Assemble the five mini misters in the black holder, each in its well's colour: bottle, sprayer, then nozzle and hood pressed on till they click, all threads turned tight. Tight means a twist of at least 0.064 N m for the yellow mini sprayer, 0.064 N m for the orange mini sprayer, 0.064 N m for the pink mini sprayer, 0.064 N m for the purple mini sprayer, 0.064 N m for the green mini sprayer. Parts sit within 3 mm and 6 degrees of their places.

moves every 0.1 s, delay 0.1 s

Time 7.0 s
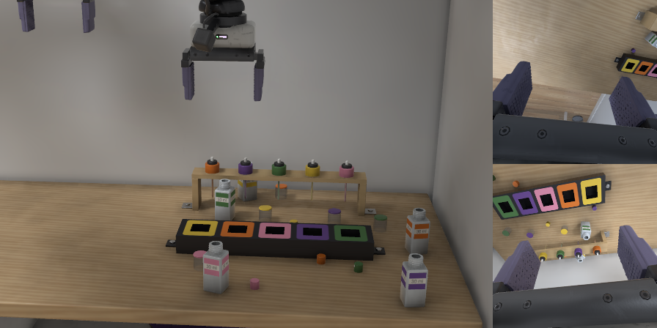C519 R492574529500600500400500506094e551508476 L420555572500600500600500494094e339500567

hold
B500505500
B500517500
B501530500
B501534500
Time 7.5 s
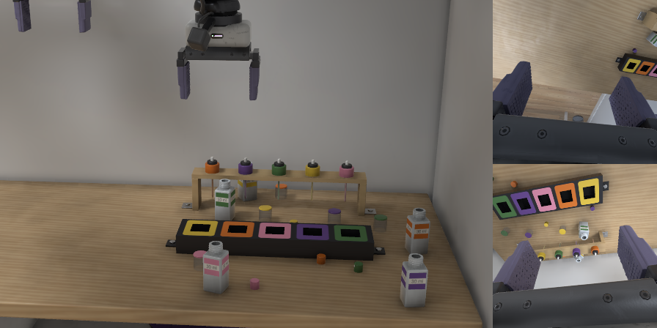C519 R490574529500600500400500506094e548508476 L418555572500600500600500494094e336500567

B500526500
hold
hold
hold
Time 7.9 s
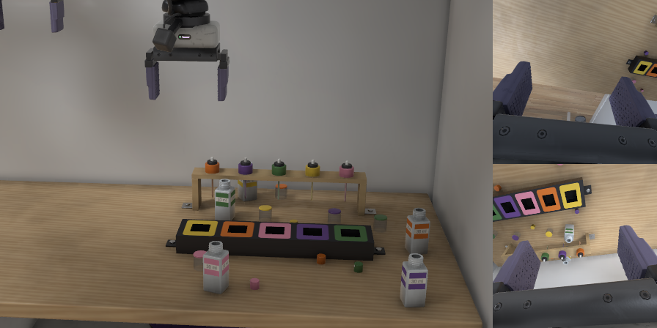C519 R478574530500600500400500506094e538508477 L406555573500600500600500494094e325500568

hold
hold
hold
hold
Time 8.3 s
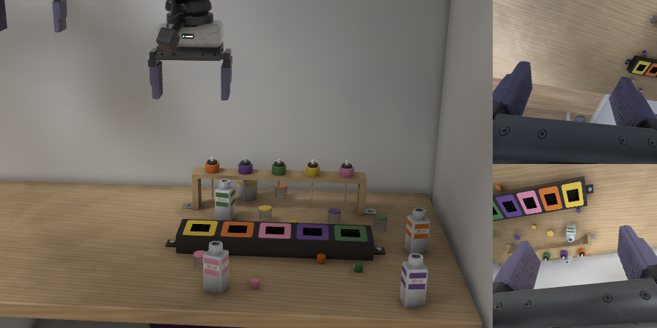C519 R479574530500600500400500506094e538508477 L407555573500600500600500494094e326500568

hold
R500501500 L500501500
R500507500e500507500 L500507500e500507500
R500516500e500516500 L500516500e500516500
R500523500e500523500 L500524499e500523500
R500524500e500524500 L500524500e500524500
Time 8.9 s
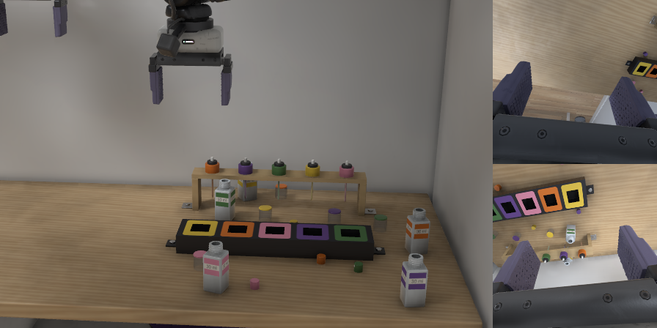C519 R479577530500600500400500506094e538511477 L407558573500600500600500494094e326503568

R500522500e500523500 L500522500e500523500
R500516500e500517500 L500515500e500517500
R500507500 L500507500
hold
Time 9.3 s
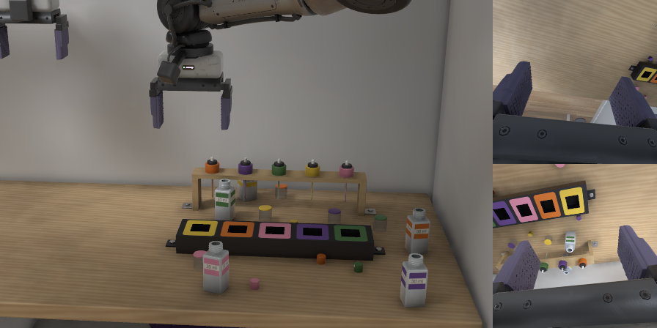C519 R479586530500600500400500506094e538520477 L407567573500600500600500494094e326512568

hold
hold
hold
R505505512500501500460
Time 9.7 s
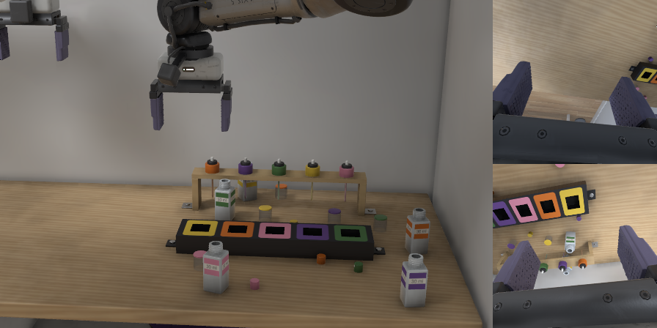C519 R479586530500600500400500506094e538520477 L407568573500600500600500494094e326512568

R510511526500501500460
R514515539500502500460
R516517545500502500500
R517518548500502500460
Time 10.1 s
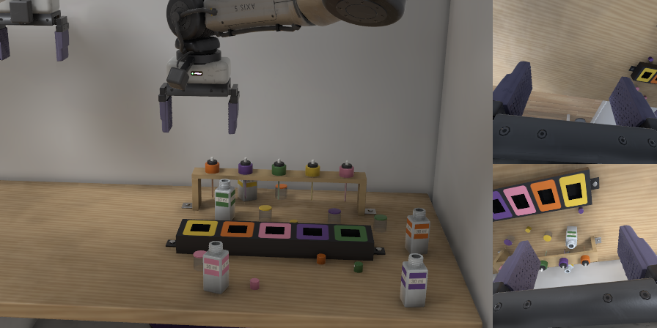C519 R483590539500600500400500508091e536525480 L407568573500600500600500494094e326512568

R518519549501502500460
R518519549501503500460
R518519549501503500467
R518518549500502499500
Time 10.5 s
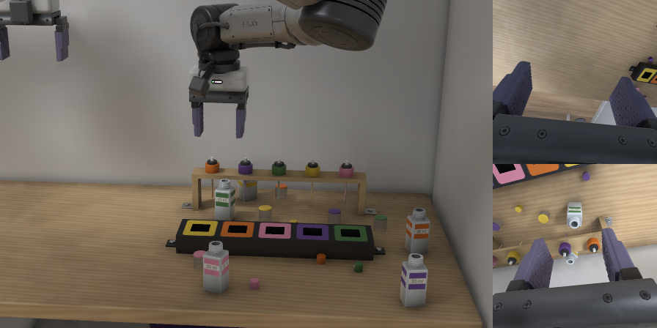C519 R490598558500600500401500511055e530534490 L407568573500600500600500494094e326512568

R518518548500502499500
R517518545501502500500
R515518541501502500500
R512517532501502499500
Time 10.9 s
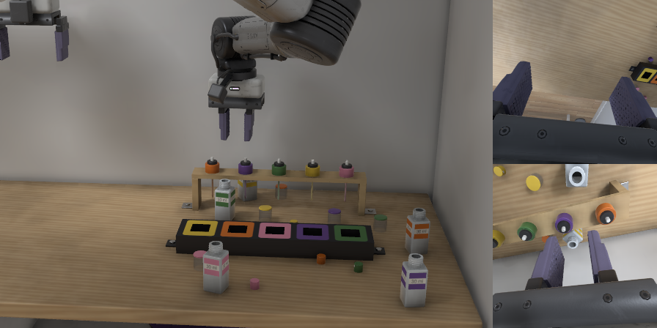C519 R496605576500600499401500514031e522541502 L407568573500600500600500494094e326512568

R508514523
R505509511
R502503504
hold
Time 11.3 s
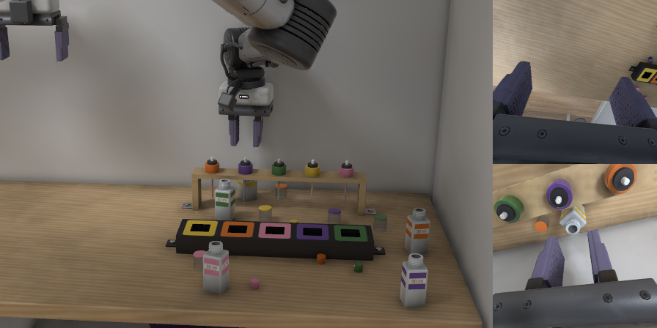C519 R501611588500600500401500516031e516544510 L407568573500600500600500494094e326512568

hold
R500515500
R501529499
R500532498
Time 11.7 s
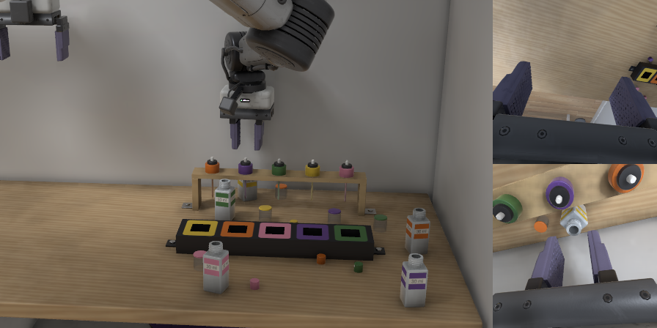C519 R501615588500600500401500516031e515544511 L407568573500600500600500494094e326512568

R501523499
R501512500
hold
hold
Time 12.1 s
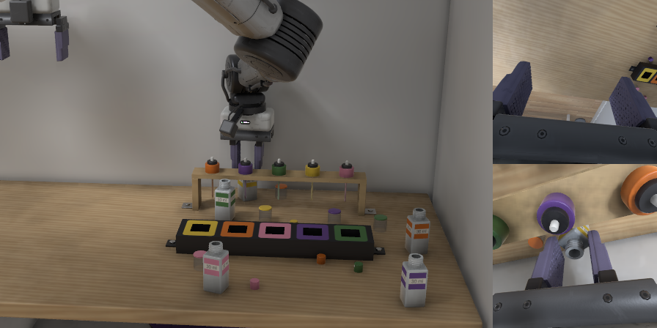C519 R501623588500600500401500516031e511548512 L407568573500600500600500494094e326512568

hold
R500500500500500500484
R500500500
hold
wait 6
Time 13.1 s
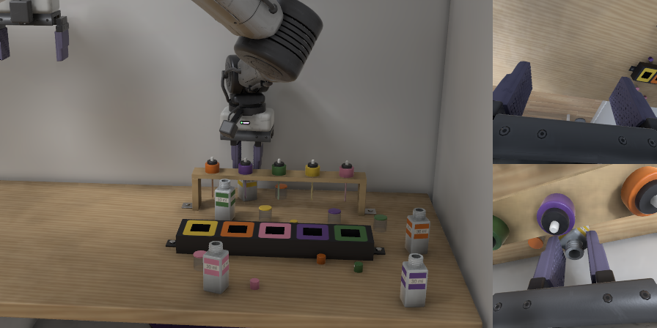C519 R501623588500600500401500516024e511548512 L407568573500600500600500494094e326513568

hold
R500498500
R500491500
R500480500e507496496
R501464501
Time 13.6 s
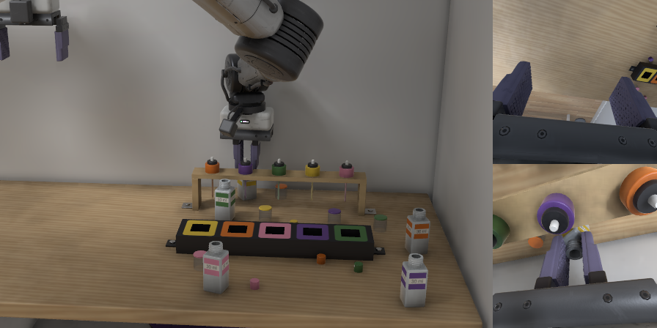C519 R501622587500600500401500516018e512547512 L407568573500600500600500494094e326513568

R501451500500501500500
R500444499500502500500
R498446494500507501500
R492461479499523501500
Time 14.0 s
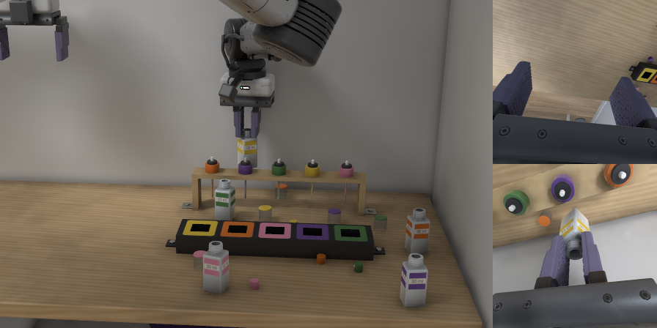C519 R501604587501600501402500517018e518541509 L407568573500600500600500494094e326513568

R486478463499540500500
R482499453499551500500e514504464
R481513450500555500500e510509462
R481522450500556501500e507511462
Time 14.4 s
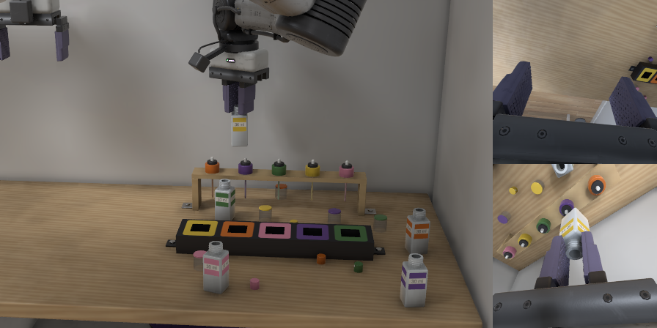C519 R497593577501600500415500553018e525538499 L407568573500600500600500494094e326513568

R482523450500555501500e505509464
R482523451500556501500e502509464
R482522451499555500500
R483522455500552500500
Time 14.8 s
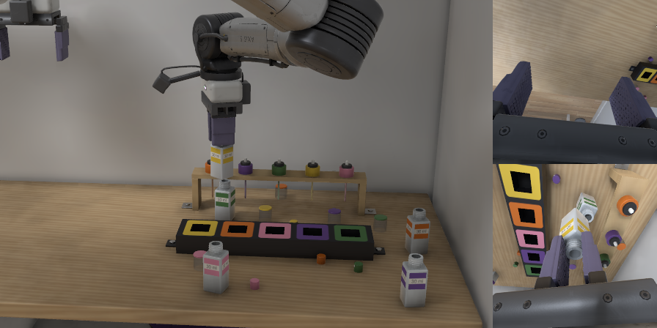C519 R489602554500600500487500599018e528542484 L407568573500600500600500494094e326513568

R484521459500547500500
R488519468500537500500
R491516477499526500500
R496511488500514500500
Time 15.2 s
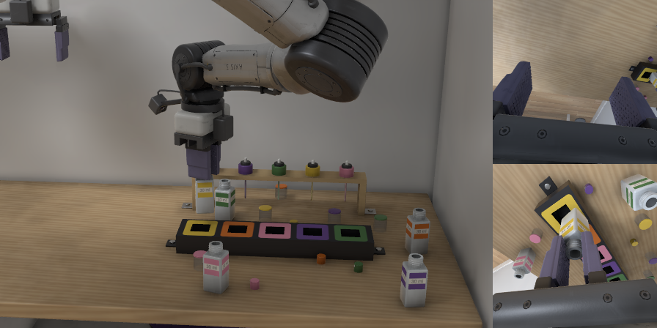C519 R482610538500600500550500586018e527545471 L407568573500600500600500494094e326513568

R499506496
hold
hold
hold
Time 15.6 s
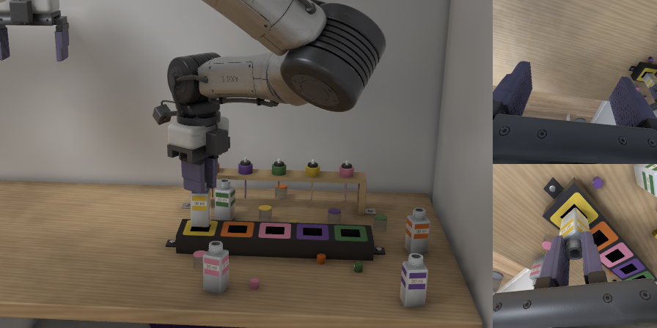C519 R482614535500600500561499579018e526547469 L407568573500600500600500494094e326513568

hold
R499503499
R499506498
R499508498
R500508499
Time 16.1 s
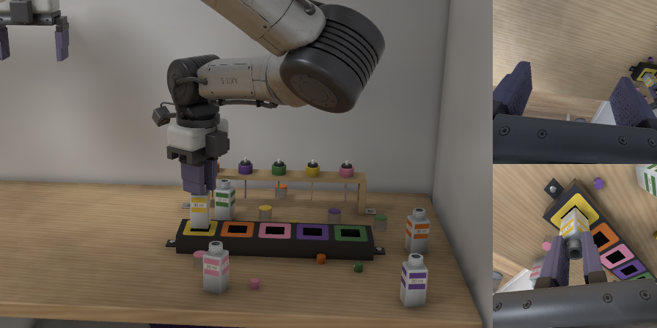C519 R481614534500600500561500580018e525547469 L407568573500600500600500494094e326513568

R500512500
R500515500
R500514500
R500510500
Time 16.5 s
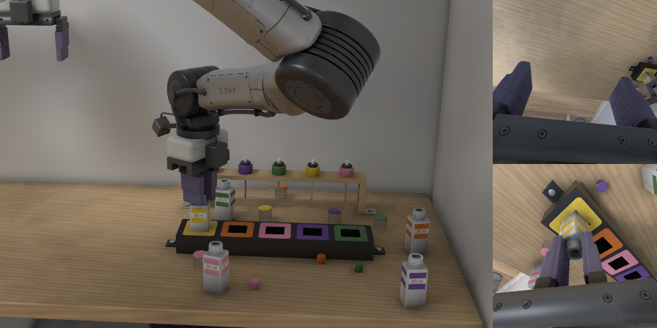C519 R481619534500600500561500580018e524550468 L407568573500600500600500494094e326513568

R500505500
hold
hold
R500502499500500500528
hold
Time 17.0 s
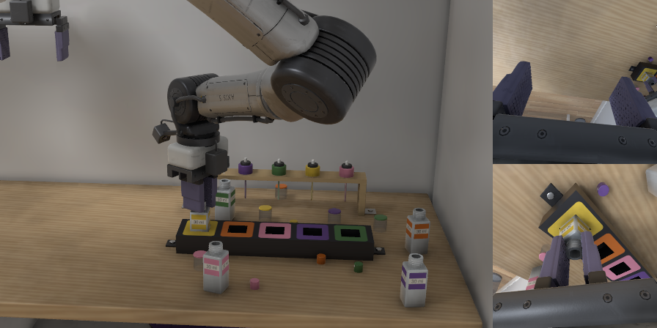C519 R481622534500600500561500580018e523551468 L407568573500600500600500494094e326513568

hold
R500501500
hold
hold
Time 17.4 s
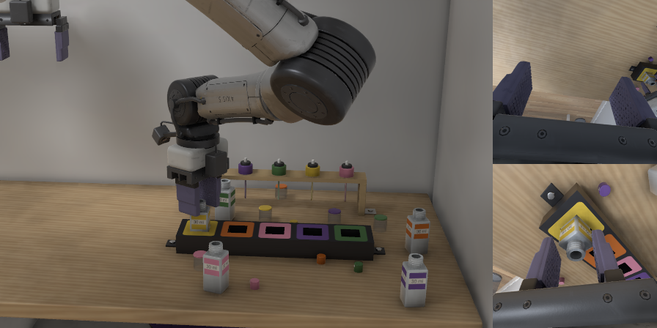C519 R481622534500600500560500580044e523551468 L407568573500600500600500494094e326513568

hold
hold
R501494502500503500500
R502483506500507500500
R506478516500518500500
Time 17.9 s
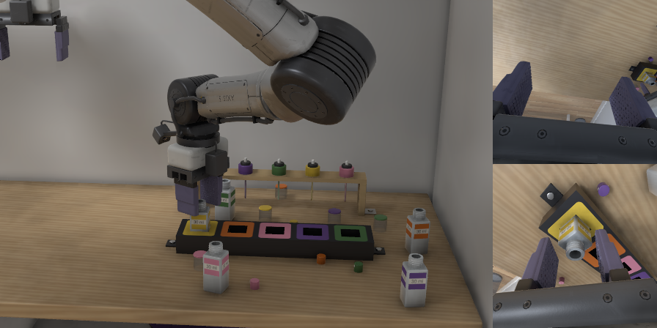C519 R481622534500600500561500579046e523551468 L407568573500600500600500494094e326513568

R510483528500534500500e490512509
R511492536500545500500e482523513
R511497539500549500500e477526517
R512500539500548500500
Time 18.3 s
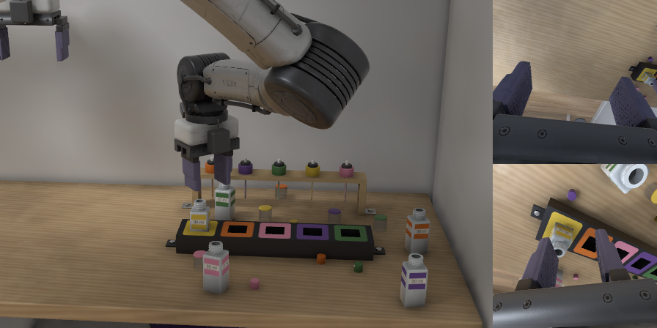C519 R484615542500600500584500554046e520554472 L407568573500600500600500494094e326513568

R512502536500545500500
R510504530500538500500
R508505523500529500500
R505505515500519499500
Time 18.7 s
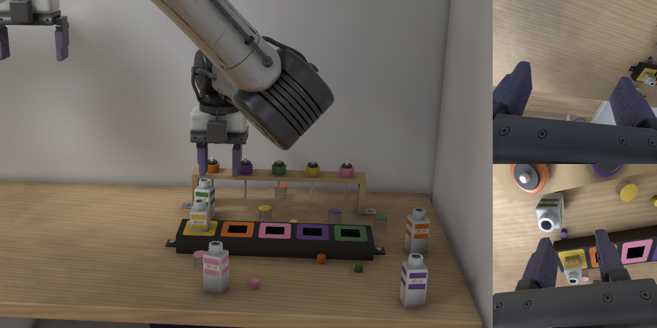C519 R489615559500600500599500485046e511563480 L407568573500600500600500494094e326513568

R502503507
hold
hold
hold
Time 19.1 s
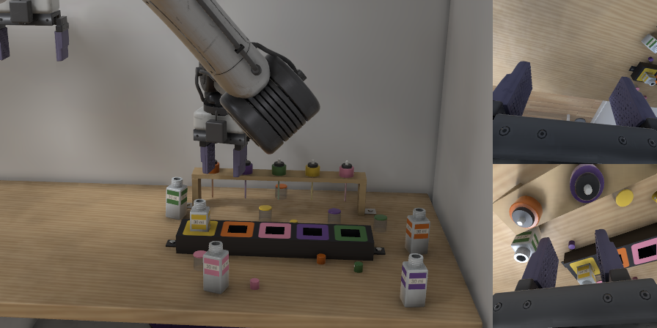C519 R491617563500600499595500468046e508565483 L407568573500600500600500494094e326513568

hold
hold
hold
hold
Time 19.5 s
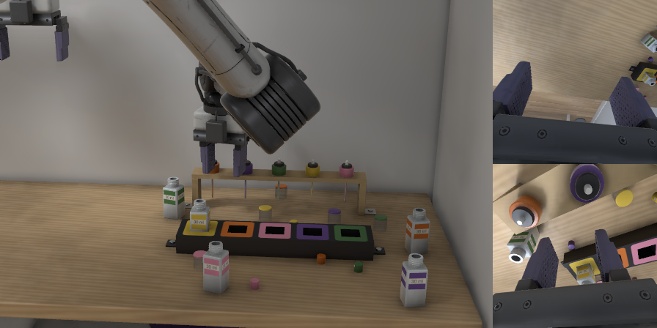C519 R491617563500600500595500469046e508565483 L407568573500600500600500494094e326513568

hold
R486499501500502500500
R471498503500504500500
R456497505500505501500
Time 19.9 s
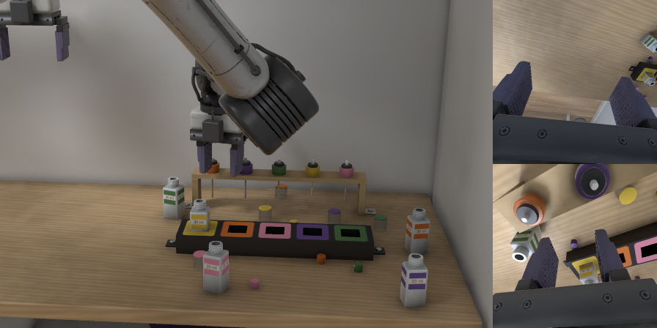C519 R489616563501600500595499468046e507565484 L407568573500600500600500494094e326513568

R452497505500506500500e482510513
R459500504500505500500e486507513
R472503503500503500500
R486503502500502500500
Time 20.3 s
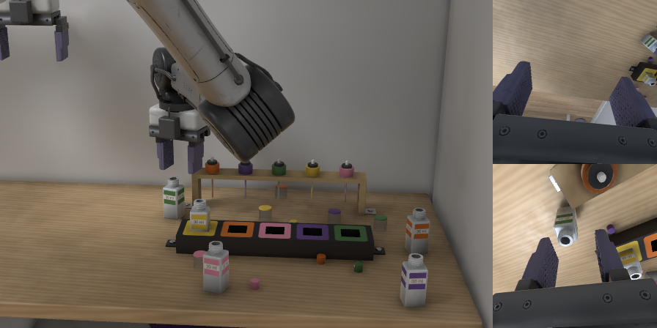C519 R471616565500600500592500461046e500569488 L407568573500600500600500494094e326513568

hold
hold
hold
hold
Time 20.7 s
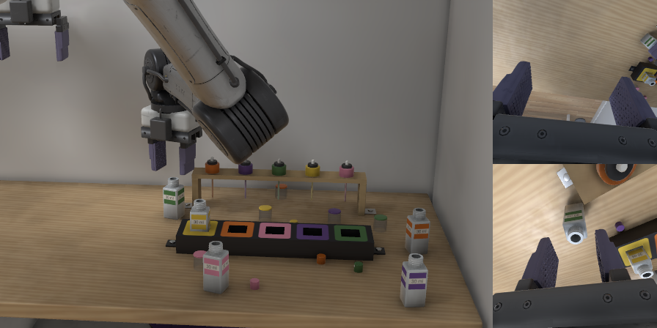C519 R468616565500600500591500459046e498570490 L407568573500600500600500494094e326513568

hold
R500516499
R501530499
R500533498
R500523500
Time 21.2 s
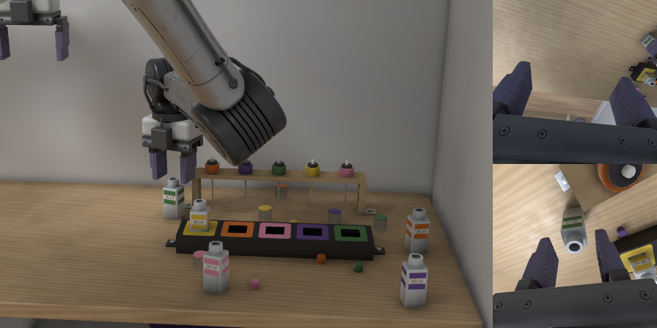C519 R468623565500600500591499459046e497571489 L407568573500600500600500494094e326513568

R500513501
hold
R500500500
hold
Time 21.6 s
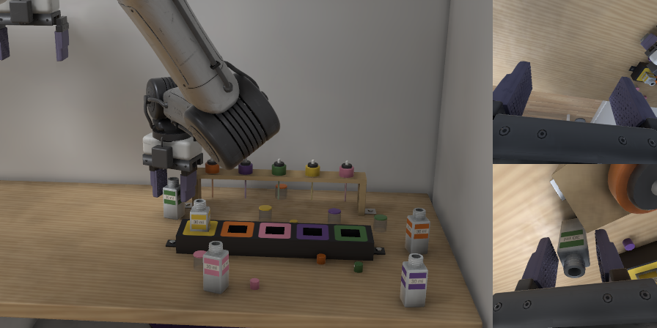C519 R468629565500600500591500459046e495572489 L407568573500600500600500494094e326513568

R500500500500500500481
R500500500
hold
hold
hold
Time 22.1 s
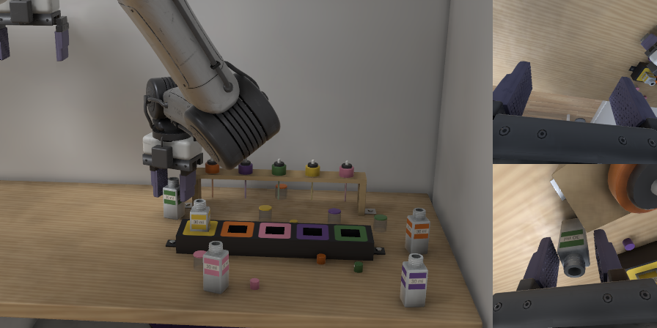C519 R468629565500600500591500459039e495572489 L407568573500600500600500494094e326513568

hold
R500498500
R501491499500500500496
R506483498500502500500
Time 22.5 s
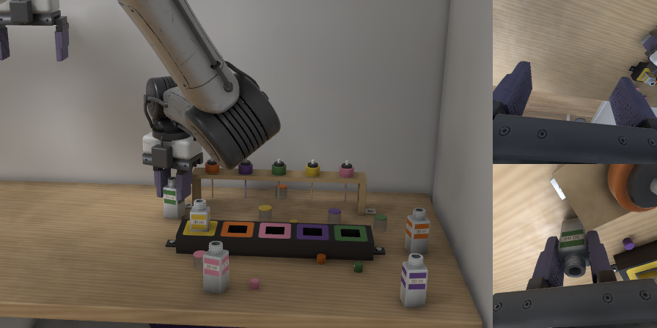C519 R468629565500600500591500459030e495572489 L407568573500600500600500494094e326513568

R521479491500510500500
R537480483500518500500e519493476
R547486477500522500500e521491469
R550492476500523500500e520490468
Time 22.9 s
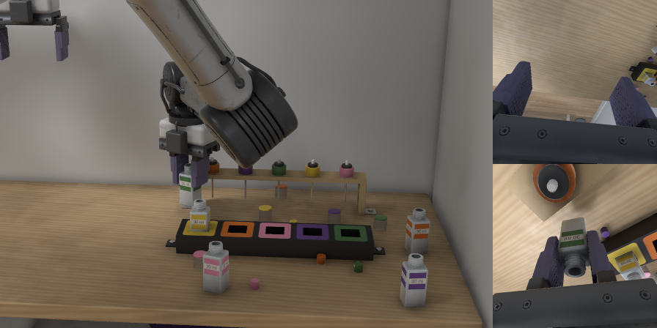C519 R476621562500600500585500448030e501570484 L407568573500600500600500494094e326513568

R550495476500523500500e518489469
R551496476500524500500e516489470
R551496476500524500500e515489472
R551496477500524500500e513489474
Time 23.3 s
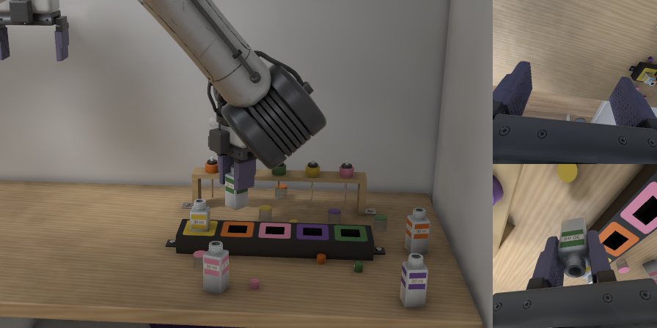C519 R496618552500600500563500423030e508566471 L407568573500600500600500494094e326513568

R551496476500524500500e511489476
R551496476499523500500e509489478
R551496476499523499500e507491480
R551496477500524499500
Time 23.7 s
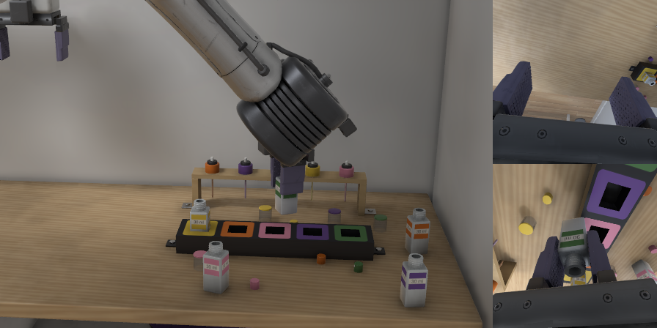C519 R520616541499600500530500405030e513561461 L407568573500600500600500494094e326513568

R548498477500523500500
R543500479500520500500
R533505484500515499500
R522509490500511499500
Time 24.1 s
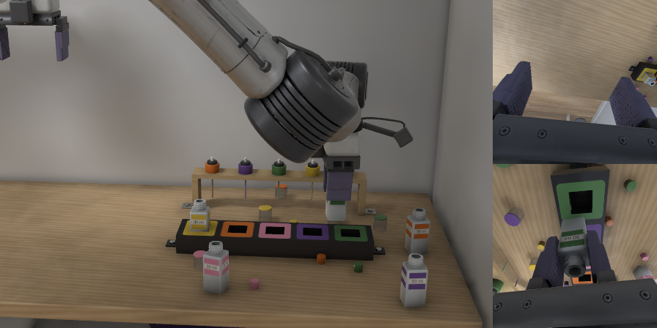C519 R537616533500600500502500400030e515558455 L407568573500600500600500494094e326513568

R511509495
R504506498
R500503500500500500500
hold
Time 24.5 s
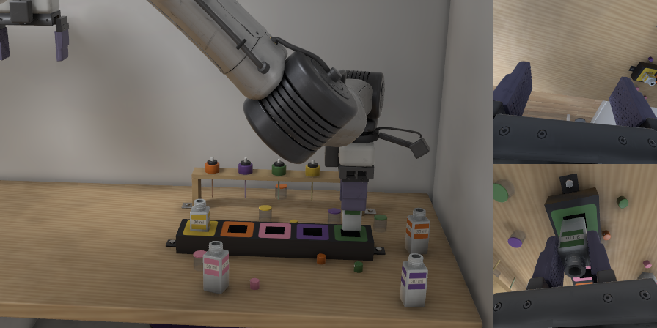C519 R543619530500600500492500400030e515558454 L407568573500600500600500494094e326513568

hold
hold
R500502499
R500506499
R500508499
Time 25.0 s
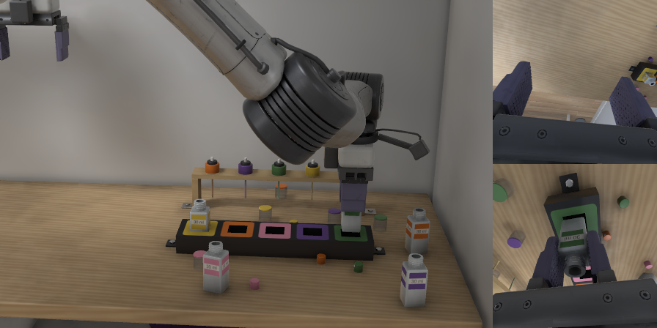C519 R543620529500600500492500400030e515558454 L407568573500600500600500494094e326513568

R500509500
R500511500
R500514500
R500514500
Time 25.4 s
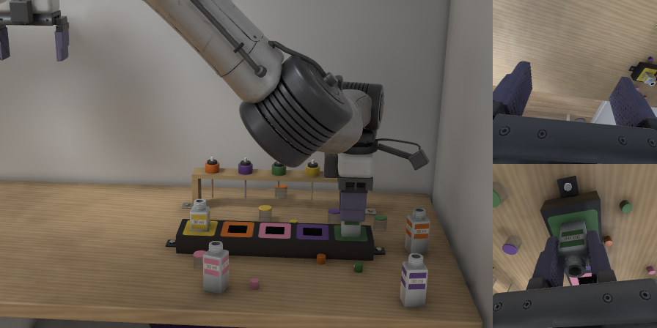C519 R543624529500600500492500400030e514560455 L407568573500600500600500494094e326513568

R500511500
hold
R500502500
hold
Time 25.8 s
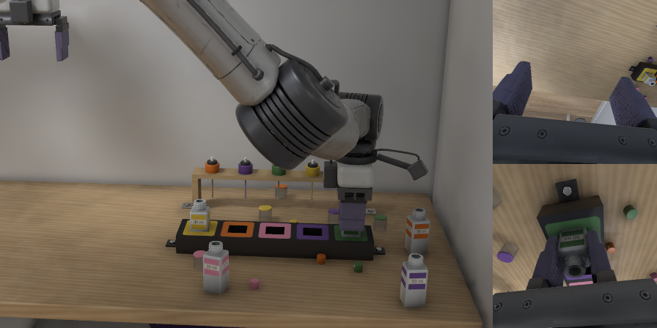C519 R543628529500600500492500400030e513561456 L407568573500600500600500494094e326513568

hold
R499501499500500500516
hold
hold
R500501500
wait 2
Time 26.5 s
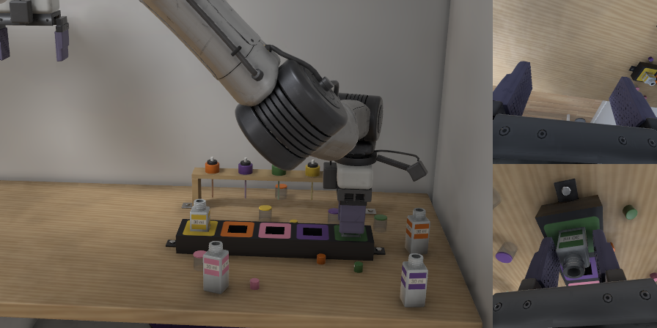C519 R543628529500600500492500400045e513561456 L407568573500600500600500494094e326513568

R500492500
R500480500
R502468497500497500500e508490489
R504459491500491500500e512483483
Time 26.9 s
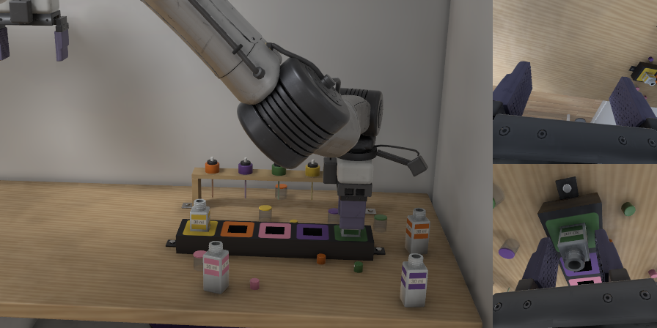C519 R543624529500600500492500400046e514560455 L407568573500600500600500494094e326513568

R508463480500479500500e516475475
R514474467500465500500e518467468
R517489457499456500500e515466464
R518500454500452500500
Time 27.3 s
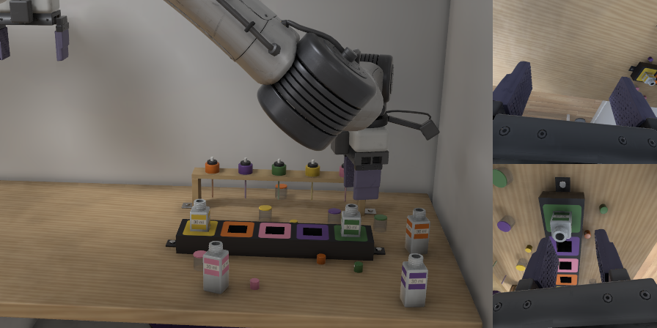C519 R546610522500600500521500402046e520550445 L407568573500600500600500494094e326513568

R518507455500451500500
R518509454500451500500
R518509455500452500500
R517509458500455500500
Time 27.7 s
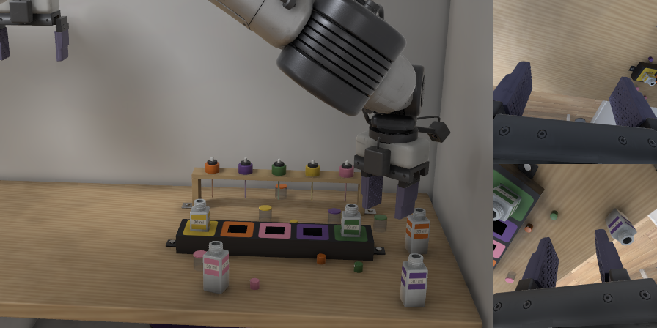C519 R554612503500600500578500438046e523537432 L407568573500600500600500494094e326513568

R514509465500462500500
R510510474500472500500
R507508484500482500500
R503504493
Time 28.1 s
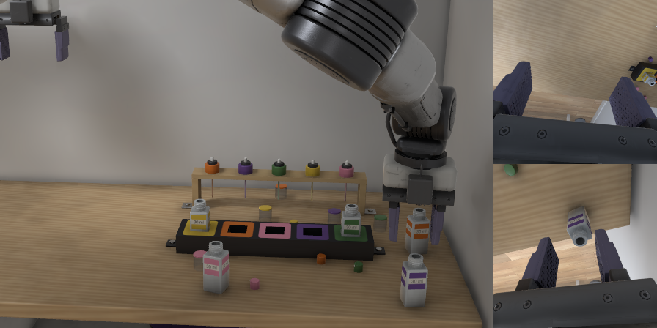C519 R559615488500600500599500487046e524530426 L407568573500600500600500494094e326513568

hold
hold
R499516500500493500500
R498531500500487500500
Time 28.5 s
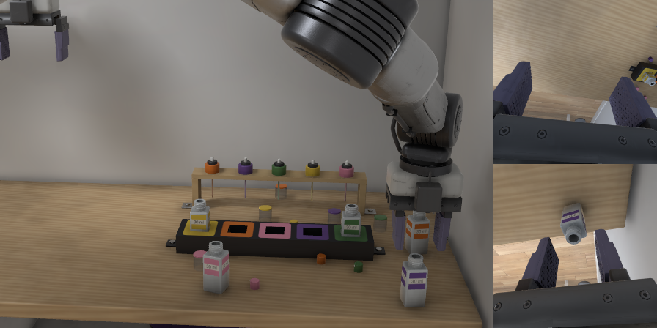C519 R560616486500600500600500494046e524530425 L407568573500600500600500494094e326513568

R498533500500490499500e497519512
R499524500500496499500e495516508
R500513500
hold
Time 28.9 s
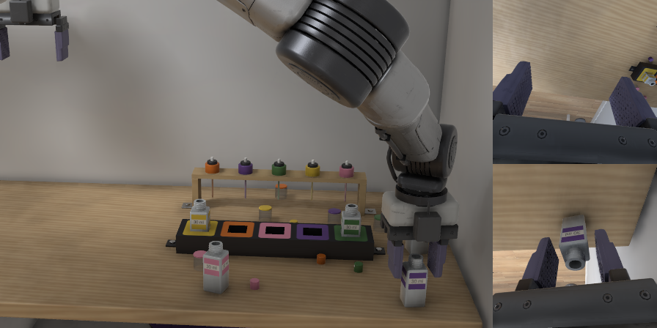C519 R560627486500600500600500506046e522536429 L407568573500600500600500494094e326513568

R500500500
hold
R500500500500500500481
hold
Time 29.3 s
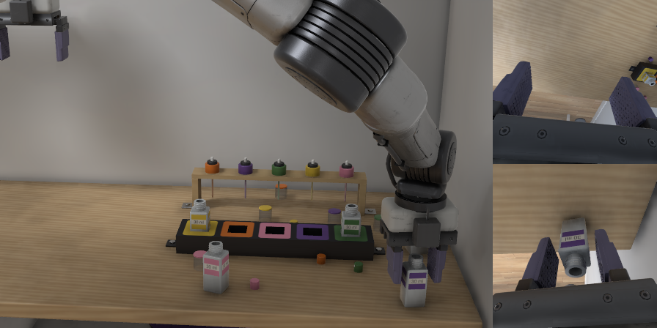C519 R560629486500600500600500506046e522537430 L407568573500600500600500494094e326513568

hold
hold
hold
hold
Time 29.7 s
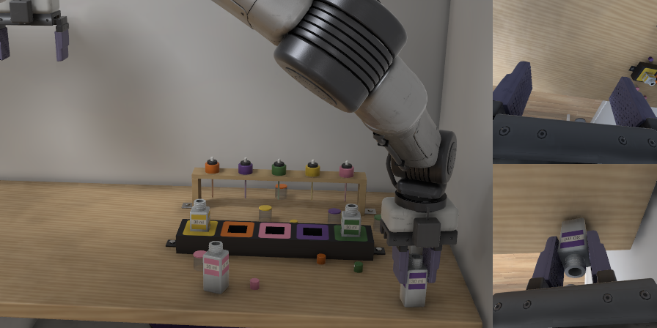C519 R560629486500600500600500506030e522537430 L407568573500600500600500494094e326513568

R500498500
R499491500500500500496
R497482503
R489473516500502500500
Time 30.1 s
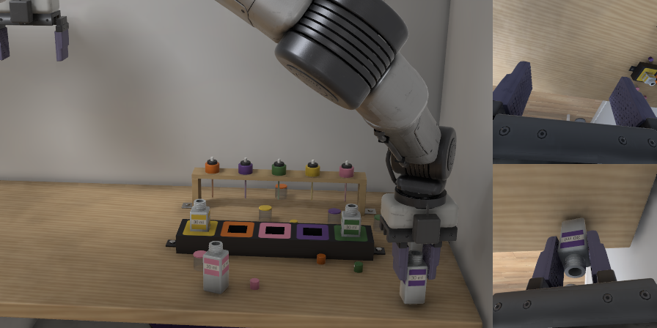C519 R560628486500600500600500506030e523536429 L407568573500600500600500494094e326513568

R480469530500503500500
R472474540500503501500
R469482543500504501500
R468486546500504500500
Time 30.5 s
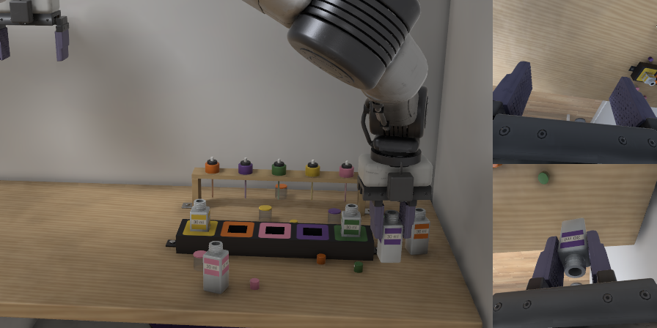C519 R552617497500600500600500503030e525531430 L407568573500600500600500494094e326513568

R467487547500504500500
R467488547500504500500e505513529
R468492545500504501500
R470501542500504501500
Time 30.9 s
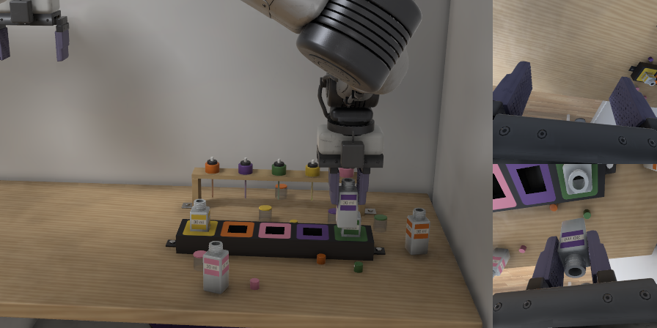C519 R537611518501600500600499496030e528534440 L407568573500600500600500494094e326513568

R474510537500503500500
R482519524500502500500
R491521512
R497516503
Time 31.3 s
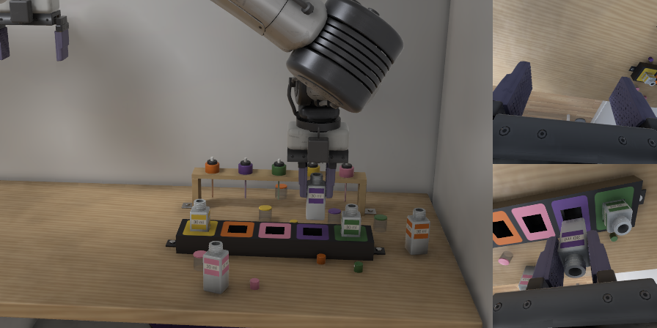C519 R529614530500600499600500493030e527543453 L407568573500600500600500494094e326513568

R500508501
R500503500
hold
hold
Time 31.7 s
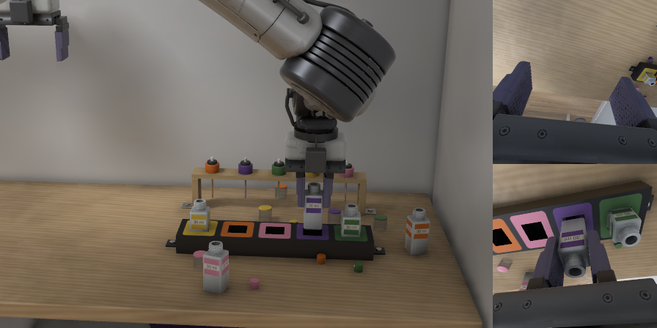C519 R528619531500600500600500492030e525546454 L407568573500600500600500494094e326513568

hold
R501504499
R501507498500501500500
R500509498
R500509499
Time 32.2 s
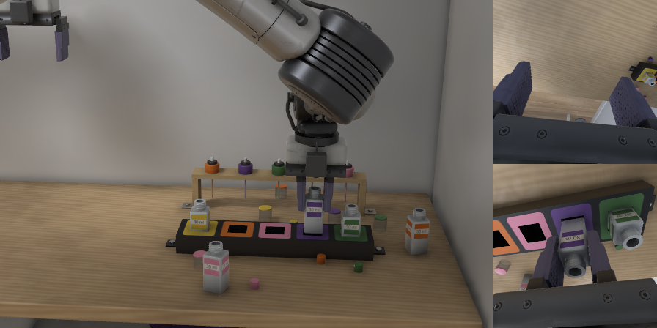C519 R528621531500600500600500492030e525547454 L407568573500600500600500494094e326513568

R500512500
R500514500
R500513500
R500510500
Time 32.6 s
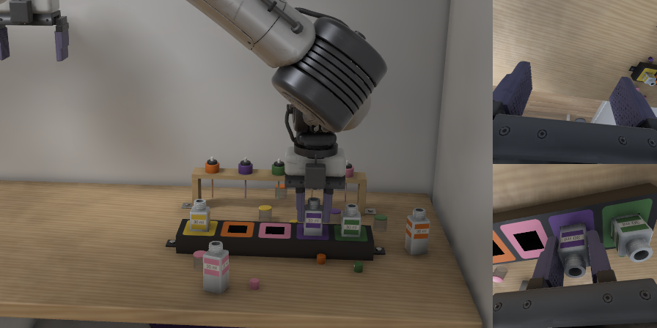C519 R528626531500600500600500492030e523549455 L407568573500600500600500494094e326513568

R500506500
hold
hold
R500501499500500500512
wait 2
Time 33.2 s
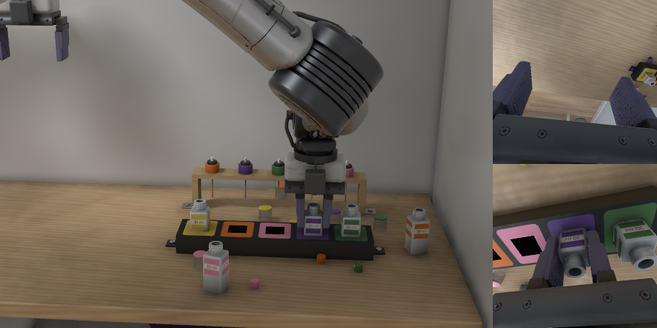C519 R528628531500600500600500492030e522550455 L407568573500600500600500494094e326513568

hold
R500501500
hold
R500492500e501498497
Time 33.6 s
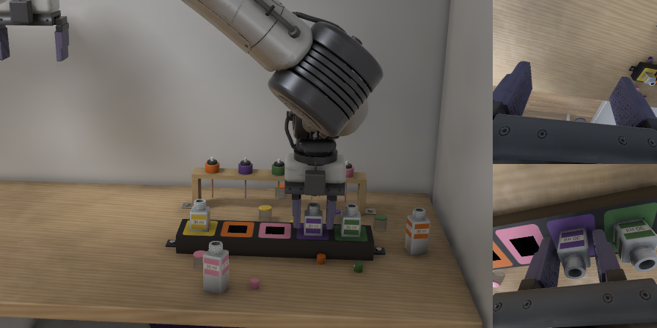C519 R528628531500600500600500492042e522551455 L407568573500600500600500494094e326513568

R500477500e506490494
R505462500500499500500e513480493
R513452500499498500500
R527459499497496500500
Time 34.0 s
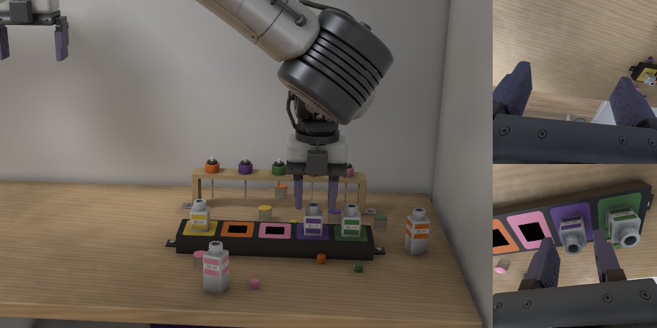C519 R529617531500600500600500492042e524547454 L407568573500600500600500494094e326513568

R543476498495493501500
R554494498493492501500
R557505498493491500500
R555511498493491499500e501503526
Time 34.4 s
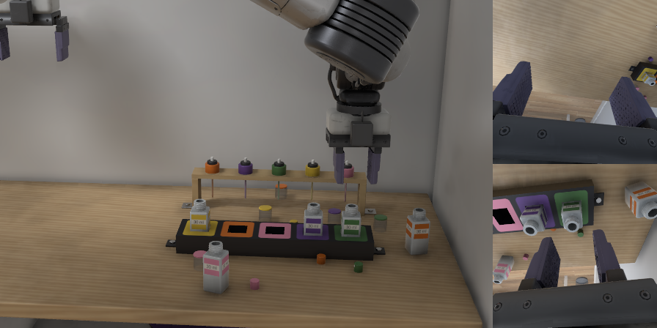C519 R547609530500600492600500502042e531536457 L407568573500600500600500494094e326513568

R552513498494492499500e497509527
R544513499495493499500
R534512499496495499500
R521510499497497499500
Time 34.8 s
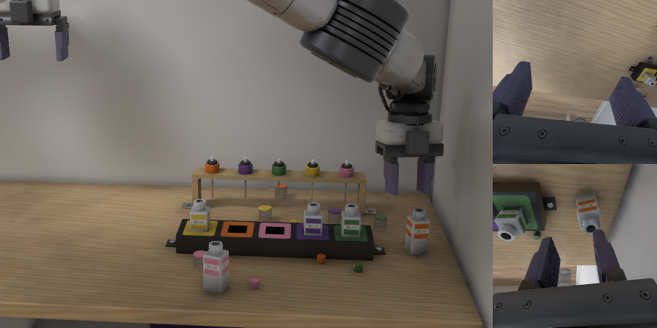C519 R567614529502599484599500513042e531538468 L407568573500600500600500494094e326513568

hold
hold
hold
hold
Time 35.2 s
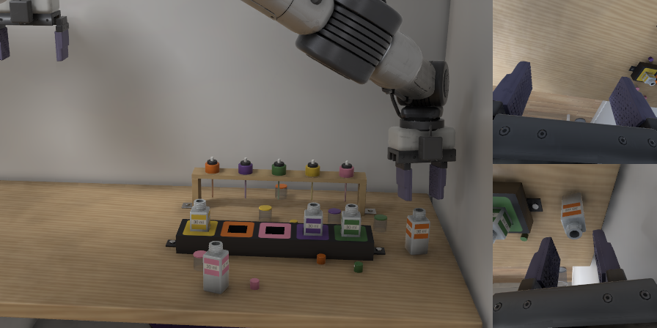C519 R571615529502598483599500514042e530540472 L407568573500600500600500494094e326513568

R500514500
R500526500
R498530500
R500523500
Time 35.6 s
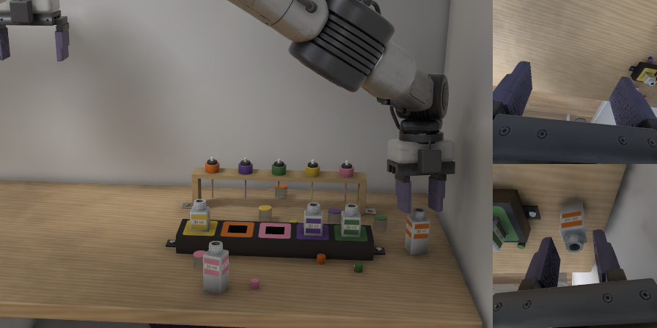C519 R571621529502598483599500514042e528543474 L407568573500600500600500494094e326513568

R501515500
R500509500
R500504500
hold
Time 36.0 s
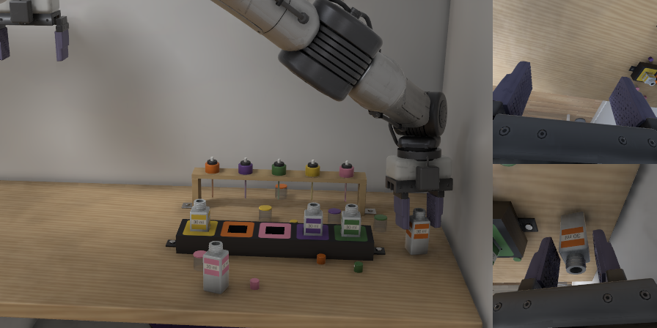C519 R571628529503598483599500514042e526546478 L407568573500600500600500494094e326513568

hold
hold
R500500500500501500485
hold
hold
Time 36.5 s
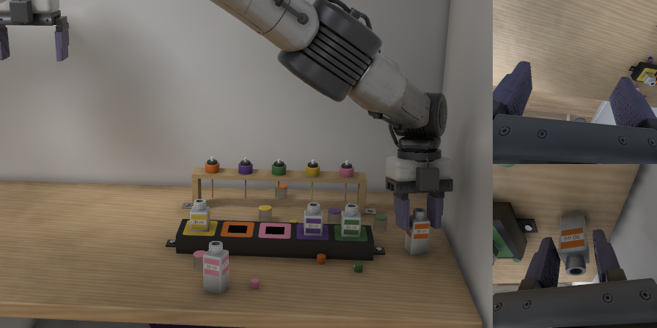C519 R571628529503598483599500514042e526546478 L407568573500600500600500494094e326513568

hold
hold
hold
R500495500
R500487500500500500496
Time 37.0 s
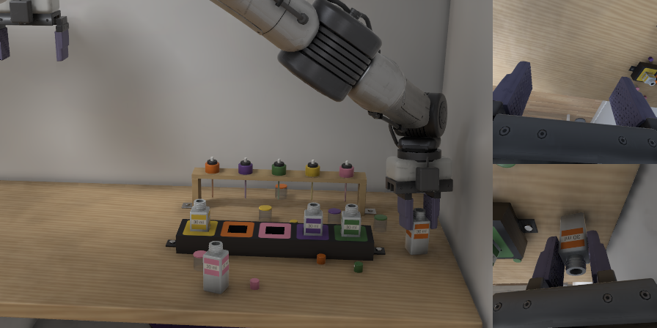C519 R571628529503598483599500513030e525546478 L407568573500600500600500494094e326513568

R499473500
R497458500e514479477
R488453500500501500500
R473458501500502501500
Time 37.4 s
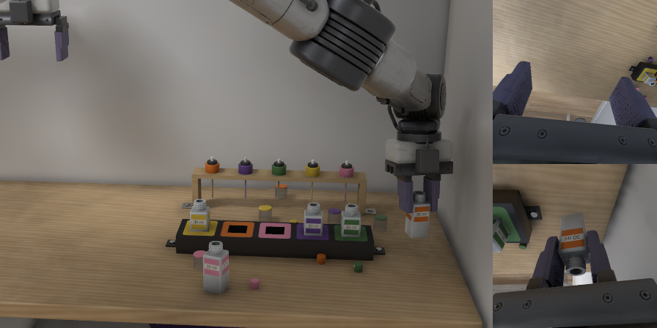C519 R570618529503598483599499513030e529541472 L407568573500600500600500494094e326513568

R458471502500503501500
R449484503500504501500
R445494503500505501500
R444498503500505501500e495509490
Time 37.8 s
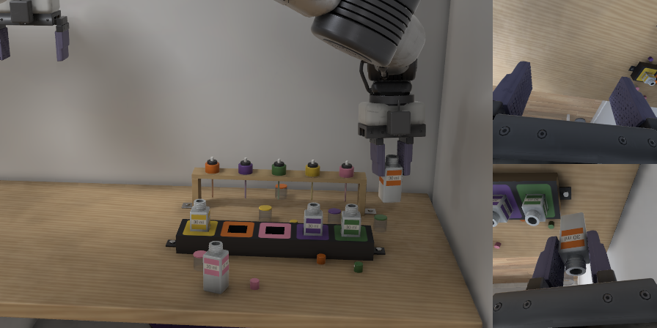C519 R555605530502599483600499510030e534533463 L407568573500600500600500494094e326513568

R444500503500505501500
R444500503500505500500
R445500504500505500500
R445500504500505501500
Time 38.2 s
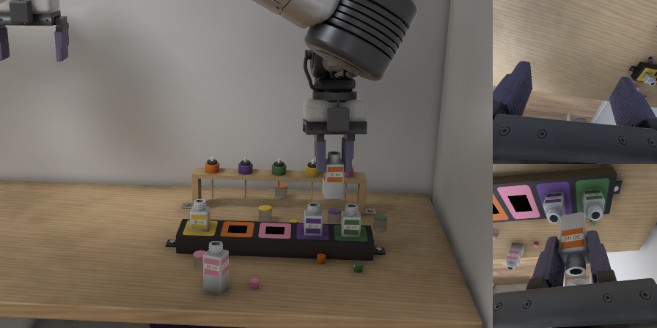C519 R532604531501599483600499503030e532537460 L407568573500600500600500494094e326513568

R445502503499505501500e487523504
R446504503500505500500e484526505
R451512503500504500500e481528506
R459521503500503500500
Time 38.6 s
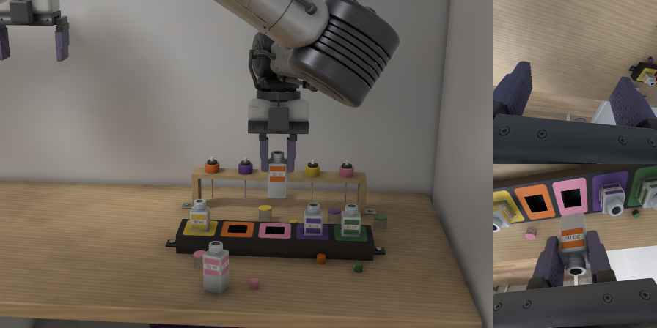C519 R510605532500598483600500496030e527545462 L407568573500600500600500494094e326513568

R471527502
R484527501500501501500
R495521500
R500512500
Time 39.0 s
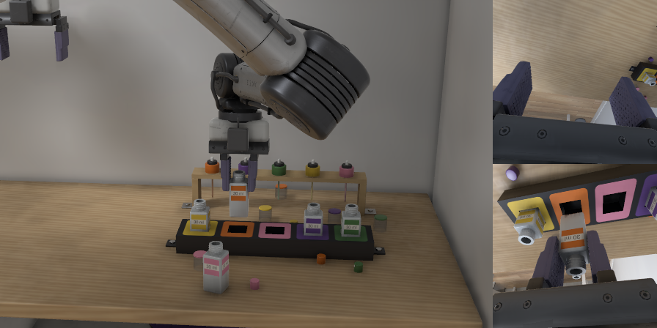C519 R497615533499598482600500493030e519555464 L407568573500600500600500494094e326513568

R500505500
hold
hold
hold
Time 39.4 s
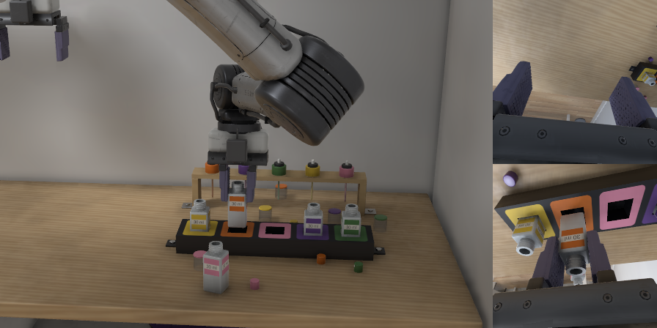C519 R497618533498598483600500493030e518556464 L407568573500600500600500494094e326513568

R501503500500501500500
R501506499
R500508499
R500508500
R500511501
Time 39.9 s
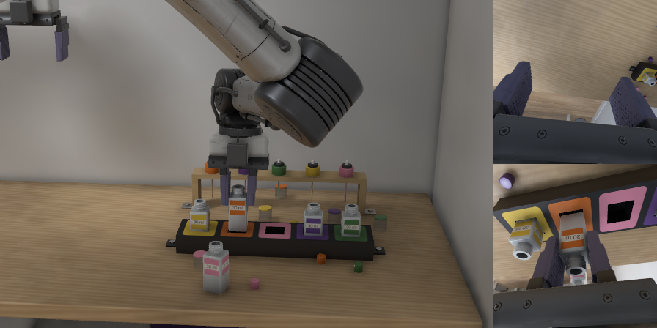C519 R497620533498598483600500492030e518557464 L407568573500600500600500494094e326513568

R500515500
R500514499500500499500
R500510500
R500505500
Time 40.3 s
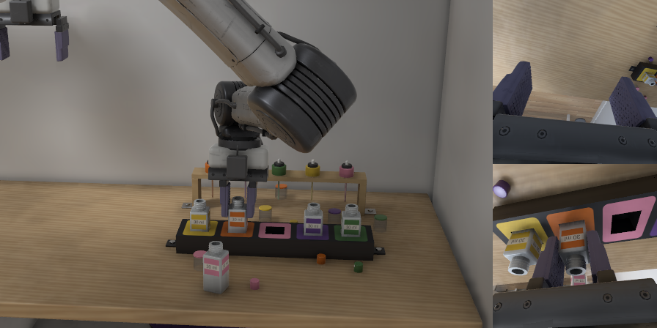C519 R497625533499599483600500492030e516558464 L407568573500600500600500494094e326513568

hold
hold
R500500500500500500516
hold
hold
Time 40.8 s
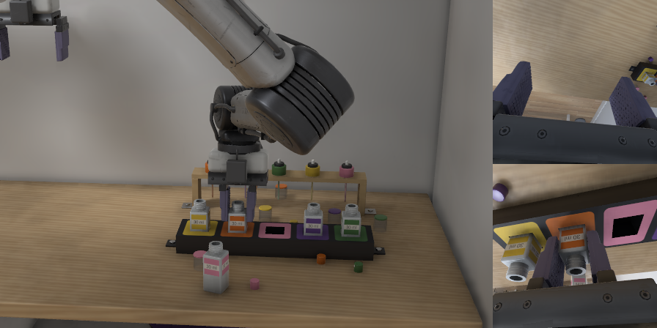C519 R497627533499598483600500492030e516559464 L407568573500600500600500494094e326513568

hold
hold
hold
R500493500
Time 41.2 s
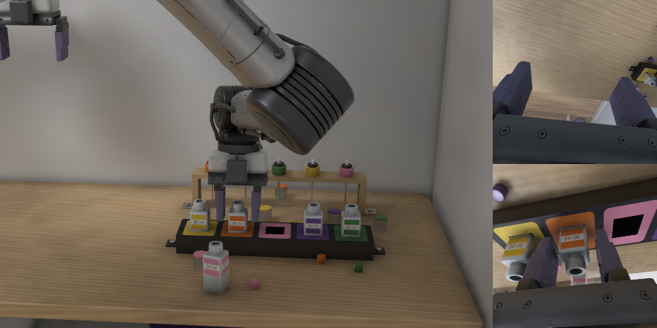C519 R497627533499598483600500492046e516559464 L407568573500600500600500494094e326513568

R500480500
R500466496501501500500e511488492
R499458489502503500500e514483485
R495465475503506500500e513481473
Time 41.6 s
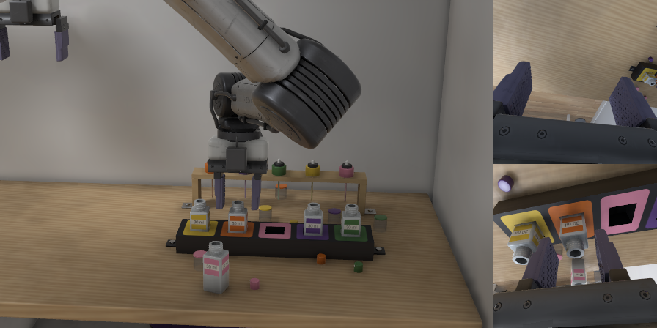C519 R497621533499599483600500492046e518556463 L407568573500600500600500494094e326513568

R492479462504510500500e509480460
R489495452505512499500e503482450
R489506449506513498500e496485446
R490511452506512498500e490488447
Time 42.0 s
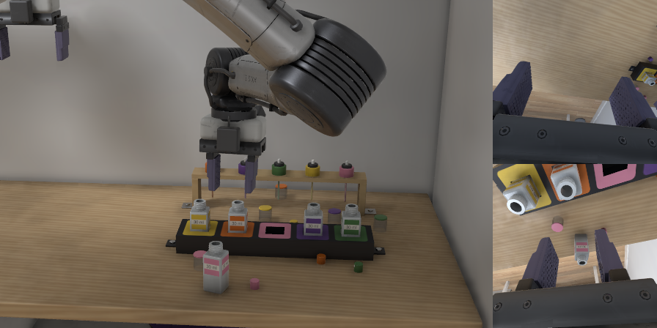C519 R494609519498599489598500479046e522548448 L407568573500600500600500494094e326513568

R491512456506511499500
R492512463505510499500
R494512472503507499500
R496510483502504499500
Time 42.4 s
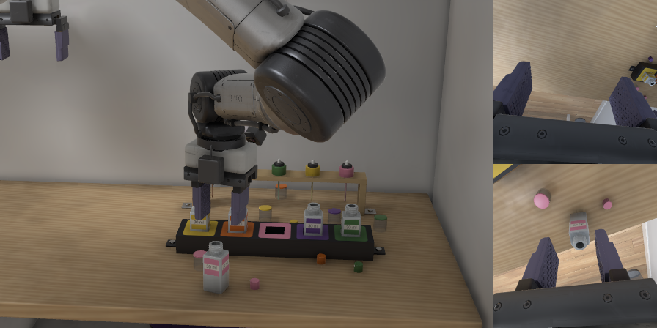C519 R490614501499600498593500464046e517544428 L407568573500600500600500494094e326513568

R499505493501502499500
R500501498
hold
hold
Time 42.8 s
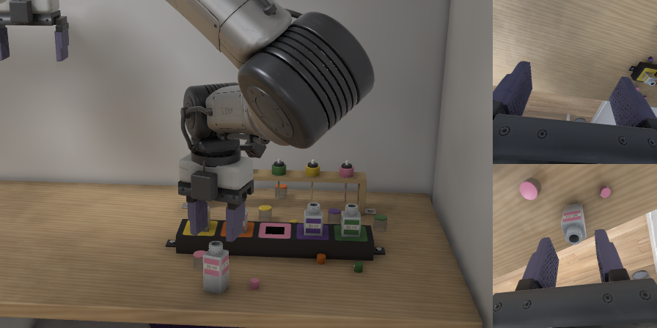C519 R489617496500600500592500460046e514544423 L407568573500600500600500494094e326513568

R499516500
R499530500500499500500
R498533500
R499524500
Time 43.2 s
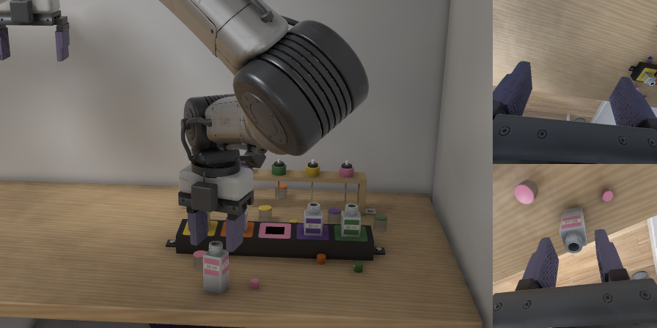C519 R489621496500600500592500460046e512547424 L407568573500600500600500494094e326513568

R500513501
R500504500
hold
hold
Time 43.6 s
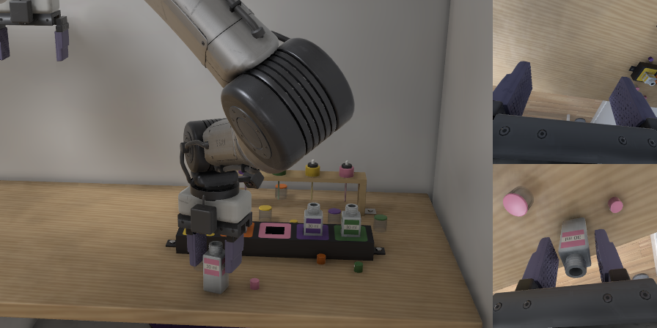C519 R489629496500600500592500461046e509550425 L407568573500600500600500494094e326513568

R500500500500500500481
hold
hold
hold
hold
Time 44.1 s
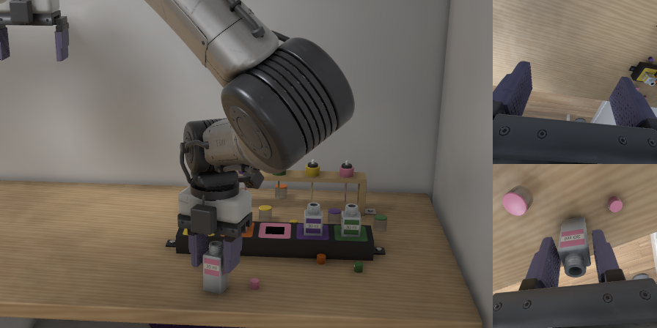C519 R489629496500600500592500461036e510550424 L407568573500600500600500494094e326513568

hold
R500498501
R501492502
R503485505500499500500
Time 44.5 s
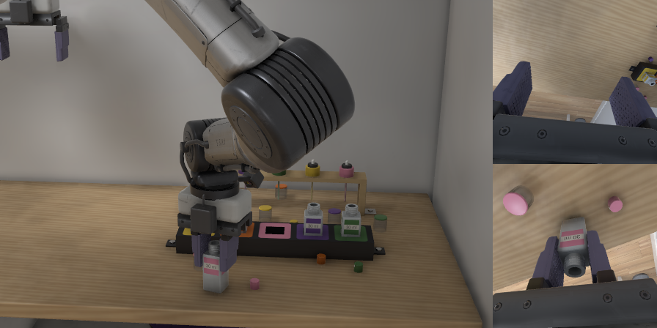C519 R489628497500600500592500461030e510550424 L407568573500600500600500494094e326513568

R512481516500495500500
R520481530500492500500
R526483539500490500500
R526487540500490500500
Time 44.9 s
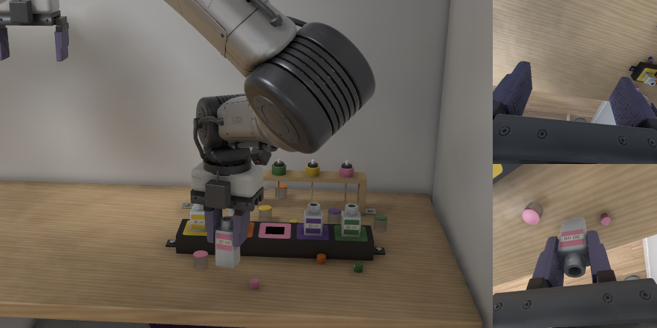C519 R495621505500600500595500468030e515547430 L407568573500600500600500494094e326513568

R526490540500489500500
R527491541500489500500
R526493539500490500500
R523496535500491500500
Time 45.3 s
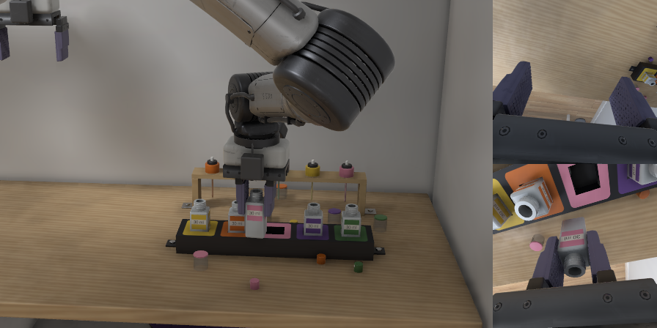C519 R506617522500600500599500483030e523546444 L407568573500600500600500494094e326513568

R518502527500493500500
R512506519500495500500
R506507509
R501505503
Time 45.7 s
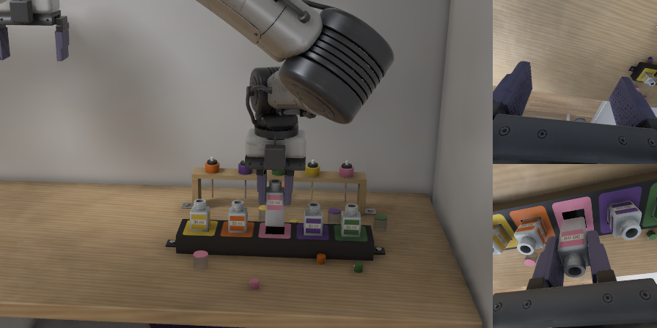C519 R512618532500600499600500492030e525547454 L407568573500600500600500494094e326513568

hold
hold
hold
R501503499
R501506499500499500500
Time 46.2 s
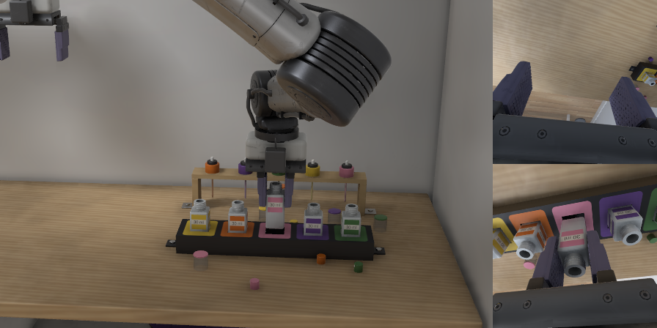C519 R512619532500600500600500492030e524548455 L407568573500600500600500494094e326513568

R500508499
R500509500
R500512500
R500515500500500500497
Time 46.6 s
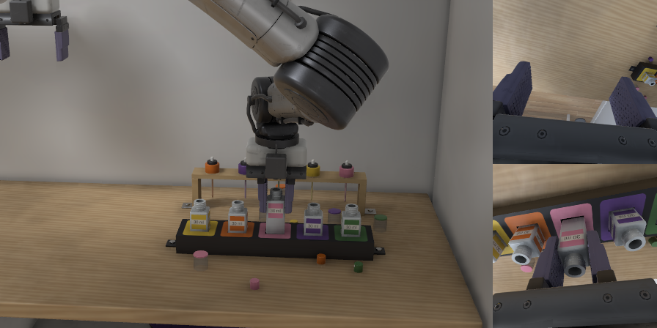C519 R512622532500600500600500493030e523549455 L407568573500600500600500494094e326513568

R500514500
R500510500
R501505500
hold
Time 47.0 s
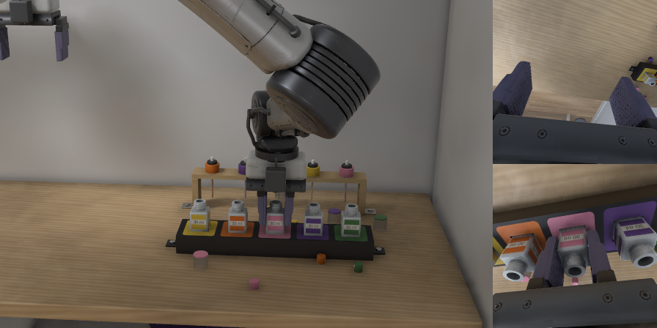C519 R512627532500600500600500493030e521552456 L407568573500600500600500494094e326513568

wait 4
R500501500500500500510
hold
hold
hold
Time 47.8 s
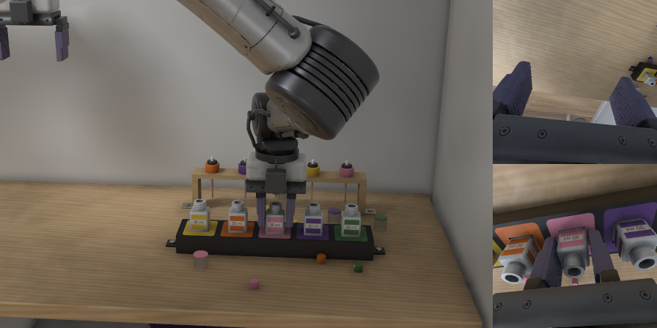C519 R513628532500600500600500493038e521552456 L407568573500600500600500494094e326513568

hold
hold
R500492500
R500479500
R499466504500496500500
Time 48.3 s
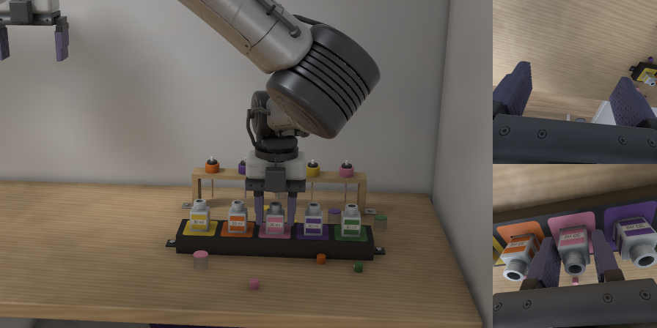C519 R512627532500600500600500493040e521551456 L407568573500600500600500494094e326513568

R496458509500488500500
R489461519500475500500e513484516
R482470529500462500500e507493528
R477484536500453500500e501503537
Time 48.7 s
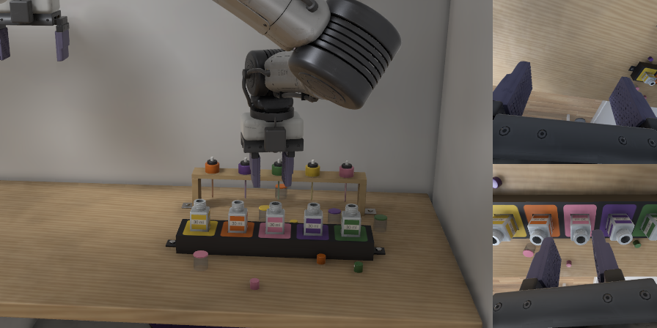C519 R510610537500600500599500517040e527544459 L407568573500600500600500494094e326513568

R476493539500449500500e495509540
R476499538500448500500e491512540
R476501539500448501500e488511540
R476502539500448501500e487510540
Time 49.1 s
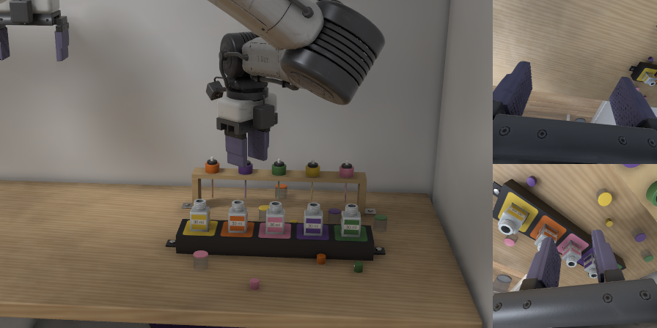C519 R500607552500600500562500578040e526546474 L407568573500600500600500494094e326513568

R476502539500448500500e485509540
R477503537500450500500
R479503534500453500500
R482504530500460500500
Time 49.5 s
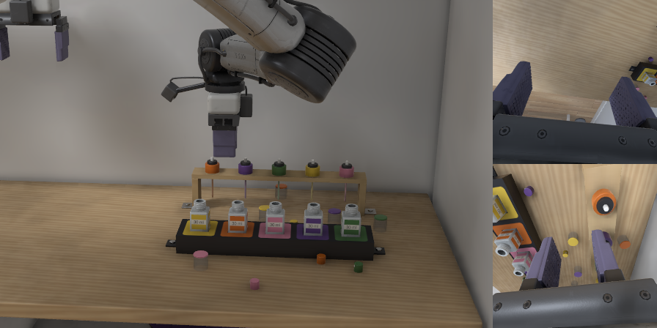C519 R491608566500600500504500600040e520550491 L407568573500600500600500494094e326513568

R486506523501469500500
R491505514501480500500
R496503506500490500500
hold
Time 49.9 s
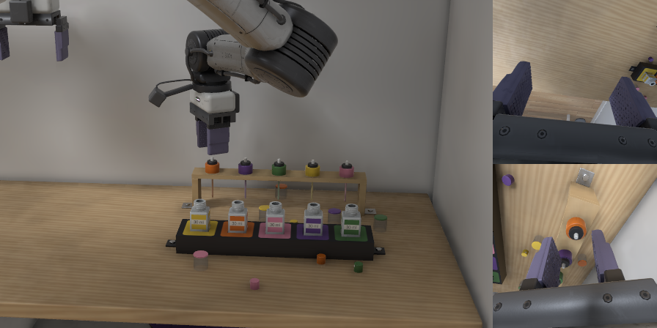C519 R485610577500600500457500590040e515551501 L407568573500600500600500494094e326513568

hold
hold
hold
R500510499
R500520499
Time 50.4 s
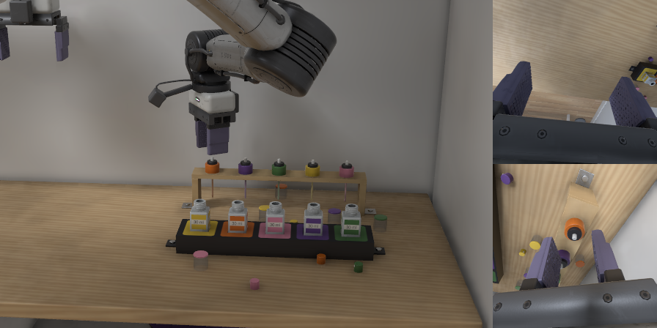C519 R485611577500600500456500590040e515551502 L407568573500600500600500494094e326513568

R499523498
R500518500
R501512500
R500507500
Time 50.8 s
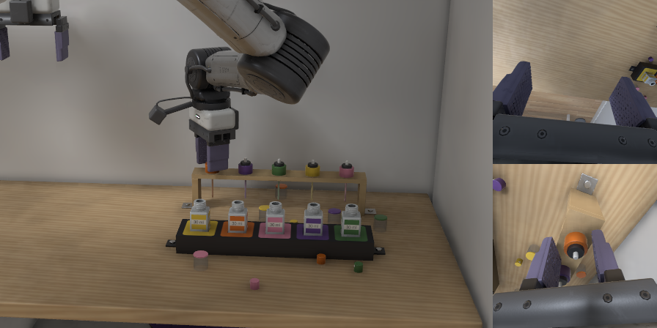C519 R485618576500600500457500590040e513553502 L407568573500600500600500494094e326513568

R500503500
R500501500
hold
hold
R500500500500500500484
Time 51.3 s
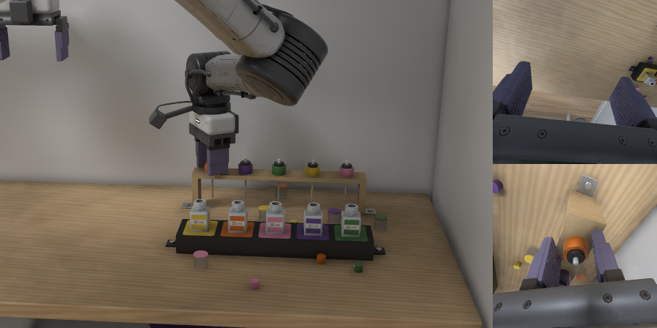C519 R485620576500600500457500590040e512554502 L407568573500600500600500494094e326513568

hold
hold
hold
hold
hold
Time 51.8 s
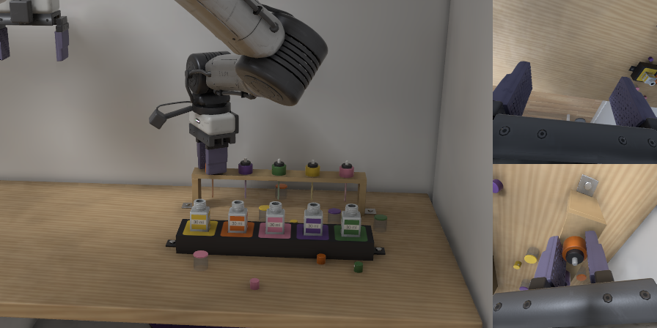C519 R485620576500600500457500590026e512554502 L407568573500600500600500494094e326513568

R500495500
R500487500
R501474500e507494498
R500461501
R501453498500499500500
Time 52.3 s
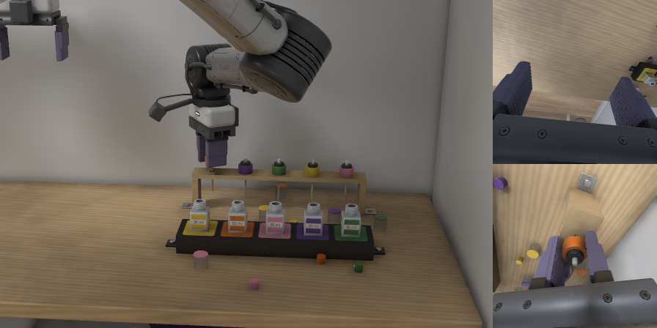C519 R485615576500600500457500590026e514552502 L407568573500600500600500494094e326513568

R502450495500495500500
R506462483500485500500
R509483466500471500500
R513498453499461500500
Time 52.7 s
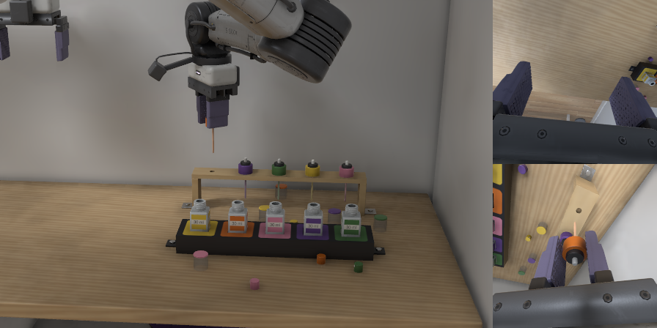C519 R486596574500600501449500586026e521545500 L407568573500600500600500494094e326513568

R514503448499457500500
R514503450500456500500
R514503450499456500500
R514504450499457500500
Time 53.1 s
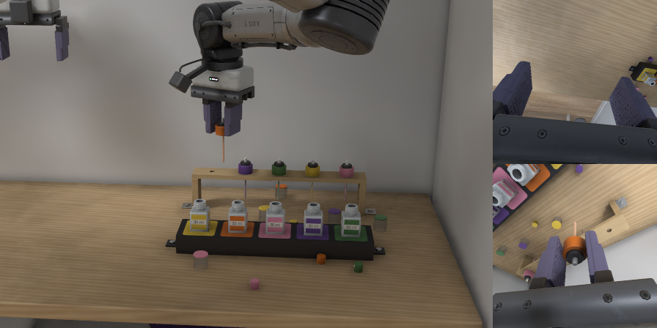C519 R491596556501600501413500550026e532532485 L407568573500600500600500494094e326513568

R514506451499457501500
R511515461500466501500
R506529479500482500500
R501536494500494500500
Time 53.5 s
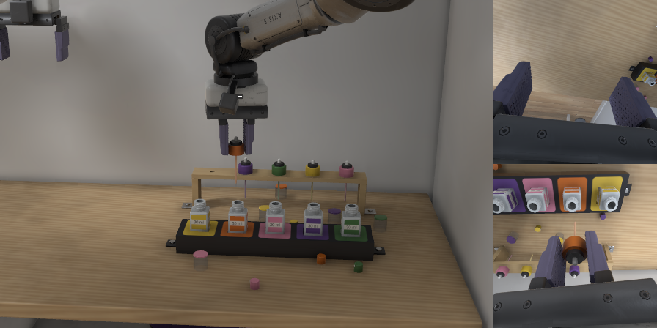C519 R497599534500600500401500487026e539518474 L407568573500600500600500494094e326513568

R498532500
R500521501
R501511500
R500505500
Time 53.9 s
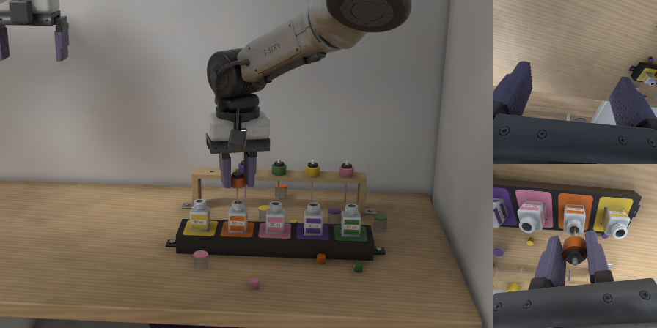C519 R497612533500600500402500481026e537525475 L407568573500600500600500494094e326513568

hold
R500500500
hold
hold
R500505499
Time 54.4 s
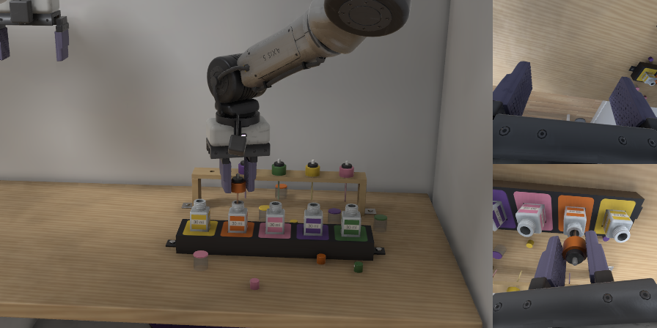C519 R497613533500600500402500482026e537525475 L407568573500600500600500494094e326513568

R501509499
R500511499
R500510500
R500510500
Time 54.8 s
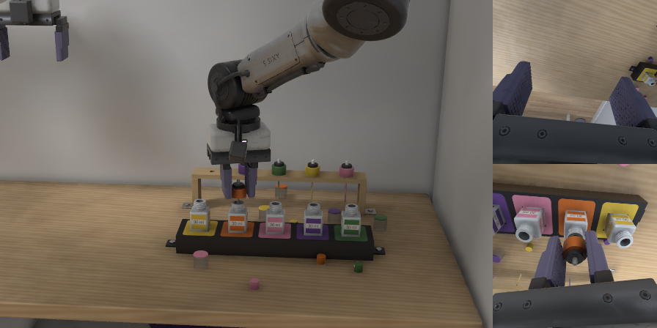C519 R497616533500600500402500482026e536527475 L407568573500600500600500494094e326513568

R500509500
R500508500
R500506500500504500500
R500503500500523500500
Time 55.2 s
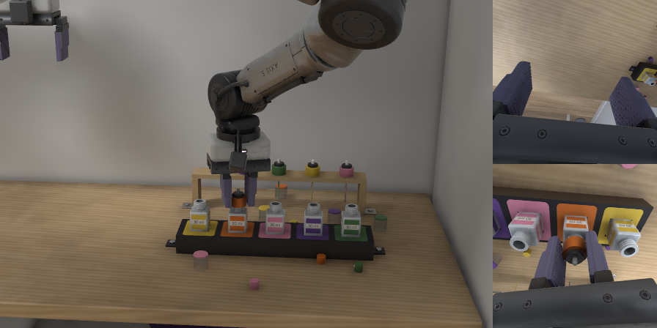C519 R497620533500600500402500482026e535529475 L407568573500600500600500494094e326513568

R500501500500545500500e497508493
R500501500500557500500
R500501500500559500500
R500501500500559500500
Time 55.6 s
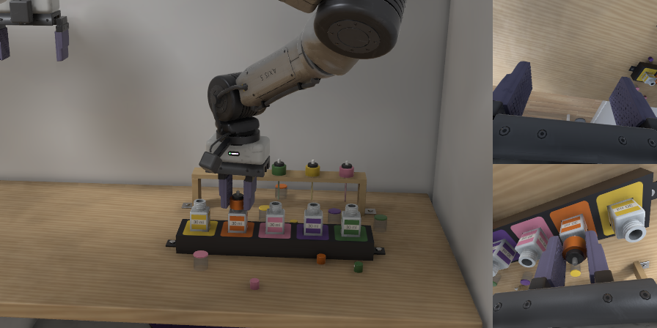C519 R497620533500600500406500533026e534532473 L407568573500600500600500494094e326513568

R500501500500559500500
R501501500500559500500
R501501500500559500500
R501501500500559500500
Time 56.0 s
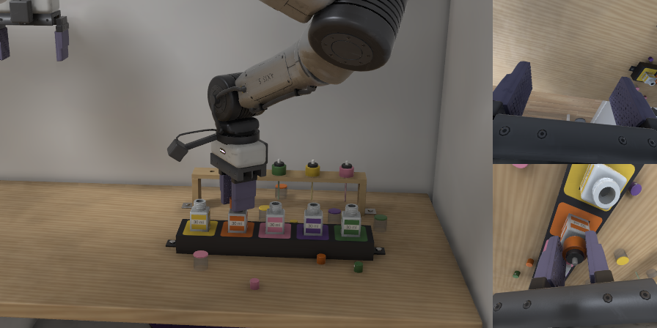C519 R497621533500600500461500592026e533535470 L407568573500600500600500494094e326513568

R501501500500559500500e492514489
R501501500500559500500
R500501500500559500500
R500501500500559499500
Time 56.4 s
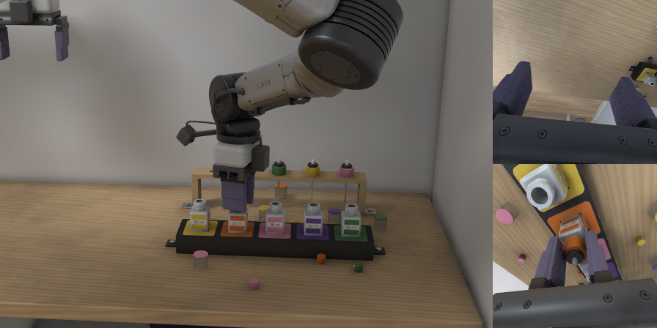C519 R497621533500600500542500591026e530540466 L407568573500600500600500494094e326513568

R501501500500559499500
R501501500500559500500e485521485
R501501500500559500500
R501501500500559500500
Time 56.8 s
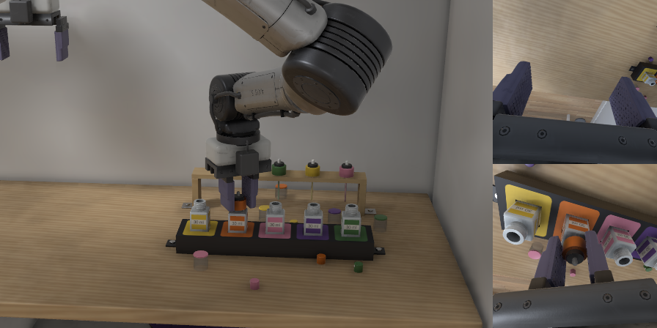C519 R497621533500600500592500539026e525547461 L407568573500600500600500494094e326513568

R501501500500559499500
R501501500500559499500e473527486
R501501500500559499500
R501501499500559499500
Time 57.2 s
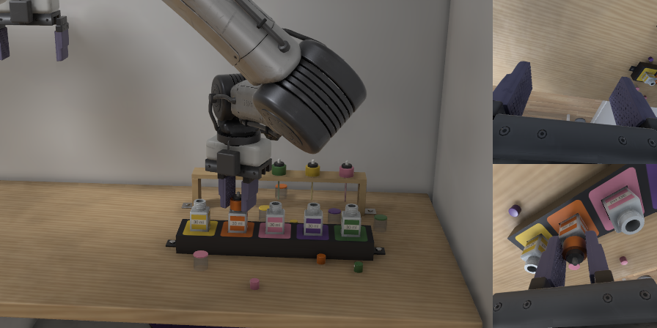C519 R497621533500600500591500458026e516557455 L407568573500600500600500494094e326513568

R501501500500559500500
R500501499500559500500
R500502499500559500500e466523496
R499502499500559499500e479514499
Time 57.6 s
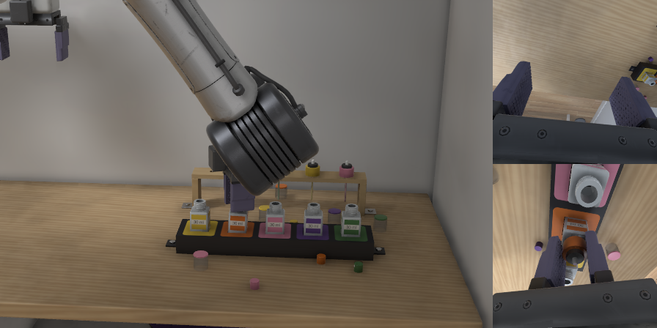C519 R497621533499600500529500404026e502568451 L407568573500600500600500494094e326513568

R499502500499555499500e497502501
R500502500500535500500e505497501
R500501500500514500500
hold
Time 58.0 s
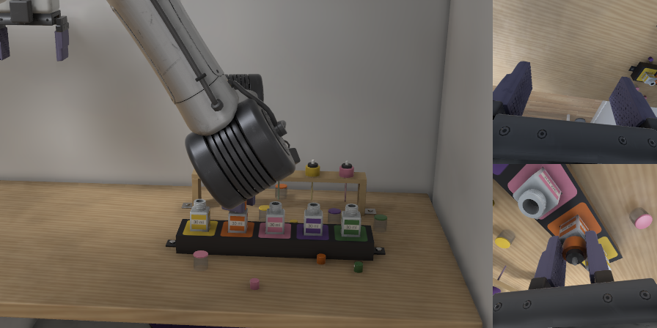C519 R497621533500600500449500414026e498571451 L407568573500600500600500494094e326513568

hold
R500501500500499500509
hold
hold
hold
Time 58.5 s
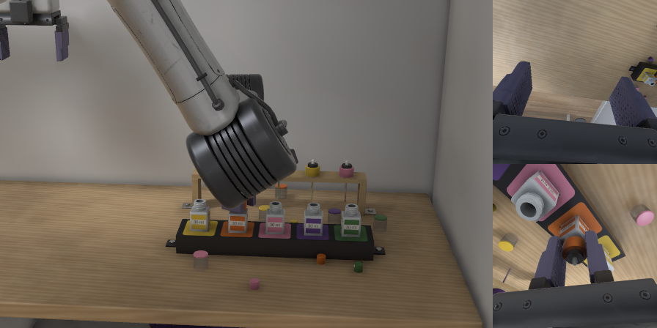C519 R497621533500600500447500415031e498571451 L407568573500600500600500494094e326513568

R499500500500495500500
R500500501500476500500
R500500501500455500500
R502499501500444500500
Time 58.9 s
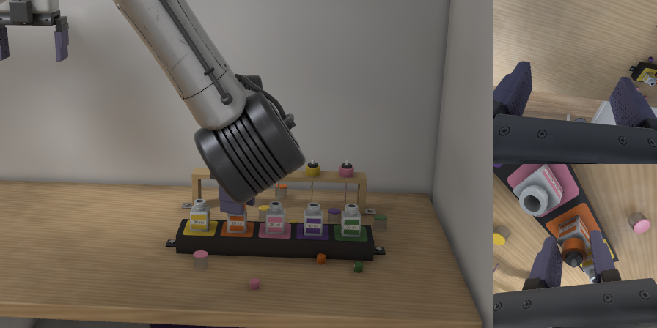C519 R497621533500600500467500406035e501569451 L407568573500600500600500494094e326513568

R500499500500442501500
R500500500500441501500
R500500500500441500500
R500499501500441500500
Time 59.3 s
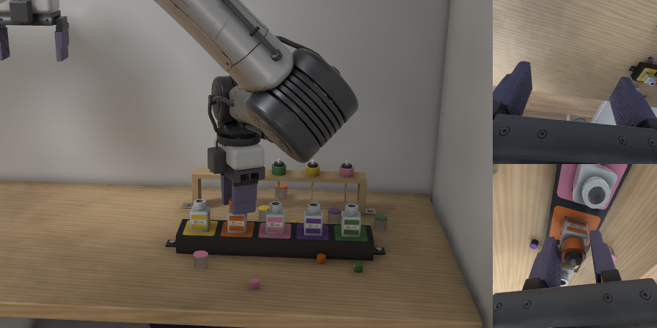C519 R497621533500600500547500412035e515558455 L407568573500600500600500494094e326513568

R500499501500441500500
R500500500500441501500
R500500500500441501500
R500500500500442500500
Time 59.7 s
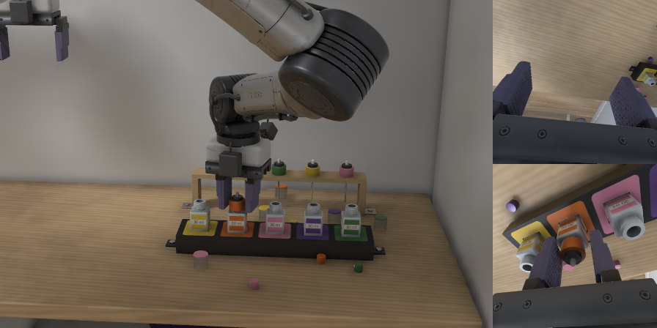C519 R497621533500600500597500477035e525548461 L407568573500600500600500494094e326513568

R499499501500441500500
R499500500500441500500
R500500500500441501500
R500500500500442501500
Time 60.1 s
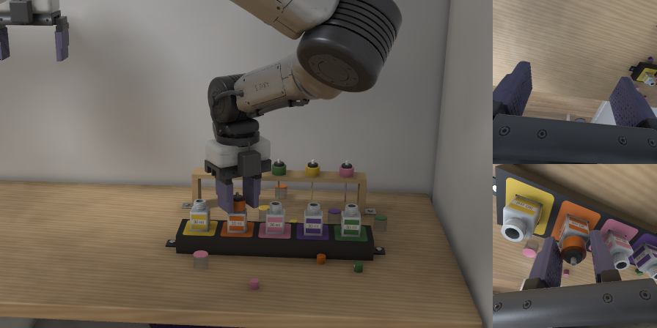C519 R497621533501600500588499548035e530540467 L407568573500600500600500494094e326513568

R500499500500442500500
R499500500500441500500
R500500500500441500500
R500500500500441500500
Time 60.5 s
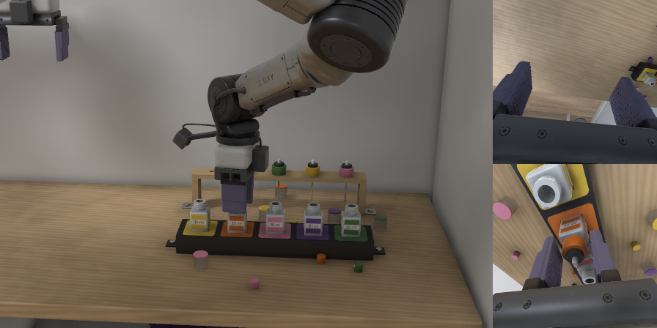C519 R497621533500600500513500599035e533535471 L407568573500600500600500494094e326513568

R500500500500441500500
R500500500500441500500
R500500500500441500500
R500499500500441500500
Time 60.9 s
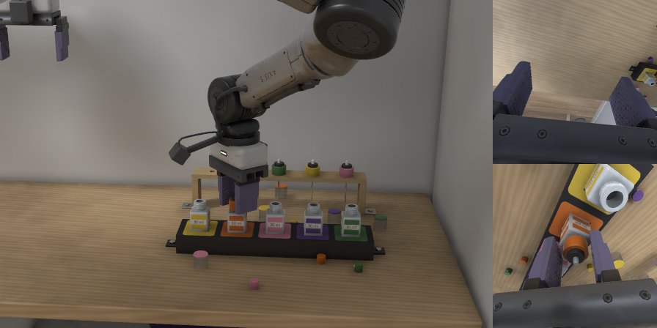C519 R497621533500600500435500576035e534532474 L407568573500600500600500494094e326513568

R500500500500445500500
R500500500500464500500
hold
hold
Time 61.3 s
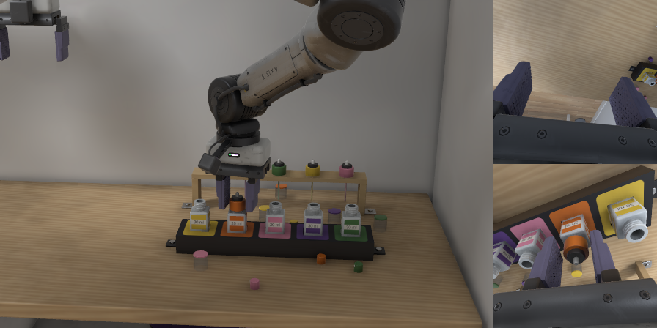C519 R497621533500600500403500524035e535530476 L407568573500600500600500494094e326513568

R500500500500500500500
hold
hold
R500500500500500500489
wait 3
R500500500500504500497
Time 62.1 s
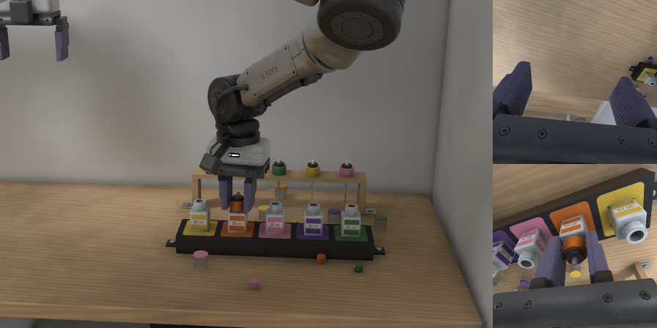C519 R497621533500600500403500523026e535530476 L407568573500600500600500494094e326513568

R500500500500524500500
R500500500500545500500
R500500500500556500500
R500500500500558500500
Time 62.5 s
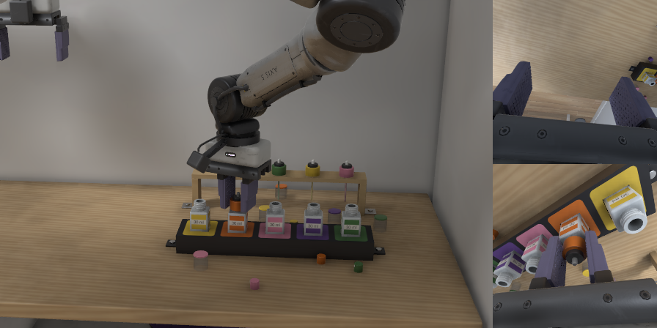C519 R497621533500600500415500552026e535531475 L407568573500600500600500494094e326513568

R500500500500559500500e496510491
R500500500500559500500
R500501500500559500500
R500501500500559500500
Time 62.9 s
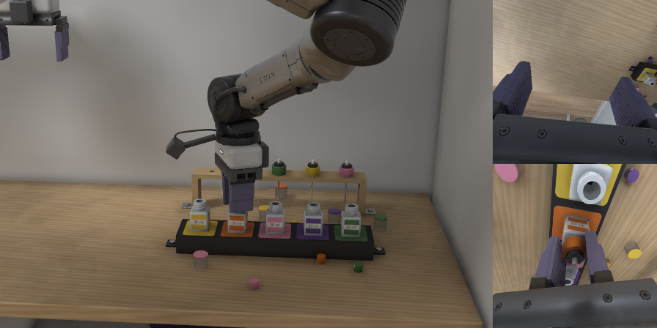C519 R497621533500600500481500598026e533534472 L407568573500600500600500494094e326513568

R500500500500559500500
R501500500500559500500
R501500500500559500500
R501501500501559500500
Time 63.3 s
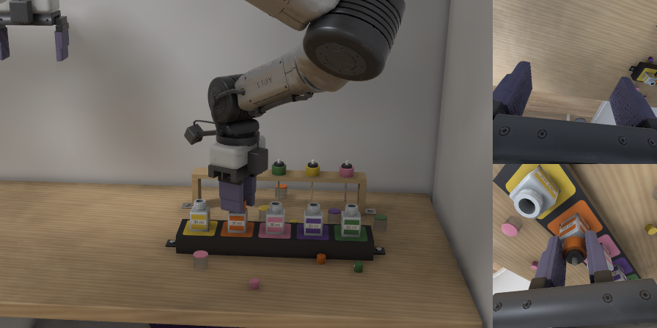C519 R497621533500600500560500580026e531538469 L407568573500600500600500494094e326513568

R501501500500559499500
R501500500500559499500e488518487
R501500500500559500500
R501501500500559500500
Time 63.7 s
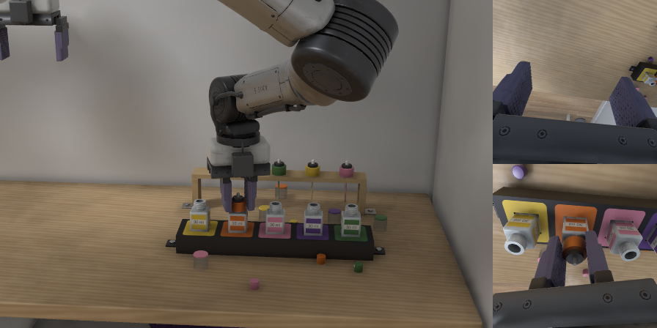C519 R497621533500600500600500508026e528544464 L407568573500600500600500494094e326513568

R501501500500559499500
R501501500500559499500
R501500499500558499500
R501501499500559500500
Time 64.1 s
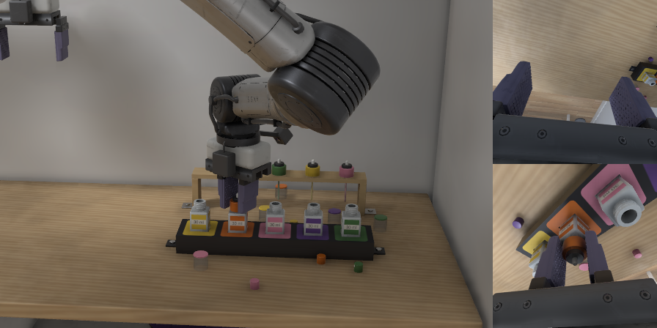C519 R497621533500600500573500432026e521552458 L407568573500600500600500494094e326513568

R501501499500559500500
R500501499500559500500e466530488
R500501499499559499500
R499501499499556499500
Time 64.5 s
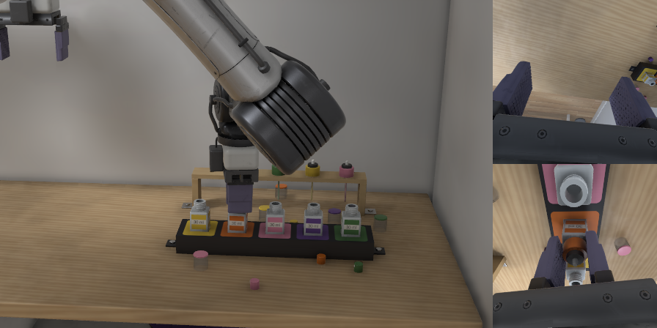C519 R497621533499600501499501400027e510563453 L407568573500600500600500494094e326513568

R500501499499537500500
hold
R501501499500502500500
hold
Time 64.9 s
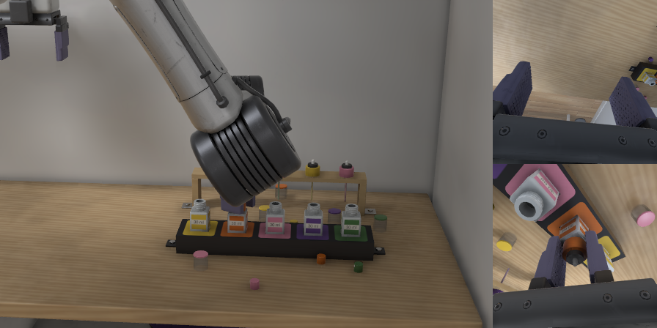C519 R497622533500600500448500415026e500570451 L407568573500600500600500494094e326513568

R500501499500500500514
hold
hold
hold
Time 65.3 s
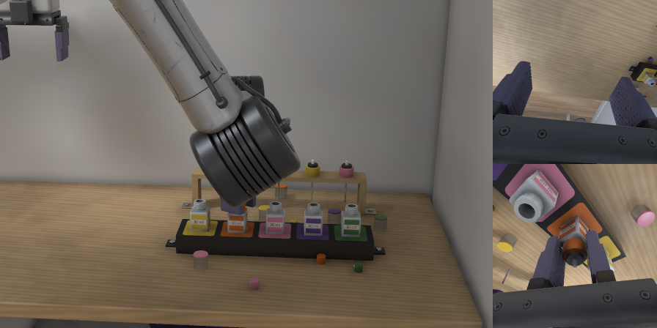C519 R497622533500600500447500415033e499570451 L407568573500600500600500494094e326513568

hold
hold
R500497501
R500485501
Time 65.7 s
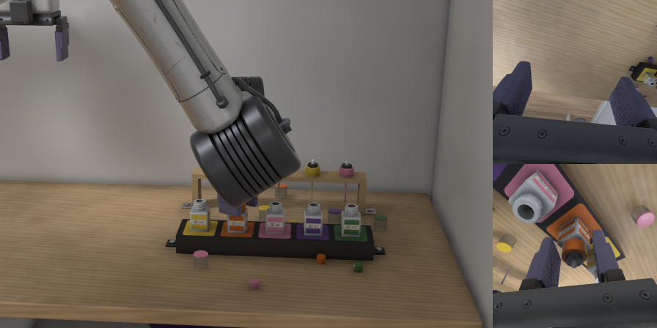C519 R497622533500600500447500415040e500570451 L407568573500600500600500494094e326513568

R501473503500496499500e518487503
R501473511500479499500e534476514
R502481521500460500500
R502490527500449501500
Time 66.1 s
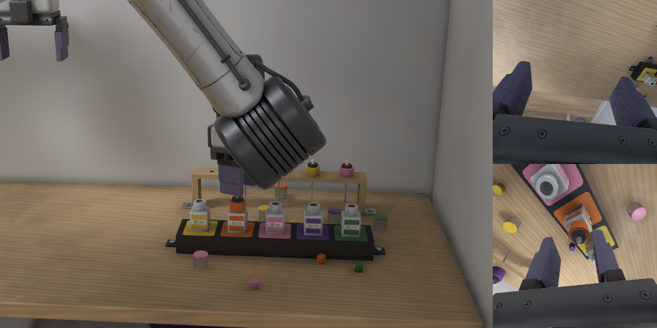C519 R497613535501600500465500406040e507565453 L407568573500600500600500494094e326513568

R502496529500446501500
R502498529500445500500
R502497529500445500500
R502497528500445500500
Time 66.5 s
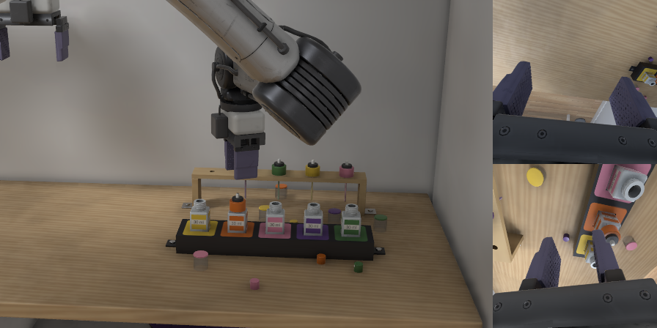C519 R498611547500600500540500408040e518557467 L407568573500600500600500494094e326513568

R502498528500445500500
R502498529500445500500e503492530
R502497529500445500500e501494529
R501498529500445501500e500493528
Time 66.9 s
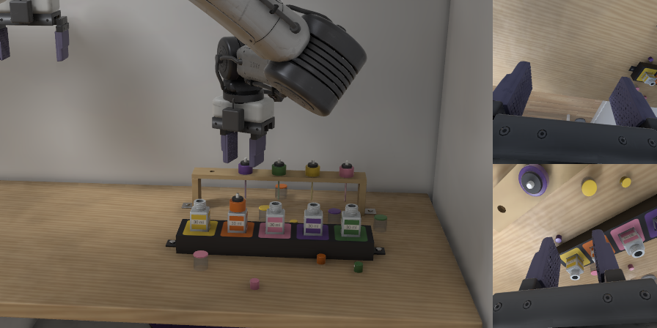C519 R499610559500600500593499463040e521551480 L407568573500600500600500494094e326513568

R502498528500445501500e499492527
R502498527501448500500
R501499525501453500500
R501502519500463500500
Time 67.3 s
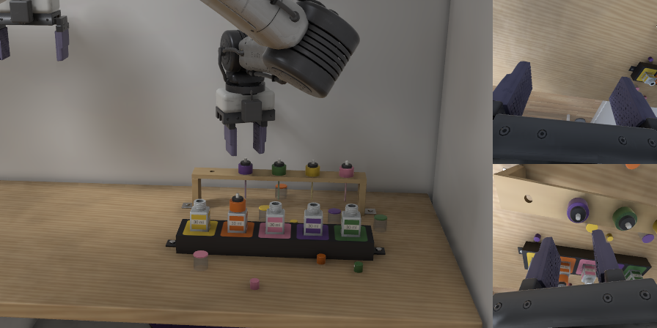C519 R500609569500600500596500529040e521549492 L407568573500600500600500494094e326513568

R501505514500473500500
R501504507500485500500
R500502502
hold
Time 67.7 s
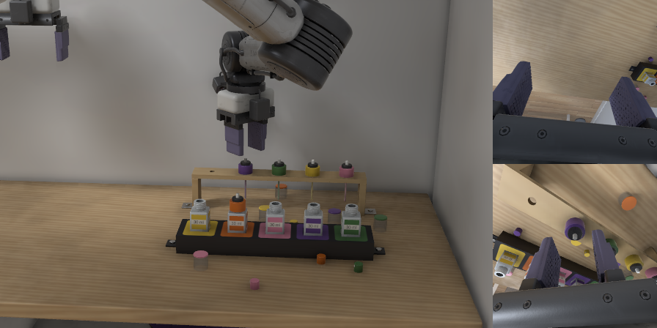C519 R500611575500600500576500565040e519548498 L407568573500600500600500494094e326513568

hold
R499511500
R500521500
R499523499
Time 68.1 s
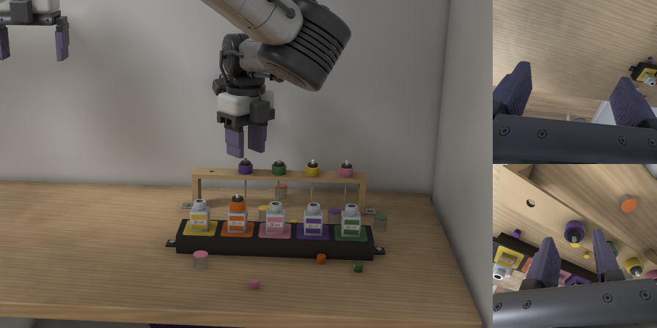C519 R500613575500600500576500565040e519548498 L407568573500600500600500494094e326513568

R500518500
R500512500
R500507500
R500503500
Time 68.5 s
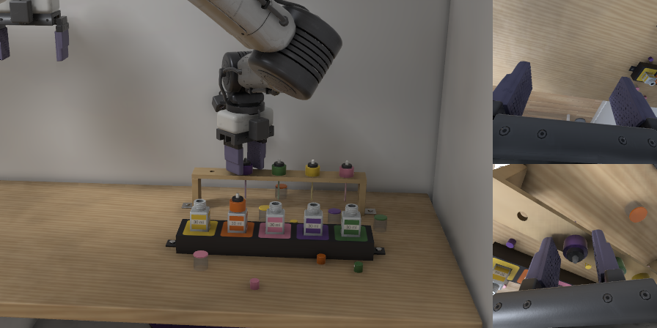C519 R500620575500600500576500565040e516551499 L407568573500600500600500494094e326513568

hold
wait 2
R501499500500500500484
hold
R500500500
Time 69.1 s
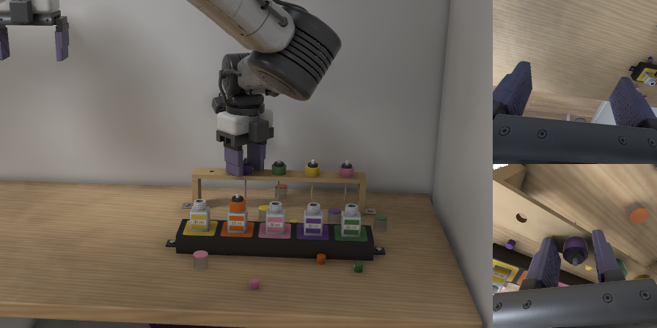C519 R500621575500600500576500565040e516551499 L407568573500600500600500494094e326513568

hold
hold
hold
R500496500500500500497
R500487500
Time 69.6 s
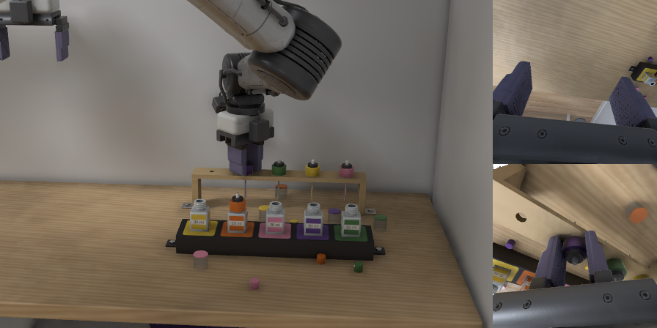C519 R500620575500600500576500565026e516551499 L407568573500600500600500494094e326513568

R501472500
R501457500
R502449497500495500500
R505449492500488500500e519478491
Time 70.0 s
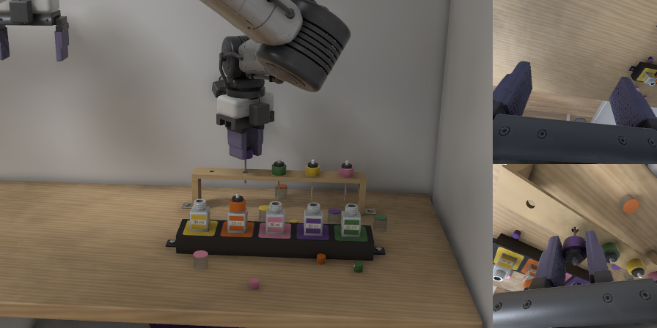C519 R500610575500600500576500565026e520547498 L407568573500600500600500494094e326513568

R512461481500475500500
R519479469500459500500
R524493461499449500500
R525499459499446500500
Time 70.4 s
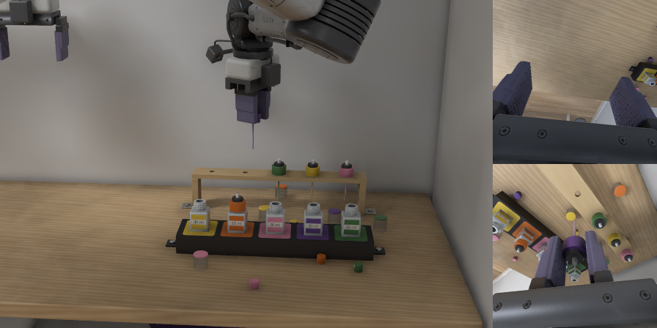C519 R505594568500600501550499587026e529536491 L407568573500600500600500494094e326513568

R525500459500445500500
R525500459500445500500
R525500459499445500500
R525500460499445500500
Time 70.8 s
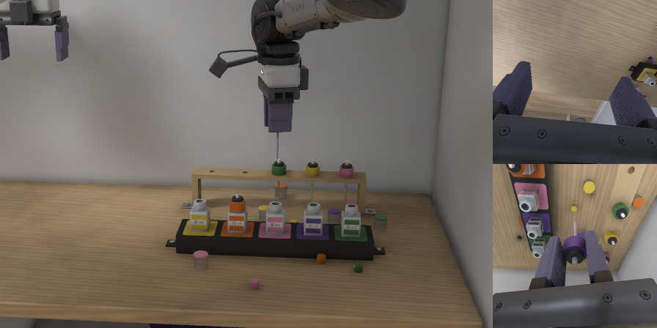C519 R515594551501600501475500597026e538520478 L407568573500600500600500494094e326513568

R525505460500446500500
R524512461500447500500
R518523469499458500500
R510535484499477500500
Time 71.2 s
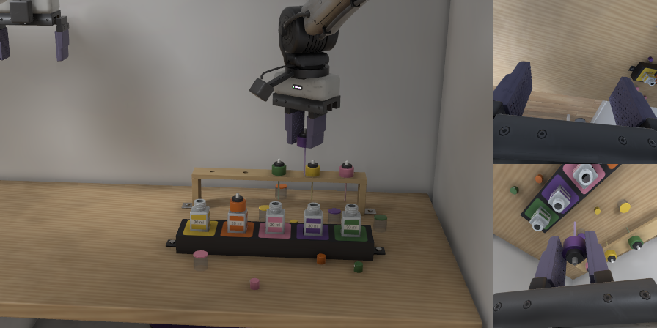C519 R524595537500600500420500560026e542503470 L407568573500600500600500494094e326513568

R502540495500492501500
R499534499
R500522500
R501512501500500499500
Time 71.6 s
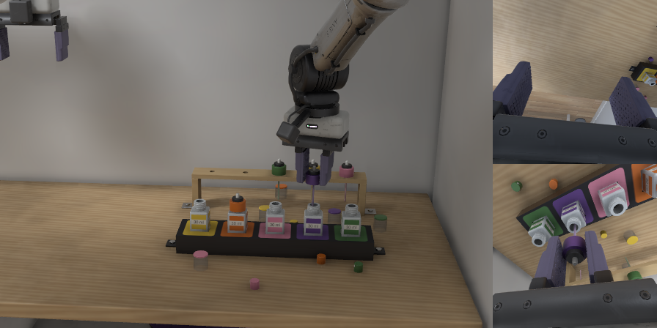C519 R528609530499600500406499533026e541510470 L407568573500600500600500494094e326513568

hold
R500501500
hold
hold
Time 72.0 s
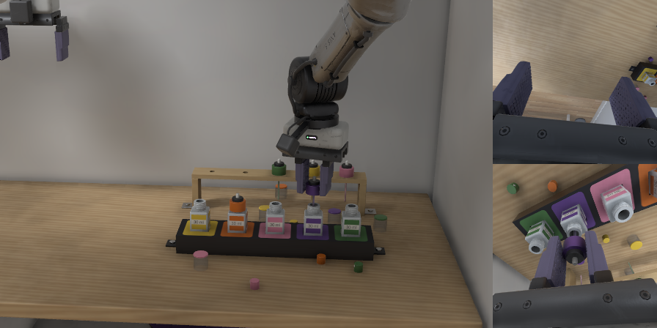C519 R528613530500600500406500533026e540513470 L407568573500600500600500494094e326513568

R500505499
R501509499
R500511499
R500509500
R500509500
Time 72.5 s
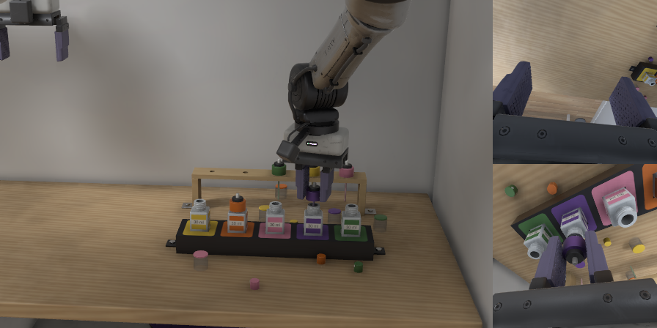C519 R528616530500600500406500533026e540515470 L407568573500600500600500494094e326513568

R500510500
R500509500
R500506500500504500500
R501503500500523500500
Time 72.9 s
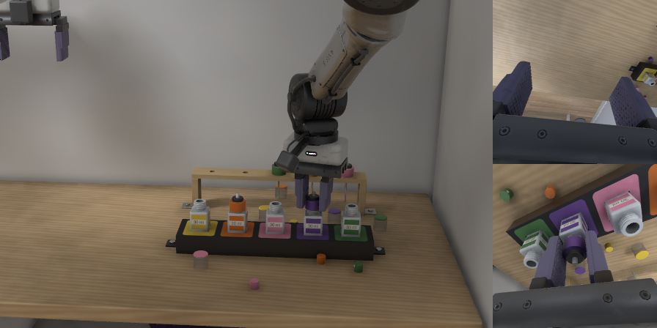C519 R528620530500600500406500533026e539519471 L407568573500600500600500494094e326513568

R500501500500544500500
R500501500500557500500
R500501500500560500500
R500501500500560500500
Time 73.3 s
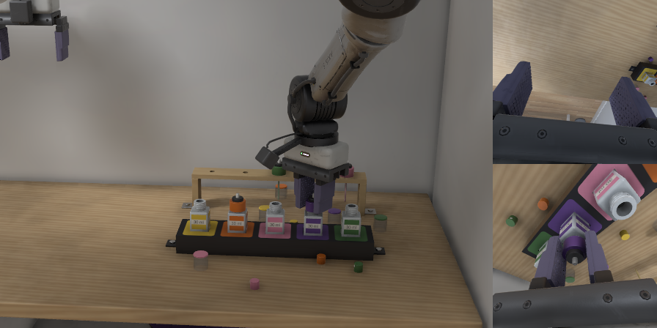C519 R528620530500600500434500575026e539520470 L407568573500600500600500494094e326513568

R500501500500559500500
R500501500500559500500
R500501501500560500500
R501501501500560500500
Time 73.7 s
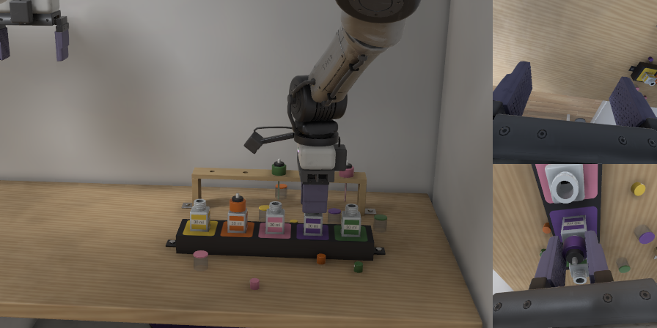C519 R528620530500600500512500599026e538521470 L407568573500600500600500494094e326513568

R501501500500560500500
R501501500500560500500
R501501500500560499500
R501501500500559499500
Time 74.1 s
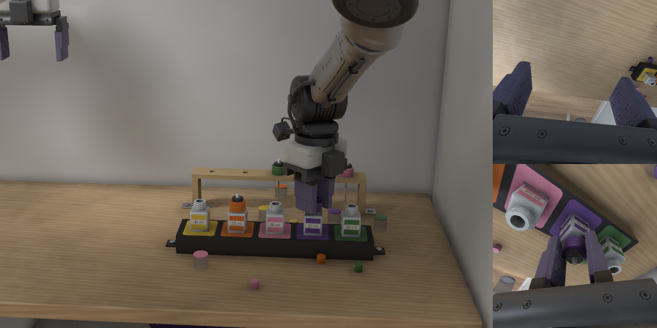C519 R528621531499600500582501558026e538522469 L407568573500600500600500494094e326513568

R501501500500559500500
R501501500500560500500
R501501500500560499500
R501501500500560499500
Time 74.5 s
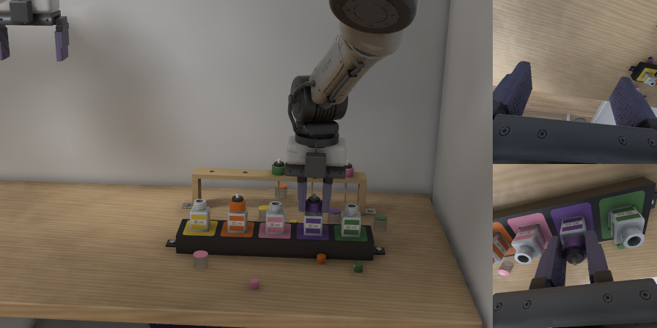C519 R528621531499600500598501478026e537524467 L407568573500600500600500494094e326513568

R501501500500559499500
R501501499500560500500
R501501499500560500500
R501501499500560500500
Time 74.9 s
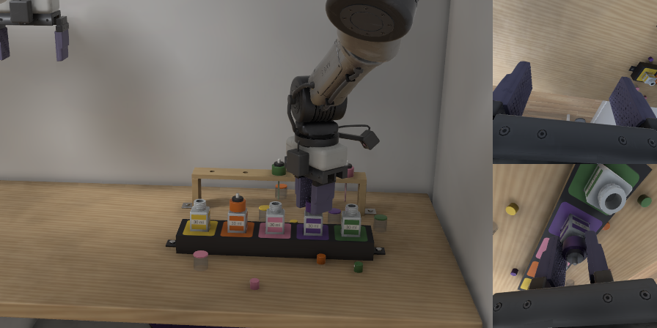C519 R528621530500600500558500418026e537526465 L407568573500600500600500494094e326513568

R501501499500559499500
R500501499500559499500e494513491
R500502499500560500500
R500502500500560500500
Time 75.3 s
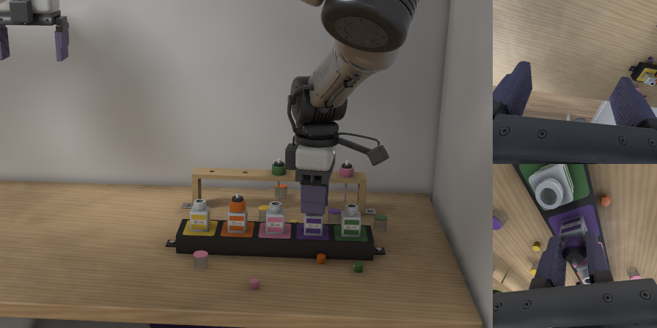C519 R528621530500600500468500405026e535529463 L407568573500600500600500494094e326513568

R500502500500556500500
R500501500500537500500
hold
hold
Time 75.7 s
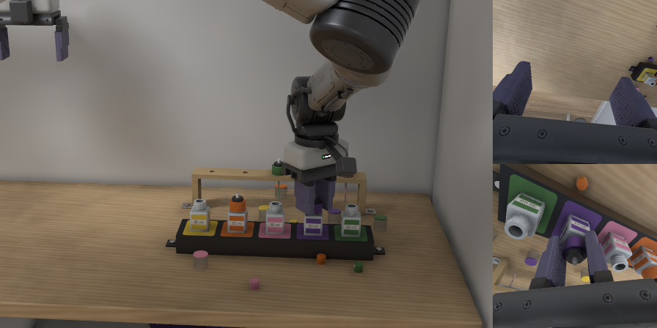C519 R528621530500600500413500450026e533534459 L407568573500600500600500494094e326513568

hold
R501501499500500500509
hold
hold
hold
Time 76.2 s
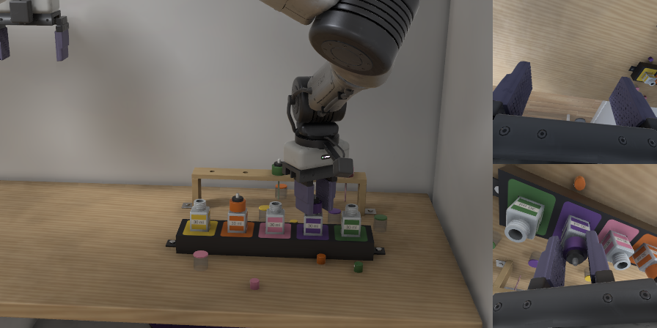C519 R528621530500600500412500452032e533534459 L407568573500600500600500494094e326513568

R500500501500487500500
R500500501500465500500
R500499501500448500500
R500499501500442500500
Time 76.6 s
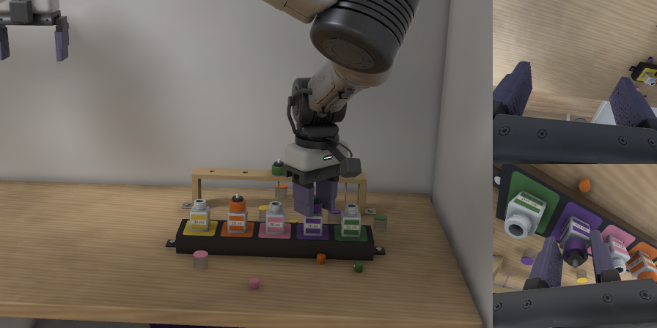C519 R528621530500600500419500442035e533533460 L407568573500600500600500494094e326513568

R500500500500441500500
R500500500500441500500
R500500500500441500500
R500500501500441500500
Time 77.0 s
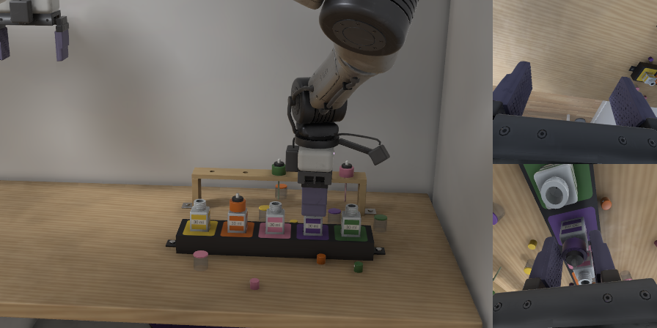C519 R528621530500600500497500400035e535529463 L407568573500600500600500494094e326513568

R500500500500441500500
R500499500500441500500
R500499501500441500500
R500500501500441500500
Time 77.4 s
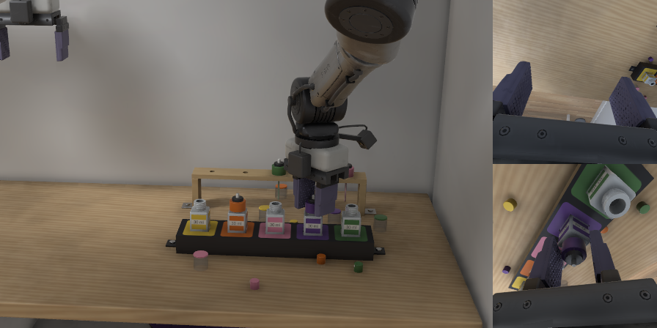C519 R528621530500600500565500424035e537526466 L407568573500600500600500494094e326513568

R500500500500441500500
R500500500500441500500
R499500500500441500500
R499500500500441500500
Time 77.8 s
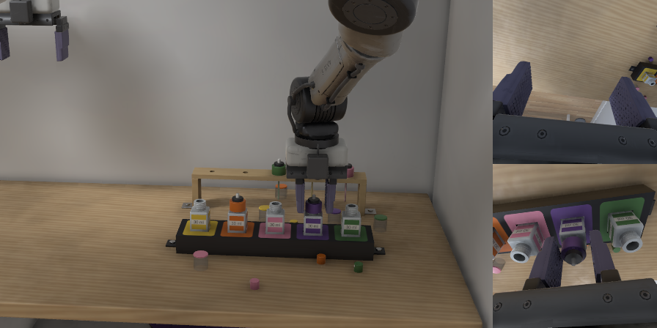C519 R528621531501600500600499497035e537524468 L407568573500600500600500494094e326513568

R500500500500441500500
R500500500500441500500
R500500500500441500500
R499500499500441500500
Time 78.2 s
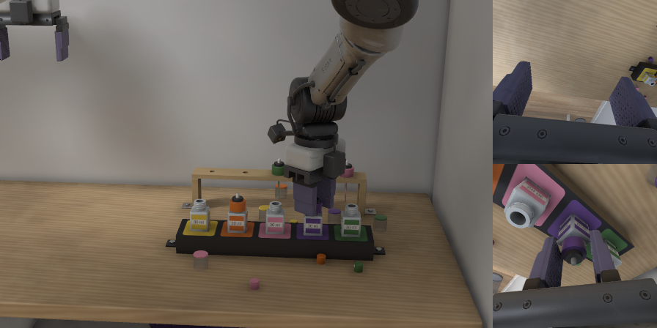C519 R528621531501600500561499579035e538522469 L407568573500600500600500494094e326513568

R500500500500442500500
R500500500499441500500
R500500500499441500500
R500500499500441500500
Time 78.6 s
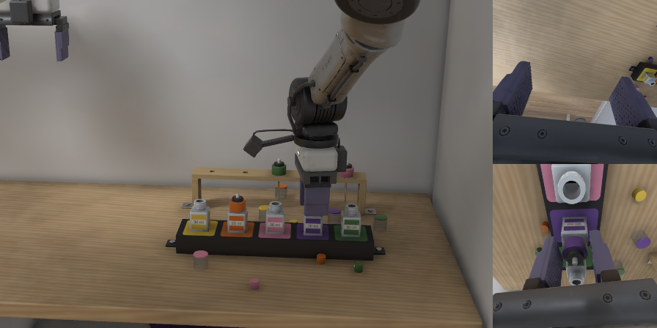C519 R528621530500600500482500598035e538521470 L407568573500600500600500494094e326513568

R500499500500441500500
R500499500500441500500
R500500500500453500500
R500500499500476500500
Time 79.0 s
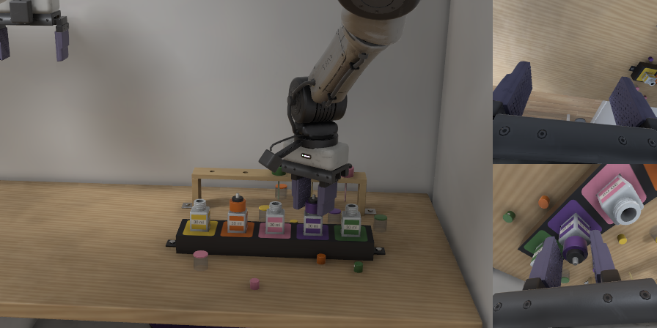C519 R528621530500600500421500561035e539520471 L407568573500600500600500494094e326513568

R500500500500493500500
hold
hold
R500500500500500500489
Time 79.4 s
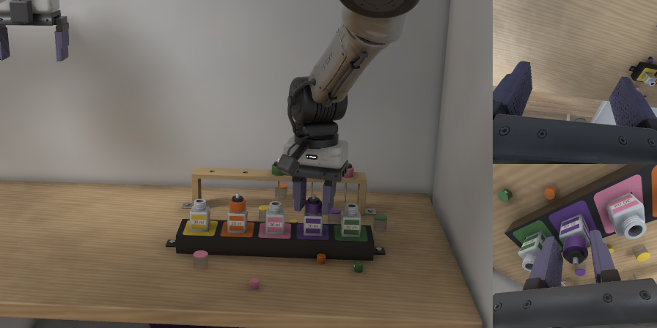C519 R528621530500600500406500533035e539519471 L407568573500600500600500494094e326513568

hold
hold
hold
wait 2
R500500500500513500497
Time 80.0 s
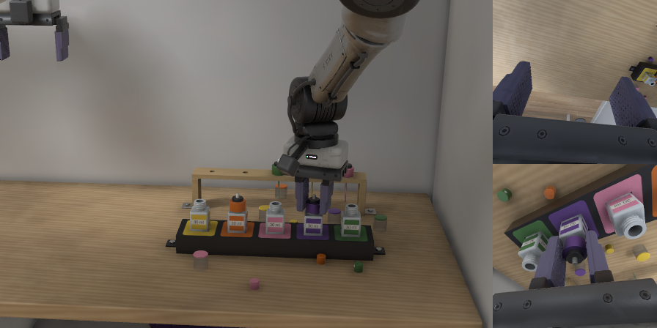C519 R528621530500600500406500533026e539519471 L407568573500600500600500494094e326513568

R500500500500535500500
R500501500500552500500
R500501500500558500500
R500501500500559500500
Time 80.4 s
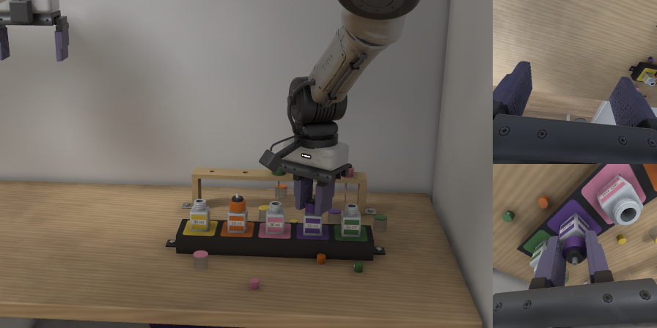C519 R528621530500600500427500568026e539520471 L407568573500600500600500494094e326513568

R500501500500559500500
R500501500500559500500
R501501500500559500500
R501501500500559500500
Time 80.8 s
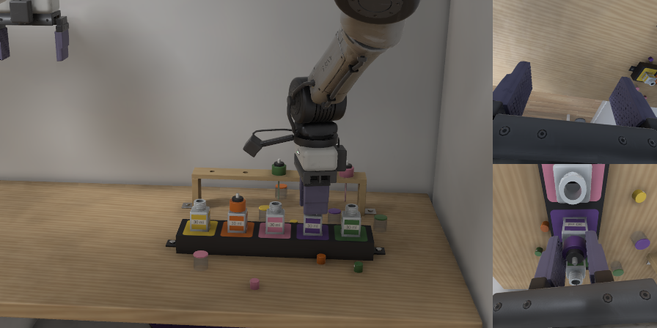C519 R528621530500600500502500600026e538521470 L407568573500600500600500494094e326513568

R501501500500559500500
R501501500500559500500
R501501500500559500500
R501501500500560499500
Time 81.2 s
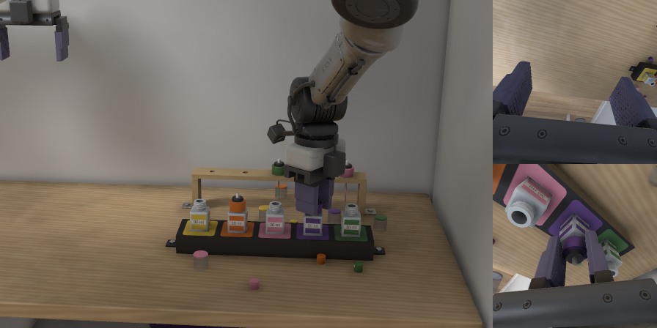C519 R528621530500600499575501566026e538522469 L407568573500600500600500494094e326513568

R501501500500559499500
R501501500501559499500
R501501500501559499500
R501501500500559500500
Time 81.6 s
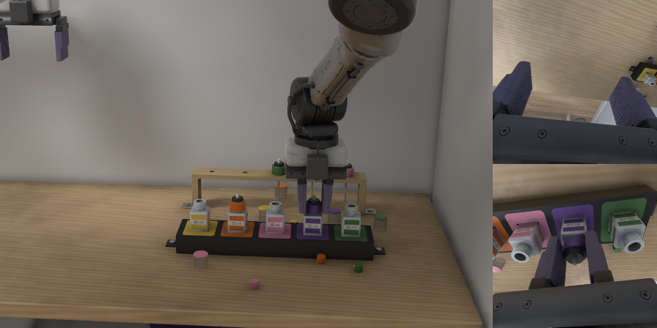C519 R528621530500600500600500498026e537524467 L407568573500600500600500494094e326513568

R501501500500559500500
R501501499500559500500
R501501499500559499500
R501501499500559500500
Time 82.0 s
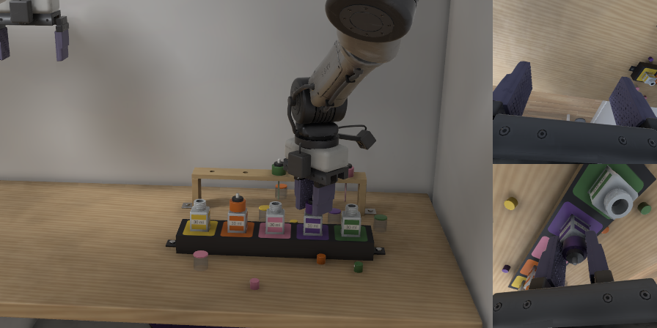C519 R528621531500600500557500418026e537526466 L407568573500600500600500494094e326513568

R501501499500559500500
R500501499500560500500
R500501499499560500507
R500501499500560500506
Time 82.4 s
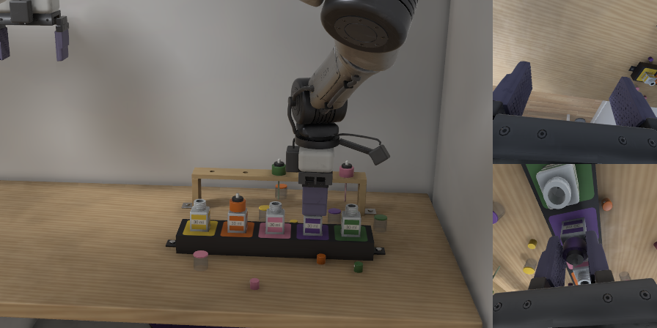C519 R528621530500600500478500402027e535529463 L407568573500600500600500494094e326513568

R500501499500560500500
R500501500500547500500
R499500501500525500500
R500500501
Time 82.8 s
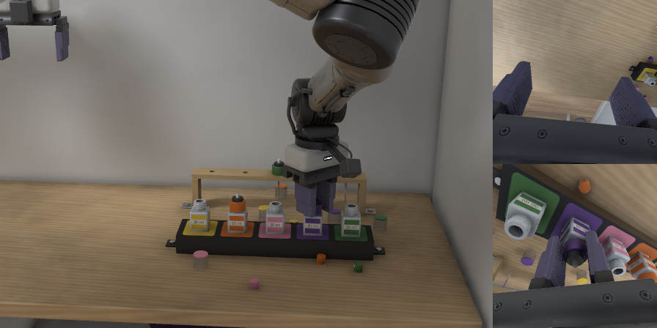C519 R528622530500600500416500446027e533533460 L407568573500600500600500494094e326513568

hold
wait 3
R500500501500500500514
hold
hold
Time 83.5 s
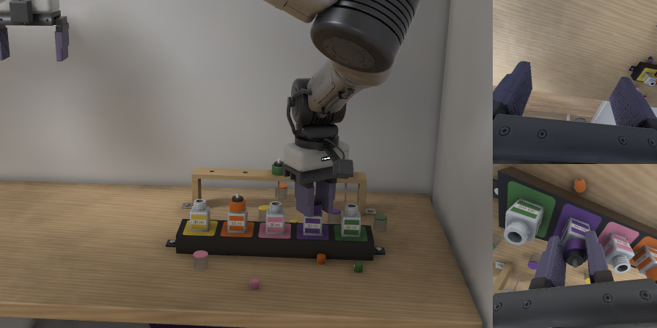C519 R528622530500600499412500452026e533534460 L407568573500600500600500494094e326513568

hold
hold
hold
R500493500
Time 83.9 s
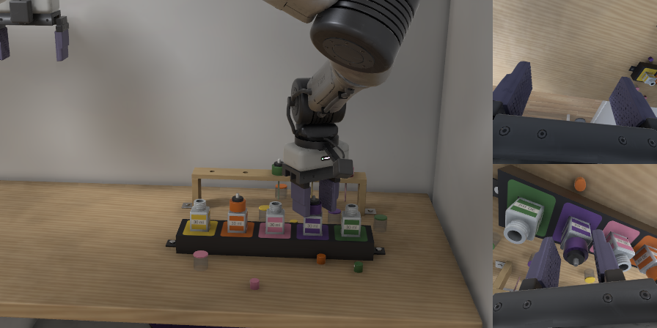C519 R528622530500600500412500452040e533534460 L407568573500600500600500494094e326513568

R500479500
R498471509500489500500
R494476523500470500500
R490486535500454500500
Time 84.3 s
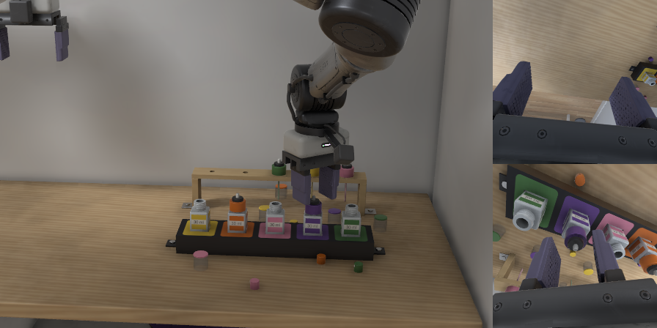C519 R528615531500600500415500448040e535528461 L407568573500600500600500494094e326513568

R488493540500447501500
R489496541500445500500
R488497541500445500500
R488498542500444500500
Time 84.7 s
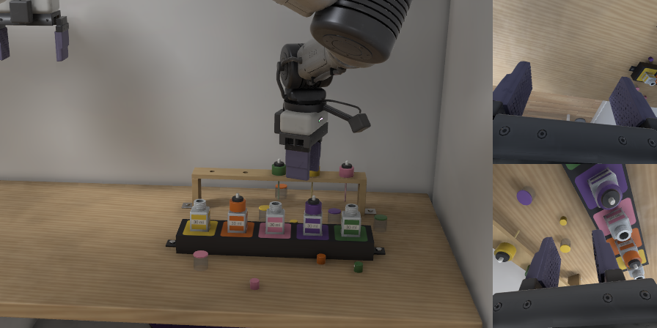C519 R524611546500600500469500405040e533534471 L407568573500600500600500494094e326513568

R488497542500444500500
R489497540500446500500
R489497537501449500500
R491500531501457500500
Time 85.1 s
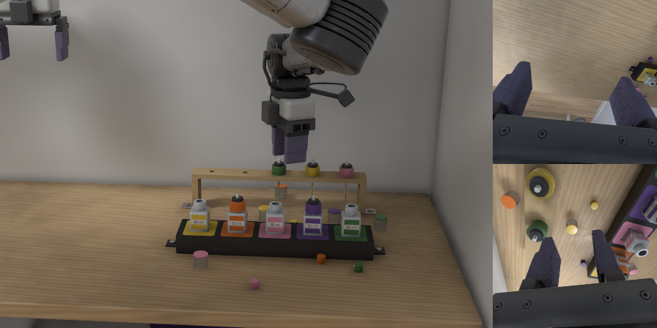C519 R519609564500600499545499411040e528540486 L407568573500600500600500494094e326513568

R494504524500468500500
R496506514500480500500
R498503506
hold
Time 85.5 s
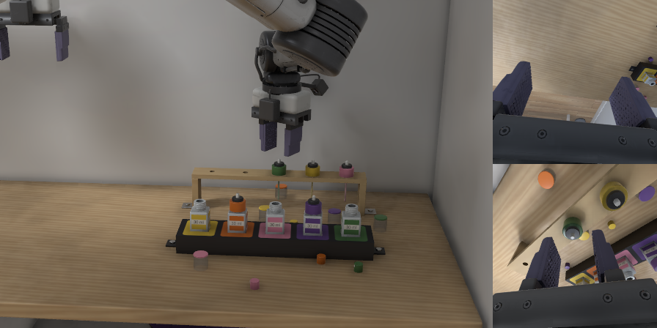C519 R516610574500600500581500442040e524543496 L407568573500600500600500494094e326513568

R501500500500500500500
hold
hold
R500511499
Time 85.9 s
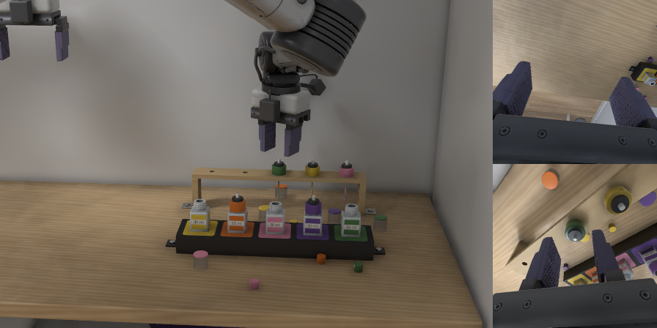C519 R516611574500600500582500443040e524543496 L407568573500600500600500494094e326513568

R500521499
R499524499
R499518500
R500511500
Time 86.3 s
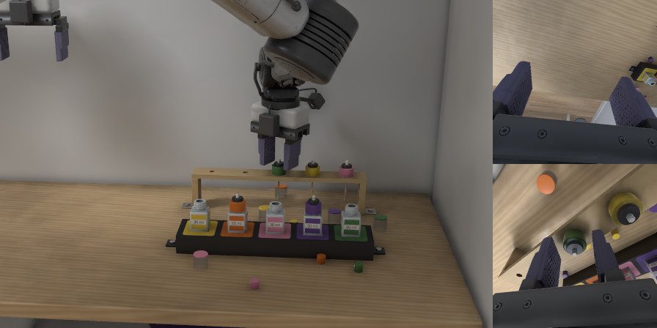C519 R516618574500600500582500443040e521545497 L407568573500600500600500494094e326513568

R500507500
hold
hold
hold
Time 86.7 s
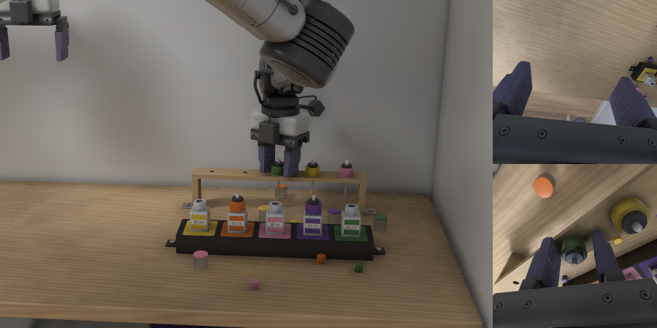C519 R516621574500600500582500443040e520547497 L407568573500600500600500494094e326513568

hold
R500500500500500500484
hold
hold
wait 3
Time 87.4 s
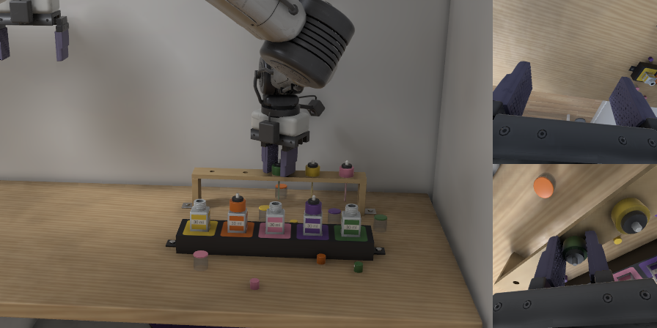C519 R516621574500600500582500443027e520547497 L407568573500600500600500494094e326513568

R500498500
R500491500500500500497
R500481500
R501465500
R501453500500498500500
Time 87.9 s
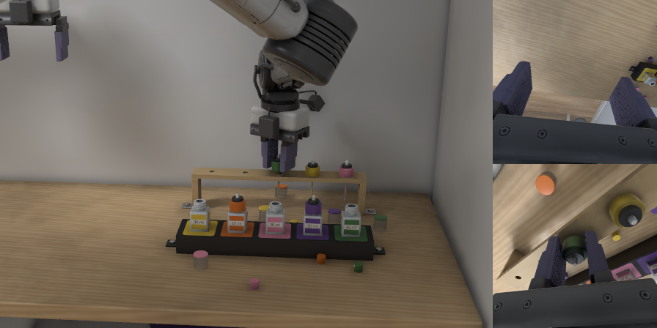C519 R516617574500600500582500443026e522545497 L407568573500600500600500494094e326513568

R504450494500487500500
R508458488500473500500
R512474481500459500500
R514488477500450500500
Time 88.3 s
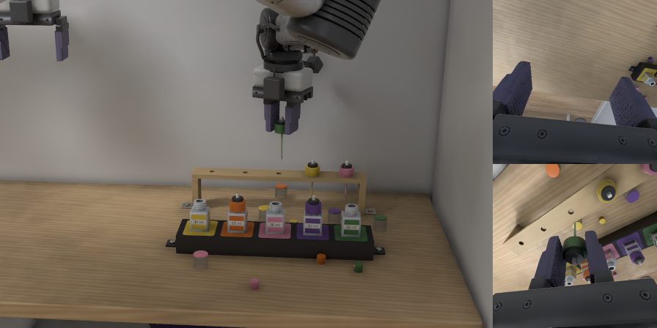C519 R517600573500600500589500454026e529535492 L407568573500600500600500494094e326513568

R515497475499445500500
R515499474499445500500
R515499475500445500500
R516499475500445500500
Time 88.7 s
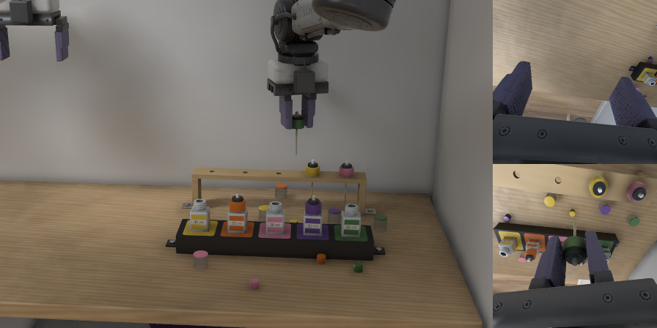C519 R523595562500600500595500531026e535525485 L407568573500600500600500494094e326513568

R516499475500445500500
R516499475500445500500
R515499475499445500500
R515499475499445500500
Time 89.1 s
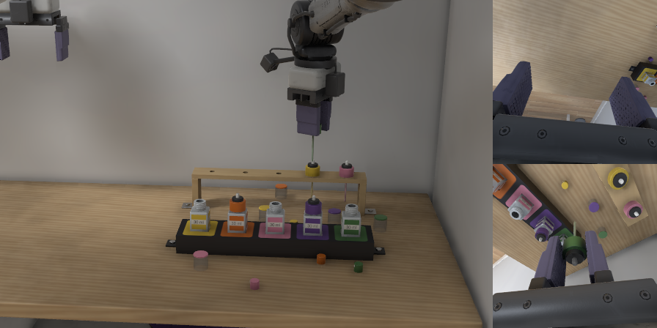C519 R530595552501600501545499589026e539515477 L407568573500600500600500494094e326513568

R515499476500445500500
R516499475500444501500
R516499475500445500500
R516501475500445500500
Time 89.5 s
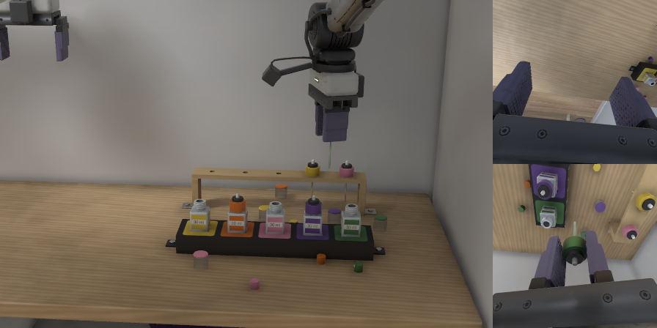C519 R536594541500600500469500595026e542505472 L407568573500600500600500494094e326513568

R515507475499445500500
R514515477499449500500
R509529485500465500500
R504539493500483500500
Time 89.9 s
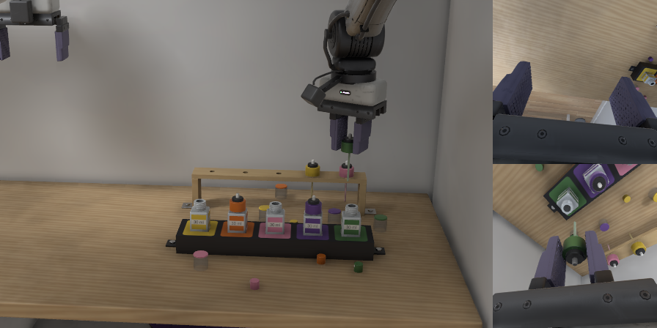C519 R542596532500600500416500554026e542498469 L407568573500600500600500494094e326513568

R500538499
R500529500
R501516500
R500508500
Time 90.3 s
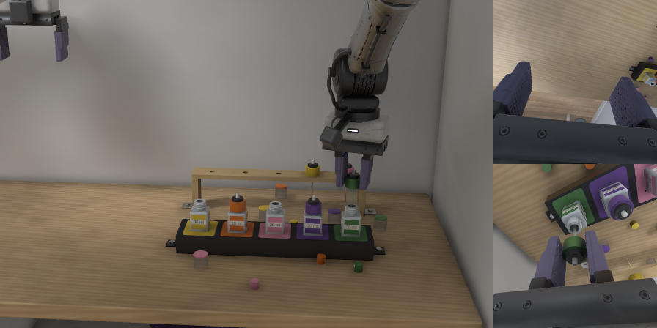C519 R543610530500600500406500533026e541509470 L407568573500600500600500494094e326513568

hold
hold
hold
R500505500
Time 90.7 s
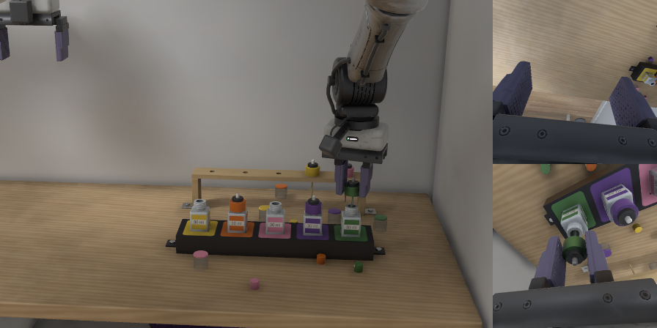C519 R543613529500600500406500534026e541511471 L407568573500600500600500494094e326513568

R500509499
R499511499
R500509499
R500510500
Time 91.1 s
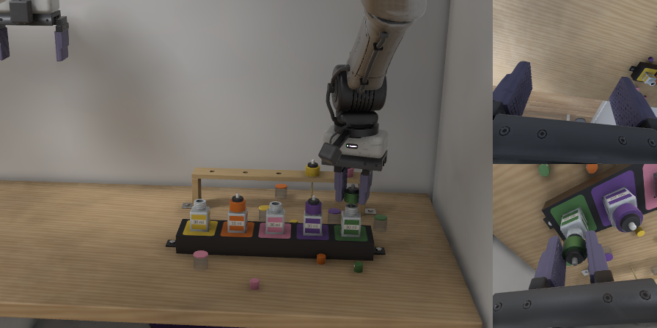C519 R543617529500600500406500534026e540513471 L407568573500600500600500494094e326513568

R500510500
R500508500
R500505500500503500500
R500503500500523500500
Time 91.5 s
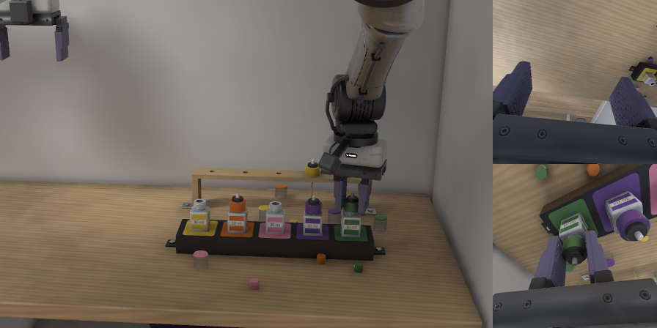C519 R543620529500600500406500534026e540516471 L407568573500600500600500494094e326513568

R500501500500544500500
R500501500500556500500
R500501500500559500500
R500501500500560500500
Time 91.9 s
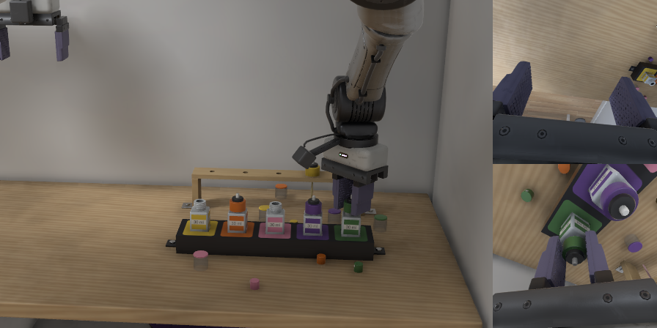C519 R543621529500600500442500582026e539517471 L407568573500600500600500494094e326513568

R500501500500559500500
R500501500500559500500
R500501500500559500500
R500501500500559500500
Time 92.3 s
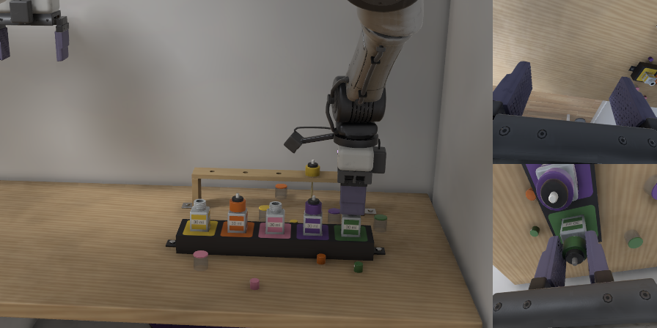C519 R543621529500600500523500597026e539517471 L407568573500600500600500494094e326513568

R500501500500559500500
R500501499500559500500
R500501499500559499500
R500501500500559499500
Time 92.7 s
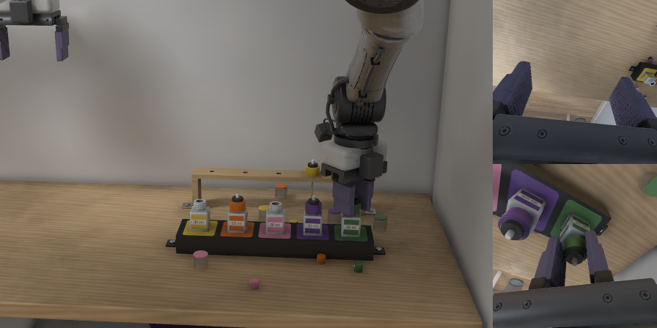C519 R543621529500600500587500549026e539518471 L407568573500600500600500494094e326513568

R500501500500559500500
R500501500501559500500
R500501500500559500500
R500501500500559500500
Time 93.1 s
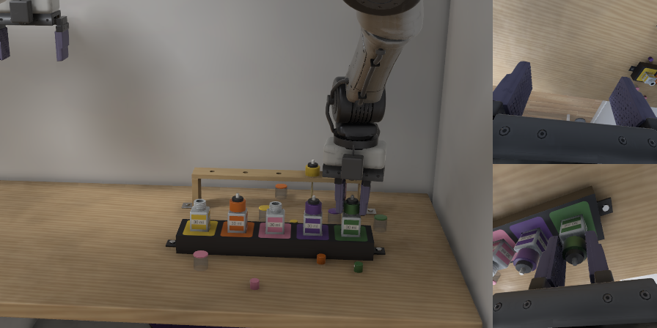C519 R543621529500600500595500468026e539518470 L407568573500600500600500494094e326513568

R500501500500560500500
R500501499500559500500
R500501500500559500500
R500501500500559500500
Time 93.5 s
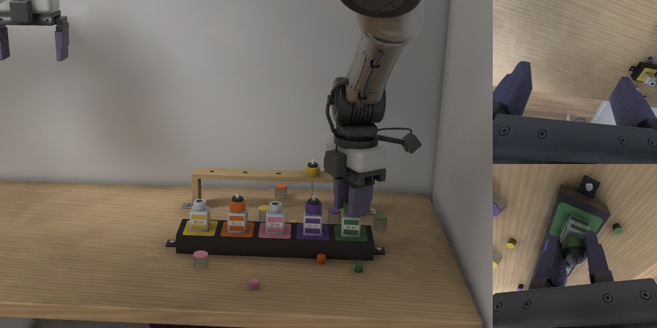C519 R543621529500600500549500413026e539519469 L407568573500600500600500494094e326513568

R500501500500559500500
R500501500500559500500
R500501500500560500500
R500501500500559500500
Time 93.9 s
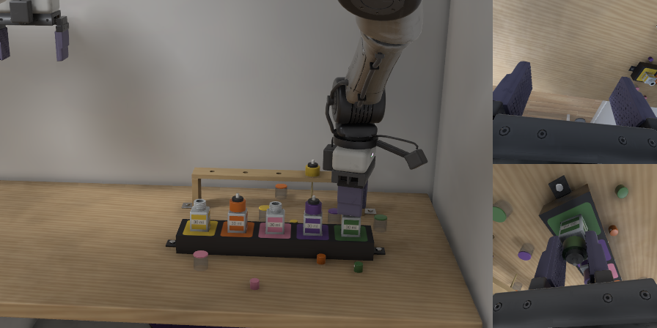C519 R543621529500600500458500409026e539520469 L407568573500600500600500494094e326513568

R500501500500555500500
R500501500500536500500
hold
hold
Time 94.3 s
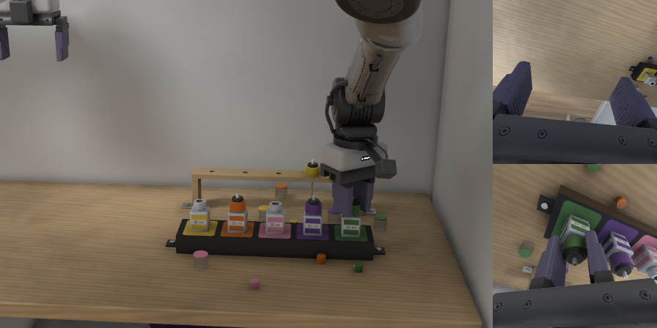C519 R543621529500600500413500450026e538521468 L407568573500600500600500494094e326513568

R500501500500500500500
hold
R500501500500500500509
R500501500500499500500
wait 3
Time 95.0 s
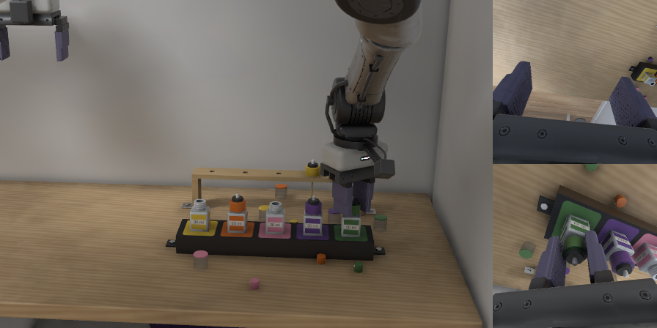C519 R543621529500600500412500453026e538521468 L407568573500600500600500494094e326513568

hold
R500500500500496500500
R500500500500477500500
R500500500500455500500
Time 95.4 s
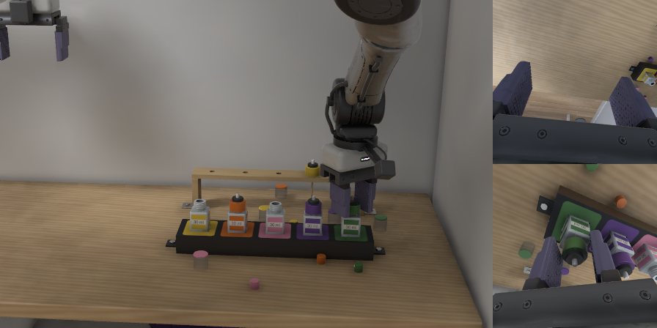C519 R543621529500600500413500451035e538521468 L407568573500600500600500494094e326513568

R500499500500443500500
R500499500500441500500
R500500500500441500500
R500500500500441500500
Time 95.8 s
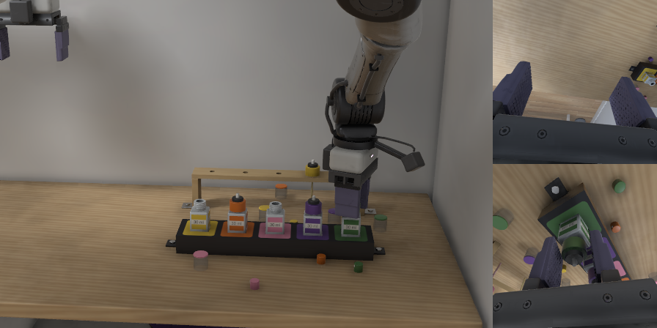C519 R543621529500600500457500410035e539520469 L407568573500600500600500494094e326513568

R500500500500441500500
R501500500500441500500
R501500499500441500500
R500500499500441500500
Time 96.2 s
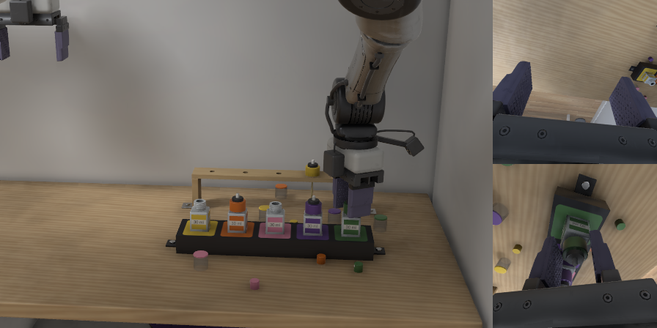C519 R543621529500600500548500412035e539520469 L407568573500600500600500494094e326513568

R500500500500441500500
R500500501500441500500
R500500500500441500500
R500500500500441500500
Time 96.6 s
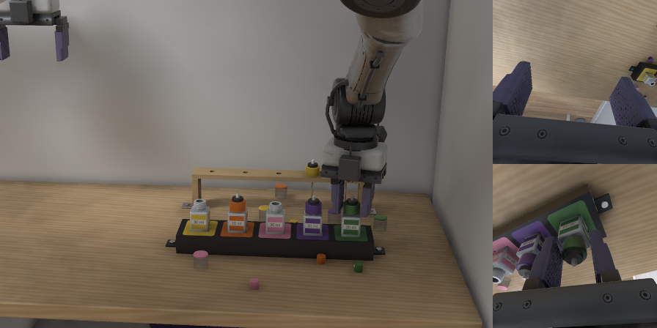C519 R543621529500600500597500476035e539519470 L407568573500600500600500494094e326513568

R500500500500441500500
R500500501500441500500
R500500501500441500500
R500500500500441500500
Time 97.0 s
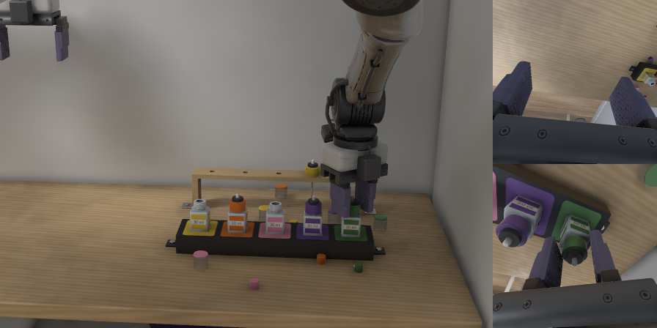C519 R543621529500600500583500556035e539519470 L407568573500600500600500494094e326513568

R500500499500441500500
R500500500500441500500
R500499501500441500500
R500499501500441500500
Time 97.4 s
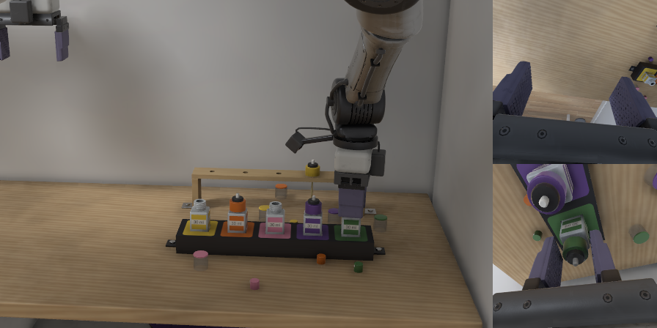C519 R543621529501600500523500597035e539518471 L407568573500600500600500494094e326513568

R500500500500441500500
R500500499500441500500
R500500500500441500500
R500500500499445500500
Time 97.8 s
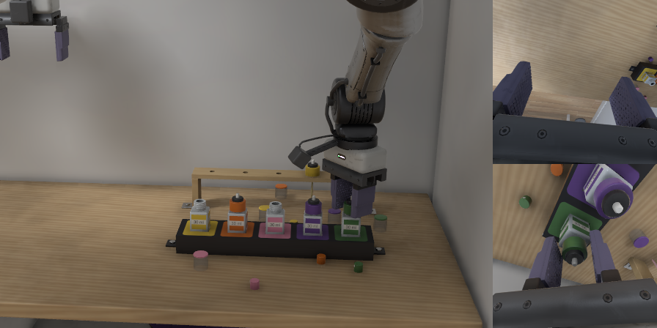C519 R543621529500600500444500583035e539517471 L407568573500600500600500494094e326513568

R500500500499465500500
R500500500500486500500
hold
hold
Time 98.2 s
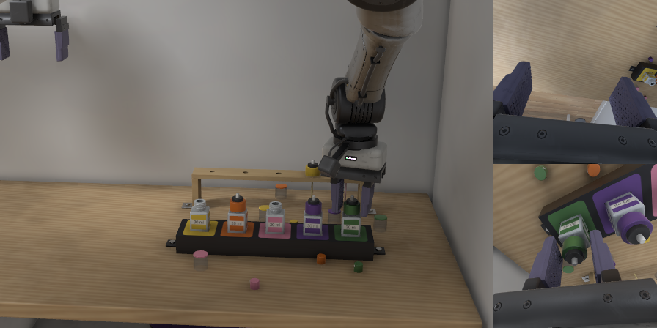C519 R543621529500600500406500533035e539517471 L407568573500600500600500494094e326513568

R500500500500500500489
hold
hold
hold
hold
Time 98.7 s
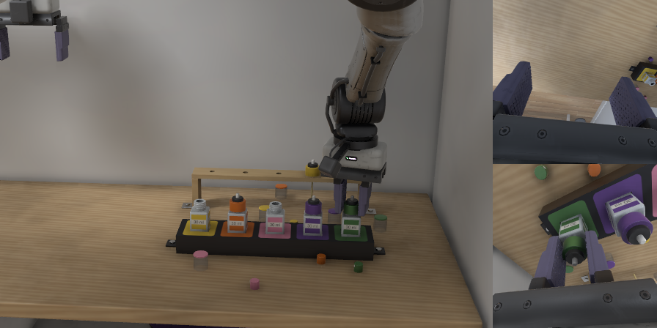C519 R543621529500600500406500533026e539517471 L407568573500600500600500494094e326513568

R500500500500500500497
R500500500500504500500
R500500500500523500500
R500500500500545500500
R500500500500557500500
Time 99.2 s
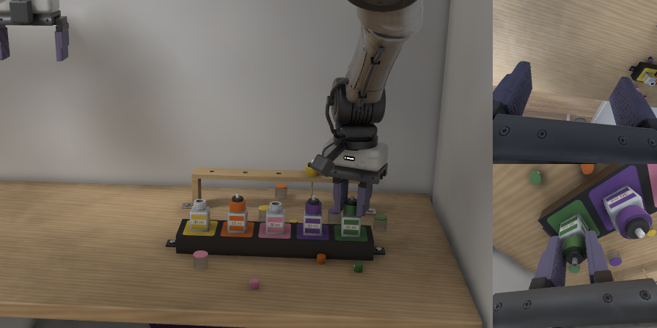C519 R543621529500600500415500552026e539517471 L407568573500600500600500494094e326513568

R500500500500559500500
R500500500500559500500
R500500500500559500500
R500500500500559500500
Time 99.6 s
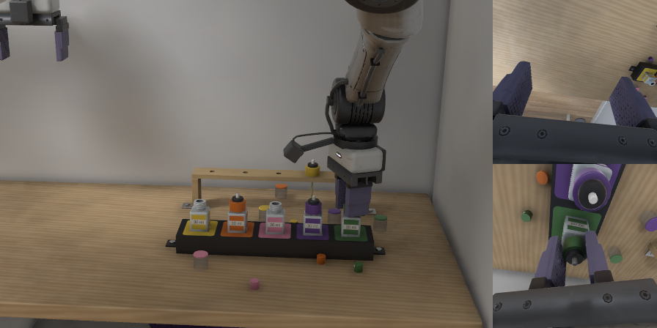C519 R543621529500600500481500598026e539518471 L407568573500600500600500494094e326513568

R500501500500559500500
R500501500500559500500
R500500500500559500500
R500500500501559500500
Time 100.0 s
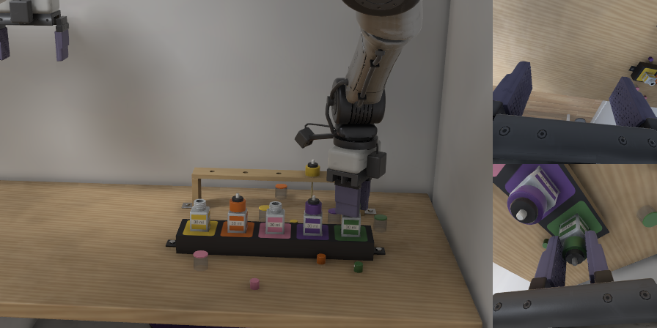C519 R543621529500600500560500580026e539519471 L407568573500600500600500494094e326513568

R500500500501559500500
R500500500500559500500
R500501500500559500500
R500501500500559500500
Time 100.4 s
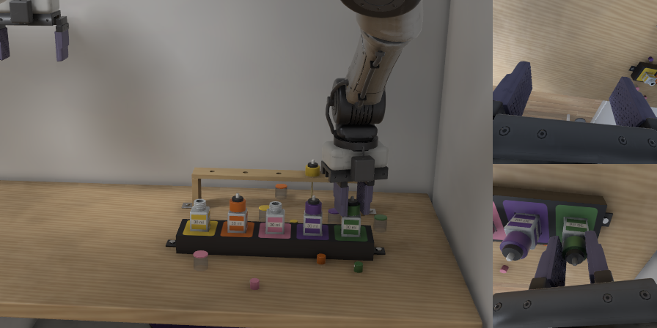C519 R543621529500600500600500509026e539519470 L407568573500600500600500494094e326513568

R500500500500559500500
R500500500500559500500
R500500500500559500500
R500500500500559500500
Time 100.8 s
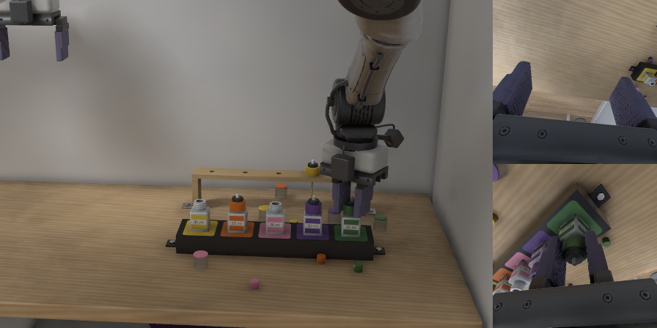C519 R543622529500600500580500440026e539520469 L407568573500600500600500494094e326513568

R500501500500559500500
R500501500500559500500
R500500500500560500500
R500500500500560500500e500500500
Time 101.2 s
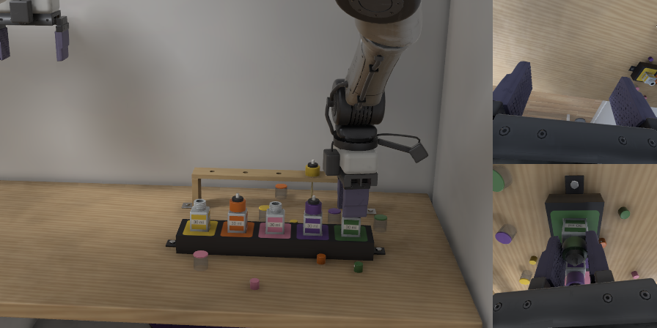C519 R543622529500600500499500400027e538521469 L407568573500600500600500494094e326513568

R500500500500559500500
R500501500500560500500
R500501500500556500500
R500501500500537500500
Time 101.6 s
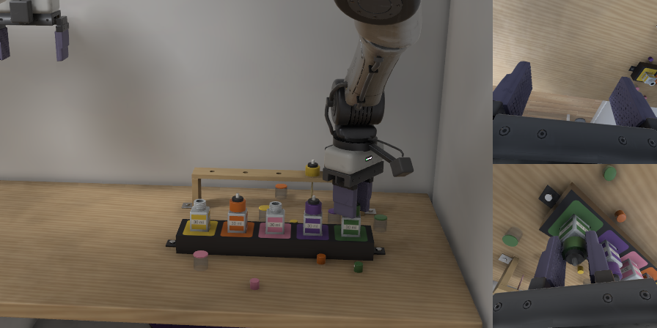C519 R543622529500600500425500434027e538521468 L407568573500600500600500494094e326513568

hold
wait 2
R500500500500501500514
hold
hold
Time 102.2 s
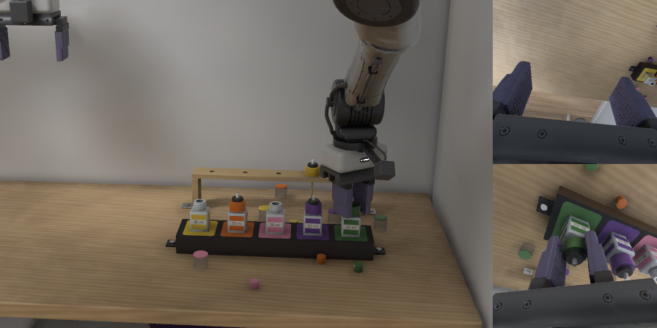C519 R543622529500600500412500452026e538522468 L407568573500600500600500494094e326513568

hold
hold
hold
R500492500
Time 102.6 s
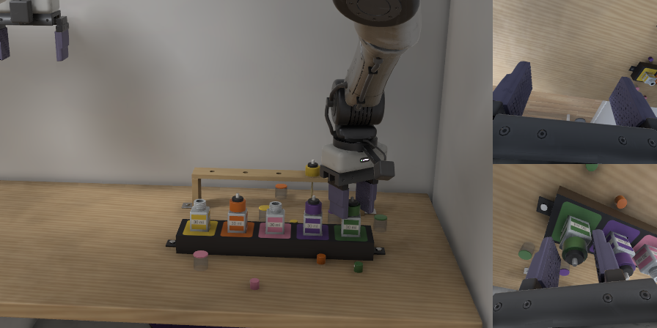C519 R543622529500600500412500452040e538522468 L407568573500600500600500494094e326513568

R500479500
R499472508500489500500
R495476523500469500500
R489485535500453501500
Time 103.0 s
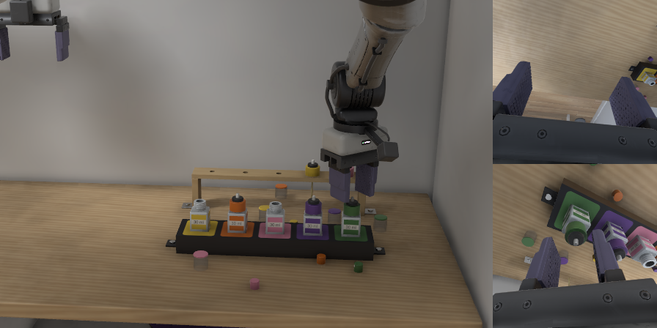C519 R543614531501600500418500443040e540516468 L407568573500600500600500494094e326513568

R487493540500447501500
R489496541500446500500
R489497542500445500500
R489497541500444500500
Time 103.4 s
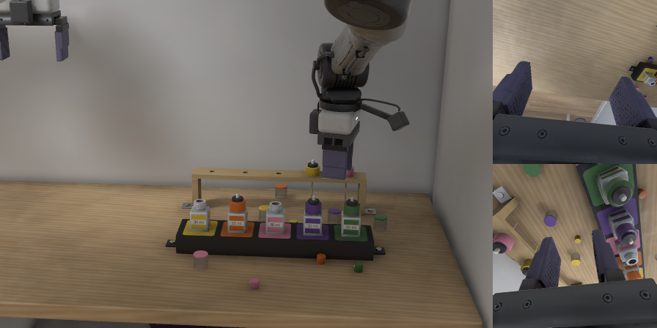C519 R538611548500600500478500402040e537524474 L407568573500600500600500494094e326513568

R489497541501444500500
R490497539501446499500
R490497537500450499500
R491500532500457500500
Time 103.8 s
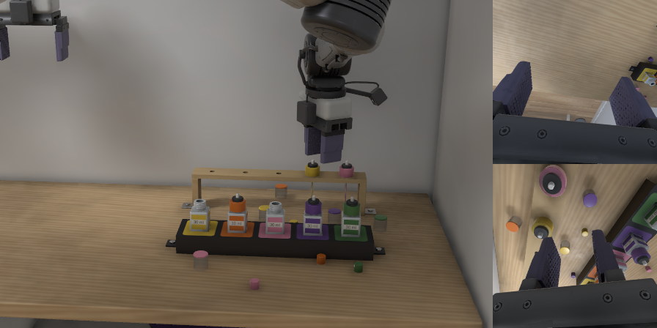C519 R534609564500600500553500415040e532533486 L407568573500600500600500494094e326513568

R493504524500467500500
R496505514500480500500
R498503506500491500500
hold
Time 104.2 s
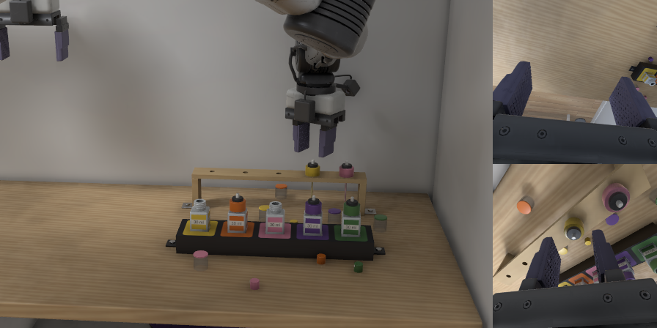C519 R531610573500600499581500442040e527536496 L407568573500600500600500494094e326513568

hold
hold
hold
R501511500
R501521499
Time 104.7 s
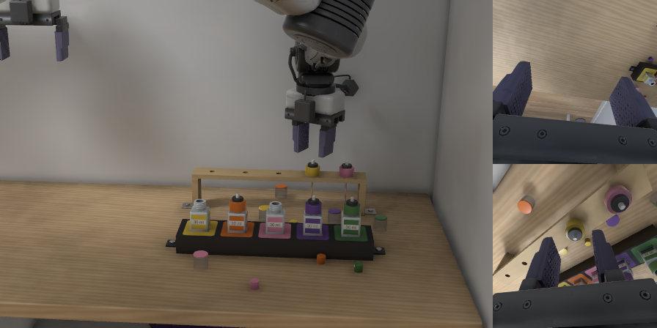C519 R531610573500600500583500443040e527537496 L407568573500600500600500494094e326513568

R499524499
R499518499
R500512500
R500507500
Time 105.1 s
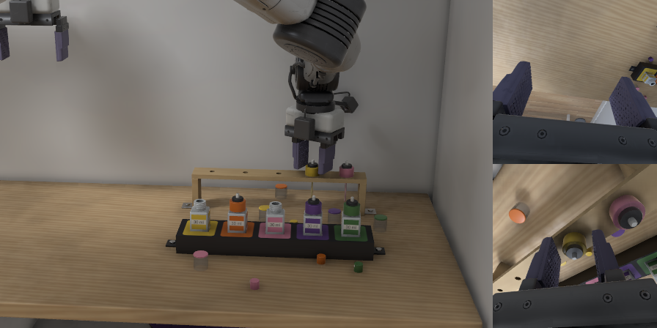C519 R531619573500600500582500443040e524540498 L407568573500600500600500494094e326513568

R500503500
hold
R500500500
hold
R500500500500500500484
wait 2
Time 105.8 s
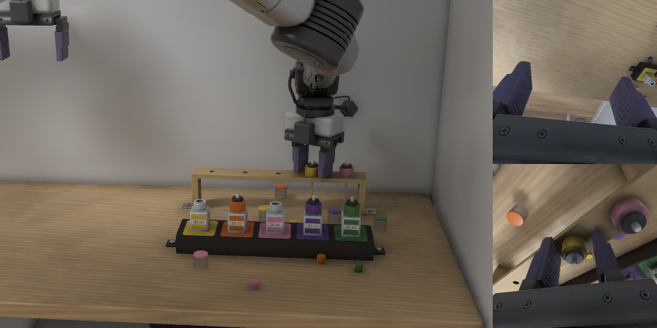C519 R531620573500600500582500443040e523541499 L407568573500600500600500494094e326513568

hold
hold
hold
R500498500
R500491500500500500497
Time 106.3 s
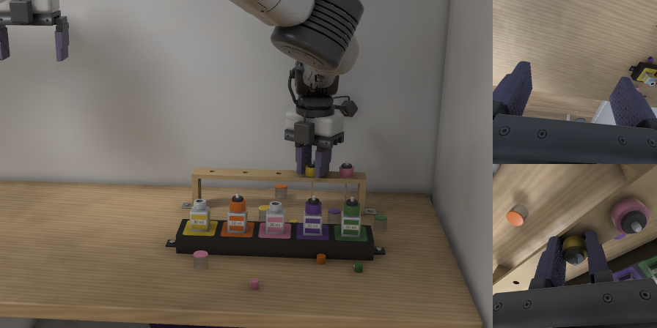C519 R531620573500600500582500443027e523541499 L407568573500600500600500494094e326513568

R501480500
R501463500
R499450499500497500500
R493450494500484500500
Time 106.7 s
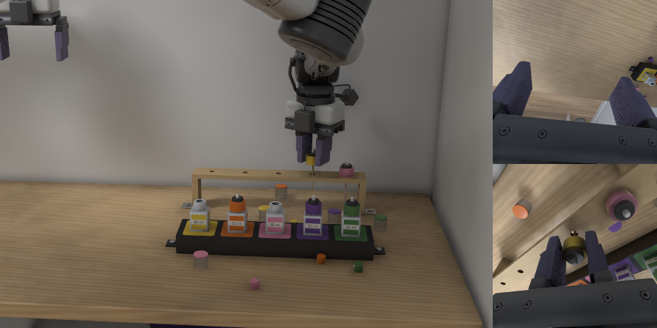C519 R531615573500600500582500443026e527537497 L407568573500600500600500494094e326513568

R485459489500468500500
R477476483500454500500
R474489480500445500500
R473498478499442501500
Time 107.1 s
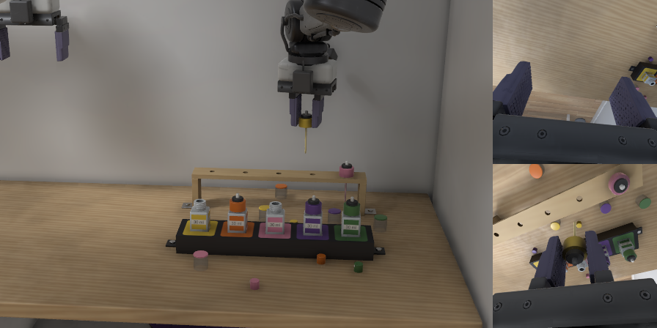C519 R526596569501600500598499480026e533527490 L407568573500600500600500494094e326513568

R472499478499442501500
R472500479500442500500
R473499479500442500500
R473499479500442500500
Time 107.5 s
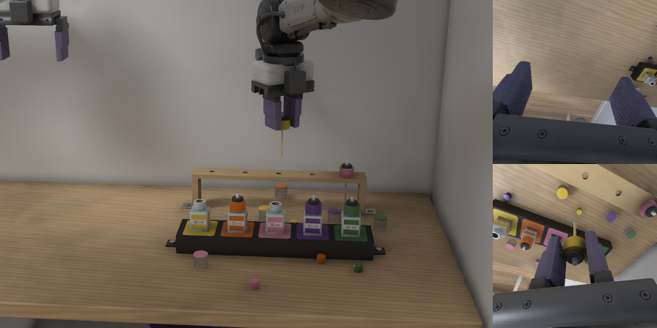C519 R515595560501600500581499558026e536523485 L407568573500600500600500494094e326513568

R473499479499442501500
R472500479499442501500
R473500478500442500500
R473499478500442500500
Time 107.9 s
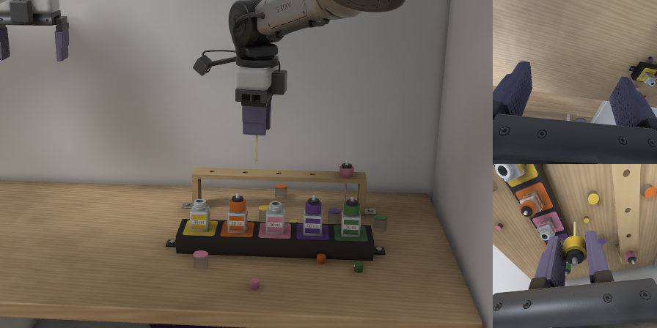C519 R503594551500600500512500599026e538520483 L407568573500600500600500494094e326513568

R473499478500442500500
R473499480500442500500
R473500479500442500500
R472505479499442500500
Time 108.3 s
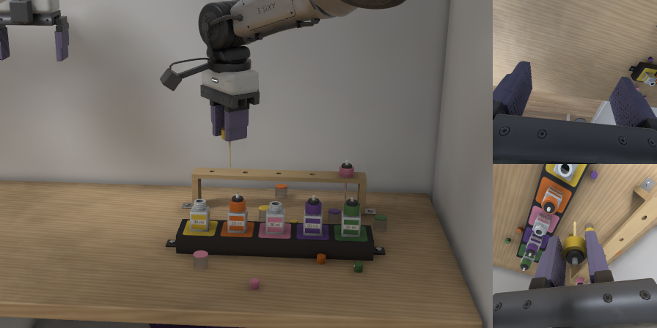C519 R492594542500600501435500576026e538519481 L407568573500600500600500494094e326513568

R474513480499445500500
R482528487500461500500
R491539493500481500500
R497539498500494500500
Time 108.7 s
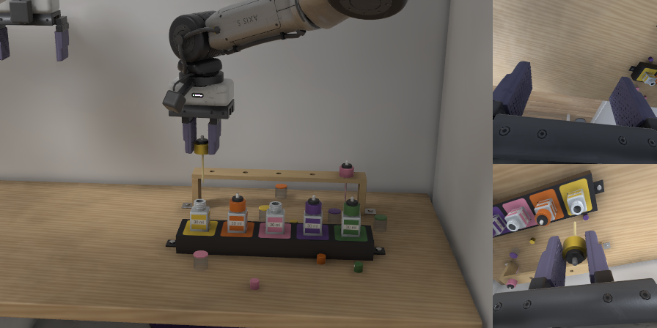C519 R482600535500600500401500513026e537523482 L407568573500600500600500494094e326513568

R499530499
R501518500
R501509500
R500503500500500500500
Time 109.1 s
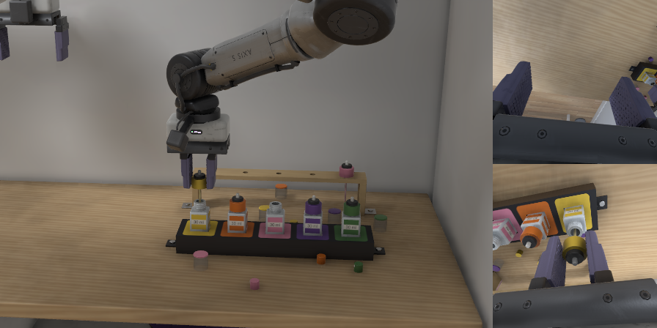C519 R481612534500600500400500508026e534530483 L407568573500600500600500494094e326513568

hold
hold
R500504501
R500509501
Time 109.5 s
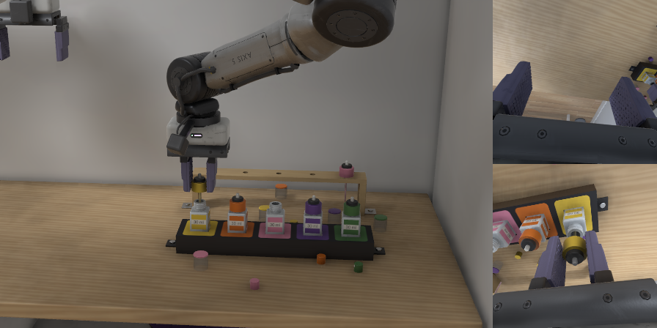C519 R481613534500600500400500508026e534530483 L407568573500600500600500494094e326513568

R499510500
R500509500
R500509500e498502504
R500510500
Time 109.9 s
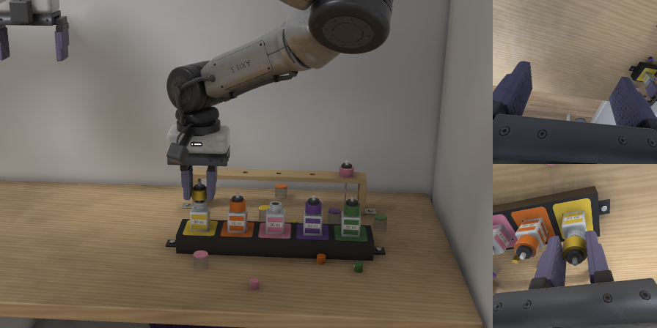C519 R482618534500600500400500508026e533532484 L407568573500600500600500494094e326513568

R500508501
R500506500500504500500
R500503500500523500500
R500501500500544500500
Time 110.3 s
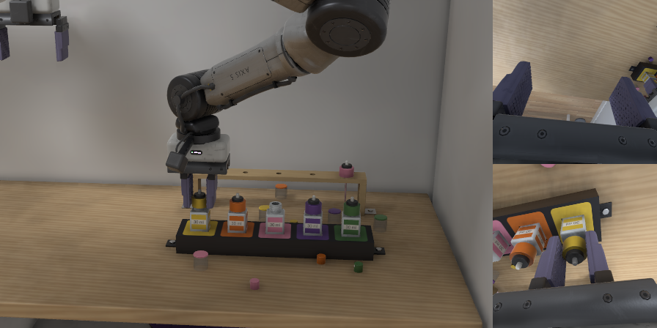C519 R481620534500600500401500513026e532533485 L407568573500600500600500494094e326513568

R500501500500557500500
R500501500500559500500
R500501500500559500500
R500501500500559500500
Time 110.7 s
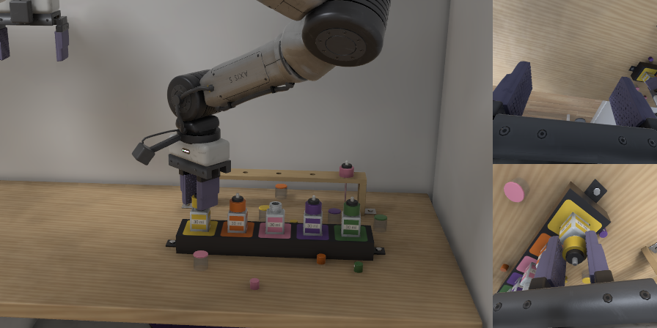C519 R481621534500600500438500579026e531536482 L407568573500600500600500494094e326513568

R500501500500560500500
R500501500500559500500
R500501500500559500500
R500501500500559500500
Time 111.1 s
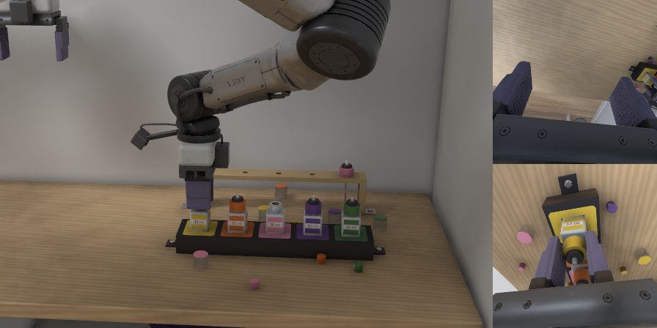C519 R481621534500600500517500598026e530539479 L407568573500600500600500494094e326513568

R500501500501559500500
R500501500501559500500
R500501500500559500500
R500501500500559500500
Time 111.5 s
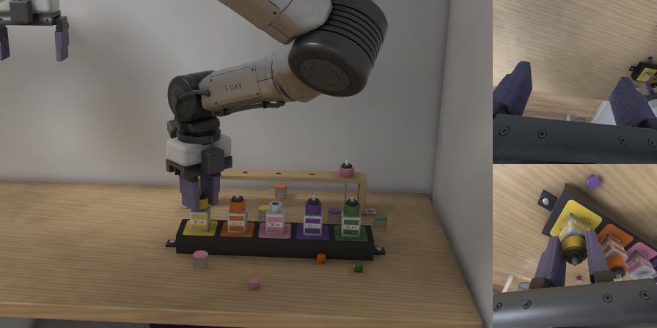C519 R481621534500600500585500553026e528544474 L407568573500600500600500494094e326513568

R500501500500559500500
R500501500500559500500
R500501500500559500500
R500501500500559500500
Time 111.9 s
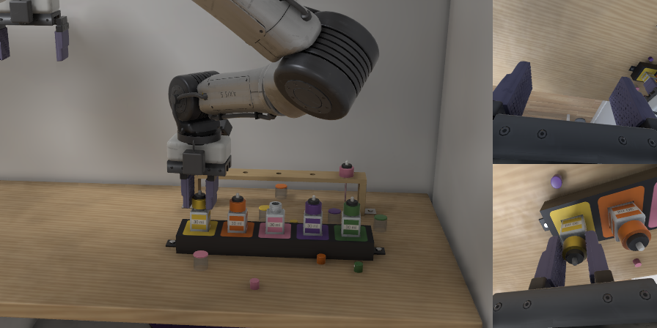C519 R481621534500600500596500472026e524549469 L407568573500600500600500494094e326513568

R500501500500559500500
R500501499500559500500
R500501499500559500500
R500501500500559500500
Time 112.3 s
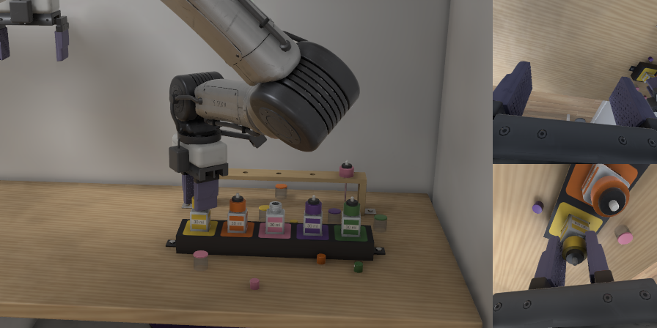C519 R481621534500600500543500410026e517557463 L407568573500600500600500494094e326513568

R500501500500558500500
R500501500500559500500
R500501500500559500500
R500501500500555500500
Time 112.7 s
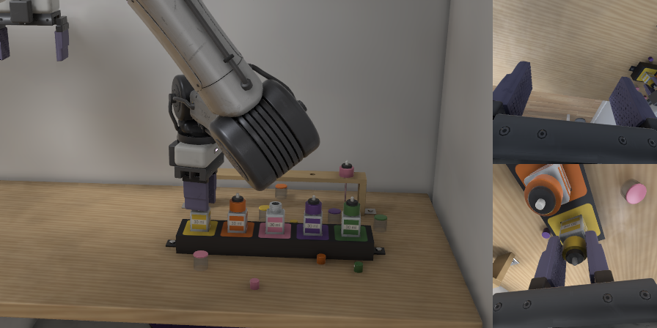C519 R482621534500600500472500404026e505567456 L407568573500600500600500494094e326513568

R500501500500535500500
R500501500500514500500
hold
hold
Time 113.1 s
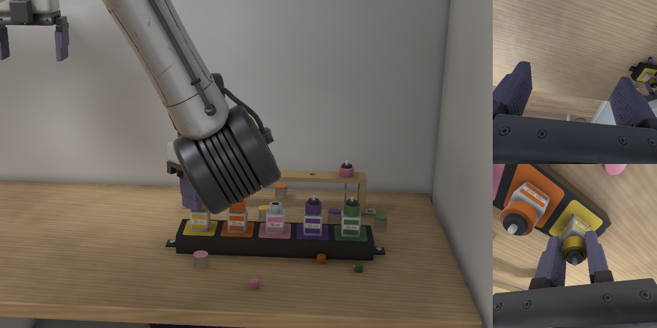C519 R481621534500600500427500432026e494574453 L407568573500600500600500494094e326513568

R500501499500499500509
hold
hold
hold
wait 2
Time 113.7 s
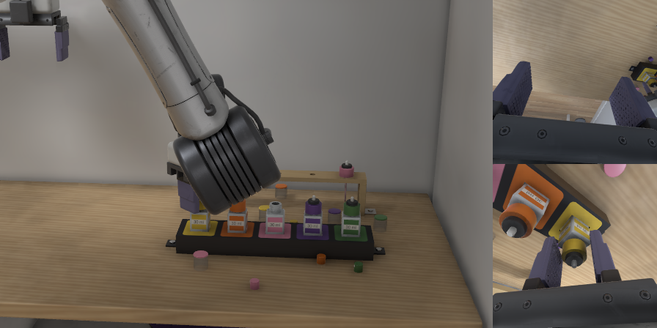C519 R482621534500600500427500431035e494574453 L407568573500600500600500494094e326513568

R500500501500496500500
R500500501500477500500
R500499501500455500500
R501499501500443499500
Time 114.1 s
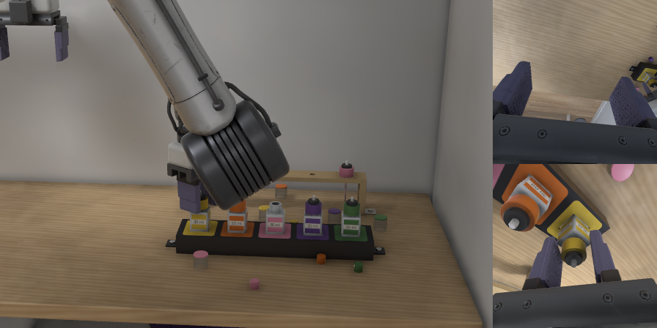C519 R481621534500600500443500418035e497572454 L407568573500600500600500494094e326513568

R500499500500441500500
R499500500500441500500
R500500500500441500500
R500500500500442500500
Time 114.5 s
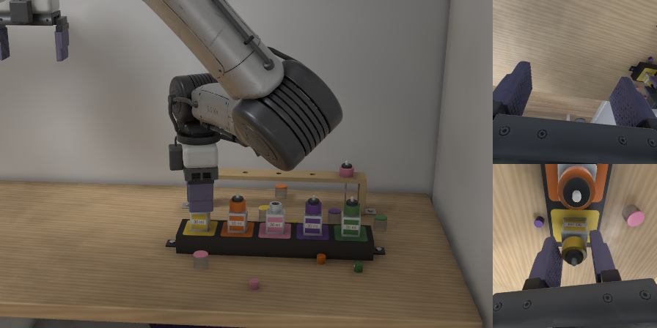C519 R481621534500600500513500401035e512562459 L407568573500600500600500494094e326513568

R500499500500442501500
R500500500500442501500
R500500500500441500500
R500500500500441500500
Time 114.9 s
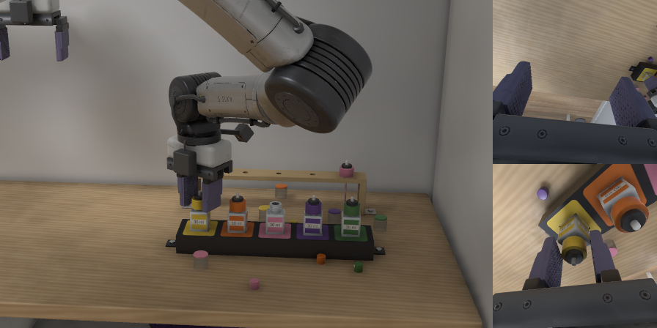C519 R482621534500600500588500452035e521553466 L407568573500600500600500494094e326513568

R500499500500441500500
R500499501500441500500
R500500501500441500500
R500500500500441500500
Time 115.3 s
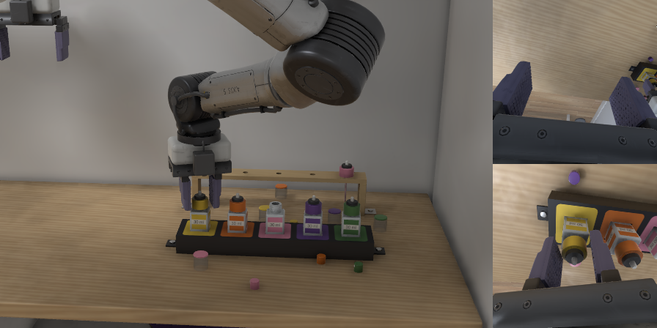C519 R481621534500600500594500533035e526546472 L407568573500600500600500494094e326513568

R500500500500441500500
R500500500500441500500
R499500500500441500500
R500500500500441500500
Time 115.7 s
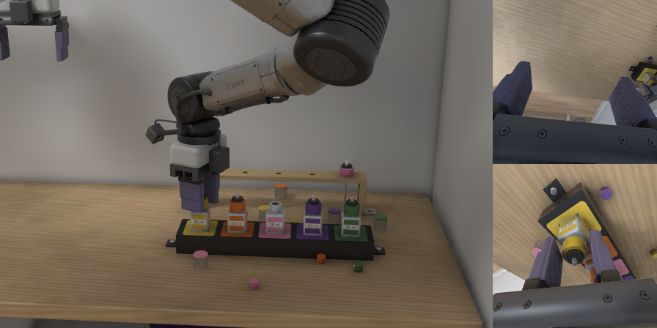C519 R481621534500600500538500592035e529541477 L407568573500600500600500494094e326513568

R500500500499442500500
R500500500499441500500
R499499500500441500500
R500499500500441500500
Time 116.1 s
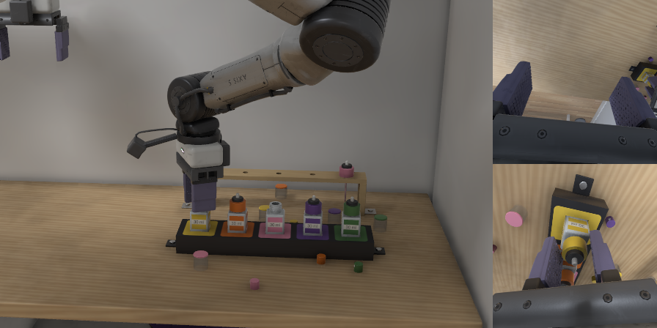C519 R481621534500600500457500590035e530537481 L407568573500600500600500494094e326513568

R500500500500441500500
R500500500500441500500
R500500500500445500500
R500500500500464500500
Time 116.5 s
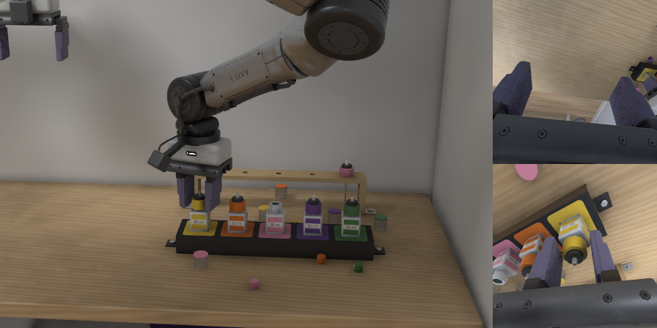C519 R481621534500600500404500529035e532534484 L407568573500600500600500494094e326513568

R500500500
hold
hold
R500500500500500500489
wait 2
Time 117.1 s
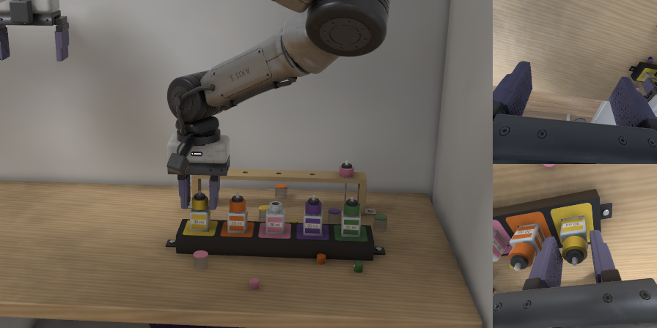C519 R481621534500600500400500508035e532533485 L407568573500600500600500494094e326513568

hold
hold
R500500500500500500497
R500500500500504500500
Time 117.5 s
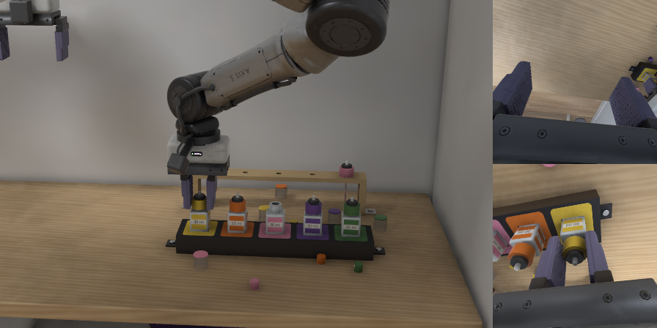C519 R481621534500600500400500508026e532533485 L407568573500600500600500494094e326513568

R500500500500523500500
R500500500500545500500
R500500500500557500500
R500500500500559500500
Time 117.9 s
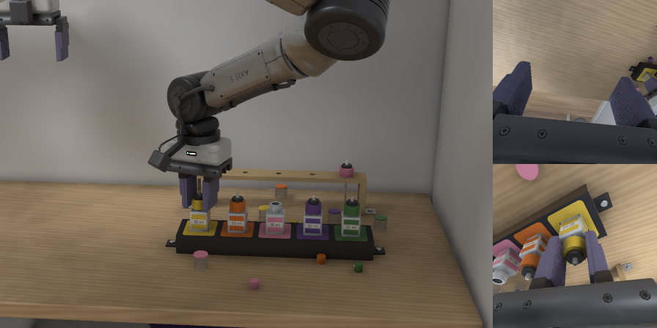C519 R481621534500600500407500538026e532534484 L407568573500600500600500494094e326513568

R500501500500559500500
R500501500500559500500
R500500500500558500500
R500500500500558500500
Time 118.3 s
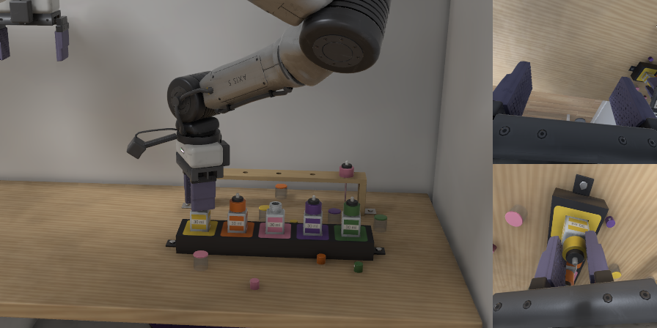C519 R481621534500600500467500594026e530538481 L407568573500600500600500494094e326513568

R500500500500559500500
R500501500500560500500
R500501500500559500500
R500500500500559500500
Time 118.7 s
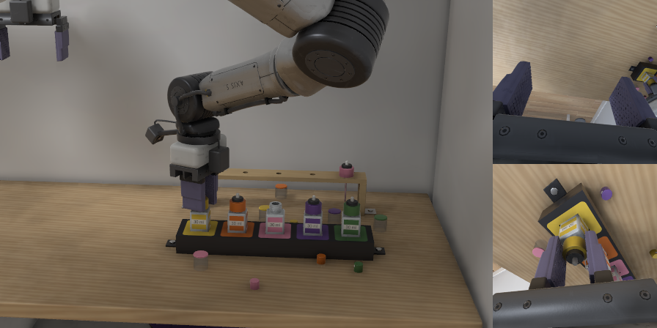C519 R481621534500600500547500588026e529541477 L407568573500600500600500494094e326513568

R500500500500559500500
R500500500500559500500
R500501500500559500500
R500501499500559500500
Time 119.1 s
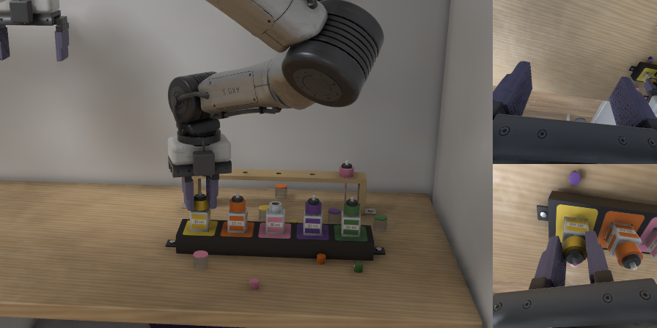C519 R481621534500600500599500513026e526546472 L407568573500600500600500494094e326513568

R500501499500559500500
R500501500500559500500
R500501500500559500500
R500501499500559500500
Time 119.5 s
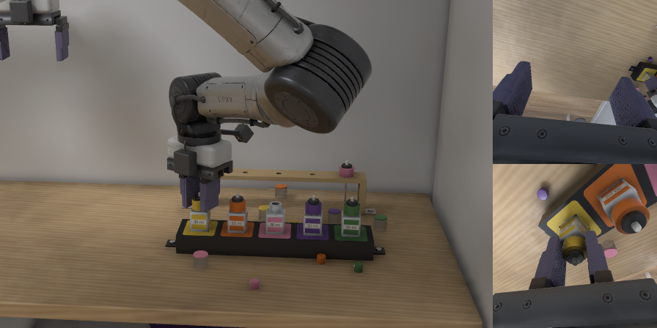C519 R481621534500600500576500435026e521553466 L407568573500600500600500494094e326513568

R500501499500558500500
R500501500500559500500
R501501500500559499500
R500501499500560499500
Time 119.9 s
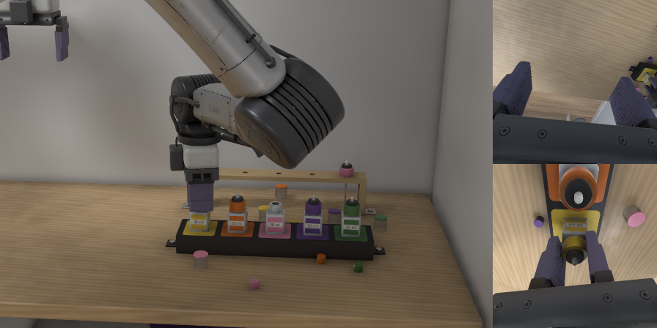C519 R481622534499600500514500401027e512562460 L407568573500600500600500494094e326513568

R500501499500560500500
R499501499500555500500
R500501499499536500500
R500501500500515500500
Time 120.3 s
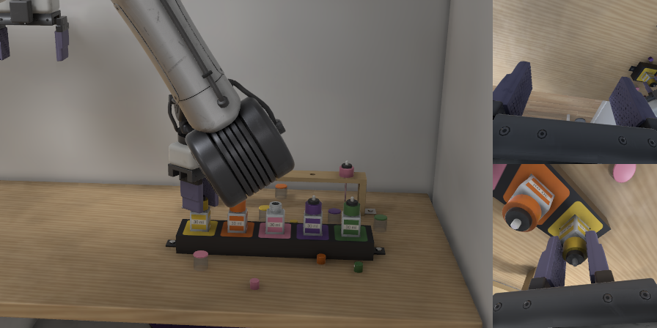C519 R482622534500600500432500427027e498572454 L407568573500600500600500494094e326513568

hold
hold
R500500500500500500514
hold
hold
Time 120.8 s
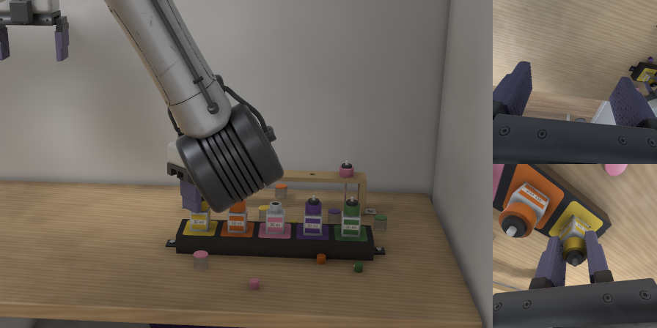C519 R482622534500600500427500431026e495573453 L407568573500600500600500494094e326513568

hold
hold
hold
R500498500
R500486500
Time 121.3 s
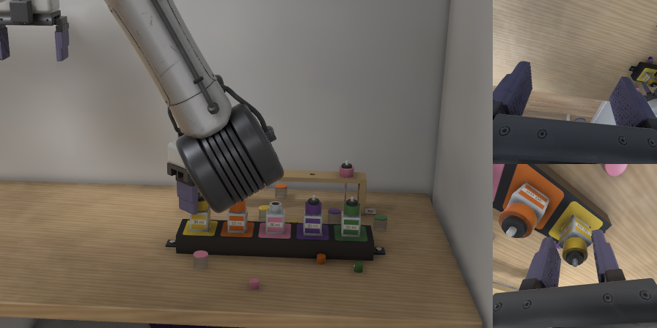C519 R482622534500600500427500431040e495573453 L407568573500600500600500494094e326513568

R502474501500496500500
R514473509500481500500
R527481516500463499500
R537490521500452499500
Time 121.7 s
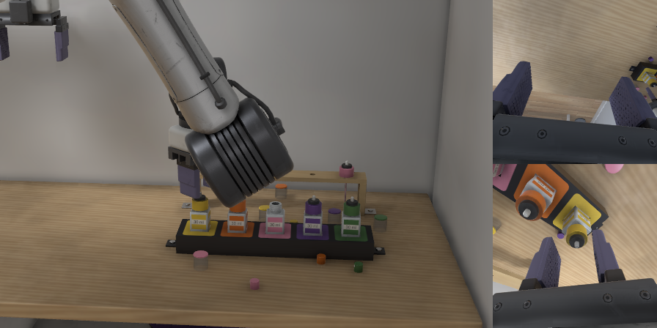C519 R483614535500600500435500424040e500571455 L407568573500600500600500494094e326513568

R539495522500448500500
R539498523500447501500
R539498523500447500500
R539497523500447500500
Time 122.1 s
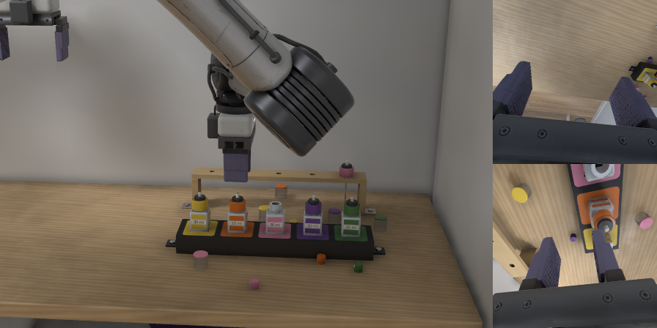C519 R499611544500600500500500400040e517557465 L407568573500600500600500494094e326513568

R539497522500447500500
R539498522500446500500
R538498522500446500500e510484521
R538498523501446500500e506489521
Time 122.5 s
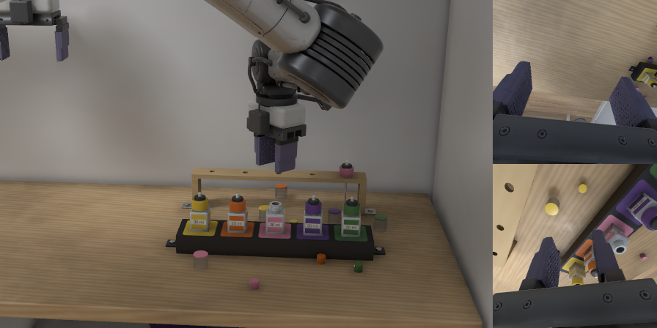C519 R515610553500600500569500427040e526546474 L407568573500600500600500494094e326513568

R538498523501446500500
R539498522500447500500
R539498522500447500500
R537498521500449500500
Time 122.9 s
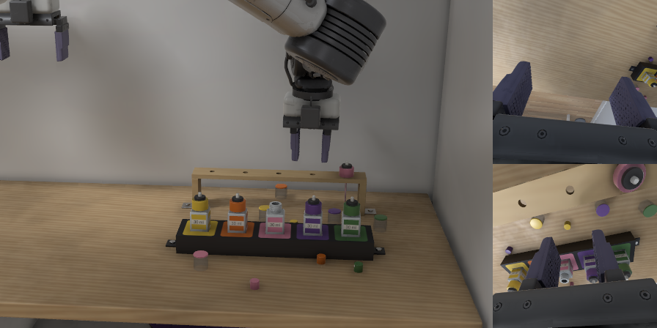C519 R529610561500600500599500485040e528542484 L407568573500600500600500494094e326513568

R533499519501454500500
R525502515501464500500
R518506511500474499500
R509505505500486499500
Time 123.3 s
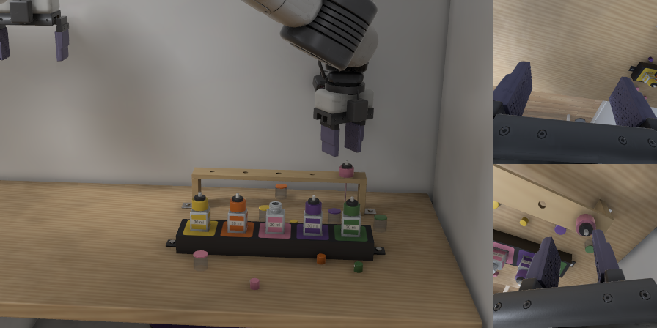C519 R544609570499600500586501551040e526540494 L407568573500600500600500494094e326513568

hold
R500500499500499500500
hold
hold
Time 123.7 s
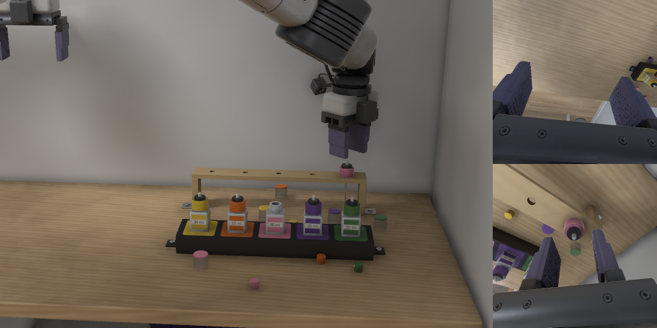C519 R547610572500600500576500565040e525540497 L407568573500600500600500494094e326513568

R499511500
R499521500
R498524500
R499518500
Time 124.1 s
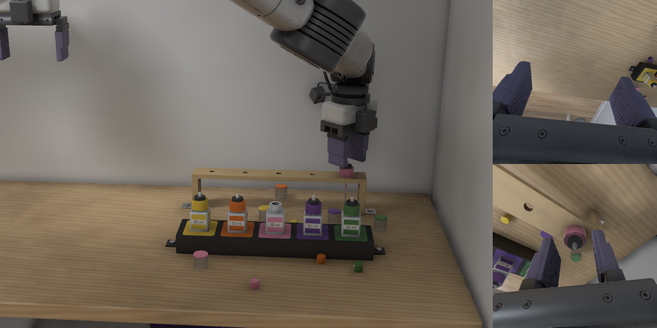C519 R547615572500600500576500565040e524542498 L407568573500600500600500494094e326513568

R501511501
R500506500
R500503500
hold
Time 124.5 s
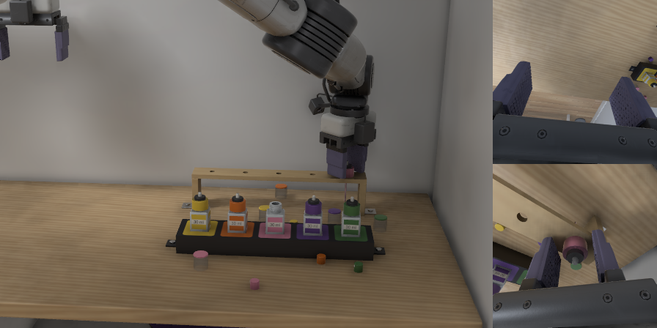C519 R546620572500600500576500565040e521544500 L407568573500600500600500494094e326513568

hold
hold
R500500500500500500484
hold
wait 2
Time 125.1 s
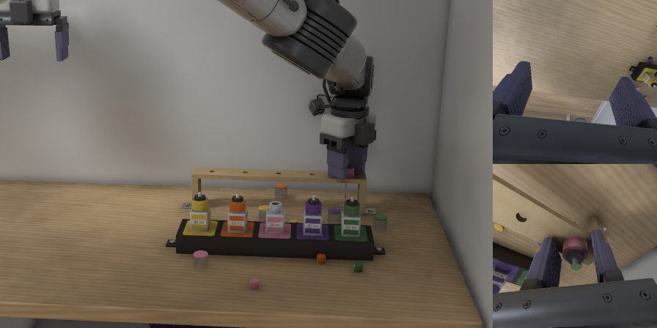C519 R547620572500600500576500565034e521544500 L407568573500600500600500494094e326513568

hold
hold
R500495500500500500497
R500486500
R501472500
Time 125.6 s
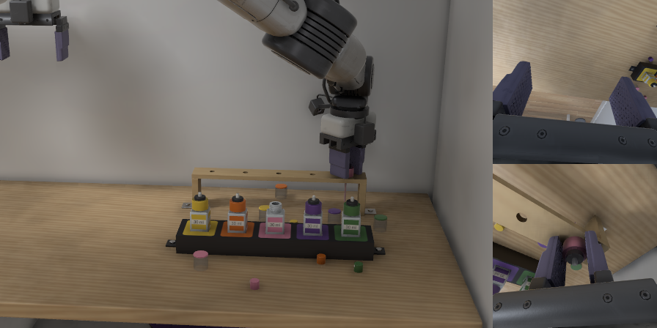C519 R547620572500600500576500565026e521544500 L407568573500600500600500494094e326513568

R500458500e515485487
R498449498500496500500
R494449492500488500500
R486461483500475500500
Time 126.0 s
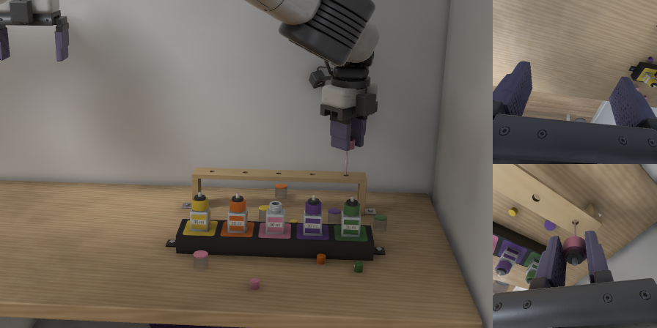C519 R546604571500600500575500566026e527538495 L407568573500600500600500494094e326513568

R477479472500459500500
R470493465500449500500
R468499463499445501500
R468501463499444501500
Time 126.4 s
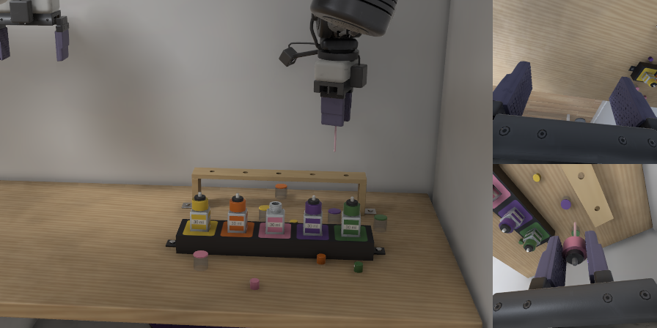C519 R538593562501600501533499594026e535527482 L407568573500600500600500494094e326513568

R469502463499444500500
R469502462500444500500
R468501463500444501500
R469505464499445501500
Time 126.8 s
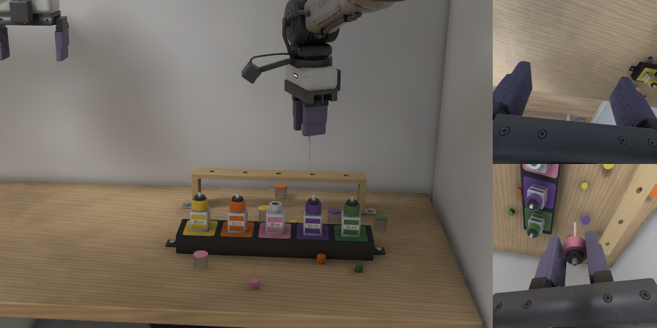C519 R525594547501600500457500590026e540514473 L407568573500600500600500494094e326513568

R470512465499447501500
R476524472500459501500
R487536484500477500500
R495540495500492500500
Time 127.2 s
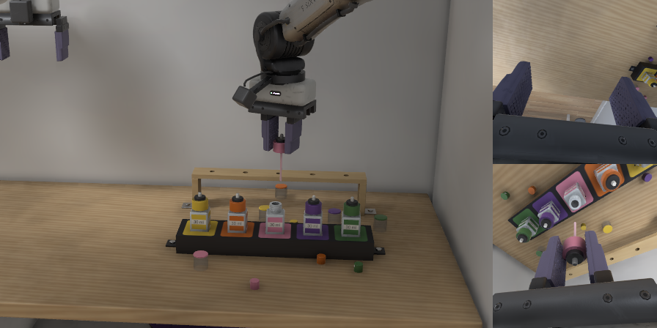C519 R514598533500600500408500540026e541508470 L407568573500600500600500494094e326513568

R499534500
R500523500
R500512500
R500505500
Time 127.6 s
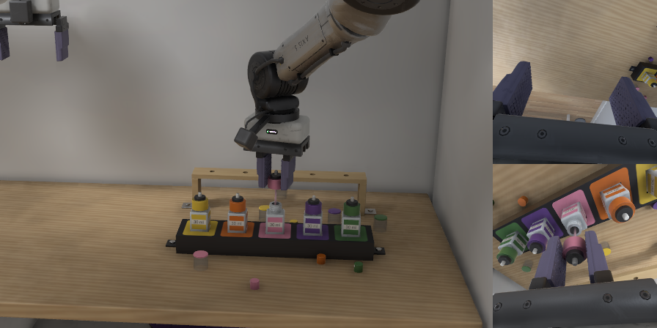C519 R512611532500600500406500533026e539519470 L407568573500600500600500494094e326513568

hold
hold
hold
R501505500
R501509499
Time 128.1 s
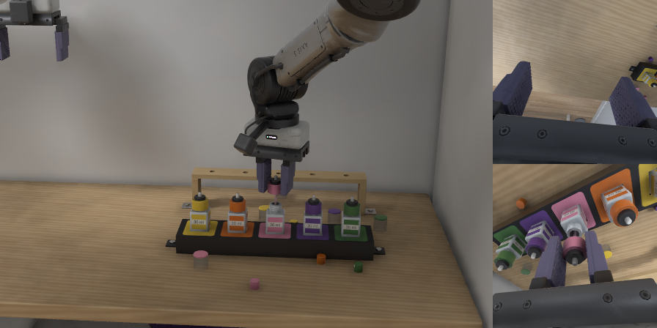C519 R512613532500600500406500533026e539520470 L407568573500600500600500494094e326513568

R500511499
R499509500
R499510500
R500510500
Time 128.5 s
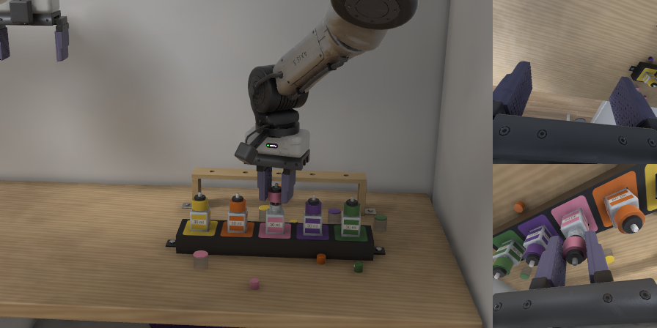C519 R512617531500600500406500533026e538523470 L407568573500600500600500494094e326513568

R501508500
R500505501500504500500
R500503501500523500500
R500501500500544500500
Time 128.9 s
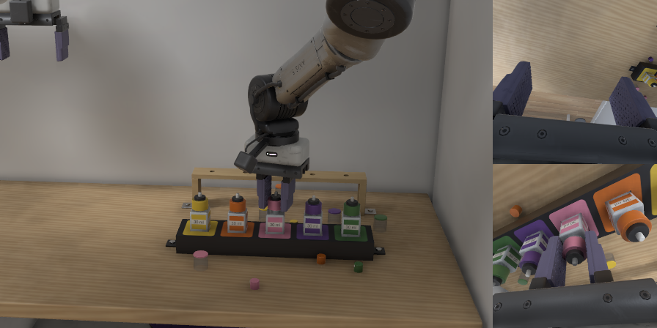C519 R512620532500600500406500535026e537526470 L407568573500600500600500494094e326513568

R500501500500556500500
R501501500500559500500e496509493
R501501499500560500500
R501501499500560500500
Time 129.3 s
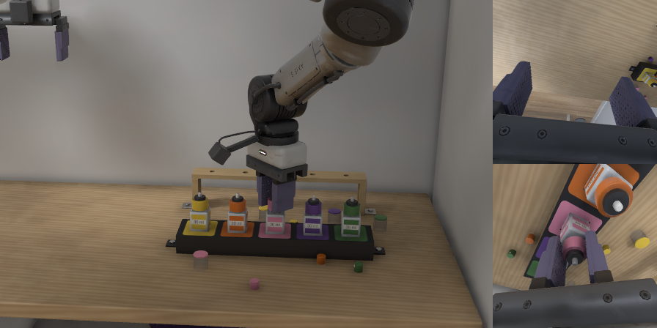C519 R512621532500600500451500587026e536528469 L407568573500600500600500494094e326513568

R501501499500559500500
R500501500500559500500
R500501500500559500500
R500502499500559500500
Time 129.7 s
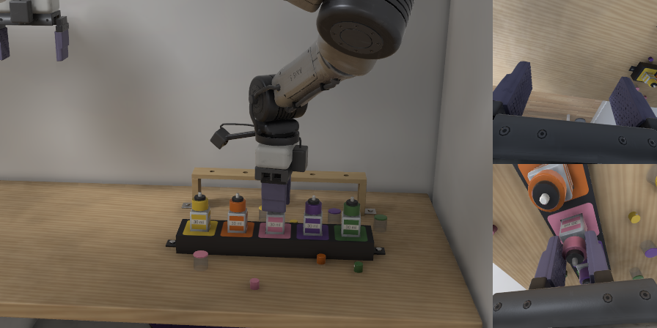C519 R513621532500600500533500595026e534531466 L407568573500600500600500494094e326513568

R501502499500559500500
R501501499500559500500e492516489
R501502499500559499500
R500502499500559499500
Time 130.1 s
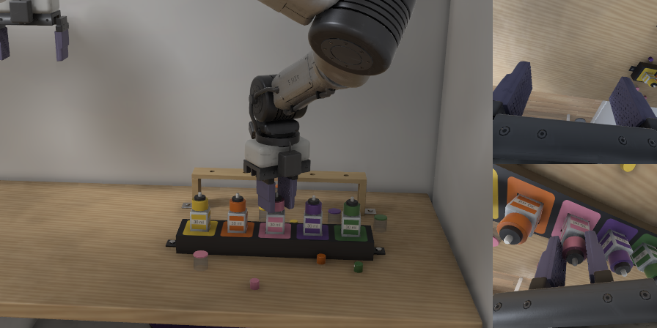C519 R513621532499600500592501539026e532536462 L407568573500600500600500494094e326513568

R501502500500559500500
R501501500500559500500
R501501499500560500500
R500501499500559499500e479526487
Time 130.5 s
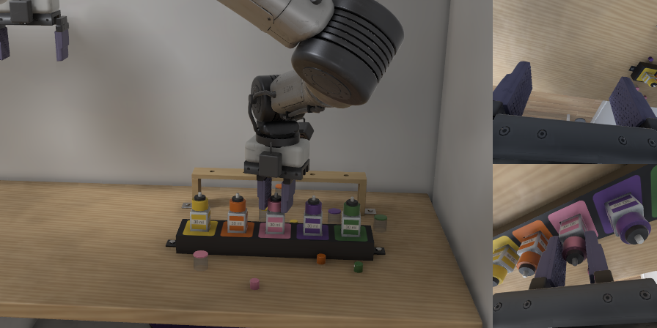C519 R512621532500600500591500458026e528543457 L407568573500600500600500494094e326513568

R500501499500559499500
R500502500500559500500
R501502500500559500500
R500501500500559500500
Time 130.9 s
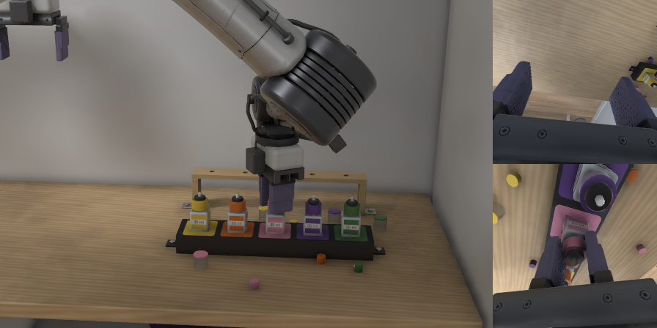C519 R512621532500600500529500404026e519554453 L407568573500600500600500494094e326513568

R500501499500559500500
R500502499500558500500
R500502500500559500500
R500502500500555500500
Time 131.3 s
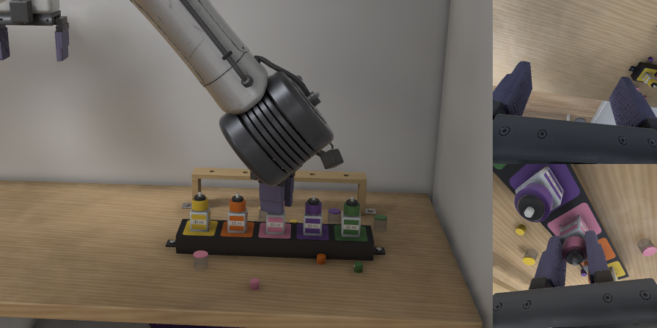C519 R513621532500600501457501410026e507565450 L407568573500600500600500494094e326513568

R500502500500536500500
hold
hold
hold
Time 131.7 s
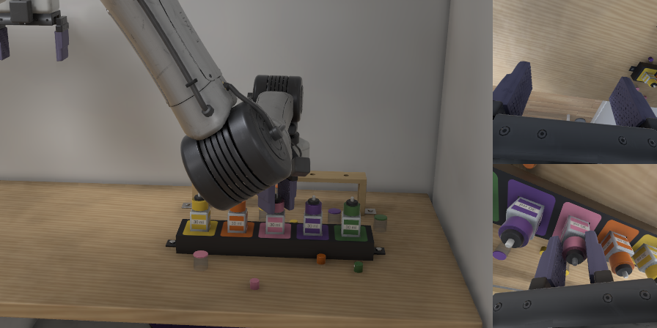C519 R512621532500600500412500453026e497572451 L407568573500600500600500494094e326513568

R500501500500499500509
hold
hold
R500501500
R500500501500487500500
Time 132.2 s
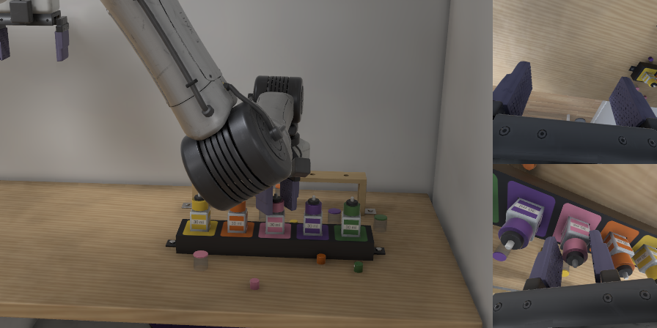C519 R513621531500600500412500452035e497572451 L407568573500600500600500494094e326513568

R500500501500465500500
R501499500500448500500
R501499500500442500500
R500499500500441500500
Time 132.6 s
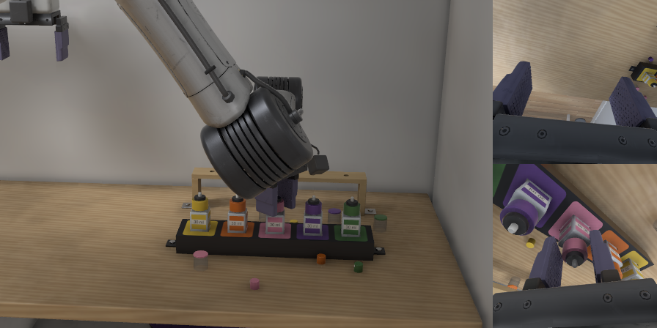C519 R513622531500600500439500421035e505566451 L407568573500600500600500494094e326513568

R500500500500441500500e529474504
R500500500500441500500
R500500500500441501500
R500499500500441501500
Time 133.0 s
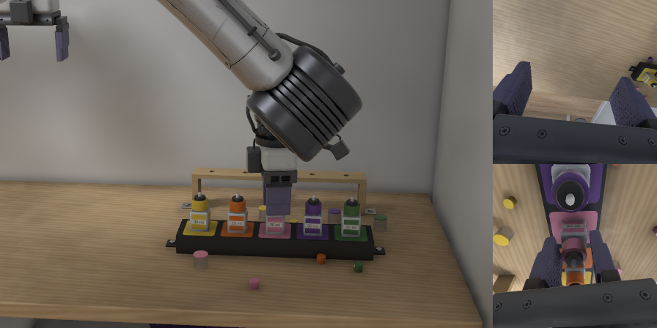C519 R513622531501600500518500402035e517555452 L407568573500600500600500494094e326513568

R500499500500442500500
R500499500500442500500
R500500501500441500500
R501500501500441501500
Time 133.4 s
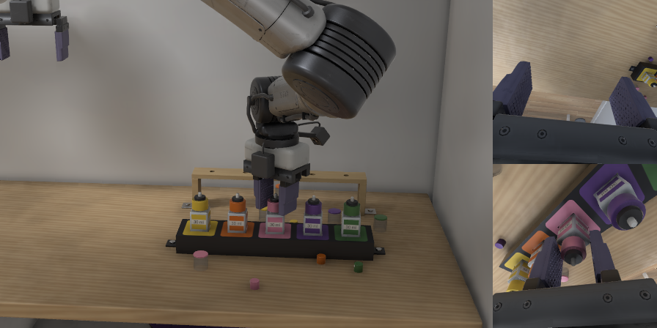C519 R513621531501600500585499447035e527544457 L407568573500600500600500494094e326513568

R500500501500441501500
R500500500500441500500
R499500500500441500500
R500499500500442500500e506489507
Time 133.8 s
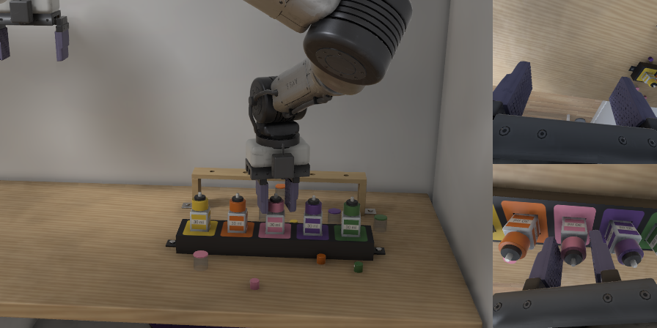C519 R513621532500600500598500518035e532537462 L407568573500600500600500494094e326513568

R500499500500442500500
R499500500500441501500
R500500501500441500500
R500500500500441500500
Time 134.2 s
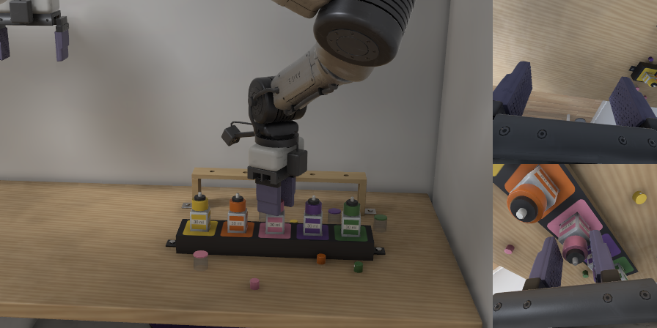C519 R513621531500600500553500585035e534532466 L407568573500600500600500494094e326513568

R500500500500441500500
R500500500500441500500
R500500500500441500500
R500500500500441500500
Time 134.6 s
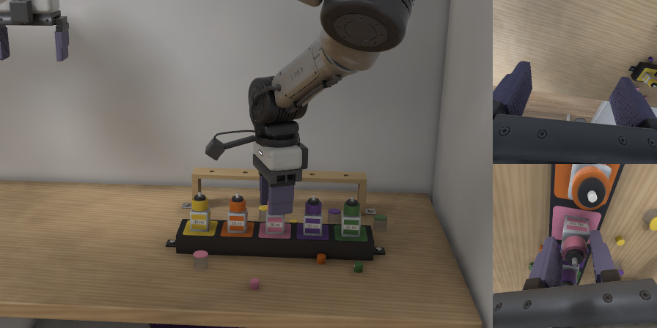C519 R513621532500600500472500596035e536528469 L407568573500600500600500494094e326513568

R500500500500441500500
R500500500500453500500
R500499500500475500500
hold
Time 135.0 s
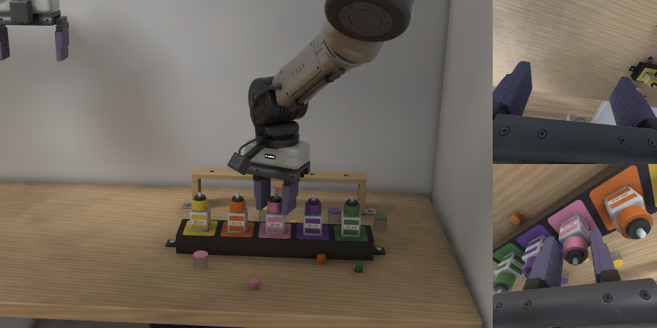C519 R513621532500600500408500539035e537526471 L407568573500600500600500494094e326513568

R500500500
hold
R500500500500501500489
R500500500
hold
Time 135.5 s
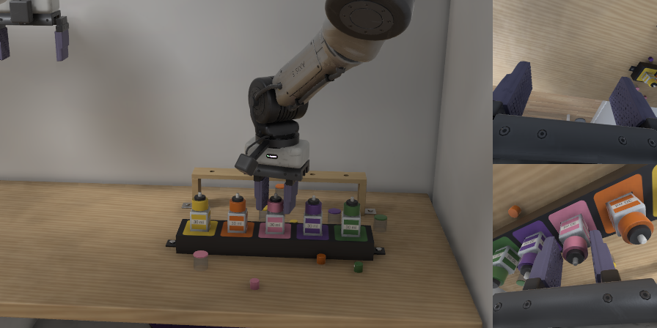C519 R513621532500600500406500533035e537526471 L407568573500600500600500494094e326513568

hold
hold
hold
R500500500499512500500
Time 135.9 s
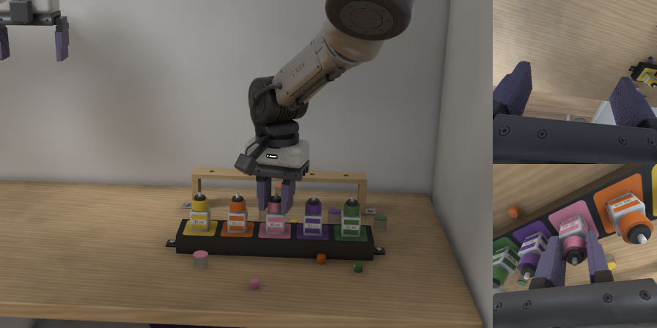C519 R513621532500600500406500534026e537526471 L407568573500600500600500494094e326513568

R500500500499534500497
R500500500500552500500
R500500499500558500500
R500500500500559500500e497508493
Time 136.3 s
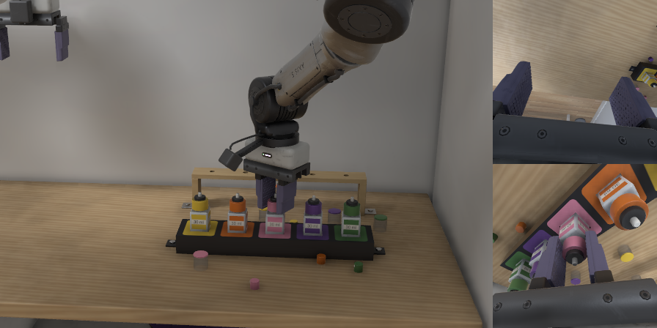C519 R513621532500600500427500568026e536527470 L407568573500600500600500494094e326513568

R500501500500559500500
R500501500500559500500
R501500500500559500500
R501501500500560500500
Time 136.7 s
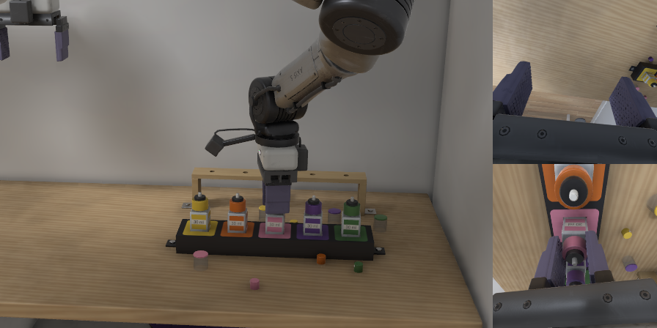C519 R513621532500600500501500600026e535530467 L407568573500600500600500494094e326513568

R500501500500560500500
R500501500500559500500e493513490
R501501500500559500500
R501501500500559499500
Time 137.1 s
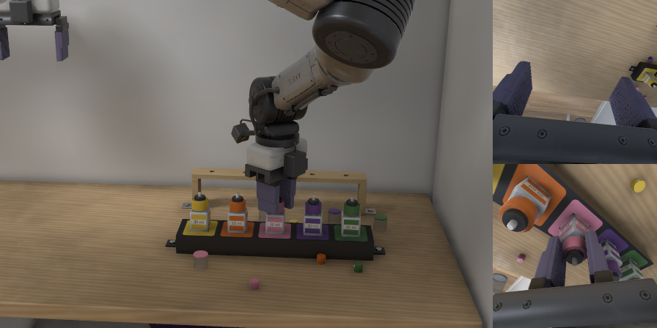C519 R513621532500600500569500573026e533534464 L407568573500600500600500494094e326513568

R501501500500559499500
R500501500500559500500
R501501499500559500500e487520487
R501501499500558499500
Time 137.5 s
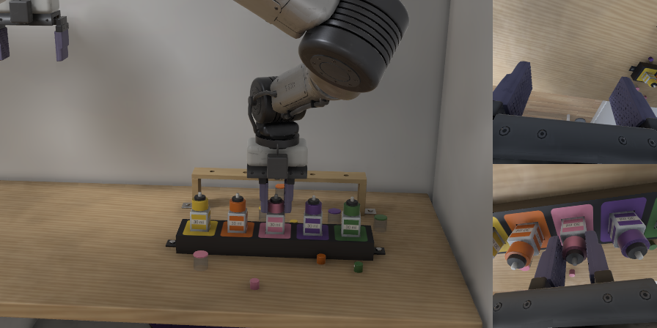C519 R512621532500600500599500487026e530540460 L407568573500600500600500494094e326513568

R500501499500559499500
R501501500500559499500
R501501500500559500500
R501501500500559500500
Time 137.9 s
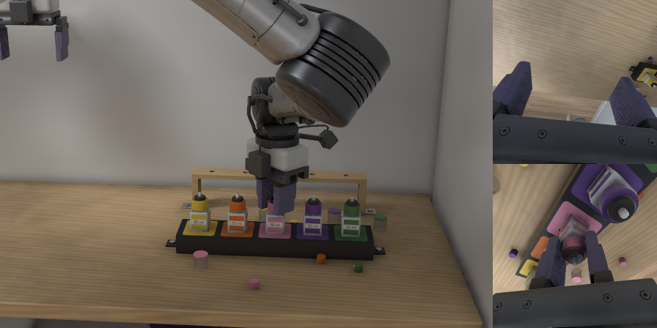C519 R512622532500600500557500418026e523549455 L407568573500600500600500494094e326513568

R500501499500559500500
R500501499499559500500e468530493
R500501499499560500500
R499501499499560500500
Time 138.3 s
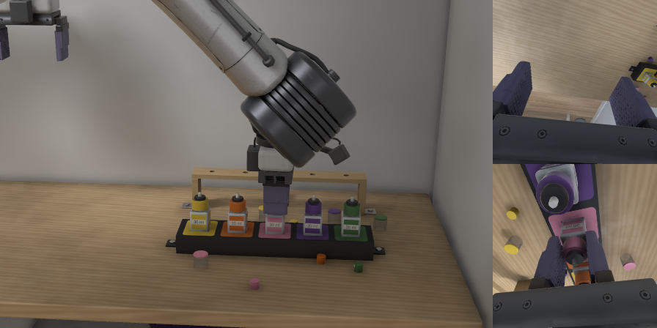C519 R513622532500600500478500402027e512560451 L407568573500600500600500494094e326513568

R500501500500560499500
R500501500500547499500
R499501501500524500500
R499501501500507500500
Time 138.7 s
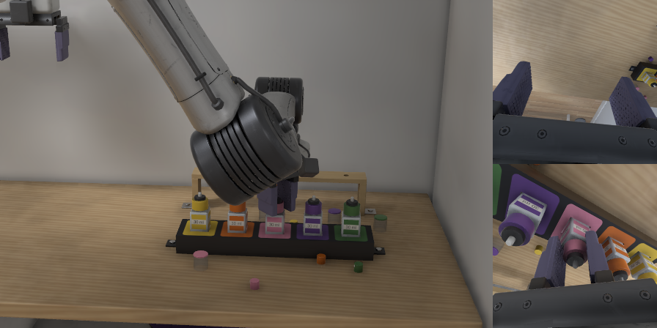C519 R513622531500600500415500447027e499571451 L407568573500600500600500494094e326513568

hold
hold
R500500501500500500510
hold
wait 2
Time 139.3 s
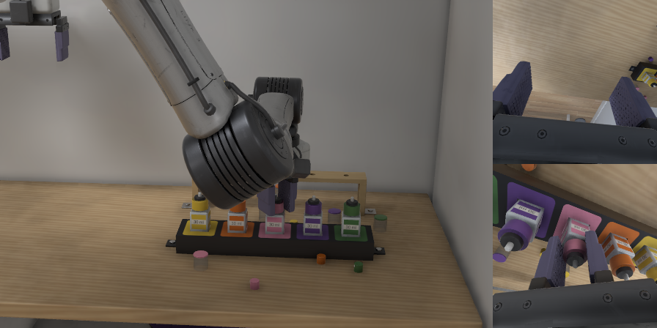C519 R513622531500600500412500453026e497571451 L407568573500600500600500494094e326513568

hold
hold
R500494500
R500481500
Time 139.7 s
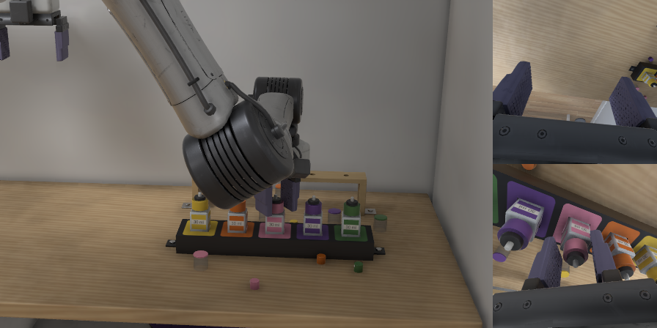C519 R513622531500600500412500453036e498571451 L407568573500600500600500494094e326513568

R499474494500498500500
R496475482500496500500
R492488469500495500500
R490504460500494500500
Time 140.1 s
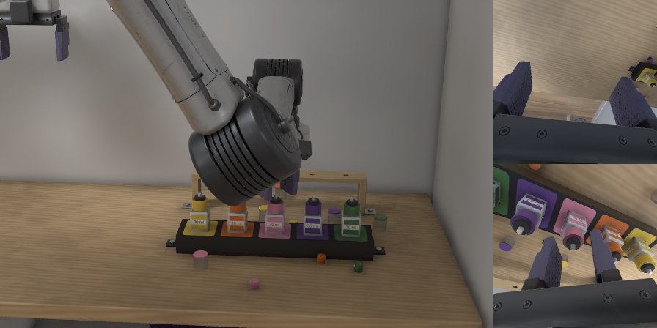C519 R512613529500600500413500450036e500569447 L407568573500600500600500494094e326513568

R489516457500493500500
R488520457500492500500
R489519458500492500500
R490518461500493500500
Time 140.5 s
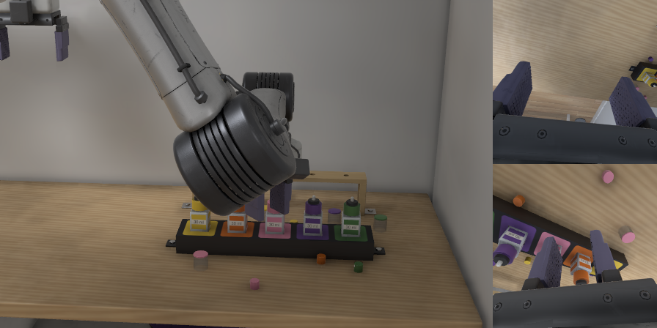C519 R508616514500600500418501443036e496565431 L407568573500600500600500494094e326513568

R493517467500495500500
R494516477500496500500
R497512487
hold
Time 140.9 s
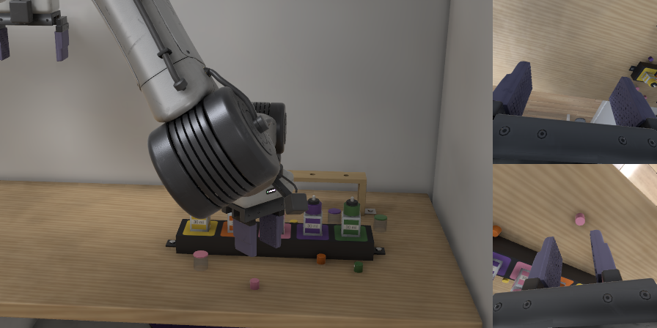C519 R504624498500600501423501436036e491561419 L407568573500600500600500494094e326513568

R500501499
hold
hold
R499516501499500501491
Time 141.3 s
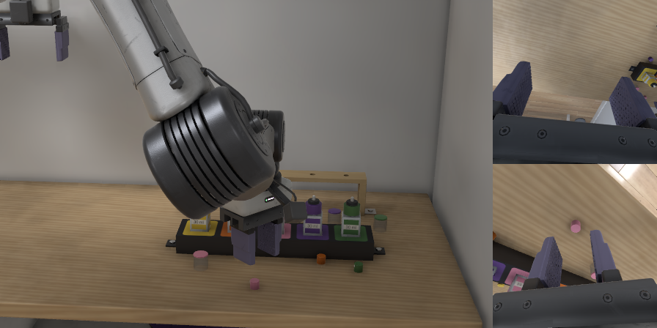C519 R504626497501600500424501435036e491560418 L407568573500600500600500494094e326513568

R498531502
R497533502500500500500
R499524500
R500513500
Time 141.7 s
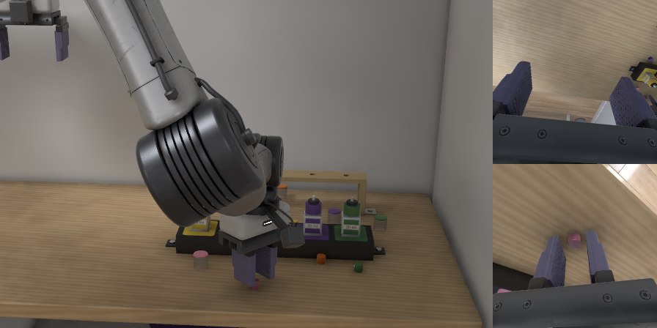C519 R503635497500600500424500435027e489564421 L407568573500600500600500494094e326513568

hold
R500500500
hold
hold
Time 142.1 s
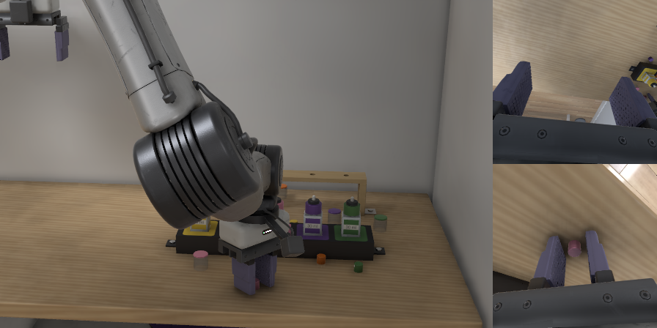C519 R503638497500600500424500435027e488565422 L407568573500600500600500494094e326513568

hold
R500500500500500500479
hold
hold
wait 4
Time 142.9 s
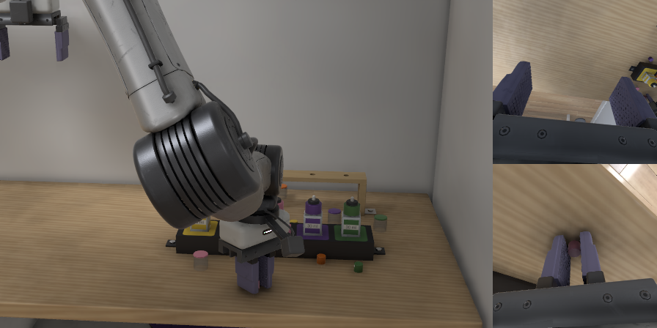C519 R503638497500600500424500435014e488565422 L407568573500600500600500494094e326513568

hold
R500499501
R500492501500499500500
R501483504500498500500
R505474515500493500500e519493506
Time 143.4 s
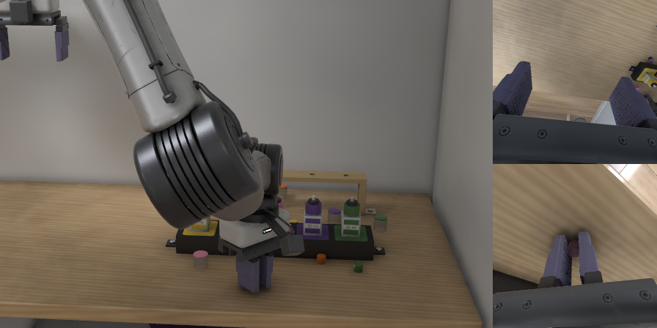C519 R503637497500600500424500435013e488564422 L407568573500600500600500494094e326513568

R508468528500488500500e529494517
R511467537500485500500e533495526
R510469539500483500500
R510471540500483501500
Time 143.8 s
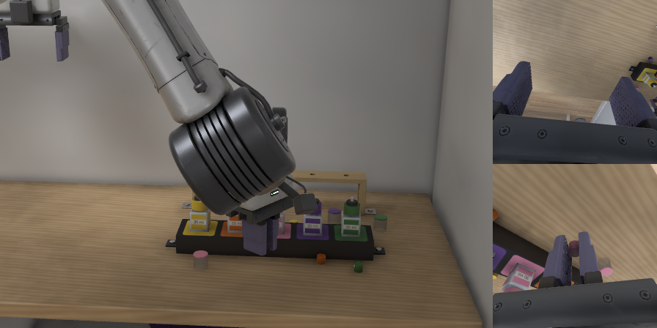C519 R506625507501600500434500425013e498562427 L407568573500600500600500494094e326513568

R510472540500483501500
R510475538500484500500
R509480534500485500500
R507489527500488500500
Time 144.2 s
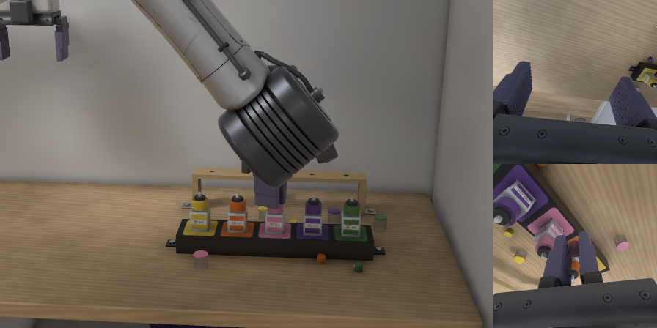C519 R510614523500600500454500411013e509560442 L407568573500600500600500494094e326513568

R505497519500491500500
R502502509
R501503503
hold
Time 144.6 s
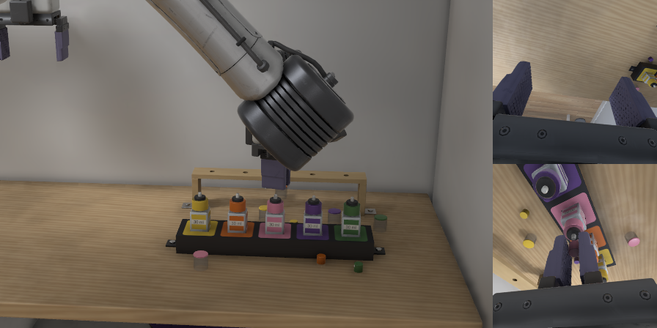C519 R512611532500600500467500406013e513559450 L407568573500600500600500494094e326513568

hold
hold
R500504501
R499508501
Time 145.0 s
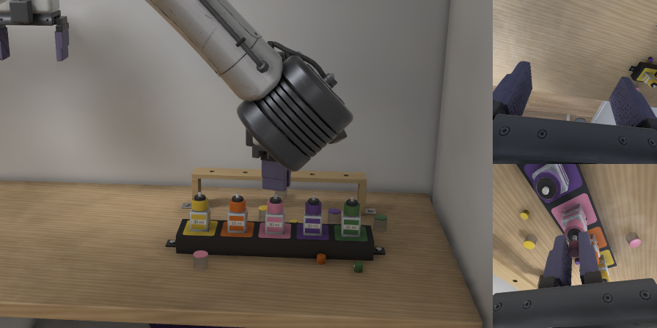C519 R512612532500600500466500406013e513559450 L407568573500600500600500494094e326513568

R499511501
R499512500
R500508500
hold
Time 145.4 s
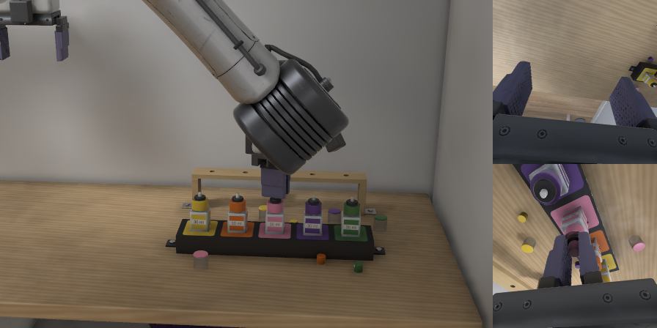C519 R512615532500600500467500406013e512560451 L407568573500600500600500494094e326513568

hold
R500505499500500500510
R500505499500500500509
hold
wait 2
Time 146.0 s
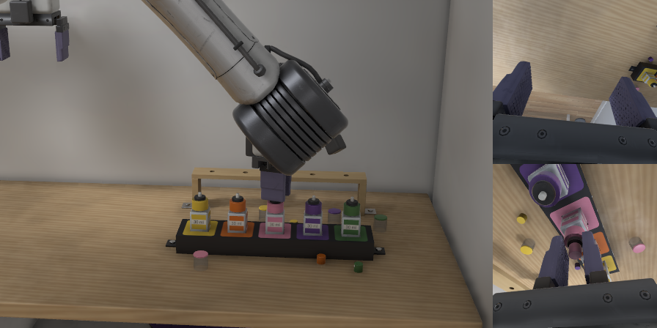C519 R512616532500600500467500406020e512561451 L407568573500600500600500494094e326513568

hold
R497494500
R493486502
R493484502
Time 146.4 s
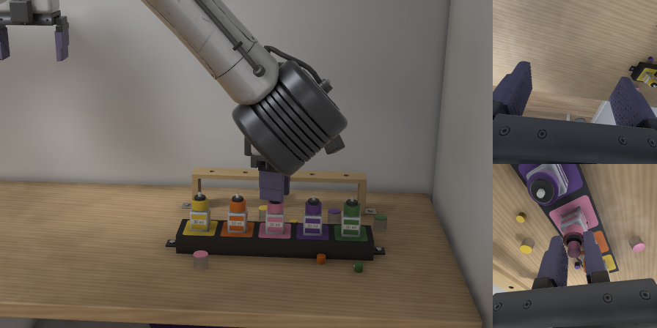C519 R512616532500600500467500406022e512561451 L407568573500600500600500494094e326513568

R496490502
hold
R500500500
hold
R500500500500500500478
hold
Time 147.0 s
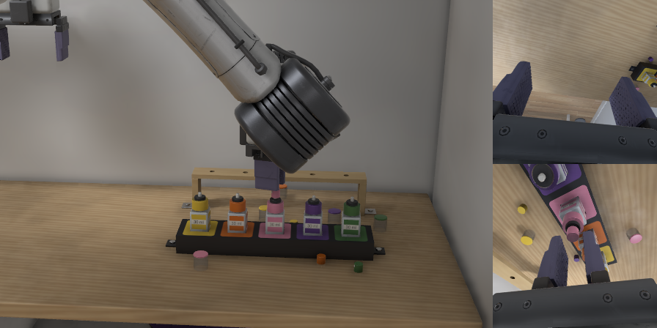C519 R510612533500600500467500406022e513560451 L407568573500600500600500494094e326513568

R500500500
hold
hold
hold
hold
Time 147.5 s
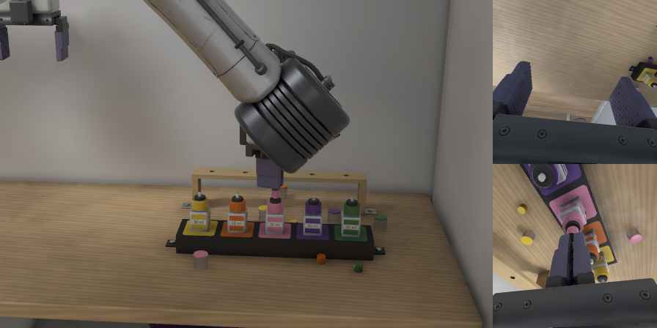C519 R510612533500600500467500406000e513560451 L407568573500600500600500494094e326513568

hold
R500506500
R500515500
R500517500
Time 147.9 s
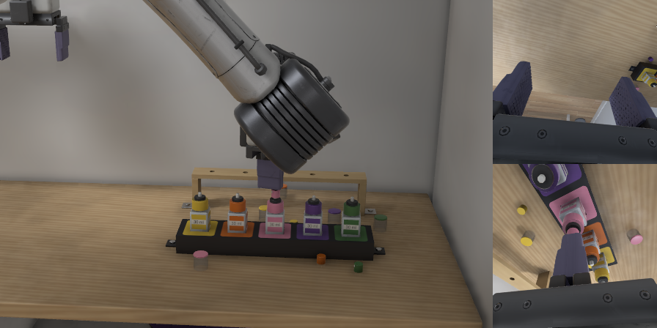C519 R510612533500600500467500406000e512560451 L407568573500600500600500494094e326513568

R499515499
R499511499
R498505499
R499502498
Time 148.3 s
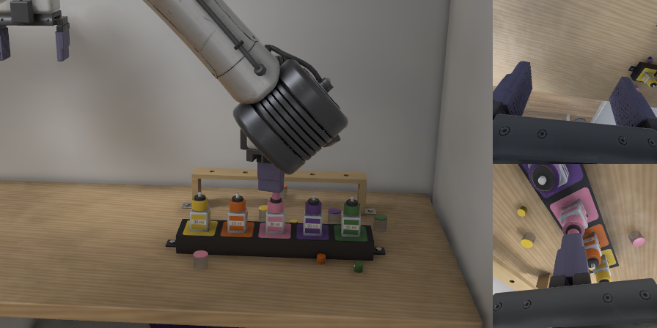C519 R510614533501600500467500406000e512561451 L408568573500600500600500494094e326513568

R499502499
hold
hold
hold
R500490501500499500527
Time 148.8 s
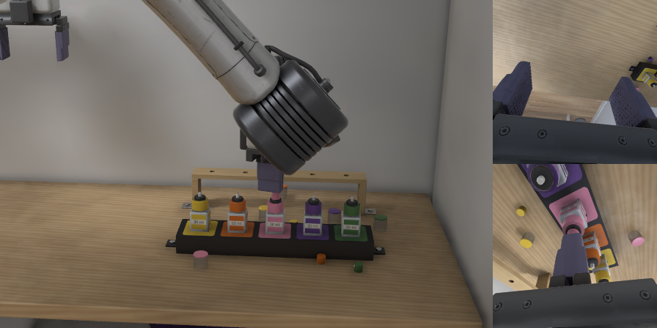C519 R510614533500600500467500406000e512561451 L407568573500600500600500494094e326513568

R503481505500498500500
R511487518500494500500
R518502530500489500500
R520515536500487500500
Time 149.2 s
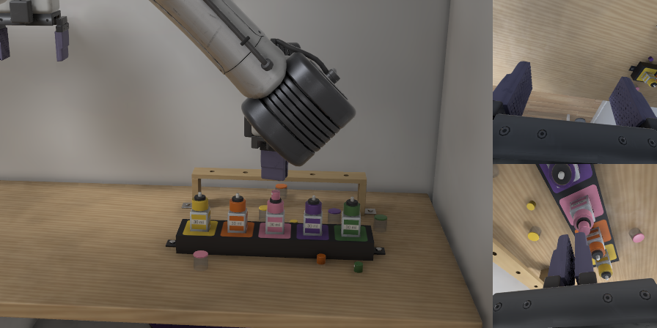C519 R512609535500600500470500405006e514559454 L407568573500600500600500494094e326513568

R520521535500487500500
R517526529500489500500
R514528523501491500500
R508527513501495500500
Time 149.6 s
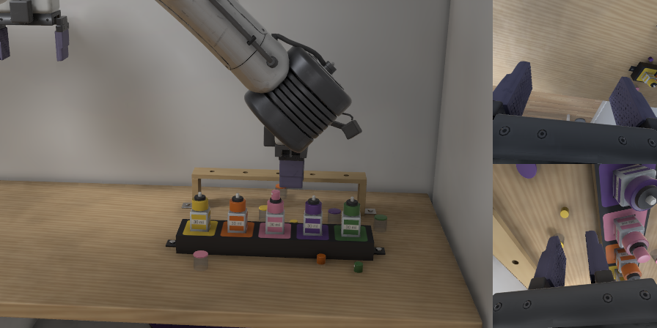C519 R520617549500600499487499401027e515559469 L407568573500600500600500494094e326513568

R503522506
R500513502
hold
hold
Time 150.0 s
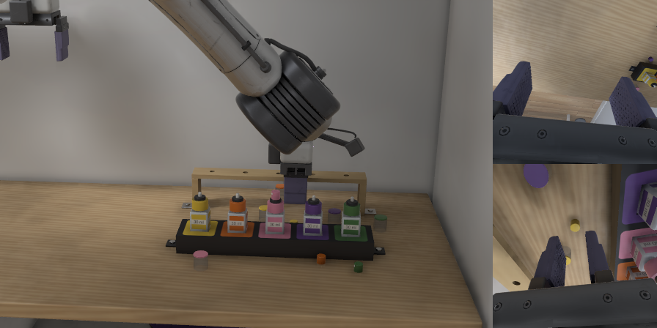C519 R522626553500600500492500400027e513562474 L407568573500600500600500494094e326513568

hold
R499516499
R499531499
R497534499
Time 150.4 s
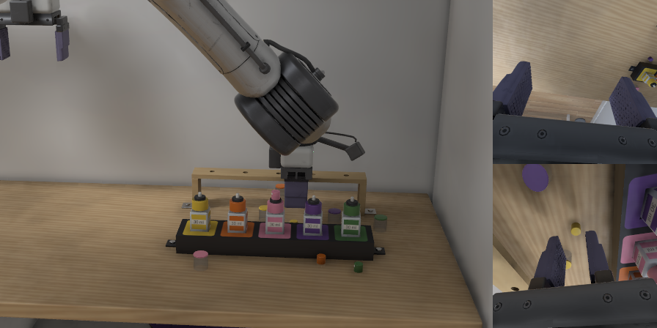C519 R522630553500600500492500400027e512562474 L407568573500600500600500494094e326513568

R499524500
R501513500
R501504500
hold
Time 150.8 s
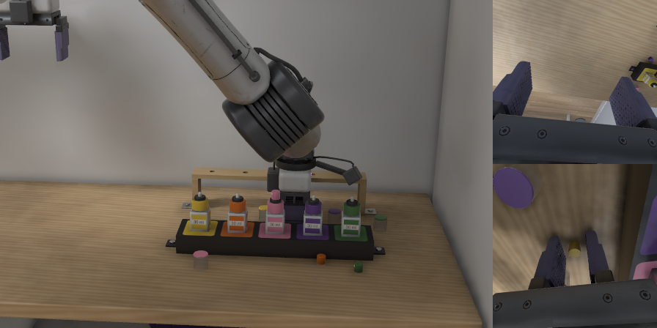C519 R522638553500600500492500400027e508565477 L407568573500600500600500494094e326513568

hold
R500500500500499500480
hold
R500500500500500500500
hold
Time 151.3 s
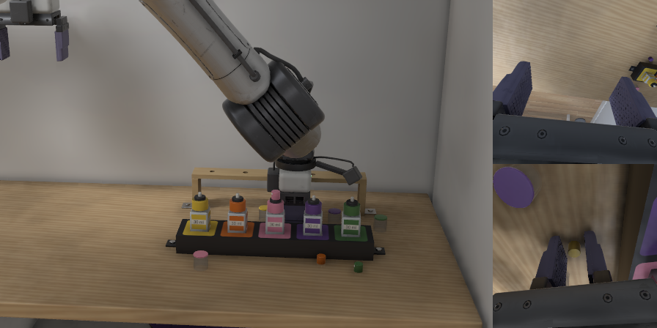C519 R522638553500600500493500400020e508565477 L407568573500600500600500494094e326513568

hold
hold
R500499500
R500492500
R498482499500498500500
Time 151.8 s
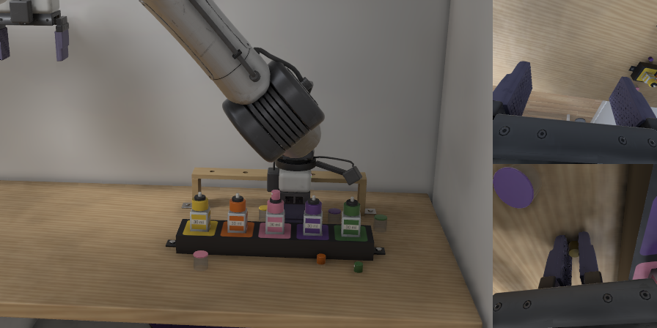C519 R522638553500600500492500400012e508565477 L407568573500600500600500494094e326513568

R492469496500492500500
R484461492500484500500e514488483
R473462487499475500500
R465467484499468500500
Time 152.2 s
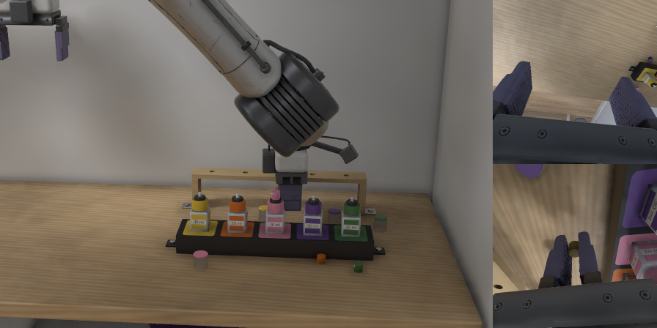C519 R518627551501600501503501400012e513562472 L407568573500600500600500494094e326513568

R460473482500463501500
R458476480500461501500
R457478479499459501500
R457480480499459500500
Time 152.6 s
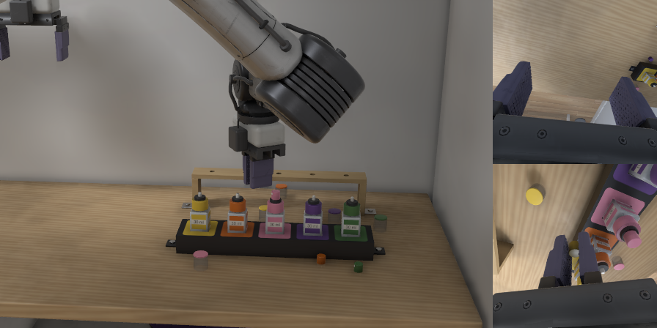C519 R503615544500600501550500414012e519555465 L407568573500600500600500494094e326513568

R458485481500461500500
R461491482500464501500
R471502486499473501500
R483511492499483500500
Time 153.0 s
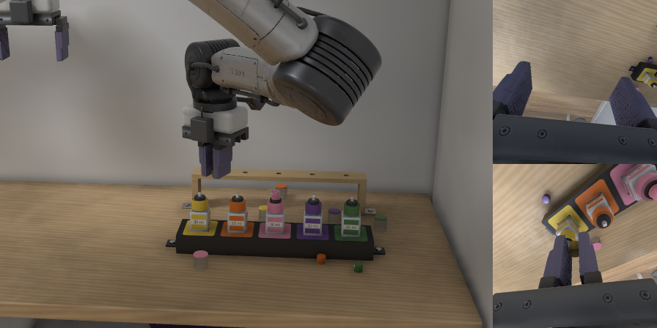C519 R486608536501600500588500453012e523550464 L407568573500600500600500494094e326513568

R492512497
R498507499500498500500
R500502500
hold
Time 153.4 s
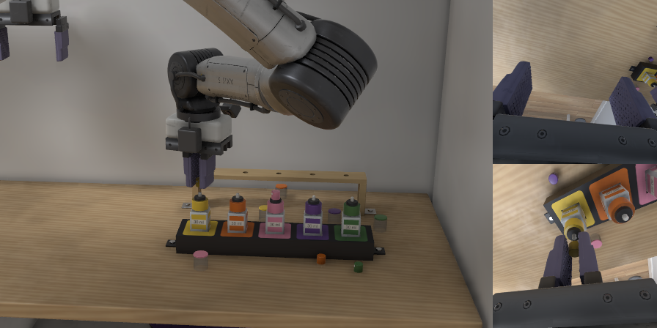C519 R482612534500600500594499467012e522551465 L407568573500600500600500494094e326513568

hold
R499504501
R499508501
R499511501
R500511500
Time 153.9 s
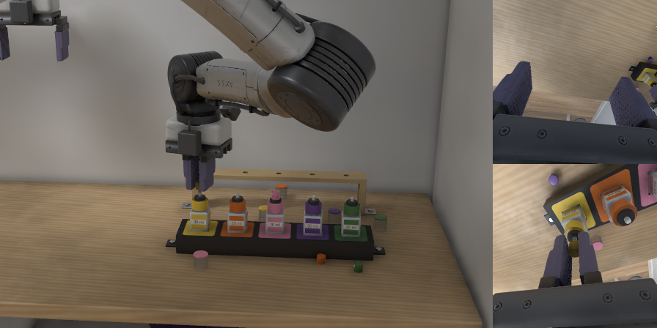C519 R481614534500600499594499467012e522552465 L407568573500600500600500494094e326513568

R501508500
hold
R500506499500500500500
hold
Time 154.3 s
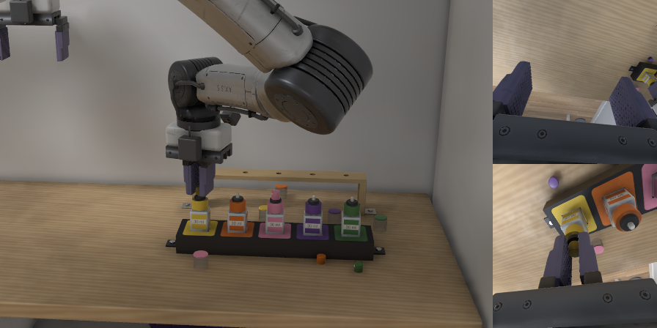C519 R481615535500600500594500467012e521553465 L407568573500600500600500494094e326513568

R500505499500500500510
hold
hold
hold
R500498499
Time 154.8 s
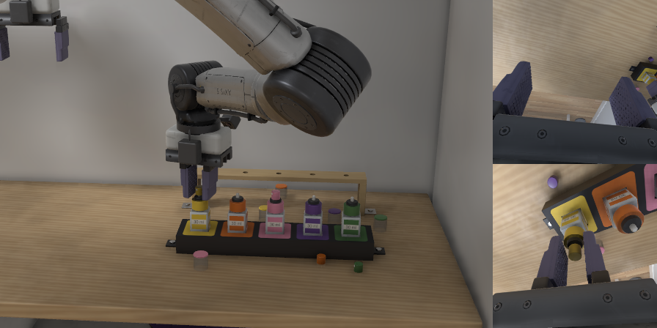C519 R481617534500600500594500467022e521553465 L407568573500600500600500494094e326513568

R499490495
R498483491
R499486493
hold
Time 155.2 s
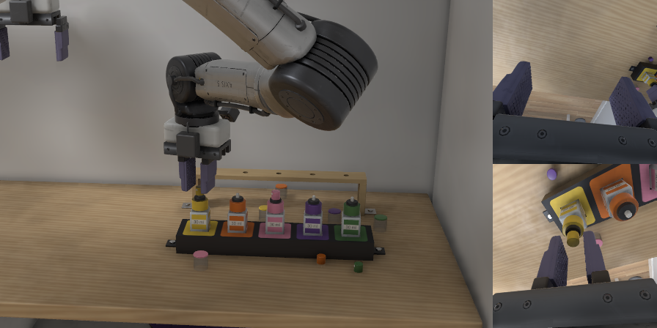C519 R481612532500600500594500467022e522551464 L407568573500600500600500494094e326513568

R499500500
hold
R500500500500500500477
hold
hold
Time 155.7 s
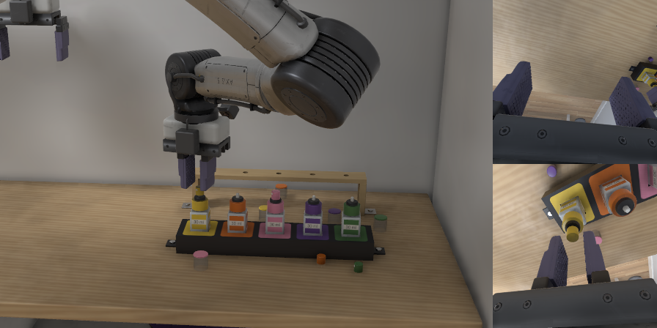C519 R481612532500600500594500467022e523551464 L407568573500600500600500494094e326513568

hold
hold
hold
hold
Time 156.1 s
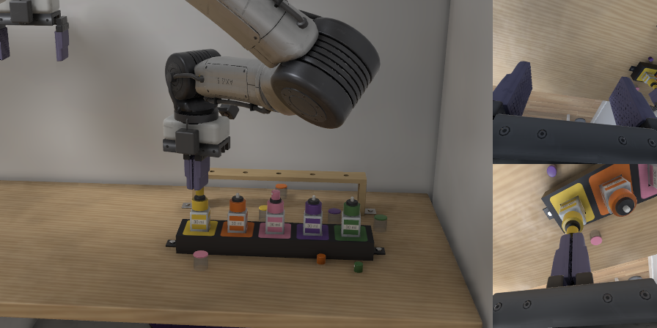C519 R481612532500600500594500467001e523551463 L407568573500600500600500494094e326513568

hold
R500502500
R500510500
R500518500
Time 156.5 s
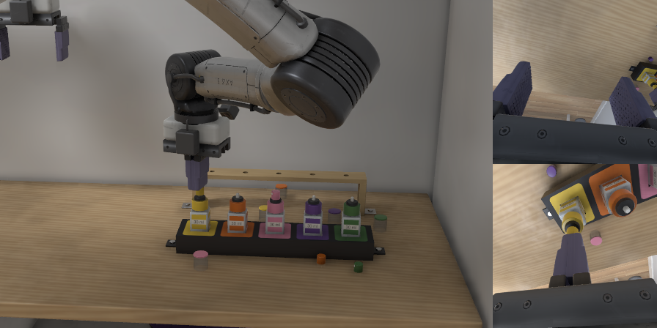C519 R481612532500600500594500467000e523551463 L407568573500600500600500494094e326513568

R500516500
hold
R499508498
R499503498
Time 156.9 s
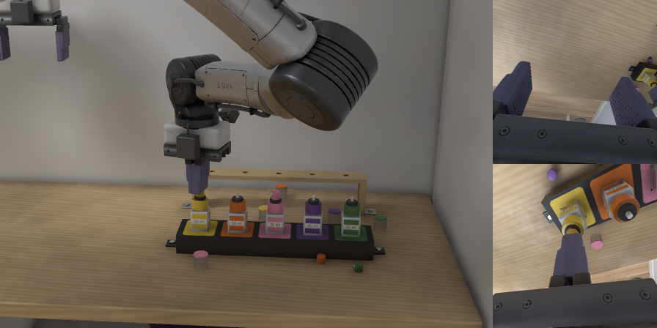C519 R481614532500600501594500467000e522551463 L407568573500600500600500494094e326513568

R499502498
hold
hold
hold
R500491501500499500522
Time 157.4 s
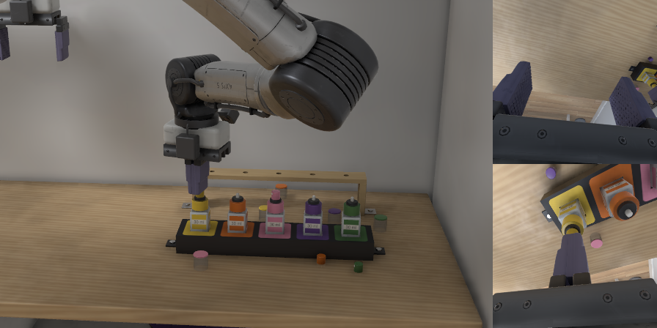C519 R481614532500600500594500467000e522551463 L407568573500600500600500494094e326513568

R500481505500498500500
R500482518500493500500
R500494529500489500500
R499511535500487500500
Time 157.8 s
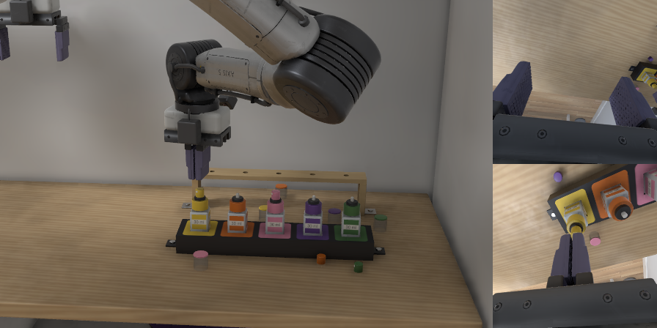C519 R481608536500600500596500473006e523550466 L407568573500600500600500494094e326513568

R500524532500487500500
R500532526500489500500
R500533519500492500500
R500529511500496500500
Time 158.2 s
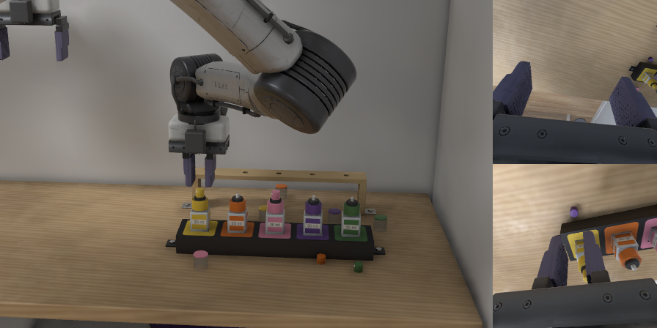C519 R481616548500600500599500488022e518556476 L407568573500600500600500494094e326513568

R500522505
R500512502
hold
R500501500
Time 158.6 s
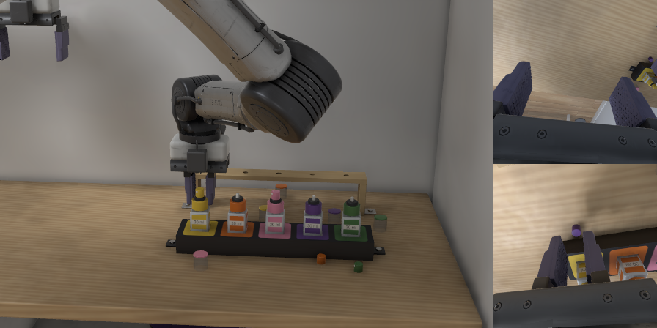C519 R481626551500600500600500492022e514560479 L407568573500600500600500494094e326513568

hold
R501502499
R501513500
R501525500
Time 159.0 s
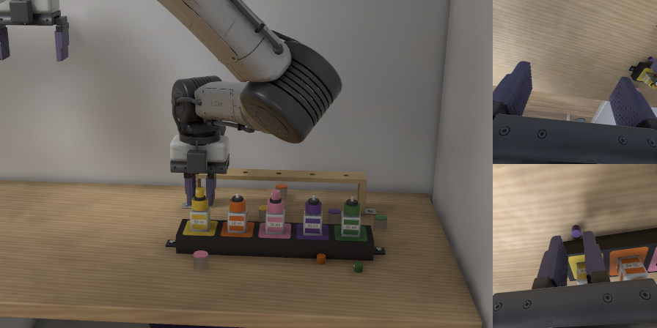C519 R481626551500600500600500492022e514560479 L407568573500600500600500494094e326513568

R500528500
R500523500
R501515501
R500509500500499500500
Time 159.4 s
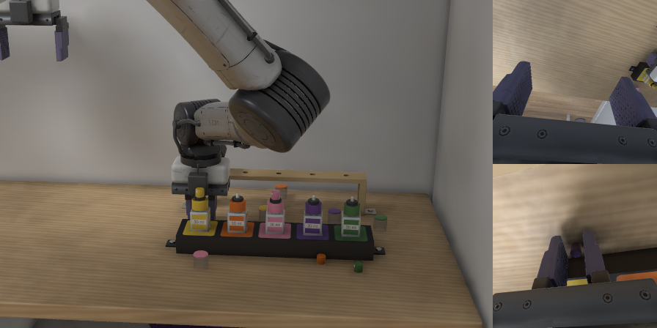C519 R481637551500600500600500492022e510563480 L407568573500600500600500494094e326513568

hold
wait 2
R500500500500500500485
hold
hold
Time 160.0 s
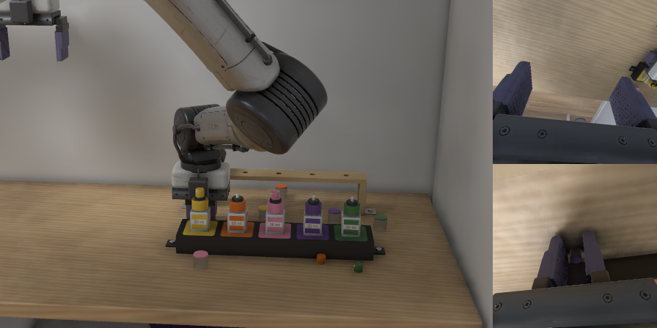C519 R481638551500600500600500493022e510564480 L407568573500600500600500494094e326513568

hold
hold
hold
R500495500e500501497
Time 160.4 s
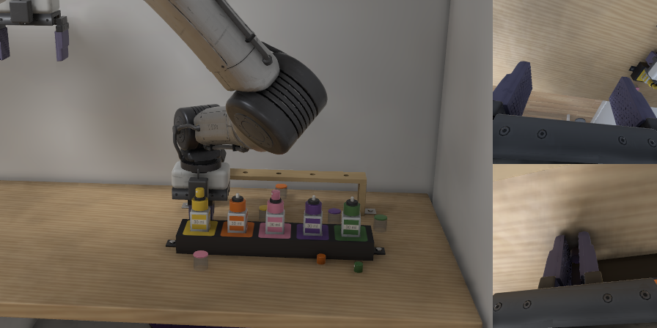C519 R481638551500600500600500493013e510564480 L407568573500600500600500494094e326513568

R500487500
R501474500500501500500
R503459500
R509452497500506500500
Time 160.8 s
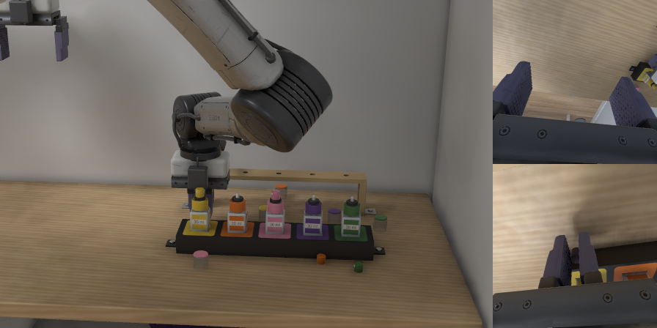C519 R481631551500600500600500492013e511563479 L407568573500600500600500494094e326513568

R519454492500514500500
R531464487500524500500
R541476483499531500500
R546486481499535500500
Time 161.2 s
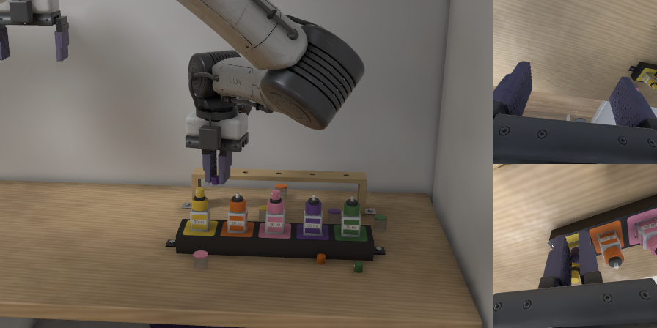C519 R488615548500600501596500474013e520554474 L407568573500600500600500494094e326513568

R549491480500537500500
R550493480500538500500e511482471
R550494480500538500500
R547496480500536500500
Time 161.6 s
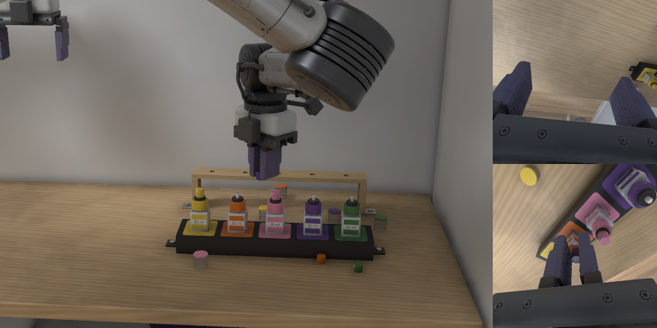C519 R510610539500600500566500425013e527545463 L407568573500600500600500494094e326513568

R545498482500534500500
R538502485500529499500
R528507489500521499500
R516509493500513500500
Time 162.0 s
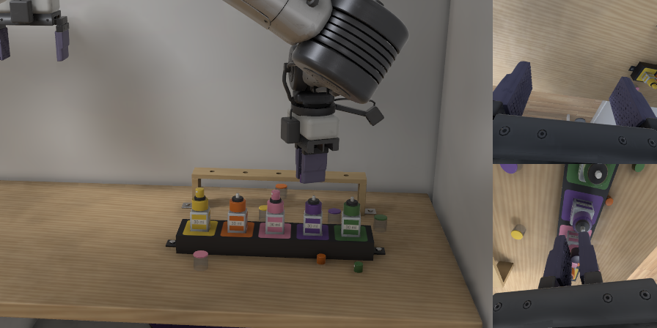C519 R528609532500600500526500403013e528541454 L407568573500600500600500494094e326513568

R507507497
R501504499
hold
hold
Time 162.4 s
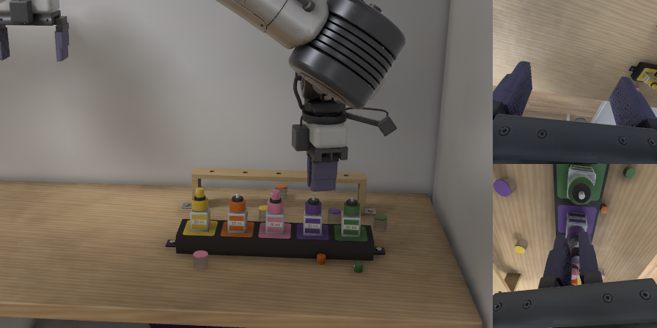C519 R530612531500600500518500402013e527542453 L407568573500600500600500494094e326513568

hold
R500504501
R500508501
R500511500
R500511500
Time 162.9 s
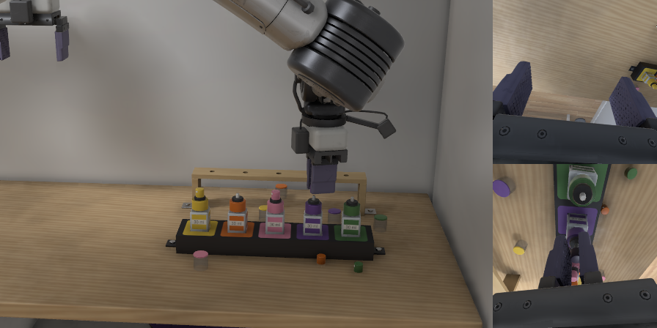C519 R530614531500600500518500402013e527543453 L407568573500600500600500494094e326513568

R500507500
hold
hold
R500506499499500499510
R500506499499500499509
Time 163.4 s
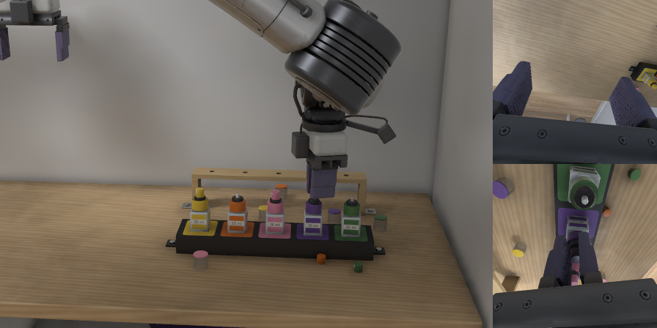C519 R530615531499600500519501402013e526544453 L407568573500600500600500494094e326513568

hold
hold
hold
hold
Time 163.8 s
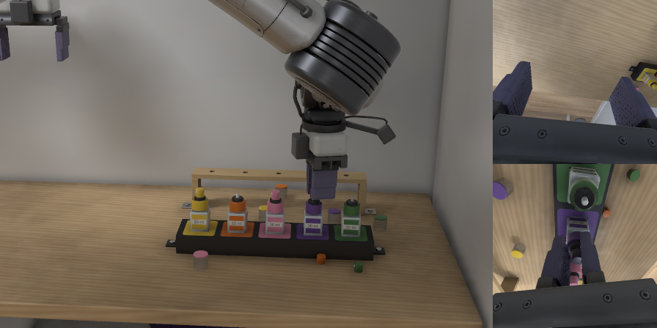C519 R530616531500600499519499402021e526544454 L407568573500600500600500494094e326513568

R499497500
R490489498
R483483496
R486486497
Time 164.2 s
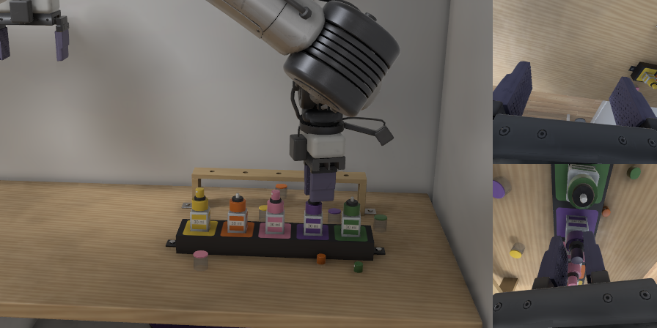C519 R529615531500600500519500402022e526544453 L407568573500600500600500494094e326513568

hold
hold
R500500500
R500500500500500500478
hold
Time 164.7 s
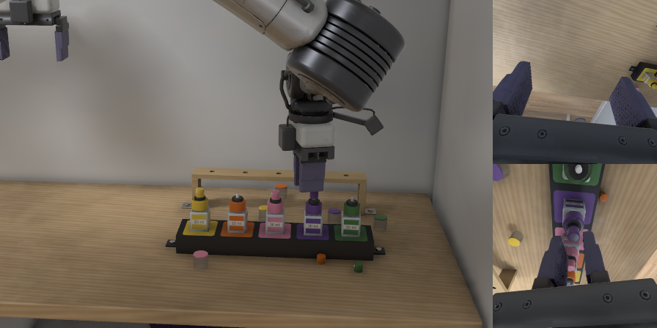C519 R525611530500600500519500402022e527542452 L407568573500600500600500494094e326513568

hold
hold
hold
hold
hold
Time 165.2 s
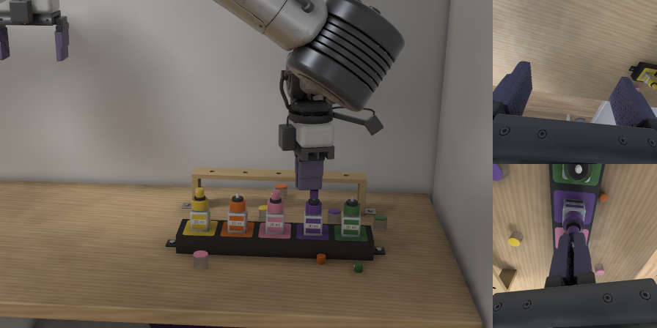C519 R525611530500600500519500402000e527542452 L407568573500600500600500494094e326513568

hold
R500502500
R500510500
R500518500
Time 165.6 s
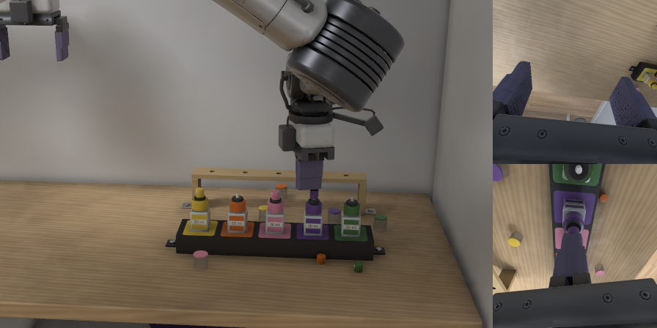C519 R525612530500600500519500402000e527543452 L407568573500600500600500494094e326513568

R499517499
R499515497
R499508497
R499503497
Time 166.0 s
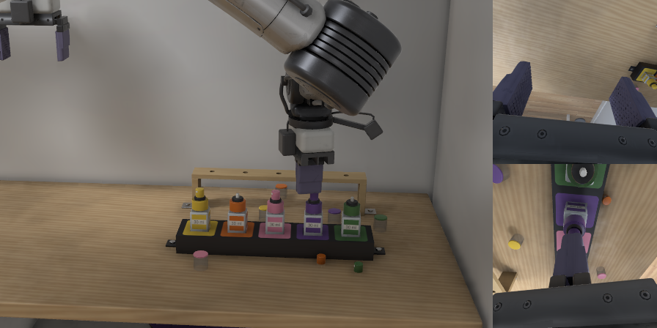C519 R526614531501600500519500402000e526544452 L408568573500600500600500494094e326513568

R499502497
hold
hold
hold
R501489498500501500527
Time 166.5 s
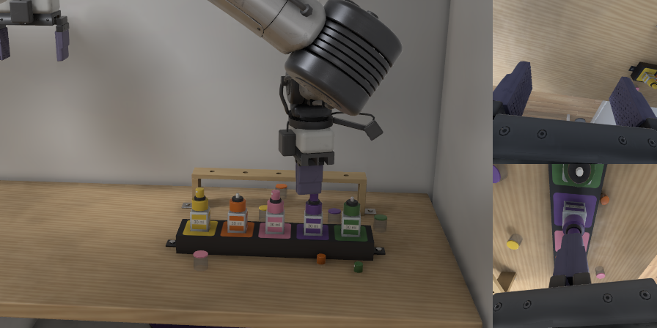C519 R525614530500600500519500402000e526544452 L407568573500600500600500494094e326513568

R504479495500502500500
R515482486500506500500
R524498476500510501500e499492478
R528517471500511501500
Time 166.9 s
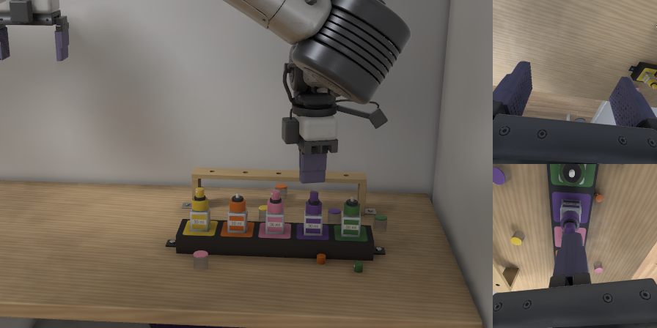C519 R528608528501600500515500401000e528539449 L407568573500600500600500494094e326513568

R527529472500511500500
R525532476500510499500
R522531478500509499500
R517526483500507500500
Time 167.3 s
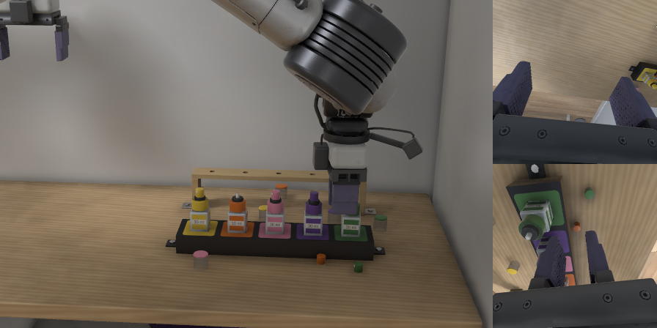C519 R539617517500600500499500400027e525541442 L407568573500600500600500494094e326513568

R511520489500504500500
R506511495500502500500
hold
hold
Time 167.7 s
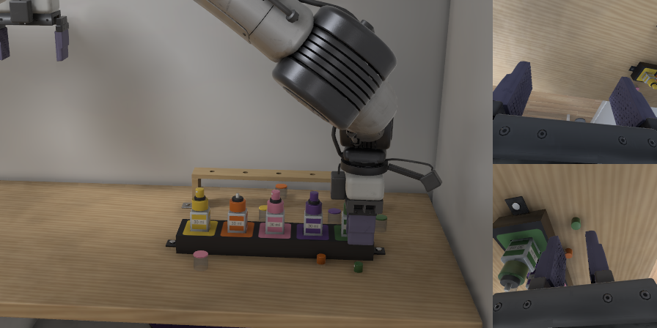C519 R544626511500600500492500400027e522544441 L407568573500600500600500494094e326513568

hold
R499516499
R499530499
R498533500
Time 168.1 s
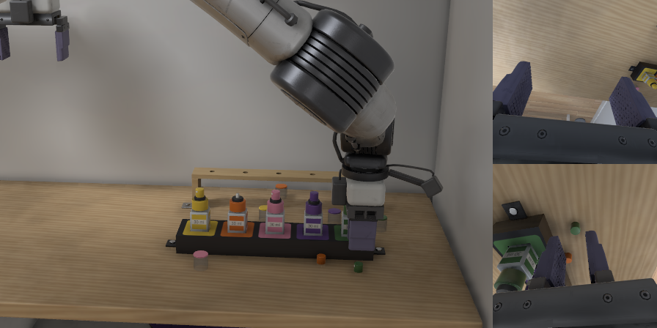C519 R544630511500600500492500400027e522545441 L407568573500600500600500494094e326513568

R500523501
R501512500
hold
hold
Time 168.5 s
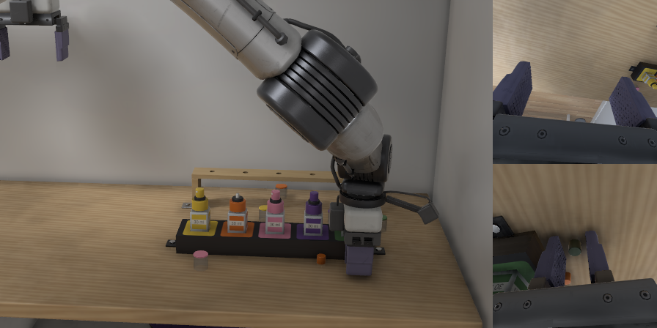C519 R544638511500600500492500400027e519551445 L407568573500600500600500494094e326513568

R501500500
hold
R500500500500500500480
hold
hold
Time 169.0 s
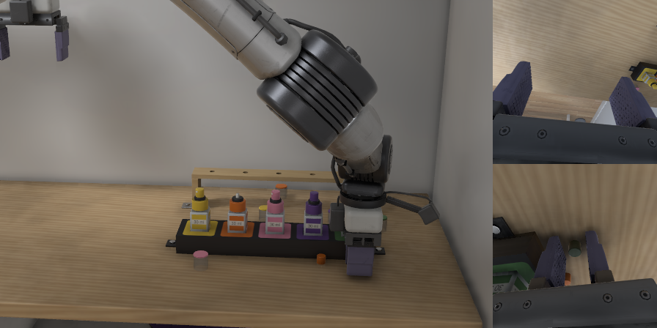C519 R544638511500600500492500400027e519551445 L407568573500600500600500494094e326513568

hold
hold
hold
R500499500
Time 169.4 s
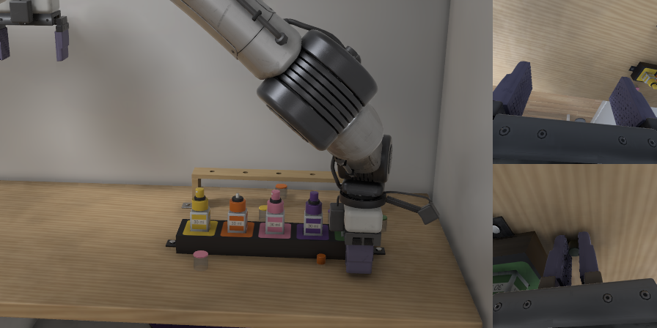C519 R544638511500600500492500400012e519551445 L407568573500600500600500494094e326513568

R500492500
R500482501
R501467503500502500500
R500457506500505500500
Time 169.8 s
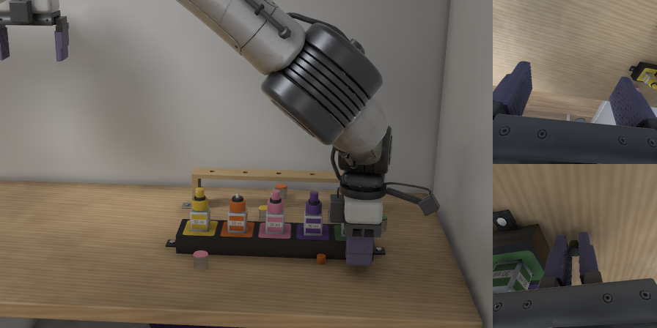C519 R544635511500600500492500400012e520549444 L407568573500600500600500494094e326513568

R499454514500512500500
R498457523500519500500
R498465532500525500500
R498474535500528500500
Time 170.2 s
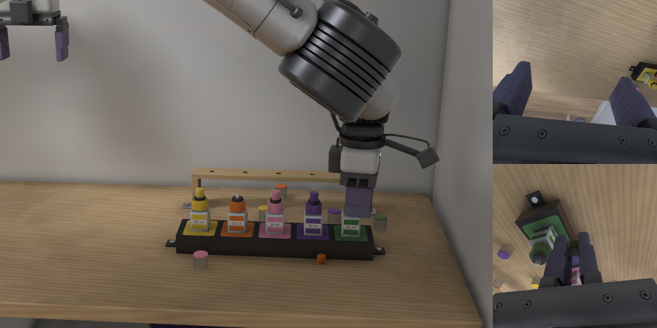C519 R544615518500600500472500404012e524543442 L407568573500600500600500494094e326513568

R498488530500524501500
R499499521500517501500
R499505511500509500500
R500504504
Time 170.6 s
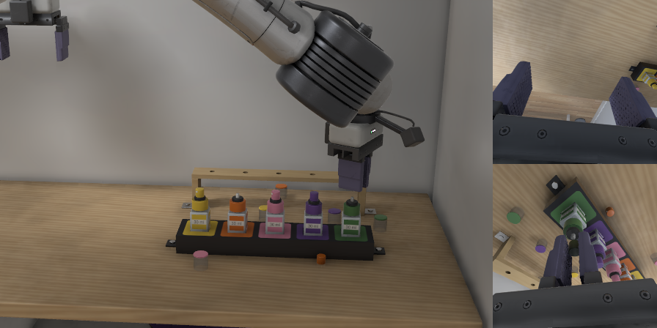C519 R543611529500600500446500416012e524547451 L407568573500600500600500494094e326513568

R500502500
R500501499500500500500
hold
hold
R500504500
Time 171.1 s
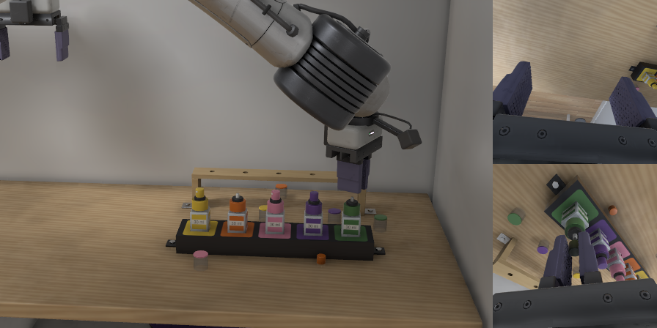C519 R543612530500600500444500417012e523548452 L407568573500600500600500494094e326513568

R500508499
R500512500
R500512500
hold
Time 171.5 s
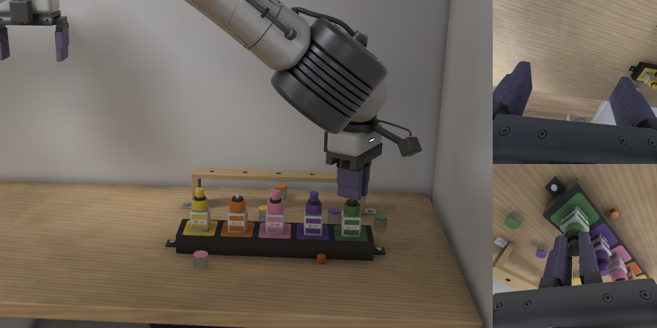C519 R543615529500600500444500417012e523549453 L407568573500600500600500494094e326513568

R499506499
hold
hold
R498505499500500500510
hold
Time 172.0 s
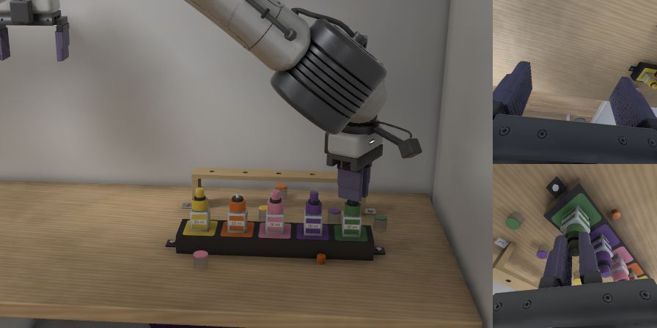C519 R543615530500600500444500417012e522549453 L407568573500600500600500494094e326513568

hold
hold
R500498501500500500500
R497489503
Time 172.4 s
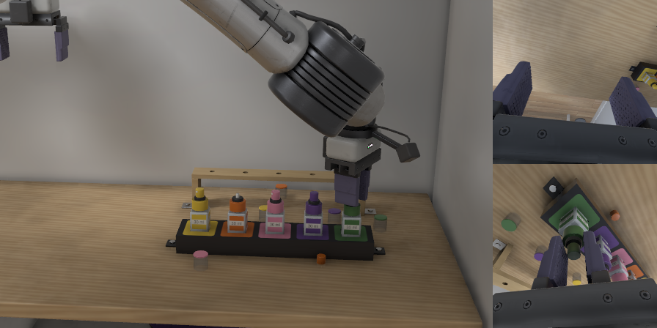C519 R543617529500600500444500417022e522550453 L407568573500600500600500494094e326513568

R494483504
R495486503
hold
hold
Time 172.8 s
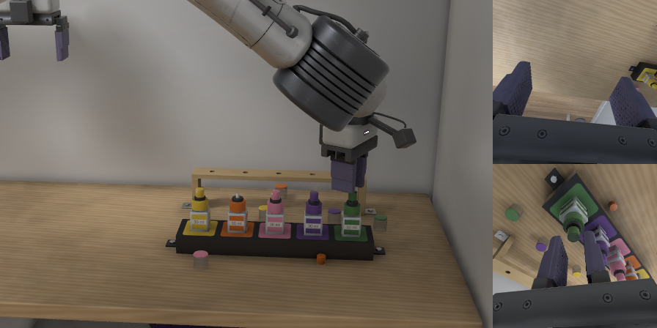C519 R541612531500600500444500417022e523548453 L407568573500600500600500494094e326513568

hold
R500500500500500500478
hold
hold
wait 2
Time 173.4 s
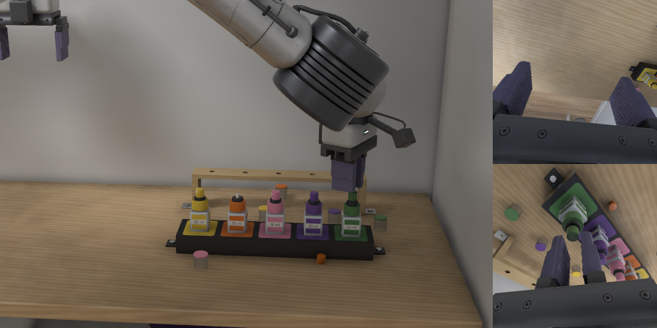C519 R541612531500600500444500417013e523548453 L407568573500600500600500494094e326513568

hold
R500502500
R500510501
R500518501e493511504
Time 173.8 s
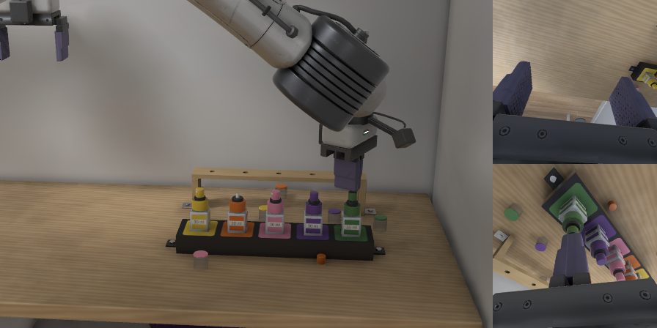C519 R541612531500600500444500417000e523548453 L407568573500600500600500494094e326513568

R499516500
hold
R498508497
R498503497
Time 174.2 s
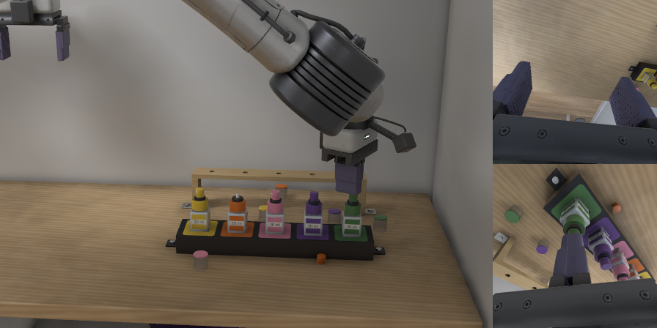C519 R542614531501600500444501417000e522550454 L408568573500600500600500494094e326513568

R498502498
hold
hold
hold
R498491498500502500521
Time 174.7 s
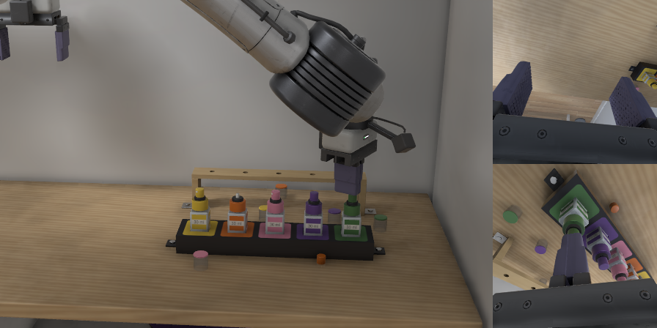C519 R541614531500600500444500417000e522550453 L407568573500600500600500494094e326513568

R496481495500507500500
R492482486500519500500
R486495476500532501500
R482513470500538501500
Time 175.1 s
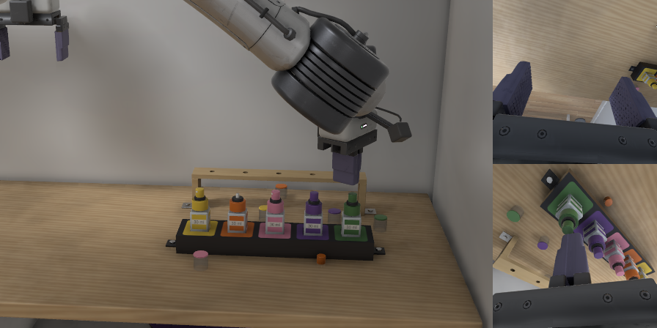C519 R540609530501600500438500422000e522549450 L407568573500600500600500494094e326513568

R483526472500538500500
R486532477500532500500
R489532482500525500500
R493527489500515500500
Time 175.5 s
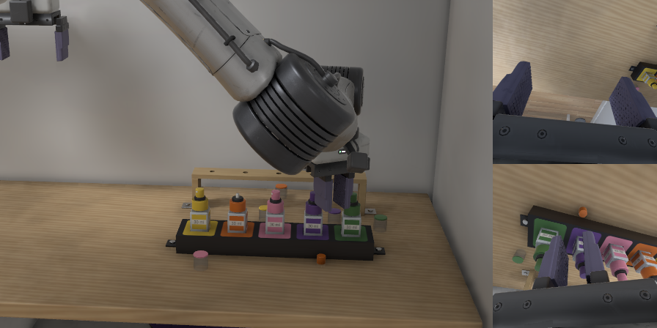C519 R533616517500600500406500467021e511558440 L407568573500600500600500494094e326513568

R497521495500508500500
R499512499
hold
hold
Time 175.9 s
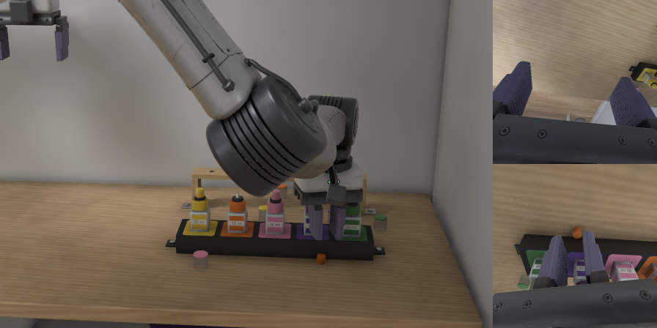C519 R531625514500600500402500482021e505562438 L407568573500600500600500494094e326513568

hold
hold
hold
R500516500502503500500
R499530500505505501500
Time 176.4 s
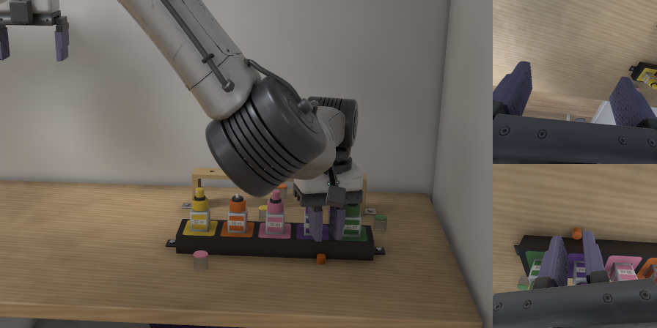C519 R531626514500600500402500482021e505562438 L407568573500600500600500494094e326513568

R497534500504504501500
R499525500502502500500
R501513501
hold
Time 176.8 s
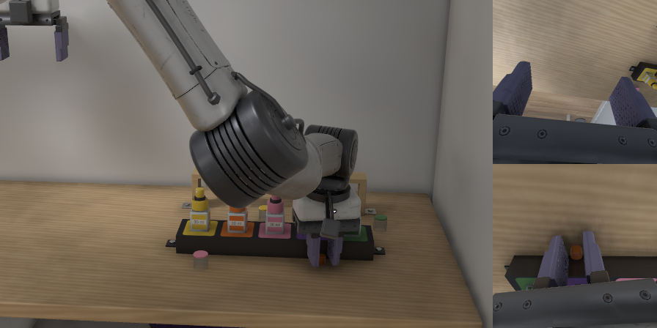C519 R531636514499600505401500487021e500567440 L407568573500600500600500494094e326513568

hold
hold
R500500500500500500486
hold
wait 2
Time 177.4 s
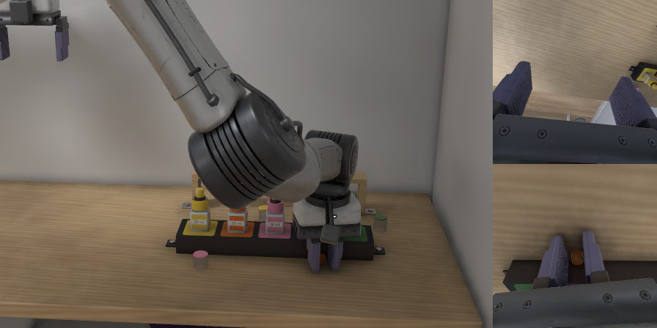C519 R531638514499600505401500487021e500567441 L407568573500600500600500494094e326513568

hold
hold
R500495500
R500486500
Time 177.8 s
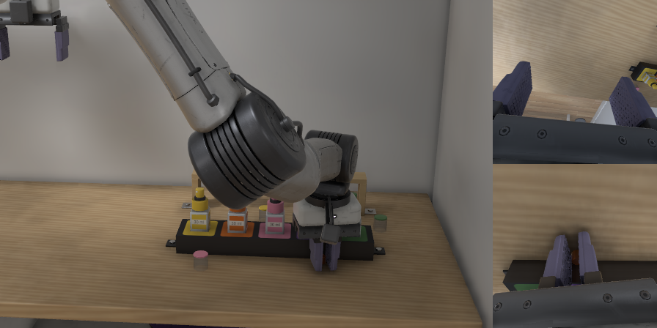C519 R531638514499600505401500487012e500567441 L407568573500600500600500494094e326513568

R500471500
R498456501500499500500
R490450505500495500500
R478452511500489500500
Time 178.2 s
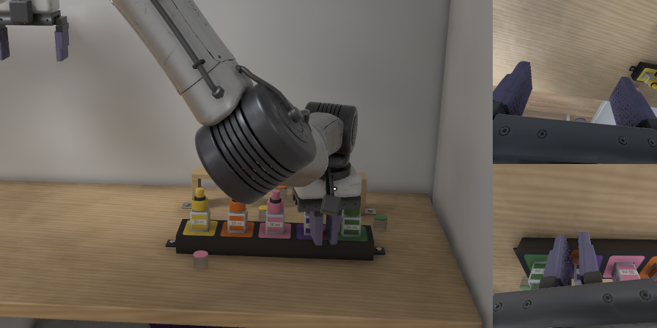C519 R530624515500600505401500486012e502564437 L407568573500600500600500494094e326513568

R465463517500483500500
R455475522499479501500
R452485524499477501500
R453492524500477501500
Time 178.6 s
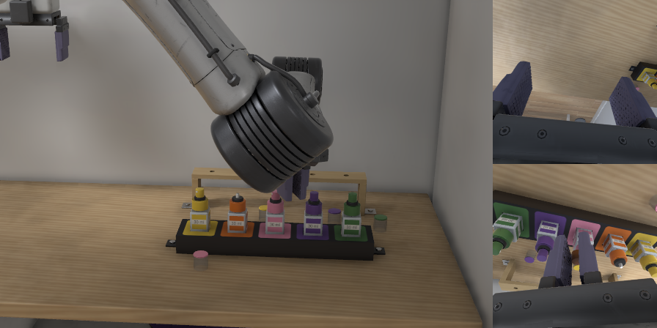C519 R515611522498600504407500462012e506561438 L407568573500600500600500494094e326513568

R460498520500481500500
R470505515500486500500
R481507509500491501500
R492507504
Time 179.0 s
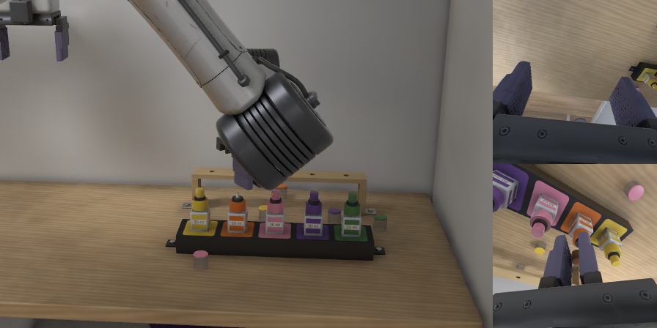C519 R500610529497600504420500441012e508563445 L407568573500600500600500494094e326513568

R498504501
hold
hold
R500504500
R500508500
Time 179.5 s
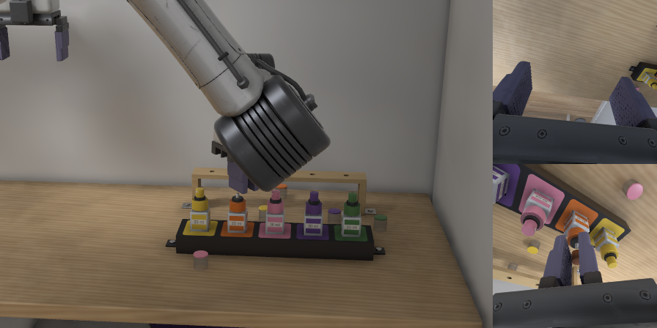C519 R499612530497600504421499439012e507564447 L407568573500600500600500494094e326513568

R500511500
R500511500
R500507500
R500507499500500499500
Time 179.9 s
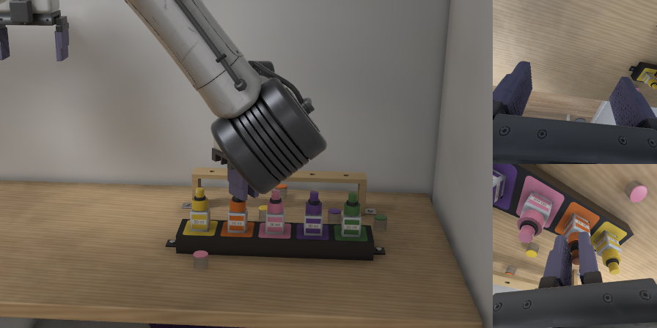C519 R499615530496600504421500439012e506565447 L407568573500600500600500494094e326513568

hold
hold
R500506498499500499510
hold
hold
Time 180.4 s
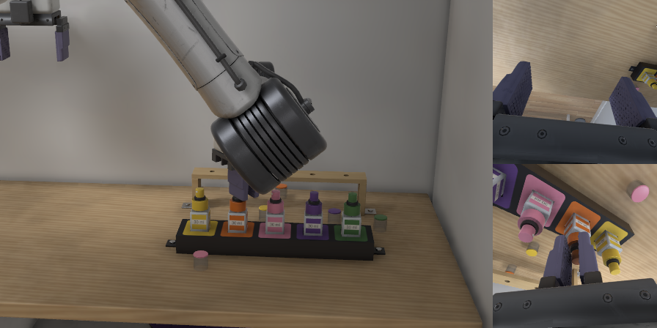C519 R499615530496600505421500439012e506564446 L407568573500600500600500494094e326513568

hold
hold
hold
R499499501
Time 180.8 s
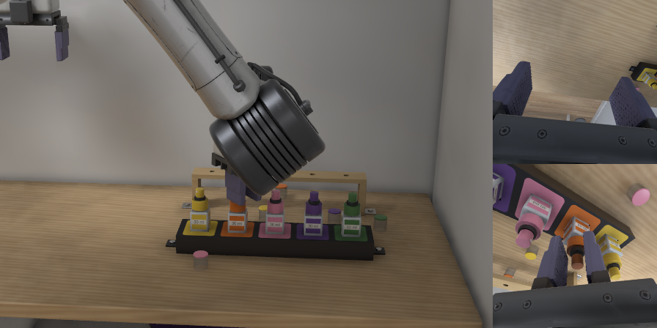C519 R499616530497600504421500439022e506565446 L407568573500600500600500494094e326513568

R495494506498500499500
R491489511497500498500
R491487514497500498500
R492490511
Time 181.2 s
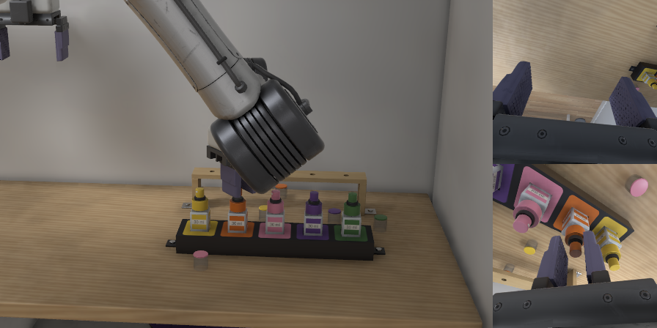C519 R497613533499600502421500439022e506566450 L407568573500600500600500494094e326513568

R495494506499500499500
hold
hold
hold
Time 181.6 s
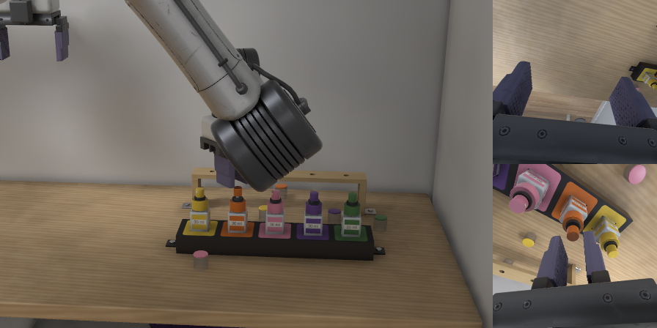C519 R495611535500600500421500439022e506567454 L407568573500600500600500494094e326513568

R500500500500500500478
hold
hold
hold
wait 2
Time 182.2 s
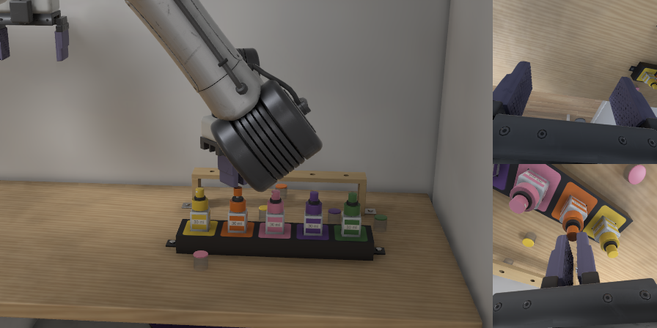C519 R495611535500600500421500439005e506567454 L407568573500600500600500494094e326513568

R500502500
R500511500
R500519500
R500517499
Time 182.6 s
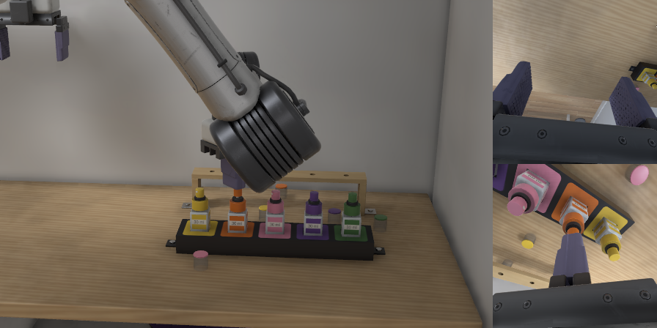C519 R495613535500600500421501439000e505567454 L407568573500600500600500494094e326513568

hold
R500508498
R500503498
R500502499
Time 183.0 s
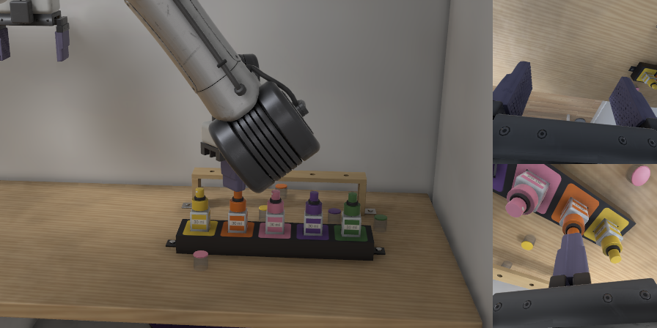C519 R495614535501600500421500439000e505567454 L407568573500600500600500494094e326513568

hold
hold
hold
R500487501500501500531
R502475505500502500500
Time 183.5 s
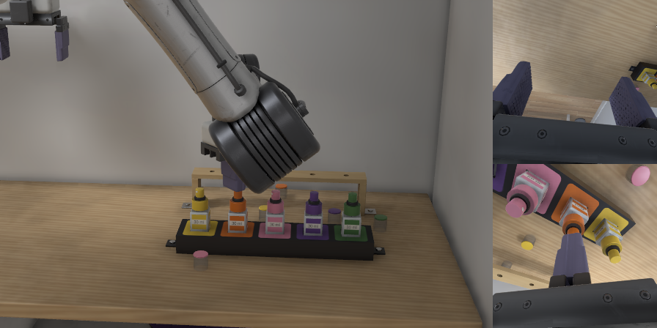C519 R495614535500600500421500439000e505567454 L407568573500600500600500494094e326513568

R510476523500506500500e507497523
R518489540500510500500
R522501551500512500500
R522509552500513500500
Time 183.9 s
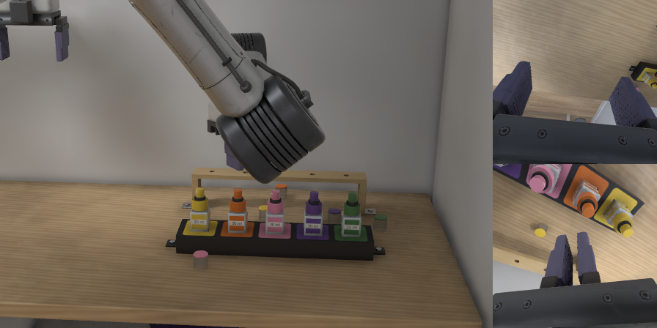C519 R498606541500600500417500444010e507567462 L407568573500600500600500494094e326513568

R522513552500514500500
R522513553500514500500
R523513553501513500500
R522514552501513500500
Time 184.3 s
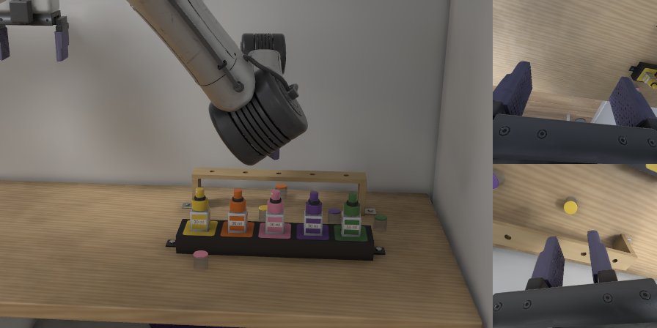C519 R508610565500600499407500462031e503568484 L407568573500600500600500494094e326513568

R520518547500512499500
R517521540500510499500
R511524526501507499500
R506523513
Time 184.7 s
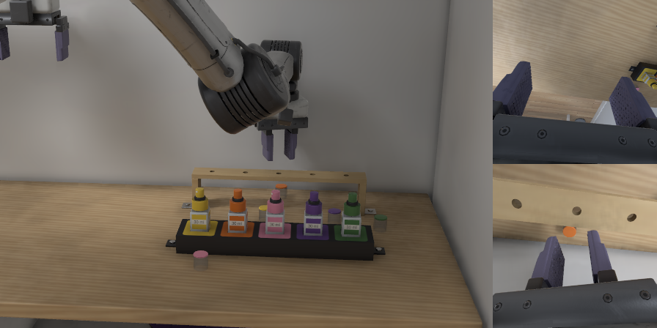C519 R516616583500600499403500477031e498564505 L407568573500600500600500494094e326513568

R501517503500501500500
hold
hold
hold
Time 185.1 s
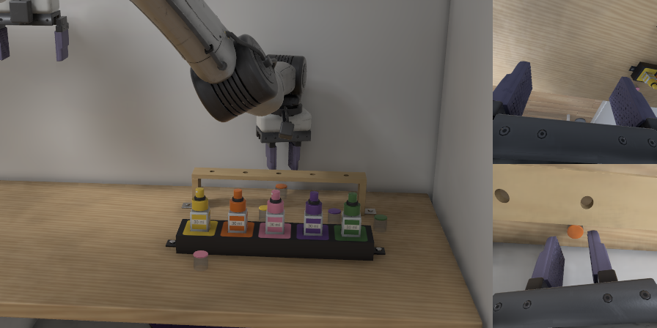C519 R518624588500600500402500482031e496562511 L407568573500600500600500494094e326513568

R500513499500503500500
R500524500500505500500
R499527500500504500500
R500521500
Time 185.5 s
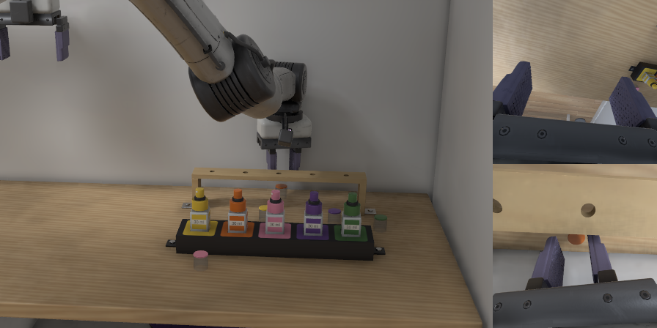C519 R518627588500600500401500484031e495563512 L407568573500600500600500494094e326513568

R501514499
R500508500
hold
hold
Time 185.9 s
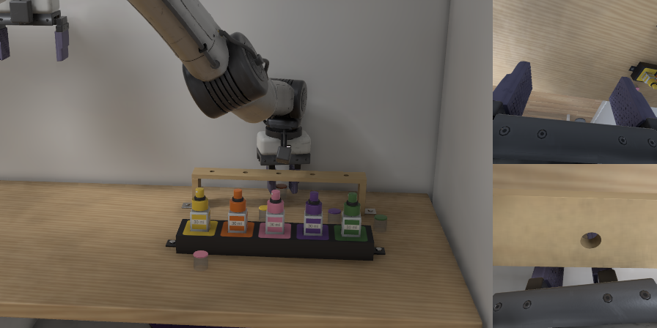C519 R518635587500600500401500486031e493562515 L407568573500600500600500494094e326513568

hold
hold
R500501500500501500481
hold
R500500500
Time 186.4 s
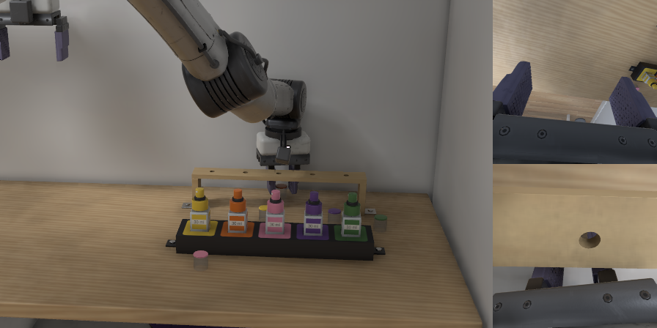C519 R518635588500600500401500486031e492562515 L407568573500600500600500494094e326513568

hold
hold
hold
hold
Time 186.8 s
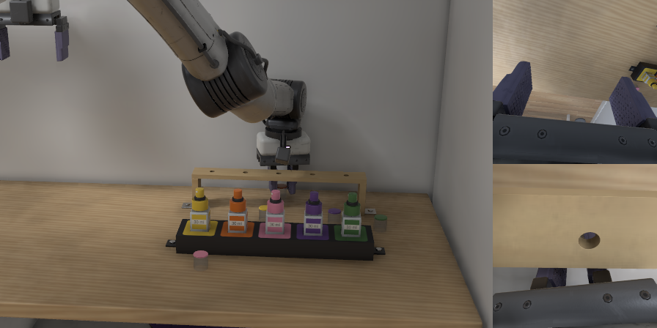C519 R518635588500600500401500487023e492562515 L407568573500600500600500494094e326513568

hold
R500495500
R500486500
R500472500
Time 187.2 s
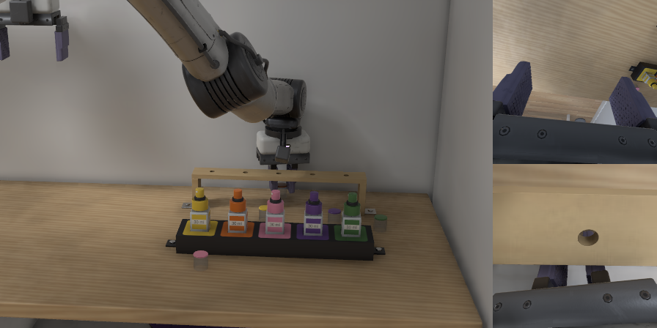C519 R518634588500600500401500487022e493562515 L407568573500600500600500494094e326513568

R500457499500499500500e511503484
R497452490500493500500e514505475
R492458475500482500500
R486471459500473500500
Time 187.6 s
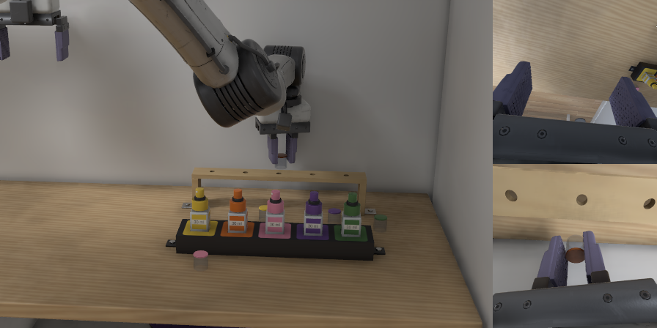C519 R517617585500600500402501481022e497564508 L407568573500600500600500494094e326513568

R482483450499467500500
R481489446499464501500
R481491446499462501500
R481491446499463501500
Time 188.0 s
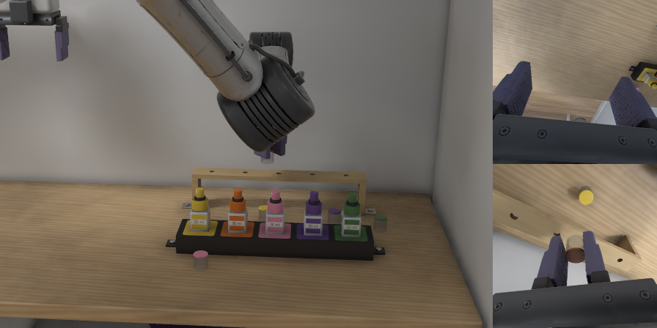C519 R510609565500600500421501439022e506565486 L407568573500600500600500494094e326513568

R480491446500463500500
R481492448500464500500
R483493450499466501500
R486498459499471501500
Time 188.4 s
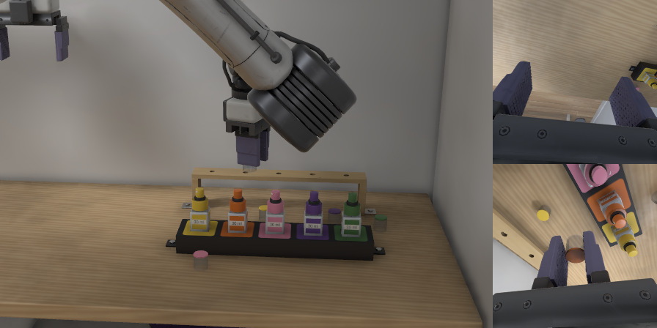C519 R502606544501600501461501408022e516558465 L407568573500600500600500494094e326513568

R489505470500479501500
R493510482500487500500
R497508493
R500504499
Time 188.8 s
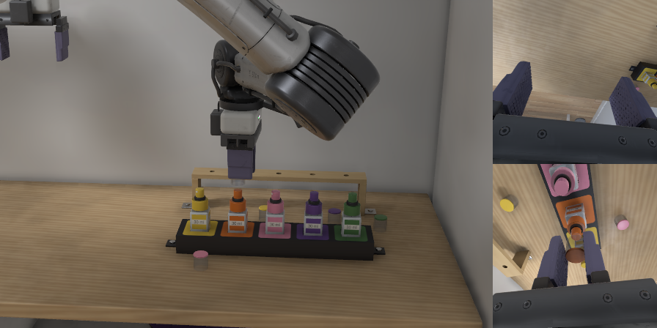C519 R498607533500600500486500401022e521552455 L407568573500600500600500494094e326513568

hold
hold
hold
R500506500
R500511500
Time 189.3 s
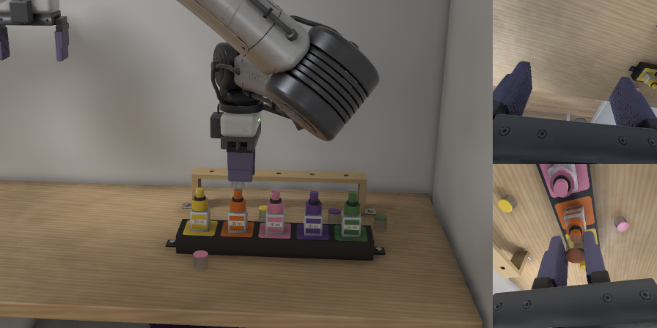C519 R498608533500600500487500401022e521552455 L407568573500600500600500494094e326513568

R500513500
R500510500
R500508500
R500507500
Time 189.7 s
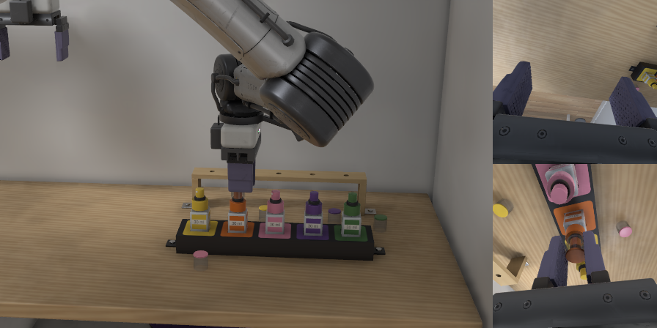C519 R498613533500600500487500401022e519553455 L407568573500600500600500494094e326513568

hold
R500502500
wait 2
R500508499
R500513499
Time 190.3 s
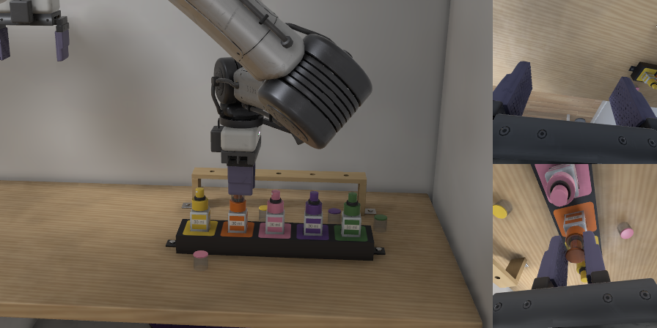C519 R498614533500600500487500401022e519554455 L407568573500600500600500494094e326513568

R500514499
hold
R500508498
R499503498
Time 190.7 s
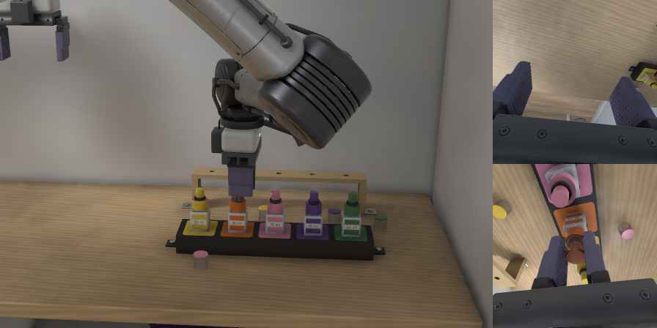C519 R499615533500600500487500401022e519554455 L407568573500600500600500494094e326513568

R499502498
hold
R500502499
hold
R500502499499500500513
hold
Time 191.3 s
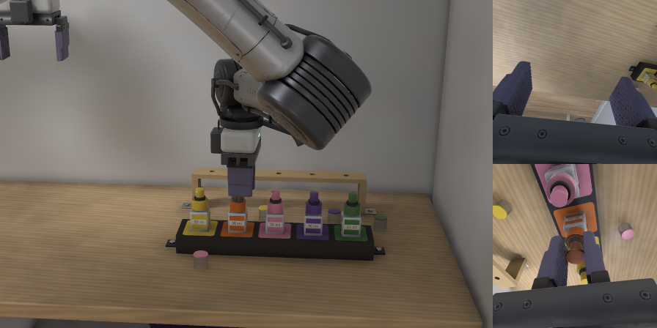C519 R498615533500600501487501401022e519554455 L407568573500600500600500494094e326513568

hold
hold
hold
R500499500
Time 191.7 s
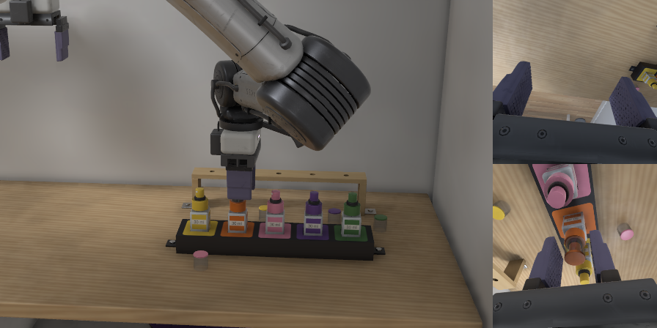C519 R498615533500600500487500401035e519554455 L407568573500600500600500494094e326513568

hold
hold
hold
R500488500
R501477502
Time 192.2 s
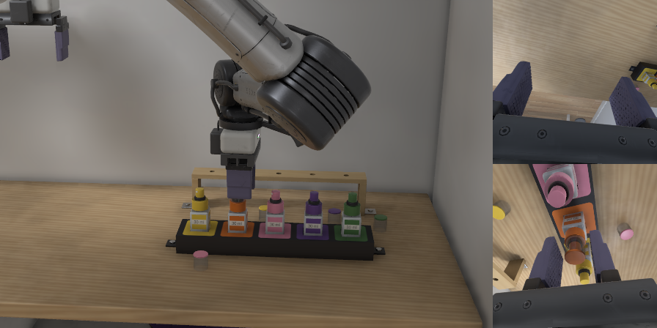C519 R498615533500600500487500401035e519554455 L407568573500600500600500494094e326513568

R506478514500499500500
R511489527
R514501538500498500500
R515510541500498500500
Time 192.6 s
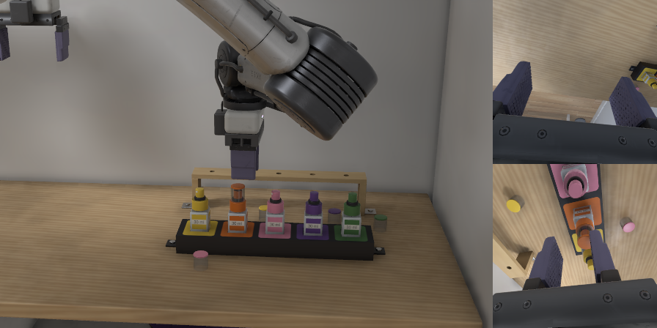C519 R500608536500600500488500401035e521553459 L407568573500600500600500494094e326513568

R515514543500498500500
R515515541500498500500
R512520533501498500500
R508526523
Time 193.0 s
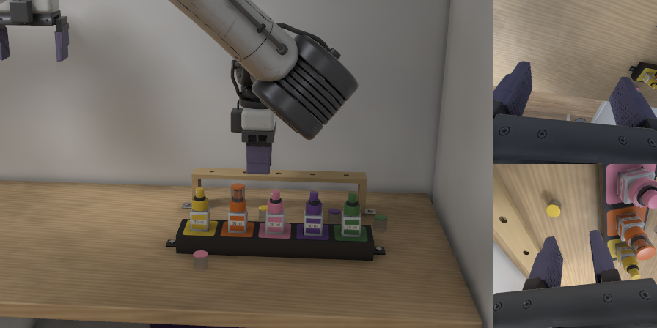C519 R507612555500600499491499400035e517557475 L407568573500600500600500494094e326513568

R503527511500499500500
R502522504
R500513499
R500505499
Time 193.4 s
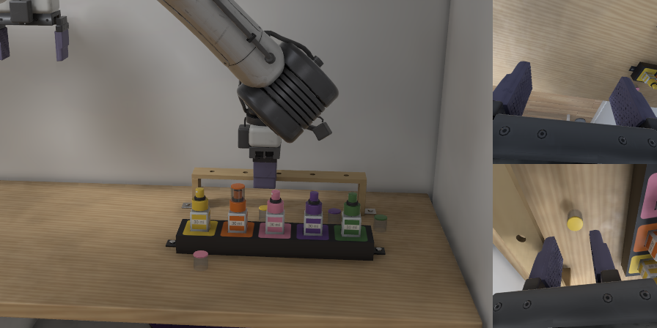C519 R509622561500600499492499400035e513561481 L407568573500600500600500494094e326513568

hold
hold
R501500500500500500496
R501502500
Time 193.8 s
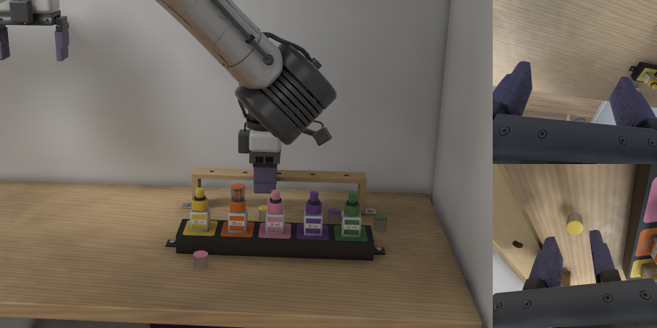C519 R509624561500600500492500400035e512561481 L407568573500600500600500494094e326513568

R501513500
R500525500
R499529500
R500523500
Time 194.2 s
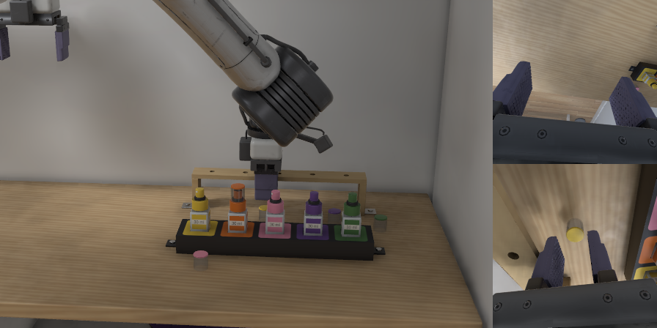C519 R510629561500600500492500400031e511562482 L407568573500600500600500494094e326513568

R501513500
hold
hold
hold
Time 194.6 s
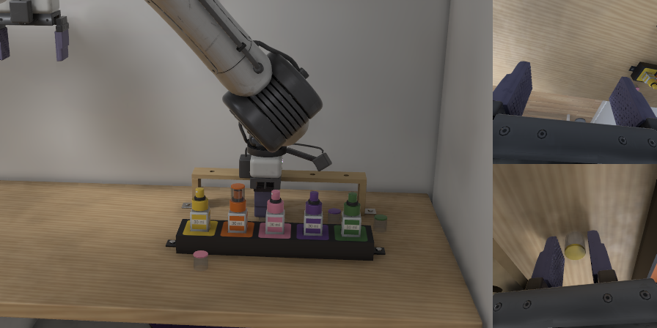C519 R509635561500600500492500400031e508564483 L407568573500600500600500494094e326513568

R500500500500500500481
hold
hold
hold
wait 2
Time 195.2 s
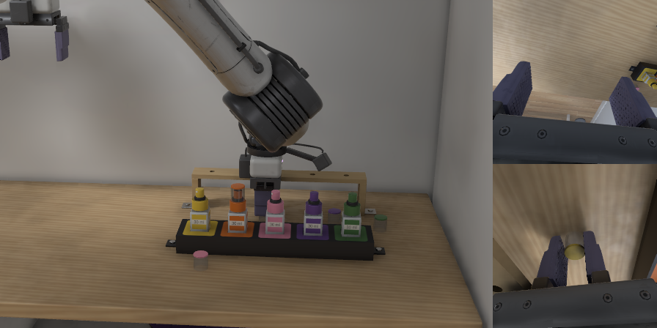C519 R509635561500600500492500400022e508564483 L407568573500600500600500494094e326513568

R500496500
R500488500
R500475500e507495494
R500462499
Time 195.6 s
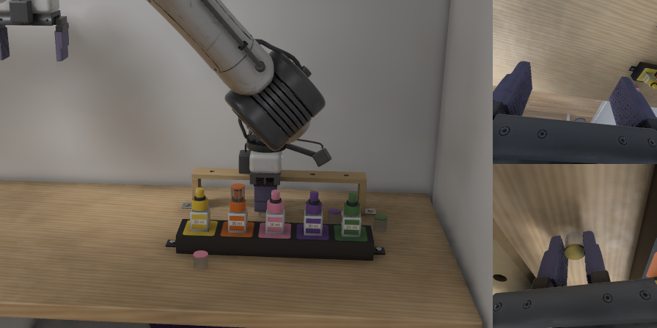C519 R509632561500600500493500400022e509564483 L407568573500600500600500494094e326513568

R494457494
R486459486
R476469477
R469479470
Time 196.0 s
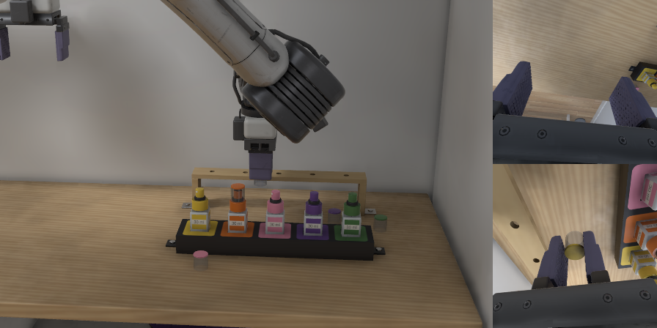C519 R506615558500600500492500400022e515560478 L407568573500600500600500494094e326513568

R466484467
R465486466
R467487467
R468489469
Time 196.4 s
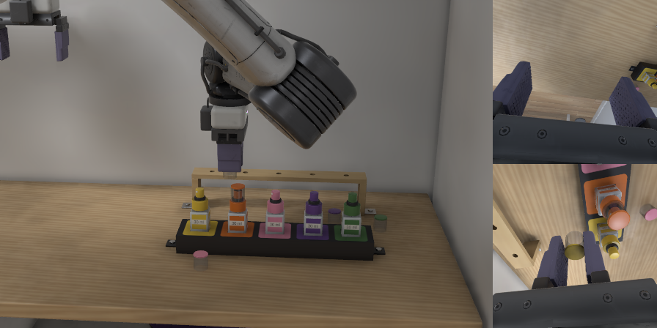C519 R492608544500600500492500400022e517558468 L407568573500600500600500494094e326513568

R474495474
R481503481
R489508489500500500500
R495507496
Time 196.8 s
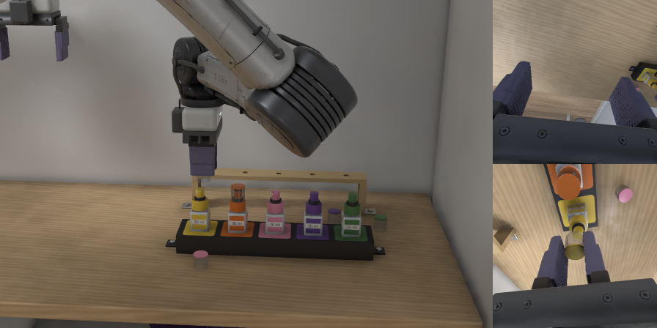C519 R482607535500600500492500400022e516558460 L407568573500600500600500494094e326513568

R498504499
hold
hold
hold
R500505501
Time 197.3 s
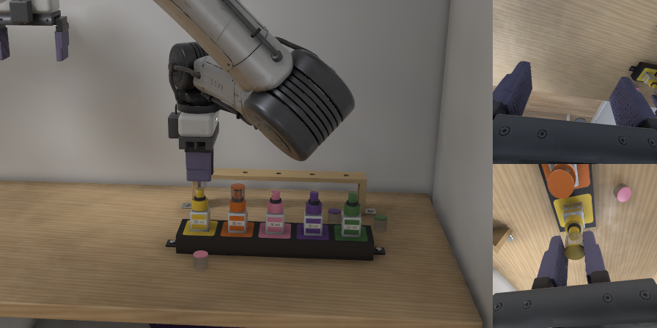C519 R482609534500600500492500400022e515559459 L407568573500600500600500494094e326513568

R500509501
R500511501
R500509500
R500508500
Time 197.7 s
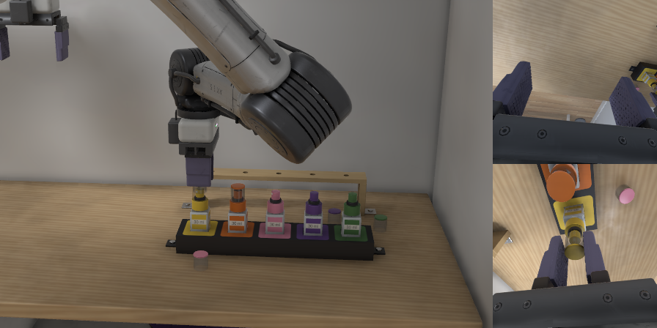C519 R482611534500600500492500400022e514560459 L407568573500600500600500494094e326513568

R500507500
R501505500
hold
hold
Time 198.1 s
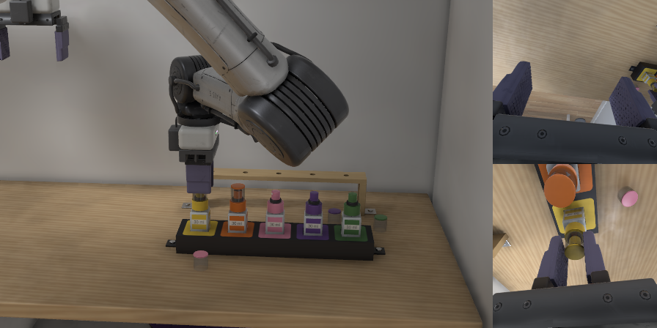C519 R482614534500600500492500400022e513561459 L407568573500600500600500494094e326513568

hold
R500507500
R500512500
R500514499
R500513499
R500508499
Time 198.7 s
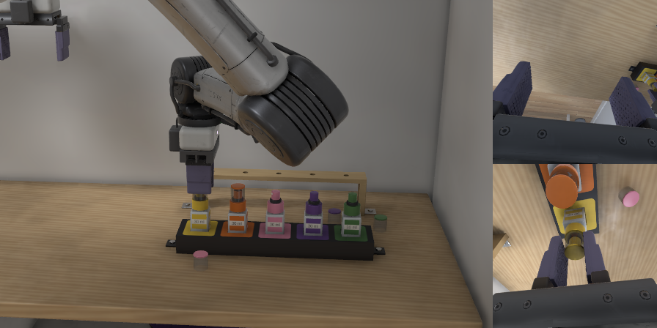C519 R482614535500600500493500400022e513561459 L407568573500600500600500494094e326513568

R500503499
R500502498
hold
hold
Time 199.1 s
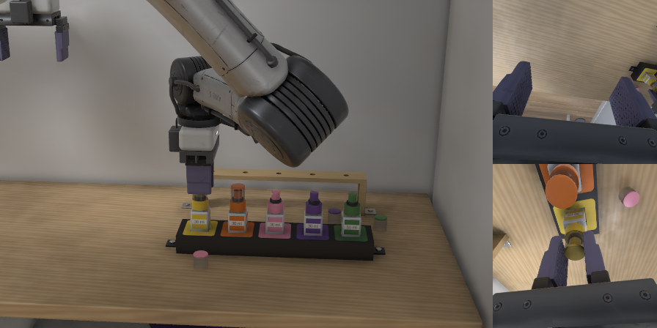C519 R482614535500600500493500400022e513561459 L407568573500600500600500494094e326513568

hold
R500502499499500500513
hold
hold
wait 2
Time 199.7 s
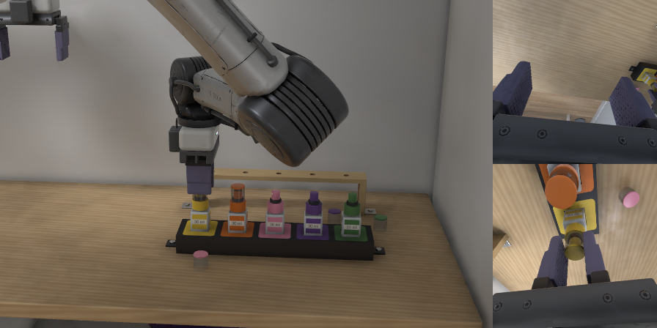C519 R482614535500600500493500400022e513561459 L407568573500600500600500494094e326513568

hold
R500499501
hold
hold
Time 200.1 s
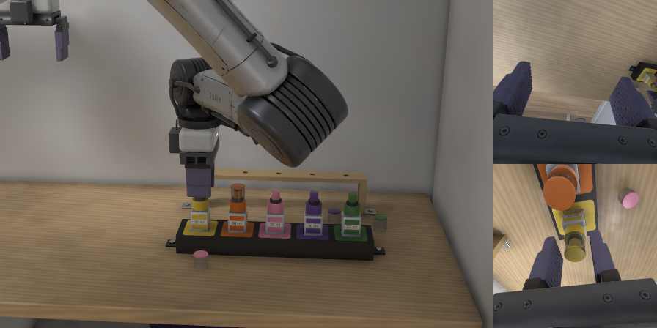C519 R482615534500600500492500400035e513561459 L407568573500600500600500494094e326513568

hold
R500487499
R500475496
R502477482
R502491466
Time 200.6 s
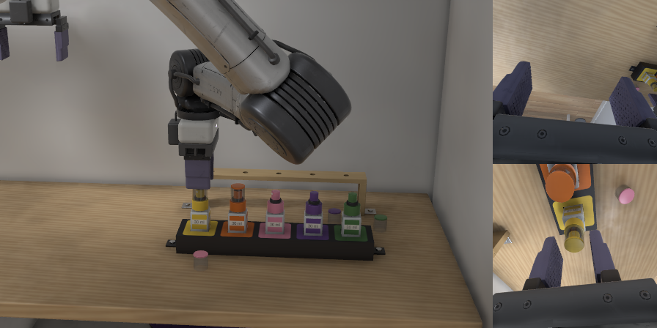C519 R482610534500600500492500400035e515559459 L407568573500600500600500494094e326513568

R502508456
R502520457
R502531468
R502536480
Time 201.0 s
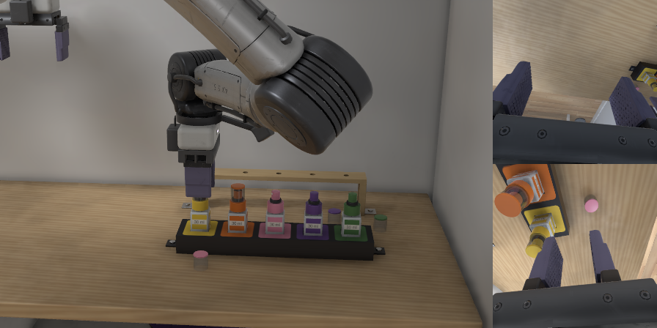C519 R482611518500600500492500400035e518553446 L407568573500600500600500494094e326513568

R500534491
R499526497
R500514500
hold
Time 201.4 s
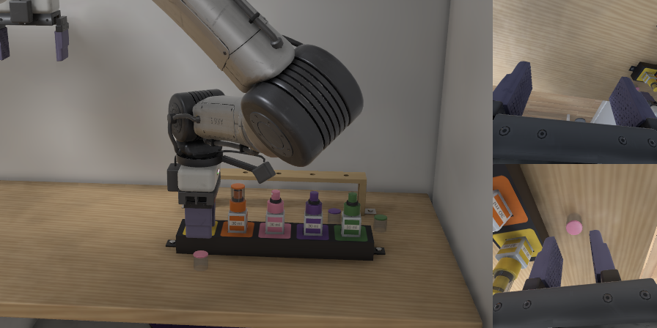C519 R483623513500600500492500400035e514555441 L407568573500600500600500494094e326513568

hold
hold
R499514500
R499528501
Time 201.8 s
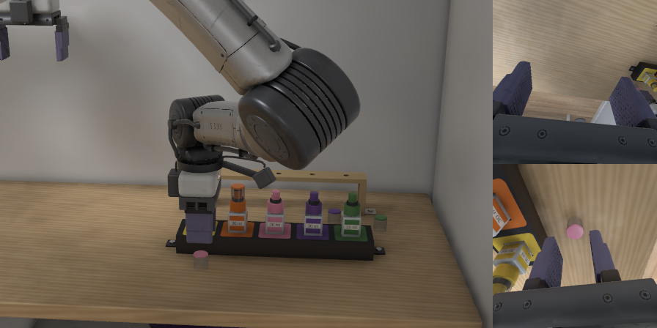C519 R483625513500600500493500400035e514555441 L407568573500600500600500494094e326513568

R498530500
R499522500
R500511500
R500504500
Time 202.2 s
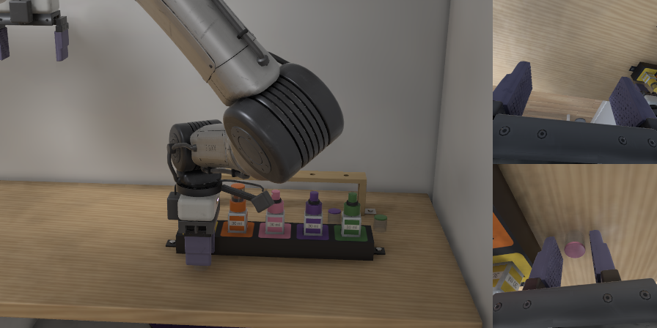C519 R482635513500600500493500400035e509560442 L407568573500600500600500494094e326513568

hold
hold
hold
R500500500500500500477
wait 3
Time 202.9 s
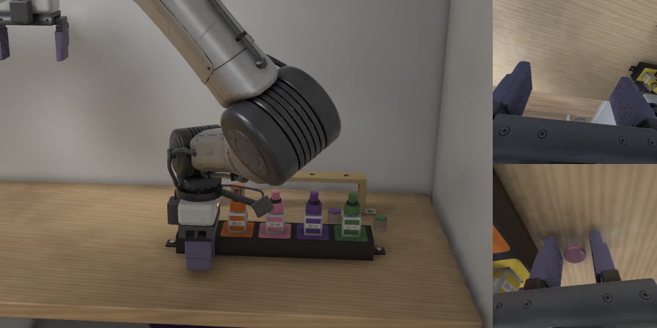C519 R482637513500600500493500400035e509560442 L407568573500600500600500494094e326513568

hold
hold
hold
hold
R500498500
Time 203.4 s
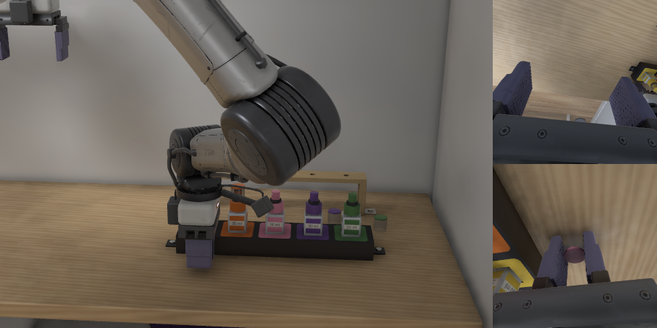C519 R482637513500600500493500400022e509560442 L407568573500600500600500494094e326513568

R500491500
R502480501
R507465504
R513454508
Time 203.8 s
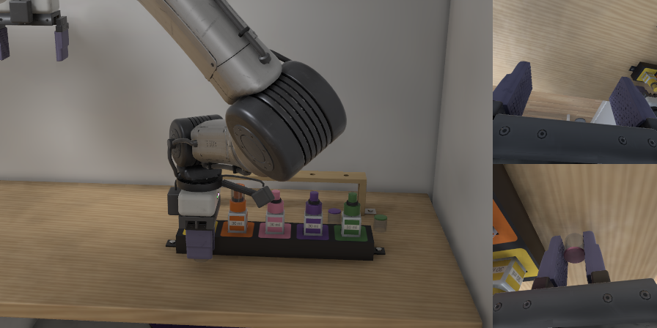C519 R483633513500600500493500400022e510559442 L407568573500600500600500494094e326513568

R524452515
R532457520e527474514
R538464525e526474517
R541471526
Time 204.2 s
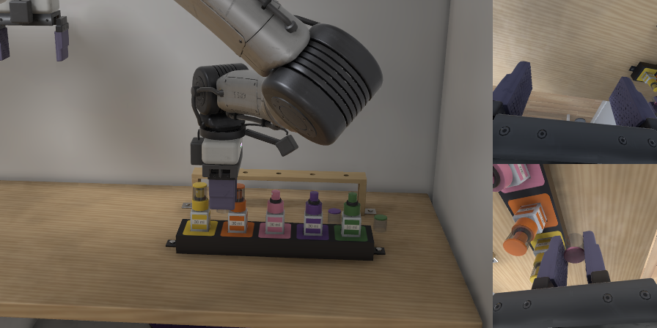C519 R493612520500600500493500400022e520549444 L407568573500600500600500494094e326513568

R542480526
R539488525
R528502518
R516514510
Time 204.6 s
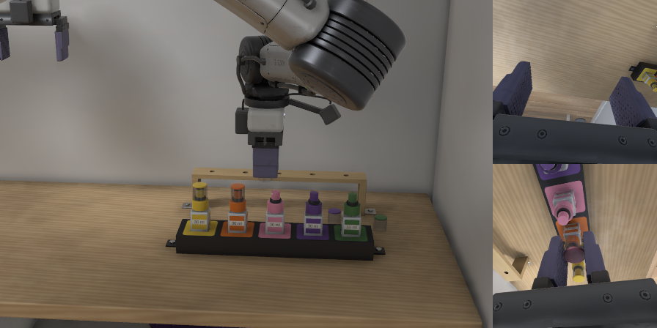C519 R510605530500600500492500400022e527542452 L407568573500600500600500494094e326513568

R506516503
R502508501
R500502500
hold
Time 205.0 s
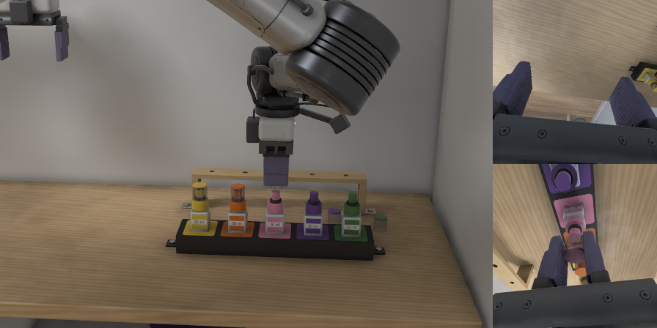C519 R512610532500600500492500400022e526544454 L407568573500600500600500494094e326513568

hold
hold
R500505500
R500510500
R499512500
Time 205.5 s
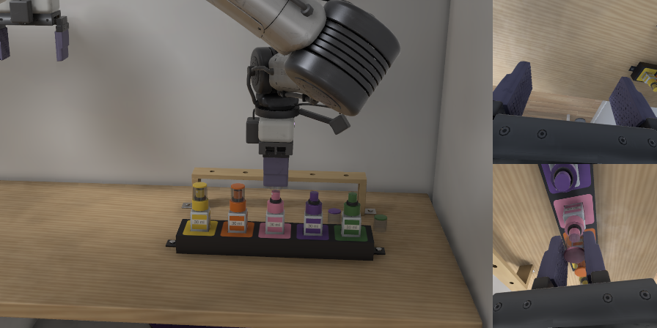C519 R512610532500600500492500400022e526544454 L407568573500600500600500494094e326513568

R500510501
R500508500
R500507500
R500504500
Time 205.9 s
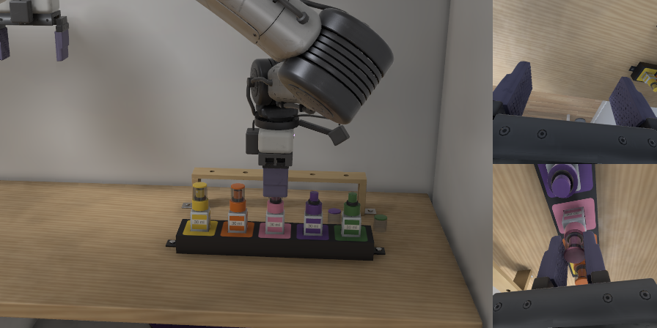C519 R512614532500600500493500400022e524547454 L407568573500600500600500494094e326513568

hold
hold
R500508500
R500512500
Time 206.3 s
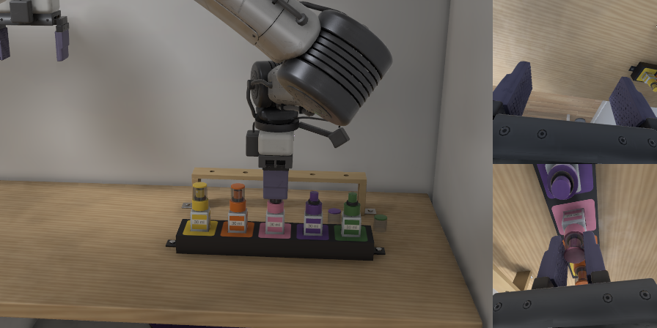C519 R512615532500600500493500400022e524547454 L407568573500600500600500494094e326513568

R499514499
hold
R499508499
R499503499
R499502499
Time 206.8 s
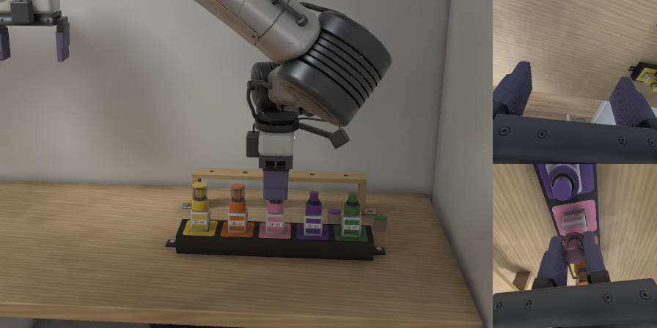C519 R512616532500600500493500400022e524548454 L408568573500600500600500494094e326513568

hold
hold
hold
R499502499500500500513
hold
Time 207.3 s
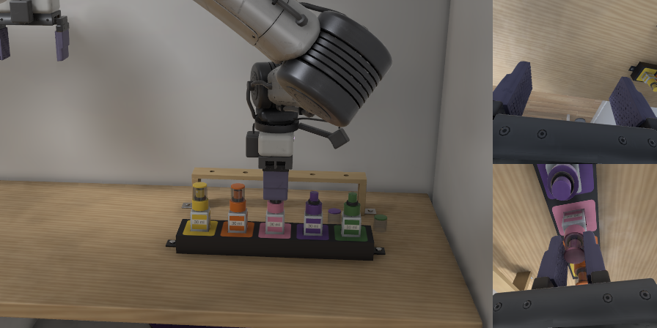C519 R512616532500600500493500400022e524547454 L407568573500600500600500494094e326513568

hold
R500501500
hold
hold
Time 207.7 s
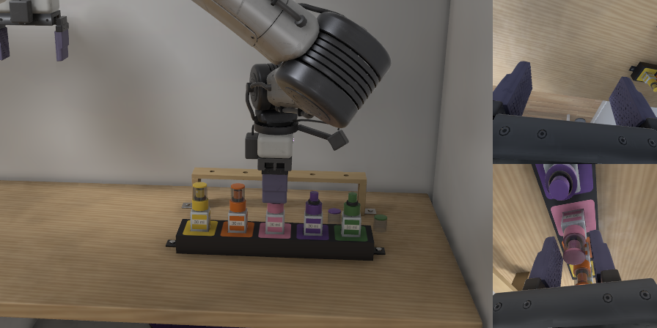C519 R512616532500600500493500400035e524548454 L407568573500600500600500494094e326513568

hold
R500485500
R502470502
R510462509
R519468517
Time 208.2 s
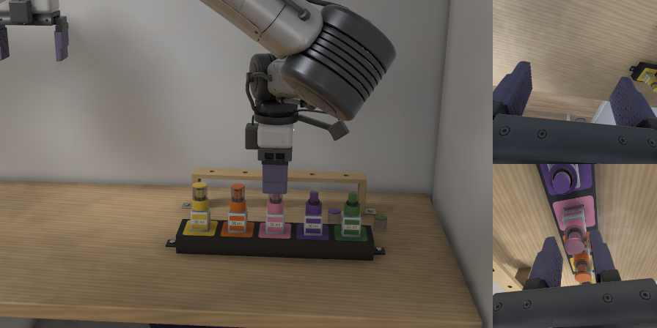C519 R512610532500600500492500400035e526544454 L407568573500600500600500494094e326513568

R528490526
R534513532
R535529533
R534533532
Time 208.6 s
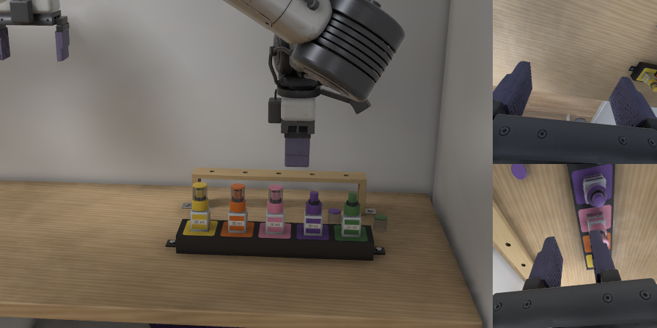C519 R521604540500600500492500400035e528543462 L407568573500600500600500494094e326513568

R532533530
R529531527
R523526521
R515521514
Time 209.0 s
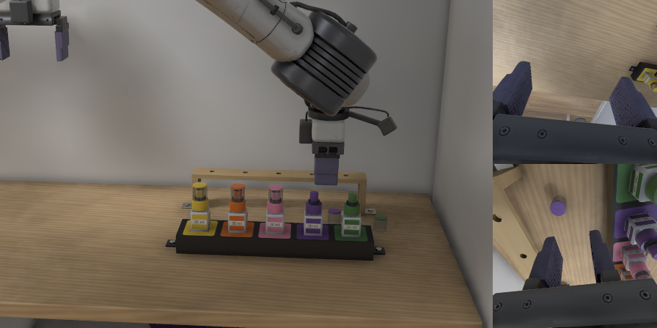C519 R536618554500600500492500400035e523550476 L407568573500600500600500494094e326513568

R507513507
hold
R501501500
hold
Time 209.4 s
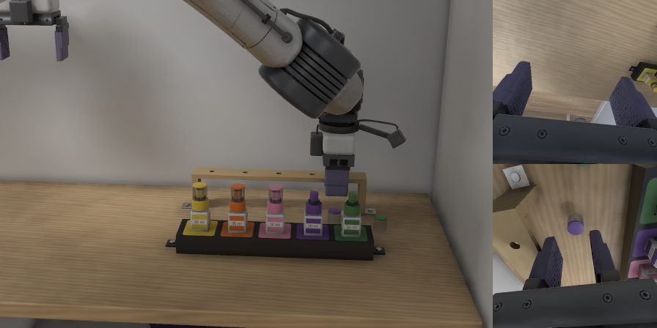C519 R540623558500600500492500400035e520553483 L407568573500600500600500494094e326513568

R500503500500500500496
R500515499
R500527499
R499529499
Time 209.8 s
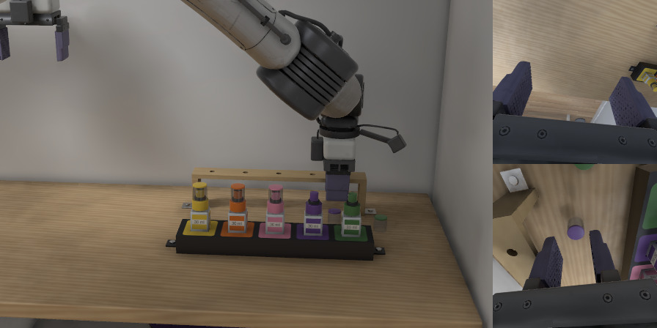C519 R541626558500600500493500400035e519554483 L407568573500600500600500494094e326513568

R499522500
R500511500
hold
hold
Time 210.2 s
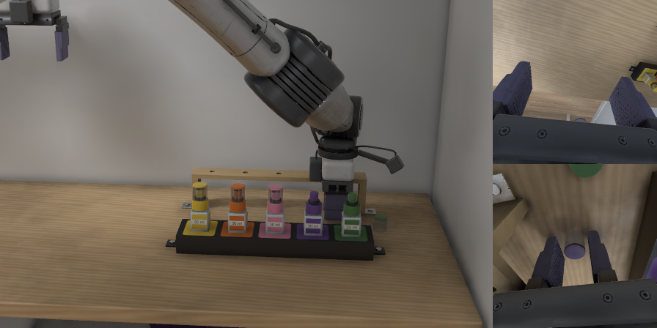C519 R540635557500600500493500400031e515557487 L407568573500600500600500494094e326513568

R501500500
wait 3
R500500500500500500481
hold
hold
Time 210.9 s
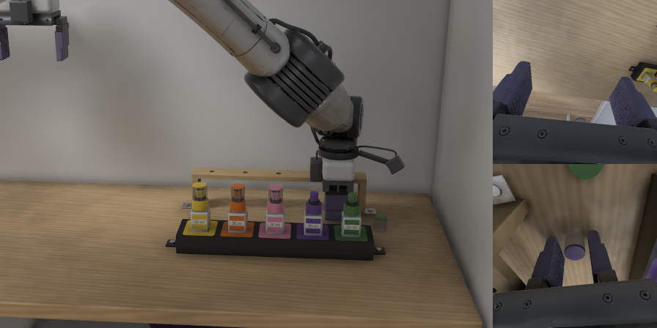C519 R541635557500600500493500400031e515557487 L407568573500600500600500494094e326513568

hold
hold
hold
R500496500
R499489500
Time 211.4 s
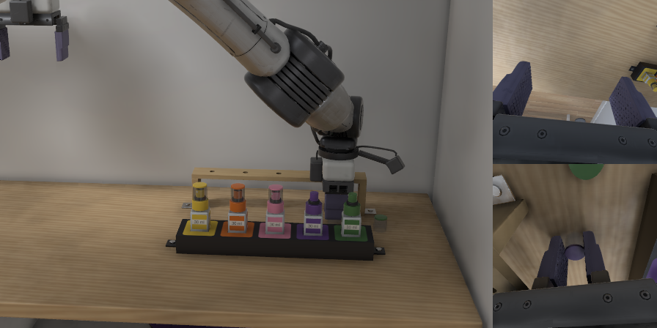C519 R541635557500600500493500400022e515557487 L407568573500600500600500494094e326513568

R499477496
R496465490
R493460483e519484468
R489462476
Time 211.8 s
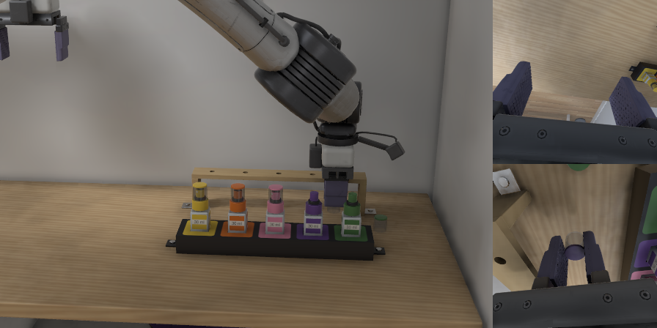C519 R540626556501600500493500400022e520553481 L407568573500600500600500494094e326513568

R486467470
R484470465
R484474464
R484479465
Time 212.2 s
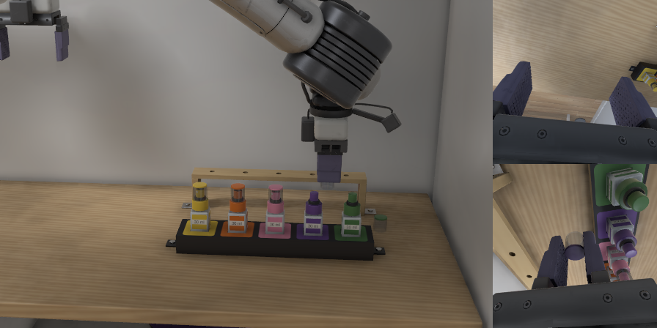C519 R534612544501600500493500400022e528544466 L407568573500600500600500494094e326513568

R486488470
R490500478
R494506487
R497506494
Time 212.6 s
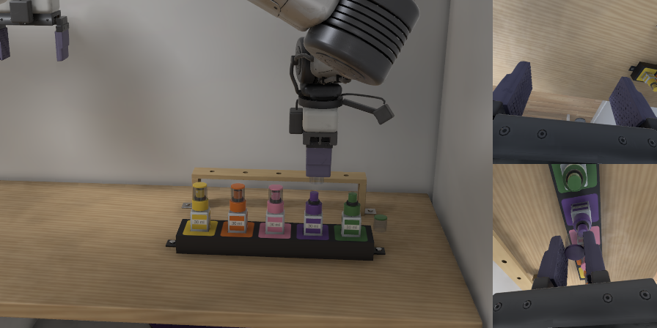C519 R529606533500600500493500400022e531536454 L407568573500600500600500494094e326513568

R500503498
R500502500
hold
hold
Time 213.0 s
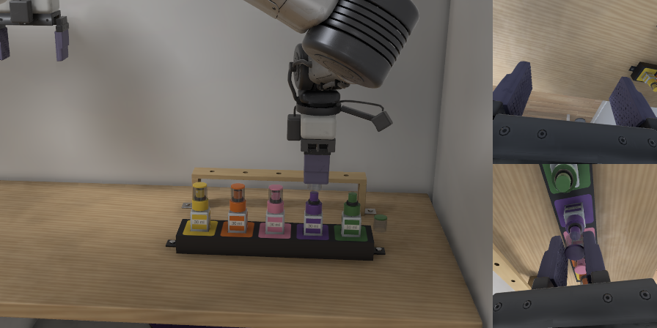C519 R528608530500600500493500400022e531536453 L407568573500600500600500494094e326513568

hold
R501505500
R501509499
R500511499
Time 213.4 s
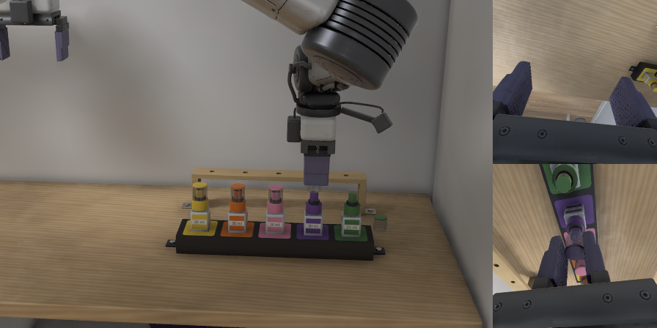C519 R528610531500600500493500400022e530537453 L407568573500600500600500494094e326513568

R500510500
R500508500
R500507500
hold
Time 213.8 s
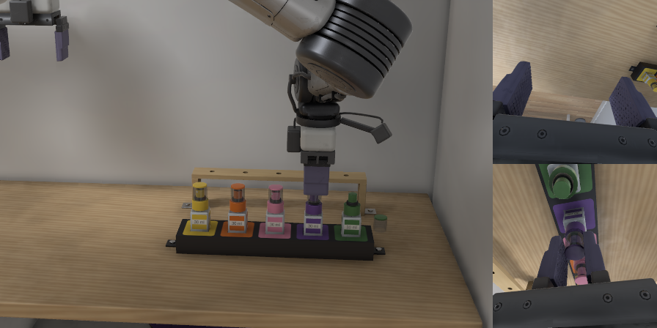C519 R528613531500600500493500400022e529539454 L407568573500600500600500494094e326513568

hold
hold
R500507500
R500512500
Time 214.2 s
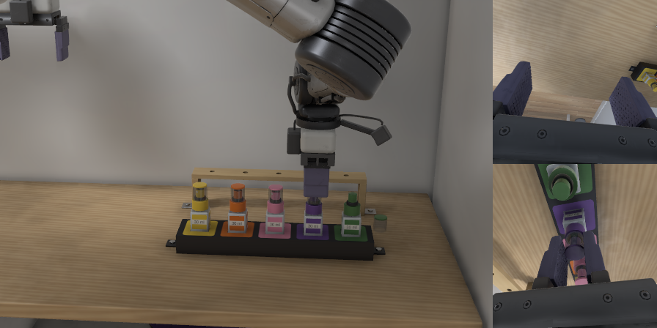C519 R528614530500600500493500400022e529540454 L407568573500600500600500494094e326513568

R500513499
hold
R500508497
R500503497
R500502498
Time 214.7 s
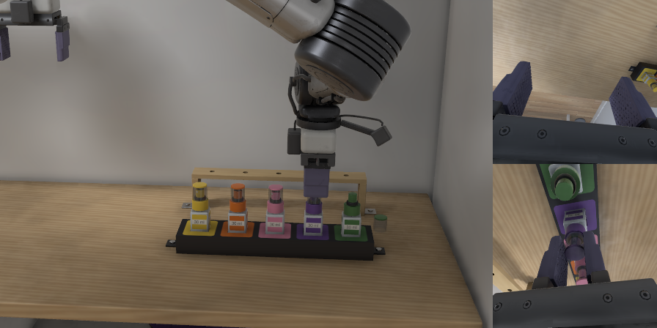C519 R528614531500600500493500400022e529540454 L407568573500600500600500494094e326513568

hold
hold
hold
R500502498500500500513
hold
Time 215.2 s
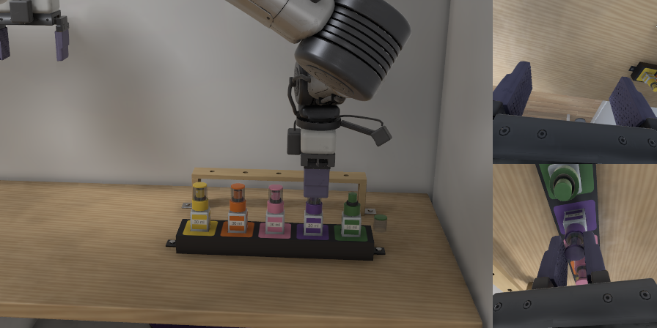C519 R528614531500600500493500400022e529540454 L407568573500600500600500494094e326513568

hold
hold
hold
hold
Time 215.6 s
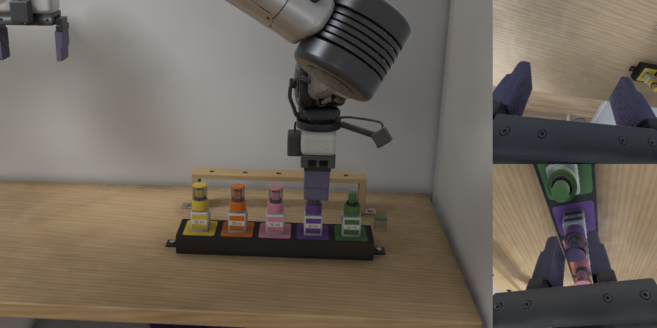C519 R528615530500600501493501400034e529540453 L407568573500600500600500494094e326513568

hold
hold
R500486501
R503474503500500499500
R515471509499500497500
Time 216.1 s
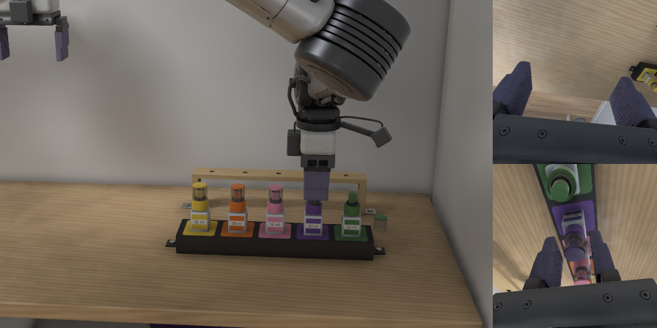C519 R528613530500600500493500400035e529539453 L407568573500600500600500494094e326513568

R526481516499500496500
R534500523500500495500
R536517524500500494500
R536528524499500494500
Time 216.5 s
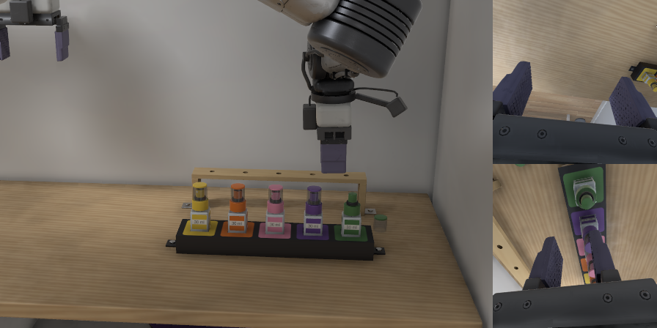C519 R538605536505600500493500400035e532535458 L407568573500600500600500494094e326513568

R536531523499500494500
R534530522500500494500
R529528519500500495500
R522524515500500496500
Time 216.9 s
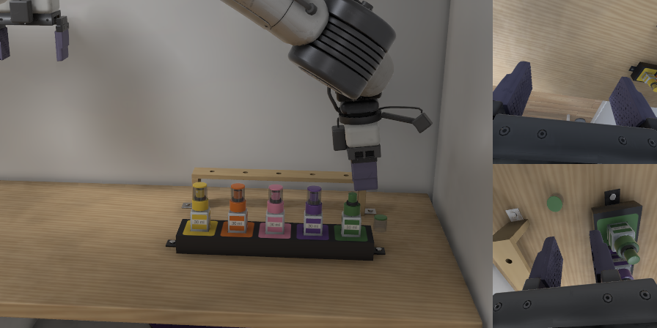C519 R552617546513599499492500400035e527545471 L407568573500600500600500494094e326513568

R515519511500500497500
R508512505
hold
R501501500500500499500
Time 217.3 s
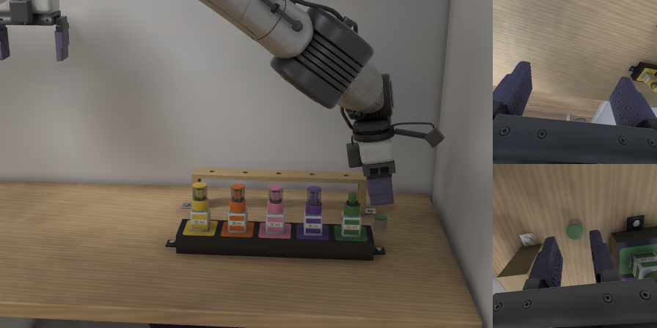C519 R559625550516599498492500400035e523549481 L407568573500600500600500494094e326513568

hold
hold
R500514500500500500496
R500528500
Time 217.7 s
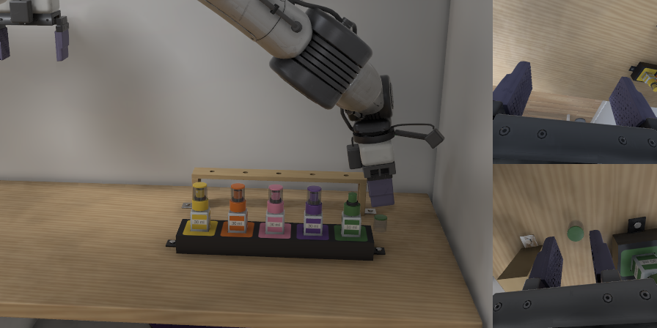C519 R559625550517598498492500400035e523549481 L407568573500600500600500494094e326513568

R499531500
R500522500
R501511500
hold
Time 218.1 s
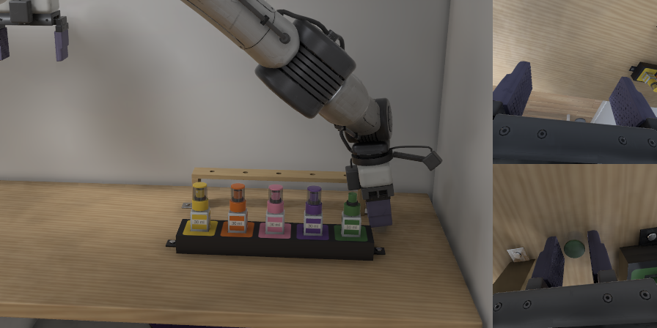C519 R560635550517599498492500400031e519554486 L407568573500600500600500494094e326513568

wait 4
R500500500500500500481
hold
hold
hold
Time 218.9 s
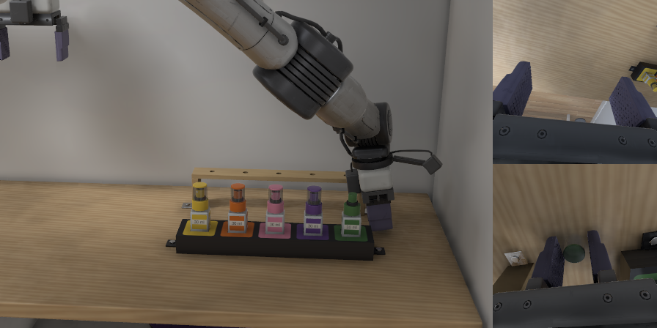C519 R560636550517598498492500400031e518554486 L407568573500600500600500494094e326513568

hold
hold
hold
hold
R500495500
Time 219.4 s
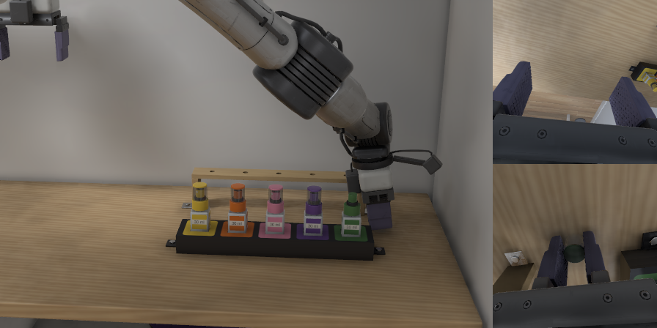C519 R560636550517598498492500400022e518554486 L407568573500600500600500494094e326513568

R500486500
R498472496
R493458490e519482467
R487452481e522475457
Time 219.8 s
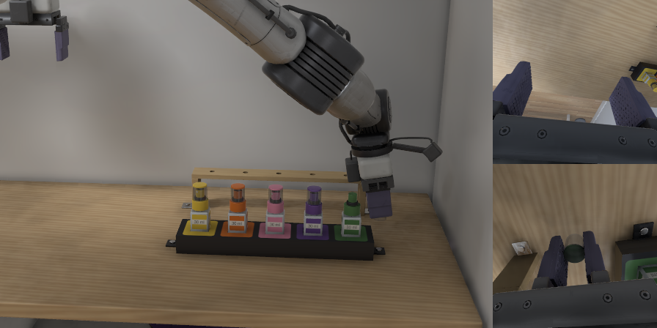C519 R559629549518598498492500400022e521552482 L407568573500600500600500494094e326513568

R480454472e523469453
R474461467
R472470465
R475482469
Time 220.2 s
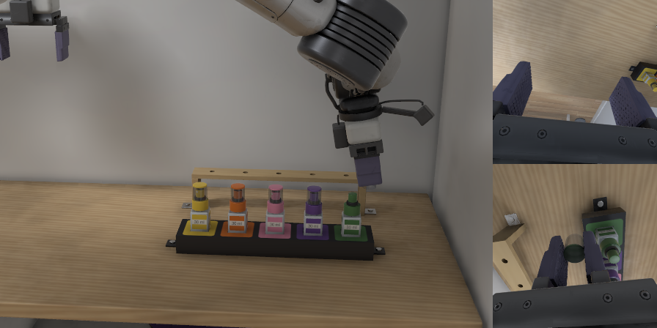C519 R550611538518598499492500400022e530540464 L407568573500600500600500494094e326513568

R481496475
R488504485
R495506493
R499504499
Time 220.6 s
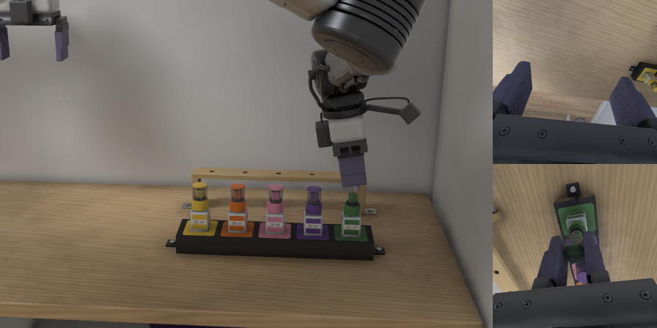C519 R544609530517598498492500400022e533532455 L407568573500600500600500494094e326513568

hold
hold
hold
R500505499
R500510498
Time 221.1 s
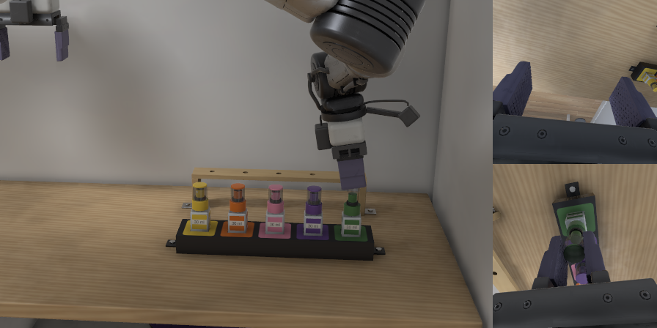C519 R543610529517598498492500400022e533533455 L407568573500600500600500494094e326513568

R500512499
R500509500
R500507501
R500507500
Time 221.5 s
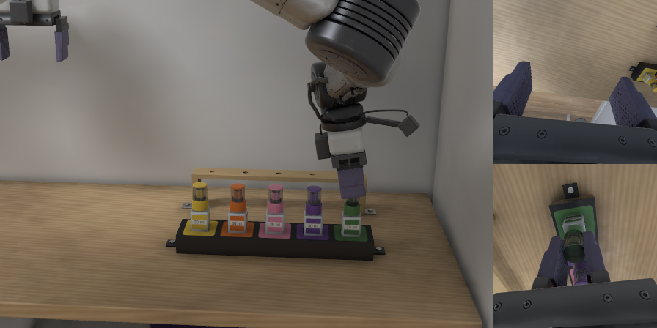C519 R543614529517599498492500400022e531536455 L407568573500600500600500494094e326513568

R500505500
hold
hold
R499507499
R499512499
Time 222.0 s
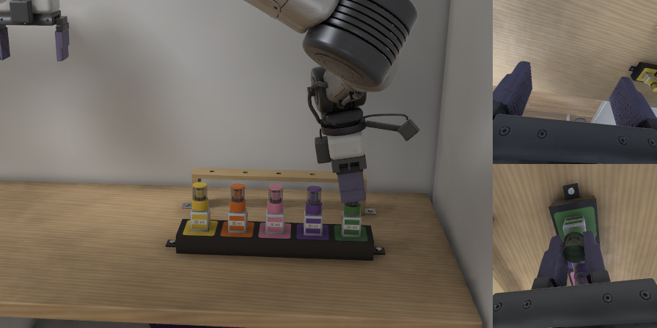C519 R543615529517598498492500400022e531537455 L407568573500600500600500494094e326513568

R499513499500500500500
hold
R499508498
R499503497
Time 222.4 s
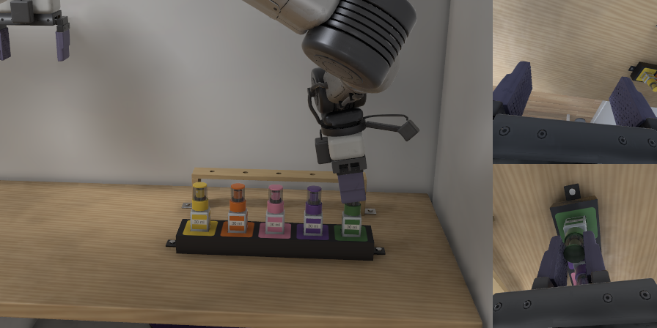C519 R544616530517598498492500400022e530537456 L408568573500600500600500494094e326513568

R499502498
hold
hold
R499502499500500500513
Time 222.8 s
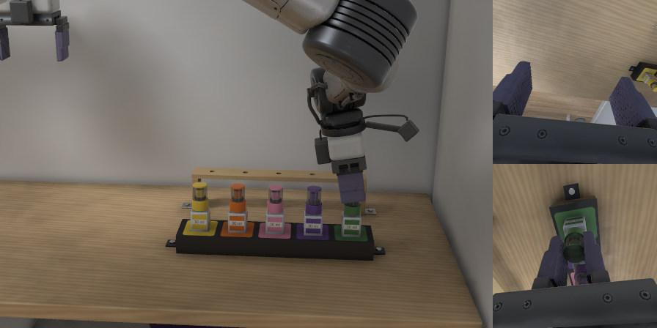C519 R543616529517598499492500400022e531537455 L407568573500600500600500494094e326513568

hold
hold
hold
hold
hold
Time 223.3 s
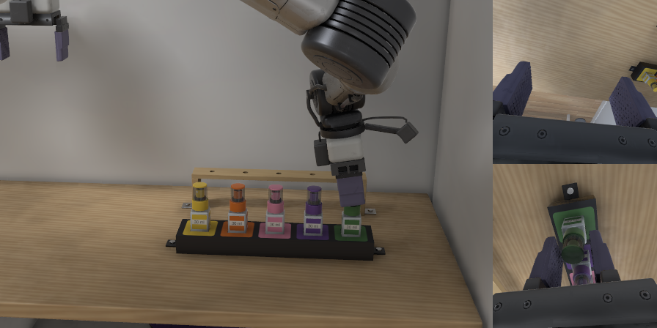C519 R543616529517598499492500400035e531537455 L407568573500600500600500494094e326513568

hold
hold
R500488500500500500515
R500475499
R497464497
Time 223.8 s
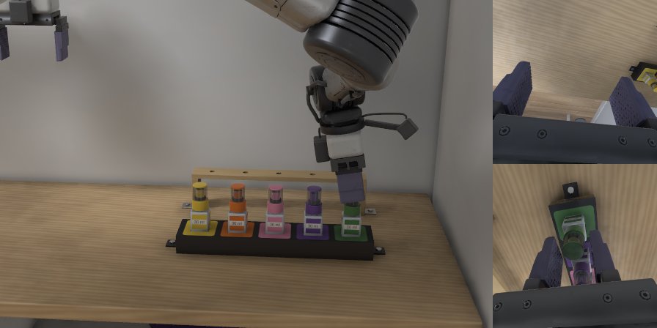C519 R543613529518598499492500400035e531536455 L407568573500600500600500494094e326513568

R490461493
R480464487
R474470483
R474481483
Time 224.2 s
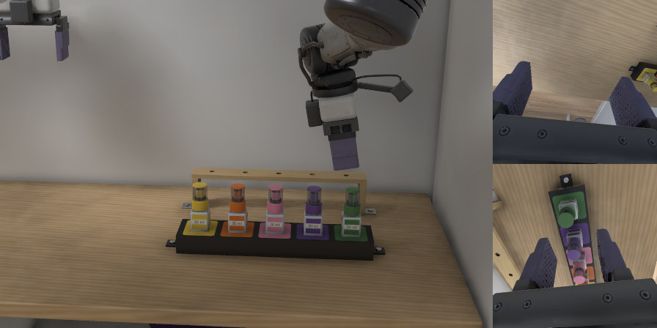C519 R539599526518598499492500400050e535525451 L407568573500600500600500494094e326513568

R480489487
R489496492
hold
hold
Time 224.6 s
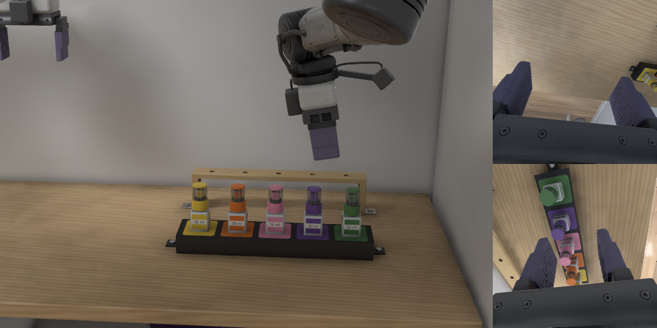C519 R531594521518598499492500400050e534523444 L407568573500600500600500494094e326513568

hold
R500500500
hold
hold
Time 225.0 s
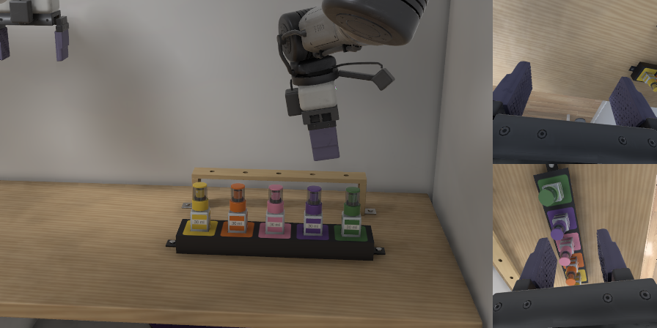C519 R531594521517598499492500400050e534523444 L407568573500600500600500494094e326513568

hold
hold
hold
hold
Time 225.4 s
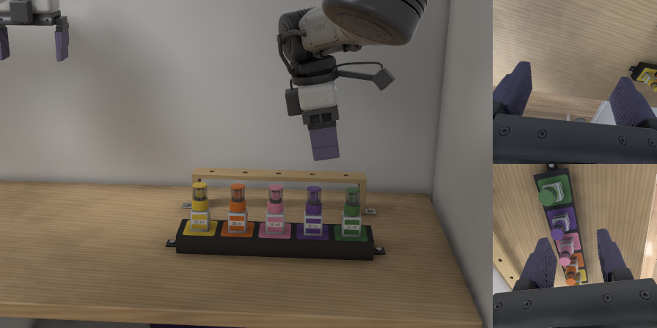C519 R531594521517598499492500400050e534523444 L407568573500600500600500494094e326513568

done
